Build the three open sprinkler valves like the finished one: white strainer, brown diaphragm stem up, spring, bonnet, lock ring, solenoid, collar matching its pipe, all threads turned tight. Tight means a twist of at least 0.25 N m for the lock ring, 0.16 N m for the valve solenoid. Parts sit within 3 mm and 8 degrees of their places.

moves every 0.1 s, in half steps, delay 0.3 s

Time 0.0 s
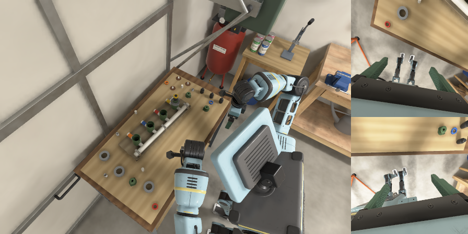C557 R582718390500600500536499593110e654677414 L526724323501600500536500593110e522687248

hold
R500494500 L500494500e492510503
R501480498e505480494 L501480498e480518512
R501464498502500501500e508462491 L501464498e477516517
R503452500e508454491 L501452498502500501500e483504520
R503448500e506452490 L501448498e490494521
R500456500e505454491 L500456500e496488517
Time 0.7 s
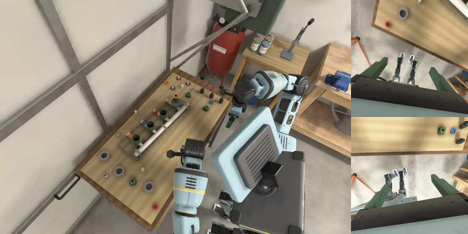C557 R582715390500600500536500593110e654675414 L527720323501600500536500593110e520689249

R500462500e504456495 L500464500e498484514
R500462500e504454495 L500464500e500484513
R497466500e504452495 L499466502e502480510
R496480502e501456498 L497480500498500499500e503478503
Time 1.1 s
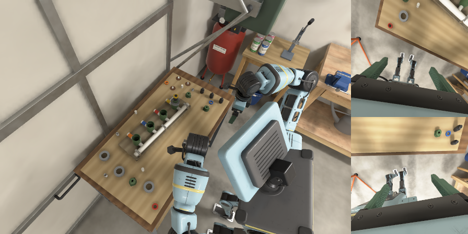C557 R583704390500600501536499593110e656665411 L527709322500600501536499593110e518688253

R496496502498500499500 L497498500
L496506502
hold
L503494500500500500500
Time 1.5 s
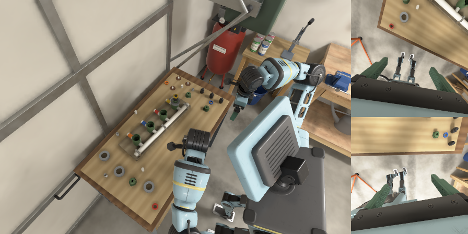C557 R582698390500600501536499593110e656654411 L527703322500600500537500593110e518684255

hold
B500500501
B500498506
B500494515
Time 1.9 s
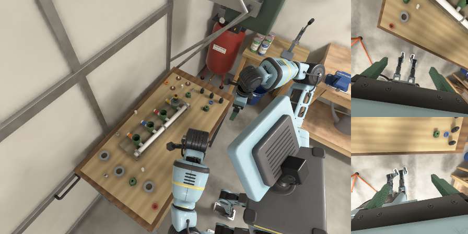C557 R582698390500600500536500593110e656654411 L526704323501600500537500593110e518684255

B500490526
L500500503 B501486536
B501482546
B502479554
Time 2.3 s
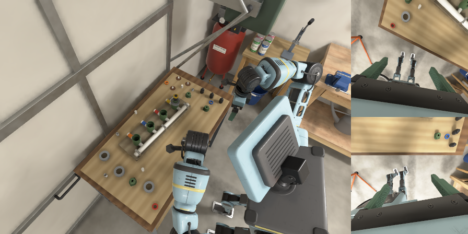C557 R579698390500600501533499594110e654654412 L526704321501600500534500594110e519684253

B502477561
B502475566
B502473572
B503471575
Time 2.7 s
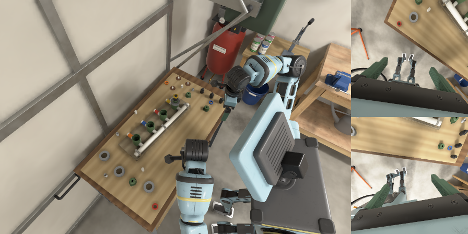C557 R568698389500600501519499598110e639654422 L525704313501600500519500598110e528684246

B503470577
B503470578
B503471578
B503472575
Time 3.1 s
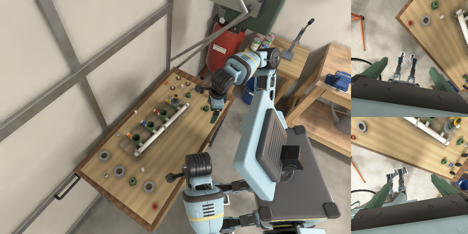C557 R551698385500600501496499600110e614654432 L526704301501600500497500600110e543684237

B502473571
B502475567
B502477561
B501479554
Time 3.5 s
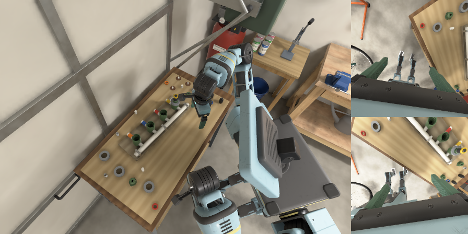C557 R534698377500600501473499596110e584654437 L530704289501600500473500596110e562684230

B501483545
B501487536
B501490527
B500494517
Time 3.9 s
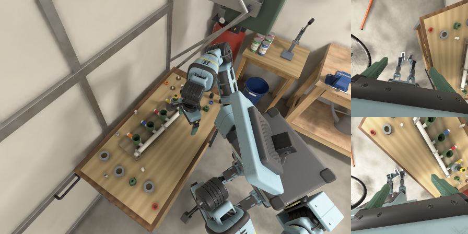C557 R522698367500600501455500589110e556654435 L535704281501600500455500589110e580684229

hold
hold
hold
hold
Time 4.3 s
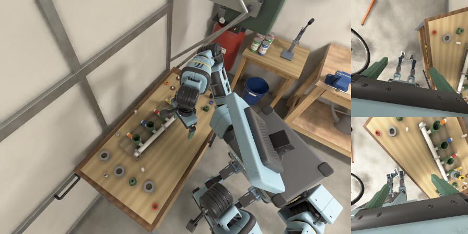C557 R519698363500600501450500586110e549654434 L537704278501600500450500587110e585684229

hold
hold
R500500500
hold
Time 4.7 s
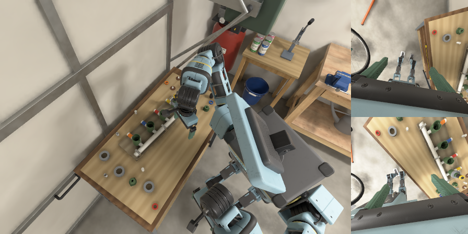C557 R519698363500600501450499586110e549654434 L537704278501600500450500587110e585684229

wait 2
R488518495500502500460e480510499
R472542489500506500460e461520496
R450572481500514500460e455518485
R434592475500520500460e452512473
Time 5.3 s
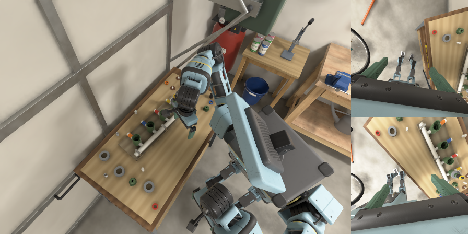C557 R519698363500600501450500586110e549654434 L537704278501600500450500587110e585684229

R430602472500524500460
R430606472500524500468
R427606472500524500500e437530460
R427606472499526502500e433538459
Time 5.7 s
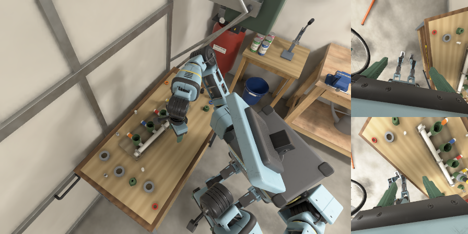C557 R507716359500600501460499592053e536658428 L537704278501600500450500587110e585684229

R427608472499526502500e435542456
R427604472499524502500e435548453
R428606470499524502500e437558451
R428606470499526502500e441564452
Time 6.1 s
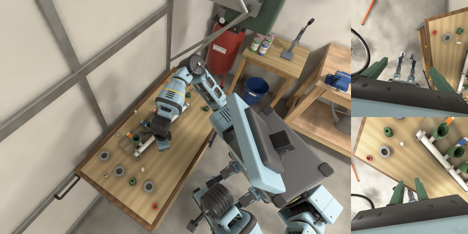C557 R494737354501600501476499597028e526663421 L537704278501600500450500587110e585684229

R431606473499524502500e444576455
R439598477499520502500e454572461
R459576486499514502500e468558473
R478548492500508503500e481544489
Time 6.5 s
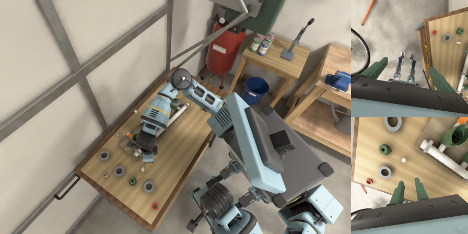C557 R478760348501600501494499600028e512675410 L537704278501600500450500587110e585684229

R493524496
R497508500
hold
R500500500
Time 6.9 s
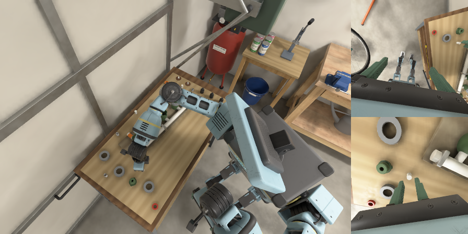C557 R469777344501600501505499600028e504689404 L537704278501600500450500587110e585684229

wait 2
R501514498
R504528498
R503532500
R501528498500500500494
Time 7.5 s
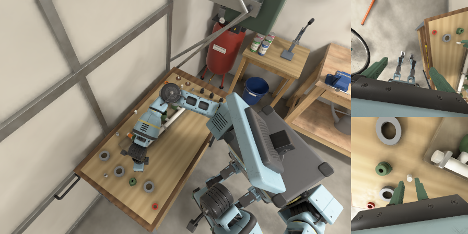C557 R469778344500600501506499600028e504689404 L537704278501600500450500587110e585684229

R500520500
R500508500500500500491
hold
hold
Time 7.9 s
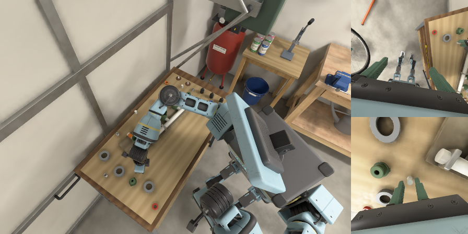C557 R470785344500600501506499600023e503692403 L537704278501600500450500587110e585684229

hold
R500482500500500500497
R499462504500502500500
R492438525500510500500
R485426548500518500500
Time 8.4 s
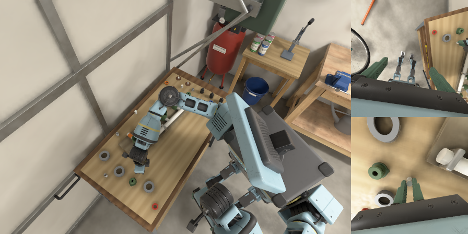C557 R470786344500600501506499600015e502692402 L537704278501600500450500587110e585684229

R479428571498522499500
R474440589500524500500
R471456599500526500500
R470468603500526500500
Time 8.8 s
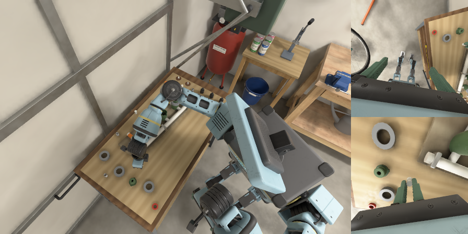C557 R468773349500600501513499599015e506687409 L537704278501600500450500587110e585684229

R470480600501524498500
R473486590501520498500
R480500564502514501500
R489512538502510501500
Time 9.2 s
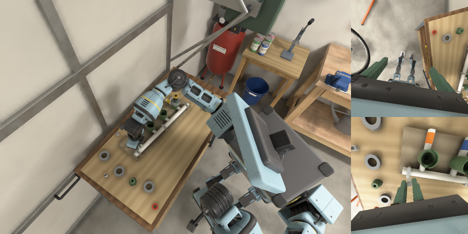C557 R461762373500600500534500594015e514687428 L537704278501600500450500587110e585684229

R495510515
hold
hold
R500500500
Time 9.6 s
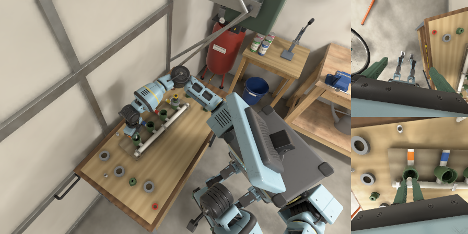C557 R458762385500600500543500590015e516690433 L537704278501600500450500587110e585684229

hold
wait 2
R500514500
R500528500
R500538500
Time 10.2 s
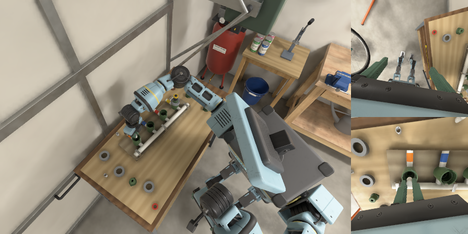C557 R457762386500600501543499590015e516690433 L537704278501600500450500587110e585684229

R500540500
R500532500
R500520500
hold
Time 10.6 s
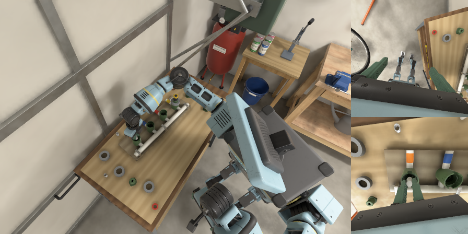C557 R457769386500600501543499590015e515691432 L537704278501600500450500587110e585684229

hold
hold
R500500500500500500503
hold
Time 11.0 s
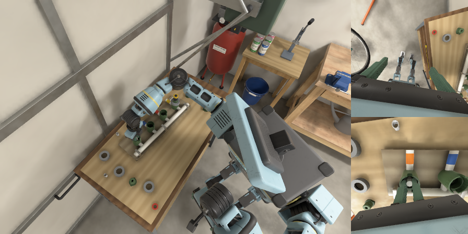C557 R458773386500600501543499590015e514693432 L537704278501600500450500587110e585684229

hold
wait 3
R500478503
R504456511500504500506
R517456536500510500500
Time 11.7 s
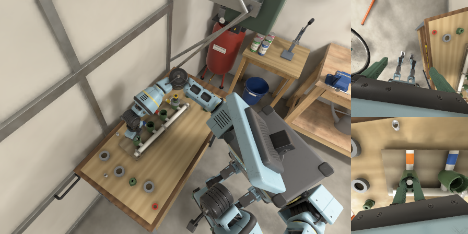C557 R458772386500600501543499590018e514693432 L537704278501600500450500587110e585684229

R531470568500514500500e544528569
R541490593500516500500e558562589
R547504606501518498500e568594590
R548510604501518498500
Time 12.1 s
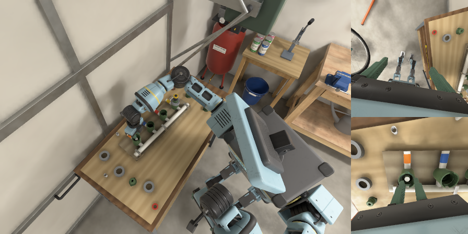C557 R459765389500600501546499589024e518692436 L537704278501600500450500587110e585684229

R546512597501518498500e567648554
R545508599500518500500e565636532
R550512611501520498500e567610520
R556512619501520498500e576572522
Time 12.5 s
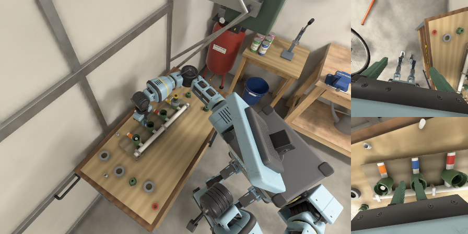C557 R469765411500600500558500582024e532713455 L537705278501600500450500587110e585684229

R558512623501522498500e582534528
R557510625503522500500e582504530
R554508622503522500500e582486530
R554508622501520498500e578466529
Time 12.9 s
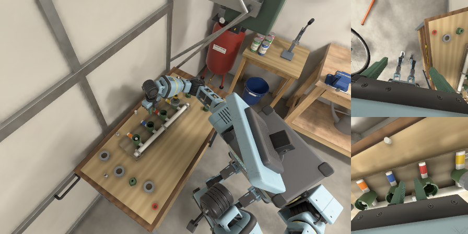C557 R480766434500600499569501572024e548737460 L537704278501600500450500587110e585684229

R554508622501520498500e573458525
R552510621503522500500e564466518
R552518618503522500500
R552526615502520501500
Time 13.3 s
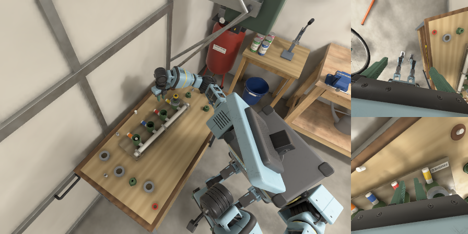C557 R492769461500600500580500560024e566736467 L537704278501600500450500587110e585684229

R550534611500520500500
R541538593501516498500
R528538560501510498500
R514530530502506501500
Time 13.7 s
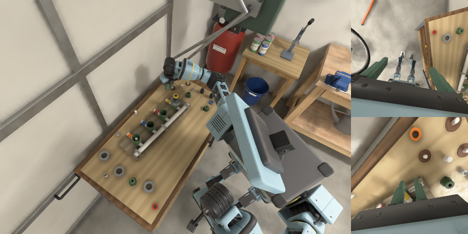C557 R504772487500600501589500546024e578732469 L537704278501600500450500587110e585684229

R504516511
hold
hold
hold
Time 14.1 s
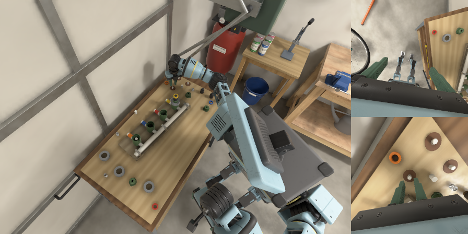C557 R511780502500600501592499538024e581734469 L537704278501600500450500587110e585684229

hold
R498514499
R498530496
R498534499
R498530499500500497494e498500499
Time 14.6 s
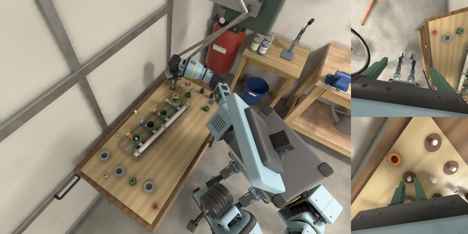C557 R511781502500600501593500538024e581734469 L537704278501600500450500587110e585684229

R500518500
R500508500500500500490
hold
hold
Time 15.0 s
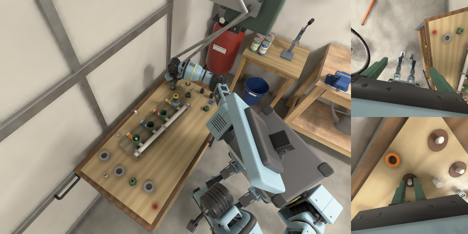C557 R511787502501600501592499538018e580736468 L537704278501600500450500587110e585684229

hold
R500502500500500500496
R500502500500500500504
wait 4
R500478497
R497454492500498500500
R484438463502494501500
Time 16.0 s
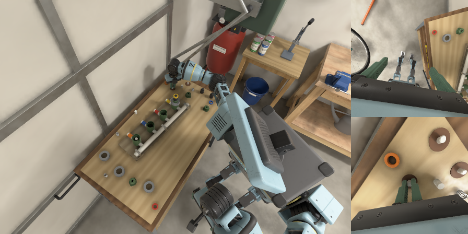C557 R511788502501600501592499538011e580736468 L537704278501600500450500587110e585684229

R469434432502488501500
R457438408503486500500
R452450393503486500500
R450466386502486501500e466488500
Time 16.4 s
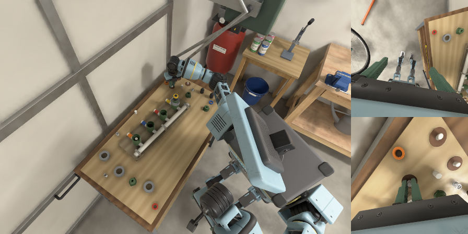C557 R507776494500600502591499542011e580733469 L537704278501600500450500587110e585684229

R447478384502484501500
R447486384502484501500
R447488381502486501500
R445490380502486504500
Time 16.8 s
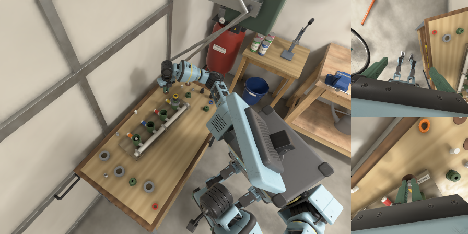C557 R498768472499600504586499551011e575732469 L537704278501600500450500587110e585684229

R447490381502486504500
R447488381502486501500
R445488382502484501500
R445490382500484503500
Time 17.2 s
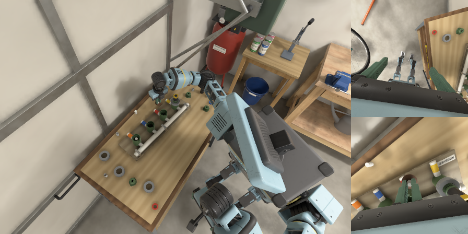C557 R485766446497600506580499560011e561728467 L537704278501600500450500587110e585684229

R445490382500486503500
R447488384502486504500
R447488381502484504500
R448492385500486503500e419460426 Le500498500
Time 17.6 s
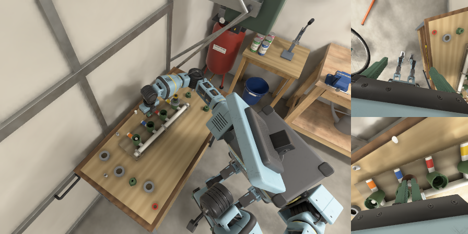C557 R473763419495600507572499569011e542720461 L537704278501600500450500587110e585684229

R450496395500488503500e430472425
R465508423500490503500e451482443
R479516456500494503500e475492465
R491514482e490500487
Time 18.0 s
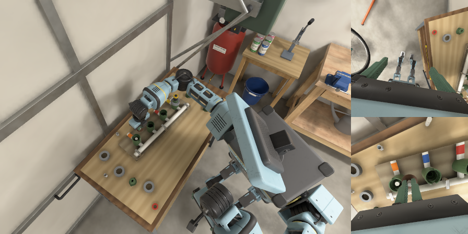C557 R461762394493599508564499576011e523709446 L537704278501600500450500587110e585684229

Re498500499
hold
hold
hold
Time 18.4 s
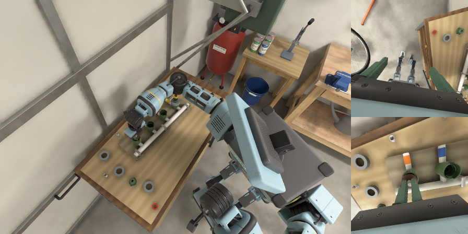C557 R457764385491599508561499579011e515706437 L537704278501600500450500587110e585684229

R500510503
R502520504
R502522501502498501500
R501518498500498500500
R501516498494500492500
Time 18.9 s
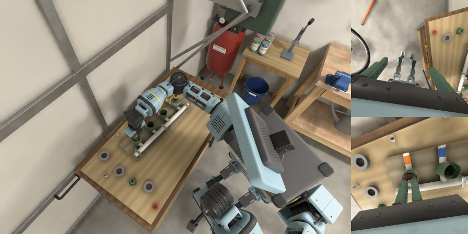C557 R457765385491599508561500579011e515706437 L537704278501600500450500587110e585684229

R499514502489500485500
R499510502490500487500
R498504499494500492500
hold
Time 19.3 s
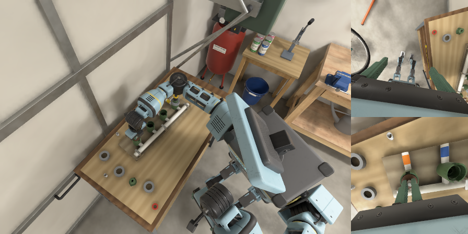C557 R458769385493600506561499579011e515707437 L537704278501600500450500587110e585684229

R500500500
hold
hold
hold
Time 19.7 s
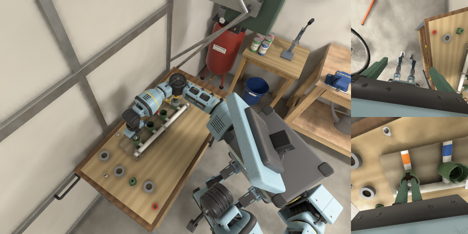C557 R457771385500600501561499579011e514708437 L537704278501600500450500587110e585684229

R500500500500500500510
R500500500500500500506
hold
hold
hold
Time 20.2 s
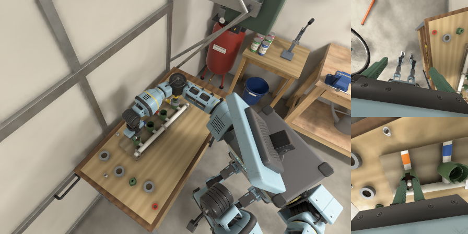C557 R457771386500600501561499579018e515708437 L537704278501600500450500587110e585684229

hold
R502478501
R506456508500502500513
R527450531500506500500
R547454559500510500500
R565466581500510500500
R574476595501512498500
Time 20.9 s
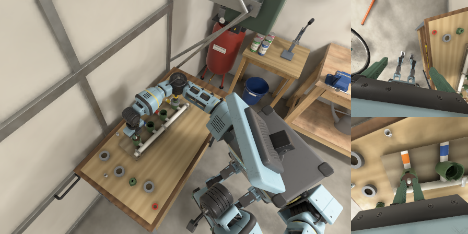C557 R458766386500600501561499579024e515707438 L537704278501600500450500587110e585684229

R579482599501512498500
R579482599500512497500
R580482600500512497500
R580482600500512500500e590558540
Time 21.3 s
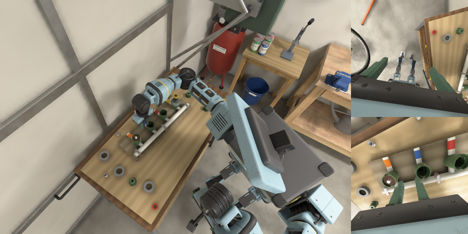C557 R473757405500600501568499573030e534715456 L537704278501600500450500587110e585684229

R580482600500512500500e598538536
R580482600501512498500e605512534
R579484602501512498500e606488530
R581486603501512498500e605494521
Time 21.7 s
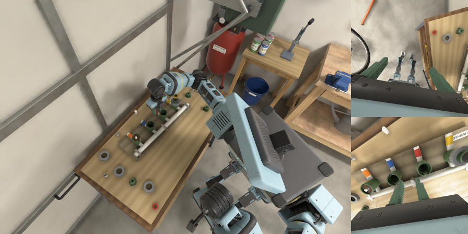C557 R489753424500600500574500567030e550725464 L537704278501600500450500587110e585684229

R580488600501512498500e600502509
R580498600501514498500e602502503
R577516597501514498500e605488497
R574532595501512498500e600488491
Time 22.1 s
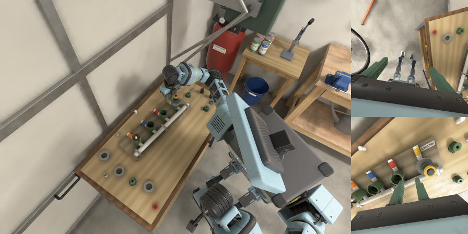C557 R507750446500600501580500560030e573726470 L537705278501600500450500587110e585684229

R571550589502512501500e590502484
R568564584502512501500e578518480
R565570584500512500500
R566572583500512500500
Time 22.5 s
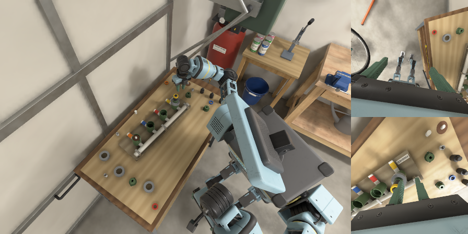C557 R524752468501600501586499552030e596725469 L537704278501600500450500587110e585684229

R562568579500512500500
R555566571501510498500
R538556548503506500500
R520542525502504501500
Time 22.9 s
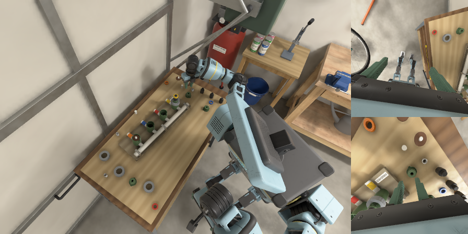C557 R541769489500600501590499543030e613731463 L537704278501600500450500587110e585684229

R508520509500502500500
hold
R498500499
hold
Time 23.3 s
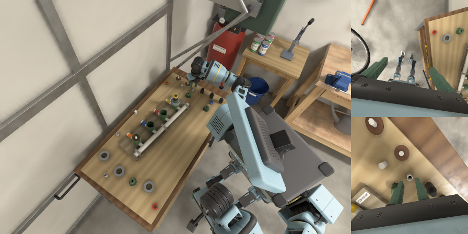C557 R549780498500600501592499539030e616734461 L537704278501600500450500587110e585684229

hold
hold
R497512500
R497526500
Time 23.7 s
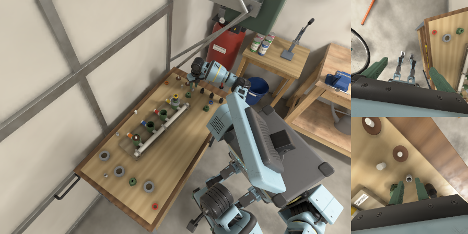C557 R549780498501600501592499538030e616734461 L537704278501600500450500587110e585684229

R498530499
R500526500499500502494
R500516500
R500506500500500500492
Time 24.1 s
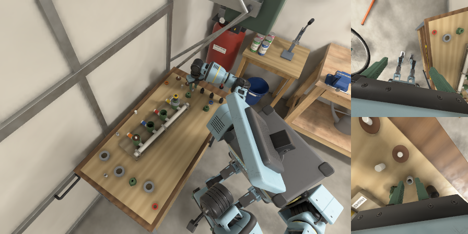C557 R548784498501600501592499539030e616736461 L537704278501600500450500587110e585684229

R500502500
hold
hold
R498480499500500500497
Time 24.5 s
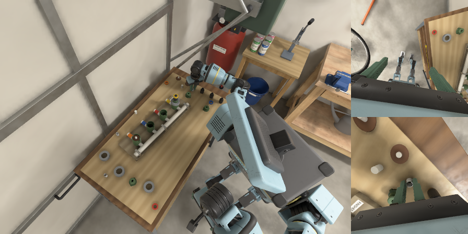C557 R548787498500600501592499538018e616737460 L537704278501600500450500587110e585684229

R495454493500498500500
R478430471500494500500
R459418449500492500500
R445420432500490500500
R437426420500488500500
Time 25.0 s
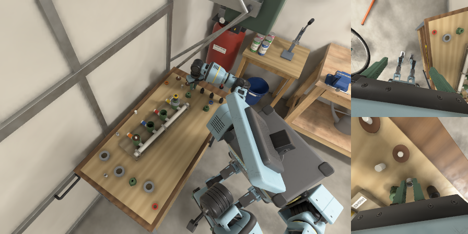C557 R548782497500600501592499539018e616735461 L537704278501600500450500587110e585684229

R434428417500486500500
R434430417498488499500
R434430417498488499500
R432434416500488500500
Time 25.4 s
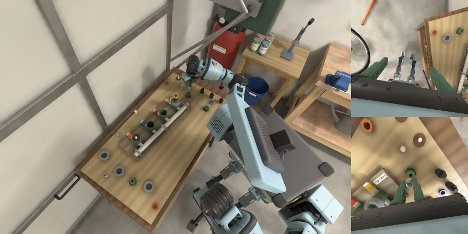C557 R536765483500600501589499546018e609730465 L537704278501600500450500587110e585684229

R429454411500488500500
R426476405500488500500
R421494401499488502500e405478500
R420508400497488500500
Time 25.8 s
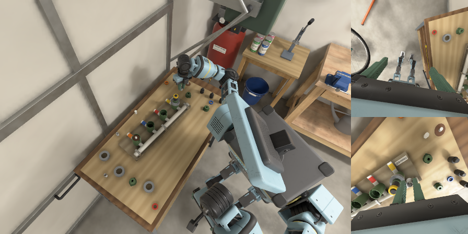C557 R521749465500600502584499554018e592724470 L537704278501600500450500587110e585684229

R421516401498488499500e397494486
R420518403500488500500e393500477
R420518403499488502500e398492471
R421518401499488502500e399482464
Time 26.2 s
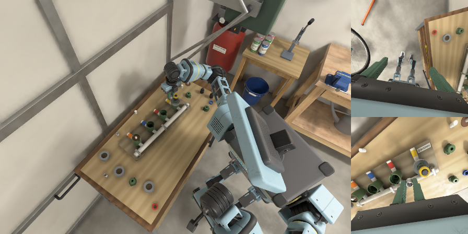C557 R504747443500600501579499562018e571720470 L537704278501600500450500587110e585683229

R422520400499488502500e404480455
R421520401499488502500e405476445
R421520401500488500500e408472438
R420518403500488500500e412464430 Le503496500
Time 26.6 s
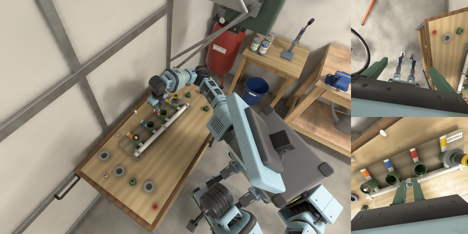C557 R486751421501600501573499569018e547717463 L537704278501600500450500587110e585684229

R423522405499488502500e419466426
R431522415500488503500e432468426
R451526443500492503500e455480445
R472524468499496502500e476492469
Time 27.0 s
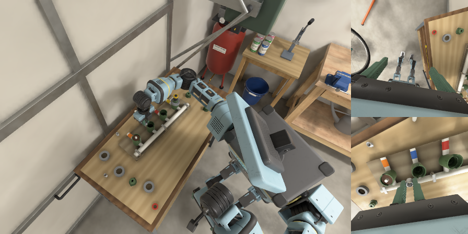C557 R469756399501600501566499575018e526711449 L537704278501600500450500587110e585683229

R488518490e491498489
R496506499
hold
hold
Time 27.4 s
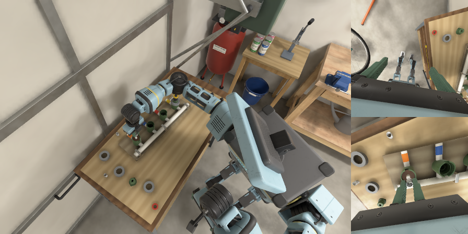C557 R458761386501600501561499579018e515706437 L537704278501600500450500587110e585684229

hold
R502510501
R502520501
R502522501
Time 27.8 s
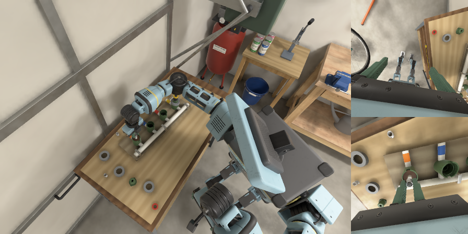C557 R457762385500600501561499579018e515706437 L537704278501600500450500587110e585684229

R500518500
R500518500
R500518500499500502500
R500512500
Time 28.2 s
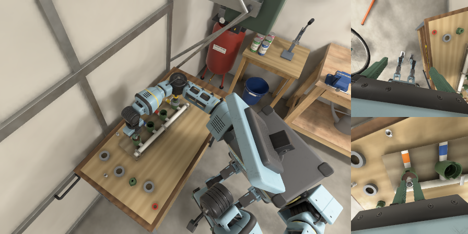C557 R458766386500600501561499579018e515707437 L537704278501600500450500587110e585684229

R500504500
hold
hold
R500500500500500500508
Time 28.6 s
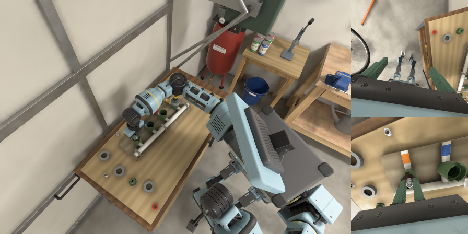C557 R457769386500600500561500579018e515708437 L537704278501600500450500587110e585684229

hold
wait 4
R502478501
R508456509500500500519
R527450533500502500500
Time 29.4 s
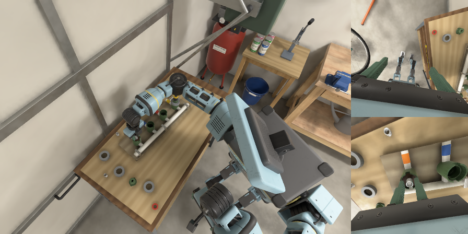C557 R457769386500600500561500579026e515708437 L537704278501600500450500587110e585684229

R550458561501504498500
R566470583500506500500
R576480593500506500500
R582482598501506498500
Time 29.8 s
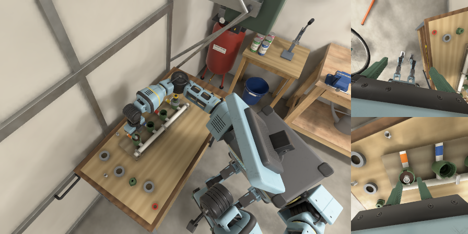C557 R460762389499600500562500579045e518707441 L537704278501600500450500587110e585684229

R582482598501506498500
R580484600500506500500e595558552
R580484600500506497500e596550542
R582484598500506497500e596532535
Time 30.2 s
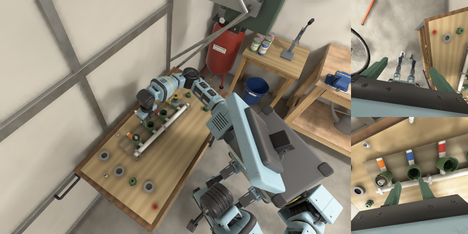C557 R476756408499600501565500576045e535715457 L537704278501600500450500587110e585684229

R580484597501506498500e603508533
R582486601501506498500e609500527
R582486601501504498500e611494518 Le500500500
R582492598501506498500e606500509
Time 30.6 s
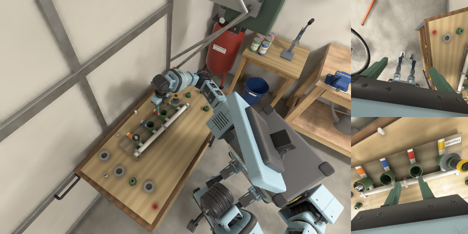C557 R496751432499600500569501572045e562726468 L537704278501600500450500587110e585684229

R580500597501506498500e604500502
R577518595500506500500e607492494
R573538591500506500500e600496488
R566564583501506498500
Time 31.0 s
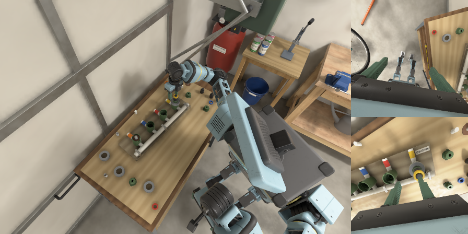C557 R515749454500600500572500569045e586726470 L537705278501600501450500587110e585685229

R558582573501506498500
R552590565500506500500
R547586556500506500500
R533566539
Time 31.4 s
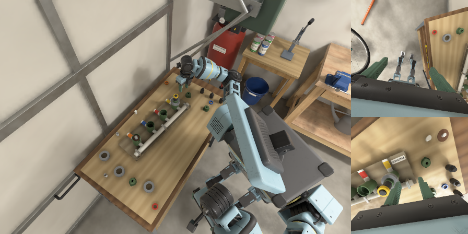C557 R529757472500600500575500566045e602727467 L537704278501600500450500587110e585684229

R517544520
R505522507
hold
hold
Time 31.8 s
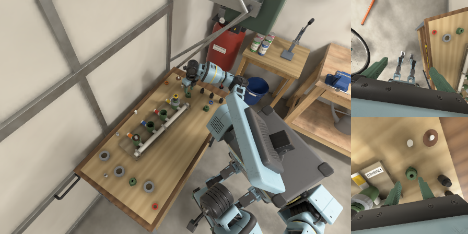C557 R539775484500600500577500564045e612734463 L537704278501600500450500587110e585684229

hold
hold
R498516499
R498534499502500501500
R500538500
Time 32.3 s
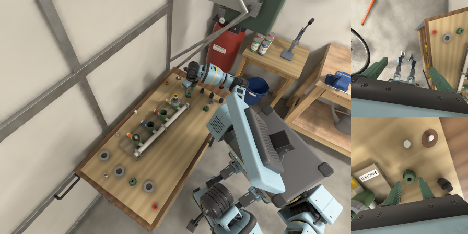C557 R540778485500600500577500564045e613735462 L537704278501600500450500587110e585684229

R500532500500500500494
R499520502
R500508500500500500487
hold
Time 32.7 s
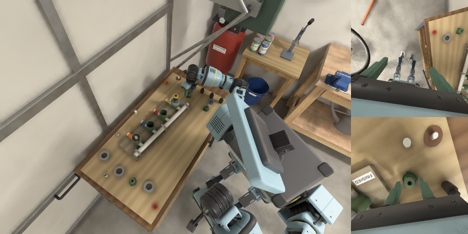C557 R540784484500600501577500564045e613737461 L537704278501600500450500587110e585684229

R500502500
hold
R500502500500500500493
R500502500500500500504
hold
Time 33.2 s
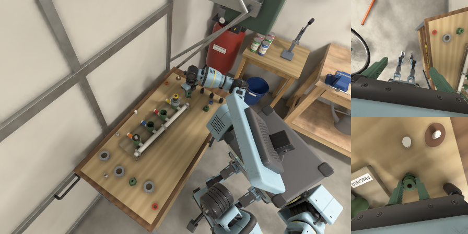C557 R540786484500600501577500564033e613738461 L537704278501600500450500587110e585684229

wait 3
R498478499
R494452492
R480424475500498500500
R464404456500496500500
R453396444501496498500
R450398439501494498500
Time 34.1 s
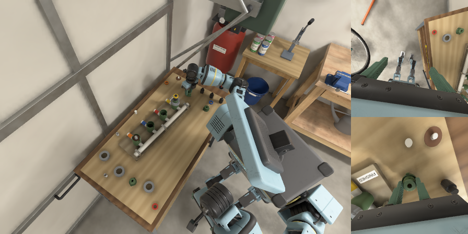C557 R539779483500600501577500564033e613736462 L537704278501600500450500587110e585684229

R448402435498494499500
R443412431498496499500
R434440420500496500500
R423470408500494500500e410474510
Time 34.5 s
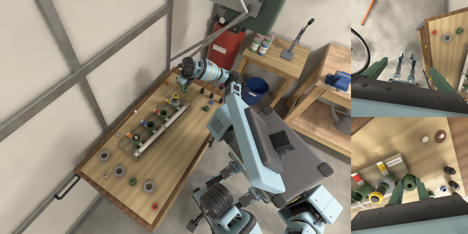C557 R528756471500600502574499567033e603729467 L537704278501600500450500587110e585684229

R418492402500494500500e405474503
R418504402499494502500
R418512402499494502500
R417518400e388496478
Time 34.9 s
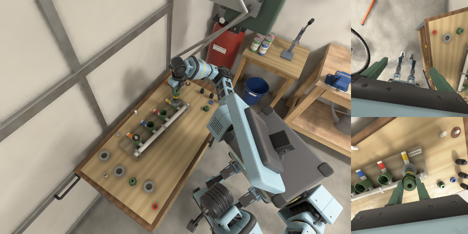C557 R513745452501600502572498569033e583722470 L537704278501600500450500587110e585684229

R418520399499496502500e390496469
R418518402499494502500e395484463
R421518401500494500500e400480454
R418516402499494502500e404474447
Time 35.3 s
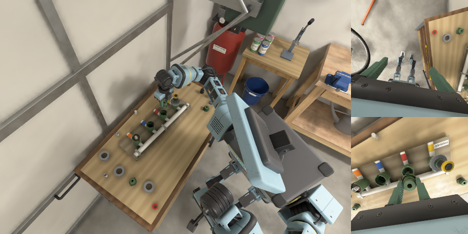C557 R494748430500600501569499572033e560719468 L537704278501600500450500587110e585684229

R418520402499494502500e406472438
R418520402e412464430 Le503498500
R421520404500496500500e417466424
R426520414499494502500e431466423 Le500504500
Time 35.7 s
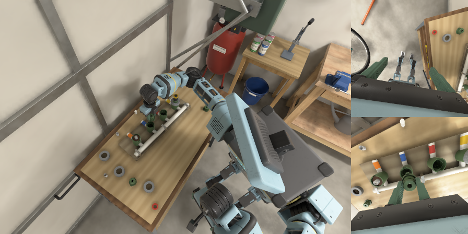C557 R476753408500600501566499575033e537715458 L537704278501600500450500587110e585684229

R448528440e455480445
R470524467
R488516490
R497506500
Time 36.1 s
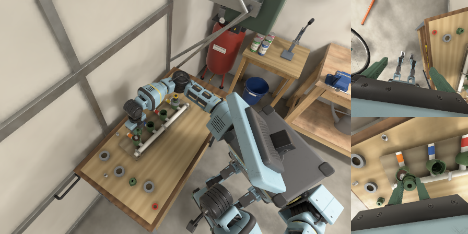C557 R460758388501600501563499577033e518707441 L537705278501600500450500587110e585684229

hold
R500500500
hold
hold
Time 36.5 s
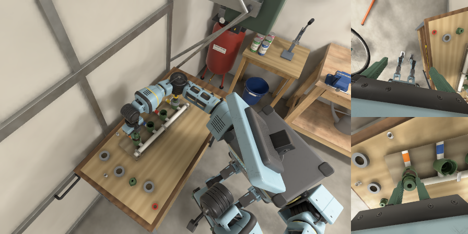C557 R457761385500600500563500577033e515706437 L537704278501600500450500587110e585684229

hold
R500512500500498500500
R499524502
R499528502
R502526501
R502522501
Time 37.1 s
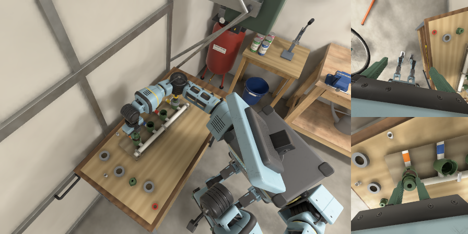C557 R457762385500600500563500578033e515707437 L537704278501600500450500587110e585684229

R500516500
R500510500
hold
R500500500
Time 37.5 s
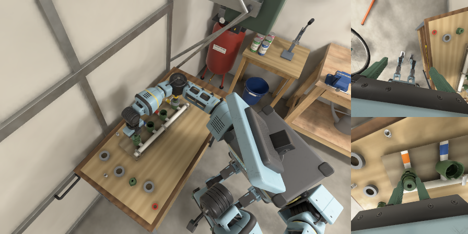C557 R457767386500600501563500578033e515708437 L537704278501600500450500587110e585684229

hold
R500500500501500498510
hold
hold
hold
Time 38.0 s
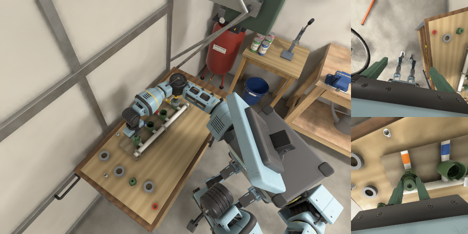C557 R457768386500600500563500578033e515708437 L537704278501600500450500587110e585684229

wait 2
R501480498500498500500
R501462496500492500530
R507456480500472500500
R514464459500448500500
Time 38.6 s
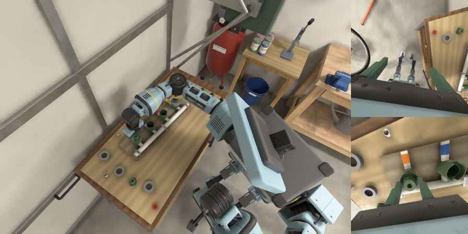C557 R457768386501600501563499578043e514708437 L537704278501600500450500587110e585684229

R524488429500426500500
R533514402500408500500
R538530393500402500500
R538536393500400500500
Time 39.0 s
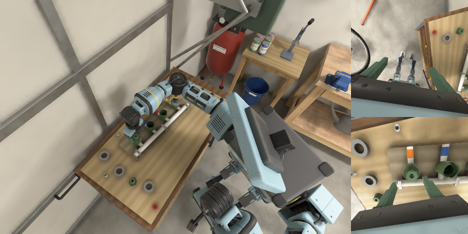C557 R459760381500600501544499590073e514705435 L537704278501600500450500587110e585684229

R538536393500400500500
R538534393498402499500
R538536393498402499500
R538536393500402500500
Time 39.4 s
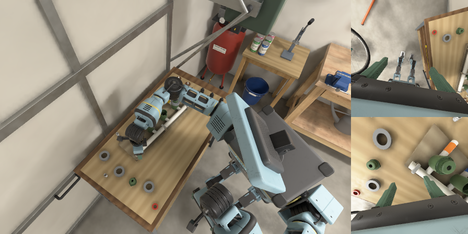C557 R467765358500600501473499596073e507703423 L537704278501600500450500587110e585684229

R536538399500406500500
R531538411498416499500
R521534439498442499500e492522448
R510528469500470500500
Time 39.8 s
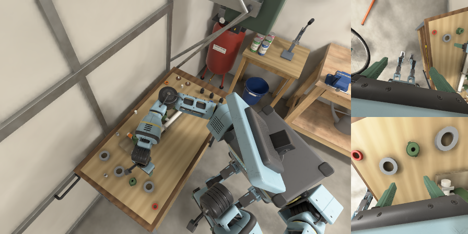C557 R475773335500600501414499551073e501703405 L537704278501600500450500587110e585684229

R503518490499488502500
hold
hold
R500500500
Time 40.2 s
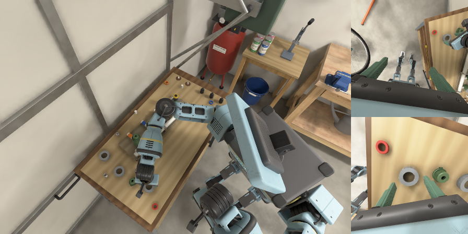C557 R480781320500600501400500507073e498707392 L537704278501600500450500587110e585684229

hold
hold
R500516500
R500532500
R500536500
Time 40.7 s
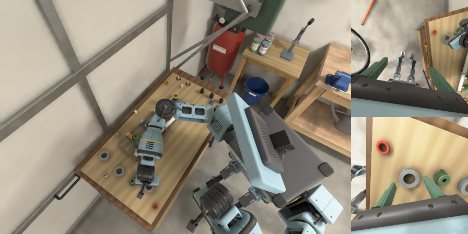C557 R480782320500600500400500506073e498707392 L537704278501600500450500587110e585684229

R500528500500500500494
R500518500
R500508500500500500489
R500504500
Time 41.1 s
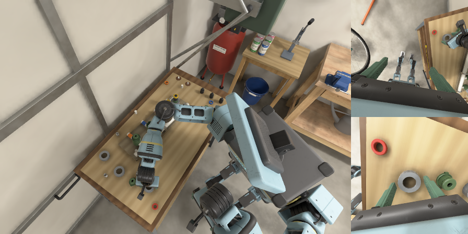C557 R480788320500600501400500506071e498709392 L537704278501600500450500587110e585684229

hold
hold
R500478503500494500496
R498454509500484500500
R486438538500456500500
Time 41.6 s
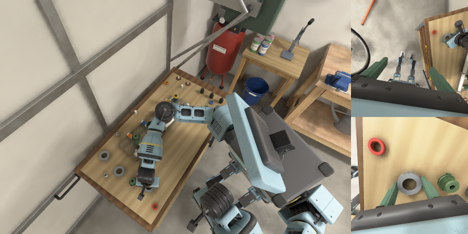C557 R480790320500600501400500506059e498710391 L537704278501600500450500587110e585684229

R476438571501426498500
R469446592500414497500e517474582
R464458601498410499500
R464464601500410500500
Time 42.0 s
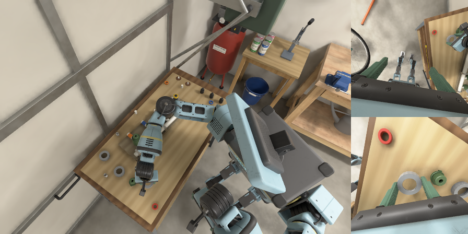C557 R478779326500600501402500481059e499706396 L537704278501600500450500587110e585684229

R467464598502412501500
R465462596500414500500
R465464596500414500500
R466466595500416500500e526508556
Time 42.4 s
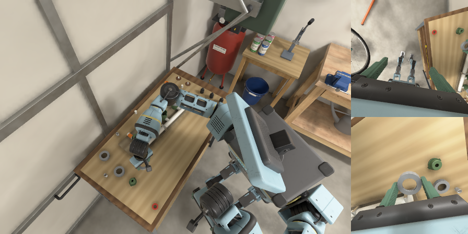C557 R470769350500600500442500419059e505702418 L537704278501600500450500587110e585684229

R466468595502416501500e525512550
R466472595502416501500
R471484580500428500500
R479504558501448498500
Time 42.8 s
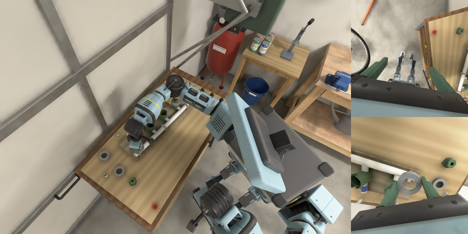C557 R463762369500600500494500400059e510703429 L537704278501600500450500587110e585684229

R488512532502470501500
R495508512502488501500
hold
hold
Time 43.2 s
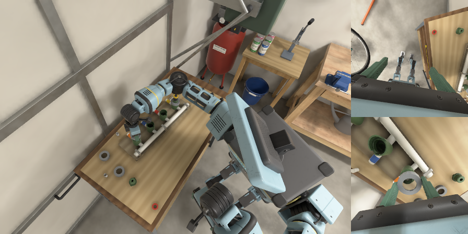C557 R458760385501600501540500408059e515704436 L537704278501600500450500587110e585684229

hold
hold
R498516499
R500530497498500499500
R501532498
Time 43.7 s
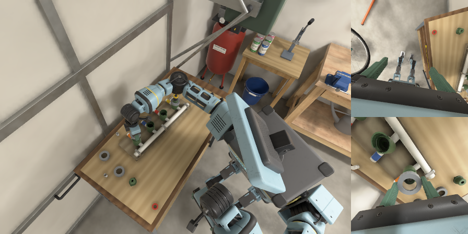C557 R457761386500600501543501410059e515705437 L537704278501600500450500587110e585684229

R500528500499500502500
R500524500
R500522500500508500500
R500514500500548500500
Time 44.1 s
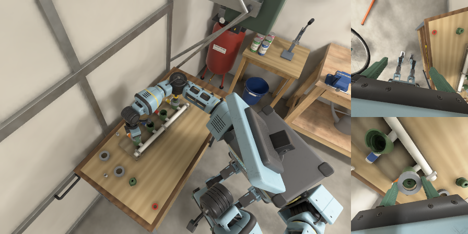C557 R458766385501600501543500410059e515706437 L537704278501600500450500587110e585684229

R500506500500592500500e502504501
R501502498500610500500
R501502498500614500500
R501502498498614499500
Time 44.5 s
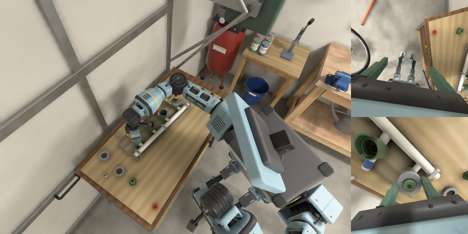C557 R457770386500600500519500402059e515707437 L537704278501600500450500587110e585684229

R501502498498614499500e500506497
R501502498498614499500
R500502497498614499500
R500502497500616500500
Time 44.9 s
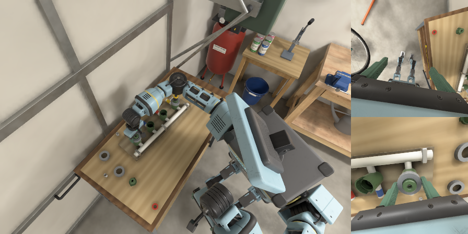C557 R457770386500600500437500422059e515706437 L537704278501600500450500587110e585684229

R500502497500616500500
R500502497498614499500e500500500
R500502497498614499500
R500502497498614499500
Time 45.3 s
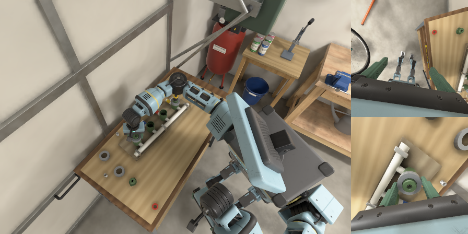C557 R458770386500600501400500498059e515706437 L537704278501600500450500587110e585684229

R500502497500614497500e498500499
R500502497500614497500
R498502499498614499500
R498502499500616500500e500502500 Le500498500
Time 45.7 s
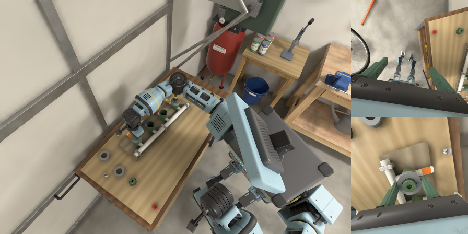C557 R458770386500600500434499575059e515706437 L537704278501600500450500587110e585684229

R498502499500614500500
R498502499499614502500
R498502499500614500500
R498502499500614500500e500500500
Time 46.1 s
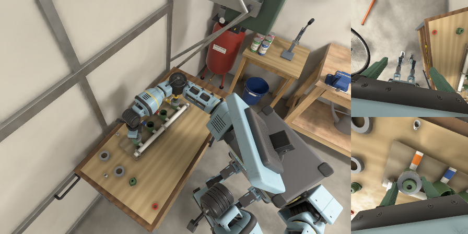C557 R458770386500600501515499599059e514706436 L537704278501600500450500587110e585684229

R498502499500614500500
R498502499500614500500
R498502499500614500500e500500503
R500502500500614500500
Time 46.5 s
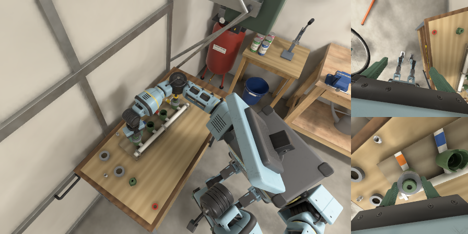C557 R458770385500600501586499552059e515705436 L537704278501600500450500587110e585684229

R500502500500606500500
R500502500500566500500
R500502500500524500500
hold
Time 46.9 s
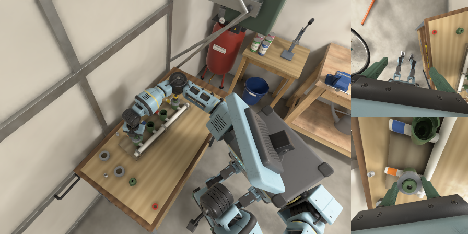C557 R458770385500600500595500469059e515705436 L537704278501600500450500587110e585684229

hold
R500502500500452500510
R500502500500406500509e497506500
R500502500500392500500
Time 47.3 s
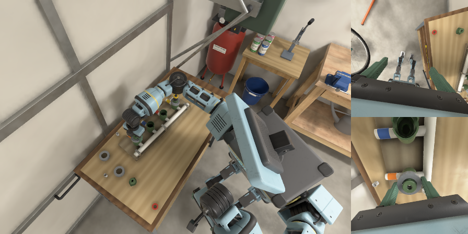C557 R458770386500600500587500450059e515705436 L537704278501600500450500587110e585684229

R500500500500392500500
R500498500500392500500
R500500500500390500500e500506500 Le500498500
R500500500500390500500
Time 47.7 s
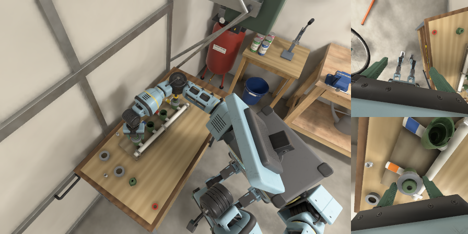C557 R458771385500600501597500524068e515705436 L537704278501600500450500587110e585684229

R500502500500392500500
R500502500500392500500
R500498500498392499500
R500498500498392499500e502504501
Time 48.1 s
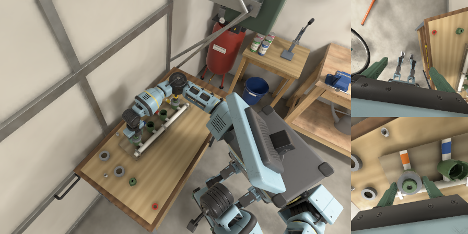C557 R458771385500600501556499583068e515706436 L537704278501600500450500587110e585684229

R500500500499392502500
R500500500499392502500
R498498499500392500500
R500502500502392501500e498506499 Le500498500
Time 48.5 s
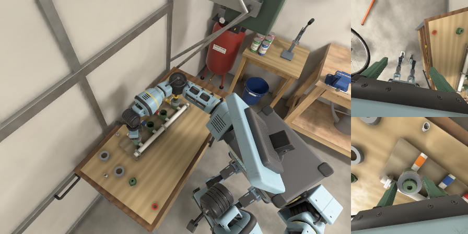C557 R458771385501600500477500597068e514706436 L537704278501600500450500587110e585684229

R500502500500392500500
R500502500500390500500
R500500500500390500500
R500498500499392502500
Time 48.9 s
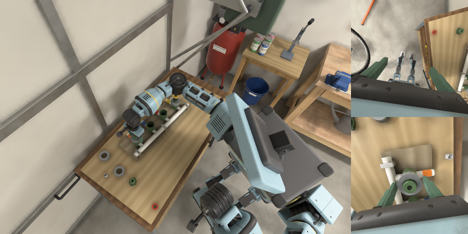C557 R458771385500600500413500549068e515706437 L537704278501600500450500587110e585684229

R500500500499392502500e502506501
R500500500500392500500
R500500500500392500500
R500500500500392500500
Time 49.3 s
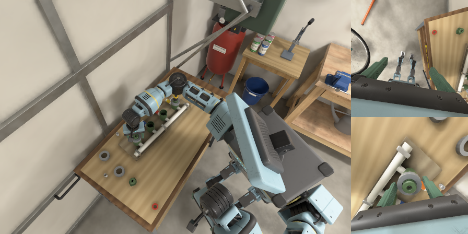C557 R457771385500600500405500469068e515706437 L537704278501600500450500587110e585684229

R500500500500392500500e500506500
R500498500499392502500
R502500501499390502500
R500498500500390500500
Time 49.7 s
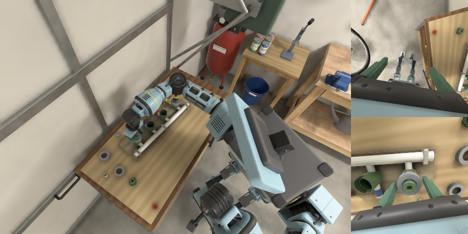C557 R458771385501600500459501409068e514707437 L537704278501600500450500587110e585684229

R500502500500400500488
R498500499500438500500
R500500500500478500500
hold
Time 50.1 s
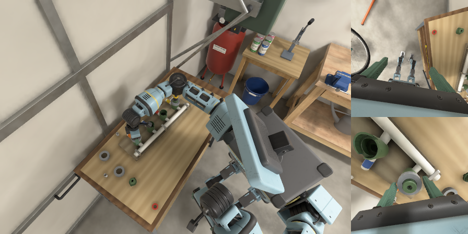C557 R458770385500600500539500408068e515707437 L537704278501600500450500587110e585684229

R500500500500508500500
R500500500500548500495
R500500500500590500500
R500500500500608500500
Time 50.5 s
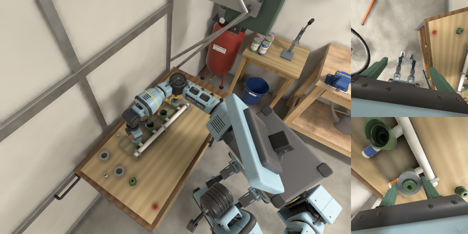C557 R457771385500600500555500416060e515707437 L537704278501600500450500587110e585684229

R501502498500610500500
R501502498500612500500
R501502498500612500500
R501502498501610498500
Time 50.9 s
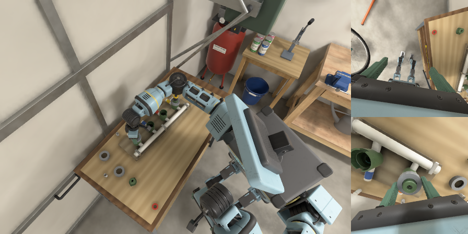C557 R457771386500600500491500400060e515706437 L537704278501600500450500587110e585684229

R501502498501612498500e497502500
R500502497500612500500
R500502497498610499500
R500502497498610499500
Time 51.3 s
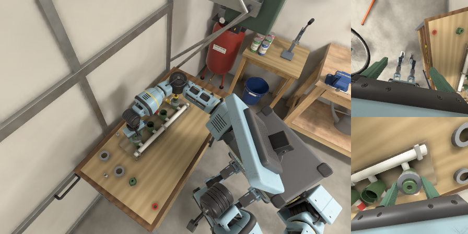C557 R458771386500600501413500450060e515705436 L537704278501600500450500587110e585684229

R500502497501612498500e498500499
R500502497500612497500
R500502497498612499500
R500502497498610499500
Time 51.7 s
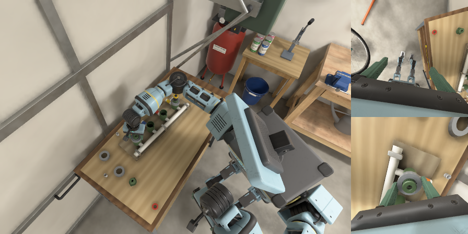C557 R458771386500600501405500532060e515705436 L537704278501600500450500587110e585684229

R500502497498610499500e499502502
R498502499498612499500
R498502499498612499500
R498502499500612500500
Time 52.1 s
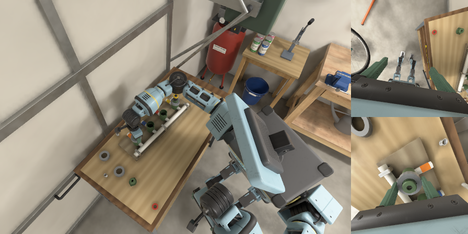C557 R458771386500600501452499588060e515704436 L537704278501600500450500587110e585684229

R498502499500612500500e502502504
R498502499500612500500
R498502499500610500500
R498502499500610500500
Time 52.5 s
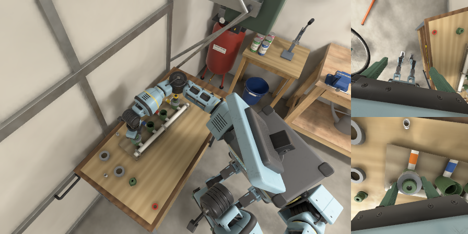C557 R458771386500600501534499594060e514703436 L537704278501600500450500587110e585684229

R498502499500612500500e499504502
R498502499500612500500
R498502499500612500500
R498502499500610500500
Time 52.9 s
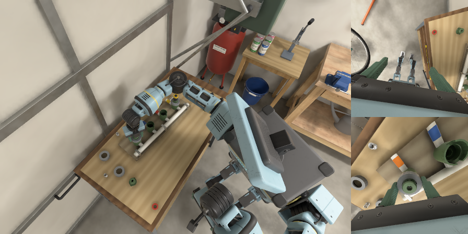C557 R458771386500600500596500526060e514704436 L537704278501600500450500587110e585684229

R498502499500578500500
R500502500500532500500
hold
hold
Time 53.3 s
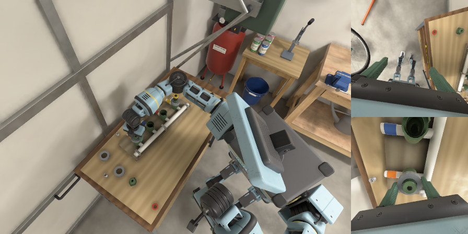C557 R458771386500600500590500457060e515703436 L537704278501600500450500587110e585684229

R498502499500450500510
R500502500500402500509
R500500500500384500500e499508502
R500498500500384500500
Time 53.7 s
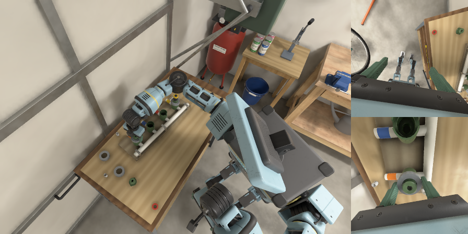C557 R458771386500600500590500456062e515703436 L537704278501600500450500587110e585684229

R500500500500384500500
R500498500500384500500
R500500500500384500500
R500500500500382500500e499508504
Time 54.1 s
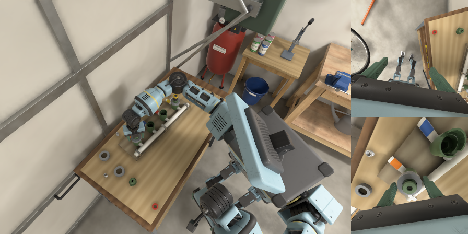C557 R457771385500600500592500540069e514704436 L537704278501600500450500587110e585684229

R500500500500382500500
R500502500500384500500
R500500500500384500500
R500500500500382500500
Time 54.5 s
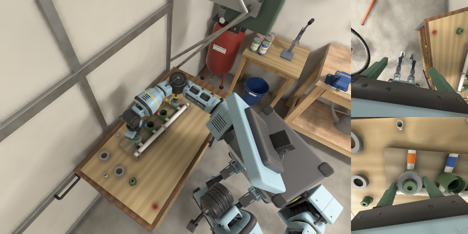C557 R458771385500600501526499597069e514704436 L537704278501600500450500587110e585684229

R500500500500384500500
R500500500500384500500e499506504
R500500500498384499500
R500500500500384500500
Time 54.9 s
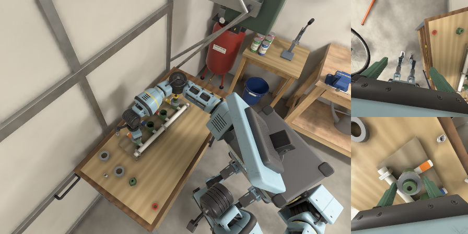C557 R458771385500600501441499581069e514704436 L537704278501600500450500587110e585684229

R500500500499382502500
R500500500500382500500e499504504
R500500500500384500500
R500502500500384500500
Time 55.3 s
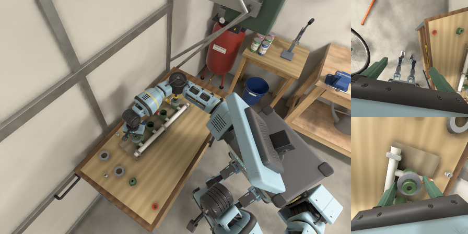C557 R458771385500600500400500505069e514705436 L537704278501600500450500587110e585684229

R500500500499384502500
R500500500500384500500e499504504
R500500500500384500500
R499500502500384500500
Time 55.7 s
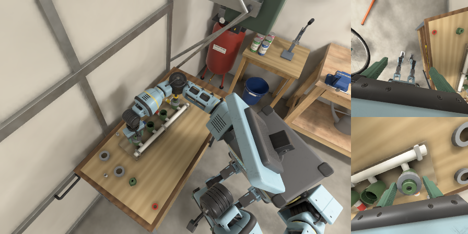C557 R457771385500600500433501425069e514705436 L537704278501600500450500587110e585684229

R500498500499384502500
R500500500500392500487
R500500500500432500500
R500500500500476500500e500508503 Le500498500
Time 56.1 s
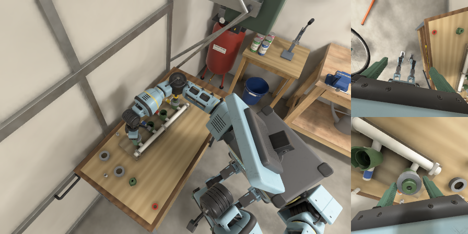C557 R457771385500600500516500401069e514706436 L537704278501600500450500587110e585684229

hold
R500500500500508500500
R500500500500548500495
R500500500500590500500
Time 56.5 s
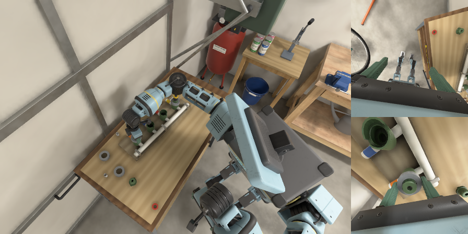C557 R458771386500600501555500416059e514706436 L537704278501600500450500587110e585684229

R500500500500608500500
R501500498500612500500
R501500498500612500500e499500502
R501500498500610500500
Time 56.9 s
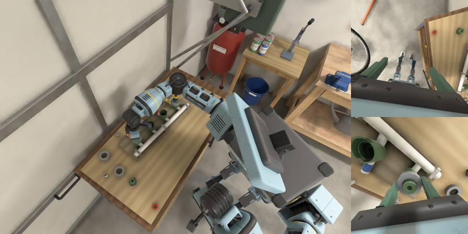C557 R457771386500600501512501401059e514706436 L537704278501600500450500587110e585684229

R501500498500610500500
R501500498500612500500e499500502
R501502498500612500500
R500502497500612500500
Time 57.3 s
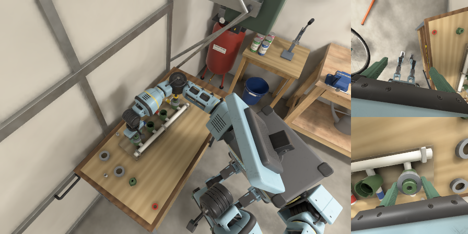C557 R458771386500600500433500426059e515705436 L537704278501600500450500587110e585684229

R500502497500610500500
R500502497500610500500e497502500
R500502497498612499500
R498502499498612499500
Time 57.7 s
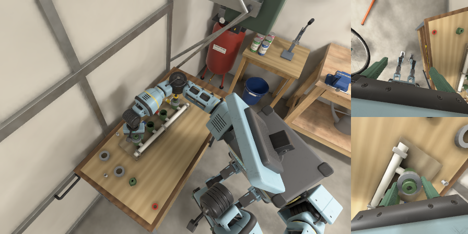C557 R458771386500600501400500502059e515705436 L537704278501600500450500587110e585684229

R498502499498612499500
R498502499498610499500e499500502
R498502499498610499500
R498502499500612500500
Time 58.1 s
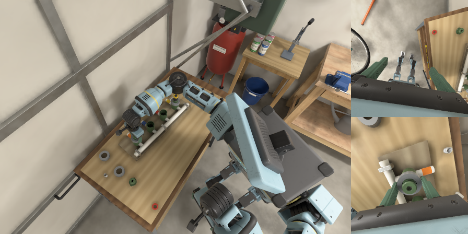C557 R458772386500600501435499576059e515705436 L537704278501600500450500587110e585684229

R498502499500612500500e499502502
R498502499500612500500
R498502499500612500500
R498502499500612500500
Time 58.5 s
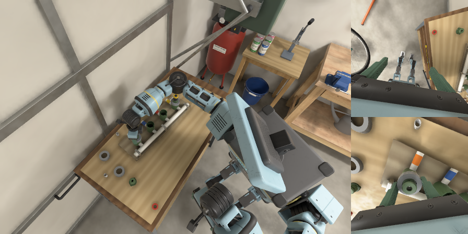C557 R458772386500600501515499599059e514704436 L537704278501600500450500587110e585684229

R498502499500612500500e499504502
R498502499500612500500
R500502500500610500500
R500502500500610500500
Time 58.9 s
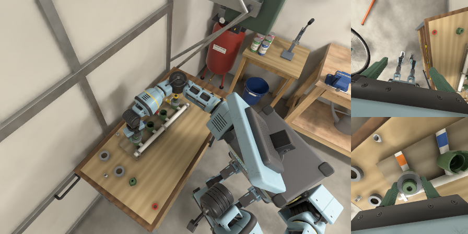C557 R458772386500600501584500554059e514703436 L537704278501600500450500587110e585684229

R498500499500610500500
R498500499500578500500
R500500500500532500500
hold
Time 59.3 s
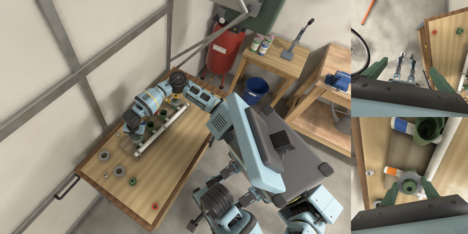C557 R458772386500600501596500473059e515703436 L537704278501600500450500587110e585684229

hold
R500500500500456500510
R500500500500410500509e499508502
R500500500500396500500
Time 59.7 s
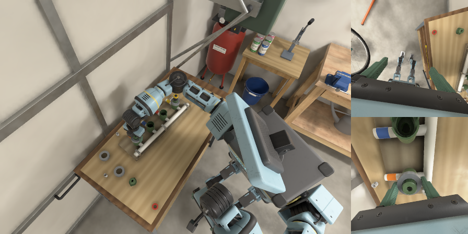C557 R458772386500600501587500450059e515703436 L537704278501600500450500587110e585684229

R500502500500394500500
R498500499500394500500
R500500500500394500500
R500500500500394500500e500504503
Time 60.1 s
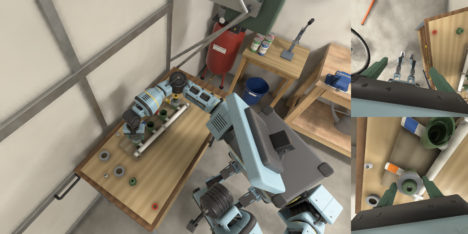C557 R458772386500600501599500511068e515704436 L537704278501600500450500587110e585684229

R500500500500394500500
R500500500500394500500
R500500500500394500500
R500500500500394500500e497508503
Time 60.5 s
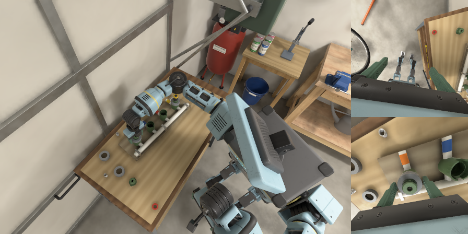C557 R457772385500600500560500580068e515704436 L537704278501600500450500587110e585684229

R500500500500394500500
R502502501500394500500
R500500500500402500485
R500500500500440500500
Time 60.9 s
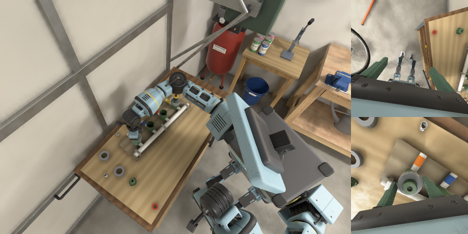C557 R457772385500600500483500599068e514704436 L537704278501600500450500587110e585684229

R500500500500480500500
hold
R500500500500508500500
R500500500500544500492
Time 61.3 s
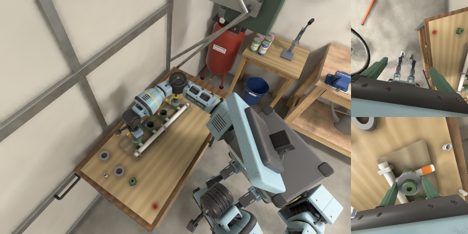C557 R458772386500600500433500574060e514705436 L537704278501600500450500587110e585684229

R500500500500584500500e499502502
R500500500500602500500
R500498500500606500500
R501498498500606500500
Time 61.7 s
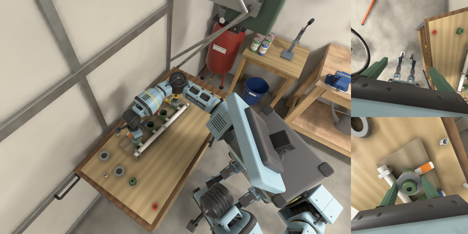C557 R458772386500600500451500587059e515704436 L537704278501600500450500587110e585684229

R501498498501606498500e497502500
R501498498501606498500
R501498498500606500500
R501498498500606500500
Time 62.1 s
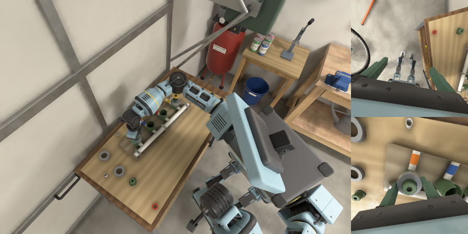C557 R458772386500600500529500596059e515704436 L537704278501600500450500587110e585684229

R501498498501606498500
R500498497501606498500
R500498497501606498500e498502499
R500498497498606499500
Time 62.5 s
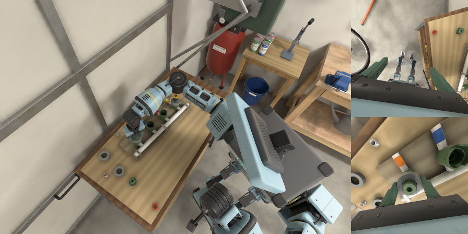C557 R458772386500600500590500544059e515704436 L537704278501600500450500587110e585684229

R500498500498602499500
R500498500500566500500
hold
hold
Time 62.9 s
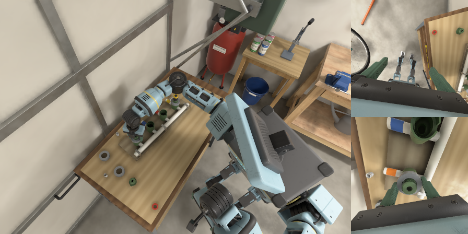C557 R457772385500600500595500468060e514704436 L537704278501600500450500587110e585684229

hold
R502500501500504500510
R502500501500504500509
hold
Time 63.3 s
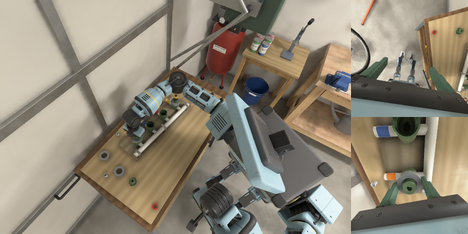C557 R457772385500600500588500452059e514703436 L537704278501600500450500587110e585684229

hold
hold
hold
R500476500
R500448500500496500500
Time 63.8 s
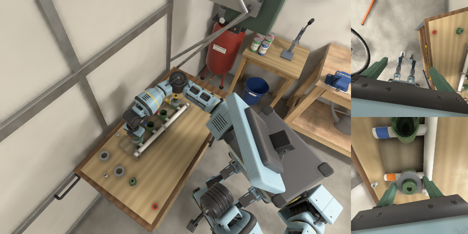C557 R458772385500600500587500450068e515703436 L537704278501600500450500587110e585684229

R503422505500478500500
R511412518501458498472
R532434548500440500500
R555468581500426500500
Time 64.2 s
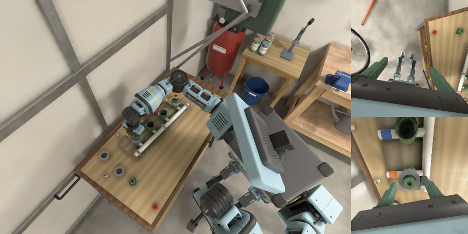C557 R458764386500600500588500453068e515702436 L537704278501600500450500587110e585684229

R569490601500418500500
R578496606500416500500
R583498603501416498500
R584500598501418498500e585590551
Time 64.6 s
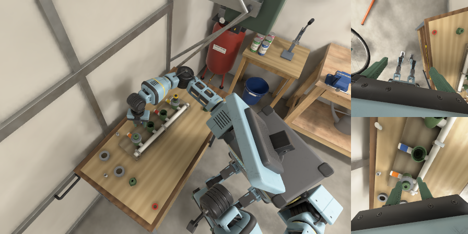C557 R466752398500600500600500500040e523703446 L537704278501600500450500587110e585684229

R576500586501426498500e577572536
R570502575501436498500e570542528
R569502570501438498500e579518531
R581498577503430500500e602504534
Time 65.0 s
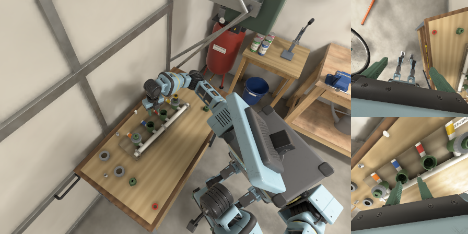C557 R484751420499600499581501559040e541723460 L537704278501600500450500587110e585684229

R593496585503422500500e617496532
R599498584500420500500e625496523
R599502579500420500500e624502511
R597506572501422498500e619504499
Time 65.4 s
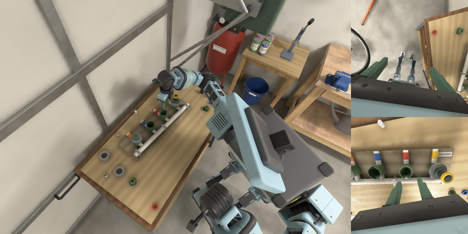C557 R504750439500600500534500594040e567728468 L537704278501600500450500587110e585684229

R593516566501424498500e623494492
R593522561500424500500e616494481
R595526558500426500500e614496471
R597530556501426498500e613494463
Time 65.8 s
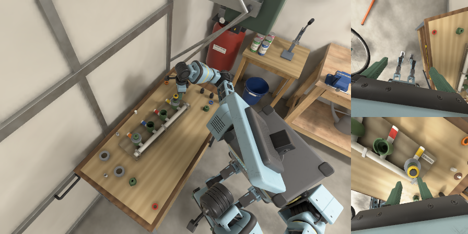C557 R523751453500600500482500598040e588729469 L537704278501600500450500587110e585684229

R595530555500426500500e603498456
R596530550500426500500
R596530545500428500500
R596530542500428500500
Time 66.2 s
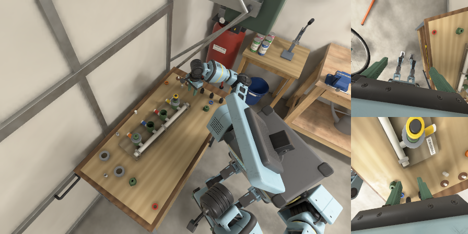C557 R544757466500600500432500573040e614728463 L537704278501600500450500587110e585684229

R596532542500430500500e572496443
R597534540501430498500
R582532533503440500500
R553532519502460501500
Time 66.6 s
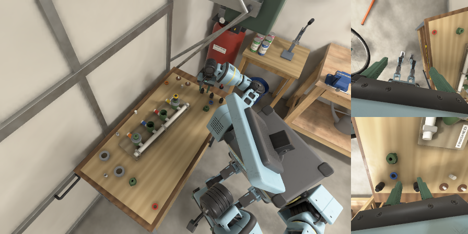C557 R566764476500600500404500527040e633731451 L537704278501600500450500587110e585684229

R526526509500480500500
hold
R500502500
hold
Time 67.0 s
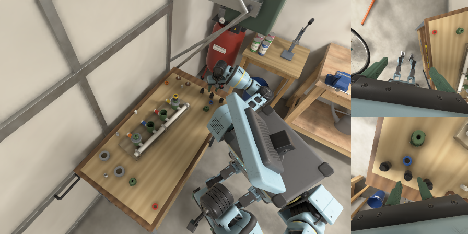C557 R581771482500600500401500490040e644731440 L537704278501600500450500587110e585684229

hold
hold
R500512500
R498528499
R500544497502500501500
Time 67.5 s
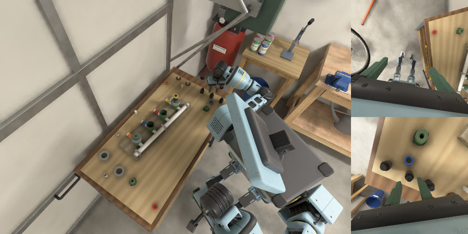C557 R582772482501600500401501489040e644732439 L537704278501600500450500587110e585684229

R500552500
R500544500
R500528500500500500494
R500514500
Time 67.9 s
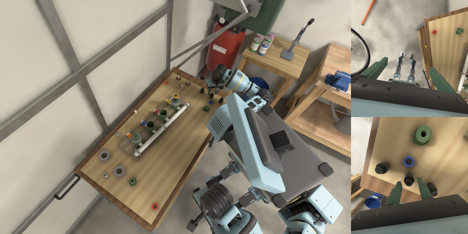C557 R582779482500600501401500489040e645734438 L537704278501600500450500587110e585684229

R500508500500500500488
hold
hold
hold
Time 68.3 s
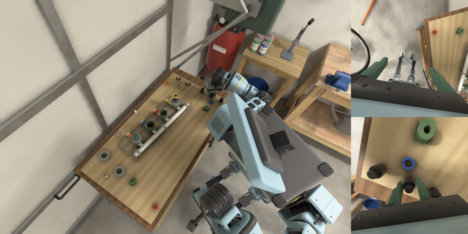C557 R582785482500600501401500489028e645738437 L537704278501600500450500587110e585684229

R500502500500500500494
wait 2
R498480499500498500500
R493456496500494500500
R464438487500482500500e483474530
R434430475500468500500e464472548
R411434466500462500500e448468561
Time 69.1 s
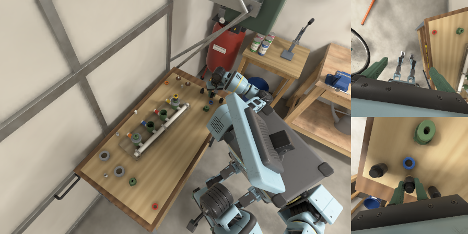C557 R581782482500600501401500488027e645737437 L537704278501600500450500587110e585684229

R397440460500460500500e436472566
R394444455500460500500
R397446451498460499500
R399446448498460499500
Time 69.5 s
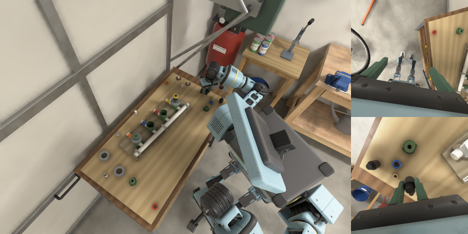C557 R562766474500600501408501461027e634729451 L537704278501600500450500587110e585684229

R401444447500460500500
R400444444499460502500
R403448441499460502500
R401462437500460500500
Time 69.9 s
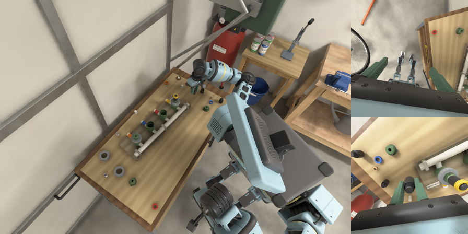C557 R542755465501600501422501437027e619723461 L537704278501600500450500587110e585684229

R399478430500460500500e372498517
R399492424499458502500e370508505
R400504423499458502500e372514493
R404510421502460501500e380508484
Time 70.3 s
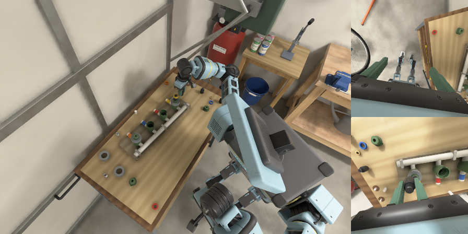C557 R520746451501600501445501416027e594717470 L537704278501600500450500587110e585684229

R407512415500460503500e380502474
R409514412500460500500
R411510411499460502500
R416516407499460502500
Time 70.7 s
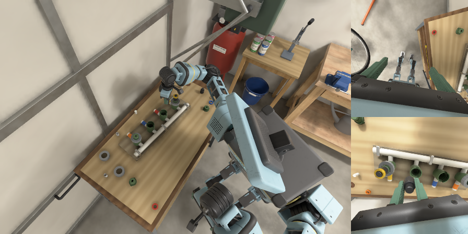C557 R498747434501600501474501403027e565719469 L537704278501600500450500587110e585684229

R419514404499460502500
R420514403500460500500
R422514400499460502500e415466430 Le502500501
R428514402499462502500
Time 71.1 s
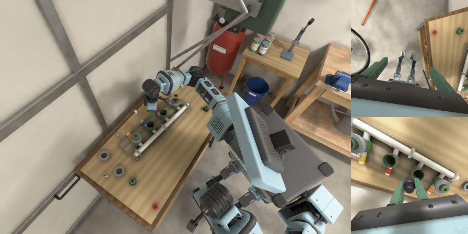C557 R477750411501600501509501400027e535714457 L537704278501600500450500587110e585684229

R436514411500464503500
R457524437499474502500
R477528465499486502500
R490518487
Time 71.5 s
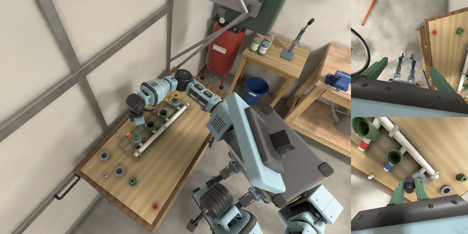C557 R462753392500600501535501406027e521708445 L537704278501600500450500587110e585684229

hold
hold
hold
hold
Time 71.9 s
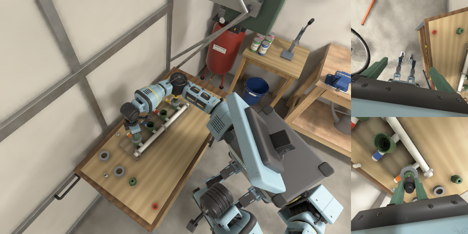C557 R457757385500600501544501410027e515706437 L537704278501600500450500587110e585684229

R500510503498500499500
R500518503
R500520503
R500514500500508500500
R500508500500548500500
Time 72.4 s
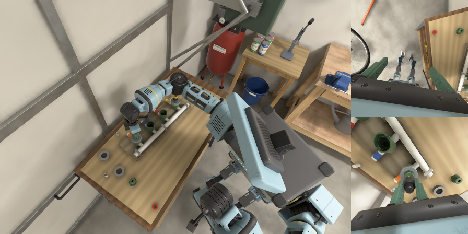C557 R457758385500600500544500410027e515707437 L537704278501600500450500587110e585684229

R500502500500592500500
R500502500500610500500
R500502500501614498500
R500502500501614498500
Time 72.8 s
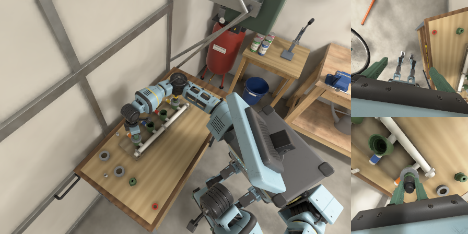C557 R457761385500600500529500404027e515707437 L537704278501600500450500587110e585684229

R500502500500614500500e500504497
R500502500500614500500
R500502500500614497500
R500502500500614497500
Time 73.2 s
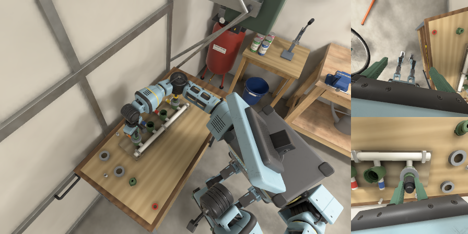C557 R457761385500600500447500415027e515706437 L537704278501600500450500587110e585684229

R500502500500614500500e501500498
R500502500501614498500
R500502500500614497500
R500502500500614500500e499502502
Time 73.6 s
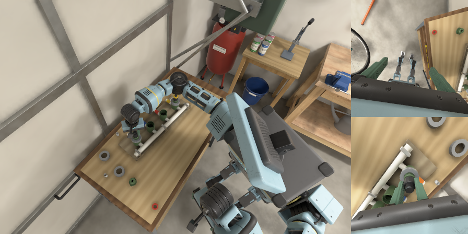C557 R457761385500600500401500486027e515706437 L537704278501600500450500587110e585684229

R500502500501616498500
R500502500498616499500
R500502500498614499500
R500502500498614499500e497502500
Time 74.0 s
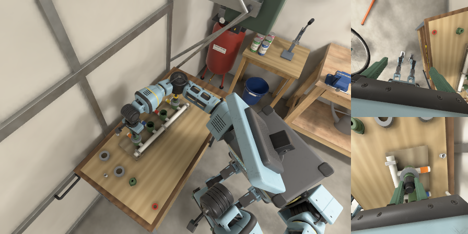C557 R457761385500600501426499567027e515706437 L537704278501600500450500587110e585684229

R500502500500614500500
R500502500498614499500
R500502500498614499500e499502502
R500502500500614500500
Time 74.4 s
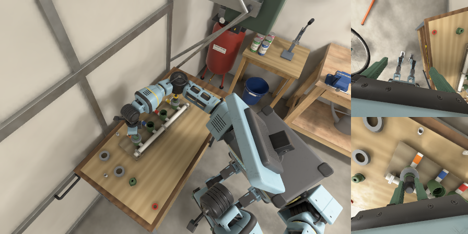C557 R457761385500600500504500600027e515705437 L537704278501600500450500587110e585684229

R500502500500614500500
R500502500498614499500
R500502500498614499500e497502500
R500502500498616499500
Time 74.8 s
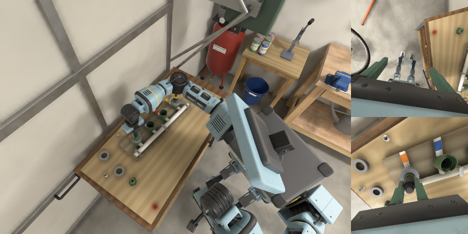C557 R457761386500600501585500553027e515705437 L537704278501600500450500587110e585684229

R500502500500606500500
R500502500501566498500
hold
R500502500498504499500
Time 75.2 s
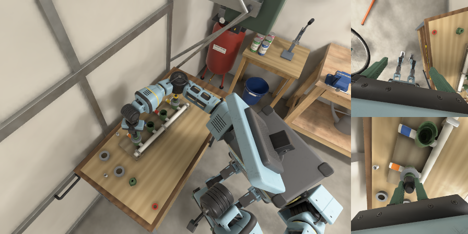C557 R457761386500600500598500479027e515705437 L537704278501600500450500587110e585684229

hold
R500502500500492500510
R500502500500450500500e497506500
R500500500498406499500
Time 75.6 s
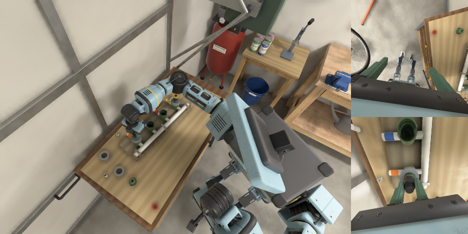C557 R457761386500600500587500451027e515704437 L537704278501600500450500587110e585684229

R500500500498386499500
R500500500500382500500
R498500499500384500500e497506500
R498500499499384502500
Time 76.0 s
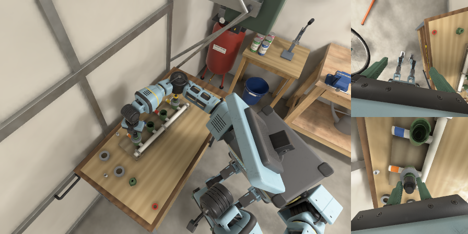C557 R457761386500600500600500497037e515705437 L537704278501600500450500587110e585684229

R502500501500382500500
R500498500500382500500
R500500500500384500500
R500500500500384500500e499506502
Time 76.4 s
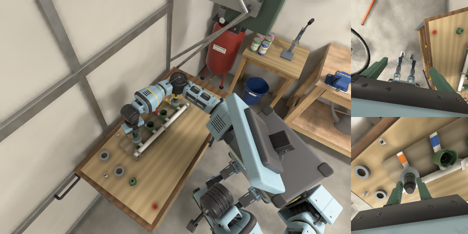C557 R457762385500600500573500568037e515706437 L537704278501600500450500587110e585684229

R500500500500384500500
R500502500500384500500
R500500500499382502500
R500500500500384500500e500506500 Le500498500
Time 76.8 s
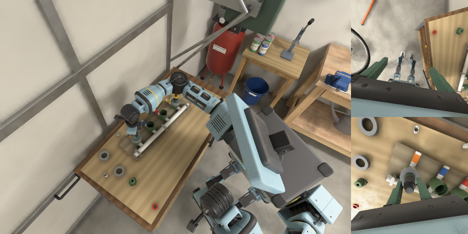C557 R457761385500600501492500600037e515705437 L537704278501600500450500587110e585684229

R500500500500384500500
R500502500500382500500
R500500500500384500500
R500498500500384500500
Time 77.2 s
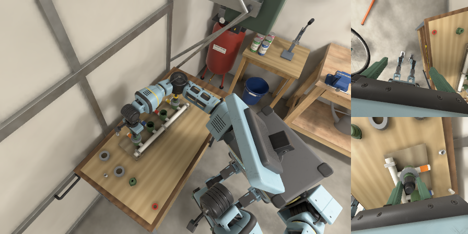C557 R457761386500600500418500557037e515706437 L537704278501600500450500587110e585684229

R500500500500382500500e500506500 Le501500498
R500500500499384502500
R500502500499384502500
R500500500500384500500
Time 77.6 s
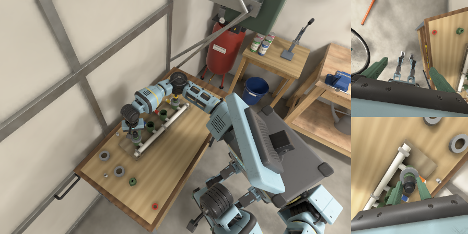C557 R457761386500600501404501472037e515706437 L537704278501600500450500587110e585684229

R500498500500384500500e501504498
R500500500500382500500
R500502500500382500500
R498500499499392502486
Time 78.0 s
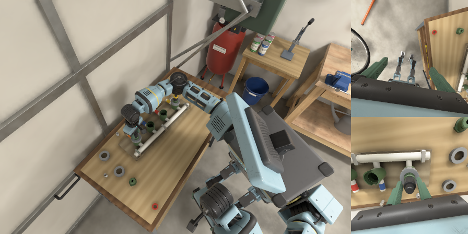C557 R457762386500600500462500408037e515706437 L537704278501600500450500587110e585684229

R500500500499434502500
R502500501500478500500
hold
R500500500500508500500
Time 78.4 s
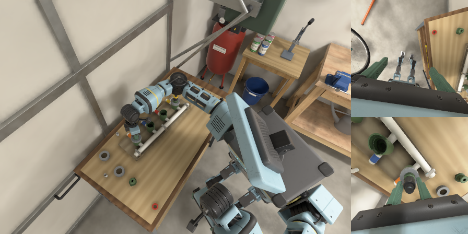C557 R457762385500600500546500411036e515706437 L537704278501600500450500587110e585684229

R500500500500548500494
R500500500501590498500
R500500500501608498500
R500500500500610500500
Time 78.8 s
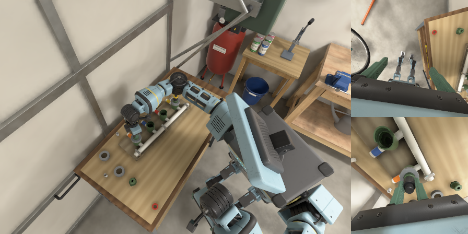C557 R457762385500600500553500415027e515706437 L537704278501600500450500587110e585684229

R500500500500610500500
R500500500501612498500
R500500500501612498500e497502500
R500500500498612499500
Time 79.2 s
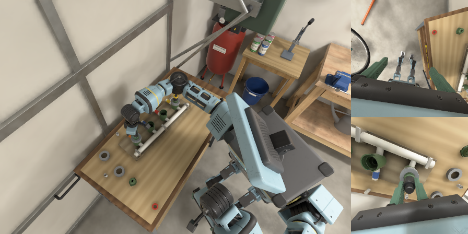C557 R457762385500600500470500405027e515705437 L537704278501600500450500587110e585684229

R500500500498612499500
R500500500501612498500
R500500500501610498500
R500500500498610499500e499502502
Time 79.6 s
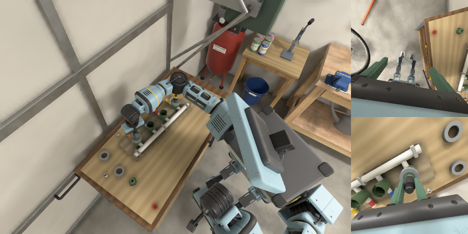C557 R457762386500600500413500450027e515705437 L537704278501600500450500587110e585684229

R500500500498612499500
R500500500500612497500
R500500500500612497500
R500500500498610499500e499504502
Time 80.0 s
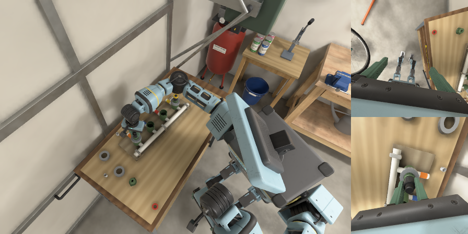C557 R457762386500600500405500532027e515704437 L537704278501600500450500587110e585684229

R500500500500612500500
R500500500498612499500
R500500500498612499500
R500500500500612500500e500498500
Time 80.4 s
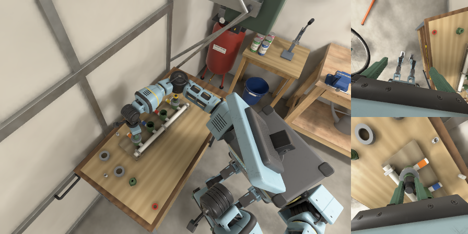C557 R457762386500600500462500592027e515704437 L537704278501600500450500587110e585684229

R500500500500612500500
R500500500498610499500
R500500500498610499500e497500497
R500500500498612499500
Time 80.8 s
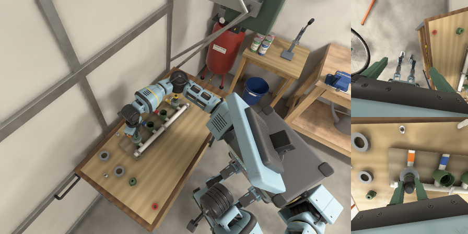C557 R457762385500600501545500589027e515703437 L537704278501600500450500587110e585684229

R500500500498612499500
R500500500500612500500e499504502
R500500500500610500500
R500500500498578499500
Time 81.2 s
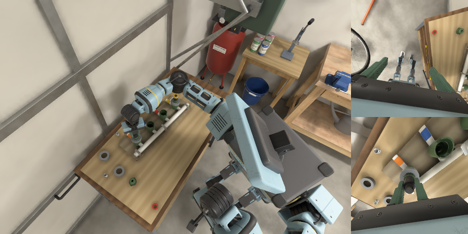C557 R457762385500600500597500526027e515703437 L537704278501600500450500587110e585684229

R500500500498532499500
hold
hold
R500500500500452500510
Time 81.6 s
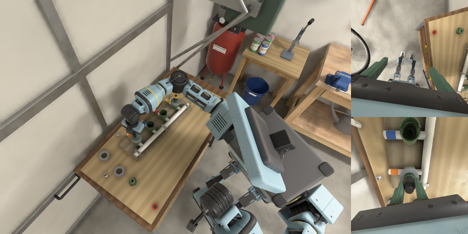C557 R457762385500600500588500453027e515703437 L537704278501600500450500587110e585684229

R500500500500406500500
R500500500498390499500
R500500500498388499500e499508502
R500500500500388500500
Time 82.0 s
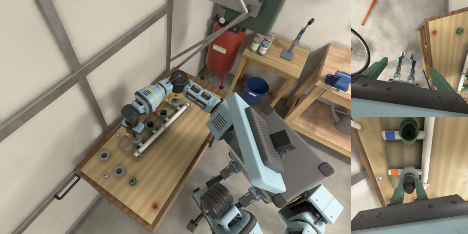C557 R457762385500600501593501464029e515703437 L537704278501600500450500587110e585684229

R502500501500388500500
R500498500500390500500
R500500500500390500500
R500500500500388500500
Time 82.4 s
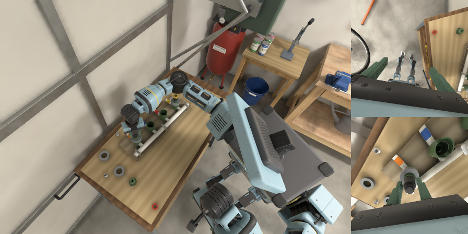C557 R457762385500600500589500546037e515704437 L537704278501600500450500587110e585684229

R500500500500388500500e500506503
R500500500499388502500
R500502500500390500500
R500500500500390500500
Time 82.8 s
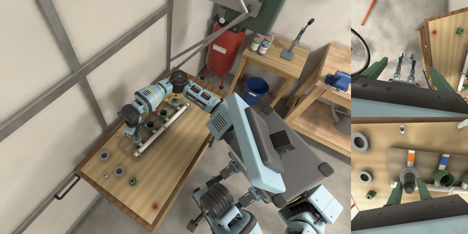C557 R457762386500600501525499597037e515703437 L537704278501600500450500587110e585684229

R500500500500388500500e499506502
R500500500500388500500
R500500500500388500500
R500498500499388502500
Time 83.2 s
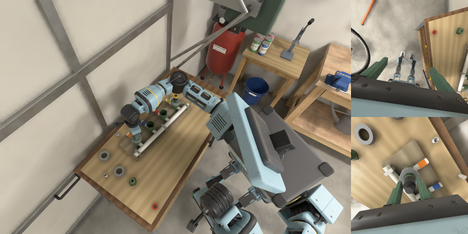C557 R457762385500600500444500583037e515704437 L537704278501600500450500587110e585684229

R500500500499390502500
R500500500500390500500e499504502
R500500500500388500500
R500502500500388500500
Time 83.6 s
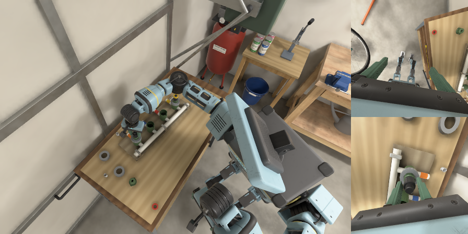C557 R457762385500600500401500511037e515704437 L537704278501600500450500587110e585684229

R500500500500390500500
R500500500499390502500e499504502
R500500500499388502500
R500500500500388500500
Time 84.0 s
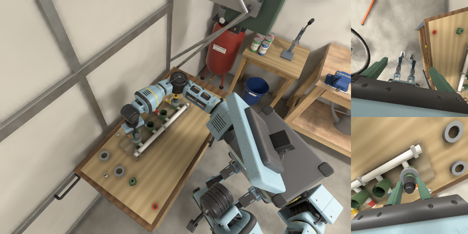C557 R457762385501600500426501433037e515704437 L537704278501600500450500587110e585684229

R500498500500390500500e499502502
R500500500499390502486
R500502500499422502500
R500500500500468500500
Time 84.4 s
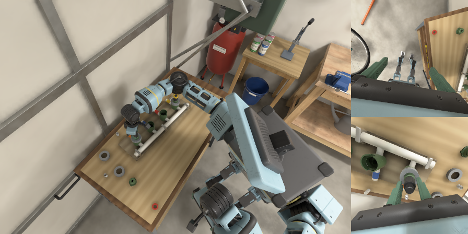C557 R457762385501600500501500400037e515705437 L537704278501600500450500587110e585684229

hold
hold
R500500500500534500494
R500500500500580500500e499502502
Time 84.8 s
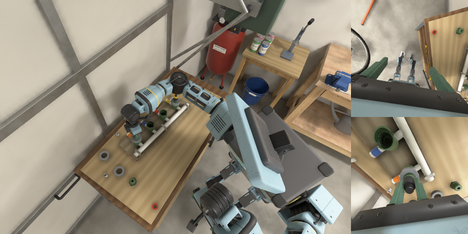C557 R457762385500600500554500416027e515705437 L537704278501600500450500587110e585684229

R500500500500606500500
R500500500501610498500
R500500500501610498500
R500500500500612500500e497502500
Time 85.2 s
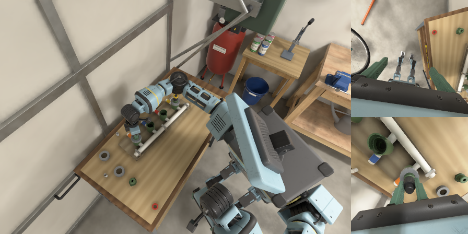C557 R457762385500600500528500404027e515705437 L537704278501600500450500587110e585684229

R500500500501612498500
R500500500501612498500
R500500500501612498500
R500500500501612498500e499502502
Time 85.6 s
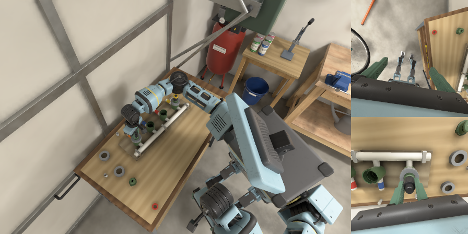C557 R457762385500600500447500415027e515705437 L537704278501600500450500587110e585684229

R500500500501612498500
R500500500500612497500
R500500500500612497500
R500500500501612498500e499504502
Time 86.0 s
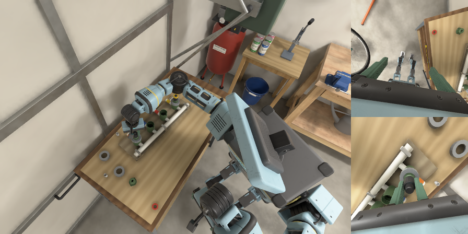C557 R457762385500600500401500484027e515705437 L537704278501600500450500587110e585684229

R500500500500610497500
R500500500498610499500
R500500500500612500500
R500500500501612498500
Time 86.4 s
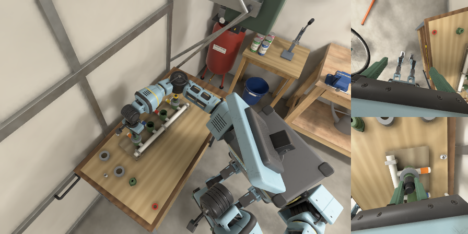C557 R457762385500600500430500572027e515705437 L537704278501600500450500587110e585684229

R500500500498612499500
R500500500500612500500e499504502
R500500500501612498500
R500500500498612499500
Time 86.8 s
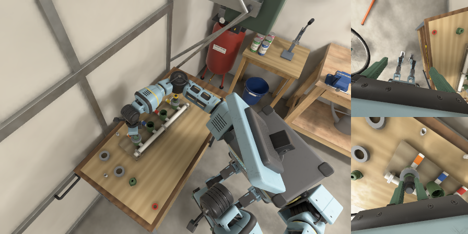C557 R457762385500600501497499600027e515704437 L537704278501600500450500587110e585684229

R500500500500612500500
R500500500500610500500
R500498500500610500500e499504502
R500498500501612498500
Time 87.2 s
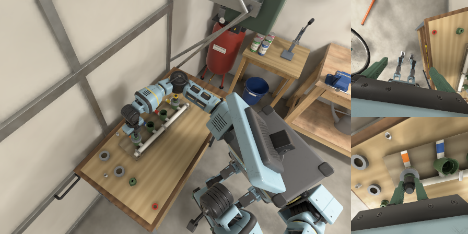C557 R457762386500600500574500568027e515703437 L537704278501600500450500587110e585684229

R500498500498612499500
R500498500500590500500
R500498500500546500500
hold
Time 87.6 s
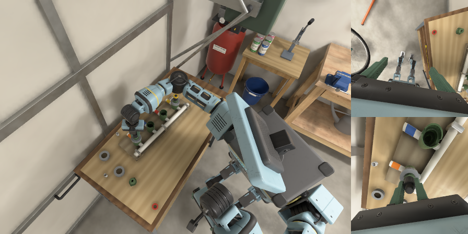C557 R457762386500600501599500490027e515703437 L537704278501600500450500587110e585684229

hold
hold
hold
hold
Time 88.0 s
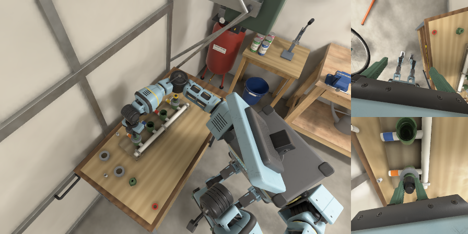C557 R457762386500600500587500450027e515703437 L537704278501600500450500587110e585684229

R500496500
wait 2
R500496500500456500510
R500496500500410500500
R500500500500394500500e497508500
R500502500500394500500
R500502500500394500500
R500500500500394500500
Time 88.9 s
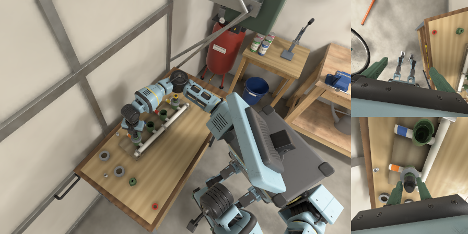C557 R457761385500600500600500492037e515702437 L537704278501600500450500587110e585684229

R502500501500394500500
R500500500500394500500
R500500500500394500500e497508500
R500500500500394500500
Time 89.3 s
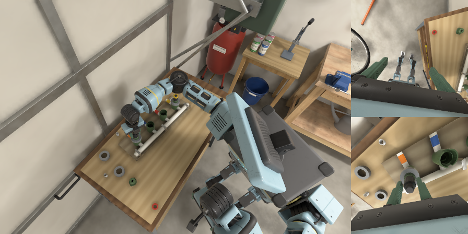C557 R457762386500600500575500566037e515703437 L537704278501600500450500587110e585684229

R502502501500394500500
R500498500500394500500
R500500500500396500500
R500500500500402500485
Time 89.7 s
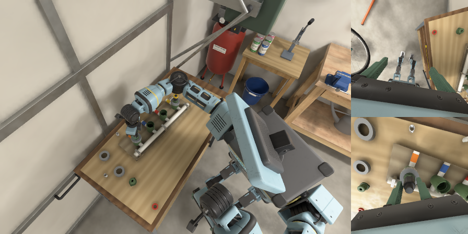C557 R457762386500600500503500600037e515704437 L537704278501600500450500587110e585684229

R500500500500438500500
hold
hold
R500500500500508500500
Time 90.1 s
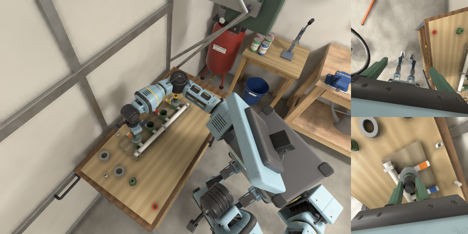C557 R457762386500600500435500576028e515704437 L537704278501600500450500587110e585684229

R500500500500544500493e499506502
R500500500500584500504
R500500500500604500500
R500500500500606500500
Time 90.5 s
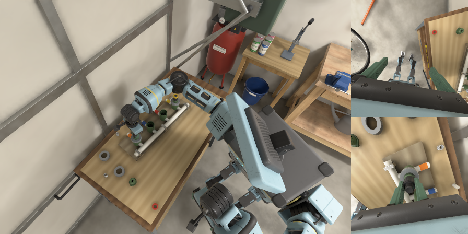C557 R457762386500600501437500578027e515703437 L537704278501600500450500587110e585684229

R500500500500606500500e499504502
R500500500500606500500
R500500500500606500500
R500500500501606498500
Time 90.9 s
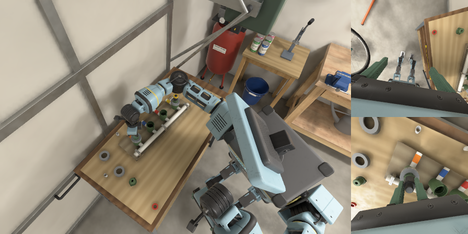C557 R457762385500600500510500600027e515703437 L537704278501600500450500587110e585684229

R500500500501606498500
R500500500500606500500e499504502
R500500500500608500500
R500500500501608498500
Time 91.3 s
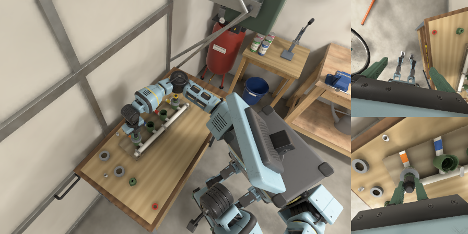C557 R457762385500600500579500562027e515703437 L537704278501600500450500587110e585684229

R499500502500608500500
R500500500500602500500
R498500499498564499500
R498500499498524499500
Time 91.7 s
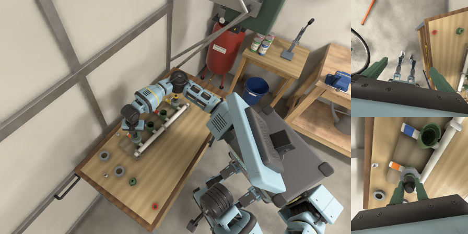C557 R457762386500600501599500487028e515703437 L537704278501600500450500587110e585684229

hold
R500500500
R500500500500502500510
hold
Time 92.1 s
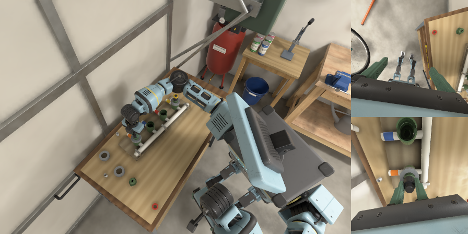C557 R457762385500600500587500451027e515702437 L537704278501600500450500587110e585684229

hold
hold
hold
hold
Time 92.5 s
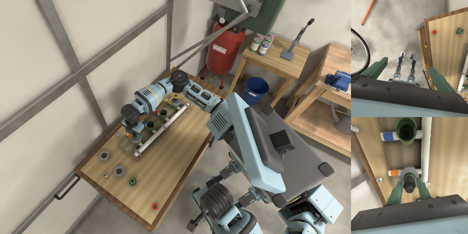C557 R457762385500600500587500450037e515702437 L537704278501600500450500587110e585684229

hold
hold
hold
R500502500
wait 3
R500478500
R500452500
R502428504e501486498
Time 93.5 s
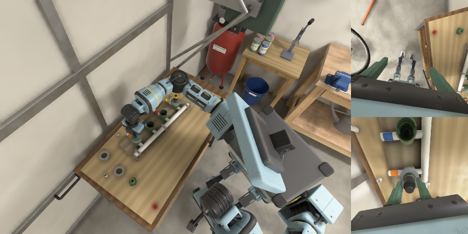C557 R457762385500600500587500450037e515702437 L537704278501600500450500587110e585684229

R507422514501500498507e506490505
R515450544e520500525
R523488575e537518550
R531518600e548546564
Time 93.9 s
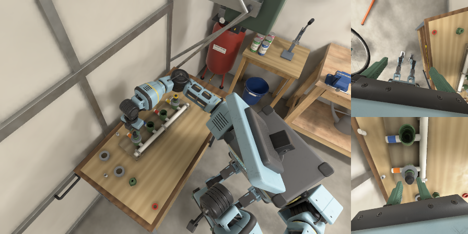C557 R458750386500600500587500450037e516700437 L537704278501600500450500587110e585684229

R533526612
R536536618500502500500
R536534615
R536534615
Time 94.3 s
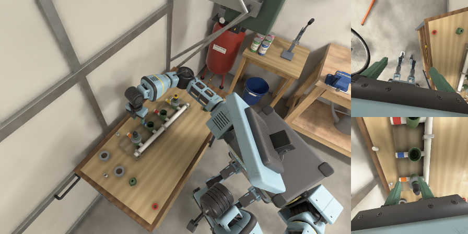C557 R463748404501600500587500450044e523705446 L537704278501600500450500587110e585684229

R536534615
R538534616
R536534618503502500500
R535532616
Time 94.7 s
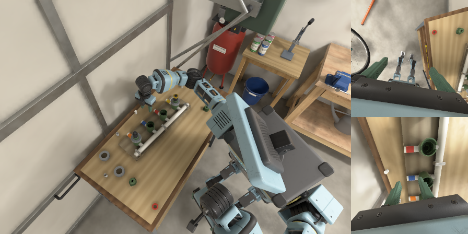C557 R472756430500600500586500449044e538718459 L537704278501600500450500587110e585684229

R536532615e552528516
R536534615e550510516
R535532616e544502514
R536532618500502500500e536502510
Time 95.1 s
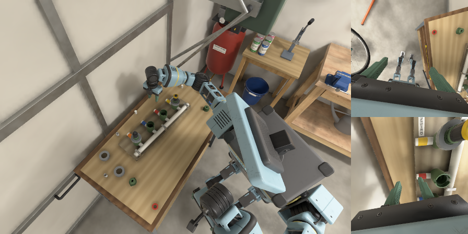C557 R480763455500600500586500449044e552730464 L537704278501600500450500587110e585684229

R535532616
R535532616
R535534614
R533536609
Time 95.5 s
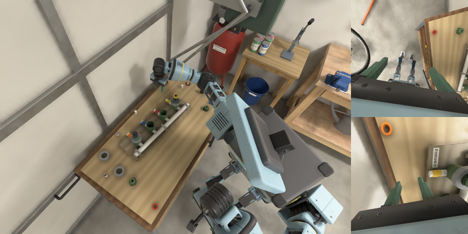C557 R489771485501600500585500448044e562732467 L537704278501600500450500587110e585684229

R529536601
R521534571503502500500
R509528536
R501516514502500501500
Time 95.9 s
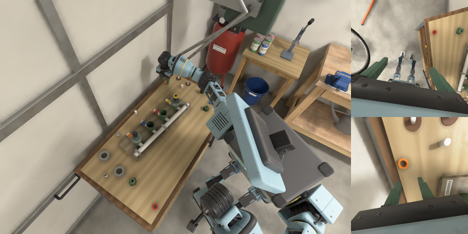C557 R497777507501600500585499448044e562731467 L537704278501600500450500587110e585684229

hold
hold
hold
hold
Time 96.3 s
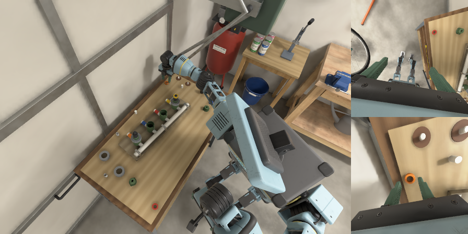C557 R499782514501600501585500447044e559731466 L537704278501600500450500587110e585684229

R498514499
R501526498
R501528498
R500524500500500500494
R500516500
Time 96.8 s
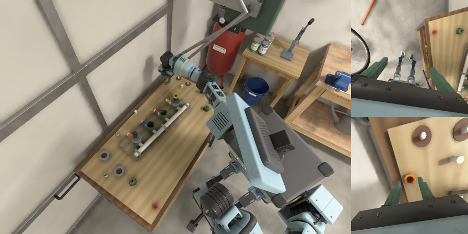C557 R499784514501600501585500448044e559731466 L537704278501600500450500587110e585684229

R498508499502500501487
hold
hold
hold
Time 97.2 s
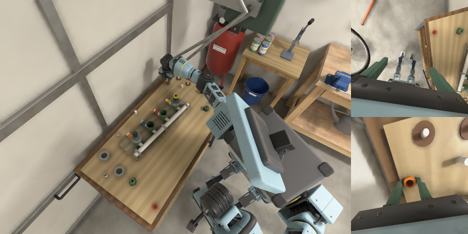C557 R499789514501600501585500448032e559733466 L537704278501600500450500587110e585684229

R500502500498500499495
hold
R500502500500500500500
hold
hold
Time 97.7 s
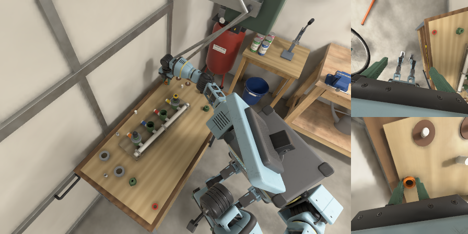C557 R499789514501600501585500448031e560733466 L537704278501600500450500587110e585684229

R500480500500498500500e505486504
R498458493500494500500
R489446464500486500500
R479446432500476500500
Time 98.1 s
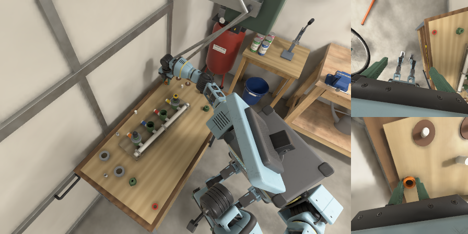C557 R499789514501600501585500448031e560733466 L537704278501600500450500587110e585684229

R470454406500468500500
R466464389498466499500
R464468382498466499500
R463470379498466499500e486492498
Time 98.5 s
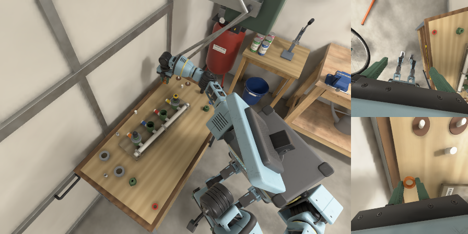C557 R494776500500600502593501463031e564731467 L537704278501600500450500587110e585684229

R462470381498464499500e477488496
R462470381497464500500e468486494
R462468381497464500500e462482492
R464468382500464500500
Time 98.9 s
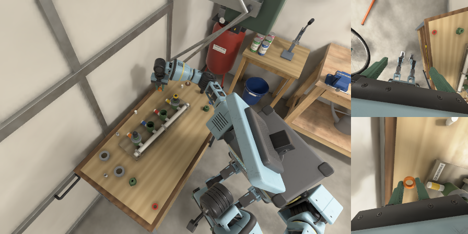C557 R487770478500600502599500485031e563731467 L537704278501600500450500587110e585684229

R462470381500466500500
R462470381498466499500
R464468382498464499500
R464468382499466502500
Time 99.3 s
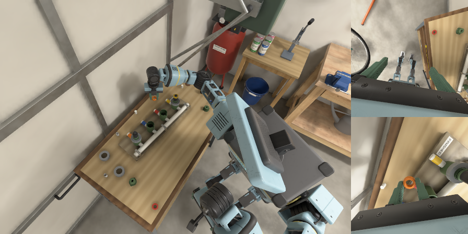C557 R478763448500600502599500516031e551726464 L537704278501600500450500587110e585684229

R462470384499466502500
R464470385498466499500
R464468385498464499500
R464468382499464502500
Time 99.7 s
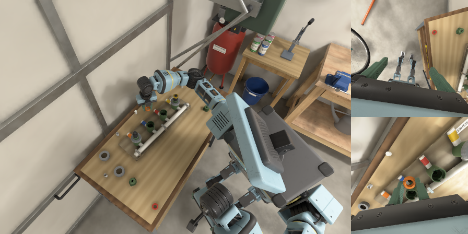C557 R471757425500600501592500538031e540719460 L537704278501600500450500587110e585684229

R465472386500468500500e436456433
R468478396500470500500e442470432
R477496425500478500500e462482449
R485510456499486502500
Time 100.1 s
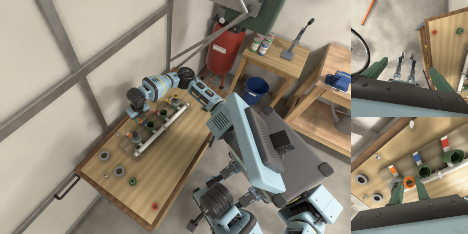C557 R462750399500600501579499562031e525707448 L537704278501600500450500587110e585684229

R493510484
R498502496
hold
hold
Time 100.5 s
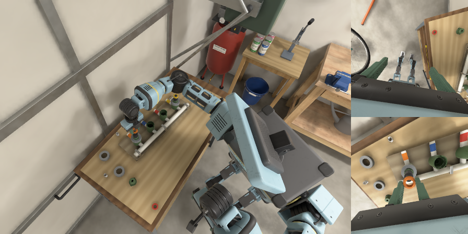C557 R458750385500600501568499573031e515702436 L537704278501600500450500587110e585684229

hold
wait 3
R500510503
R499518504
R499520502
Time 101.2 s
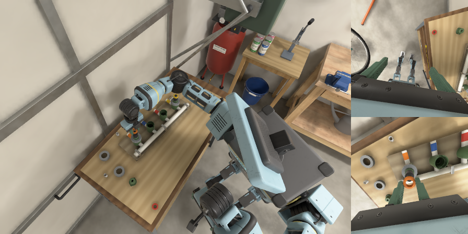C557 R458750385500600501569499573031e515702436 L537704278501600500450500587110e585684229

R500518500
R500520500
R500518500
R500512500
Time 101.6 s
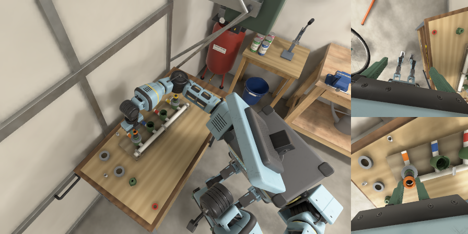C557 R458753385500600501569499573031e515703436 L537704278501600500450500587110e585684229

hold
hold
R500500500500500500511
hold
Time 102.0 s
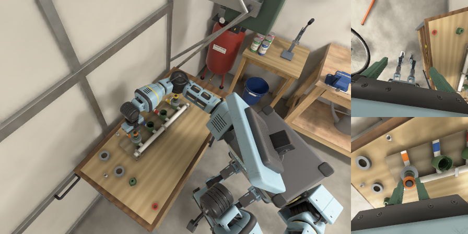C557 R458756385500600501569499573031e515704437 L537704278501600500450500587110e585684229

hold
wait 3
R500480503
R499460507500500500486
R495464527
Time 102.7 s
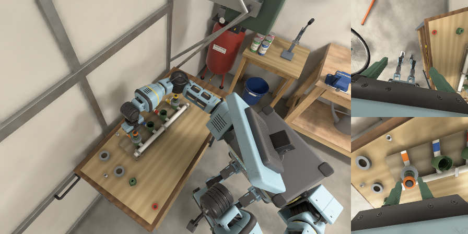C557 R458756385500600501569499573042e515704437 L537704278501600500450500587110e585684229

R491486550500502500500
R487518581498506499500
R483542604500506500500
R482556611500504500500
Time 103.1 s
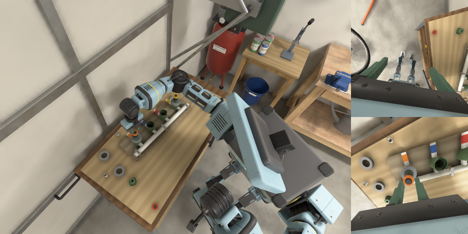C557 R457750390500600501569500573028e517703439 L537704278501600500450500587110e585684229

R482558611500504500500
R482558611500506500500
R482560608502506501500
R483560604502504501500
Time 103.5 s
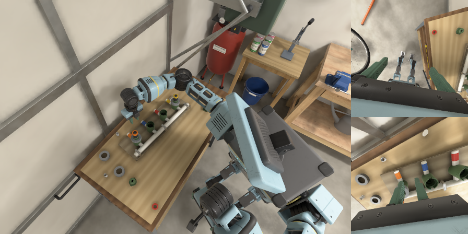C557 R454758409500600500571500570028e522707445 L537704278501600500450500587110e585684229

R486556593500504500500
R490548565500504500500
R493536533
R497520510
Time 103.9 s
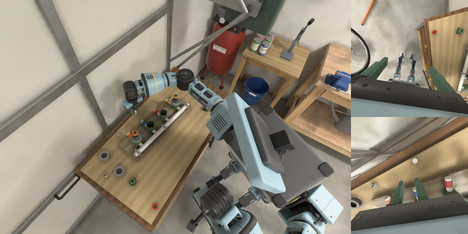C557 R450771433500600501574499567028e526711449 L537704278501600500450500587110e585684229

hold
R500500500
hold
hold
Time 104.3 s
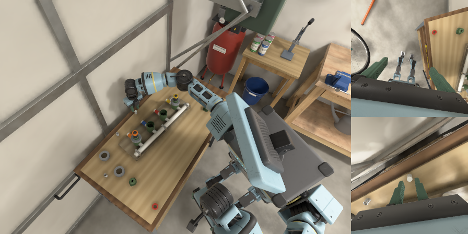C557 R449779443501600500575499566028e525712449 L537704278501600500450500587110e585684229

hold
R501512498
R501522498502500501500
R501526498
R500522500500500500494
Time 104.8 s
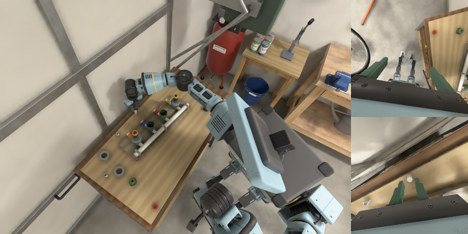C557 R449779443500600500575500566028e525712449 L537704278501600500450500587110e585684229

R500514500
R500508500500500500485
hold
hold
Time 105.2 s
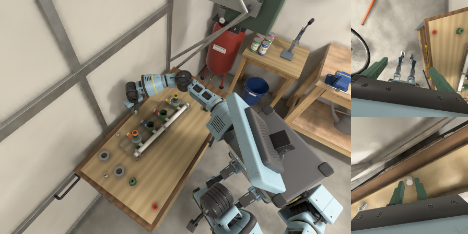C557 R449785443500600501575499566022e524713448 L537704278501600500450500587110e585684229

hold
R500484500
R504464495
R517440480500496500500
R532426462500492500500
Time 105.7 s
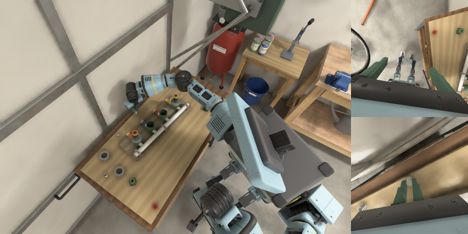C557 R449785442500600501575499566015e524713448 L537704278501600500450500587110e585684229

R549428442500490500500
R561442428501490498500
R566456420501490498500
R569466416498490499500
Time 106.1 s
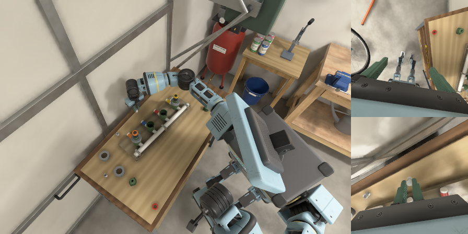C557 R453773438500600501573499568015e529713452 L537704278501600500450500587110e585684229

R569476419498490499500
R564484425498492499500
R544500445500494497500
R524512468500496497500
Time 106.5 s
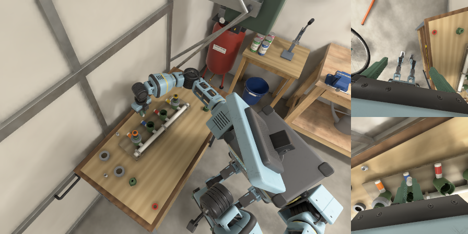C557 R468761418499600501567500574015e535716457 L537704278501600500450500587110e585684229

R512512486
hold
R500502500
hold
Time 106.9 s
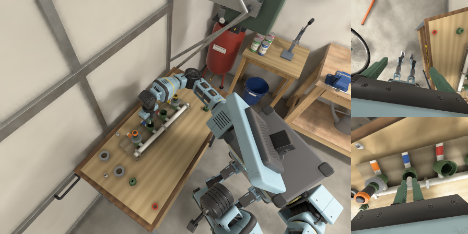C557 R476761409499600502564499577015e535716457 L537704278501600500450500587110e585684229

hold
hold
hold
R500514500
R500528500497500500500
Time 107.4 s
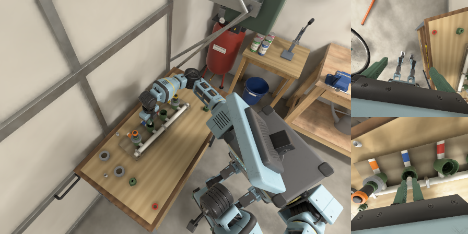C557 R477762408500600501564499577015e536716457 L537704278501600500450500587110e585684229

R499536502
R499538502
R500532500
R501520498
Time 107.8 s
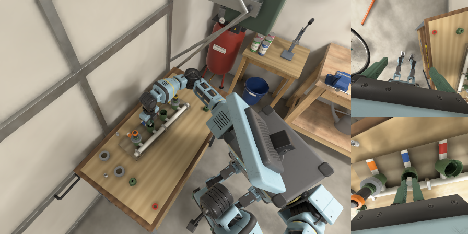C557 R477766408500600500564500577015e536717457 L537704278501600500450500587110e585684229

R500508500
hold
hold
hold
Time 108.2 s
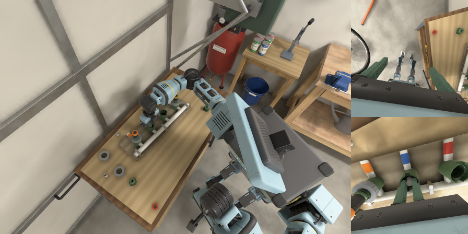C557 R477772408500600500564500577015e536718458 L537704278501600500450500587110e585684229

R500500500500500500503
hold
hold
hold
hold
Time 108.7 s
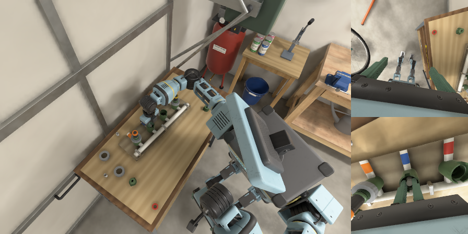C557 R477772408500600500564500577018e536718458 L537704278501600500450500587110e585684229

hold
R502476501
R503456508500500500506
R514460536e523510517
R525476569e548524527
R535494598501502498500
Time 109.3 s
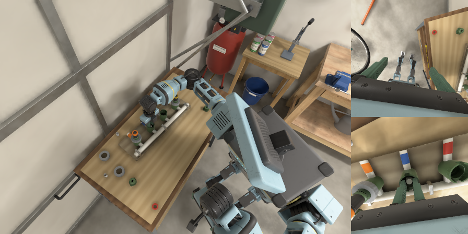C557 R477770409500600500564500577018e537718458 L537704278501600500450500587110e585684229

R542506614
R545512620500502500500
R547516621e586532523
R547516621502502501500e581514519
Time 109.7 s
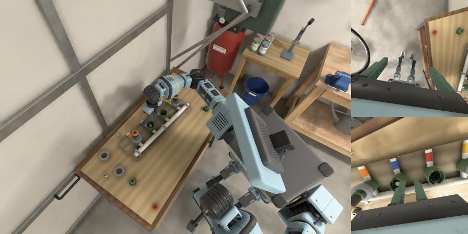C557 R482764422500600500564500577024e546723463 L537704278501600500450500587110e585684229

R544514621e571512513
R544514621501502498500e562512508
R544514621501504498500
R545514623
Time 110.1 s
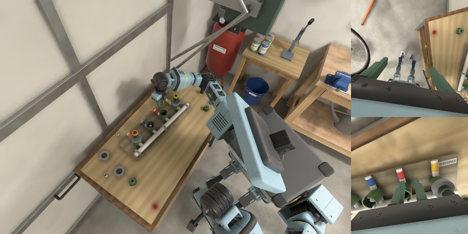C557 R494767452500600500565500576024e569732468 L537704278501600500450500587110e585684229

R547516621
R545516620502502501500
R542518620
R541518622500502500500e506482502
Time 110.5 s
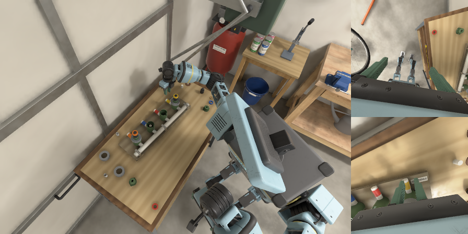C557 R502770476500600500567500575024e577733469 L537704278501600500450500587110e585684229

R542518620
R539520615503502500500
R537522605
R525524576
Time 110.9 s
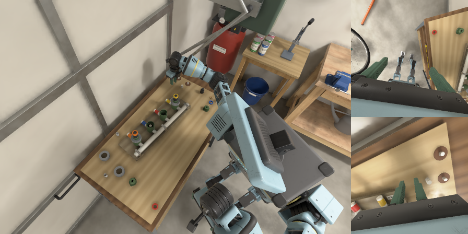C557 R513773503500600500568500574024e581732469 L537704278501600500450500587110e585684229

R512526544
R502518520
hold
hold
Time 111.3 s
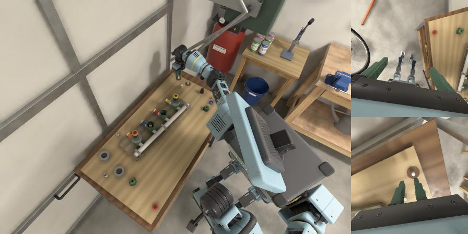C557 R522778525501600500568499573024e575729469 L537704278501600500450500587110e585684229

R500500500500502500500
hold
hold
hold
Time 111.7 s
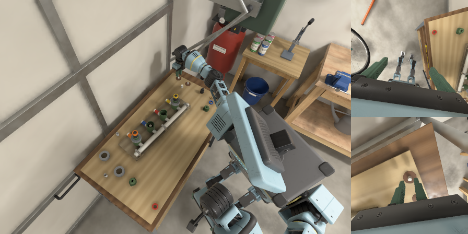C557 R522780528501600501568499573024e573729469 L537704278501600500450500587110e585684229

hold
R498514499
R500530497
R501534498
R500528500502500501494
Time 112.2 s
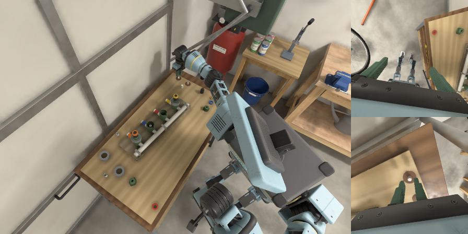C557 R522780528501600501569499572024e573729469 L537704278501600500450500587110e585684229

R500518500
R500508500500500500488
hold
hold
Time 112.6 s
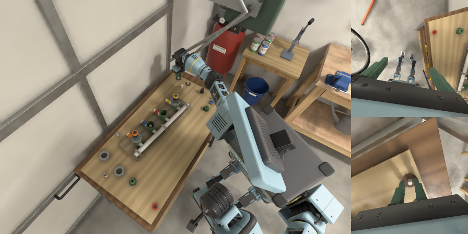C557 R522787528500600501569499573020e573732469 L537704278501600500450500587110e585684229

hold
R500502500500500500496
R500502500500500500504
hold
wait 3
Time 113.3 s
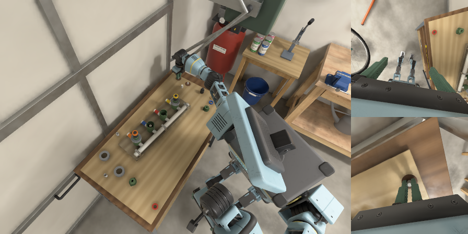C557 R522788528500600502569499573011e573732469 L537704278501600500450500587110e585684229

R500478497
R497456492
R486448461500498500500
R474450428502498501500
R465460402502498501500
R458470388502498501500
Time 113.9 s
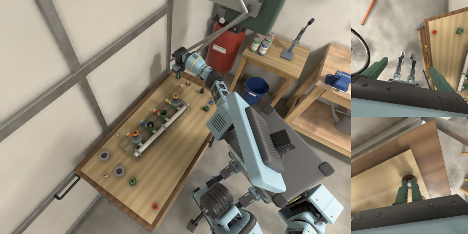C557 R521782526500600502569499573011e574730469 L537704278501600500450500587110e585684229

R455474380500498503500
R455476377500498503500
R453476379500498503500e493492502
R453476379500498503500e483482504
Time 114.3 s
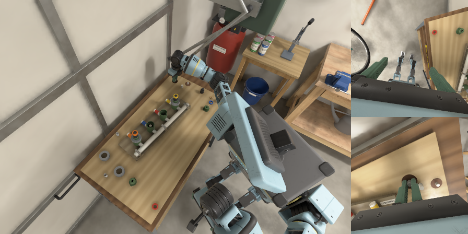C557 R512773500498600504567498574011e582734469 L537704278501600500450500587110e585684229

R455480377500498503500e467490501
R453484376500498503500e456492499
R453486376500498503500e444488497
R453486376500498503500
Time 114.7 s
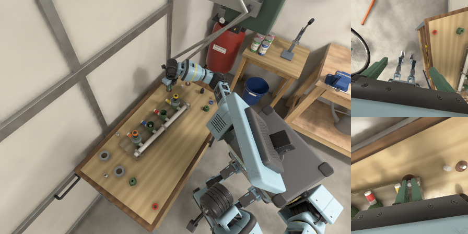C557 R503768477496600506566498575011e581733469 L537704278501600500450500587110e585684229

R453484379500498503500
R453484379502498501500
R455486377502498501500
R455486380502498504500
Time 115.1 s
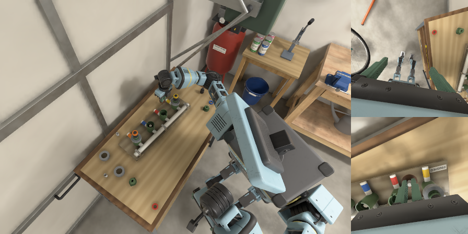C557 R492765450494600507565499576011e569730468 L537704278501600500450500587110e585684229

R457488384502498504500
R460492393500496503500
R470504422
R482516456
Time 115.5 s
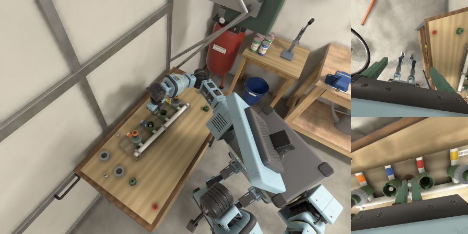C557 R482762423492599508564499577011e550724464 L537704278501600500450500587110e585684229

R494514482
R498504496
hold
R500500500502500501500
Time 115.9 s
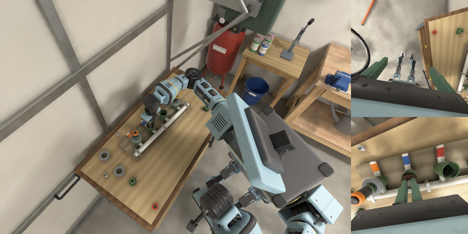C557 R477764408491599508563499577011e537717458 L537704278501600500450500587110e585684229

hold
hold
hold
R500512503
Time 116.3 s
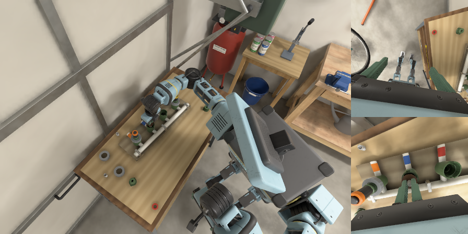C557 R477764408490599509563499578011e537717458 L537704278501600500450500587110e585684229

R499522504
R500522503
R501518498498500499500
R501514498494500492500
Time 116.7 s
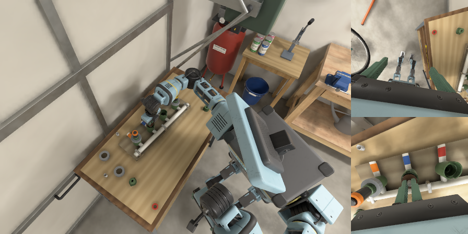C557 R477766408490599509563499577011e537717458 L537704278501600500450500587110e585684229

R500512500488500487500
R499510502489500488500
R499506502494500492500
R498502499497500495500
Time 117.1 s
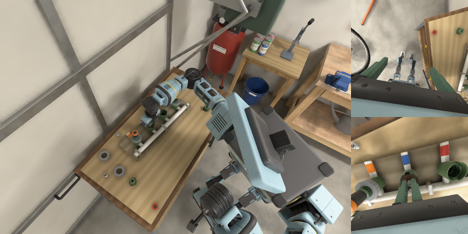C557 R477769408495600505563499578011e537717458 L537704278501600500450500587110e585684229

hold
R500500500
hold
R500500500500500500510
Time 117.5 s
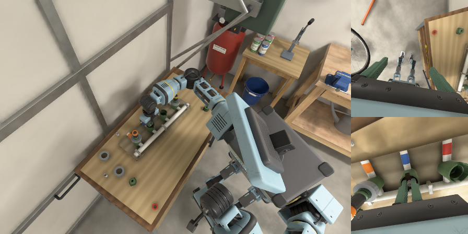C557 R477771408500600501563499577011e536717457 L537704278501600500450500587110e585684229

R500500500500500500506
hold
hold
hold
hold
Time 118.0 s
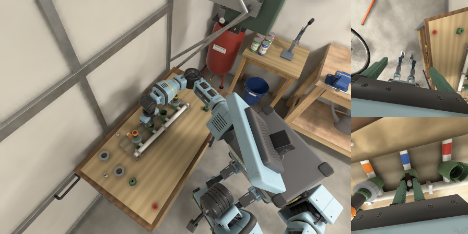C557 R477771409500600501563499577017e536717457 L537704278501600500450500587110e585684229

R502476501
R505454510500502500511
R519448537500508500500
R537452568500512500500
R551462594500514500500e574540537
R557472609500516500500e584542534
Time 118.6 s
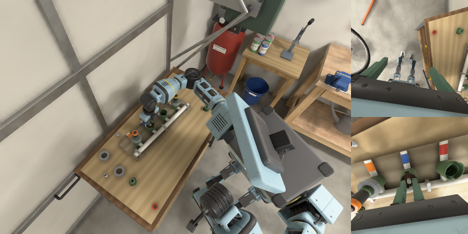C557 R477766409500600501564499577018e537717458 L537704278501600500450500587110e585684229

R560478614500516500500e583530529
R560478614501516498500e589508528
R562480616501516498500e584500522
R562484616501516498500e585494517 Le500500500
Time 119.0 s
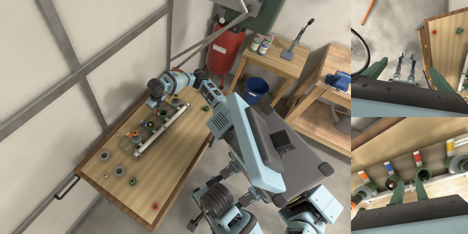C557 R487757428499600500572500570028e551725465 L537704278501600500450500587110e585684229

R560508614501516498500e583496510
R558532610501516498500
R555548608500516500500
R555552608502516501500
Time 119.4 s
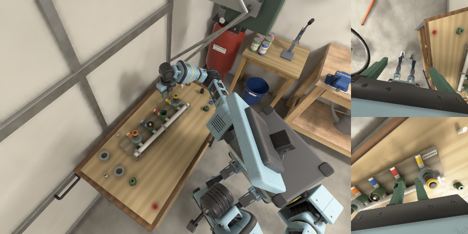C557 R501752454500600500580500560028e571726469 L537704278501600500450500587110e585684229

R557554606502516501500
R556554603500516500500e544508495
R552556599501516498500e535506496
R547554593503514500500e524506497
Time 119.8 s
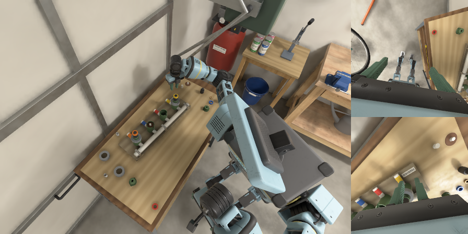C557 R514761478500600500587500550028e587729469 L537704278501600500450500587110e585684229

R534548565502508501500
R518536534500504500500
R505520512
hold
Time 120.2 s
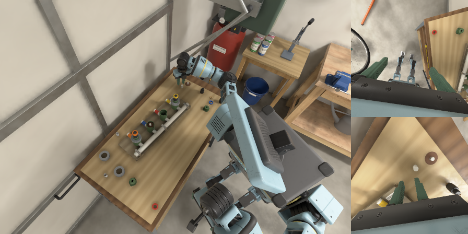C557 R526773500500600501592499540028e595731468 L537704278501600500450500587110e585684229

hold
hold
hold
R500512497
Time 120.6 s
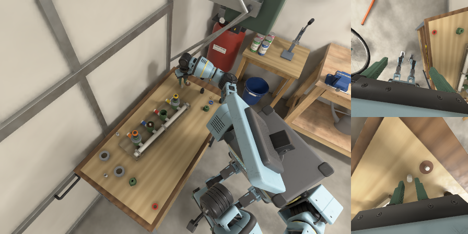C557 R528778505500600500592499538028e595733468 L537704278501600500450500587110e585684229

R501524496503502500500
R500526497
R500522500500500500494
R500514500
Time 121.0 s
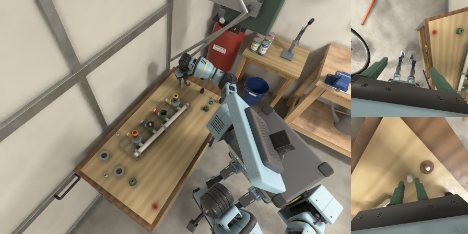C557 R528780504501600501593499538028e596733468 L537704278501600500450500587110e585684229

R500508500500500500486
hold
hold
hold
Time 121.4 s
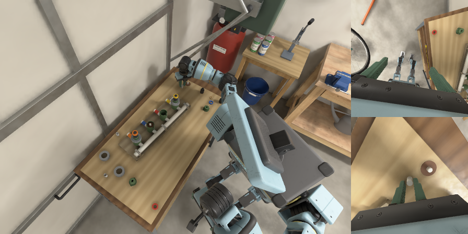C557 R529784504501600501593499537016e596735467 L537704278501600500450500587110e585684229

R498482499500498500500
R498458493
R488436471500492500500
R476424445500486500500
R467426425500484500500
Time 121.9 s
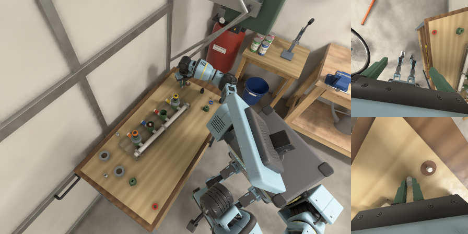C557 R528783504501600502593499538015e596735467 L537704278501600500450500587110e585684229

R462434412500482500500
R459436407498482499500
R458436404498482499500
R457438406498482499500e452480507
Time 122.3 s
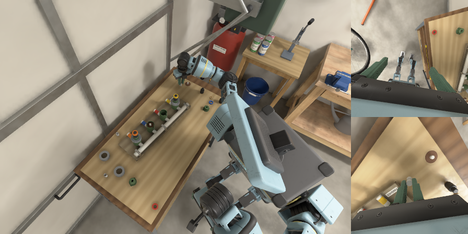C557 R524768493500600502589499546015e595731468 L537704278501600500450500587110e585684229

R458440404498482499500e445474506
R458456401500482500500
R453478397499482502500
R453510397497482500500
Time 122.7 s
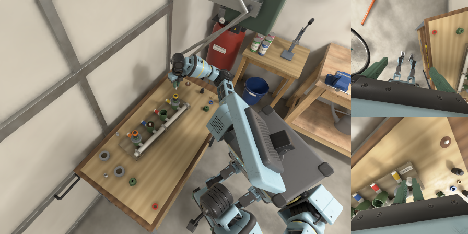C557 R514754472500600502582499558015e586727470 L537704278501600500450500587110e585684229

R457536400498482499500
R459550407500482500500
R464554416499484502500
R476546442499490502500
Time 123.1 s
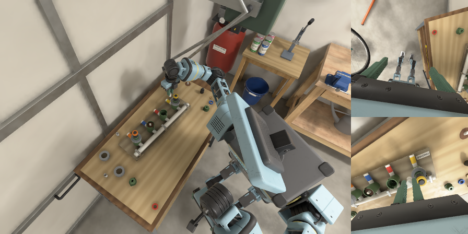C557 R503750447500600501572499570015e569723469 L537704278501600500450500587110e585684229

R486534473500494500500
R495518490
R498506499
hold
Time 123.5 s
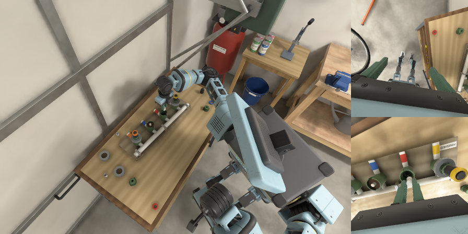C557 R496761432500600502564499577015e562722468 L537704278501600500450500587110e585684229

hold
hold
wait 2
R502512501497500500500
R500528503e508514499
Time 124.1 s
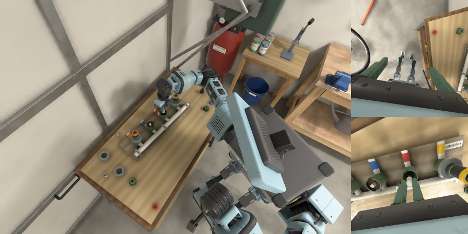C557 R496762431500600502564499577015e561722468 L537704278501600500450500587110e585684229

R500538503
R500538500
R500528500
R500518500
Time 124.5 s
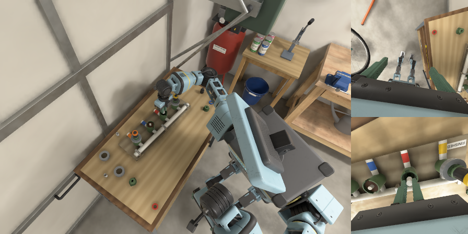C557 R496766431500600500564500577015e562724468 L537704278501600500450500587110e585684229

R500510500
hold
hold
hold
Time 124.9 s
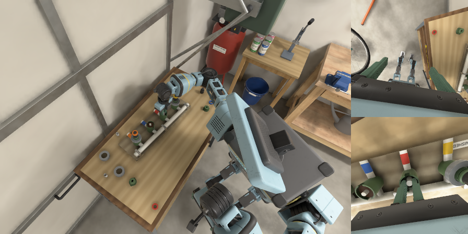C557 R496772431500600500564500577015e563725468 L537704278501600500450500587110e585684229

R500498500499500502503
hold
R500500500500500500500
hold
hold
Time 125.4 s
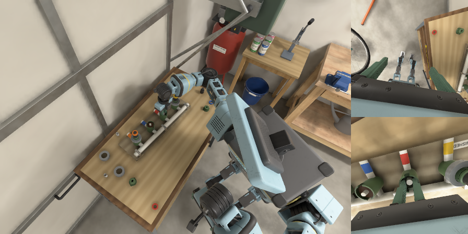C557 R496772431500600500564500577018e564725468 L537704278501600500450500587110e585684229

hold
R502476501500502500500
R503448508500504500506
R518428534500510500500
R536420565501518498500
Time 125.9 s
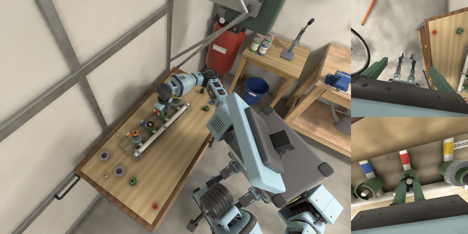C557 R496771432500600500564500577018e564725468 L537704278501600500450500587110e585684229

R548426588500522500500e549508507
R554442604500522500500e566494509 Le500500500
R559472613501524498500e577486508
R562502616501524498500e577498502
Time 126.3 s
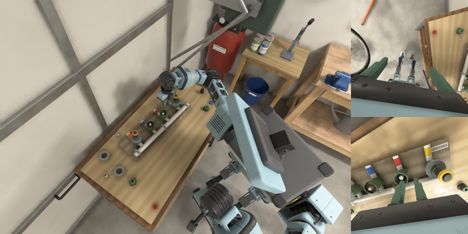C557 R503753444499600500573500569024e570727469 L537704278501600500450500587110e585684229

R559530613500524500500e574512497
R557548609500522500500e569516493
R555558608501522498500e563516491
R555560605501522498500e550514490
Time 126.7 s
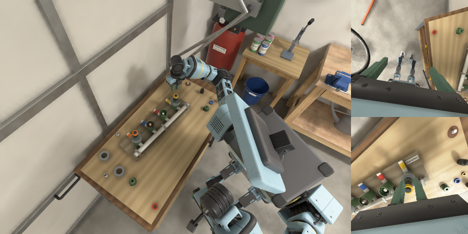C557 R514751466500600500583500556024e584726470 L537704278501600500450500587110e585684229

R555560605502524501500e539512491
R554562606502524501500
R552562602502522501500
R547558593502520501500
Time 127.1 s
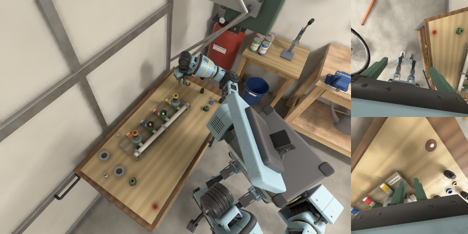C557 R527763490500600500591500541024e597729468 L537704278501600500450500587110e585684229

R534550565501514498500e497522495
R517540536501508498500
R502522513
R497506503
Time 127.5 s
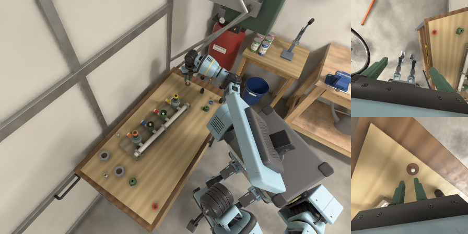C557 R539776511500600500597500526024e601732467 L537704278501600500450500587110e585684229

hold
R500500500
hold
hold
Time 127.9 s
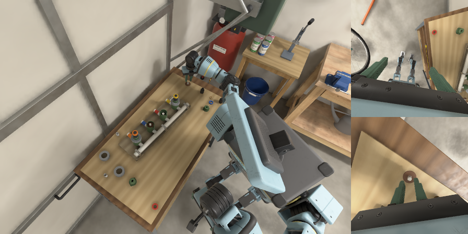C557 R540780514500600500597499524024e600735466 L537704278501600500450500587110e585684229

hold
R498516499
R498530499
R500534500503500500500
R502528501503500500494
R500518500
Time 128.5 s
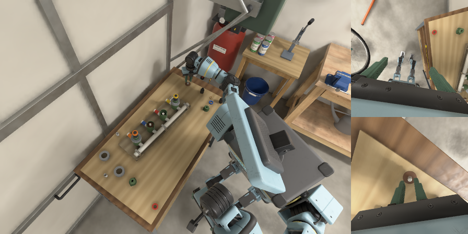C557 R540783514501600500597499524024e600735466 L537704278501600500450500587110e585684229

R500508500499500502484
hold
R500500500500500500500
hold
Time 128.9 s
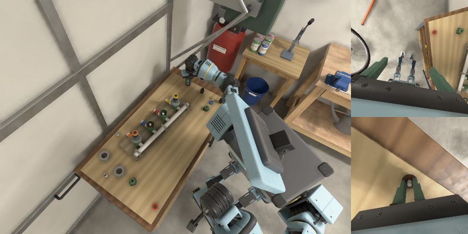C557 R540788514501600501597499524012e600738465 L537704278501600500450500587110e585684229

R500502500500500500496
R500502500500500500504
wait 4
R498480499500498500500
R495458493
R485438471500492500500
R473426445503484500500
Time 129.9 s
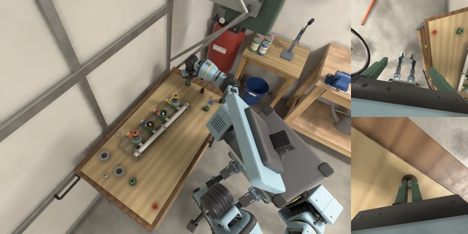C557 R540788514500600501597499524011e600738465 L537704278501600500450500587110e585684229

R460428424504480501500
R453436410502480501500
R452438409502480501500
R450440408502480501500
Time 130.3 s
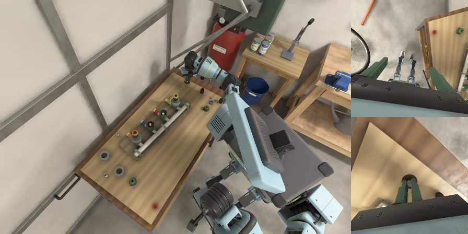C557 R537775508500600503595499530011e601734466 L537704278501600500450500587110e585684229

R450440405503480503500
R450440405503478503500e457478511
R450442405502478501500
R448450403502480501500
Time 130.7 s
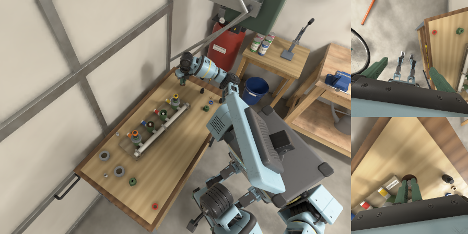C557 R526762488498600505589499545011e598732467 L537704278501600500450500587110e585684229

R447470399502480501500
R443492394503478503500
R444518397503478503500
R447538402500480503500
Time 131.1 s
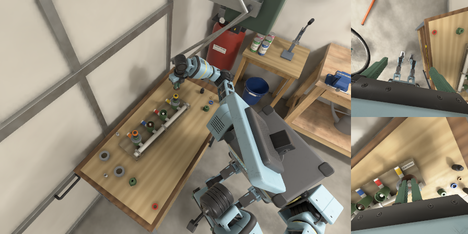C557 R514749466496600507581499559011e586727470 L537704278501600500450500587110e585684229

R453554410500482503500e453484497
R460560424502482504500
R472552450500488503500
R485538474499494502500
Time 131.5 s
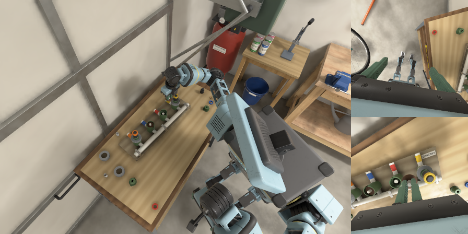C557 R502752443493599508571499571011e571725470 L537704278501600500450500587110e585684229

R495520490
hold
hold
hold
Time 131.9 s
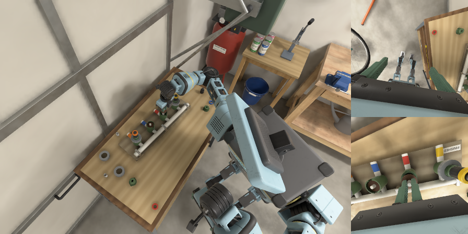C557 R496763431491599508564499577011e564723469 L537704278501600500450500587110e585684229

hold
R499512504502500501500
R499522504e507512498
R502522501e506516500
R503518500498500499500e501510498
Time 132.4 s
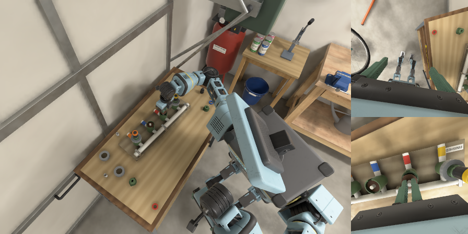C557 R496764431491599508563500577011e564723469 L537704278501600500450500587110e585684229

R500516500494500492500e494506498
R500514500489500488500e490500497
R500508500489500488500e491498498
R500506500492500491500
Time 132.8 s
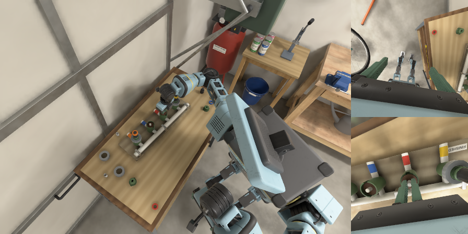C557 R496768431491599508563500577011e565725469 L537704278501600500450500587110e585684229

hold
hold
hold
R500502500500500500510
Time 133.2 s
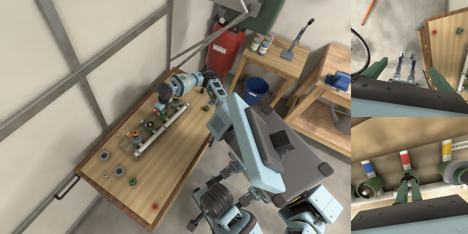C557 R496771432500600501563500577011e563725468 L537704278501600500450500587110e585684229

R500502500500500500506
hold
R499500502
hold
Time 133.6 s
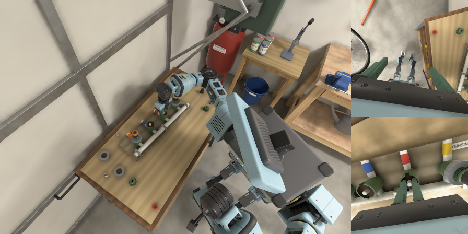C557 R496771431499600501563500577019e563725468 L537704278501600500450500587110e585684229

hold
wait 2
R500482500
R500466500
R501462498
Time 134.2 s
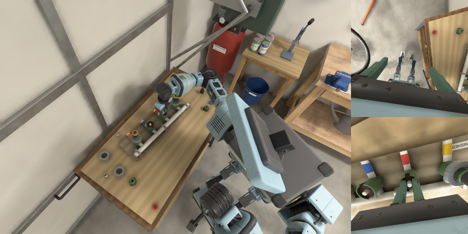C557 R496771432499600501563500577017e563725468 L537704278501600500450500587110e585684229

R501468498
R500482500
hold
hold
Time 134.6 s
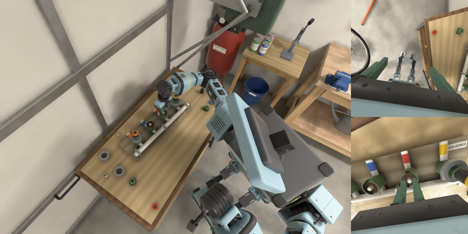C557 R496765432499600501563500577017e562725468 L537704278501600500450500587110e585684229

R500500500
hold
R502500501
R502500504 B502501499
R503500505 B503502499
R502500504 B504502499
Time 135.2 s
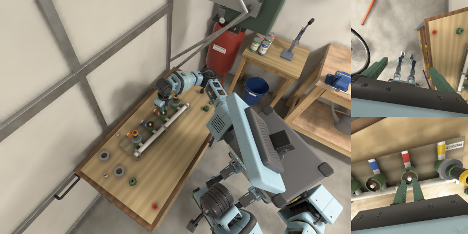C557 R496763432499600501563500577017e562725468 L537704278501600500450500587110e585684229

R503500505 B505503499
R505500510 B506504498
R507500511500498500500 B507504498
R507500511 B509504498
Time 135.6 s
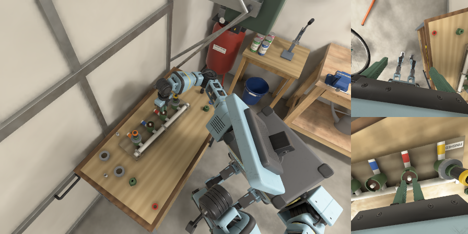C557 R496763432499600501563500577017e562726467 L536704277501600500450500587110e584684228

R505500512 B510505497
R507500514 B510505497
R508500515500498500500 B511506497
R510500516 B512507497
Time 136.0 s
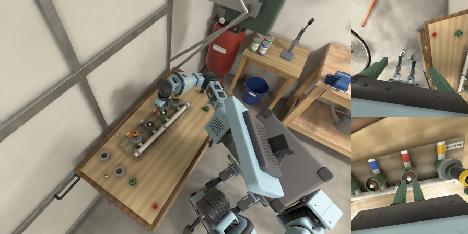C557 R496763432499600501563500577017e563726465 L534704274501600500451500587110e581684225

R509500518 B512507496
R509500518500498500500 B513507496
R510500519 B513507496
R512500520501498498500 B514507496
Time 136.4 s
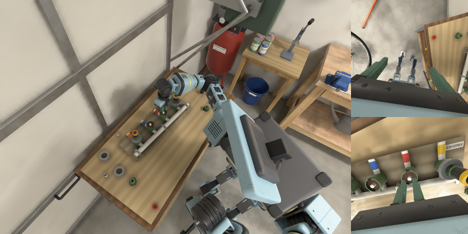C557 R496763431499600501563500577017e565727461 L530704270501600500452500588110e577684221

R512500520 B514507496
R510500519500498500500 B514508496
R512500520e521498503 B514508496
R512500520500498500500 B515508496
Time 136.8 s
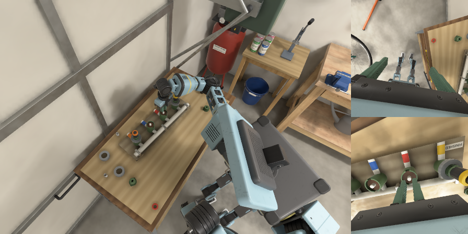C557 R496762432500600501563499578017e566728456 L525704265501600500453500588110e572684216

R512500520 B515508496
R509500521 B514508495
R510500519500498500500 B514507495
R513500519 B514507496
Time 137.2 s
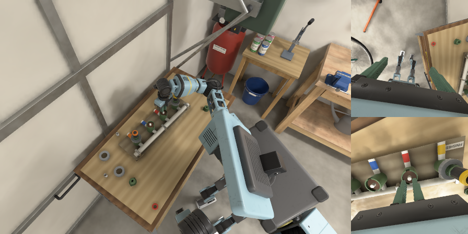C557 R496762431500600501563499578017e567729451 L521704260501600500454500589110e567684210

R512502520500498500500 B513507497
R509502518 B512507497
R509500518 B512507496
R510500516500498500500 B512506496
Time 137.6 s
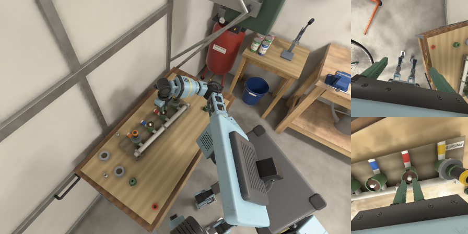C557 R496763432500600501563500577017e568729445 L516704256501600500455500589110e561684205

R508500515 B511506497
R507500514 B510505497
R508500512 B509505497
R507500511 B508504498
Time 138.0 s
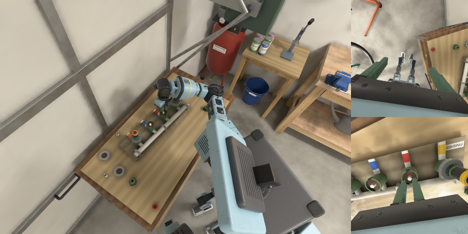C557 R496763431500600501563500578017e569730440 L512704252501600500456500590110e557684200

R505500510500498500500 B506504498
R505500510 B505503498
R505500507 B505503499
R503500505 B504502499
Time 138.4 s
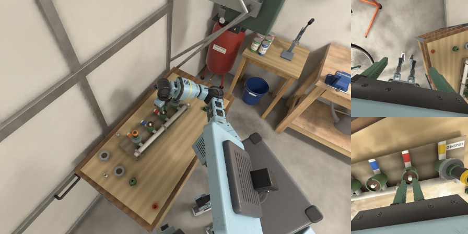C557 R495762431500600501563500577017e569730437 L509704249501600500457500590110e553684197

R500500503 B503501499
hold
hold
hold
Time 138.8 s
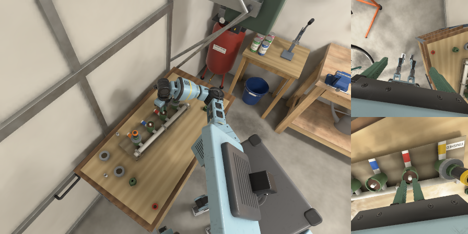C557 R495762431500600501563499577017e569731435 L507704247501600500457500590110e551684195

R500500500
hold
hold
R487494484500500500513
R473488464500498500500
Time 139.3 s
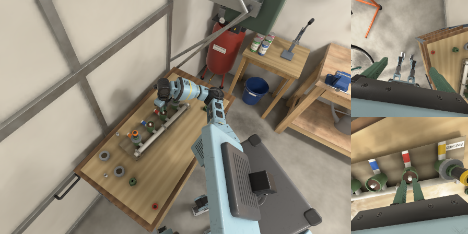C557 R495762431500600501563499577017e569730435 L507704248501600500457500590110e551684195

R451480437500496500500
R434474417500494500500
R427470406500492500500
R427468404500492500500
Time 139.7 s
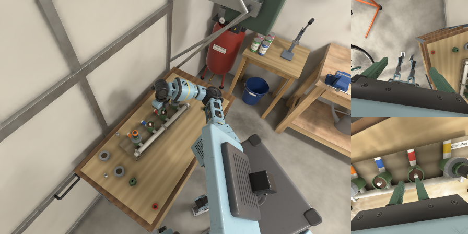C557 R491761426500600501563500578030e566730435 L507704248501600500457500590110e551684195

R427468404500492500500
R424470404500494500500
R424480404500494500500
R423490403499492502500
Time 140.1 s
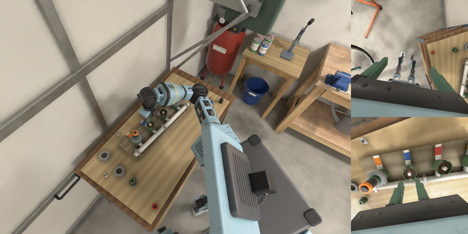C557 R475754405500600501558499582030e545725435 L507704248501600500457500590110e551684195

R424500401499492502500
R426510402500492500500
R427530406500492500500
R429548411499492502500
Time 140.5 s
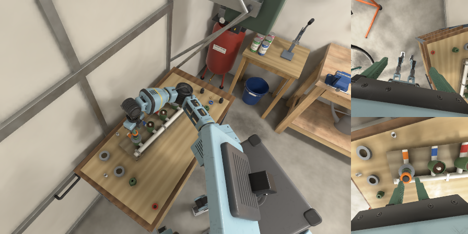C557 R458751384500600501553499585030e522716427 L507704248501600500457500590110e551684195

R431556412499492502500
R431558412499492502500
R431558412499492502500e433486412
R431558415499492502500e438488403
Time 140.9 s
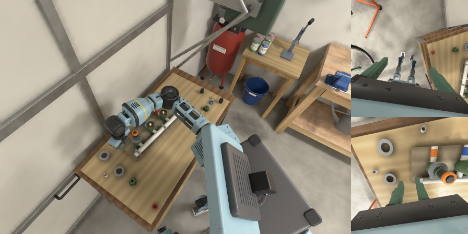C557 R442758363500600501548499588030e503708414 L507704247501600500457500590110e551684195

R434556420499494502500e445494398
R440556428499494502500
R459550452
R478538476499496502500
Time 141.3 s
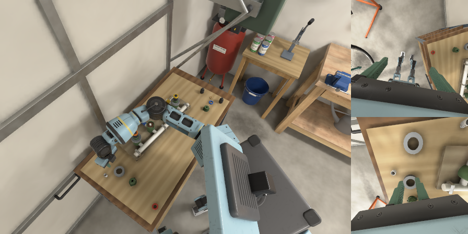C557 R426771344501600501543499590030e488705394 L507704247501600500457500590110e551684195

R491520492499498502500
R498508499
hold
hold
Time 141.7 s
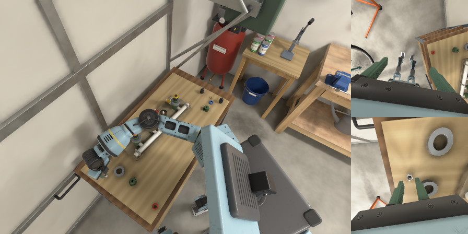C557 R419781334500600501540499592030e481708378 L507704247501600500457500590110e551684195

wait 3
R499514502
R499528504
R499532504
R499528502500500500494e496500489
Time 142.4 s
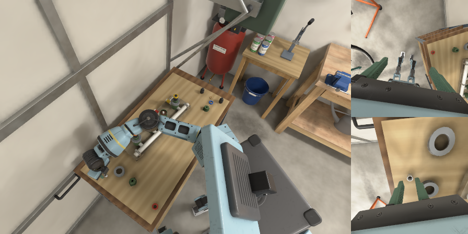C557 R419781334500600500540500591030e481709377 L507704248501600500457500590110e551684195

R500518500
R500506500502500501491
hold
hold
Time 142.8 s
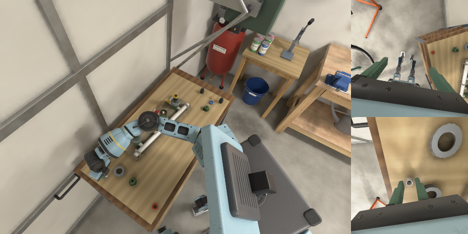C557 R419787335500600501540499591024e480710376 L507704248501600500457500590110e551684195

hold
R502482501
R505460507
R519436524500502500500
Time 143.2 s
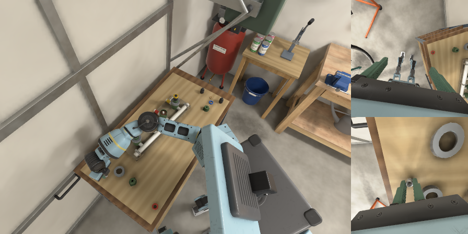C557 R419788335500600501540499591018e480709376 L507704247501600500457500590110e551684195

R538426548498504499500
R552428568498504499500
R560436580501506498500
R565440584501506498500
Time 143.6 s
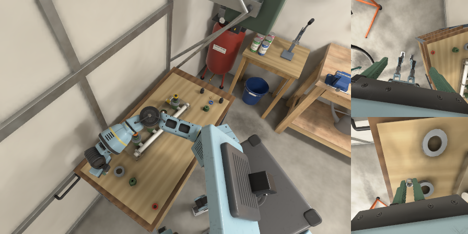C557 R421777339499600501541499591018e482705380 L507704247501600500457500590110e551684195

R566440585501506498500
R566440585e566522585
R566440585500504497500
R566442585500506497500
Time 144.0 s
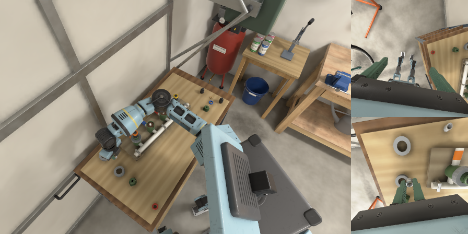C557 R435763356499600501545500589018e494700401 L507704248501600500457500590110e551684195

R566448585501506498500
R570466591501506498500
R573488596501506498500
R571516595501506498500
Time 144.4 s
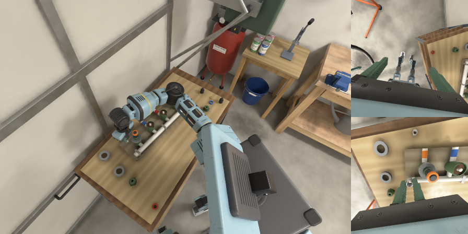C557 R450750375500600500549500587018e509706418 L507704248501600500457500590110e551684195

R568540592501506498500e582582530
R563554583501504498500e590564527
R556556574501504498500e588538523
R538548551501504498500e565512516
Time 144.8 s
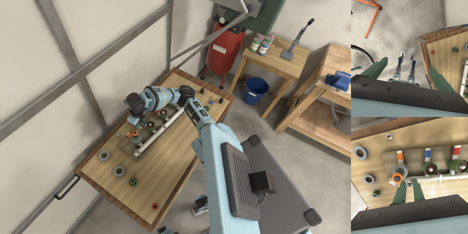C557 R465749395499600500552500585018e525722429 L507704248501600500457500590110e551684195

R519534527e541494511
R505518510
R502506501
hold
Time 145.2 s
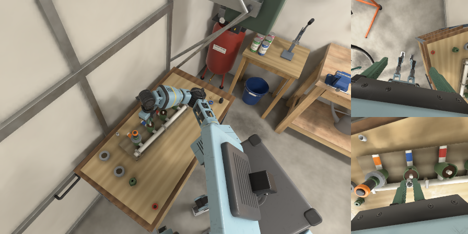C557 R476761409500600501555499584018e545731434 L507704248501600500457500590110e551684195

R500500500
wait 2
R498508499
R498518499499500502500e510492503
R500520500e510490503
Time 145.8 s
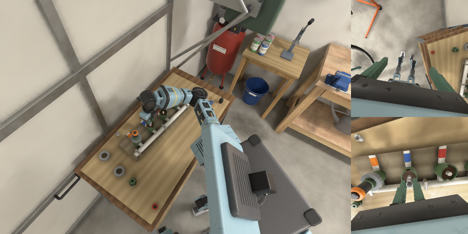C557 R476762409500600501555499584018e545730434 L507704248501600500457500590110e551684195

R502518501e509496502
R500518500e504498501
R500518500
hold
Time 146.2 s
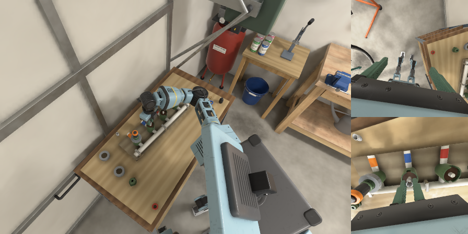C557 R476765409500600501555500584018e547729434 L507704248501600500457500590110e551684195

R500502500
hold
hold
R500500500500500500510
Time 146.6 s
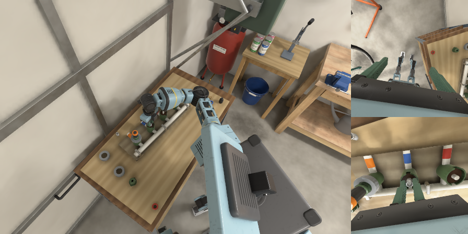C557 R476768409500600500555500584018e548729434 L507704247501600500457500590110e551684195

R500500500500500500508
hold
hold
hold
hold
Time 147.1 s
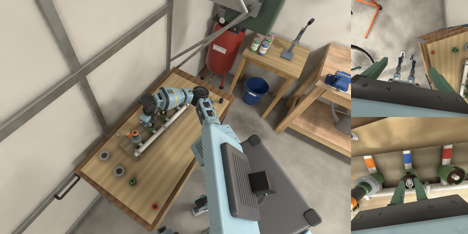C557 R476768409500600500555500584026e548729434 L507704248501600500457500590110e551684195

R498478496500496500500
R498458487500486500519
R491464458500468500500
R483482425501448498500
R476500396501434498500
R472514379500430500500
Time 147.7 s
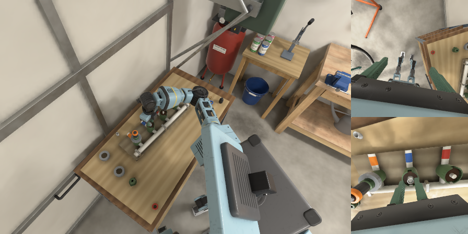C557 R476764407499600500551500586026e546729434 L507704248501600500457500590110e551684195

R470518375499428502500
R472518376500426500500
R471522373500426500500
R471526373499426502500
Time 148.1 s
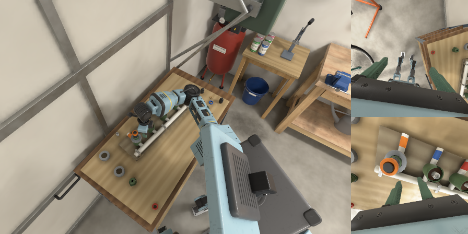C557 R471763386500600501507499600045e532723431 L507704247501600500457500590110e551684195

R470528375497426500500e406460425
R470528378498428499500e410470415 Le497502500
R472528379500430500500
R474530386499436502500e430472409
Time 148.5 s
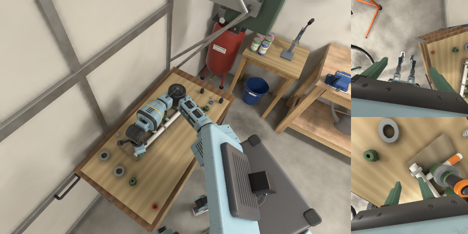C557 R464769355500600501445499584045e506709416 L507704247501600500457500590110e551684195

R482536422499454502500e452486427
R488528458499474502500e476496461
R495518485
R498506496
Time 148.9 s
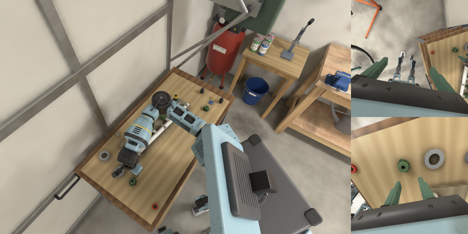C557 R459775332500600501414500551045e492705400 L507704247501600500457500590110e551685195

R497500500500500500500
hold
R500500500
hold
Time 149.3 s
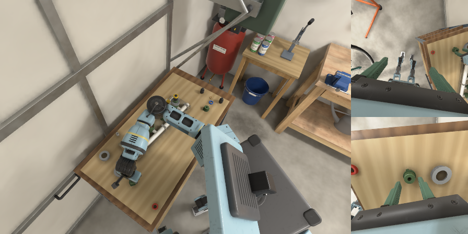C557 R457779327500600501408500540045e489705395 L507704248501600500457500590110e551684195

hold
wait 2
R502518501498500499500e500498500
R502536501e498494496
R500538500
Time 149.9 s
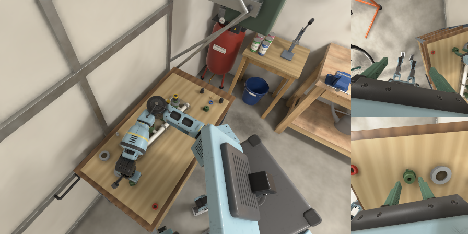C557 R457778327500600501408500540045e489705394 L507704248501600500457500590110e551684195

R500532500499500502494
R500522500
R500508500500500500488
R500502500
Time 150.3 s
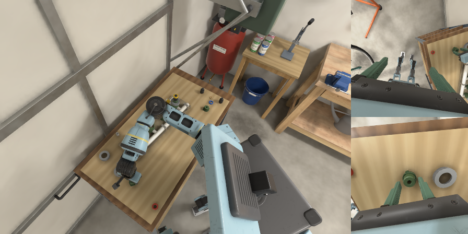C557 R457784327500600500408500540045e488704393 L507704248501600500457500590110e551684195

hold
hold
R500502500500500500493
R500502500500500500504
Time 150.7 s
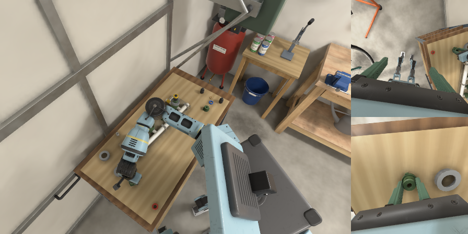C557 R457787327500600500408500540032e488705393 L507704248501600500457500590110e551684195

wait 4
R502478501500504500500
R502454510500512500500
R509438539500536500500
R517434575501560498500
R524438602500572500500
R526448614500578500500
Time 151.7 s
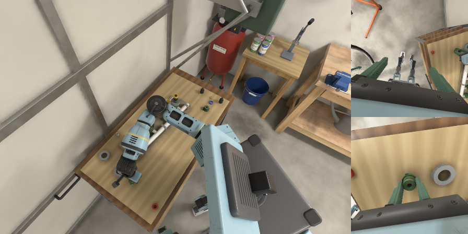C557 R458781329500600500412500547032e489703395 L507704247501600500457500590110e551684195

R528458621500580497500
R528466624500580497500
R528470624501580498500
R529474627501580498500e588572551
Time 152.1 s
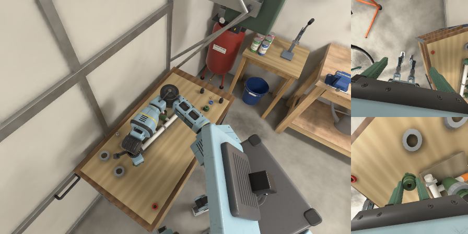C557 R463768351499600499451500587032e504705413 L507704248501600500457500590110e551684195

R529478630501582498500e584564537
R529482630501582498500
R528484624503578500500
R526488614501572498500e564522515
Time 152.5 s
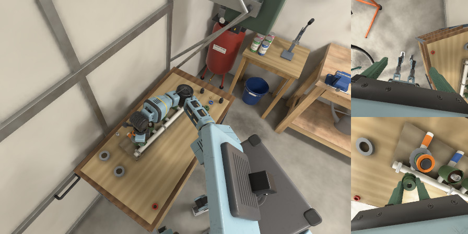C557 R469761379500600499510501600032e524720428 L507704248501600500457500590110e551684195

R520502585501554498500e554496514
R510514553503532500500e536488510
R503512524503514500500e519492506
hold
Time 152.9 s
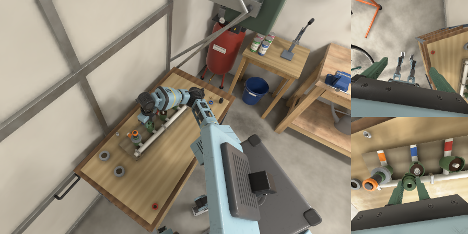C557 R476758404500600499562501579032e541730433 L507704248501600500457500590110e551684195

hold
hold
hold
hold
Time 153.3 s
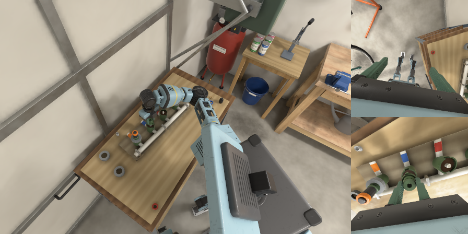C557 R477760409500600501569500572032e546728434 L507704247501600500457500590110e551684195

hold
R500514500500502500500
R498526499500504500500
R500528500
R500526500
R500522500
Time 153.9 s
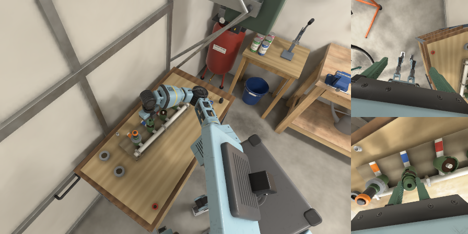C557 R476762408500600500570500572032e546729434 L507704247501600500457500590110e551684195

R500518500
hold
hold
R500502500
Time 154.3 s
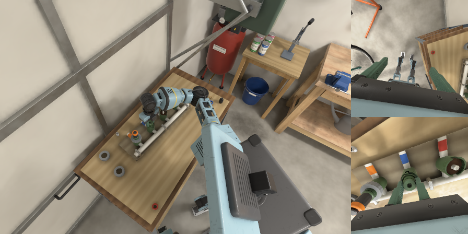C557 R476767408500600500570500571032e547729434 L507704248501600500457500590110e551684195

hold
R500502500500500500510
hold
hold
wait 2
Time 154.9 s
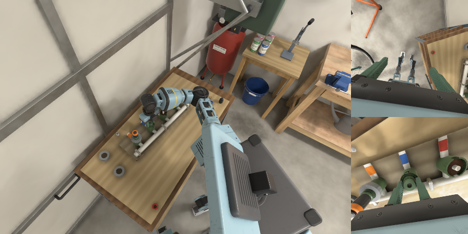C557 R476768408500600501570500571041e547730434 L507704247501600500457500590110e551684195

hold
R500480500500498500500
R497456495500492500530
R484434473500474500500
R470422448500452500500
R456434423501436498500
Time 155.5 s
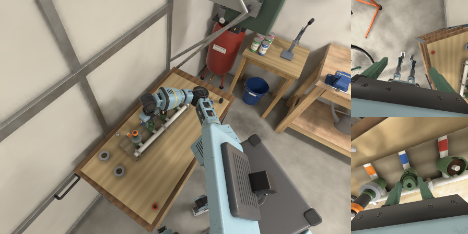C557 R476767409500600501570500572042e547729434 L507704248501600500457500590110e551684195

R446458406501428498500
R442480398500426500500
R441494397499428502500
R441510397500426500500
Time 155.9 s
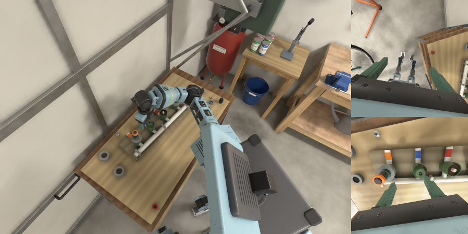C557 R470752398500600501543499590072e534723432 L507704248501600500457500590110e551684195

R442524398500424500500
R446548406499426502500e430474446
R449568415499428502500e436490446
R452578420498428499500e440498441 Le501500498
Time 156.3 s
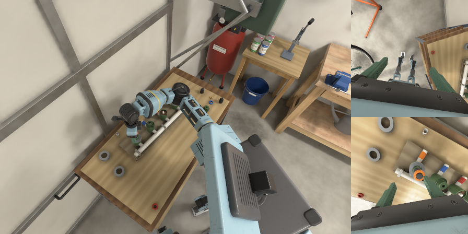C557 R457750375500600501487499599072e515712423 L507704248501600500457500590110e551684195

R452578420497428500500e439492432
R454580424499432502500e445486429
R461576435500440503500e452490430
R474558457499460502500e468494449
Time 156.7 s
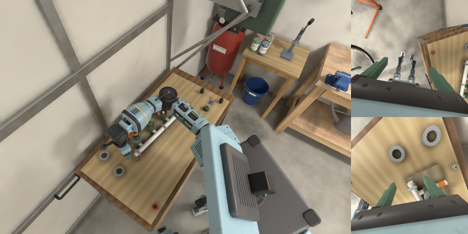C557 R446763356501600501435500576072e500708410 L507704248501600500457500590110e551684195

R486540480499480502500e485498474
R495524496499492502500e492500488
R498506499e500500500
Re500498500
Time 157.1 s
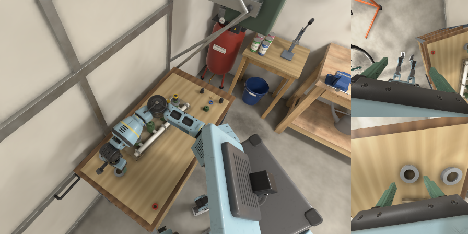C557 R437779341501600501409500541072e489705395 L507704247501600500457500590110e551684195

hold
hold
hold
hold
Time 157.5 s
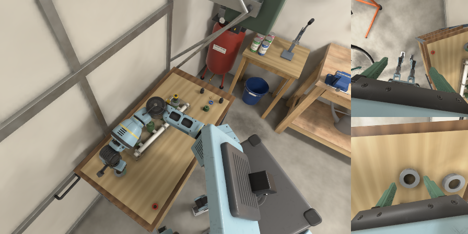C557 R437782341500600500408500538072e488705394 L507704248501600500457500590110e551684195

R502516501
R502532501502500501500
R502536501
R500530500500500500494e493502489
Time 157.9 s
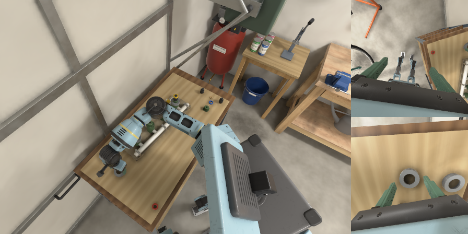C557 R437783341500600500408500538072e488705394 L507704248501600500457500590110e551684195

R500520500e495496490
R500508500500500500489
hold
hold
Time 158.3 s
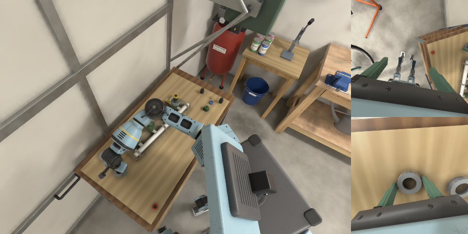C557 R437789341500600501408500538066e487706393 L507704248501600500457500590110e551684195

hold
R500500500500500500495
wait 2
R499482502500496500500
R503458505500490500500
R516432524500470500500
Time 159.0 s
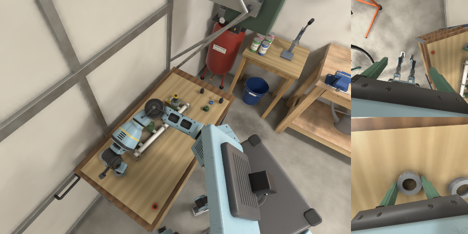C557 R437790341500600501408500538059e487706392 L507704247501600500457500590110e551684195

R528418547501446498500
R538416566501432498500
R544420577501426498500
R546424581501426498500
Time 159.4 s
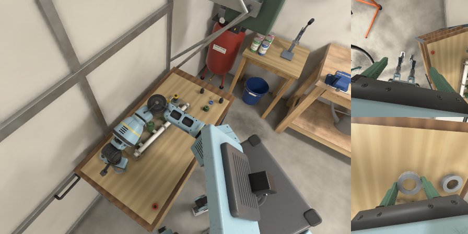C557 R439779345500600501402499522059e490703396 L507704247501600500457500590110e551684195

R546424581501424498500
R549430584501424498500
R551438588501424498500
R555462596501422498500
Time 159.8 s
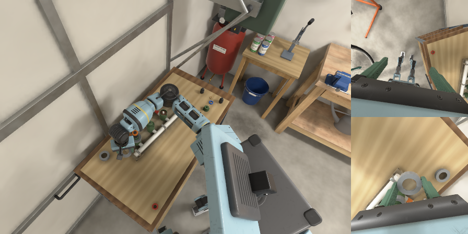C557 R449761361499600501406500467059e503703412 L507704248501600500457500590110e551684195

R558486602501422498500
R560506606501424498500e578582538
R559520603501424498500e580576529
R556534595501428498500e578556522
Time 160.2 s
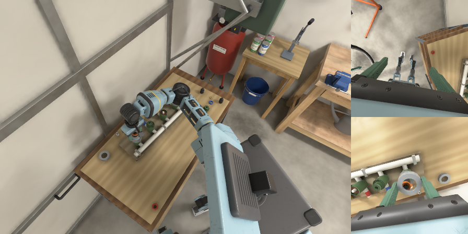C557 R462749384499600501447500415059e522718427 L507704247501600500457500590110e551684195

R548544583501436498500e580532521
R532540558501458498500e561508515
R515530531500478500500e539496510
R505518512502490501500e517494504
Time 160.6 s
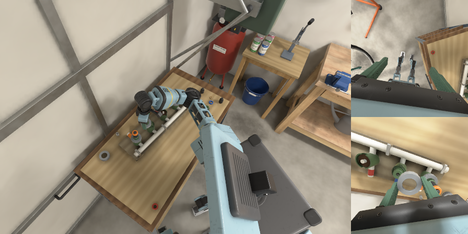C557 R473755402500600501492501400059e535730431 L507704248501600500457500590110e551684195

hold
hold
hold
hold
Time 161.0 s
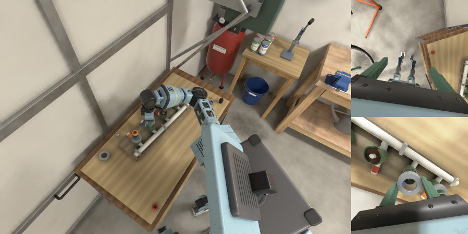C557 R476760409500600501509501400059e545730434 L507704247501600500457500590110e551684195

hold
R501514498498500499500e506494502
R501530498e510490503
R500532500e510492503
R500526500e509498502
R500524500
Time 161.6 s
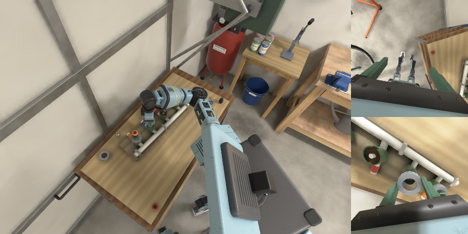C557 R476762408500600501508501400059e546730434 L507704247501600500457500590110e551684195

R500522500500508500500
R500512500500550500500
R500504500500592500500
R500502500500610500500e498504499
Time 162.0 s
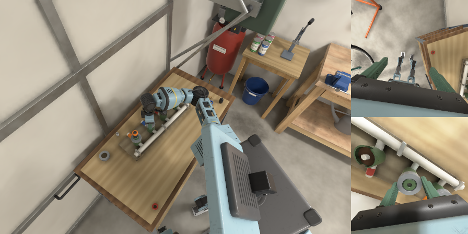C557 R477768408500600501508501400059e547729434 L507704247501600500457500590110e551684195

R500502500500614500500
R500502500500614500500
R500502500500614500500e500498500
R500502500500614500500
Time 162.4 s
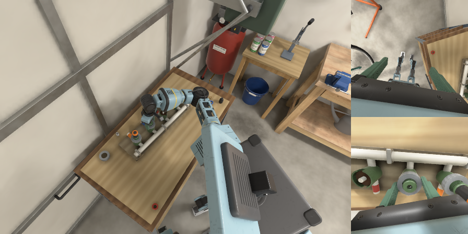C557 R477770408500600501452501412059e548730434 L507704248501600500457500590110e551684195

R500502500500614500500
R500502500500614500500
R500502500500614500500
R500502500500614500500e500500500
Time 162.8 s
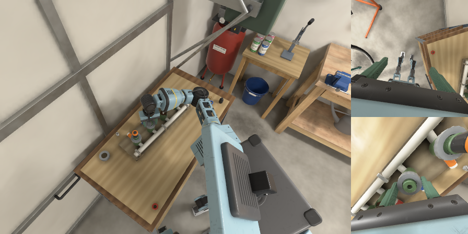C557 R477770408500600500402500480059e548731434 L507704248501600500457500590110e551684195

R500502500498616499500
R500502500498616499500
R500502500500614500500
R500502500498614499500
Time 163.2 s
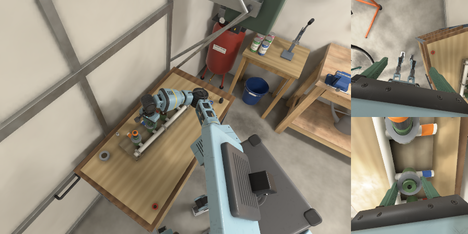C557 R477770409500600501422499562059e547732434 L507704247501600500457500590110e551684195

R500502500498614499500e500500500
R500502500498614499500
R500502500498616499500
R500502500500616500500
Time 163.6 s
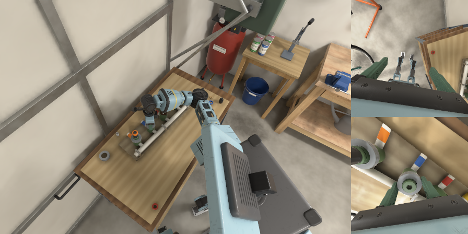C557 R477770409500600501497499600059e547734433 L507704247501600500457500590110e551684195

R500502500500614500500
R500502500500614500500e498502499
R500502500500614500500
R500502500500614500500
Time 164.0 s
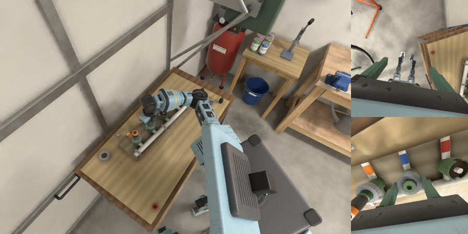C557 R477770409500600501575499566059e547735433 L507704247501600500457500590110e551684195

R500502500500614500500
R500502500500616500500e498504499
R500502500500608500500
R500502500500566500500
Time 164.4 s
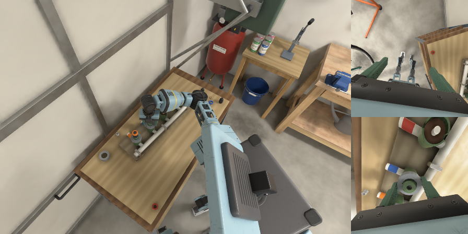C557 R477770409500600501599500485059e547736433 L507704247501600500457500590110e551684195

hold
hold
hold
R500502500500450500510
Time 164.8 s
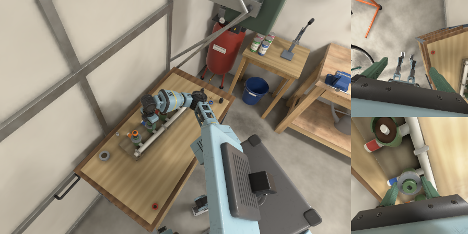C557 R477770409500600501564501423059e546737432 L507704247501600500457500590110e551684195

R500502500500402500509
R500502500500384500500e500486503
R500500500500382500500
R500498500500384500500
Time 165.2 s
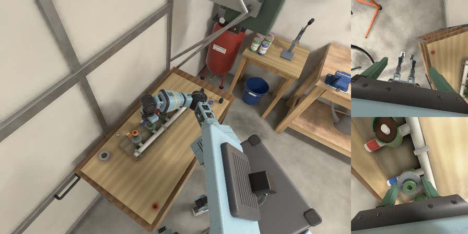C557 R477770409500600501581500441068e547737432 L507704247501600500457500590110e551684195

R498500499500384500500
R498500499500384500500e500490503
R500500500500384500500
R502500501500382500500
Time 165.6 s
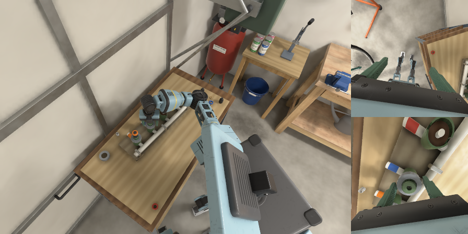C557 R477770408500600501597500525068e547735433 L507704248501600500457500590110e551684195

R502500501500384500500
R500500500500384500500e503492503
R500500500500384500500
R500500500500384500500
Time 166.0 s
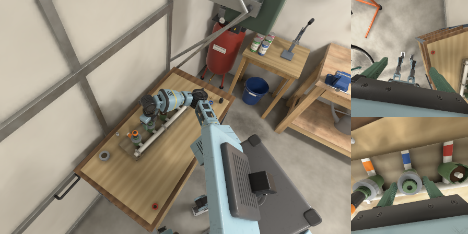C557 R476770408500600501551499586068e547734433 L507704247501600500457500590110e551684195

R499500502500384500500e499490502
R499500502500384500500
R500500500500384500500
R501500498500384500500
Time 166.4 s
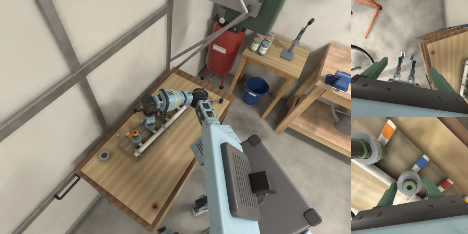C557 R477770408500600500455500589068e547732434 L507704247501600500457500590110e551684195

R500500500500382500500e503492503
R500500500500382500500
R500500500500384500500
R498500499500384500500
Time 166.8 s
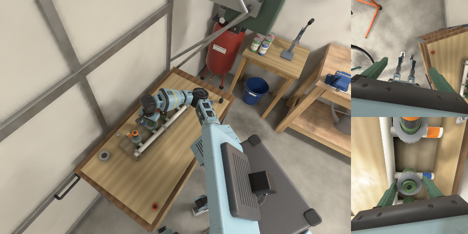C557 R477770409500600500402500521068e548731434 L507704248501600500457500590110e551684195

R500500500500384500500e503490503
R500500500499384502500
R500500500499384502500
R500500500500384500500
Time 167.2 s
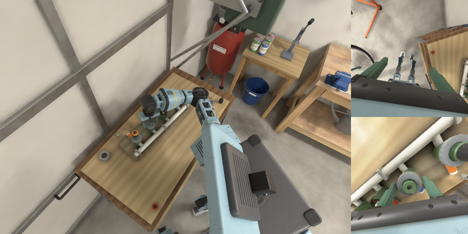C557 R476770408501600501422501437068e548730434 L507704248501600500457500590110e551684195

R500500500500392500487
R500500500500434500500
R500500500500476500500
R500500500
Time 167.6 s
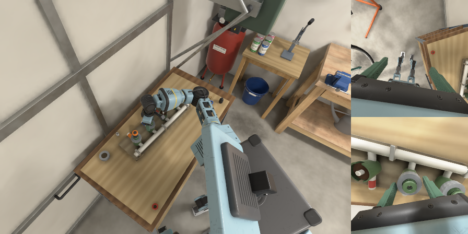C557 R477770408500600500488500401068e548730434 L507704248501600500457500590110e551684195

R500500500500508500500e502494501
R500500500500550500495e502494501
R500500500500594500500
R500500500500614500500
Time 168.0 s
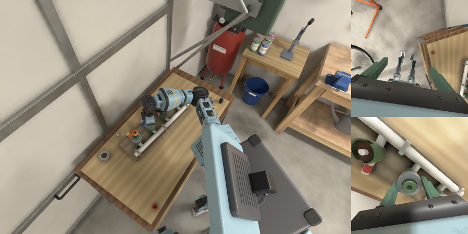C557 R476770408500600500519500402060e548730434 L507704248501600500457500590110e551684195

R500500500500618500500
R500500500500618500500e500500500
R500500500500616500500
R500500500501616498500
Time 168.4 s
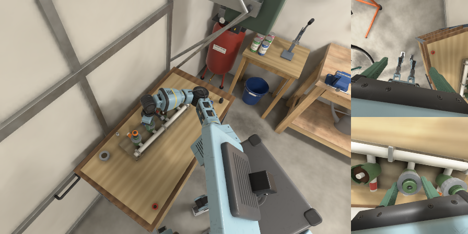C557 R476770409500600500460500408060e548730434 L507704248501600500457500590110e551684195

R500500500500618500500
R500500500500618500500
R500500500498616499500e496498499
R498500499500616500500
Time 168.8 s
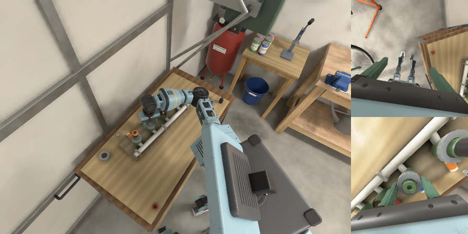C557 R477770409500600500404500473060e548731434 L507704248501600500457500590110e551684195

R498500499501616498500
R498500499498618499500
R498500499498618499500
R498500499500616500500e500502500
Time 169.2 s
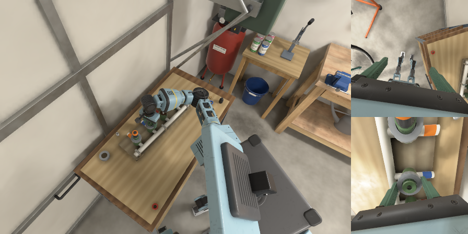C557 R477770409500600501419499558060e548732434 L507704247501600500457500590110e551684195

R498500499500616500500
R497500500499618502500
R497500500499618502500e503504500
R499502502500618500500
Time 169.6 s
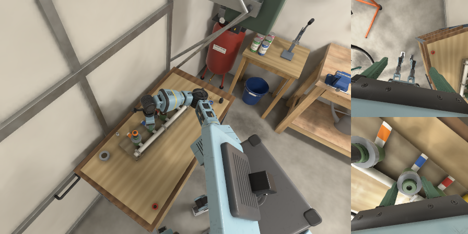C557 R477771409500600501494499600060e547733434 L507704248501600500457500590110e551684195

R499502502500616500500
R499502502500616500500
R499502502500618500500
R499502502500618500500e503504500
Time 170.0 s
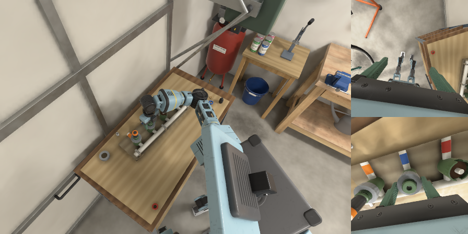C557 R477771408500600501575499567060e547734433 L507704247501600500457500590110e551684195

R499502502500618500500
R500502500500616500500
R500502500500608500500
R500502500500568500500
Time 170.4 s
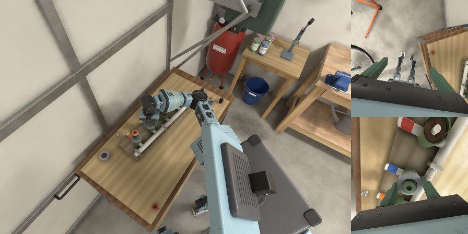C557 R477771408500600500599500484060e547736433 L507704247501600500457500590110e551684195

R500502500500524500500
hold
hold
R500500500500450500510e500490503
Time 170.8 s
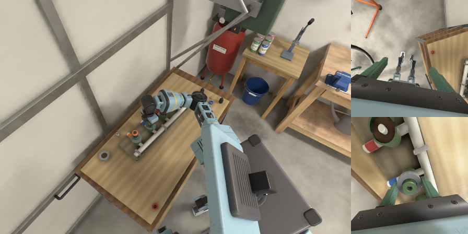C557 R476771408500600500563500422060e547738432 L507704247501600500457500590110e551684195

R500500500500400500509
R500500500500384500500
R499500502500384500500
R500500500500384500500e500488503
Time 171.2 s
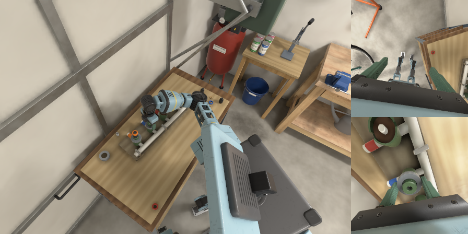C557 R476771408500600500572500431060e547737432 L507704247501600500457500590110e551684195

R500500500500382500500
R500500500500382500500
R500500500500384500500e503492503
R500500500500384500500
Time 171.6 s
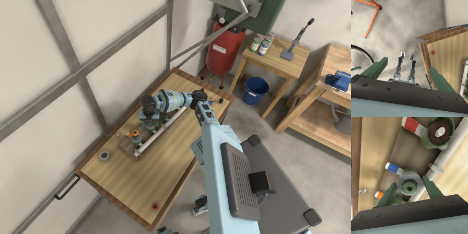C557 R476771409500600500599500512069e547736433 L507704248501600500457500590110e551684195

R500500500500384500500
R500500500500384500500e503492503
R500500500499384502500
R500500500500382500500
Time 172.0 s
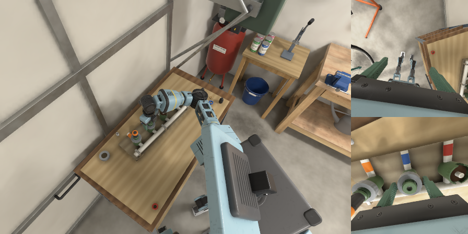C557 R476771409500600501552499585069e547734433 L507704248501600500457500590110e551684195

R500500500500382500500
R500500500500384500500e499490502
R502500501500384500500
R500500500500382500500
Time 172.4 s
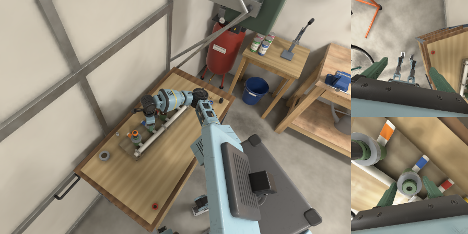C557 R476771408500600500466500594069e547733434 L507704248501600500457500590110e551684195

R500500500500384500500
R500500500500384500500e503492503
R500500500500384500500
R500500500500382500500
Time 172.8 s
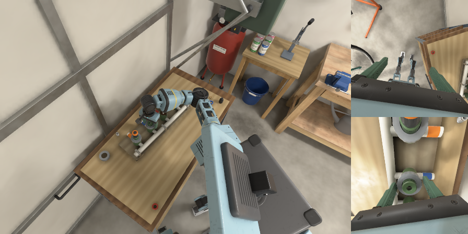C557 R477771409500600500405500533069e548732434 L507704247501600500457500590110e551684195

R500498500499382502500e502492501
R500500500499384502500
R500500500500384500500
R500500500500382500500
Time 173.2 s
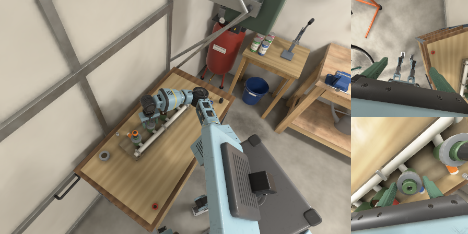C557 R477771409501600501415501447069e548731434 L507704247501600500457500590110e551684195

R500500500500392500487
R500500500500434500500
R500500500500476500500
Re502494501
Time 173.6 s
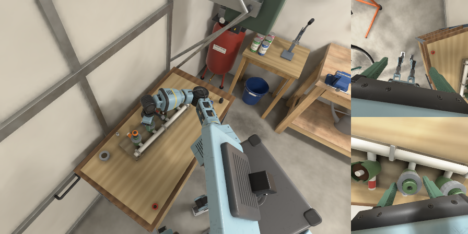C557 R477771409500600500488500401069e548730434 L507704248501600500457500590110e551684195

R500500500500508500500
R500500500500550500495
R500500500500594500500
R500500500500614500500e498504499
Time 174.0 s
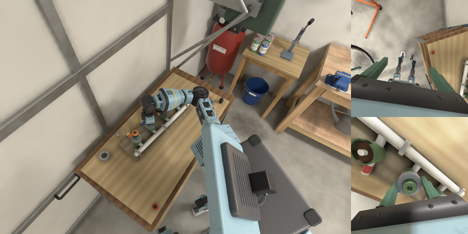C557 R477771408501600501519500402059e548729434 L507704248501600500457500590110e551684195

R500500500500618500500
R500500500500618500500
R500500500500616500500e500500500
R500500500500616500500
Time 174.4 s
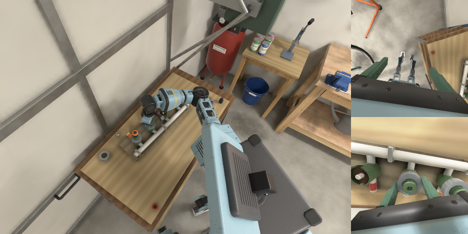C557 R477771409500600500460500408059e548730434 L507704248501600500457500590110e551684195

R500500500501616498500
R500500500501618498500
R500500500500618500500e498502499
R500500500500618500500
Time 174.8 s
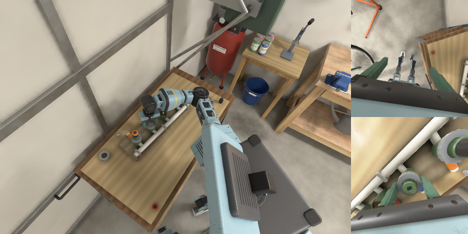C557 R477771409500600500401500484059e548731434 L507704247501600500457500590110e551684195

R500502500500616500500
R500502500500616500500
R500502500498618499500e500502500
R500502500498618499500
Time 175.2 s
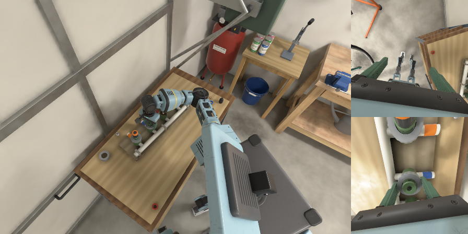C557 R477771409500600501419499559059e548732434 L507704248501600500457500590110e551684195

R500502500500616500500
R500502500500616500500
R500502500500618500500e498502499
R500502500500618500500
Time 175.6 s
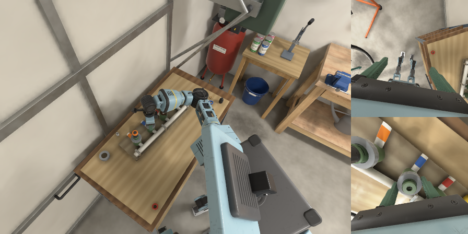C557 R477771409500600501495499600059e547733434 L507704247501600500457500590110e551684195

R500502500500618500500
R500502500500618500500
R500502500500616500500e498504499
R500502500500616500500
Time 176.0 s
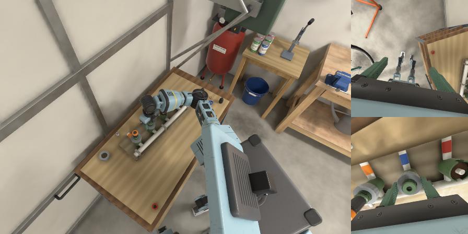C557 R477771409500600501575499567059e547734433 L507704248501600500457500590110e551684195

R500502500500618500500
R500502500500618500500
R500502500500608500500e498502499
R500500500500566500500
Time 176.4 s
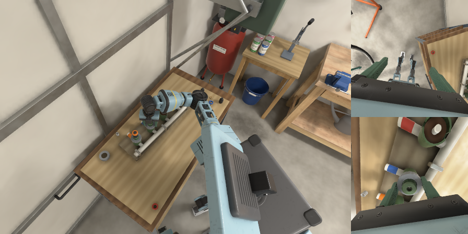C557 R477771409500600501599500484059e547736433 L507704247501600500457500590110e551684195

R500500500500524500500
hold
hold
R500500500500454500510e503482505
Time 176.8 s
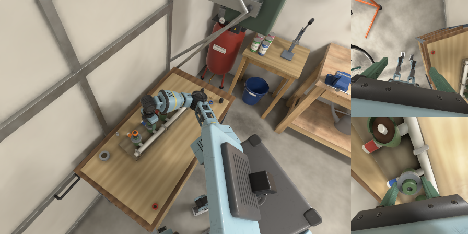C557 R477771409500600501563501422059e547737432 L507704247501600500457500590110e551684195

R500500500500410500509
R499500502500396500500e502484504
R499500502500394500500
R500500500500394500500
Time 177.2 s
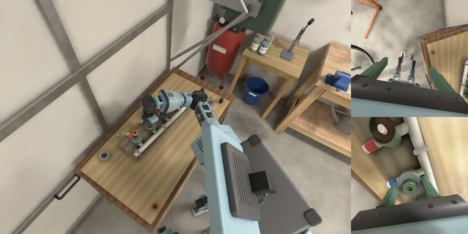C557 R477771409500600501578500437069e547735433 L507704248501600500457500590110e551684195

R500500500500394500500
R500500500500394500500e503492503
R500500500500396500500
R500500500500396500500
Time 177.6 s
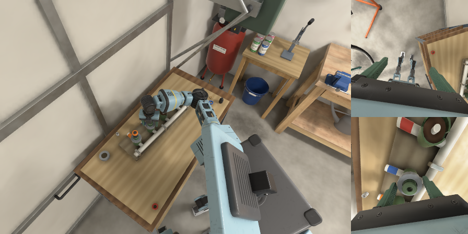C557 R476771409500600501600500503068e547734433 L507704248501600500457500590110e551684195

R500500500500394500500e503492503
R500500500500394500500
R500500500500394500500
R500500500500394500500
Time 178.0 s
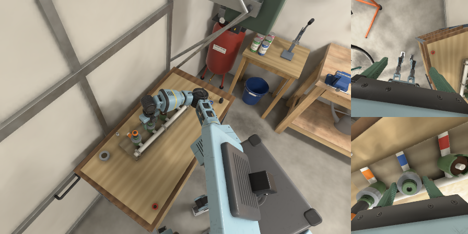C557 R476771409500600501567499574068e548733434 L507704247501600500457500590110e551684195

R500500500500402500485
R500500500500440500500e497492500
R500500500500480500500
hold
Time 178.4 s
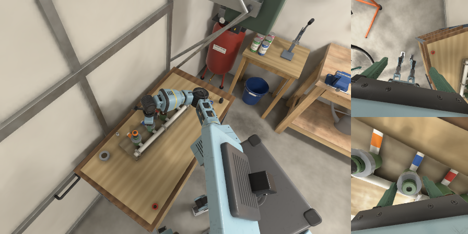C557 R476771409500600501492499600068e548732434 L507704247501600500457500590110e551684195

R500500500501508498500
R500500500501546498492
R500500500500584500500
R500500500500602500500
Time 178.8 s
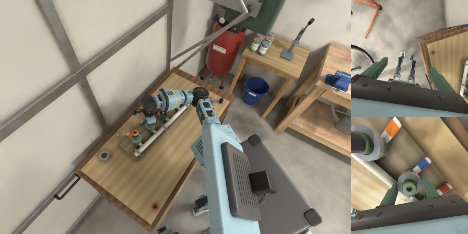C557 R476771408500600500466500594059e548731434 L507704247501600500457500590110e551684195

R500500500500606500500e500500500
R500500500500606500500
R500500500500606500500
R500500500500606500500
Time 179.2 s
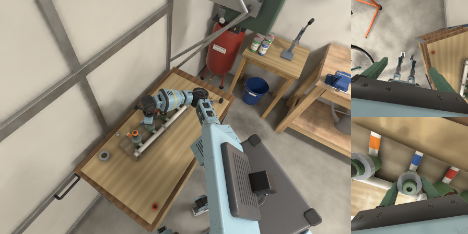C557 R476771409500600500519500598059e548732434 L507704248501600500457500590110e551684195

R500500500500604500500e498502499
R500498500501604498500
R500498500501606498500
R500498500500606500500
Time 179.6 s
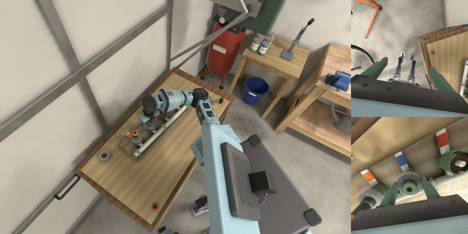C557 R476772409500600500584500554059e548733434 L507704248501600500457500590110e551684195

R500498500498606499500e496500499
R498498499498606499500
R498498499500602500500
R500500500500566500500
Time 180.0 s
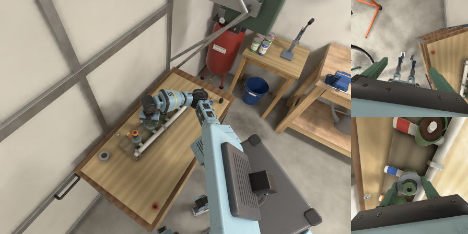C557 R477772409500600501597501477059e548735433 L507704248501600500457500590110e551684195

R500500500500528500500
R500500500500510500500
hold
R502500501500504500510
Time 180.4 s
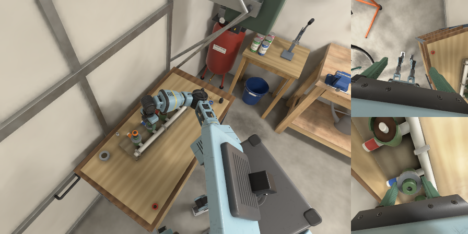C557 R476771408500600501565500424060e547735433 L507704248501600500457500590110e551684195

R502500501500504500509
hold
hold
hold
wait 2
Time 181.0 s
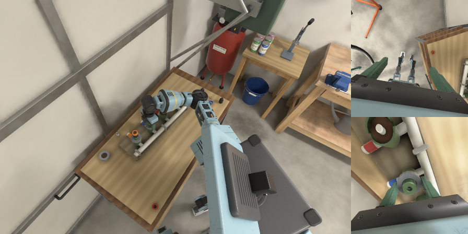C557 R476771408500600501563501422063e547735433 L507704247501600500457500590110e551684195

hold
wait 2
R500476500
R502448501500496500500e487476502
R507428504500480500500e494456508
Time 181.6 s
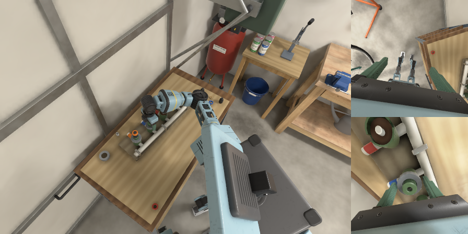C557 R477771409500600501561501421068e547735433 L507704248501600500457500590110e551684195

R522424511500462500472e508454509
R556450530500444500500e551472512
R590488548500432500500e599494511
R613508559500424500500e624508503
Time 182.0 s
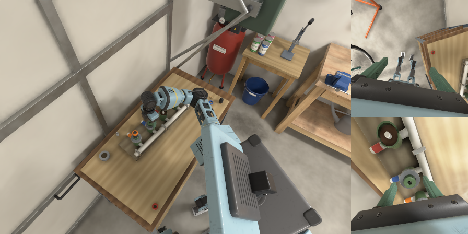C557 R477762409500600501566501425068e546730434 L507704247501600500457500590110e551684195

R617512560500422500500e628516488
R614514558500424497500e625502480
R609514557500426497500e624490472
R605512555500428500500e613500463
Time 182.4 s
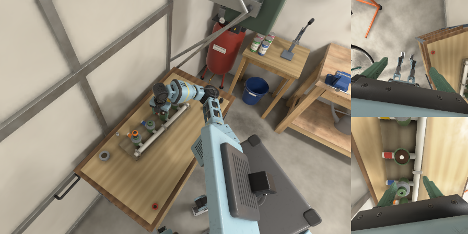C557 R495756418499600501594501466064e566728435 L507704248501600500457500590110e551684195

R602512556500428500500
R601516554501430498500
R602516553501430498500e587502448
R602512553500430500500e579488447
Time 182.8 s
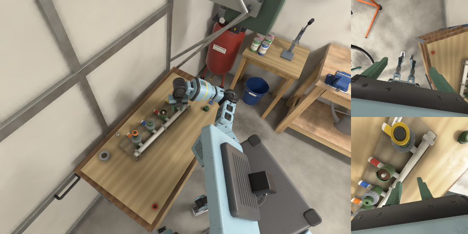C557 R520759431500600500598500522040e593729429 L507704247501600500457500590110e551684195

R602510553500430500500
R602512553501430498500
R601514554501430498500
R601514554500430500500
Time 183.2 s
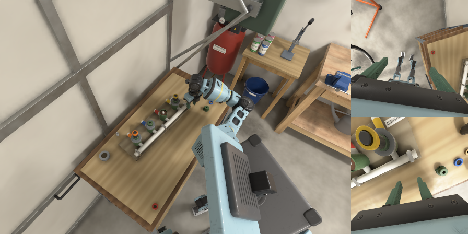C557 R542762442500600500573500568040e612729417 L507704247501600500457500590110e551684195

R602514553500430500500
R602512553501430498500
R601512554501430498500
R602514556500428500500
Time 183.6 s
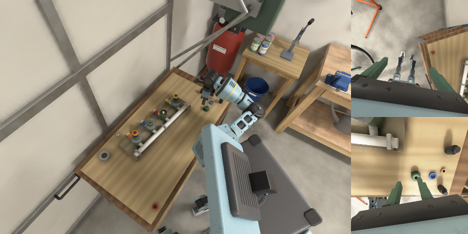C557 R568765456500600500522500597040e625728404 L507704248501600500457500590110e551684195

R593520551500434500500
R565526535503454500500
R534524519503474500500
R512514508501488498500
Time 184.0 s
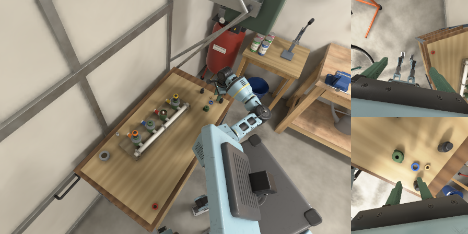C557 R588767466501600500476500597040e628725401 L507704247501600500457500590110e551684195

hold
hold
hold
hold
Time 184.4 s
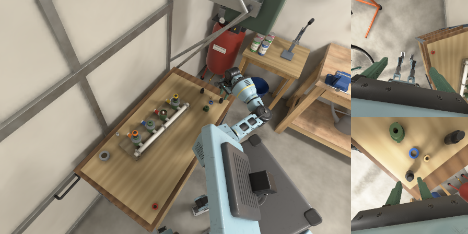C557 R598772471501600501454500589040e628726400 L507704247501600500457500590110e551684195

R499512502
R499528502
R499544502
R500552500e497532495
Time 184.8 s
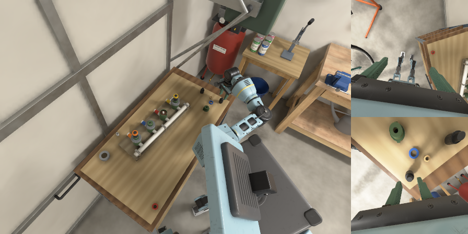C557 R598772471501600501454500589040e628726400 L507704247501600500457500590110e551684195

R500544500e497530495
R500530500500500503494
R500516500
R500506500500500500488
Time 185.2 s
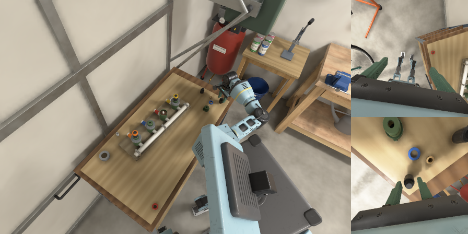C557 R598782471501600501454500589040e628730400 L507704248501600500457500590110e551684195

hold
R500500500
hold
R500500500500500500494
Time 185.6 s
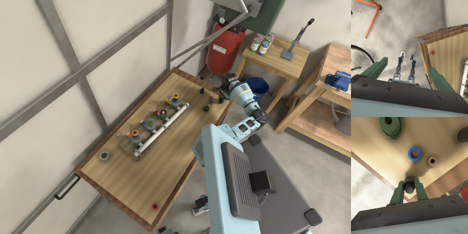C557 R598785472500600501454499589027e627733400 L507704247501600500457500590110e551684195

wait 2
R497480497500496500500
R491458495500490500500
R465448483500470500500
R435452465500450500500
R411464453500438500500
R396474446500432500500
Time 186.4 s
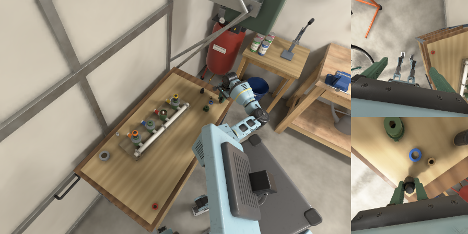C557 R596779471500600501448499585027e628729400 L507704248501600500457500590110e551684195

R391478443500430500500e482498524
R389480442499430502500
R389480442499430502500
R390480441500430500500
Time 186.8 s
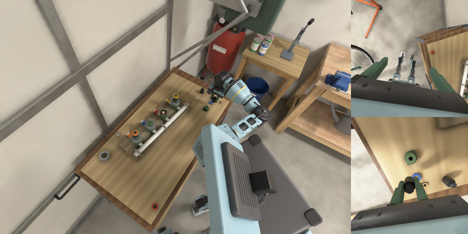C557 R579772462501600502418500557027e627727402 L507704247501600500457500590110e551684195

R390480441500430500500
R389478442500430500500
R391478443500430500500
R391480443499430502500
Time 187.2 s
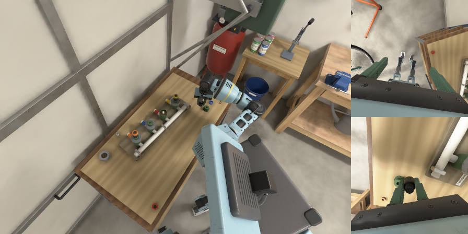C557 R554768449500600502400500506027e620725410 L507704248501600500457500590110e551684195

R391478443499430502500
R392478442500430500500e392512553
R392480442500432500500e377522545
R389480442500432500500e374506537
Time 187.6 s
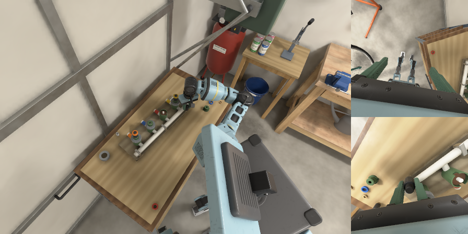C557 R529763436500600501412501453027e605722423 L507704248501600500457500590110e551684195

R391480443500430500500e374488527
R391480443499430502500e376486516
R395482445499434502500e375500504
R404486450500440500500
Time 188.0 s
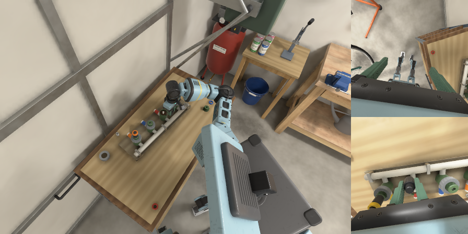C557 R505759423500600501448501415027e579723434 L507704248501600500457500590110e551684195

R429498463502454501500
R460514479502474501500
R484512491499490502500
hold
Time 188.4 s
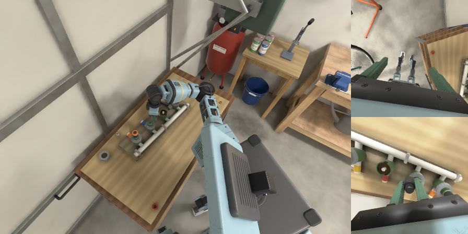C557 R482755411500600501497501400027e551721436 L507704248501600500457500590110e551684195

hold
hold
hold
R502508501501500498500
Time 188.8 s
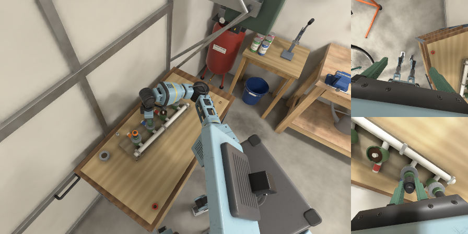C557 R476757408500600501509501400027e546721435 L507704248501600500457500590110e551684195

R503518503500500497500
R502520501e500512500
R500514500500508500500e497514500
R500508500500548500500
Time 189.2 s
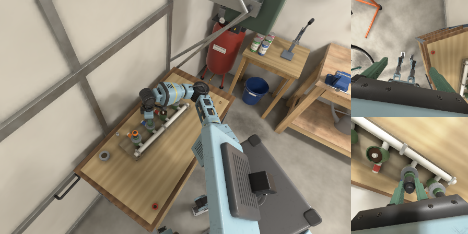C557 R476758408501600501509501400027e546721435 L507704247501600500457500590110e551684195

R500502500498592499500
R500502500498610499500
R500502500500614500500
R500502500500614500500e506498502
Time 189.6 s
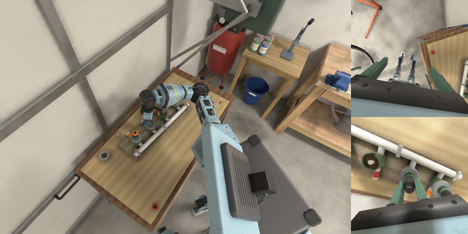C557 R477761408501600501484501401027e546723435 L507704247501600500457500590110e551684195

R500502500497614500500
R500502500499616502500
R500502500500616500500
R500502500500614500500e506498502
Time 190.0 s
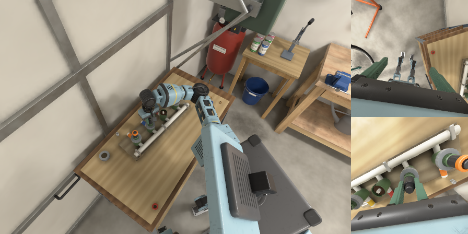C557 R476761408501600500414500448027e547723435 L507704247501600500457500590110e551684195

R500502500499614502500
R500502500499614502500
R500502500500614500500
R500502500500614500500e502498501
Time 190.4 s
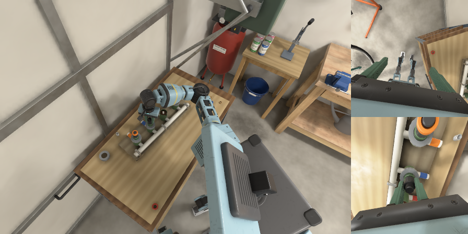C557 R476761408499600499406499533027e547724435 L507704247501600500457500590110e551684195

R500502500499614502500
R500502500499614502500
R500502500500614500500e502500501
R500502500500614500500
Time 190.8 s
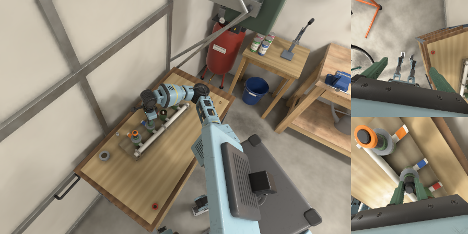C557 R476761408498600500465499594027e547724435 L507704247501600500457500590110e551684195

R500502500499614502500
R500502500499614502500e502498501
R500502500499614502500
R500502500499614502500
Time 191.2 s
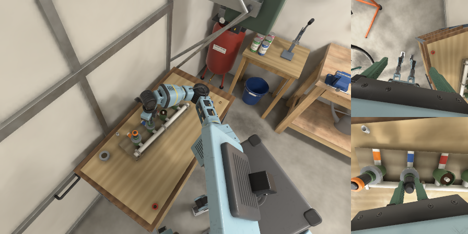C557 R476761409498600502549499587027e547724435 L507704247501600500457500590110e551684195

R500502500499614502500
R500502500499616502500e502496501
R500502500499614502500
R500502500499614502500
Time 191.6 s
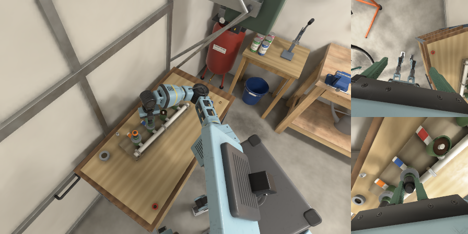C557 R476761409500600503598500519027e546724435 L507704247501600500457500590110e551684195

R500502500500606500500
R500502500500566500500
R500502500499524502500
hold
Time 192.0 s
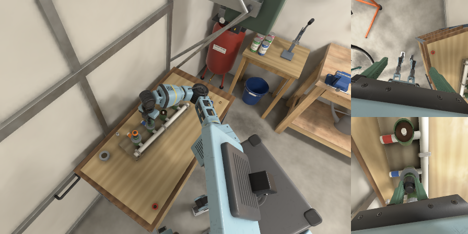C557 R476761409501600502578500437027e546724435 L507704247501600500457500590110e551684195

hold
R500502500499452502510e506494502
R500502500497406503500
R500502500497392503500
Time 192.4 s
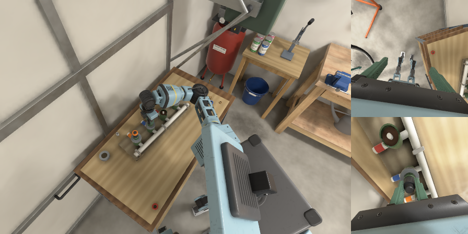C557 R476761409501600502564500423027e546725435 L507704247501600500457500590110e551684195

R498500499499392502500
R498500499500392500500e502498501
R498500499500392500500
R500500500500390500500
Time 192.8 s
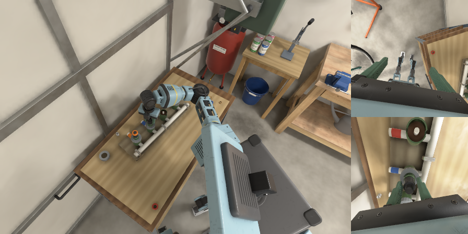C557 R477761409500600501599500488037e547725435 L507704248501600500457500590110e551684195

R500500500500390500500e502496501
R500500500500392500500
R500500500500392500500
R500500500502392501500
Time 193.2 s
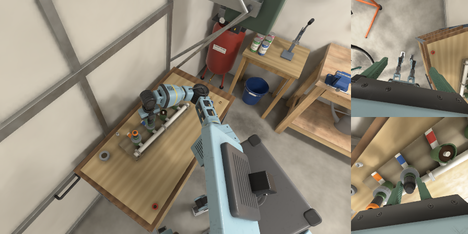C557 R476761408500600500582500558037e547725435 L507704247501600500457500590110e551684195

R500500500502392501500e502494501
R500500500501392498500
R500500500501390498500
R500500500500392500500
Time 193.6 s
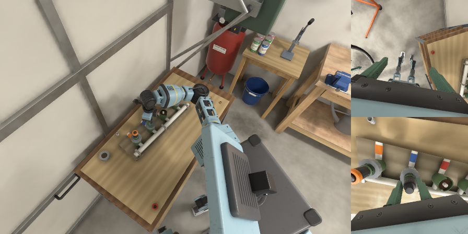C557 R476761408499600500513500599037e547725435 L507704248501600500457500590110e551684195

R502500501500392500500e502496501
R500500500500392500500
R500500500500392500500
R500500500502390501500
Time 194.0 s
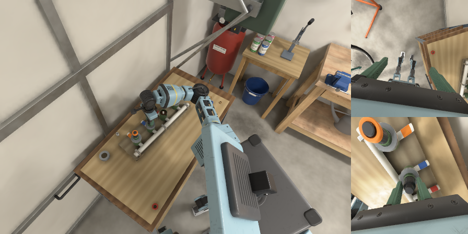C557 R476761408500600500436500577037e547724435 L507704247501600500457500590110e551684195

R500500500502390501500e502496501
R500500500500392500500
R500500500500392500500
R500500500500392500500e499494502
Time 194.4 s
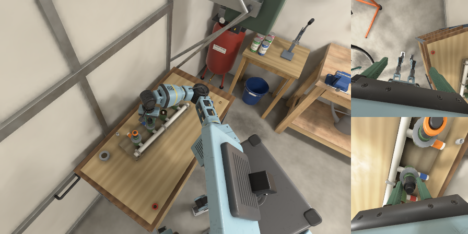C557 R476761408500600501400500504037e547724435 L507704247501600500457500590110e551684195

R500500500500392500500
R500500500500392500500
R500500500502392501500
R500500500502390501500
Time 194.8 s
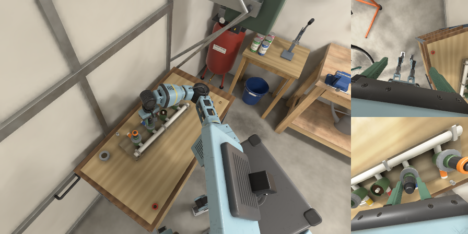C557 R476761409500600501429500429037e547723435 L507704248501600500457500590110e551684195

R500500500500398500486e503496503
R500500500500438500500
R500500500500478500500
hold
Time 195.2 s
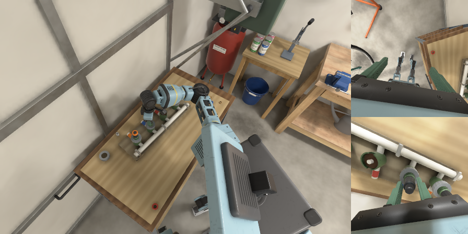C557 R476761408499600501504501400037e547724435 L507704248501600500457500590110e551684195

R500500500500508500500
R500500500500548500494
R500500500500590500500
R500500500500608500500e499496502
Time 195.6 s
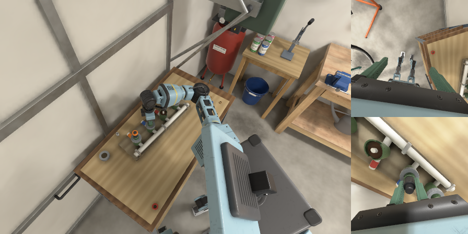C557 R476761409500600501522501402027e547723435 L507704248501600500457500590110e551684195

R500500500500610500500
R500500500500612500500
R500500500500612500500
R500500500500612500500e502500501
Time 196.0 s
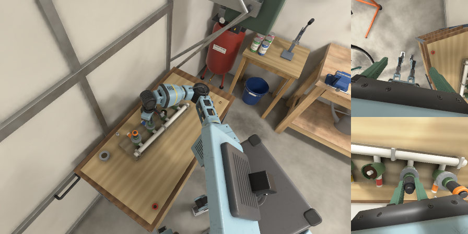C557 R476761408500600501457501410027e547723435 L507704247501600500457500590110e551684195

R499500502499612502500
R500500500499612502500
R500500500499612502500e502498501
R500500500499610502500
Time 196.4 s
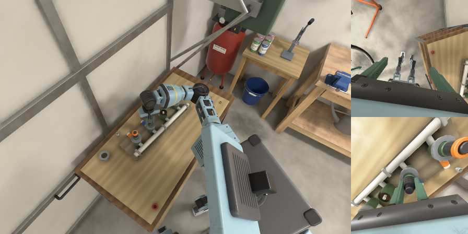C557 R476761408500600501404500473027e547724435 L507704247501600500457500590110e551684195

R500500500499610502500
R500500500499612502500
R500500500499612502500e500498500
R500500500499612502500
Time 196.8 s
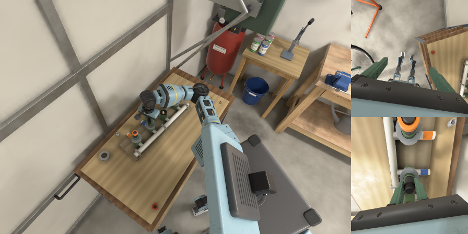C557 R476761408500600501416500554027e547724435 L507704247501600500457500590110e551684195

R500500500499612502500
R500500500499610502500
R500500500500612500500e502498501
R500500500500612500500
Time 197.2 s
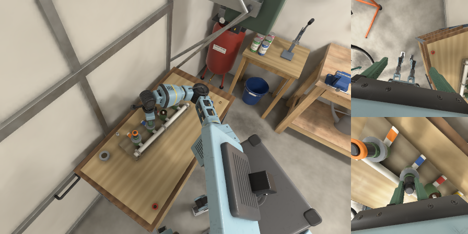C557 R476761408500600501486499599027e547724435 L507704248501600500457500590110e551684195

R500500500500612500500
R500500500500612500500e500500500
R500500500500612500500
R500500500500610500500
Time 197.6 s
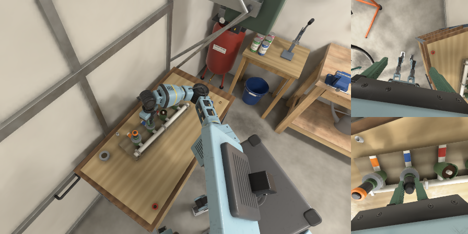C557 R476761409500600501565499576027e547724435 L507704247501600500457500590110e551684195

R500500500500610500500e502498501
R500500500500612500500
R500500500500612500500
R500500500500610500500
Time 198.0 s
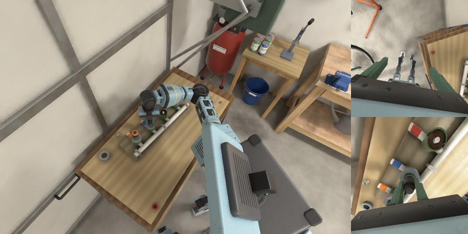C557 R476761409500600500600500502027e547725435 L507704248501600500457500590110e551684195

R500500500500578500500
R500500500500532500500
hold
hold
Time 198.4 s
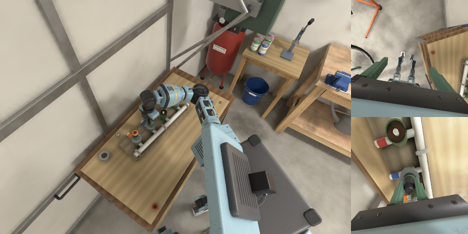C557 R476762409500600501570500428027e547725435 L507704248501600500457500590110e551684195

R500500500500450500510e502494501
R500500500500402500500
R500500500500386500500
R500500500500384500500e502496501
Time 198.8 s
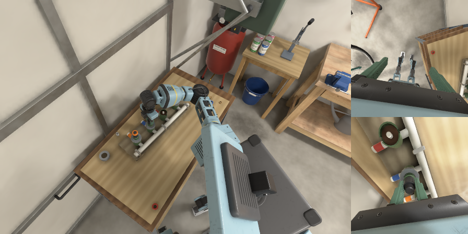C557 R476762409500600501568500427027e547726435 L507704247501600500457500590110e551684195

R500500500502382501500
R500500500502382501500
R500500500500384500500e502496501
R500500500501384498500
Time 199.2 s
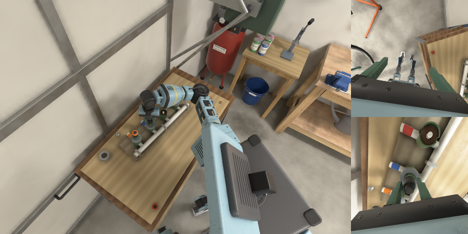C557 R476761409500600501600500505037e547725435 L507704248501600500457500590110e551684195

R500500500501382498500
R500500500500382500500
R500500500500384500500e502496501
R500500500500384500500
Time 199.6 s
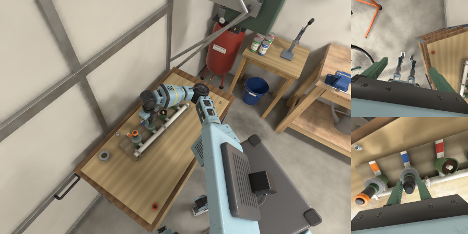C557 R476761409500600501559499581037e547724435 L507704248501600500457500590110e551684195

R500500500500384500500
R500500500500384500500e502496501
R500500500502384501500
R500500500502382501500
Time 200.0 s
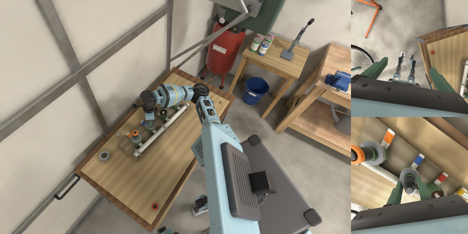C557 R476761409500600500474500596037e547724435 L507704247501600500457500590110e551684195

R500500500501382498500
R500500500501384498500e499494502
R500500500500384500500
R500500500500384500500
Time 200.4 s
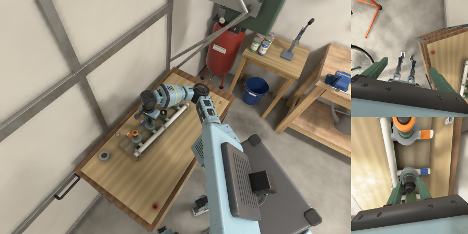C557 R476762409499600501408499540037e547724435 L507704247501600500457500590110e551684195

R500500500500384500500
R500500500500382500500e502498501
R500500500502382501500
R500500500502384501500e502496501
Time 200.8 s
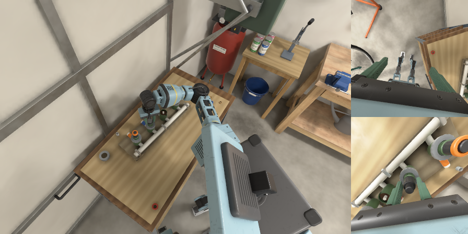C557 R476761409500600501411500454037e547724435 L507704247501600500457500590110e551684195

R500500500500384500500
R500500500500392500486
R500500500500432500500
R500500500
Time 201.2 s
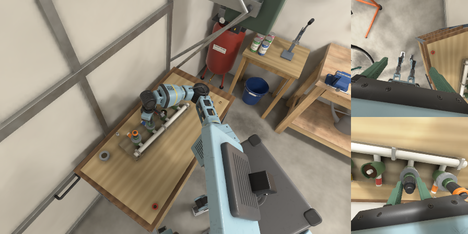C557 R476762409500600501480501402037e547723435 L507704247501600500457500590110e551684195

hold
R500500500500508500500
R500500500500546500494e500492503
R500500500500590500500
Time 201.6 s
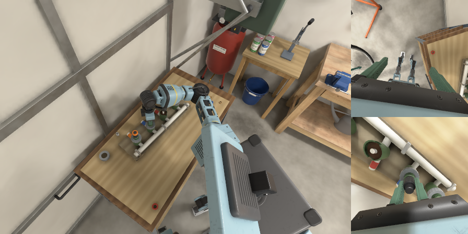C557 R476762408500600501521501402027e547724435 L507704247501600500457500590110e551684195

R500500500500608500500
R500500500500610500500
R500500500499612502500e502498501
R500500500499612502500
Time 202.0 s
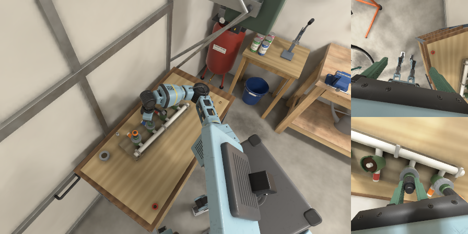C557 R476762408500600501475501403027e547723435 L507704247501600500457500590110e551684195

R500500500497612500500
R500500500499612502500
R500500500499610502500e502498501
R500500500499610502500
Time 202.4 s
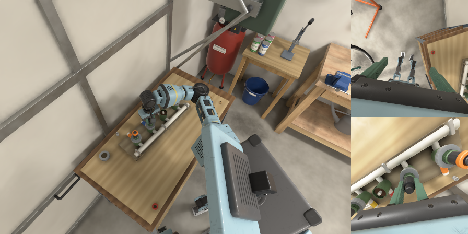C557 R476762408500600501411500455027e547723435 L507704247501600500457500590110e551684195

R500500500499612502500
R500500500499612502500
R500500500499612502500e500498500
R500500500499612502500
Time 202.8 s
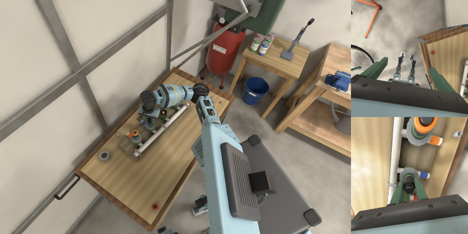C557 R476762408500600501407500536027e547724435 L507704247501600500457500590110e551684195

R500500500499612502500
R500500500499612502500e500500500
R500500500499610502500
R500500500500610500500
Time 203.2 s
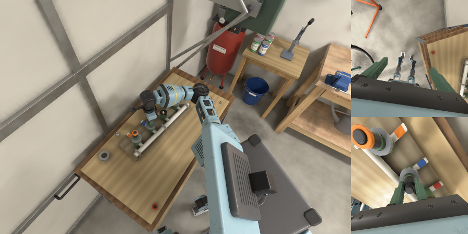C557 R476762408500600501467499594027e547724435 L507704248501600500457500590110e551684195

R500500500500612500500
R500500500499612502500e504500501
R500500500500612500500
R500500500500612500500
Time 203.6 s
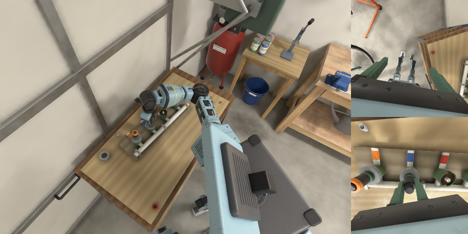C557 R476762408500600501549499587027e547724435 L507704247501600500457500590110e551684195

R500498500499610502500e504502501
R500498500500610500500
R500498500500612500500
R500498500500612500500e502498501
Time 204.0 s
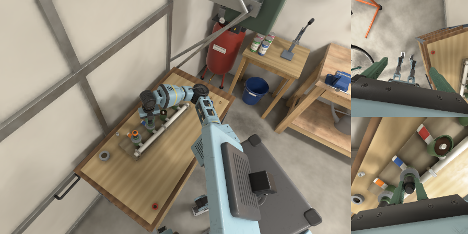C557 R476762409500600501598500521027e547725435 L507704248501600500457500590110e551684195

R500498500500610500500
R500498500500578500500
R500498500500532500500
hold
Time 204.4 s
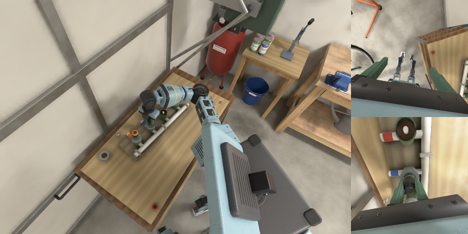C557 R476762408500600501580500440027e547725435 L507704247501600500457500590110e551684195

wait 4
R500496500
hold
hold
R500496500500456500510
R500496500502410501500e502494501
R500498500500396500500
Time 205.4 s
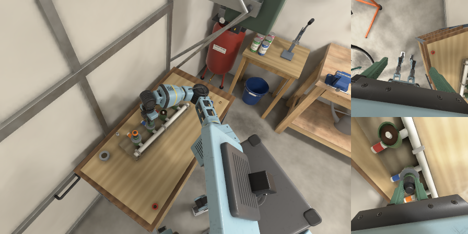C557 R476762408500600501563500423027e547725435 L507704248501600500457500590110e551684195

R502502501500396500500
R500502500500394500500
R500500500500394500500e502496501
R500500500500394500500
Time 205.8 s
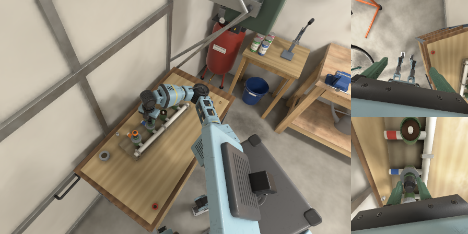C557 R476761409500600501594501466037e547724435 L507704247501600500457500590110e551684195

R502500501501394498500
R500500500503394500500
R500500500500394500500e502496501
R500500500500394500500
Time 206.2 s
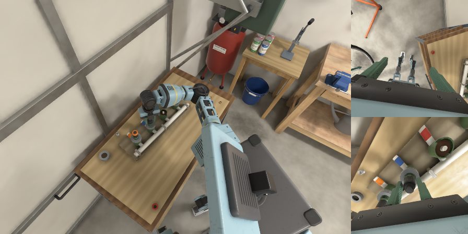C557 R476761409500600500590500544037e547724435 L507704248501600500457500590110e551684195

R500500500500394500500
R500500500500394500500
R500500500500402500485e502496501
R500500500500440500500
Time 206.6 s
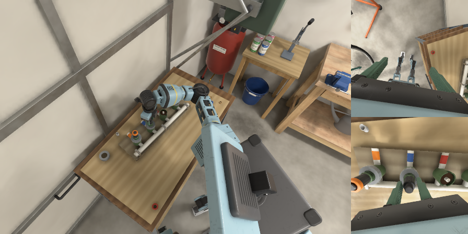C557 R476761409500600501530499595037e547724435 L507704247501600500457500590110e551684195

R500500500500480500500
hold
R500500500500508500500
R500500500500546500493
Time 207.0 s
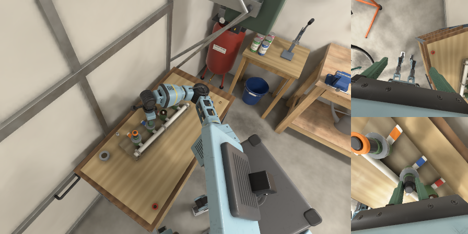C557 R476761409500600500465500594027e547724435 L507704247501600500457500590110e551684195

R500500500500584500504
R500500500500602500500e502498501
R500500500500606500500
R500500500500606500500
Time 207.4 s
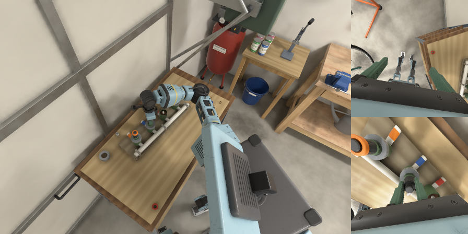C557 R476761408500600500478500597027e547724435 L507704247501600500457500590110e551684195

R499500502500604500500
R499500502500606500500e502498501
R499500502500606500500
R500500500500606500500
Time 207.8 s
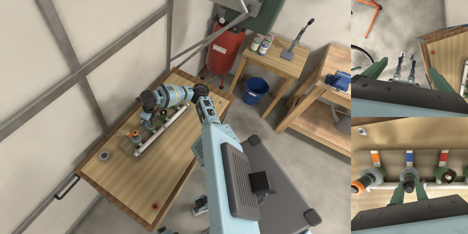C557 R476761408500600501554500584027e547725435 L507704247501600500457500590110e551684195

R500500500500606500500
R502500501499608502500e500496500
R500500503499608502500
R500500500500608500500
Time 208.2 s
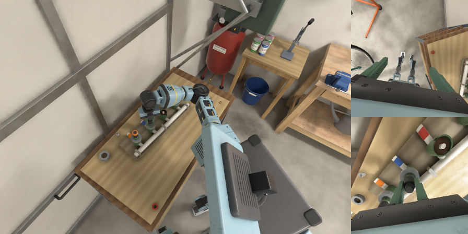C557 R476761408500600501598500520027e547725435 L507704247501600500457500590110e551684195

R500500500499602502500
R500500500500564500500
R502500501500524500500
hold
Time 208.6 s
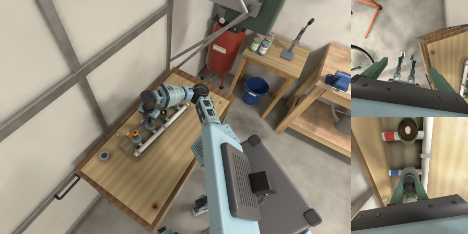C557 R476761408500600501583501444028e547725435 L507704247501600500457500590110e551684195

hold
R500500500500502500510
hold
hold
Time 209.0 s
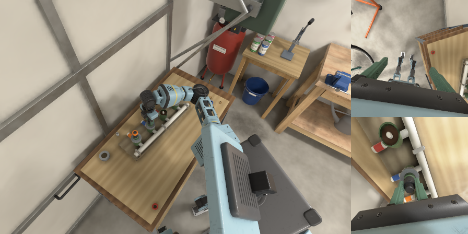C557 R476761409500600501564501423027e547725435 L507704247501600500457500590110e551684195

hold
hold
hold
hold
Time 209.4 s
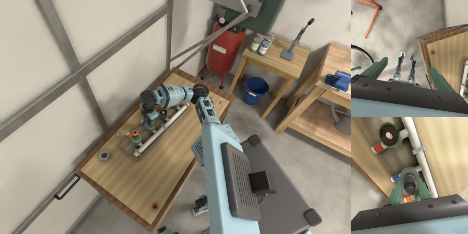C557 R476761409500600501563501423037e547725435 L507704248501600500457500590110e551684195

hold
hold
R500502500
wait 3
R500478500
R502452501e490492499
R503428503e483486499
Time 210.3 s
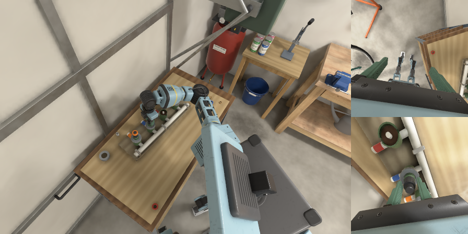C557 R476762409500600501563501423037e547725435 L507704248501600500457500590110e551684195

R512420508500500500507e487488500
R539450522e520498504
R567492539501498498500e566508512
R589520552e600520509
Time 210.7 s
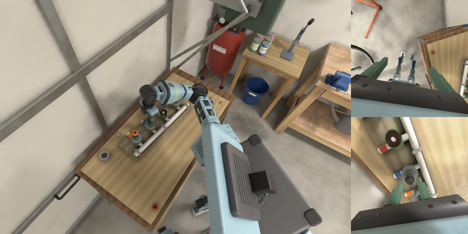C557 R477750409500600501563501423037e545724435 L507704248501600500457500590110e551684195

R600532562500498500500e629510502
R604536563e633506492
R604536563500498500500
R604538563500496500500e618516469
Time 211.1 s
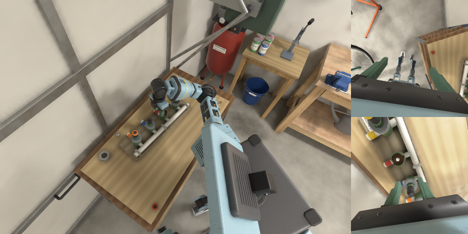C557 R496750420500600501564501423044e565726436 L507704248501600500457500590110e551684195

R604538563e619494462
R604534563
R604536563500498500500
R603538564
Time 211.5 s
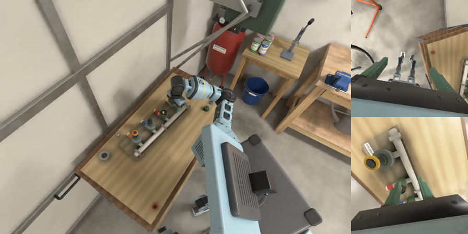C557 R516757432500600501566501425044e586729431 L507705247501600500457500590110e551684195

R603536564501498498500
R603536561501498498500
R604536563
R603536564500498500500
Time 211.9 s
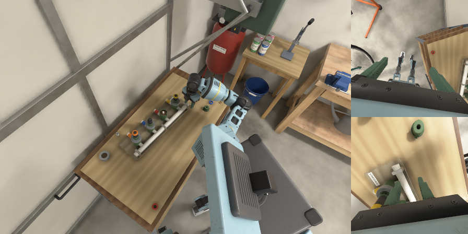C557 R539764446499600501567501425044e607730420 L507704247501600500457500590110e551684195

R603538561
R598538560501498498500e521516473
R590538555501498498500e510520482
R563536538500498500500
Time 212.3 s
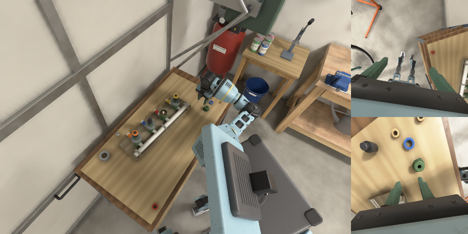C557 R563773460500600501568501426044e619732410 L507704247501600500457500590110e551684195

R533532520
R511518509
hold
hold
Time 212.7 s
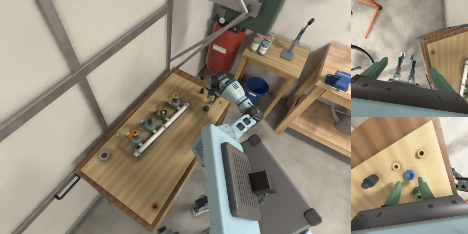C557 R580781470500600500569500427044e622735406 L507704248501600500457500590110e551684195

R498500499
hold
hold
R500514500
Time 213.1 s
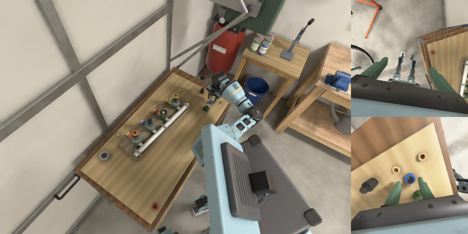C557 R581782471500600501569500427044e622736405 L507704247501600500457500590110e551684195

R500526500
R500528500
R500526500501500498494
R498518499
R498508499500500500484
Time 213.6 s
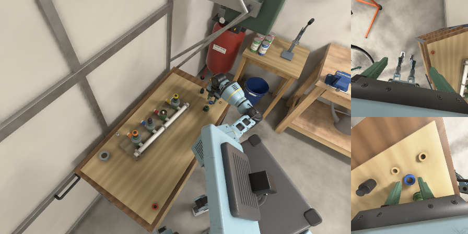C557 R581785471500600501569500427044e622738405 L507704247501600500457500590110e551684195

hold
hold
hold
R500480500500498500496
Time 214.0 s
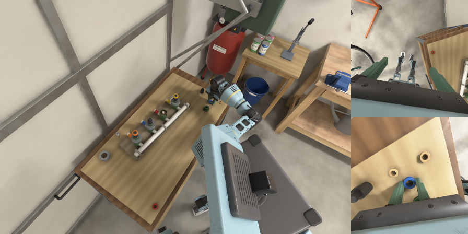C557 R580789470501600501569500427031e621739405 L507704247501600500457500590110e551684195

R493456496500494500500
R467444480500482500500
R439444461500470500500
R415452449500462500500
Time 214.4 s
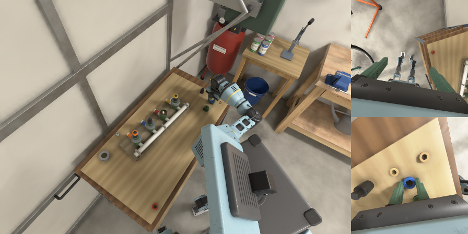C557 R580786470501600501570500428031e622739405 L507704248501600500457500590110e551684195

R400462441498460499500
R396466437498460499500
R394466436499458502500
R396466437499458502500
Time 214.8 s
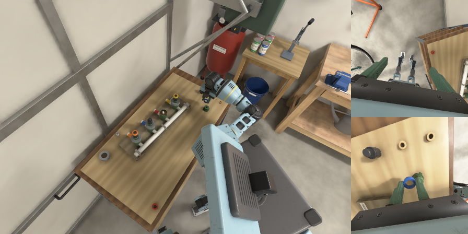C557 R565775461501600502585500447031e621734407 L507704247501600500457500590110e551684195

R396466437500460500500
R396466437500460500500
R396466437499458502500
R396466437497458500500
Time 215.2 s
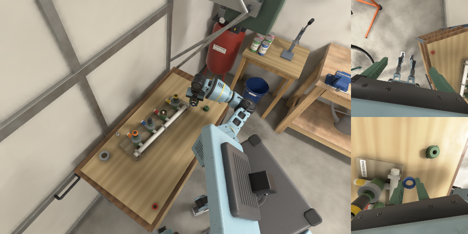C557 R542767447501600502597500476031e613731416 L507704247501600500457500590110e551684195

R397466436498458499500
R396466437500460500500
R396466437499460502500
R397466439499460502500
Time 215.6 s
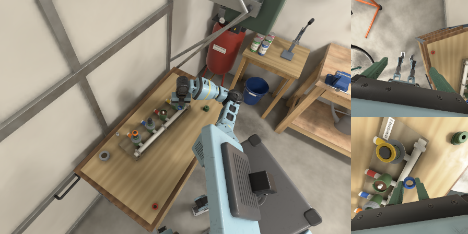C557 R518760433501600501600499508031e595727428 L507704248501600500457500590110e551684195

R397466439500458500500
R399468440500460500500
R407474442499464502500
R433492459500474503500e421502491
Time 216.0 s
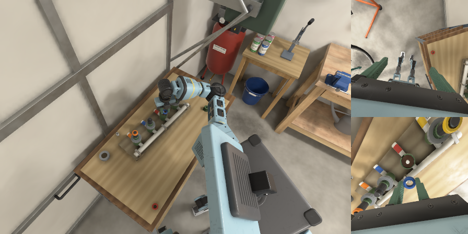C557 R495752420501600501592499538031e570722436 L507704248501600500457500590110e551684195

R461508478502484501500
R484510491
hold
R500500500
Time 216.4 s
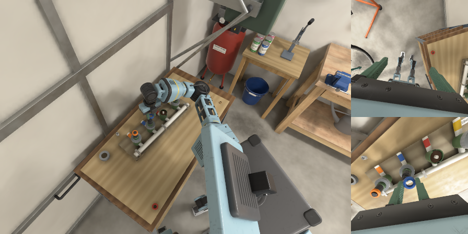C557 R478749409500600501581499559031e546720435 L507704247501600500457500590110e551684195

hold
hold
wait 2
R500510500
R500518500499498502500
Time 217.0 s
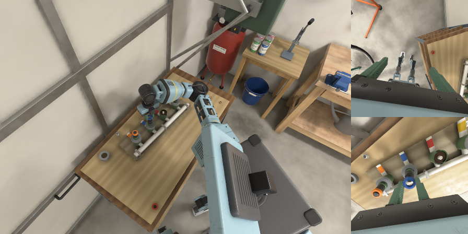C557 R476750408500600501580499560031e544720435 L507704247501600500457500590110e551684195

R502520501
R500520500
R500520500
R500518500
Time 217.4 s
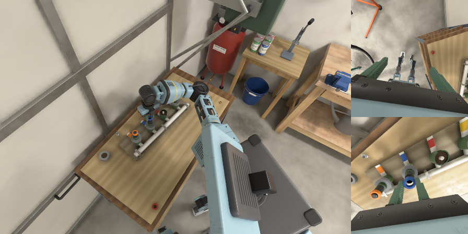C557 R476752408500600501579500561031e545720435 L507704247501600500457500590110e551684195

R500510500
hold
hold
R500500500500502500512
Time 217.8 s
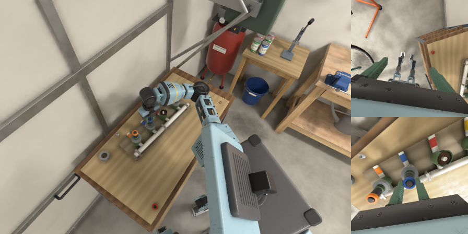C557 R477756408500600501579500561031e546721435 L507704247501600500457500590110e551684195

hold
hold
hold
hold
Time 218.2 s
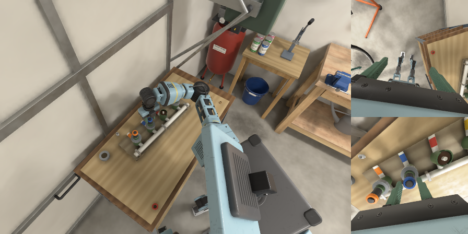C557 R477756408500600501580500560043e546721435 L507704247501600500457500590110e551684195

hold
R497480500
R493462499500498500488
R475462495
R452478491
R422508486498498499500
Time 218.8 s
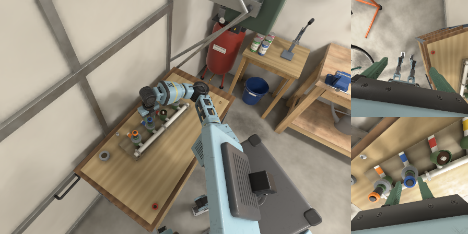C557 R476753408499600501580500560041e546721435 L507704248501600500457500590110e551684195

R399538483
R394556483500498500500
R395564484502496501500
R396566483
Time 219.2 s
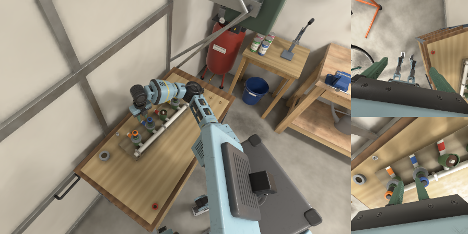C557 R463752406500600500579500562031e535718432 L507704247501600500457500590110e551684195

R396566483e418478446 Le502500501
R405570485502498501500e420478443
R419570487e430482440
R448560493500498503500e451494456
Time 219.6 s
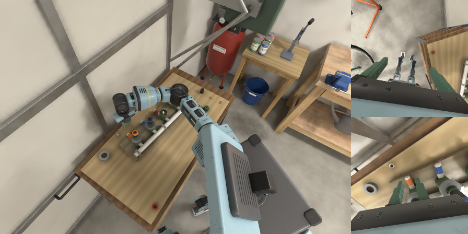C557 R440766402501600500578499563031e516714424 L507704248501600500457500590110e551684195

R473540498e475500476
R492522501e489502491
R499508502e498498499
hold
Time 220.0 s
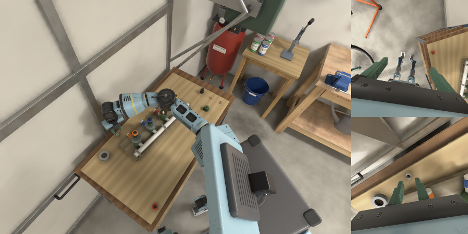C557 R425779400500600501577499564031e501711412 L507704247501600500457500590110e551684195

hold
hold
R500514500
R500528500501500498500
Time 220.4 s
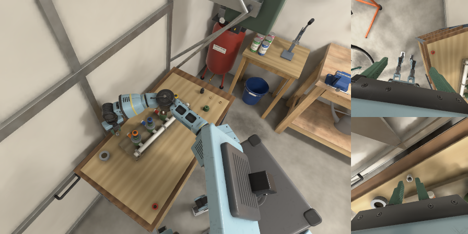C557 R425781400500600501577500564031e500711411 L507704248501600500457500590110e551684195

R500530500
R501526498500500500494
R500518500
R502508501500500500490
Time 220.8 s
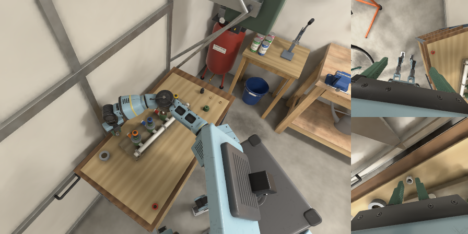C557 R425785401501600501576499564031e499711410 L507704248501600500457500590110e551684195

R500502500
hold
hold
R502480501500500500497
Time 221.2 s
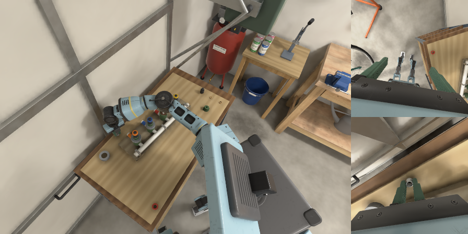C557 R425788400500600501576499564018e499712409 L507704247501600500457500590110e551684195

R507456504
R531430513
R557418525
R581428538
R599448545
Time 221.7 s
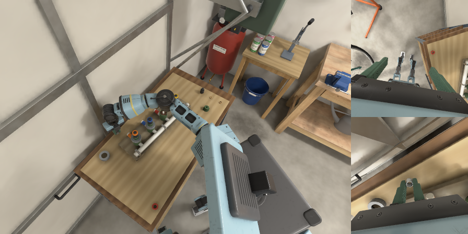C557 R428779402500600501576499564018e503710414 L507704247501600500457500590110e551684195

R608466550498502499500
R612478551
R613484549501502498500
R613486549e596556524
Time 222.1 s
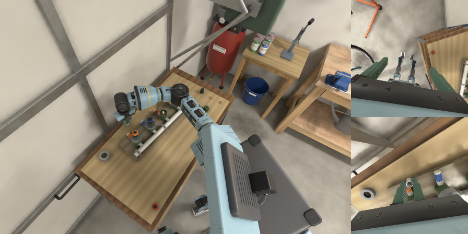C557 R445767409499600501577500564018e518715425 L507704248501600500457500590110e551684195

R613486552e604522523
R613484552e611496521
R610484549e610482515
R600490546e598494505
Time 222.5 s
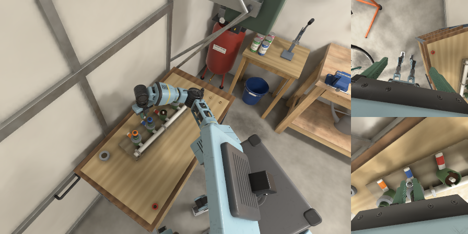C557 R469763420499600501578500563018e539731432 L507704248501600500457500590110e551684195

R572504533e572502498
R540514518e542504497
R516512509e515506497
Re506502500
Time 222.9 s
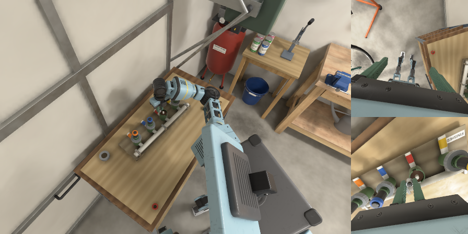C557 R492760430499600501578500563018e563730435 L507704247501600500457500590110e551684195

R501502498501502498500
hold
hold
hold
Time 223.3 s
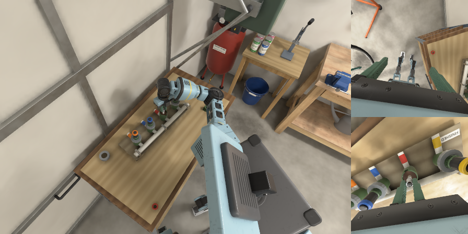C557 R496762432500600501578499563018e569731434 L507704247501600500457500590110e551684195

R499508502
R500518500497500500500
R502520501
R502518501
R500518500
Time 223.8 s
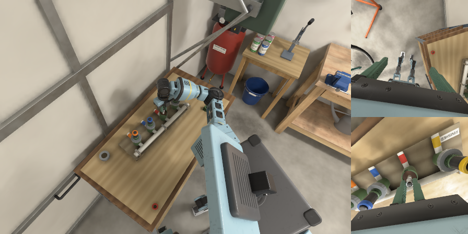C557 R496763431500600501578499562018e569731435 L507704248501600500457500590110e551684195

R498518499
hold
hold
hold
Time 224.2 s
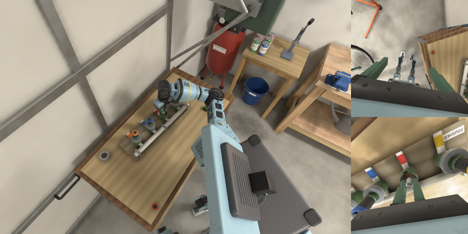C557 R496767432500600500578500563018e570732434 L507704248501600500457500590110e551684195

R500500500500500500508
hold
hold
hold
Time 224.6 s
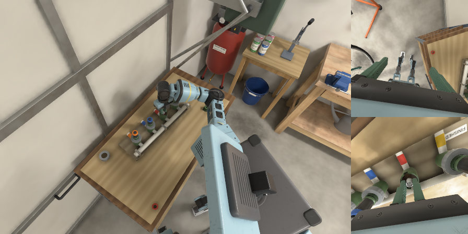C557 R496768432500600500578500563018e570732434 L507704248501600500457500590110e551684195

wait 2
R503480500500496500500
R510462503500492500519
R532466512500480500500
R561480521500466500500e562486492 Le501500498
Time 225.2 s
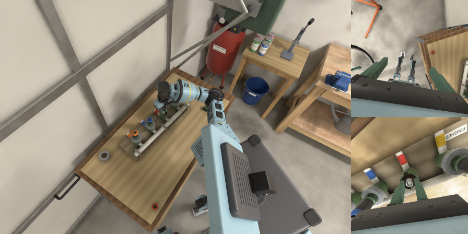C557 R496768432500600500578500563026e570732434 L507704248501600500457500590110e551684195

R590500530500458500500e595480484
R609516535500452500500e610494470
R617522539500448500500
R617524539500448500500
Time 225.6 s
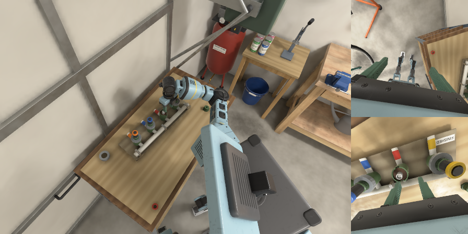C557 R505762435500600500564500577045e577731433 L507704248501600500457500590110e551684195

R615522538500448500500
R615524538500448500500
R615524538500448500500
R615524538500450500500
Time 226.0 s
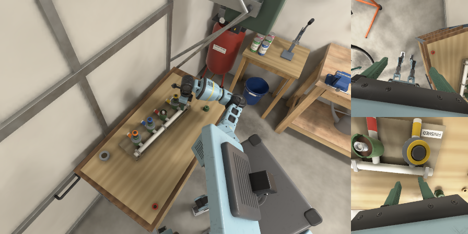C557 R531766443500600500530500595045e601731424 L507704248501600500457500590110e551684195

R611524537501452498500
R599526535501454498500
R570530523500468500500e525518464
R536528513500482500500e510526479
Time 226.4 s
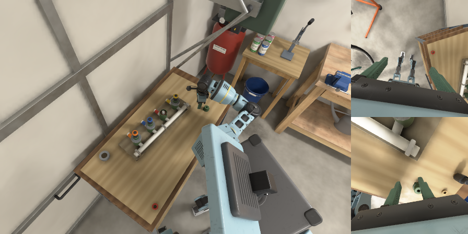C557 R557772451500600500493500600045e618732411 L507704247501600500457500590110e551684195

R512516505e501516493
R502506501
hold
hold
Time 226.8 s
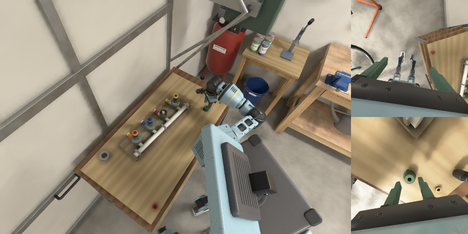C557 R570777456500600500472500596045e625734402 L507704248501600500457500590110e551684195

R500498500
hold
hold
hold
R500518500
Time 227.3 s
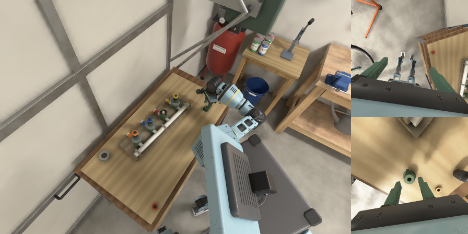C557 R570778456500600500472500596045e625735402 L507704248501600500457500590110e551684195

R500534500503500500500
R501538498
R498532499502500501494
R500522500500500500500
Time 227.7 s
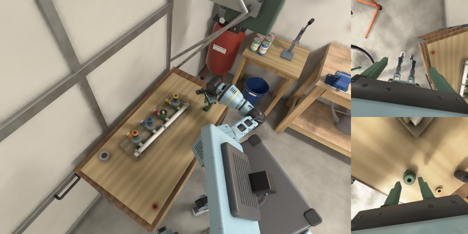C557 R570780456500600500472500596045e625736402 L507704247501600500457500590110e551684195

R502510501500500500483
R500502500
hold
hold
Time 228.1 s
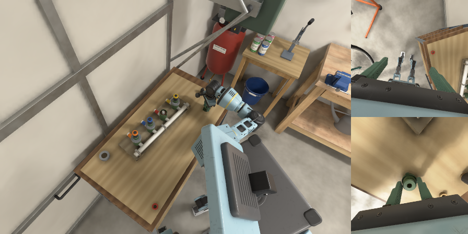C557 R570786456500600501472499596033e625739401 L507704248501600500457500590110e551684195

R500500500500500500493
R500500500500500500504
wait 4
R498480499500502500500
R493458496500506500500
R467442490500518500500
R436436480500530500500
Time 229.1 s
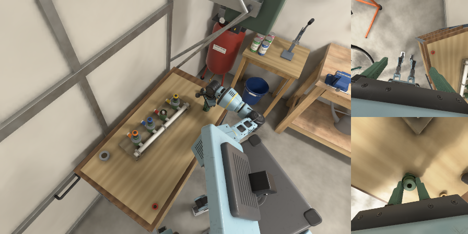C557 R570786455500600501472499596032e625739400 L507704248501600500457500590110e551684195

R410442470498538499500e455494553
R395452466497540500500e440498562
R388460465499542502500
R386464464500544500500
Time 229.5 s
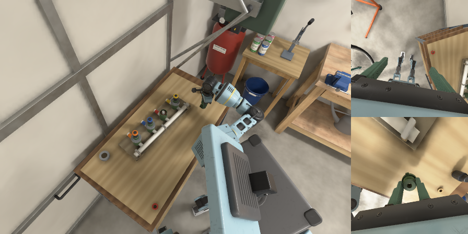C557 R560773452500600502489498599032e622735405 L507704247501600500457500590110e551684195

R386468461500544500500
R385472462500544500500
R385476462499542502500
R386478464500542503500
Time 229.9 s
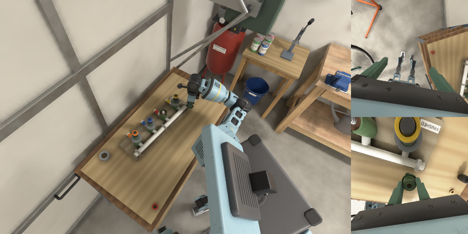C557 R535764444501600501521499598032e608733419 L507704248501600500457500590110e551684195

R389482463502542501500
R398488466500538500500
R426502476499528502500
R458514488499516502500
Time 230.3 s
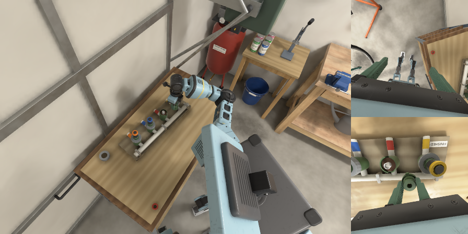C557 R510759436500600502551498586032e586730431 L507704248501600500457500590110e551684195

R483510496500508503500
hold
R502500501500500500500
hold
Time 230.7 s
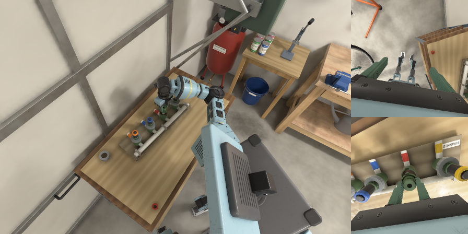C557 R496760432501600501566499575032e570728435 L507704248501600500457500590110e551684195

R500500500
hold
hold
R500514500
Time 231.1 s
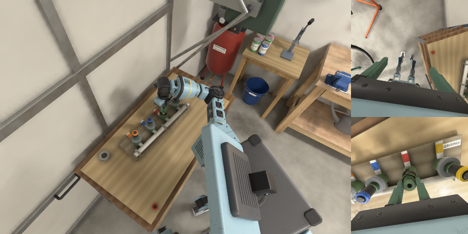C557 R495760432500600501566499575032e569728435 L507704248501600500457500590110e551684195

R502526501
R502528501
R500524500
R500522500
R500518500
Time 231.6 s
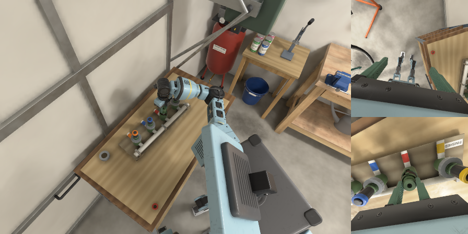C557 R496763432500600501566499575032e570729435 L507704247501600500457500590110e551684195

R500510500
hold
hold
R500502500500500500510
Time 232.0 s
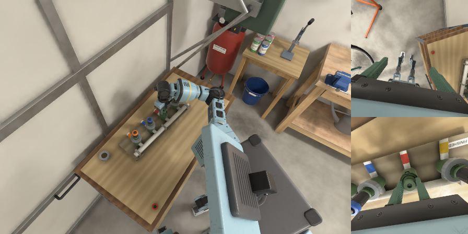C557 R496768432500600501566499575033e571730434 L507704247501600500457500590110e551684195

hold
hold
hold
hold
hold
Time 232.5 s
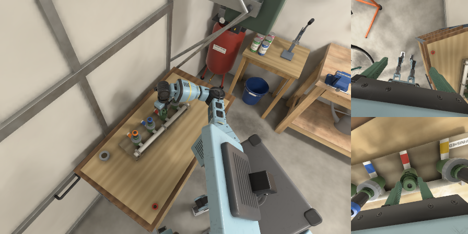C557 R496768432500600501566499575042e571730434 L507704248501600500457500590110e551684195

R498480499500498500500
R494456495500492500530
R476434479500470500500
R454422461498446499500
R430434443498430499500
R414458432500420500500
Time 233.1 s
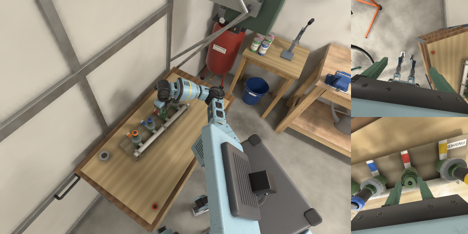C557 R495763431500600501564499577048e570729435 L507704248501600500457500590110e551684195

R407480424502418501500e400466488
R406494422500418500500e399464483
R407500421500418500500e400472475
R404500421500420500500e401476465
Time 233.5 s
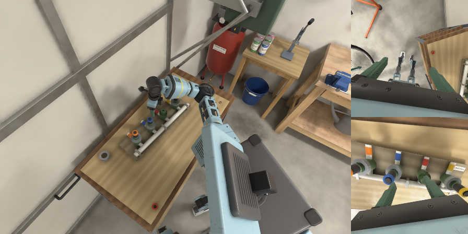C557 R481750420500600501519499598072e551723436 L507704248501600500457500590110e551684195

R404502421500420500500
R406502422499418502500
R407512424500418503500e414470447
R410528426500418503500e420464440 Le503496500
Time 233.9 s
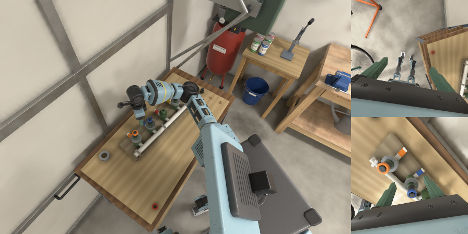C557 R460749402501600501457500590072e528716430 L507704248501600500457500590110e551684195

R415550433499418502500
R420568437500418500500
R424576438502418501500e433490427
R426576439499420502500e435490419
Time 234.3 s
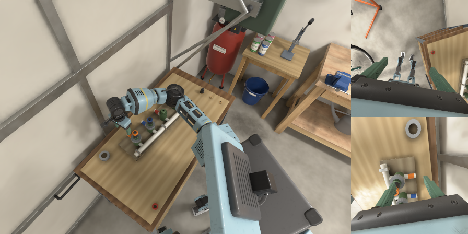C557 R439752385501600501412500548072e508710418 L507704248501600500457500590110e551683195

R429574445499424502500e439498411
R437570451500432503500e451506413
R455556467499454504500e465512436
R479542485499478502500e481510463
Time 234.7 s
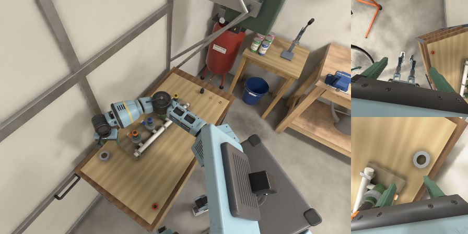C557 R422768371501600501401502487072e492707401 L507704248501600500457500590110e551684195

R494524498500492500500
hold
R499500502
hold
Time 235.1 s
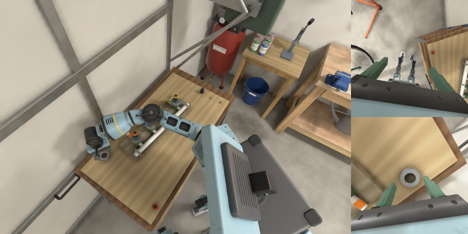C557 R412781364501600501412501452072e484709386 L507704247501600500457500590110e551684195

hold
hold
R500516503499500502500
R499532502
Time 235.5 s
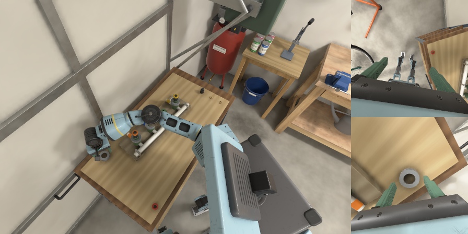C557 R412782364500600501413501451072e483709385 L507704247501600500457500590110e551684195

R499536502e495508490
R498530499500500500494e496504489
R500520500e498502493
R501510498500500500487e501502498
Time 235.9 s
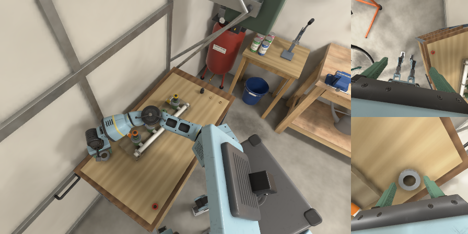C557 R412786364500600501413500451072e483711385 L507704248501600500457500590110e551684195

hold
hold
hold
R502476501500498500496
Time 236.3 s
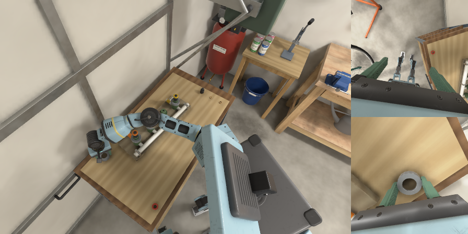C557 R412790364500600501413500451059e483711384 L507704248501600500457500590110e551684195

R508450506500496500500
R532426527500488500500
R558414549500480500500
R576412562498476499500
R584418569500474497500
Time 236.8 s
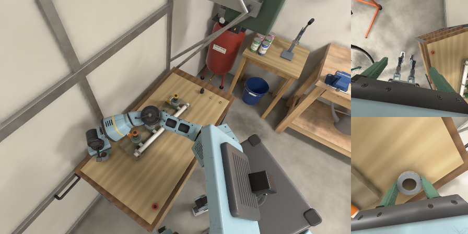C557 R412784364499600501413500450059e484708386 L507704247501600500457500590110e551684195

R585422570501472498500
R586424568501472498500
R591434572500474497500
R596446579500474497500
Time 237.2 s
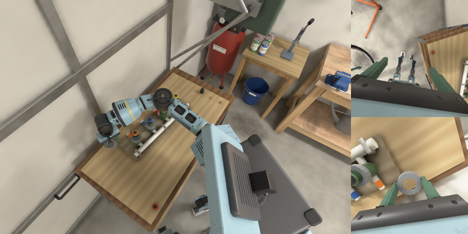C557 R427766377499600500423500436059e498702407 L507704248501600500457500590110e551684195

R599470584501472498500
R600490583501474498500e578594541
R582500567501480498500e565568526
R561500552501484498500e554530520
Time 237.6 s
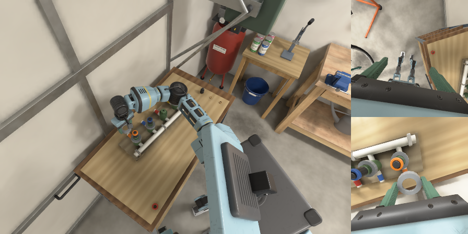C557 R447751392499600500438499422059e516712424 L507704247501600500457500590110e551684195

R552500544501486498500e553510519
R553500543501488498500e555502518
R568504556501484498500e577504521
R590510574498476499500e605506521
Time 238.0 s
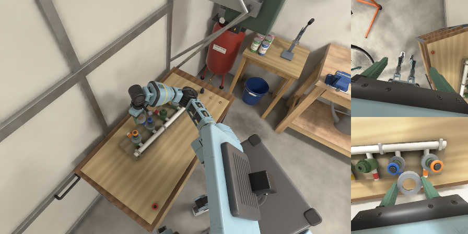C557 R466749408499600500452500412059e534727432 L507704247501600500457500590110e551684195

R596526579498474499500e622500517
R591542575500476500500e614508505
R565544553500484500500e586516497
R535540530501490498500
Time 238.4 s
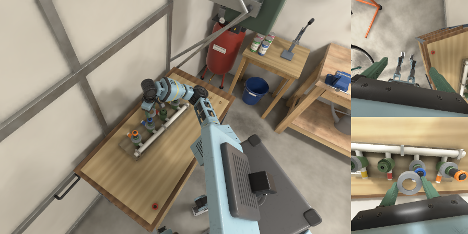C557 R480750419499600500464500407059e549728435 L507704247501600500457500590110e551684195

R515526513
hold
hold
hold
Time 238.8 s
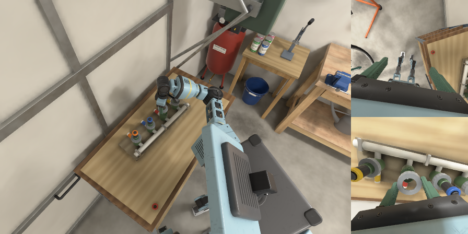C557 R495759431500600500477500403059e568730435 L507704248501600500457500590110e551684195

hold
R498516499
R497530500
R499532502
R500528500
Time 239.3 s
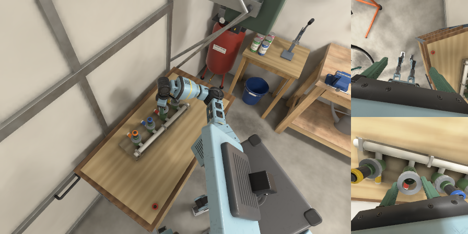C557 R496760432500600501477501403059e569730435 L507704248501600500457500590110e551684195

R500524500
R500520500500508503500
R500512500499548502500
R500504500500592500500
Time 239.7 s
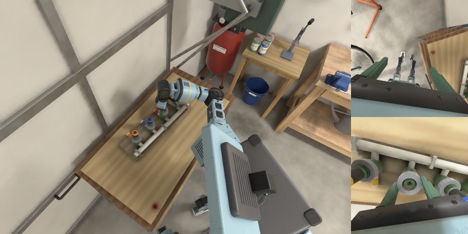C557 R496767432500600501477501403059e570732434 L507704248501600500457500590110e551684195

R500502500498610499500
R500504500498614499500
R500504500500616500500
R500504500500616500500e500512497
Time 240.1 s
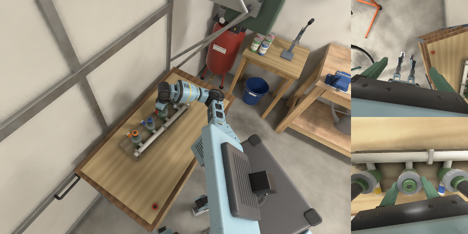C557 R496769432499600501444501417059e571734434 L507704247501600500457500590110e551684195

R500504500497614500500
R500504500497614500500
R498504499500616500500
R498504499500616500500
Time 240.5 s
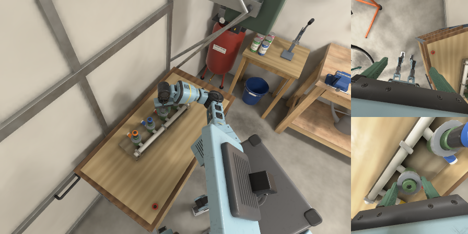C557 R496769432500600501401500489059e570736433 L507704247501600500457500590110e551684195

R498504499498614499500e497512497
R498504499498614499500
R498504499497616500500
R498504499499616502500
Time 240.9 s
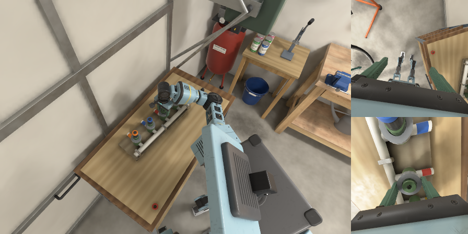C557 R496769432500600501428499569059e569740432 L507704248501600500457500590110e551684195

R498504499497610500500e498512496
R498504499497606500500e503490503
R498504499498608499500
R498504499498612499500
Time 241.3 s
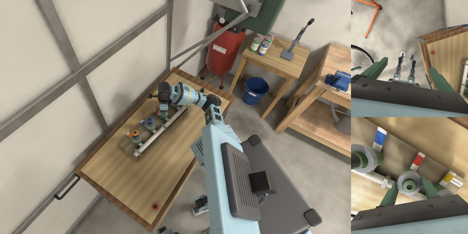C557 R496770432499600501507499600059e568744431 L507704247501600500457500590110e551684195

R500504500499612502500e501502498
R500504500499608502500e506490502
R500504500499606502500
R500504500499606502500
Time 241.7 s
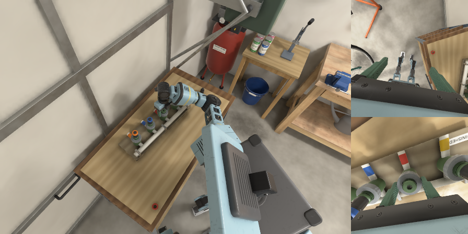C557 R496770432500600501578499563059e567744431 L507704247501600500457500590110e551684195

R500504500497604500500e503500500
R500504500498604499500e505490504
R500504500500606500500
R500504500500610500500
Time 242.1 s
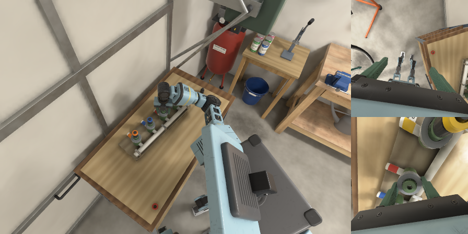C557 R496770432500600501599500487059e567745431 L507704247501600500457500590110e551684195

R500504500498600499500
R500504500498558499500
hold
hold
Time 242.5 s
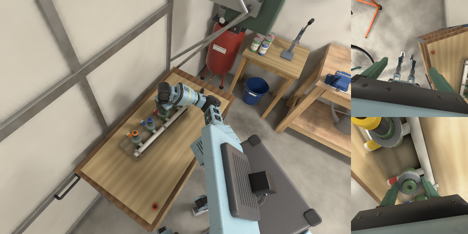C557 R496770432499600501559501419059e567745431 L507704247501600500457500590110e551684195

R500502500500452500510e507488504
R500502500500404500509
R500502500500386500500
R500500500500384500500
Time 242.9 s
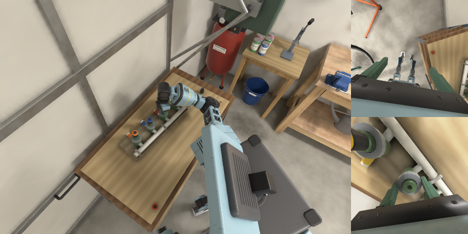C557 R495770432500600501537501407059e566747430 L507704247501600500457500590110e551684195

R500500500500384500500e509476508
R500500500500384500500
R500498500500386500500
R500498500500384500500
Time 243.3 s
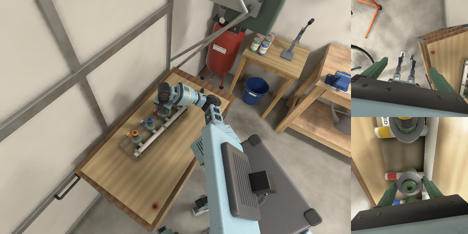C557 R495770432499600501593501462068e568743431 L507704248501600500457500590110e551684195

R500500500502384501500
R500500500502386501500e505482504
R500500500500386500500
R500500500501384498500
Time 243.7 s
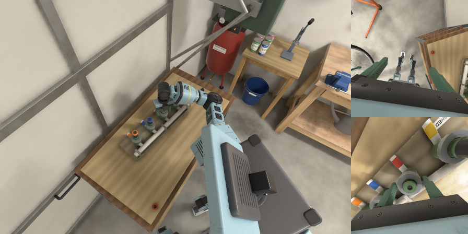C557 R496770432500600500588500548068e569739433 L507704247501600500457500590110e551684195

R500500500502384501500
R500500500500384500500e505482504
R502500501500384500500
R500500500500384500500
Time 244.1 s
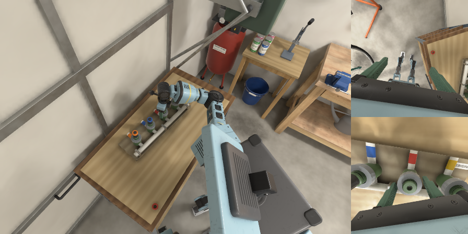C557 R496770432500600501519499598068e570736433 L507704248501600500457500590110e551684195

R500500500502386501500
R500500500502386501500
R500500500500386500500e505482504
R500500500500384500500
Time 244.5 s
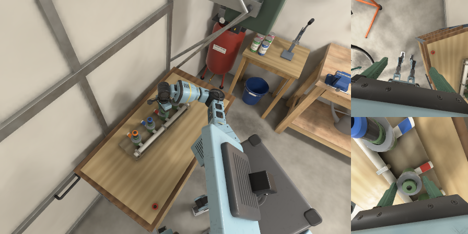C557 R496770432500600500436500577068e571733434 L507704248501600500457500590110e551684195

R500500500502384501500
R500500500502384501500
R500500500503384500500
R500500500500384500500
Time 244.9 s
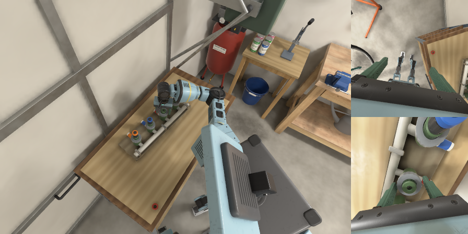C557 R496770432500600500400500500068e572730434 L507704247501600500457500590110e551684195

R500500500500386500500e502486501
R500500500502394501488
R500500500500434500500
R500500500500476500500
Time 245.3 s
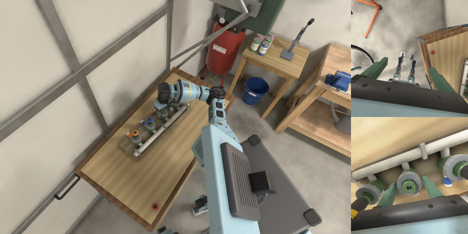C557 R496770431500600501437500422068e572729435 L507704247501600500457500590110e551684195

hold
R500500500500508500500
R500500500500550500496
R500500500500594500500
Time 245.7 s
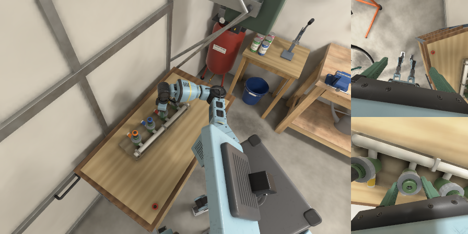C557 R496770432500600501484501401059e572727435 L507704248501600500457500590110e551684195

R498500499500614500500
R498500499499618502500e498506499
R498500499499618502500
R500500500499616502500
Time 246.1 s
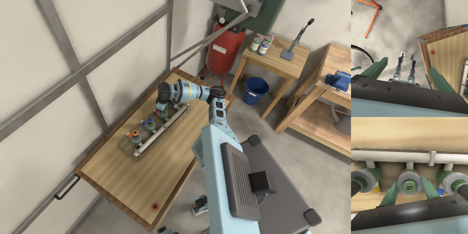C557 R496770432500600501449501414059e572728435 L507704248501600500457500590110e551684195

R500500500499616502500
R498500499499618502500e498508499
R498500499499618502500
R498500499499616502500
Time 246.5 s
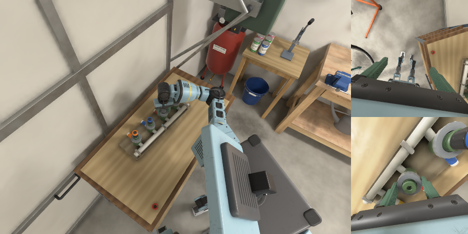C557 R496770432500600501401500486059e572730434 L507704248501600500457500590110e551684195

R498500499499616502500
R500500500499618502500e500512497
R500500500499618502500
R500500500499618502500
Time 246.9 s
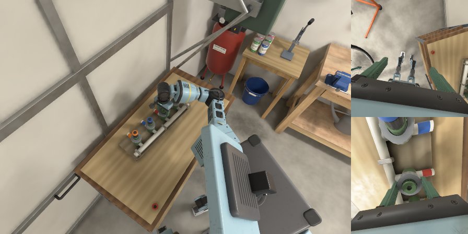C557 R496770432500600501427500568059e571732434 L507704248501600500457500590110e551684195

R498502499500616500500
R498502499500616500500e497512497
R500502500499618502500
R500502500499616502500
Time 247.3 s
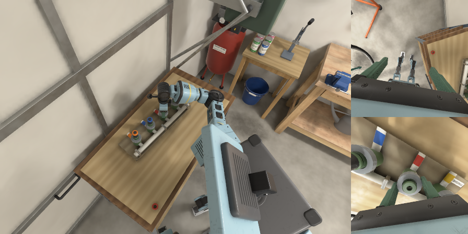C557 R496770432500600501508499600059e570735433 L507704247501600500457500590110e551684195

R500502500500616500500e497512497
R500502500499618502500
R500502500499618502500
R500502500499616502500
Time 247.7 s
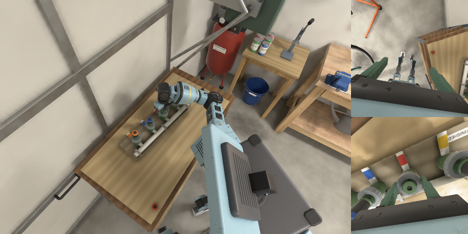C557 R496771432500600501582500557059e570739433 L507704247501600500457500590110e551684195

R500502500499616502500
R500502500499618502500e495518493
R501502498499618502500
R501502498499608502500
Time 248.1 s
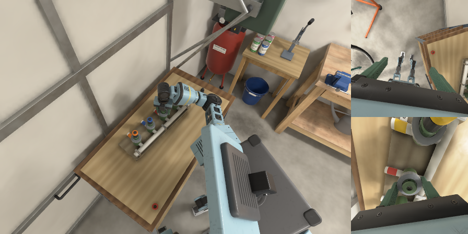C557 R496771432500600501596500472059e568742432 L507704247501600500457500590110e551684195

R501502498500568500500
hold
hold
R501502498500500500500
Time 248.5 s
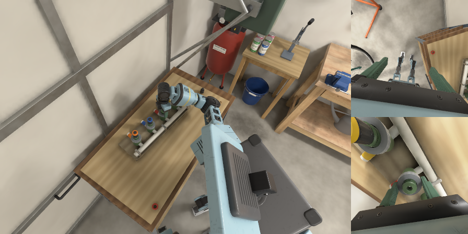C557 R496771432499600501540501408059e567747430 L507704248501600500457500590110e551684195

hold
R500502500500492500510e506486505
R500500500500454500500e520450517
R500498500500416500500e529416525
R500498500500398500500e521430518
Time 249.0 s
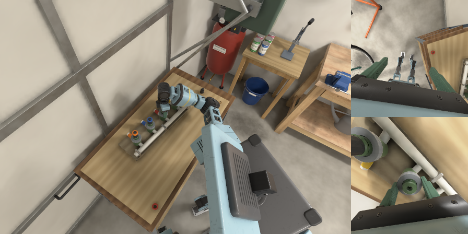C557 R496771432500600501530501405059e566747430 L507704248501600500457500590110e551684195

R498500499500392500500
R497500500500392500500
R499500502500392500500
R502500501500392500500e506486502
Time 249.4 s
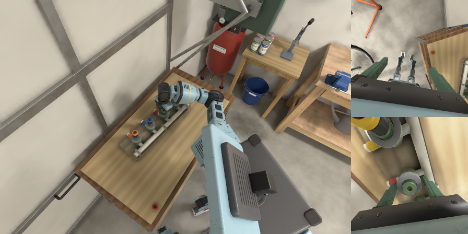C557 R496771432500600501574501433069e571734434 L507704247501600500457500590110e551684195

R501500498500392500500
R500500500500392500500
R500500500500392500500
R500500500500392500500
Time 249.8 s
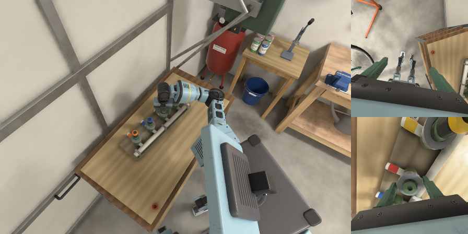C557 R496771432500600501598500520069e571731434 L507704248501600500457500590110e551684195

R500500500500392500500
R500498500502392501500
R500498500502390501500
R500500500500390500500
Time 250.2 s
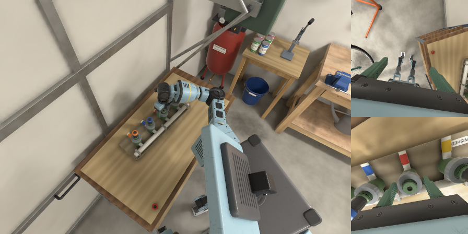C557 R496771432500600501560500580069e572730434 L507704248501600500457500590110e551684195

R500502500500392500500
R500500500500392500500e502486501
R500500500501392498500
R500500500503392500500
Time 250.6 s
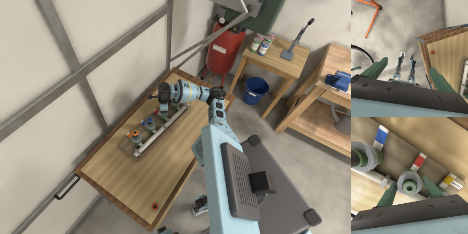C557 R496771432499600501481499598069e572730434 L507704247501600500457500590110e551684195

R500500500502392501500
R500500500500392500500e502488501
R500500500500392500500
R500500500500392500500e503506500
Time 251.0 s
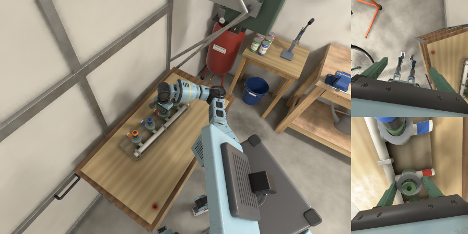C557 R496771432500600501415499552069e572728435 L507704247501600500457500590110e551684195

R500500500500392500500e497522497
R500500500500392500500
R500500500502392501500
R500498500502390501500
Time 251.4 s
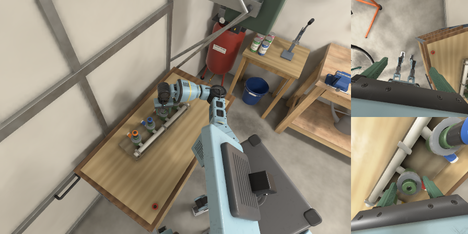C557 R496771432500600501404500473069e572727435 L507704247501600500457500590110e551684195

R500500500501396498487
R500500500500434500500
R500502500500476500500
hold
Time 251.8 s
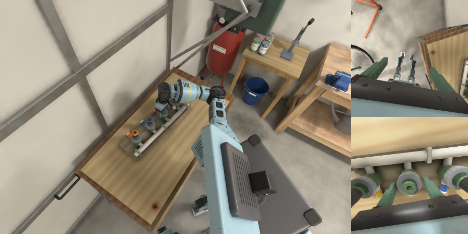C557 R496771431499600501455500411069e572728435 L507704248501600500457500590110e551684195

R500502500500506500500e502492501
R500502500500546500495
R500502500500590500500
R500502500499612502500
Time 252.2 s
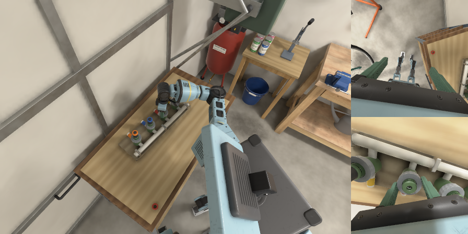C557 R496771432500600501484501401060e572728435 L507704248501600500457500590110e551684195

R501502498499618502500
R501502498497618500500e500508500
R500502497497618500500
R500502497499618502500
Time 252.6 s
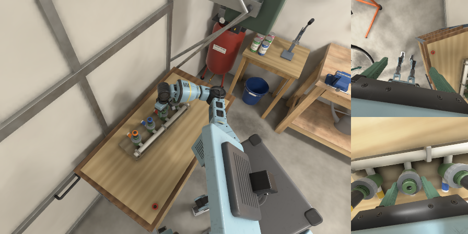C557 R496771432500600501434501425060e572728435 L507704247501600500457500590110e551684195

R500502497499618502500
R498502499499618502500e504510498
R498502499499618502500
R498502499499618502500
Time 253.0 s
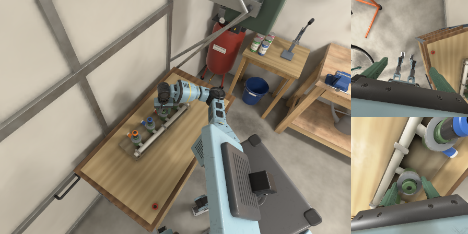C557 R496771432500600501400500505060e572730434 L507704248501600500457500590110e551684195

R498502499499618502500
R498502499500618500500
R498502499500618500500e498508499
R498502499499618502500
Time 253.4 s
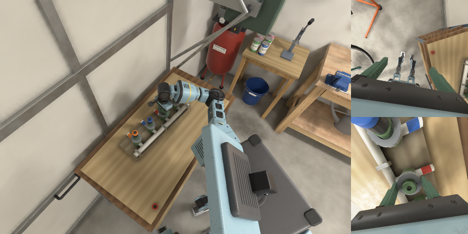C557 R496771432500600501442499581060e571733434 L507704248501600500457500590110e551684195

R498502499499616502500
R498502499499616502500
R498502499499618502500
R498502499499618502500
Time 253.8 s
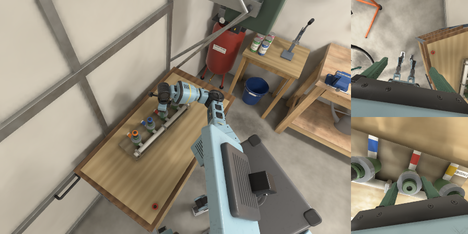C557 R496771432500600501527499596060e571735433 L507704247501600500457500590110e551684195

R500502500499616502500e498514496
R500504500499616502500
R500504500499618502500
R500504500499618502500
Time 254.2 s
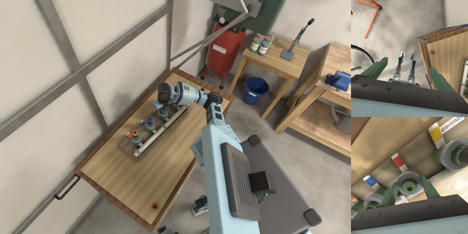C557 R496771432500600501592499539060e569740432 L507704248501600500457500590110e551684195

R500504500499616502500
R501504498499616502500e497520492
R501504498499612502500
R501502498500574500500
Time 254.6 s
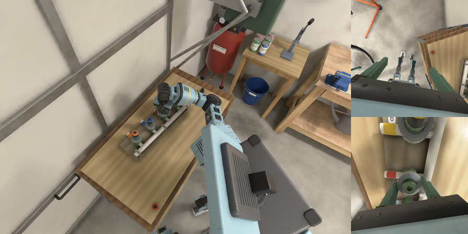C557 R496771432500600501588500453060e568743431 L507704247501600500457500590110e551684195

hold
R501502498500504500500
hold
R501502498500494500510
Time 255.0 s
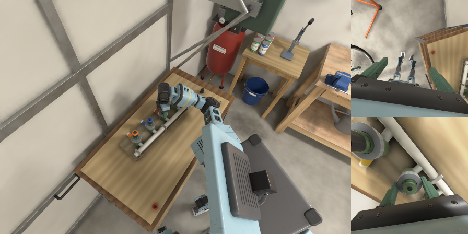C557 R496771432499600501532501405060e566747430 L507704248501600500457500590110e551684195

R501502498500460500509e517460514
R500500500502422501500e530416526
R500498500502402501500e520426520
R500498500500396500500
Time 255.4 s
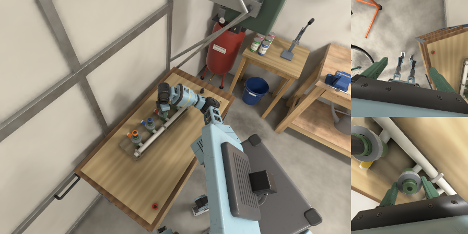C557 R496771432500600501532501405062e566747430 L507704248501600500457500590110e551684195

R499500502500394500500
R499500502500394500500e503486503
R500500500500394500500
R500500500500396500500
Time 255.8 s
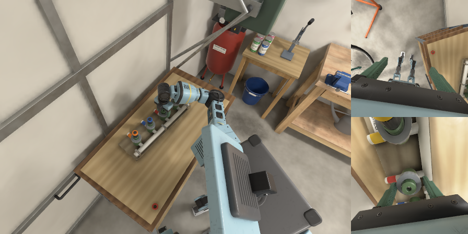C557 R496771431500600501585501447069e571734434 L507704247501600500457500590110e551684195

R500500500502396501500
R500500500502394501500e503486503
R500500500501394498500e502494501
R500500500501394498500
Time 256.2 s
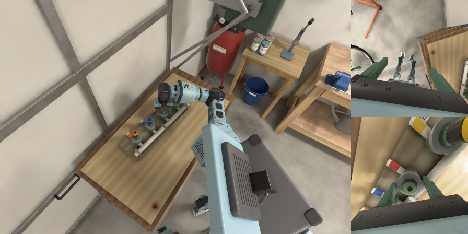C557 R496771432500600501597500524069e571732434 L507704247501600500457500590110e551684195

R500500500500394500500
R502502501500398500485
R500500500500432500500
R500500500500474500500
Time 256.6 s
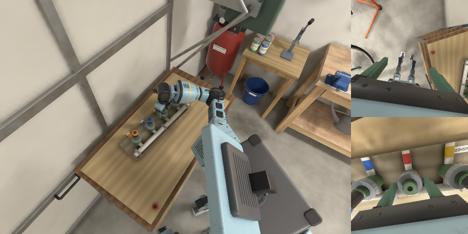C557 R495771431499600501549499587069e572731434 L507704248501600500457500590110e551684195

hold
R500500500500502500492
R500500500500536500500
R500500500500580500500
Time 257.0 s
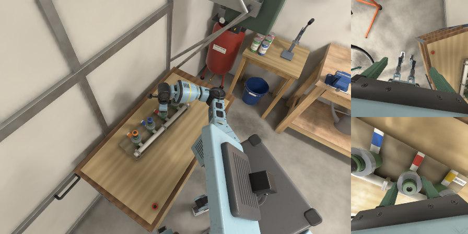C557 R496771432500600501500499600060e572730434 L507704248501600500457500590110e551684195

R500500500500602500500e500502500
R500500500500606500500
R500498500500604500500
R501498498500606500500
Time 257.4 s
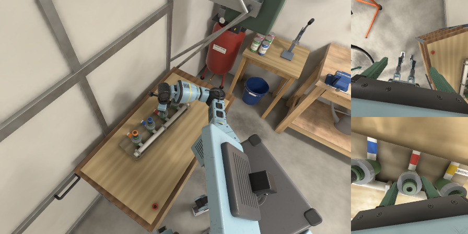C557 R496771432500600501529499596059e572731434 L507704248501600500457500590110e551684195

R501498498499606502500
R501498498499606502500
R501498498499606502500e497510497
R500498497499606502500e506488502
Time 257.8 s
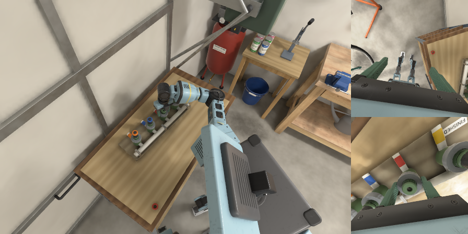C557 R496771432500600501589500545059e571733434 L507704248501600500457500590110e551684195

R500498497499606502500e505480504
R500498497499606502500
R501498498499606502500
R500498500499606502504
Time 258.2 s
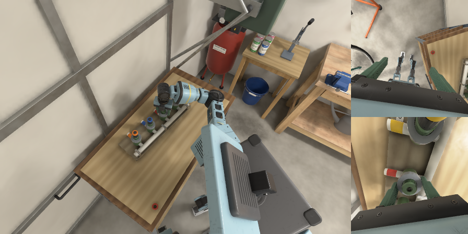C557 R496771432500600501594500466059e571734434 L507704248501600500457500590110e551684195

R503498500500576500492
hold
R503500500500508500500
R503500500500504500504
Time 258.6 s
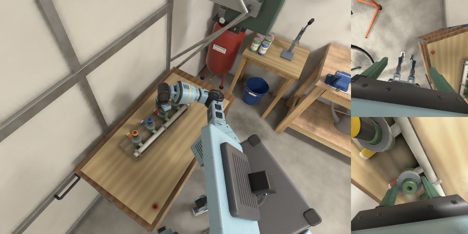C557 R495771431500600501544501410060e571735433 L507704248501600500457500590110e551684195

Re502492501
hold
hold
R501500498500502500510
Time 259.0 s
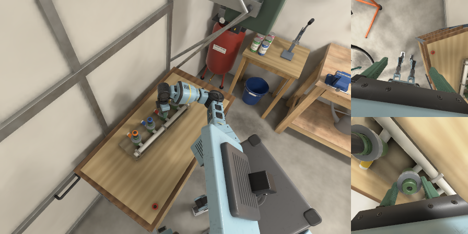C557 R496771432499600501532501405059e571736433 L507704248501600500457500590110e551684195

hold
hold
hold
R499480502
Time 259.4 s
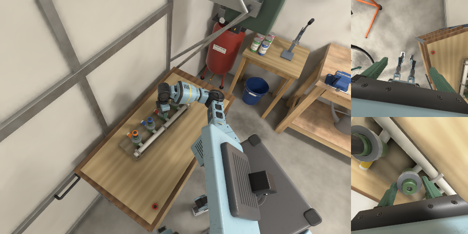C557 R496771431499600501531501405069e571735433 L507704248501600500457500590110e551684195

R502454501500496500500
R505430504500480500500e491468508
R514416512501460498472e498454509 Le500500500
R535434530501438498500e521466503
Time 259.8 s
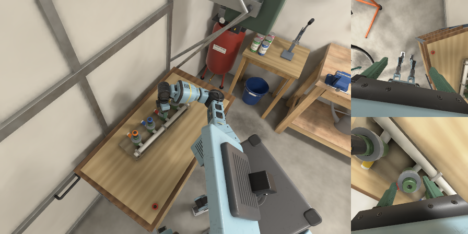C557 R496768432499600501531501405069e571734434 L507704248501600500457500590110e551684195

R556460548500422500500e552466497
R569478561500418500500e565472492
R573486565500418500500
R573492565500420500500
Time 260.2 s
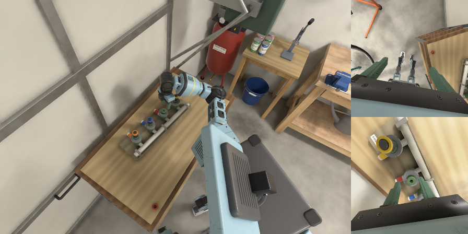C557 R501753436500600501563501423041e572727435 L507704247501600500457500590110e551684195

R573496565501420498500
R573500565501418498500
R572506564500420500500
R570516562500422500500
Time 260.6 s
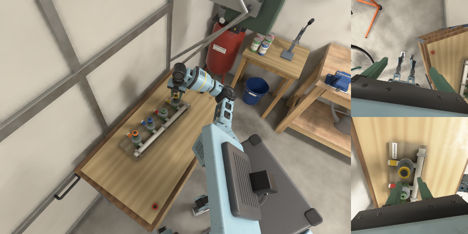C557 R519750452500600501598500481041e588724431 L507704247501600500457500590110e551684195

R567522560503422500500
R567528560503420500500
R569534561500418500500
R569536561501420498500e522506487
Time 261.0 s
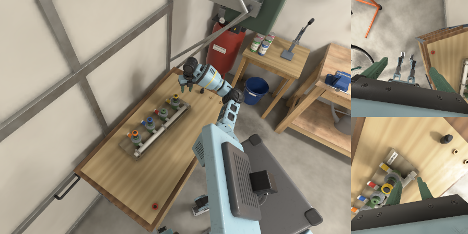C557 R535753466500600501592500540041e597724427 L507704248501600500457500590110e551684195

R566534559503422500500e512510492
R564534557502422501500e511502493
R566538559500420500500e507498495
R566540559501422498500e501496498
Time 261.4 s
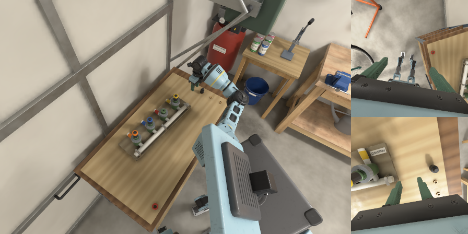C557 R549759478500600501559499581041e601725425 L507704248501600500457500590110e551684195

R549538544503442500500
R528532526503466500500
R511522509501484498500
R503508503
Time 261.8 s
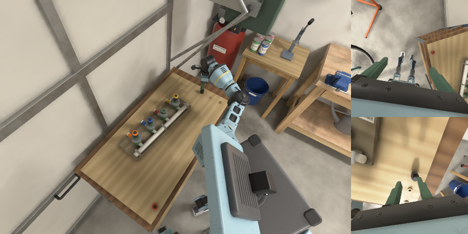C557 R563768490500600500506500600041e602725424 L507704248501600500457500590110e551684195

hold
hold
hold
R497512500
R497526503
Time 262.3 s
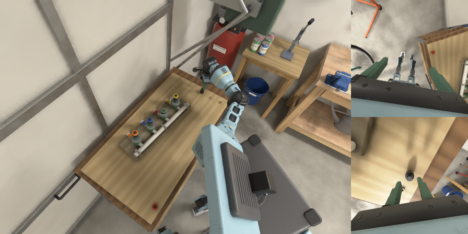C557 R566771492501600501495499600041e602726424 L507704247501600500457500590110e551684195

R497544503
R500554500
R500544500
R500528500500500500494
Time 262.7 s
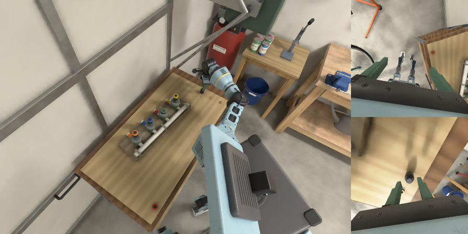C557 R565775493501600501495499600041e602727425 L507704247501600500457500590110e551684195

R500516500
R500508500502500501484
hold
hold
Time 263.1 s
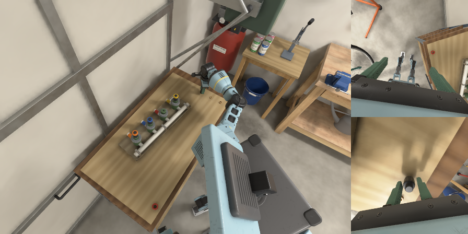C557 R565784493501600501495499600035e601732424 L507704248501600500457500590110e551684195

hold
R500500500498500499494
hold
hold
R498478499500494500500
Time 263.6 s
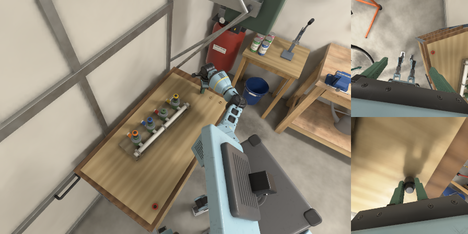C557 R565784493500600502495498600027e601732424 L507704247501600500457500590110e551684195

R492452494502482501500
R469432471502452501500
R445422448500422500500
R427424435500404500500
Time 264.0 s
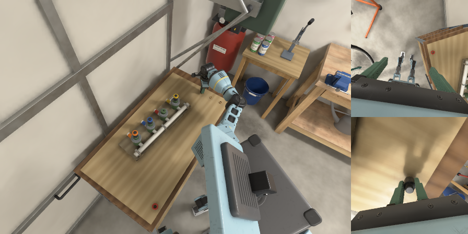C557 R565783493501600501493499600027e601731424 L507704248501600500457500590110e551684195

R418432427500398500500
R413434423498396499500
R411434422498396499500
R411434422500394500500
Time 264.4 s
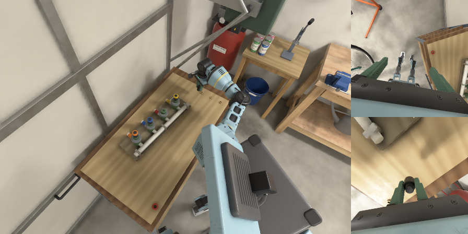C557 R554767483500600502444499583027e604724424 L507704247501600500457500590110e551684195

R411436422500394500500
R410448421500396500500
R407464418500396500500
R404490415498394499500
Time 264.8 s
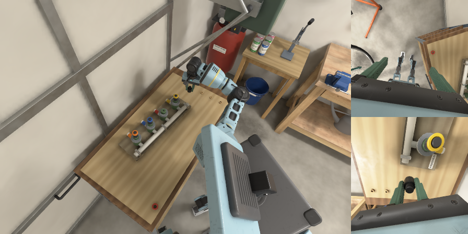C557 R535753466501600502401500517027e599717427 L507704248501600500457500590110e551684195

R404516415498396499500e418530525
R408534419499400502500e421540519
R418544430499410502500
R445544450500438500500
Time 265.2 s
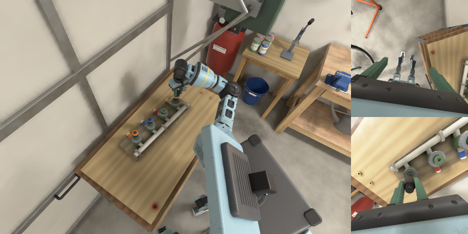C557 R514745448501600502420502440027e586714432 L507704247501600500457500590110e551684195

R471534473499466502500e475516502
R489518491499486502500e494516500
R498506499
R500500500500500500500
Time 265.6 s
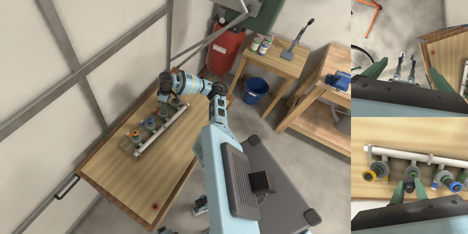C557 R497754433501600501472502404027e571720436 L507704247501600500457500590110e551684195

R500500500
hold
hold
R502510501
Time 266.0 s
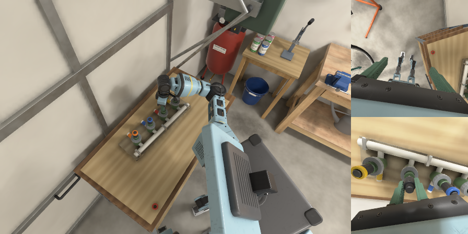C557 R496756432500600501479501402027e570722436 L507704248501600500457500590110e551684195

R502518501
R500518500
R500514500500508500500
R500508500500548500500
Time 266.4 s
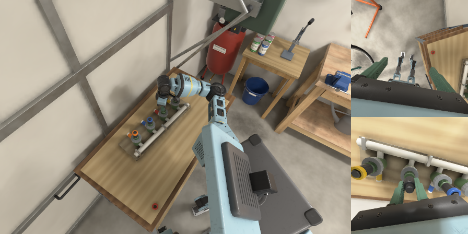C557 R496758432500600501479501402027e570722436 L507704248501600500457500590110e551684195

R500502500500592500500
R500502500501610498500e500500500
R500502500500614500500
R500502500500614500500
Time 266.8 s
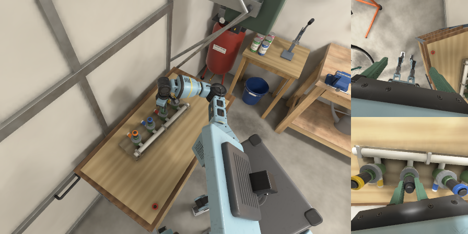C557 R496760432500600501455501411027e571723435 L507704247501600500457500590110e551684195

R500502500500614500500e497498500
R500502500500614500500
R500502500500616500500
R500502500500616500500
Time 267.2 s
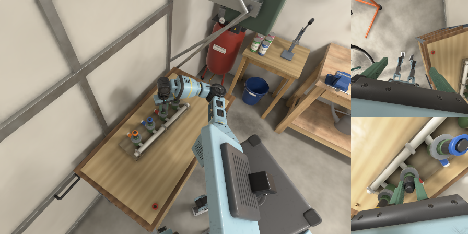C557 R496760431500600501401500488027e571723435 L507704248501600500457500590110e551684195

R500502500500614500500e500500500
R500502500500614500500
R500502500500614500500
R500502500500614500500e500502500
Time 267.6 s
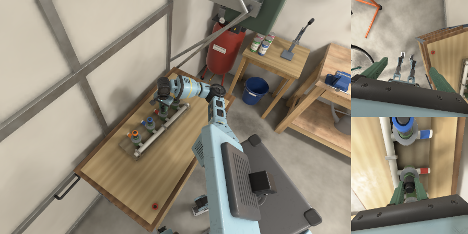C557 R496760431500600501420499560027e570724435 L507704247501600500457500590110e551684195

R500502500500614500500
R500502500500614500500
R500502500500614500500e503502500
R500502500500614500500
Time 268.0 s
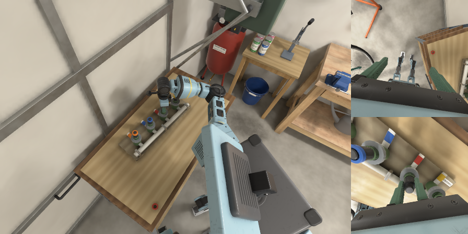C557 R496760432500600501495499600027e570724435 L507704248501600500457500590110e551684195

R500502500500616500500
R500502500500616500500
R500502500502614501500e503500500
R500502500502614501500
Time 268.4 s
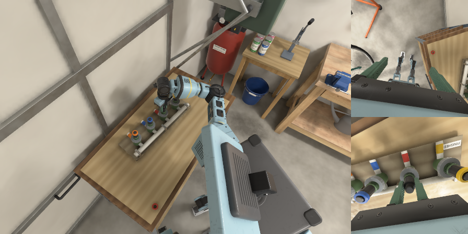C557 R496760432501600501573499568027e570725435 L507704247501600500457500590110e551684195

R500502500500614500500
R500502500500614500500
R500502500500616500500e503500500
R500502500500616500500
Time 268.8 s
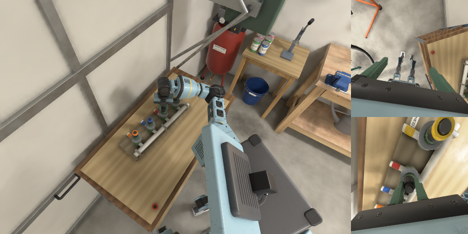C557 R496760432500600501599500488027e570726435 L507704248501600500457500590110e551684195

R500502500500606500500
R500502500500566500500
hold
hold
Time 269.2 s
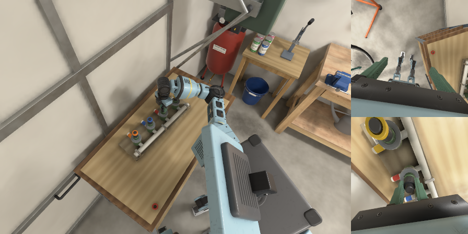C557 R496760432500600501555500416027e570727435 L507704247501600500457500590110e551684195

R500502500500500500500
hold
R500502500500492500510
R500502500500450500500
R498502499500404500500
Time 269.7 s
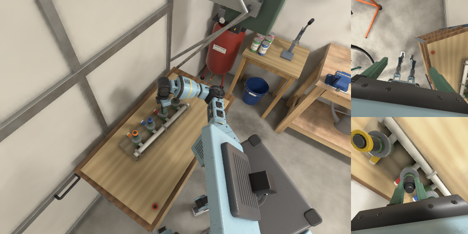C557 R496760432500600501537501407027e570728435 L507704247501600500457500590110e551684195

R498500499500386500500e502488501
R500498500500384500500
R500498500500384500500
R500500500500384500500
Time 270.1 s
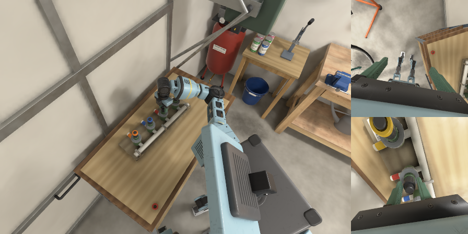C557 R496761431500600501576500435037e570728435 L507704248501600500457500590110e551684195

R500502500500382500500e500494500
R500500500500382500500
R500498500500384500500
R500500500500384500500e504494501
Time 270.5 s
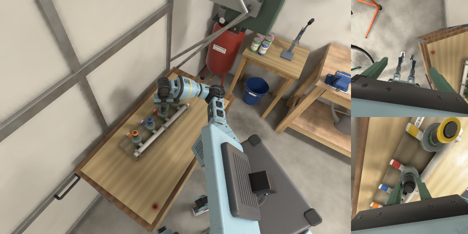C557 R496761431500600501598499518037e570726435 L507704248501600500457500590110e551684195

R500502500500384500500
R500500500500384500500
R499500502500382500500
R499500502500384500500e497492500
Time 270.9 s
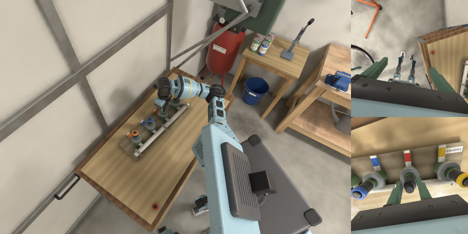C557 R496761431500600501547499588037e570725435 L507704248500600500457500590110e551684195

R500500500501384498500
R501500498500382500500
R500498500500382500500e504492501
R500500500500384500500
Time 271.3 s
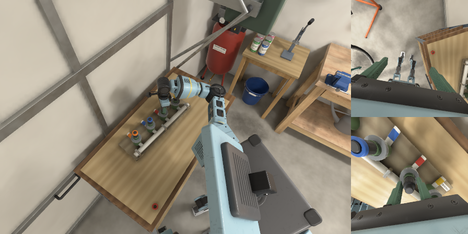C557 R496761432500600501461499592037e571724435 L507705247501600500457500590110e551684195

R500500500500384500500
R500502500500382500500
R500500500500384500500
R500500500500384500500e500494500
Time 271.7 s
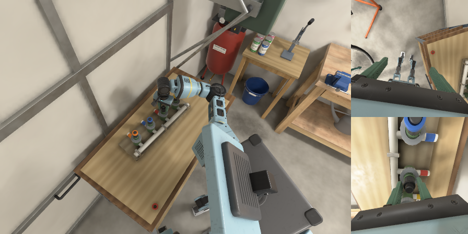C557 R496761432500600501404500527037e571723435 L507704248501600500457500590110e551684195

R500500500500382500500
R500500500500384500500
R500498500500384500500e504492501
R500500500500390500486
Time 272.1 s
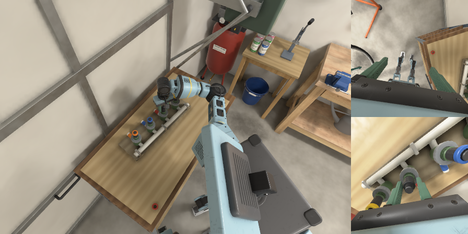C557 R496761432501600501419501442037e571723435 L507705247501600500457500590110e551684195

R500500500500432500500
hold
hold
R500502500500508500500
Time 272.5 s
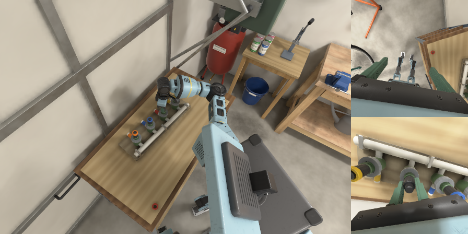C557 R496761432500600501486501401028e571722436 L507704248501600500457500590110e551684195

R500502500500546500494
R500502500500590500500
R500502500500608500500
R500502500500610500500e503498500
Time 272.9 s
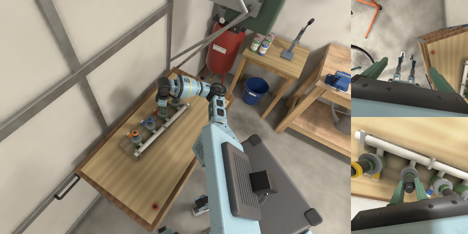C557 R496761432500600501483501401027e571722436 L507704247501600500457500590110e551684195

R500502500500612500500
R500502500500612500500
R500502500500612500500
R500502500500612500500e500500500
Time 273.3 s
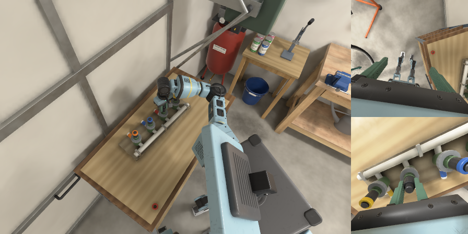C557 R496761432500600501417501444027e571723435 L507704247501600500457500590110e551684195

R500502500500612500500
R500502500500610500500
R500502500500610500500
R500502500500612500500e500498500
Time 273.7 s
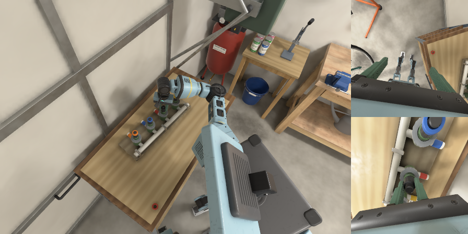C557 R496761432500600501403500526027e571724435 L507704248501600500457500590110e551684195

R500502500500612500500
R500502500500612500500
R500502500500612500500
R500502500500610500500e500498500
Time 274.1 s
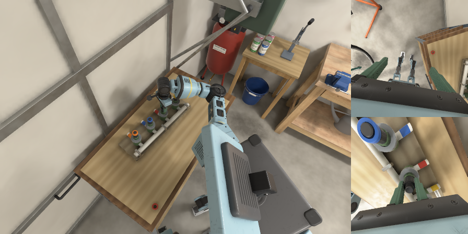C557 R496761432500600501456499590027e571724435 L507704247501600500457500590110e551684195

R500502500500610500500
R500502500500612500500
R500502500500612500500
R500502500500612500500
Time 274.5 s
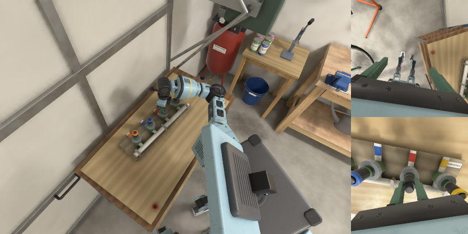C557 R496761432500600501538499593027e571725435 L507704247501600500457500590110e551684195

R500502500500612500500e500498500
R500502500500612500500
R500502500500610500500
R500502500500610500500
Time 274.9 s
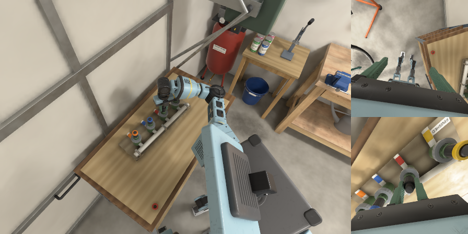C557 R496761432500600501595500532027e570726435 L507704247501600500457500590110e551684195

R500502500500612500500
R500502500500612500500e500500500
R500502500500610500500
R500502500500578500500
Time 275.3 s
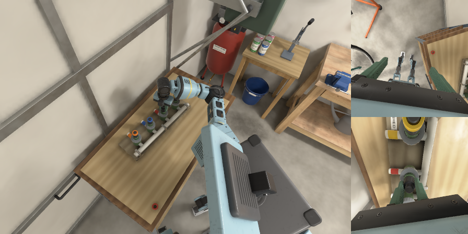C557 R496761432500600501587500450027e570727435 L507704247501600500457500590110e551684195

R500502500500532500500
hold
hold
R500502500500454500510
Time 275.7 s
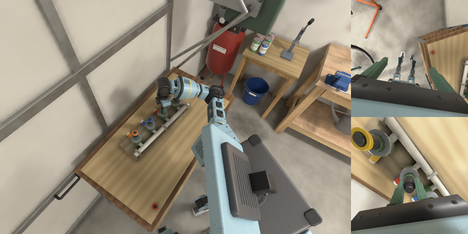C557 R496761432500600501538501407027e570727435 L507704247501600500457500590110e551684195

R500502500500408500500
R500500500500392500500e504490501
R500498500500390500500
R500500500500390500500
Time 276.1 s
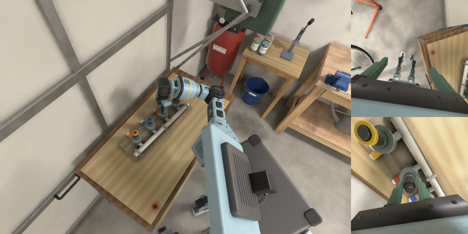C557 R496761432500600501558501418037e570728435 L507704247501600500457500590110e551684195

R500500500500392500500
R500500500500392500500
R500500500500392500500e500494500
R500500500500392500500
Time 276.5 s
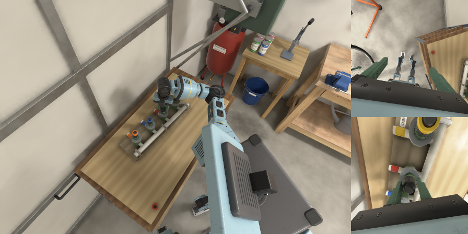C557 R496761432500600501600500498037e570726435 L507704247501600500457500590110e551684195

R500500500500392500500
R500498500500392500500e504492501
R500500500501392498500
R500500500501390498500
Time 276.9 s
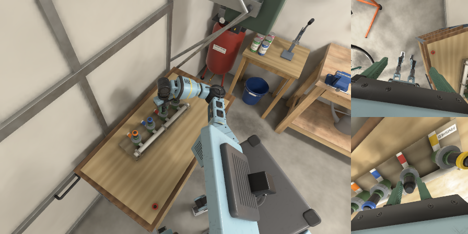C557 R496761432500600501576500565037e570726435 L507704247501600500457500590110e551685195

R500502500500390500500
R499500502500392500500e500496500
R500500500500392500500
R500500500500392500500e497494500
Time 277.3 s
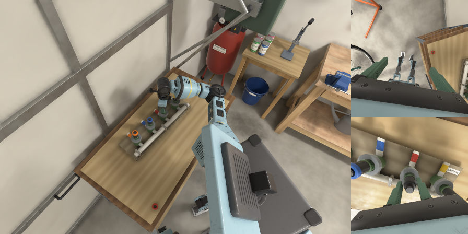C557 R496761431500600501503499600037e570725435 L507704247501600500457500590110e551684195

R500500500500392500500
R500500500500392500500
R500500500500392500500e497494500
R500500500500392500500
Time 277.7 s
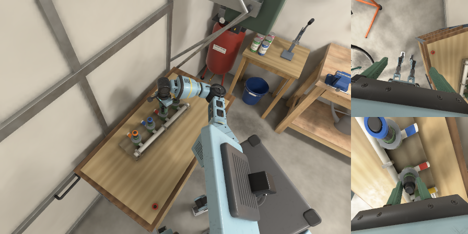C557 R496761432500600501429499570037e571724435 L507704248501600500457500590110e551684195

R500500500500392500500
R500500500500390500500e504494501
R500500500500390500500
R500500500500392500500
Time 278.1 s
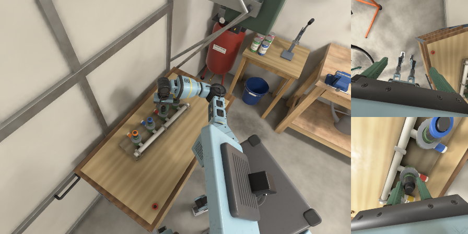C557 R496761432500600501400500495037e571724435 L507704247501600500457500590110e551684195

R500500500500392500500
R500500500502392501500
R500500500502400501486e503494500
R500500500500438500500
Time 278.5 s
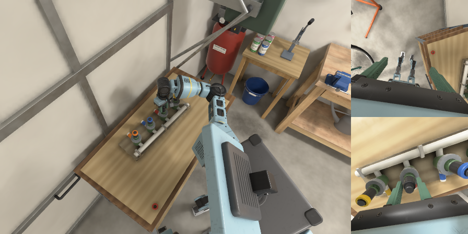C557 R496761432500600501437501423037e571723435 L507704247501600500457500590110e551684195

R500500500500478500500
hold
R500500500500508500500
R500500500500548500494
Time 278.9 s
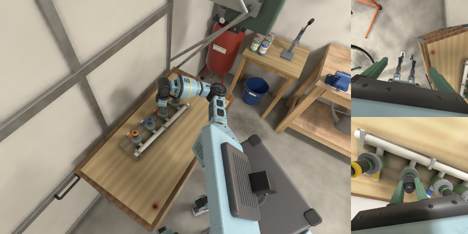C557 R496761432500600501490501400027e571722435 L507704247501600500457500590110e551684195

R500500500500590500500
R500500500500608500500e500500500
R500500500500610500500
R500500500500612500500
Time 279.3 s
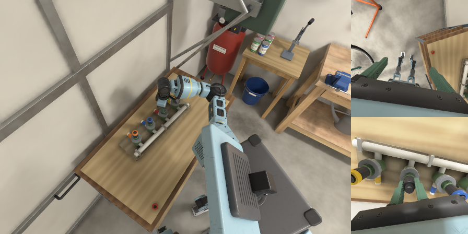C557 R496761432500600501466501406027e571723435 L507704248501600500457500590110e551684195

R500500500499612502500
R500500500499612502500e500498500
R500500500500612500500
R500500500500610500500
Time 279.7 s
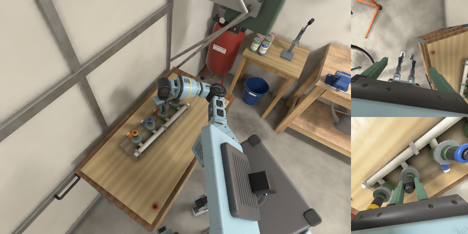C557 R496761432500600501407501463027e571723435 L507704248501600500457500590110e551684195

R500500500500610500500
R500500500500612500500e500498500
R498500499502612501500
R500500500502612501500
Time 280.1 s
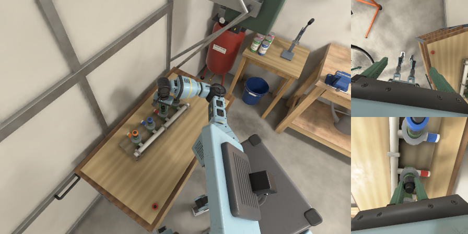C557 R496761432501600501411500545027e571724435 L507704248501600500457500590110e551684195

R500500500500612500500
R500500500500612500500
R500500500502610501500e503500500
R500500500502610501500
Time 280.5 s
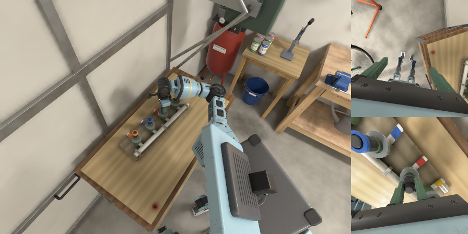C557 R496761432500600501475499597027e571724435 L507704248501600500457500590110e551684195

R500500500500612500500
R500500500500612500500
R500500500500612500500e500500500
R500500500500612500500
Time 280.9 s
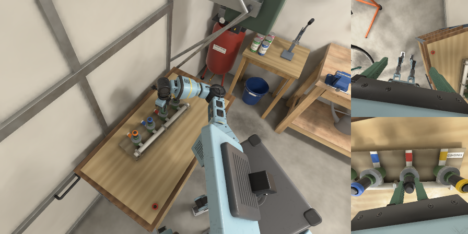C557 R496761432500600501556499583027e571725435 L507704248501600500457500590110e551684195

R500500500500612500500
R500500500500610500500
R500498500500612500500e500498500
R500498500500612500500
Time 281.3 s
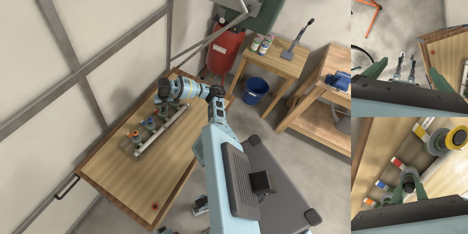C557 R496761432500600501599500512027e570726435 L507704248501600500457500590110e551684195

R500498500500610500500
R500498500500610500500
R500498500500578500500
R500498500500532500500
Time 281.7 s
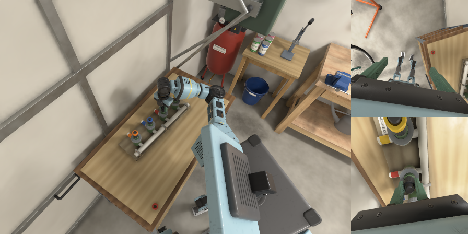C557 R496761432500600501574500433027e570727435 L507704248501600500457500590110e551684195

hold
hold
hold
hold
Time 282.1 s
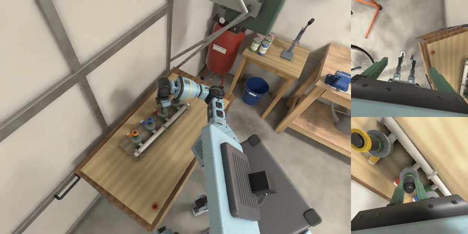C557 R496761432500600501537501407027e570728435 L507704248501600500457500590110e551684195

hold
R500496500
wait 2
R500496500500456500510
R500496500500410500500e502488501
R500498500500394500500
R500500500500394500500
R500500500500396500500
R500500500500396500500e504494501
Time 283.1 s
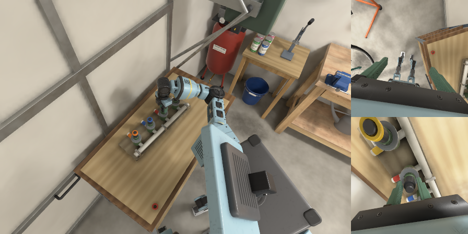C557 R496761432500600501566501424037e570727435 L507704248501600500457500590110e551684195

R500500500500394500500
R500500500501394498500
R500502500501394498500
R500500500500394500500e500494500
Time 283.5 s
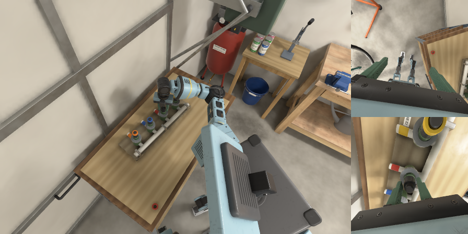C557 R496761432500600501600500495037e570726435 L507704248501600500457500590110e551684195

R500500500500394500500
R500500500500396500500
R500500500500396500500e500494500
R500500500500402500485
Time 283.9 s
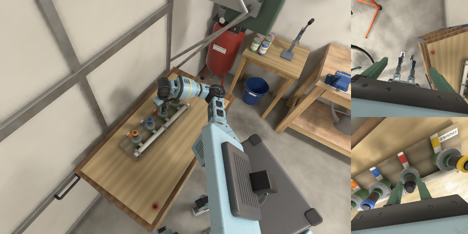C557 R495761432500600501572499569037e570725435 L507704247501600500457500590110e551684195

R500500500500438500500
R500498500
hold
R500500500500508500500
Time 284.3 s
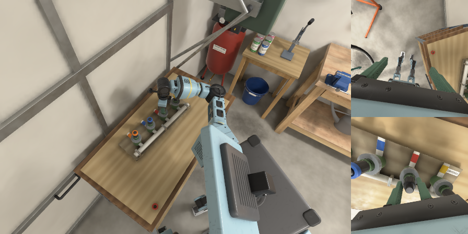C557 R496761432500600501503499600036e570725435 L507705247501600500457500590110e551685195

R500500500500544500493
R500500500500584500504
R500500500500602500500e497498500
R500500500500606500500
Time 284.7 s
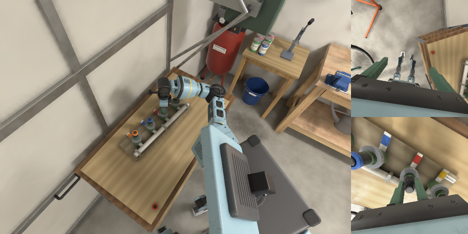C557 R496761432500600501501499600027e570725435 L507704248501600500457500590110e551684195

R500500500500606500500
R501500498500606500500
R501500498500606500500e500502500
R501500498500606500500
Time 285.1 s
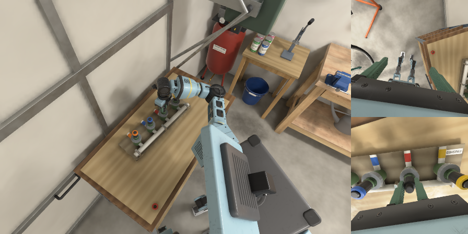C557 R496761432500600501562499578027e570725435 L507704248501600500457500590110e551684195

R498500499500606500500
R498500499500606500500e500502500
R498500499500606500500
R498500499500608500500
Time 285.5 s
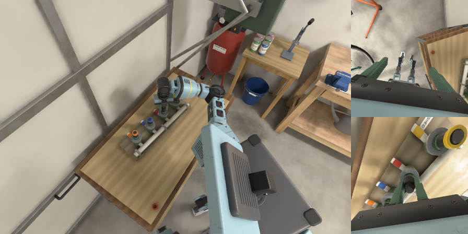C557 R496761432500600501600500509027e570726435 L507704248501600500457500590110e551684195

R500500500500610500500
R500500500502600501500e503500500
R500500500500564500500
R500500500500524500500
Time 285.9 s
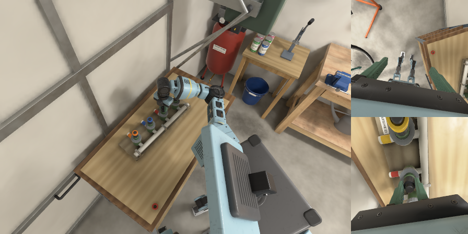C557 R496761432501600501576500435028e570727435 L507704247501600500457500590110e551684195

R502500501
hold
R502500501500502500510
hold
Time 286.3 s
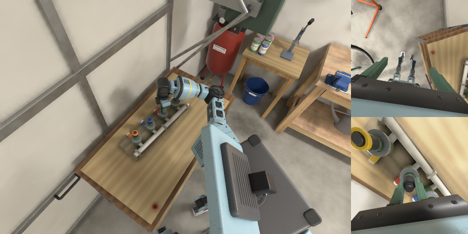C557 R495761431500600501538501407027e569727435 L507704247501600500457500590110e551684195

hold
hold
hold
hold
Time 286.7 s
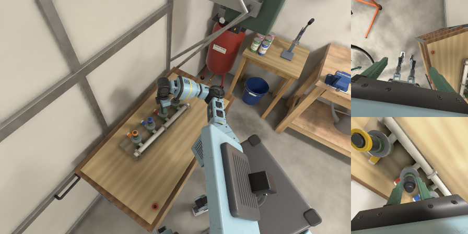C557 R496761432500600501537501407037e570727435 L507704248501600500457500590110e551684195

hold
hold
hold
R500502500
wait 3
R500476500
R500450497500498500500
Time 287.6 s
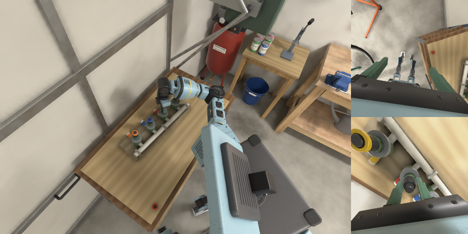C557 R496761432500600501537501407037e570727435 L507704248501600500457500590110e551684195

R498428493500488500500
R490420484500476500507e469472505
R475450452500462500500e459472505
R458490420501452498500e443482502
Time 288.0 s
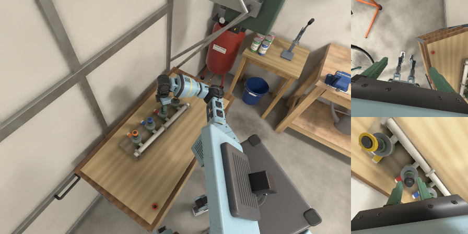C557 R496754431500600501539501408037e568727435 L507704248501600500457500590110e551684195

R449514396501446498500e433488498
R450524386500444500500e430490496
R455528380498444499500e426488492
R459530378497444500500e419492487
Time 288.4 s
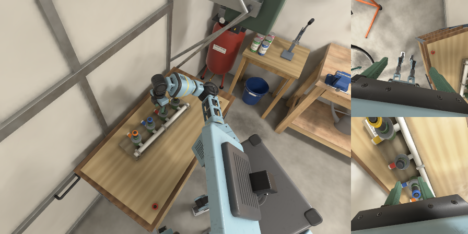C557 R489746418500600502565501424044e559722436 L507704248501600500457500590110e551684195

R466534376499444502500e413494481
R472532376499444502500e414490474
R480534375498442499500
R486536375498442499500
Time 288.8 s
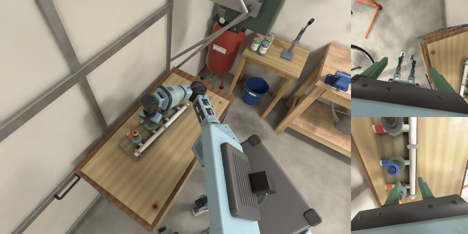C557 R479753392500600501591500459044e542719434 L507705247501600500457500590110e551684195

R491534374499444502500
R500536374499444502500e410466442
R505536373497444500500e409458431
R511536373498444499500e411460419
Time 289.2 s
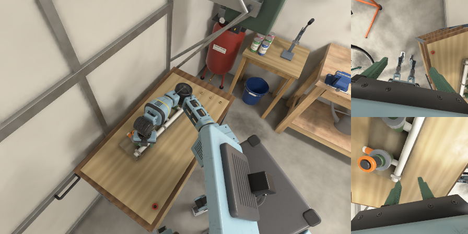C557 R475760364500600501600500502044e522716427 L507704248501600500457500590110e551684195

R520538375500444500500e415470412
R524534376499442502500e422466400
R531534377497442500500
R536532378497444500500
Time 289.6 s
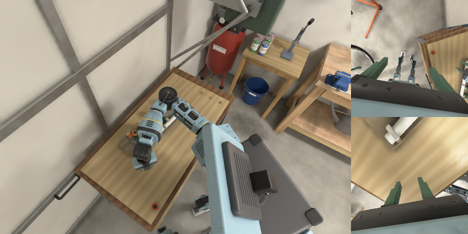C557 R477769333501600501587499549044e497706406 L507704247501600500457500590110e551684195

R540536385500446500500
R540538395500450500500e460508384
R528536427497466500500
R517532462497482500500
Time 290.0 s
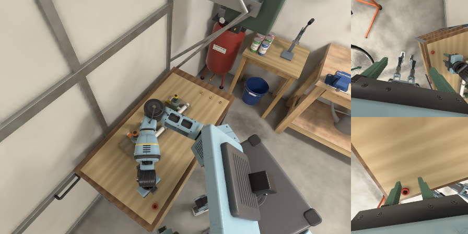C557 R484776309500600501563499578044e485702387 L507704248501600500457500590110e551684195

R507520485497492500500
hold
hold
hold
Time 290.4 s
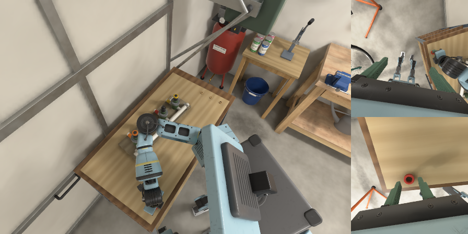C557 R490783296500600501543499590044e479704369 L507704247501600500457500590110e551684195

hold
R498512499
R498524499501500498500
R500528500
R500524500500500500494
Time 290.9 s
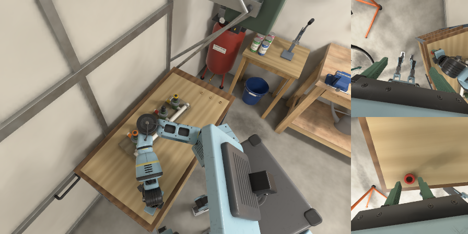C557 R490784295500600500543500590044e479704368 L507704247501600500457500590110e551684195

R500516500
R500508500500500500489
hold
hold
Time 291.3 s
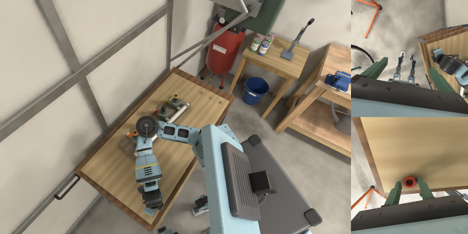C557 R490789295501600500543499590038e478707367 L507704247501600500457500590110e551684195

hold
R500502500500500500495
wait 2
R499478504
R495454512500502500500e506484521
R483442538500504500500
R470444572500506500500
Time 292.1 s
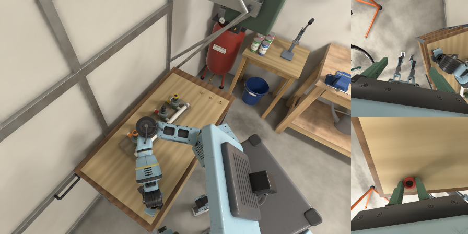C557 R490790295501600500543499590031e478707367 L507704248501600500457500590110e551684195

R460450600500506500500e540464605
R460460615500506500500e552482615
R463464621500506500500e562506618 Le500500500
R467464625503506500500e572520616
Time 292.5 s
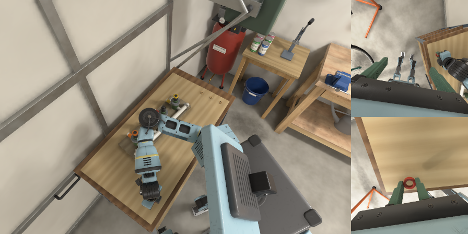C557 R486778304500600500545500589031e482702378 L507704247501600500457500590110e551684195

R475466625503508500500
R480464625502508501500
R486464627503506500500
R492464630503506500500
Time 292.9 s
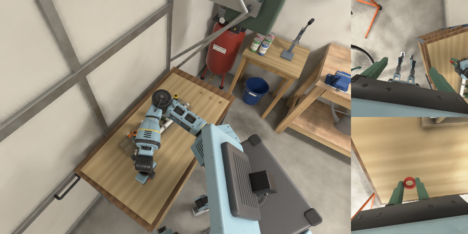C557 R478770330500600500549500587031e496702405 L507704248501600500457500590110e551684195

R499466628501508498500
R506464629501508498500e583556547
R512464628503508500500
R520464627503508500500
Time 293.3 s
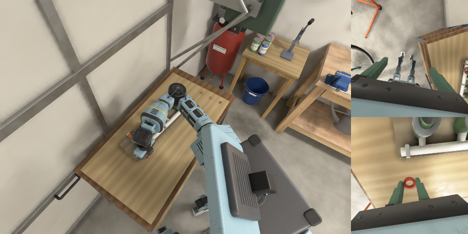C557 R475762358500600500554500584031e516713424 L507704248501600500457500590110e551684195

R527464626503506500500e576534522
R533468625503506500500e581510522
R540474626503508500500e585492520
R545480625503508500500e588484517
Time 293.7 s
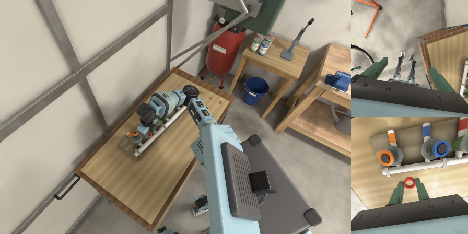C557 R478754386500600500559500581031e534726432 L507704247501600500457500590110e551684195

R551486619503506500500e584484509 Le500500500
R550490608503506500500e573486504
R538504579503506500500e557492501
R522514545
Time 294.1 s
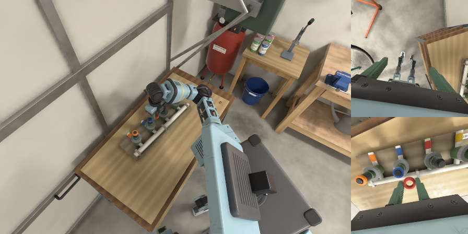C557 R487748413500600500563500578031e553726435 L507705247501600500457500590110e551684195

R507512519
R502506504
R500500500
hold
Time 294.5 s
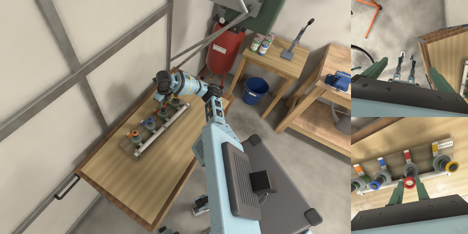C557 R495748431500600501566499575031e566724436 L507704248501600500457500590110e551684195

hold
hold
hold
R497510500497500500500
R499520502
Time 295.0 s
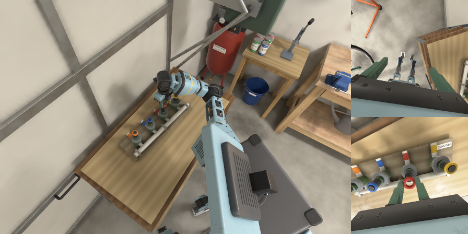C557 R496749432500600502566499575031e566725436 L507704248501600500457500590110e551684195

R499522502
R500520500
R500518500
R500518500
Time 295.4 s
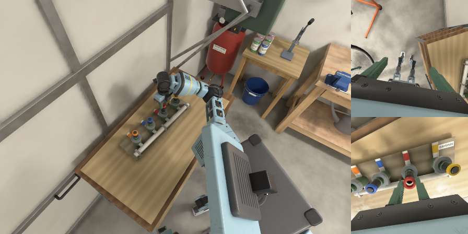C557 R496752432500600500566499575031e567725436 L507704248501600500457500590110e551684195

R500512500
hold
hold
R500500500500500500511
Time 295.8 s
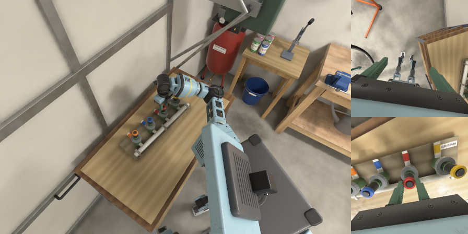C557 R496756432500600500566499575031e568726435 L507704247501600500457500590110e551684195

hold
hold
hold
hold
hold
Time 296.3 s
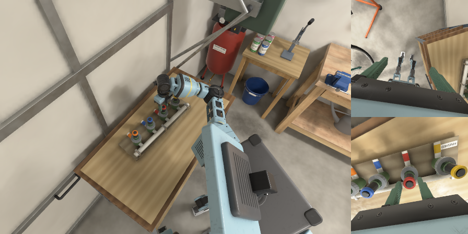C557 R496756432500600500566499576042e568726435 L507704248501600500457500590110e551684195

R501480498
R510456495500500500528
R537438479e516486500
R564432462e548464499
R580436452e568452495
R581444451e570450489
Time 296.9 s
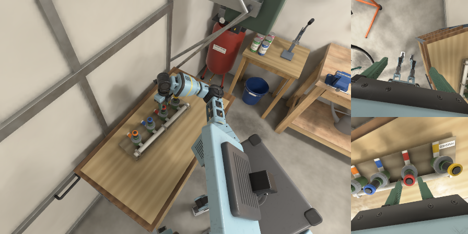C557 R496751431500600500566500575048e568726435 L507704248501600500457500590110e551684195

R564460462e557466488
R539476476e536480491
R518490489e517488496
hold
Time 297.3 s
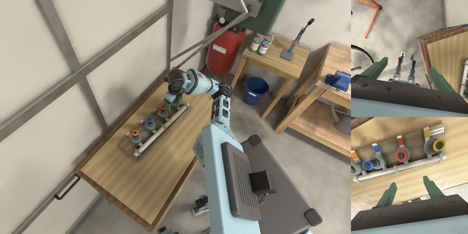C557 R512737422500600501566499575070e580717434 L507704247501600500457500590110e551684195

hold
hold
hold
hold
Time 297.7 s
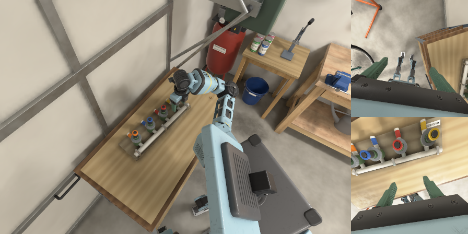C557 R517734418500600500566500575070e585714433 L507704248501600500457500590110e551684195

hold
hold
hold
hold
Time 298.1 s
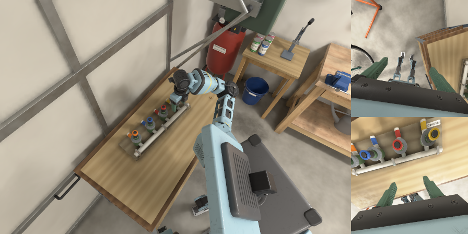C557 R517734418500600500566500575070e585714433 L507704248501600500457500590110e551684195

hold
hold
hold
hold
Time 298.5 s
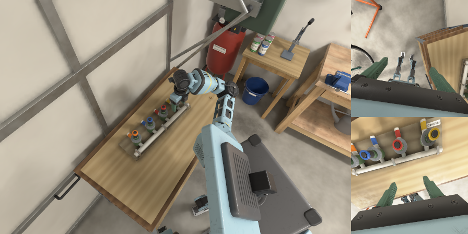C557 R517734418500600500566500575070e585714433 L507704248501600500457500590110e551684195

done
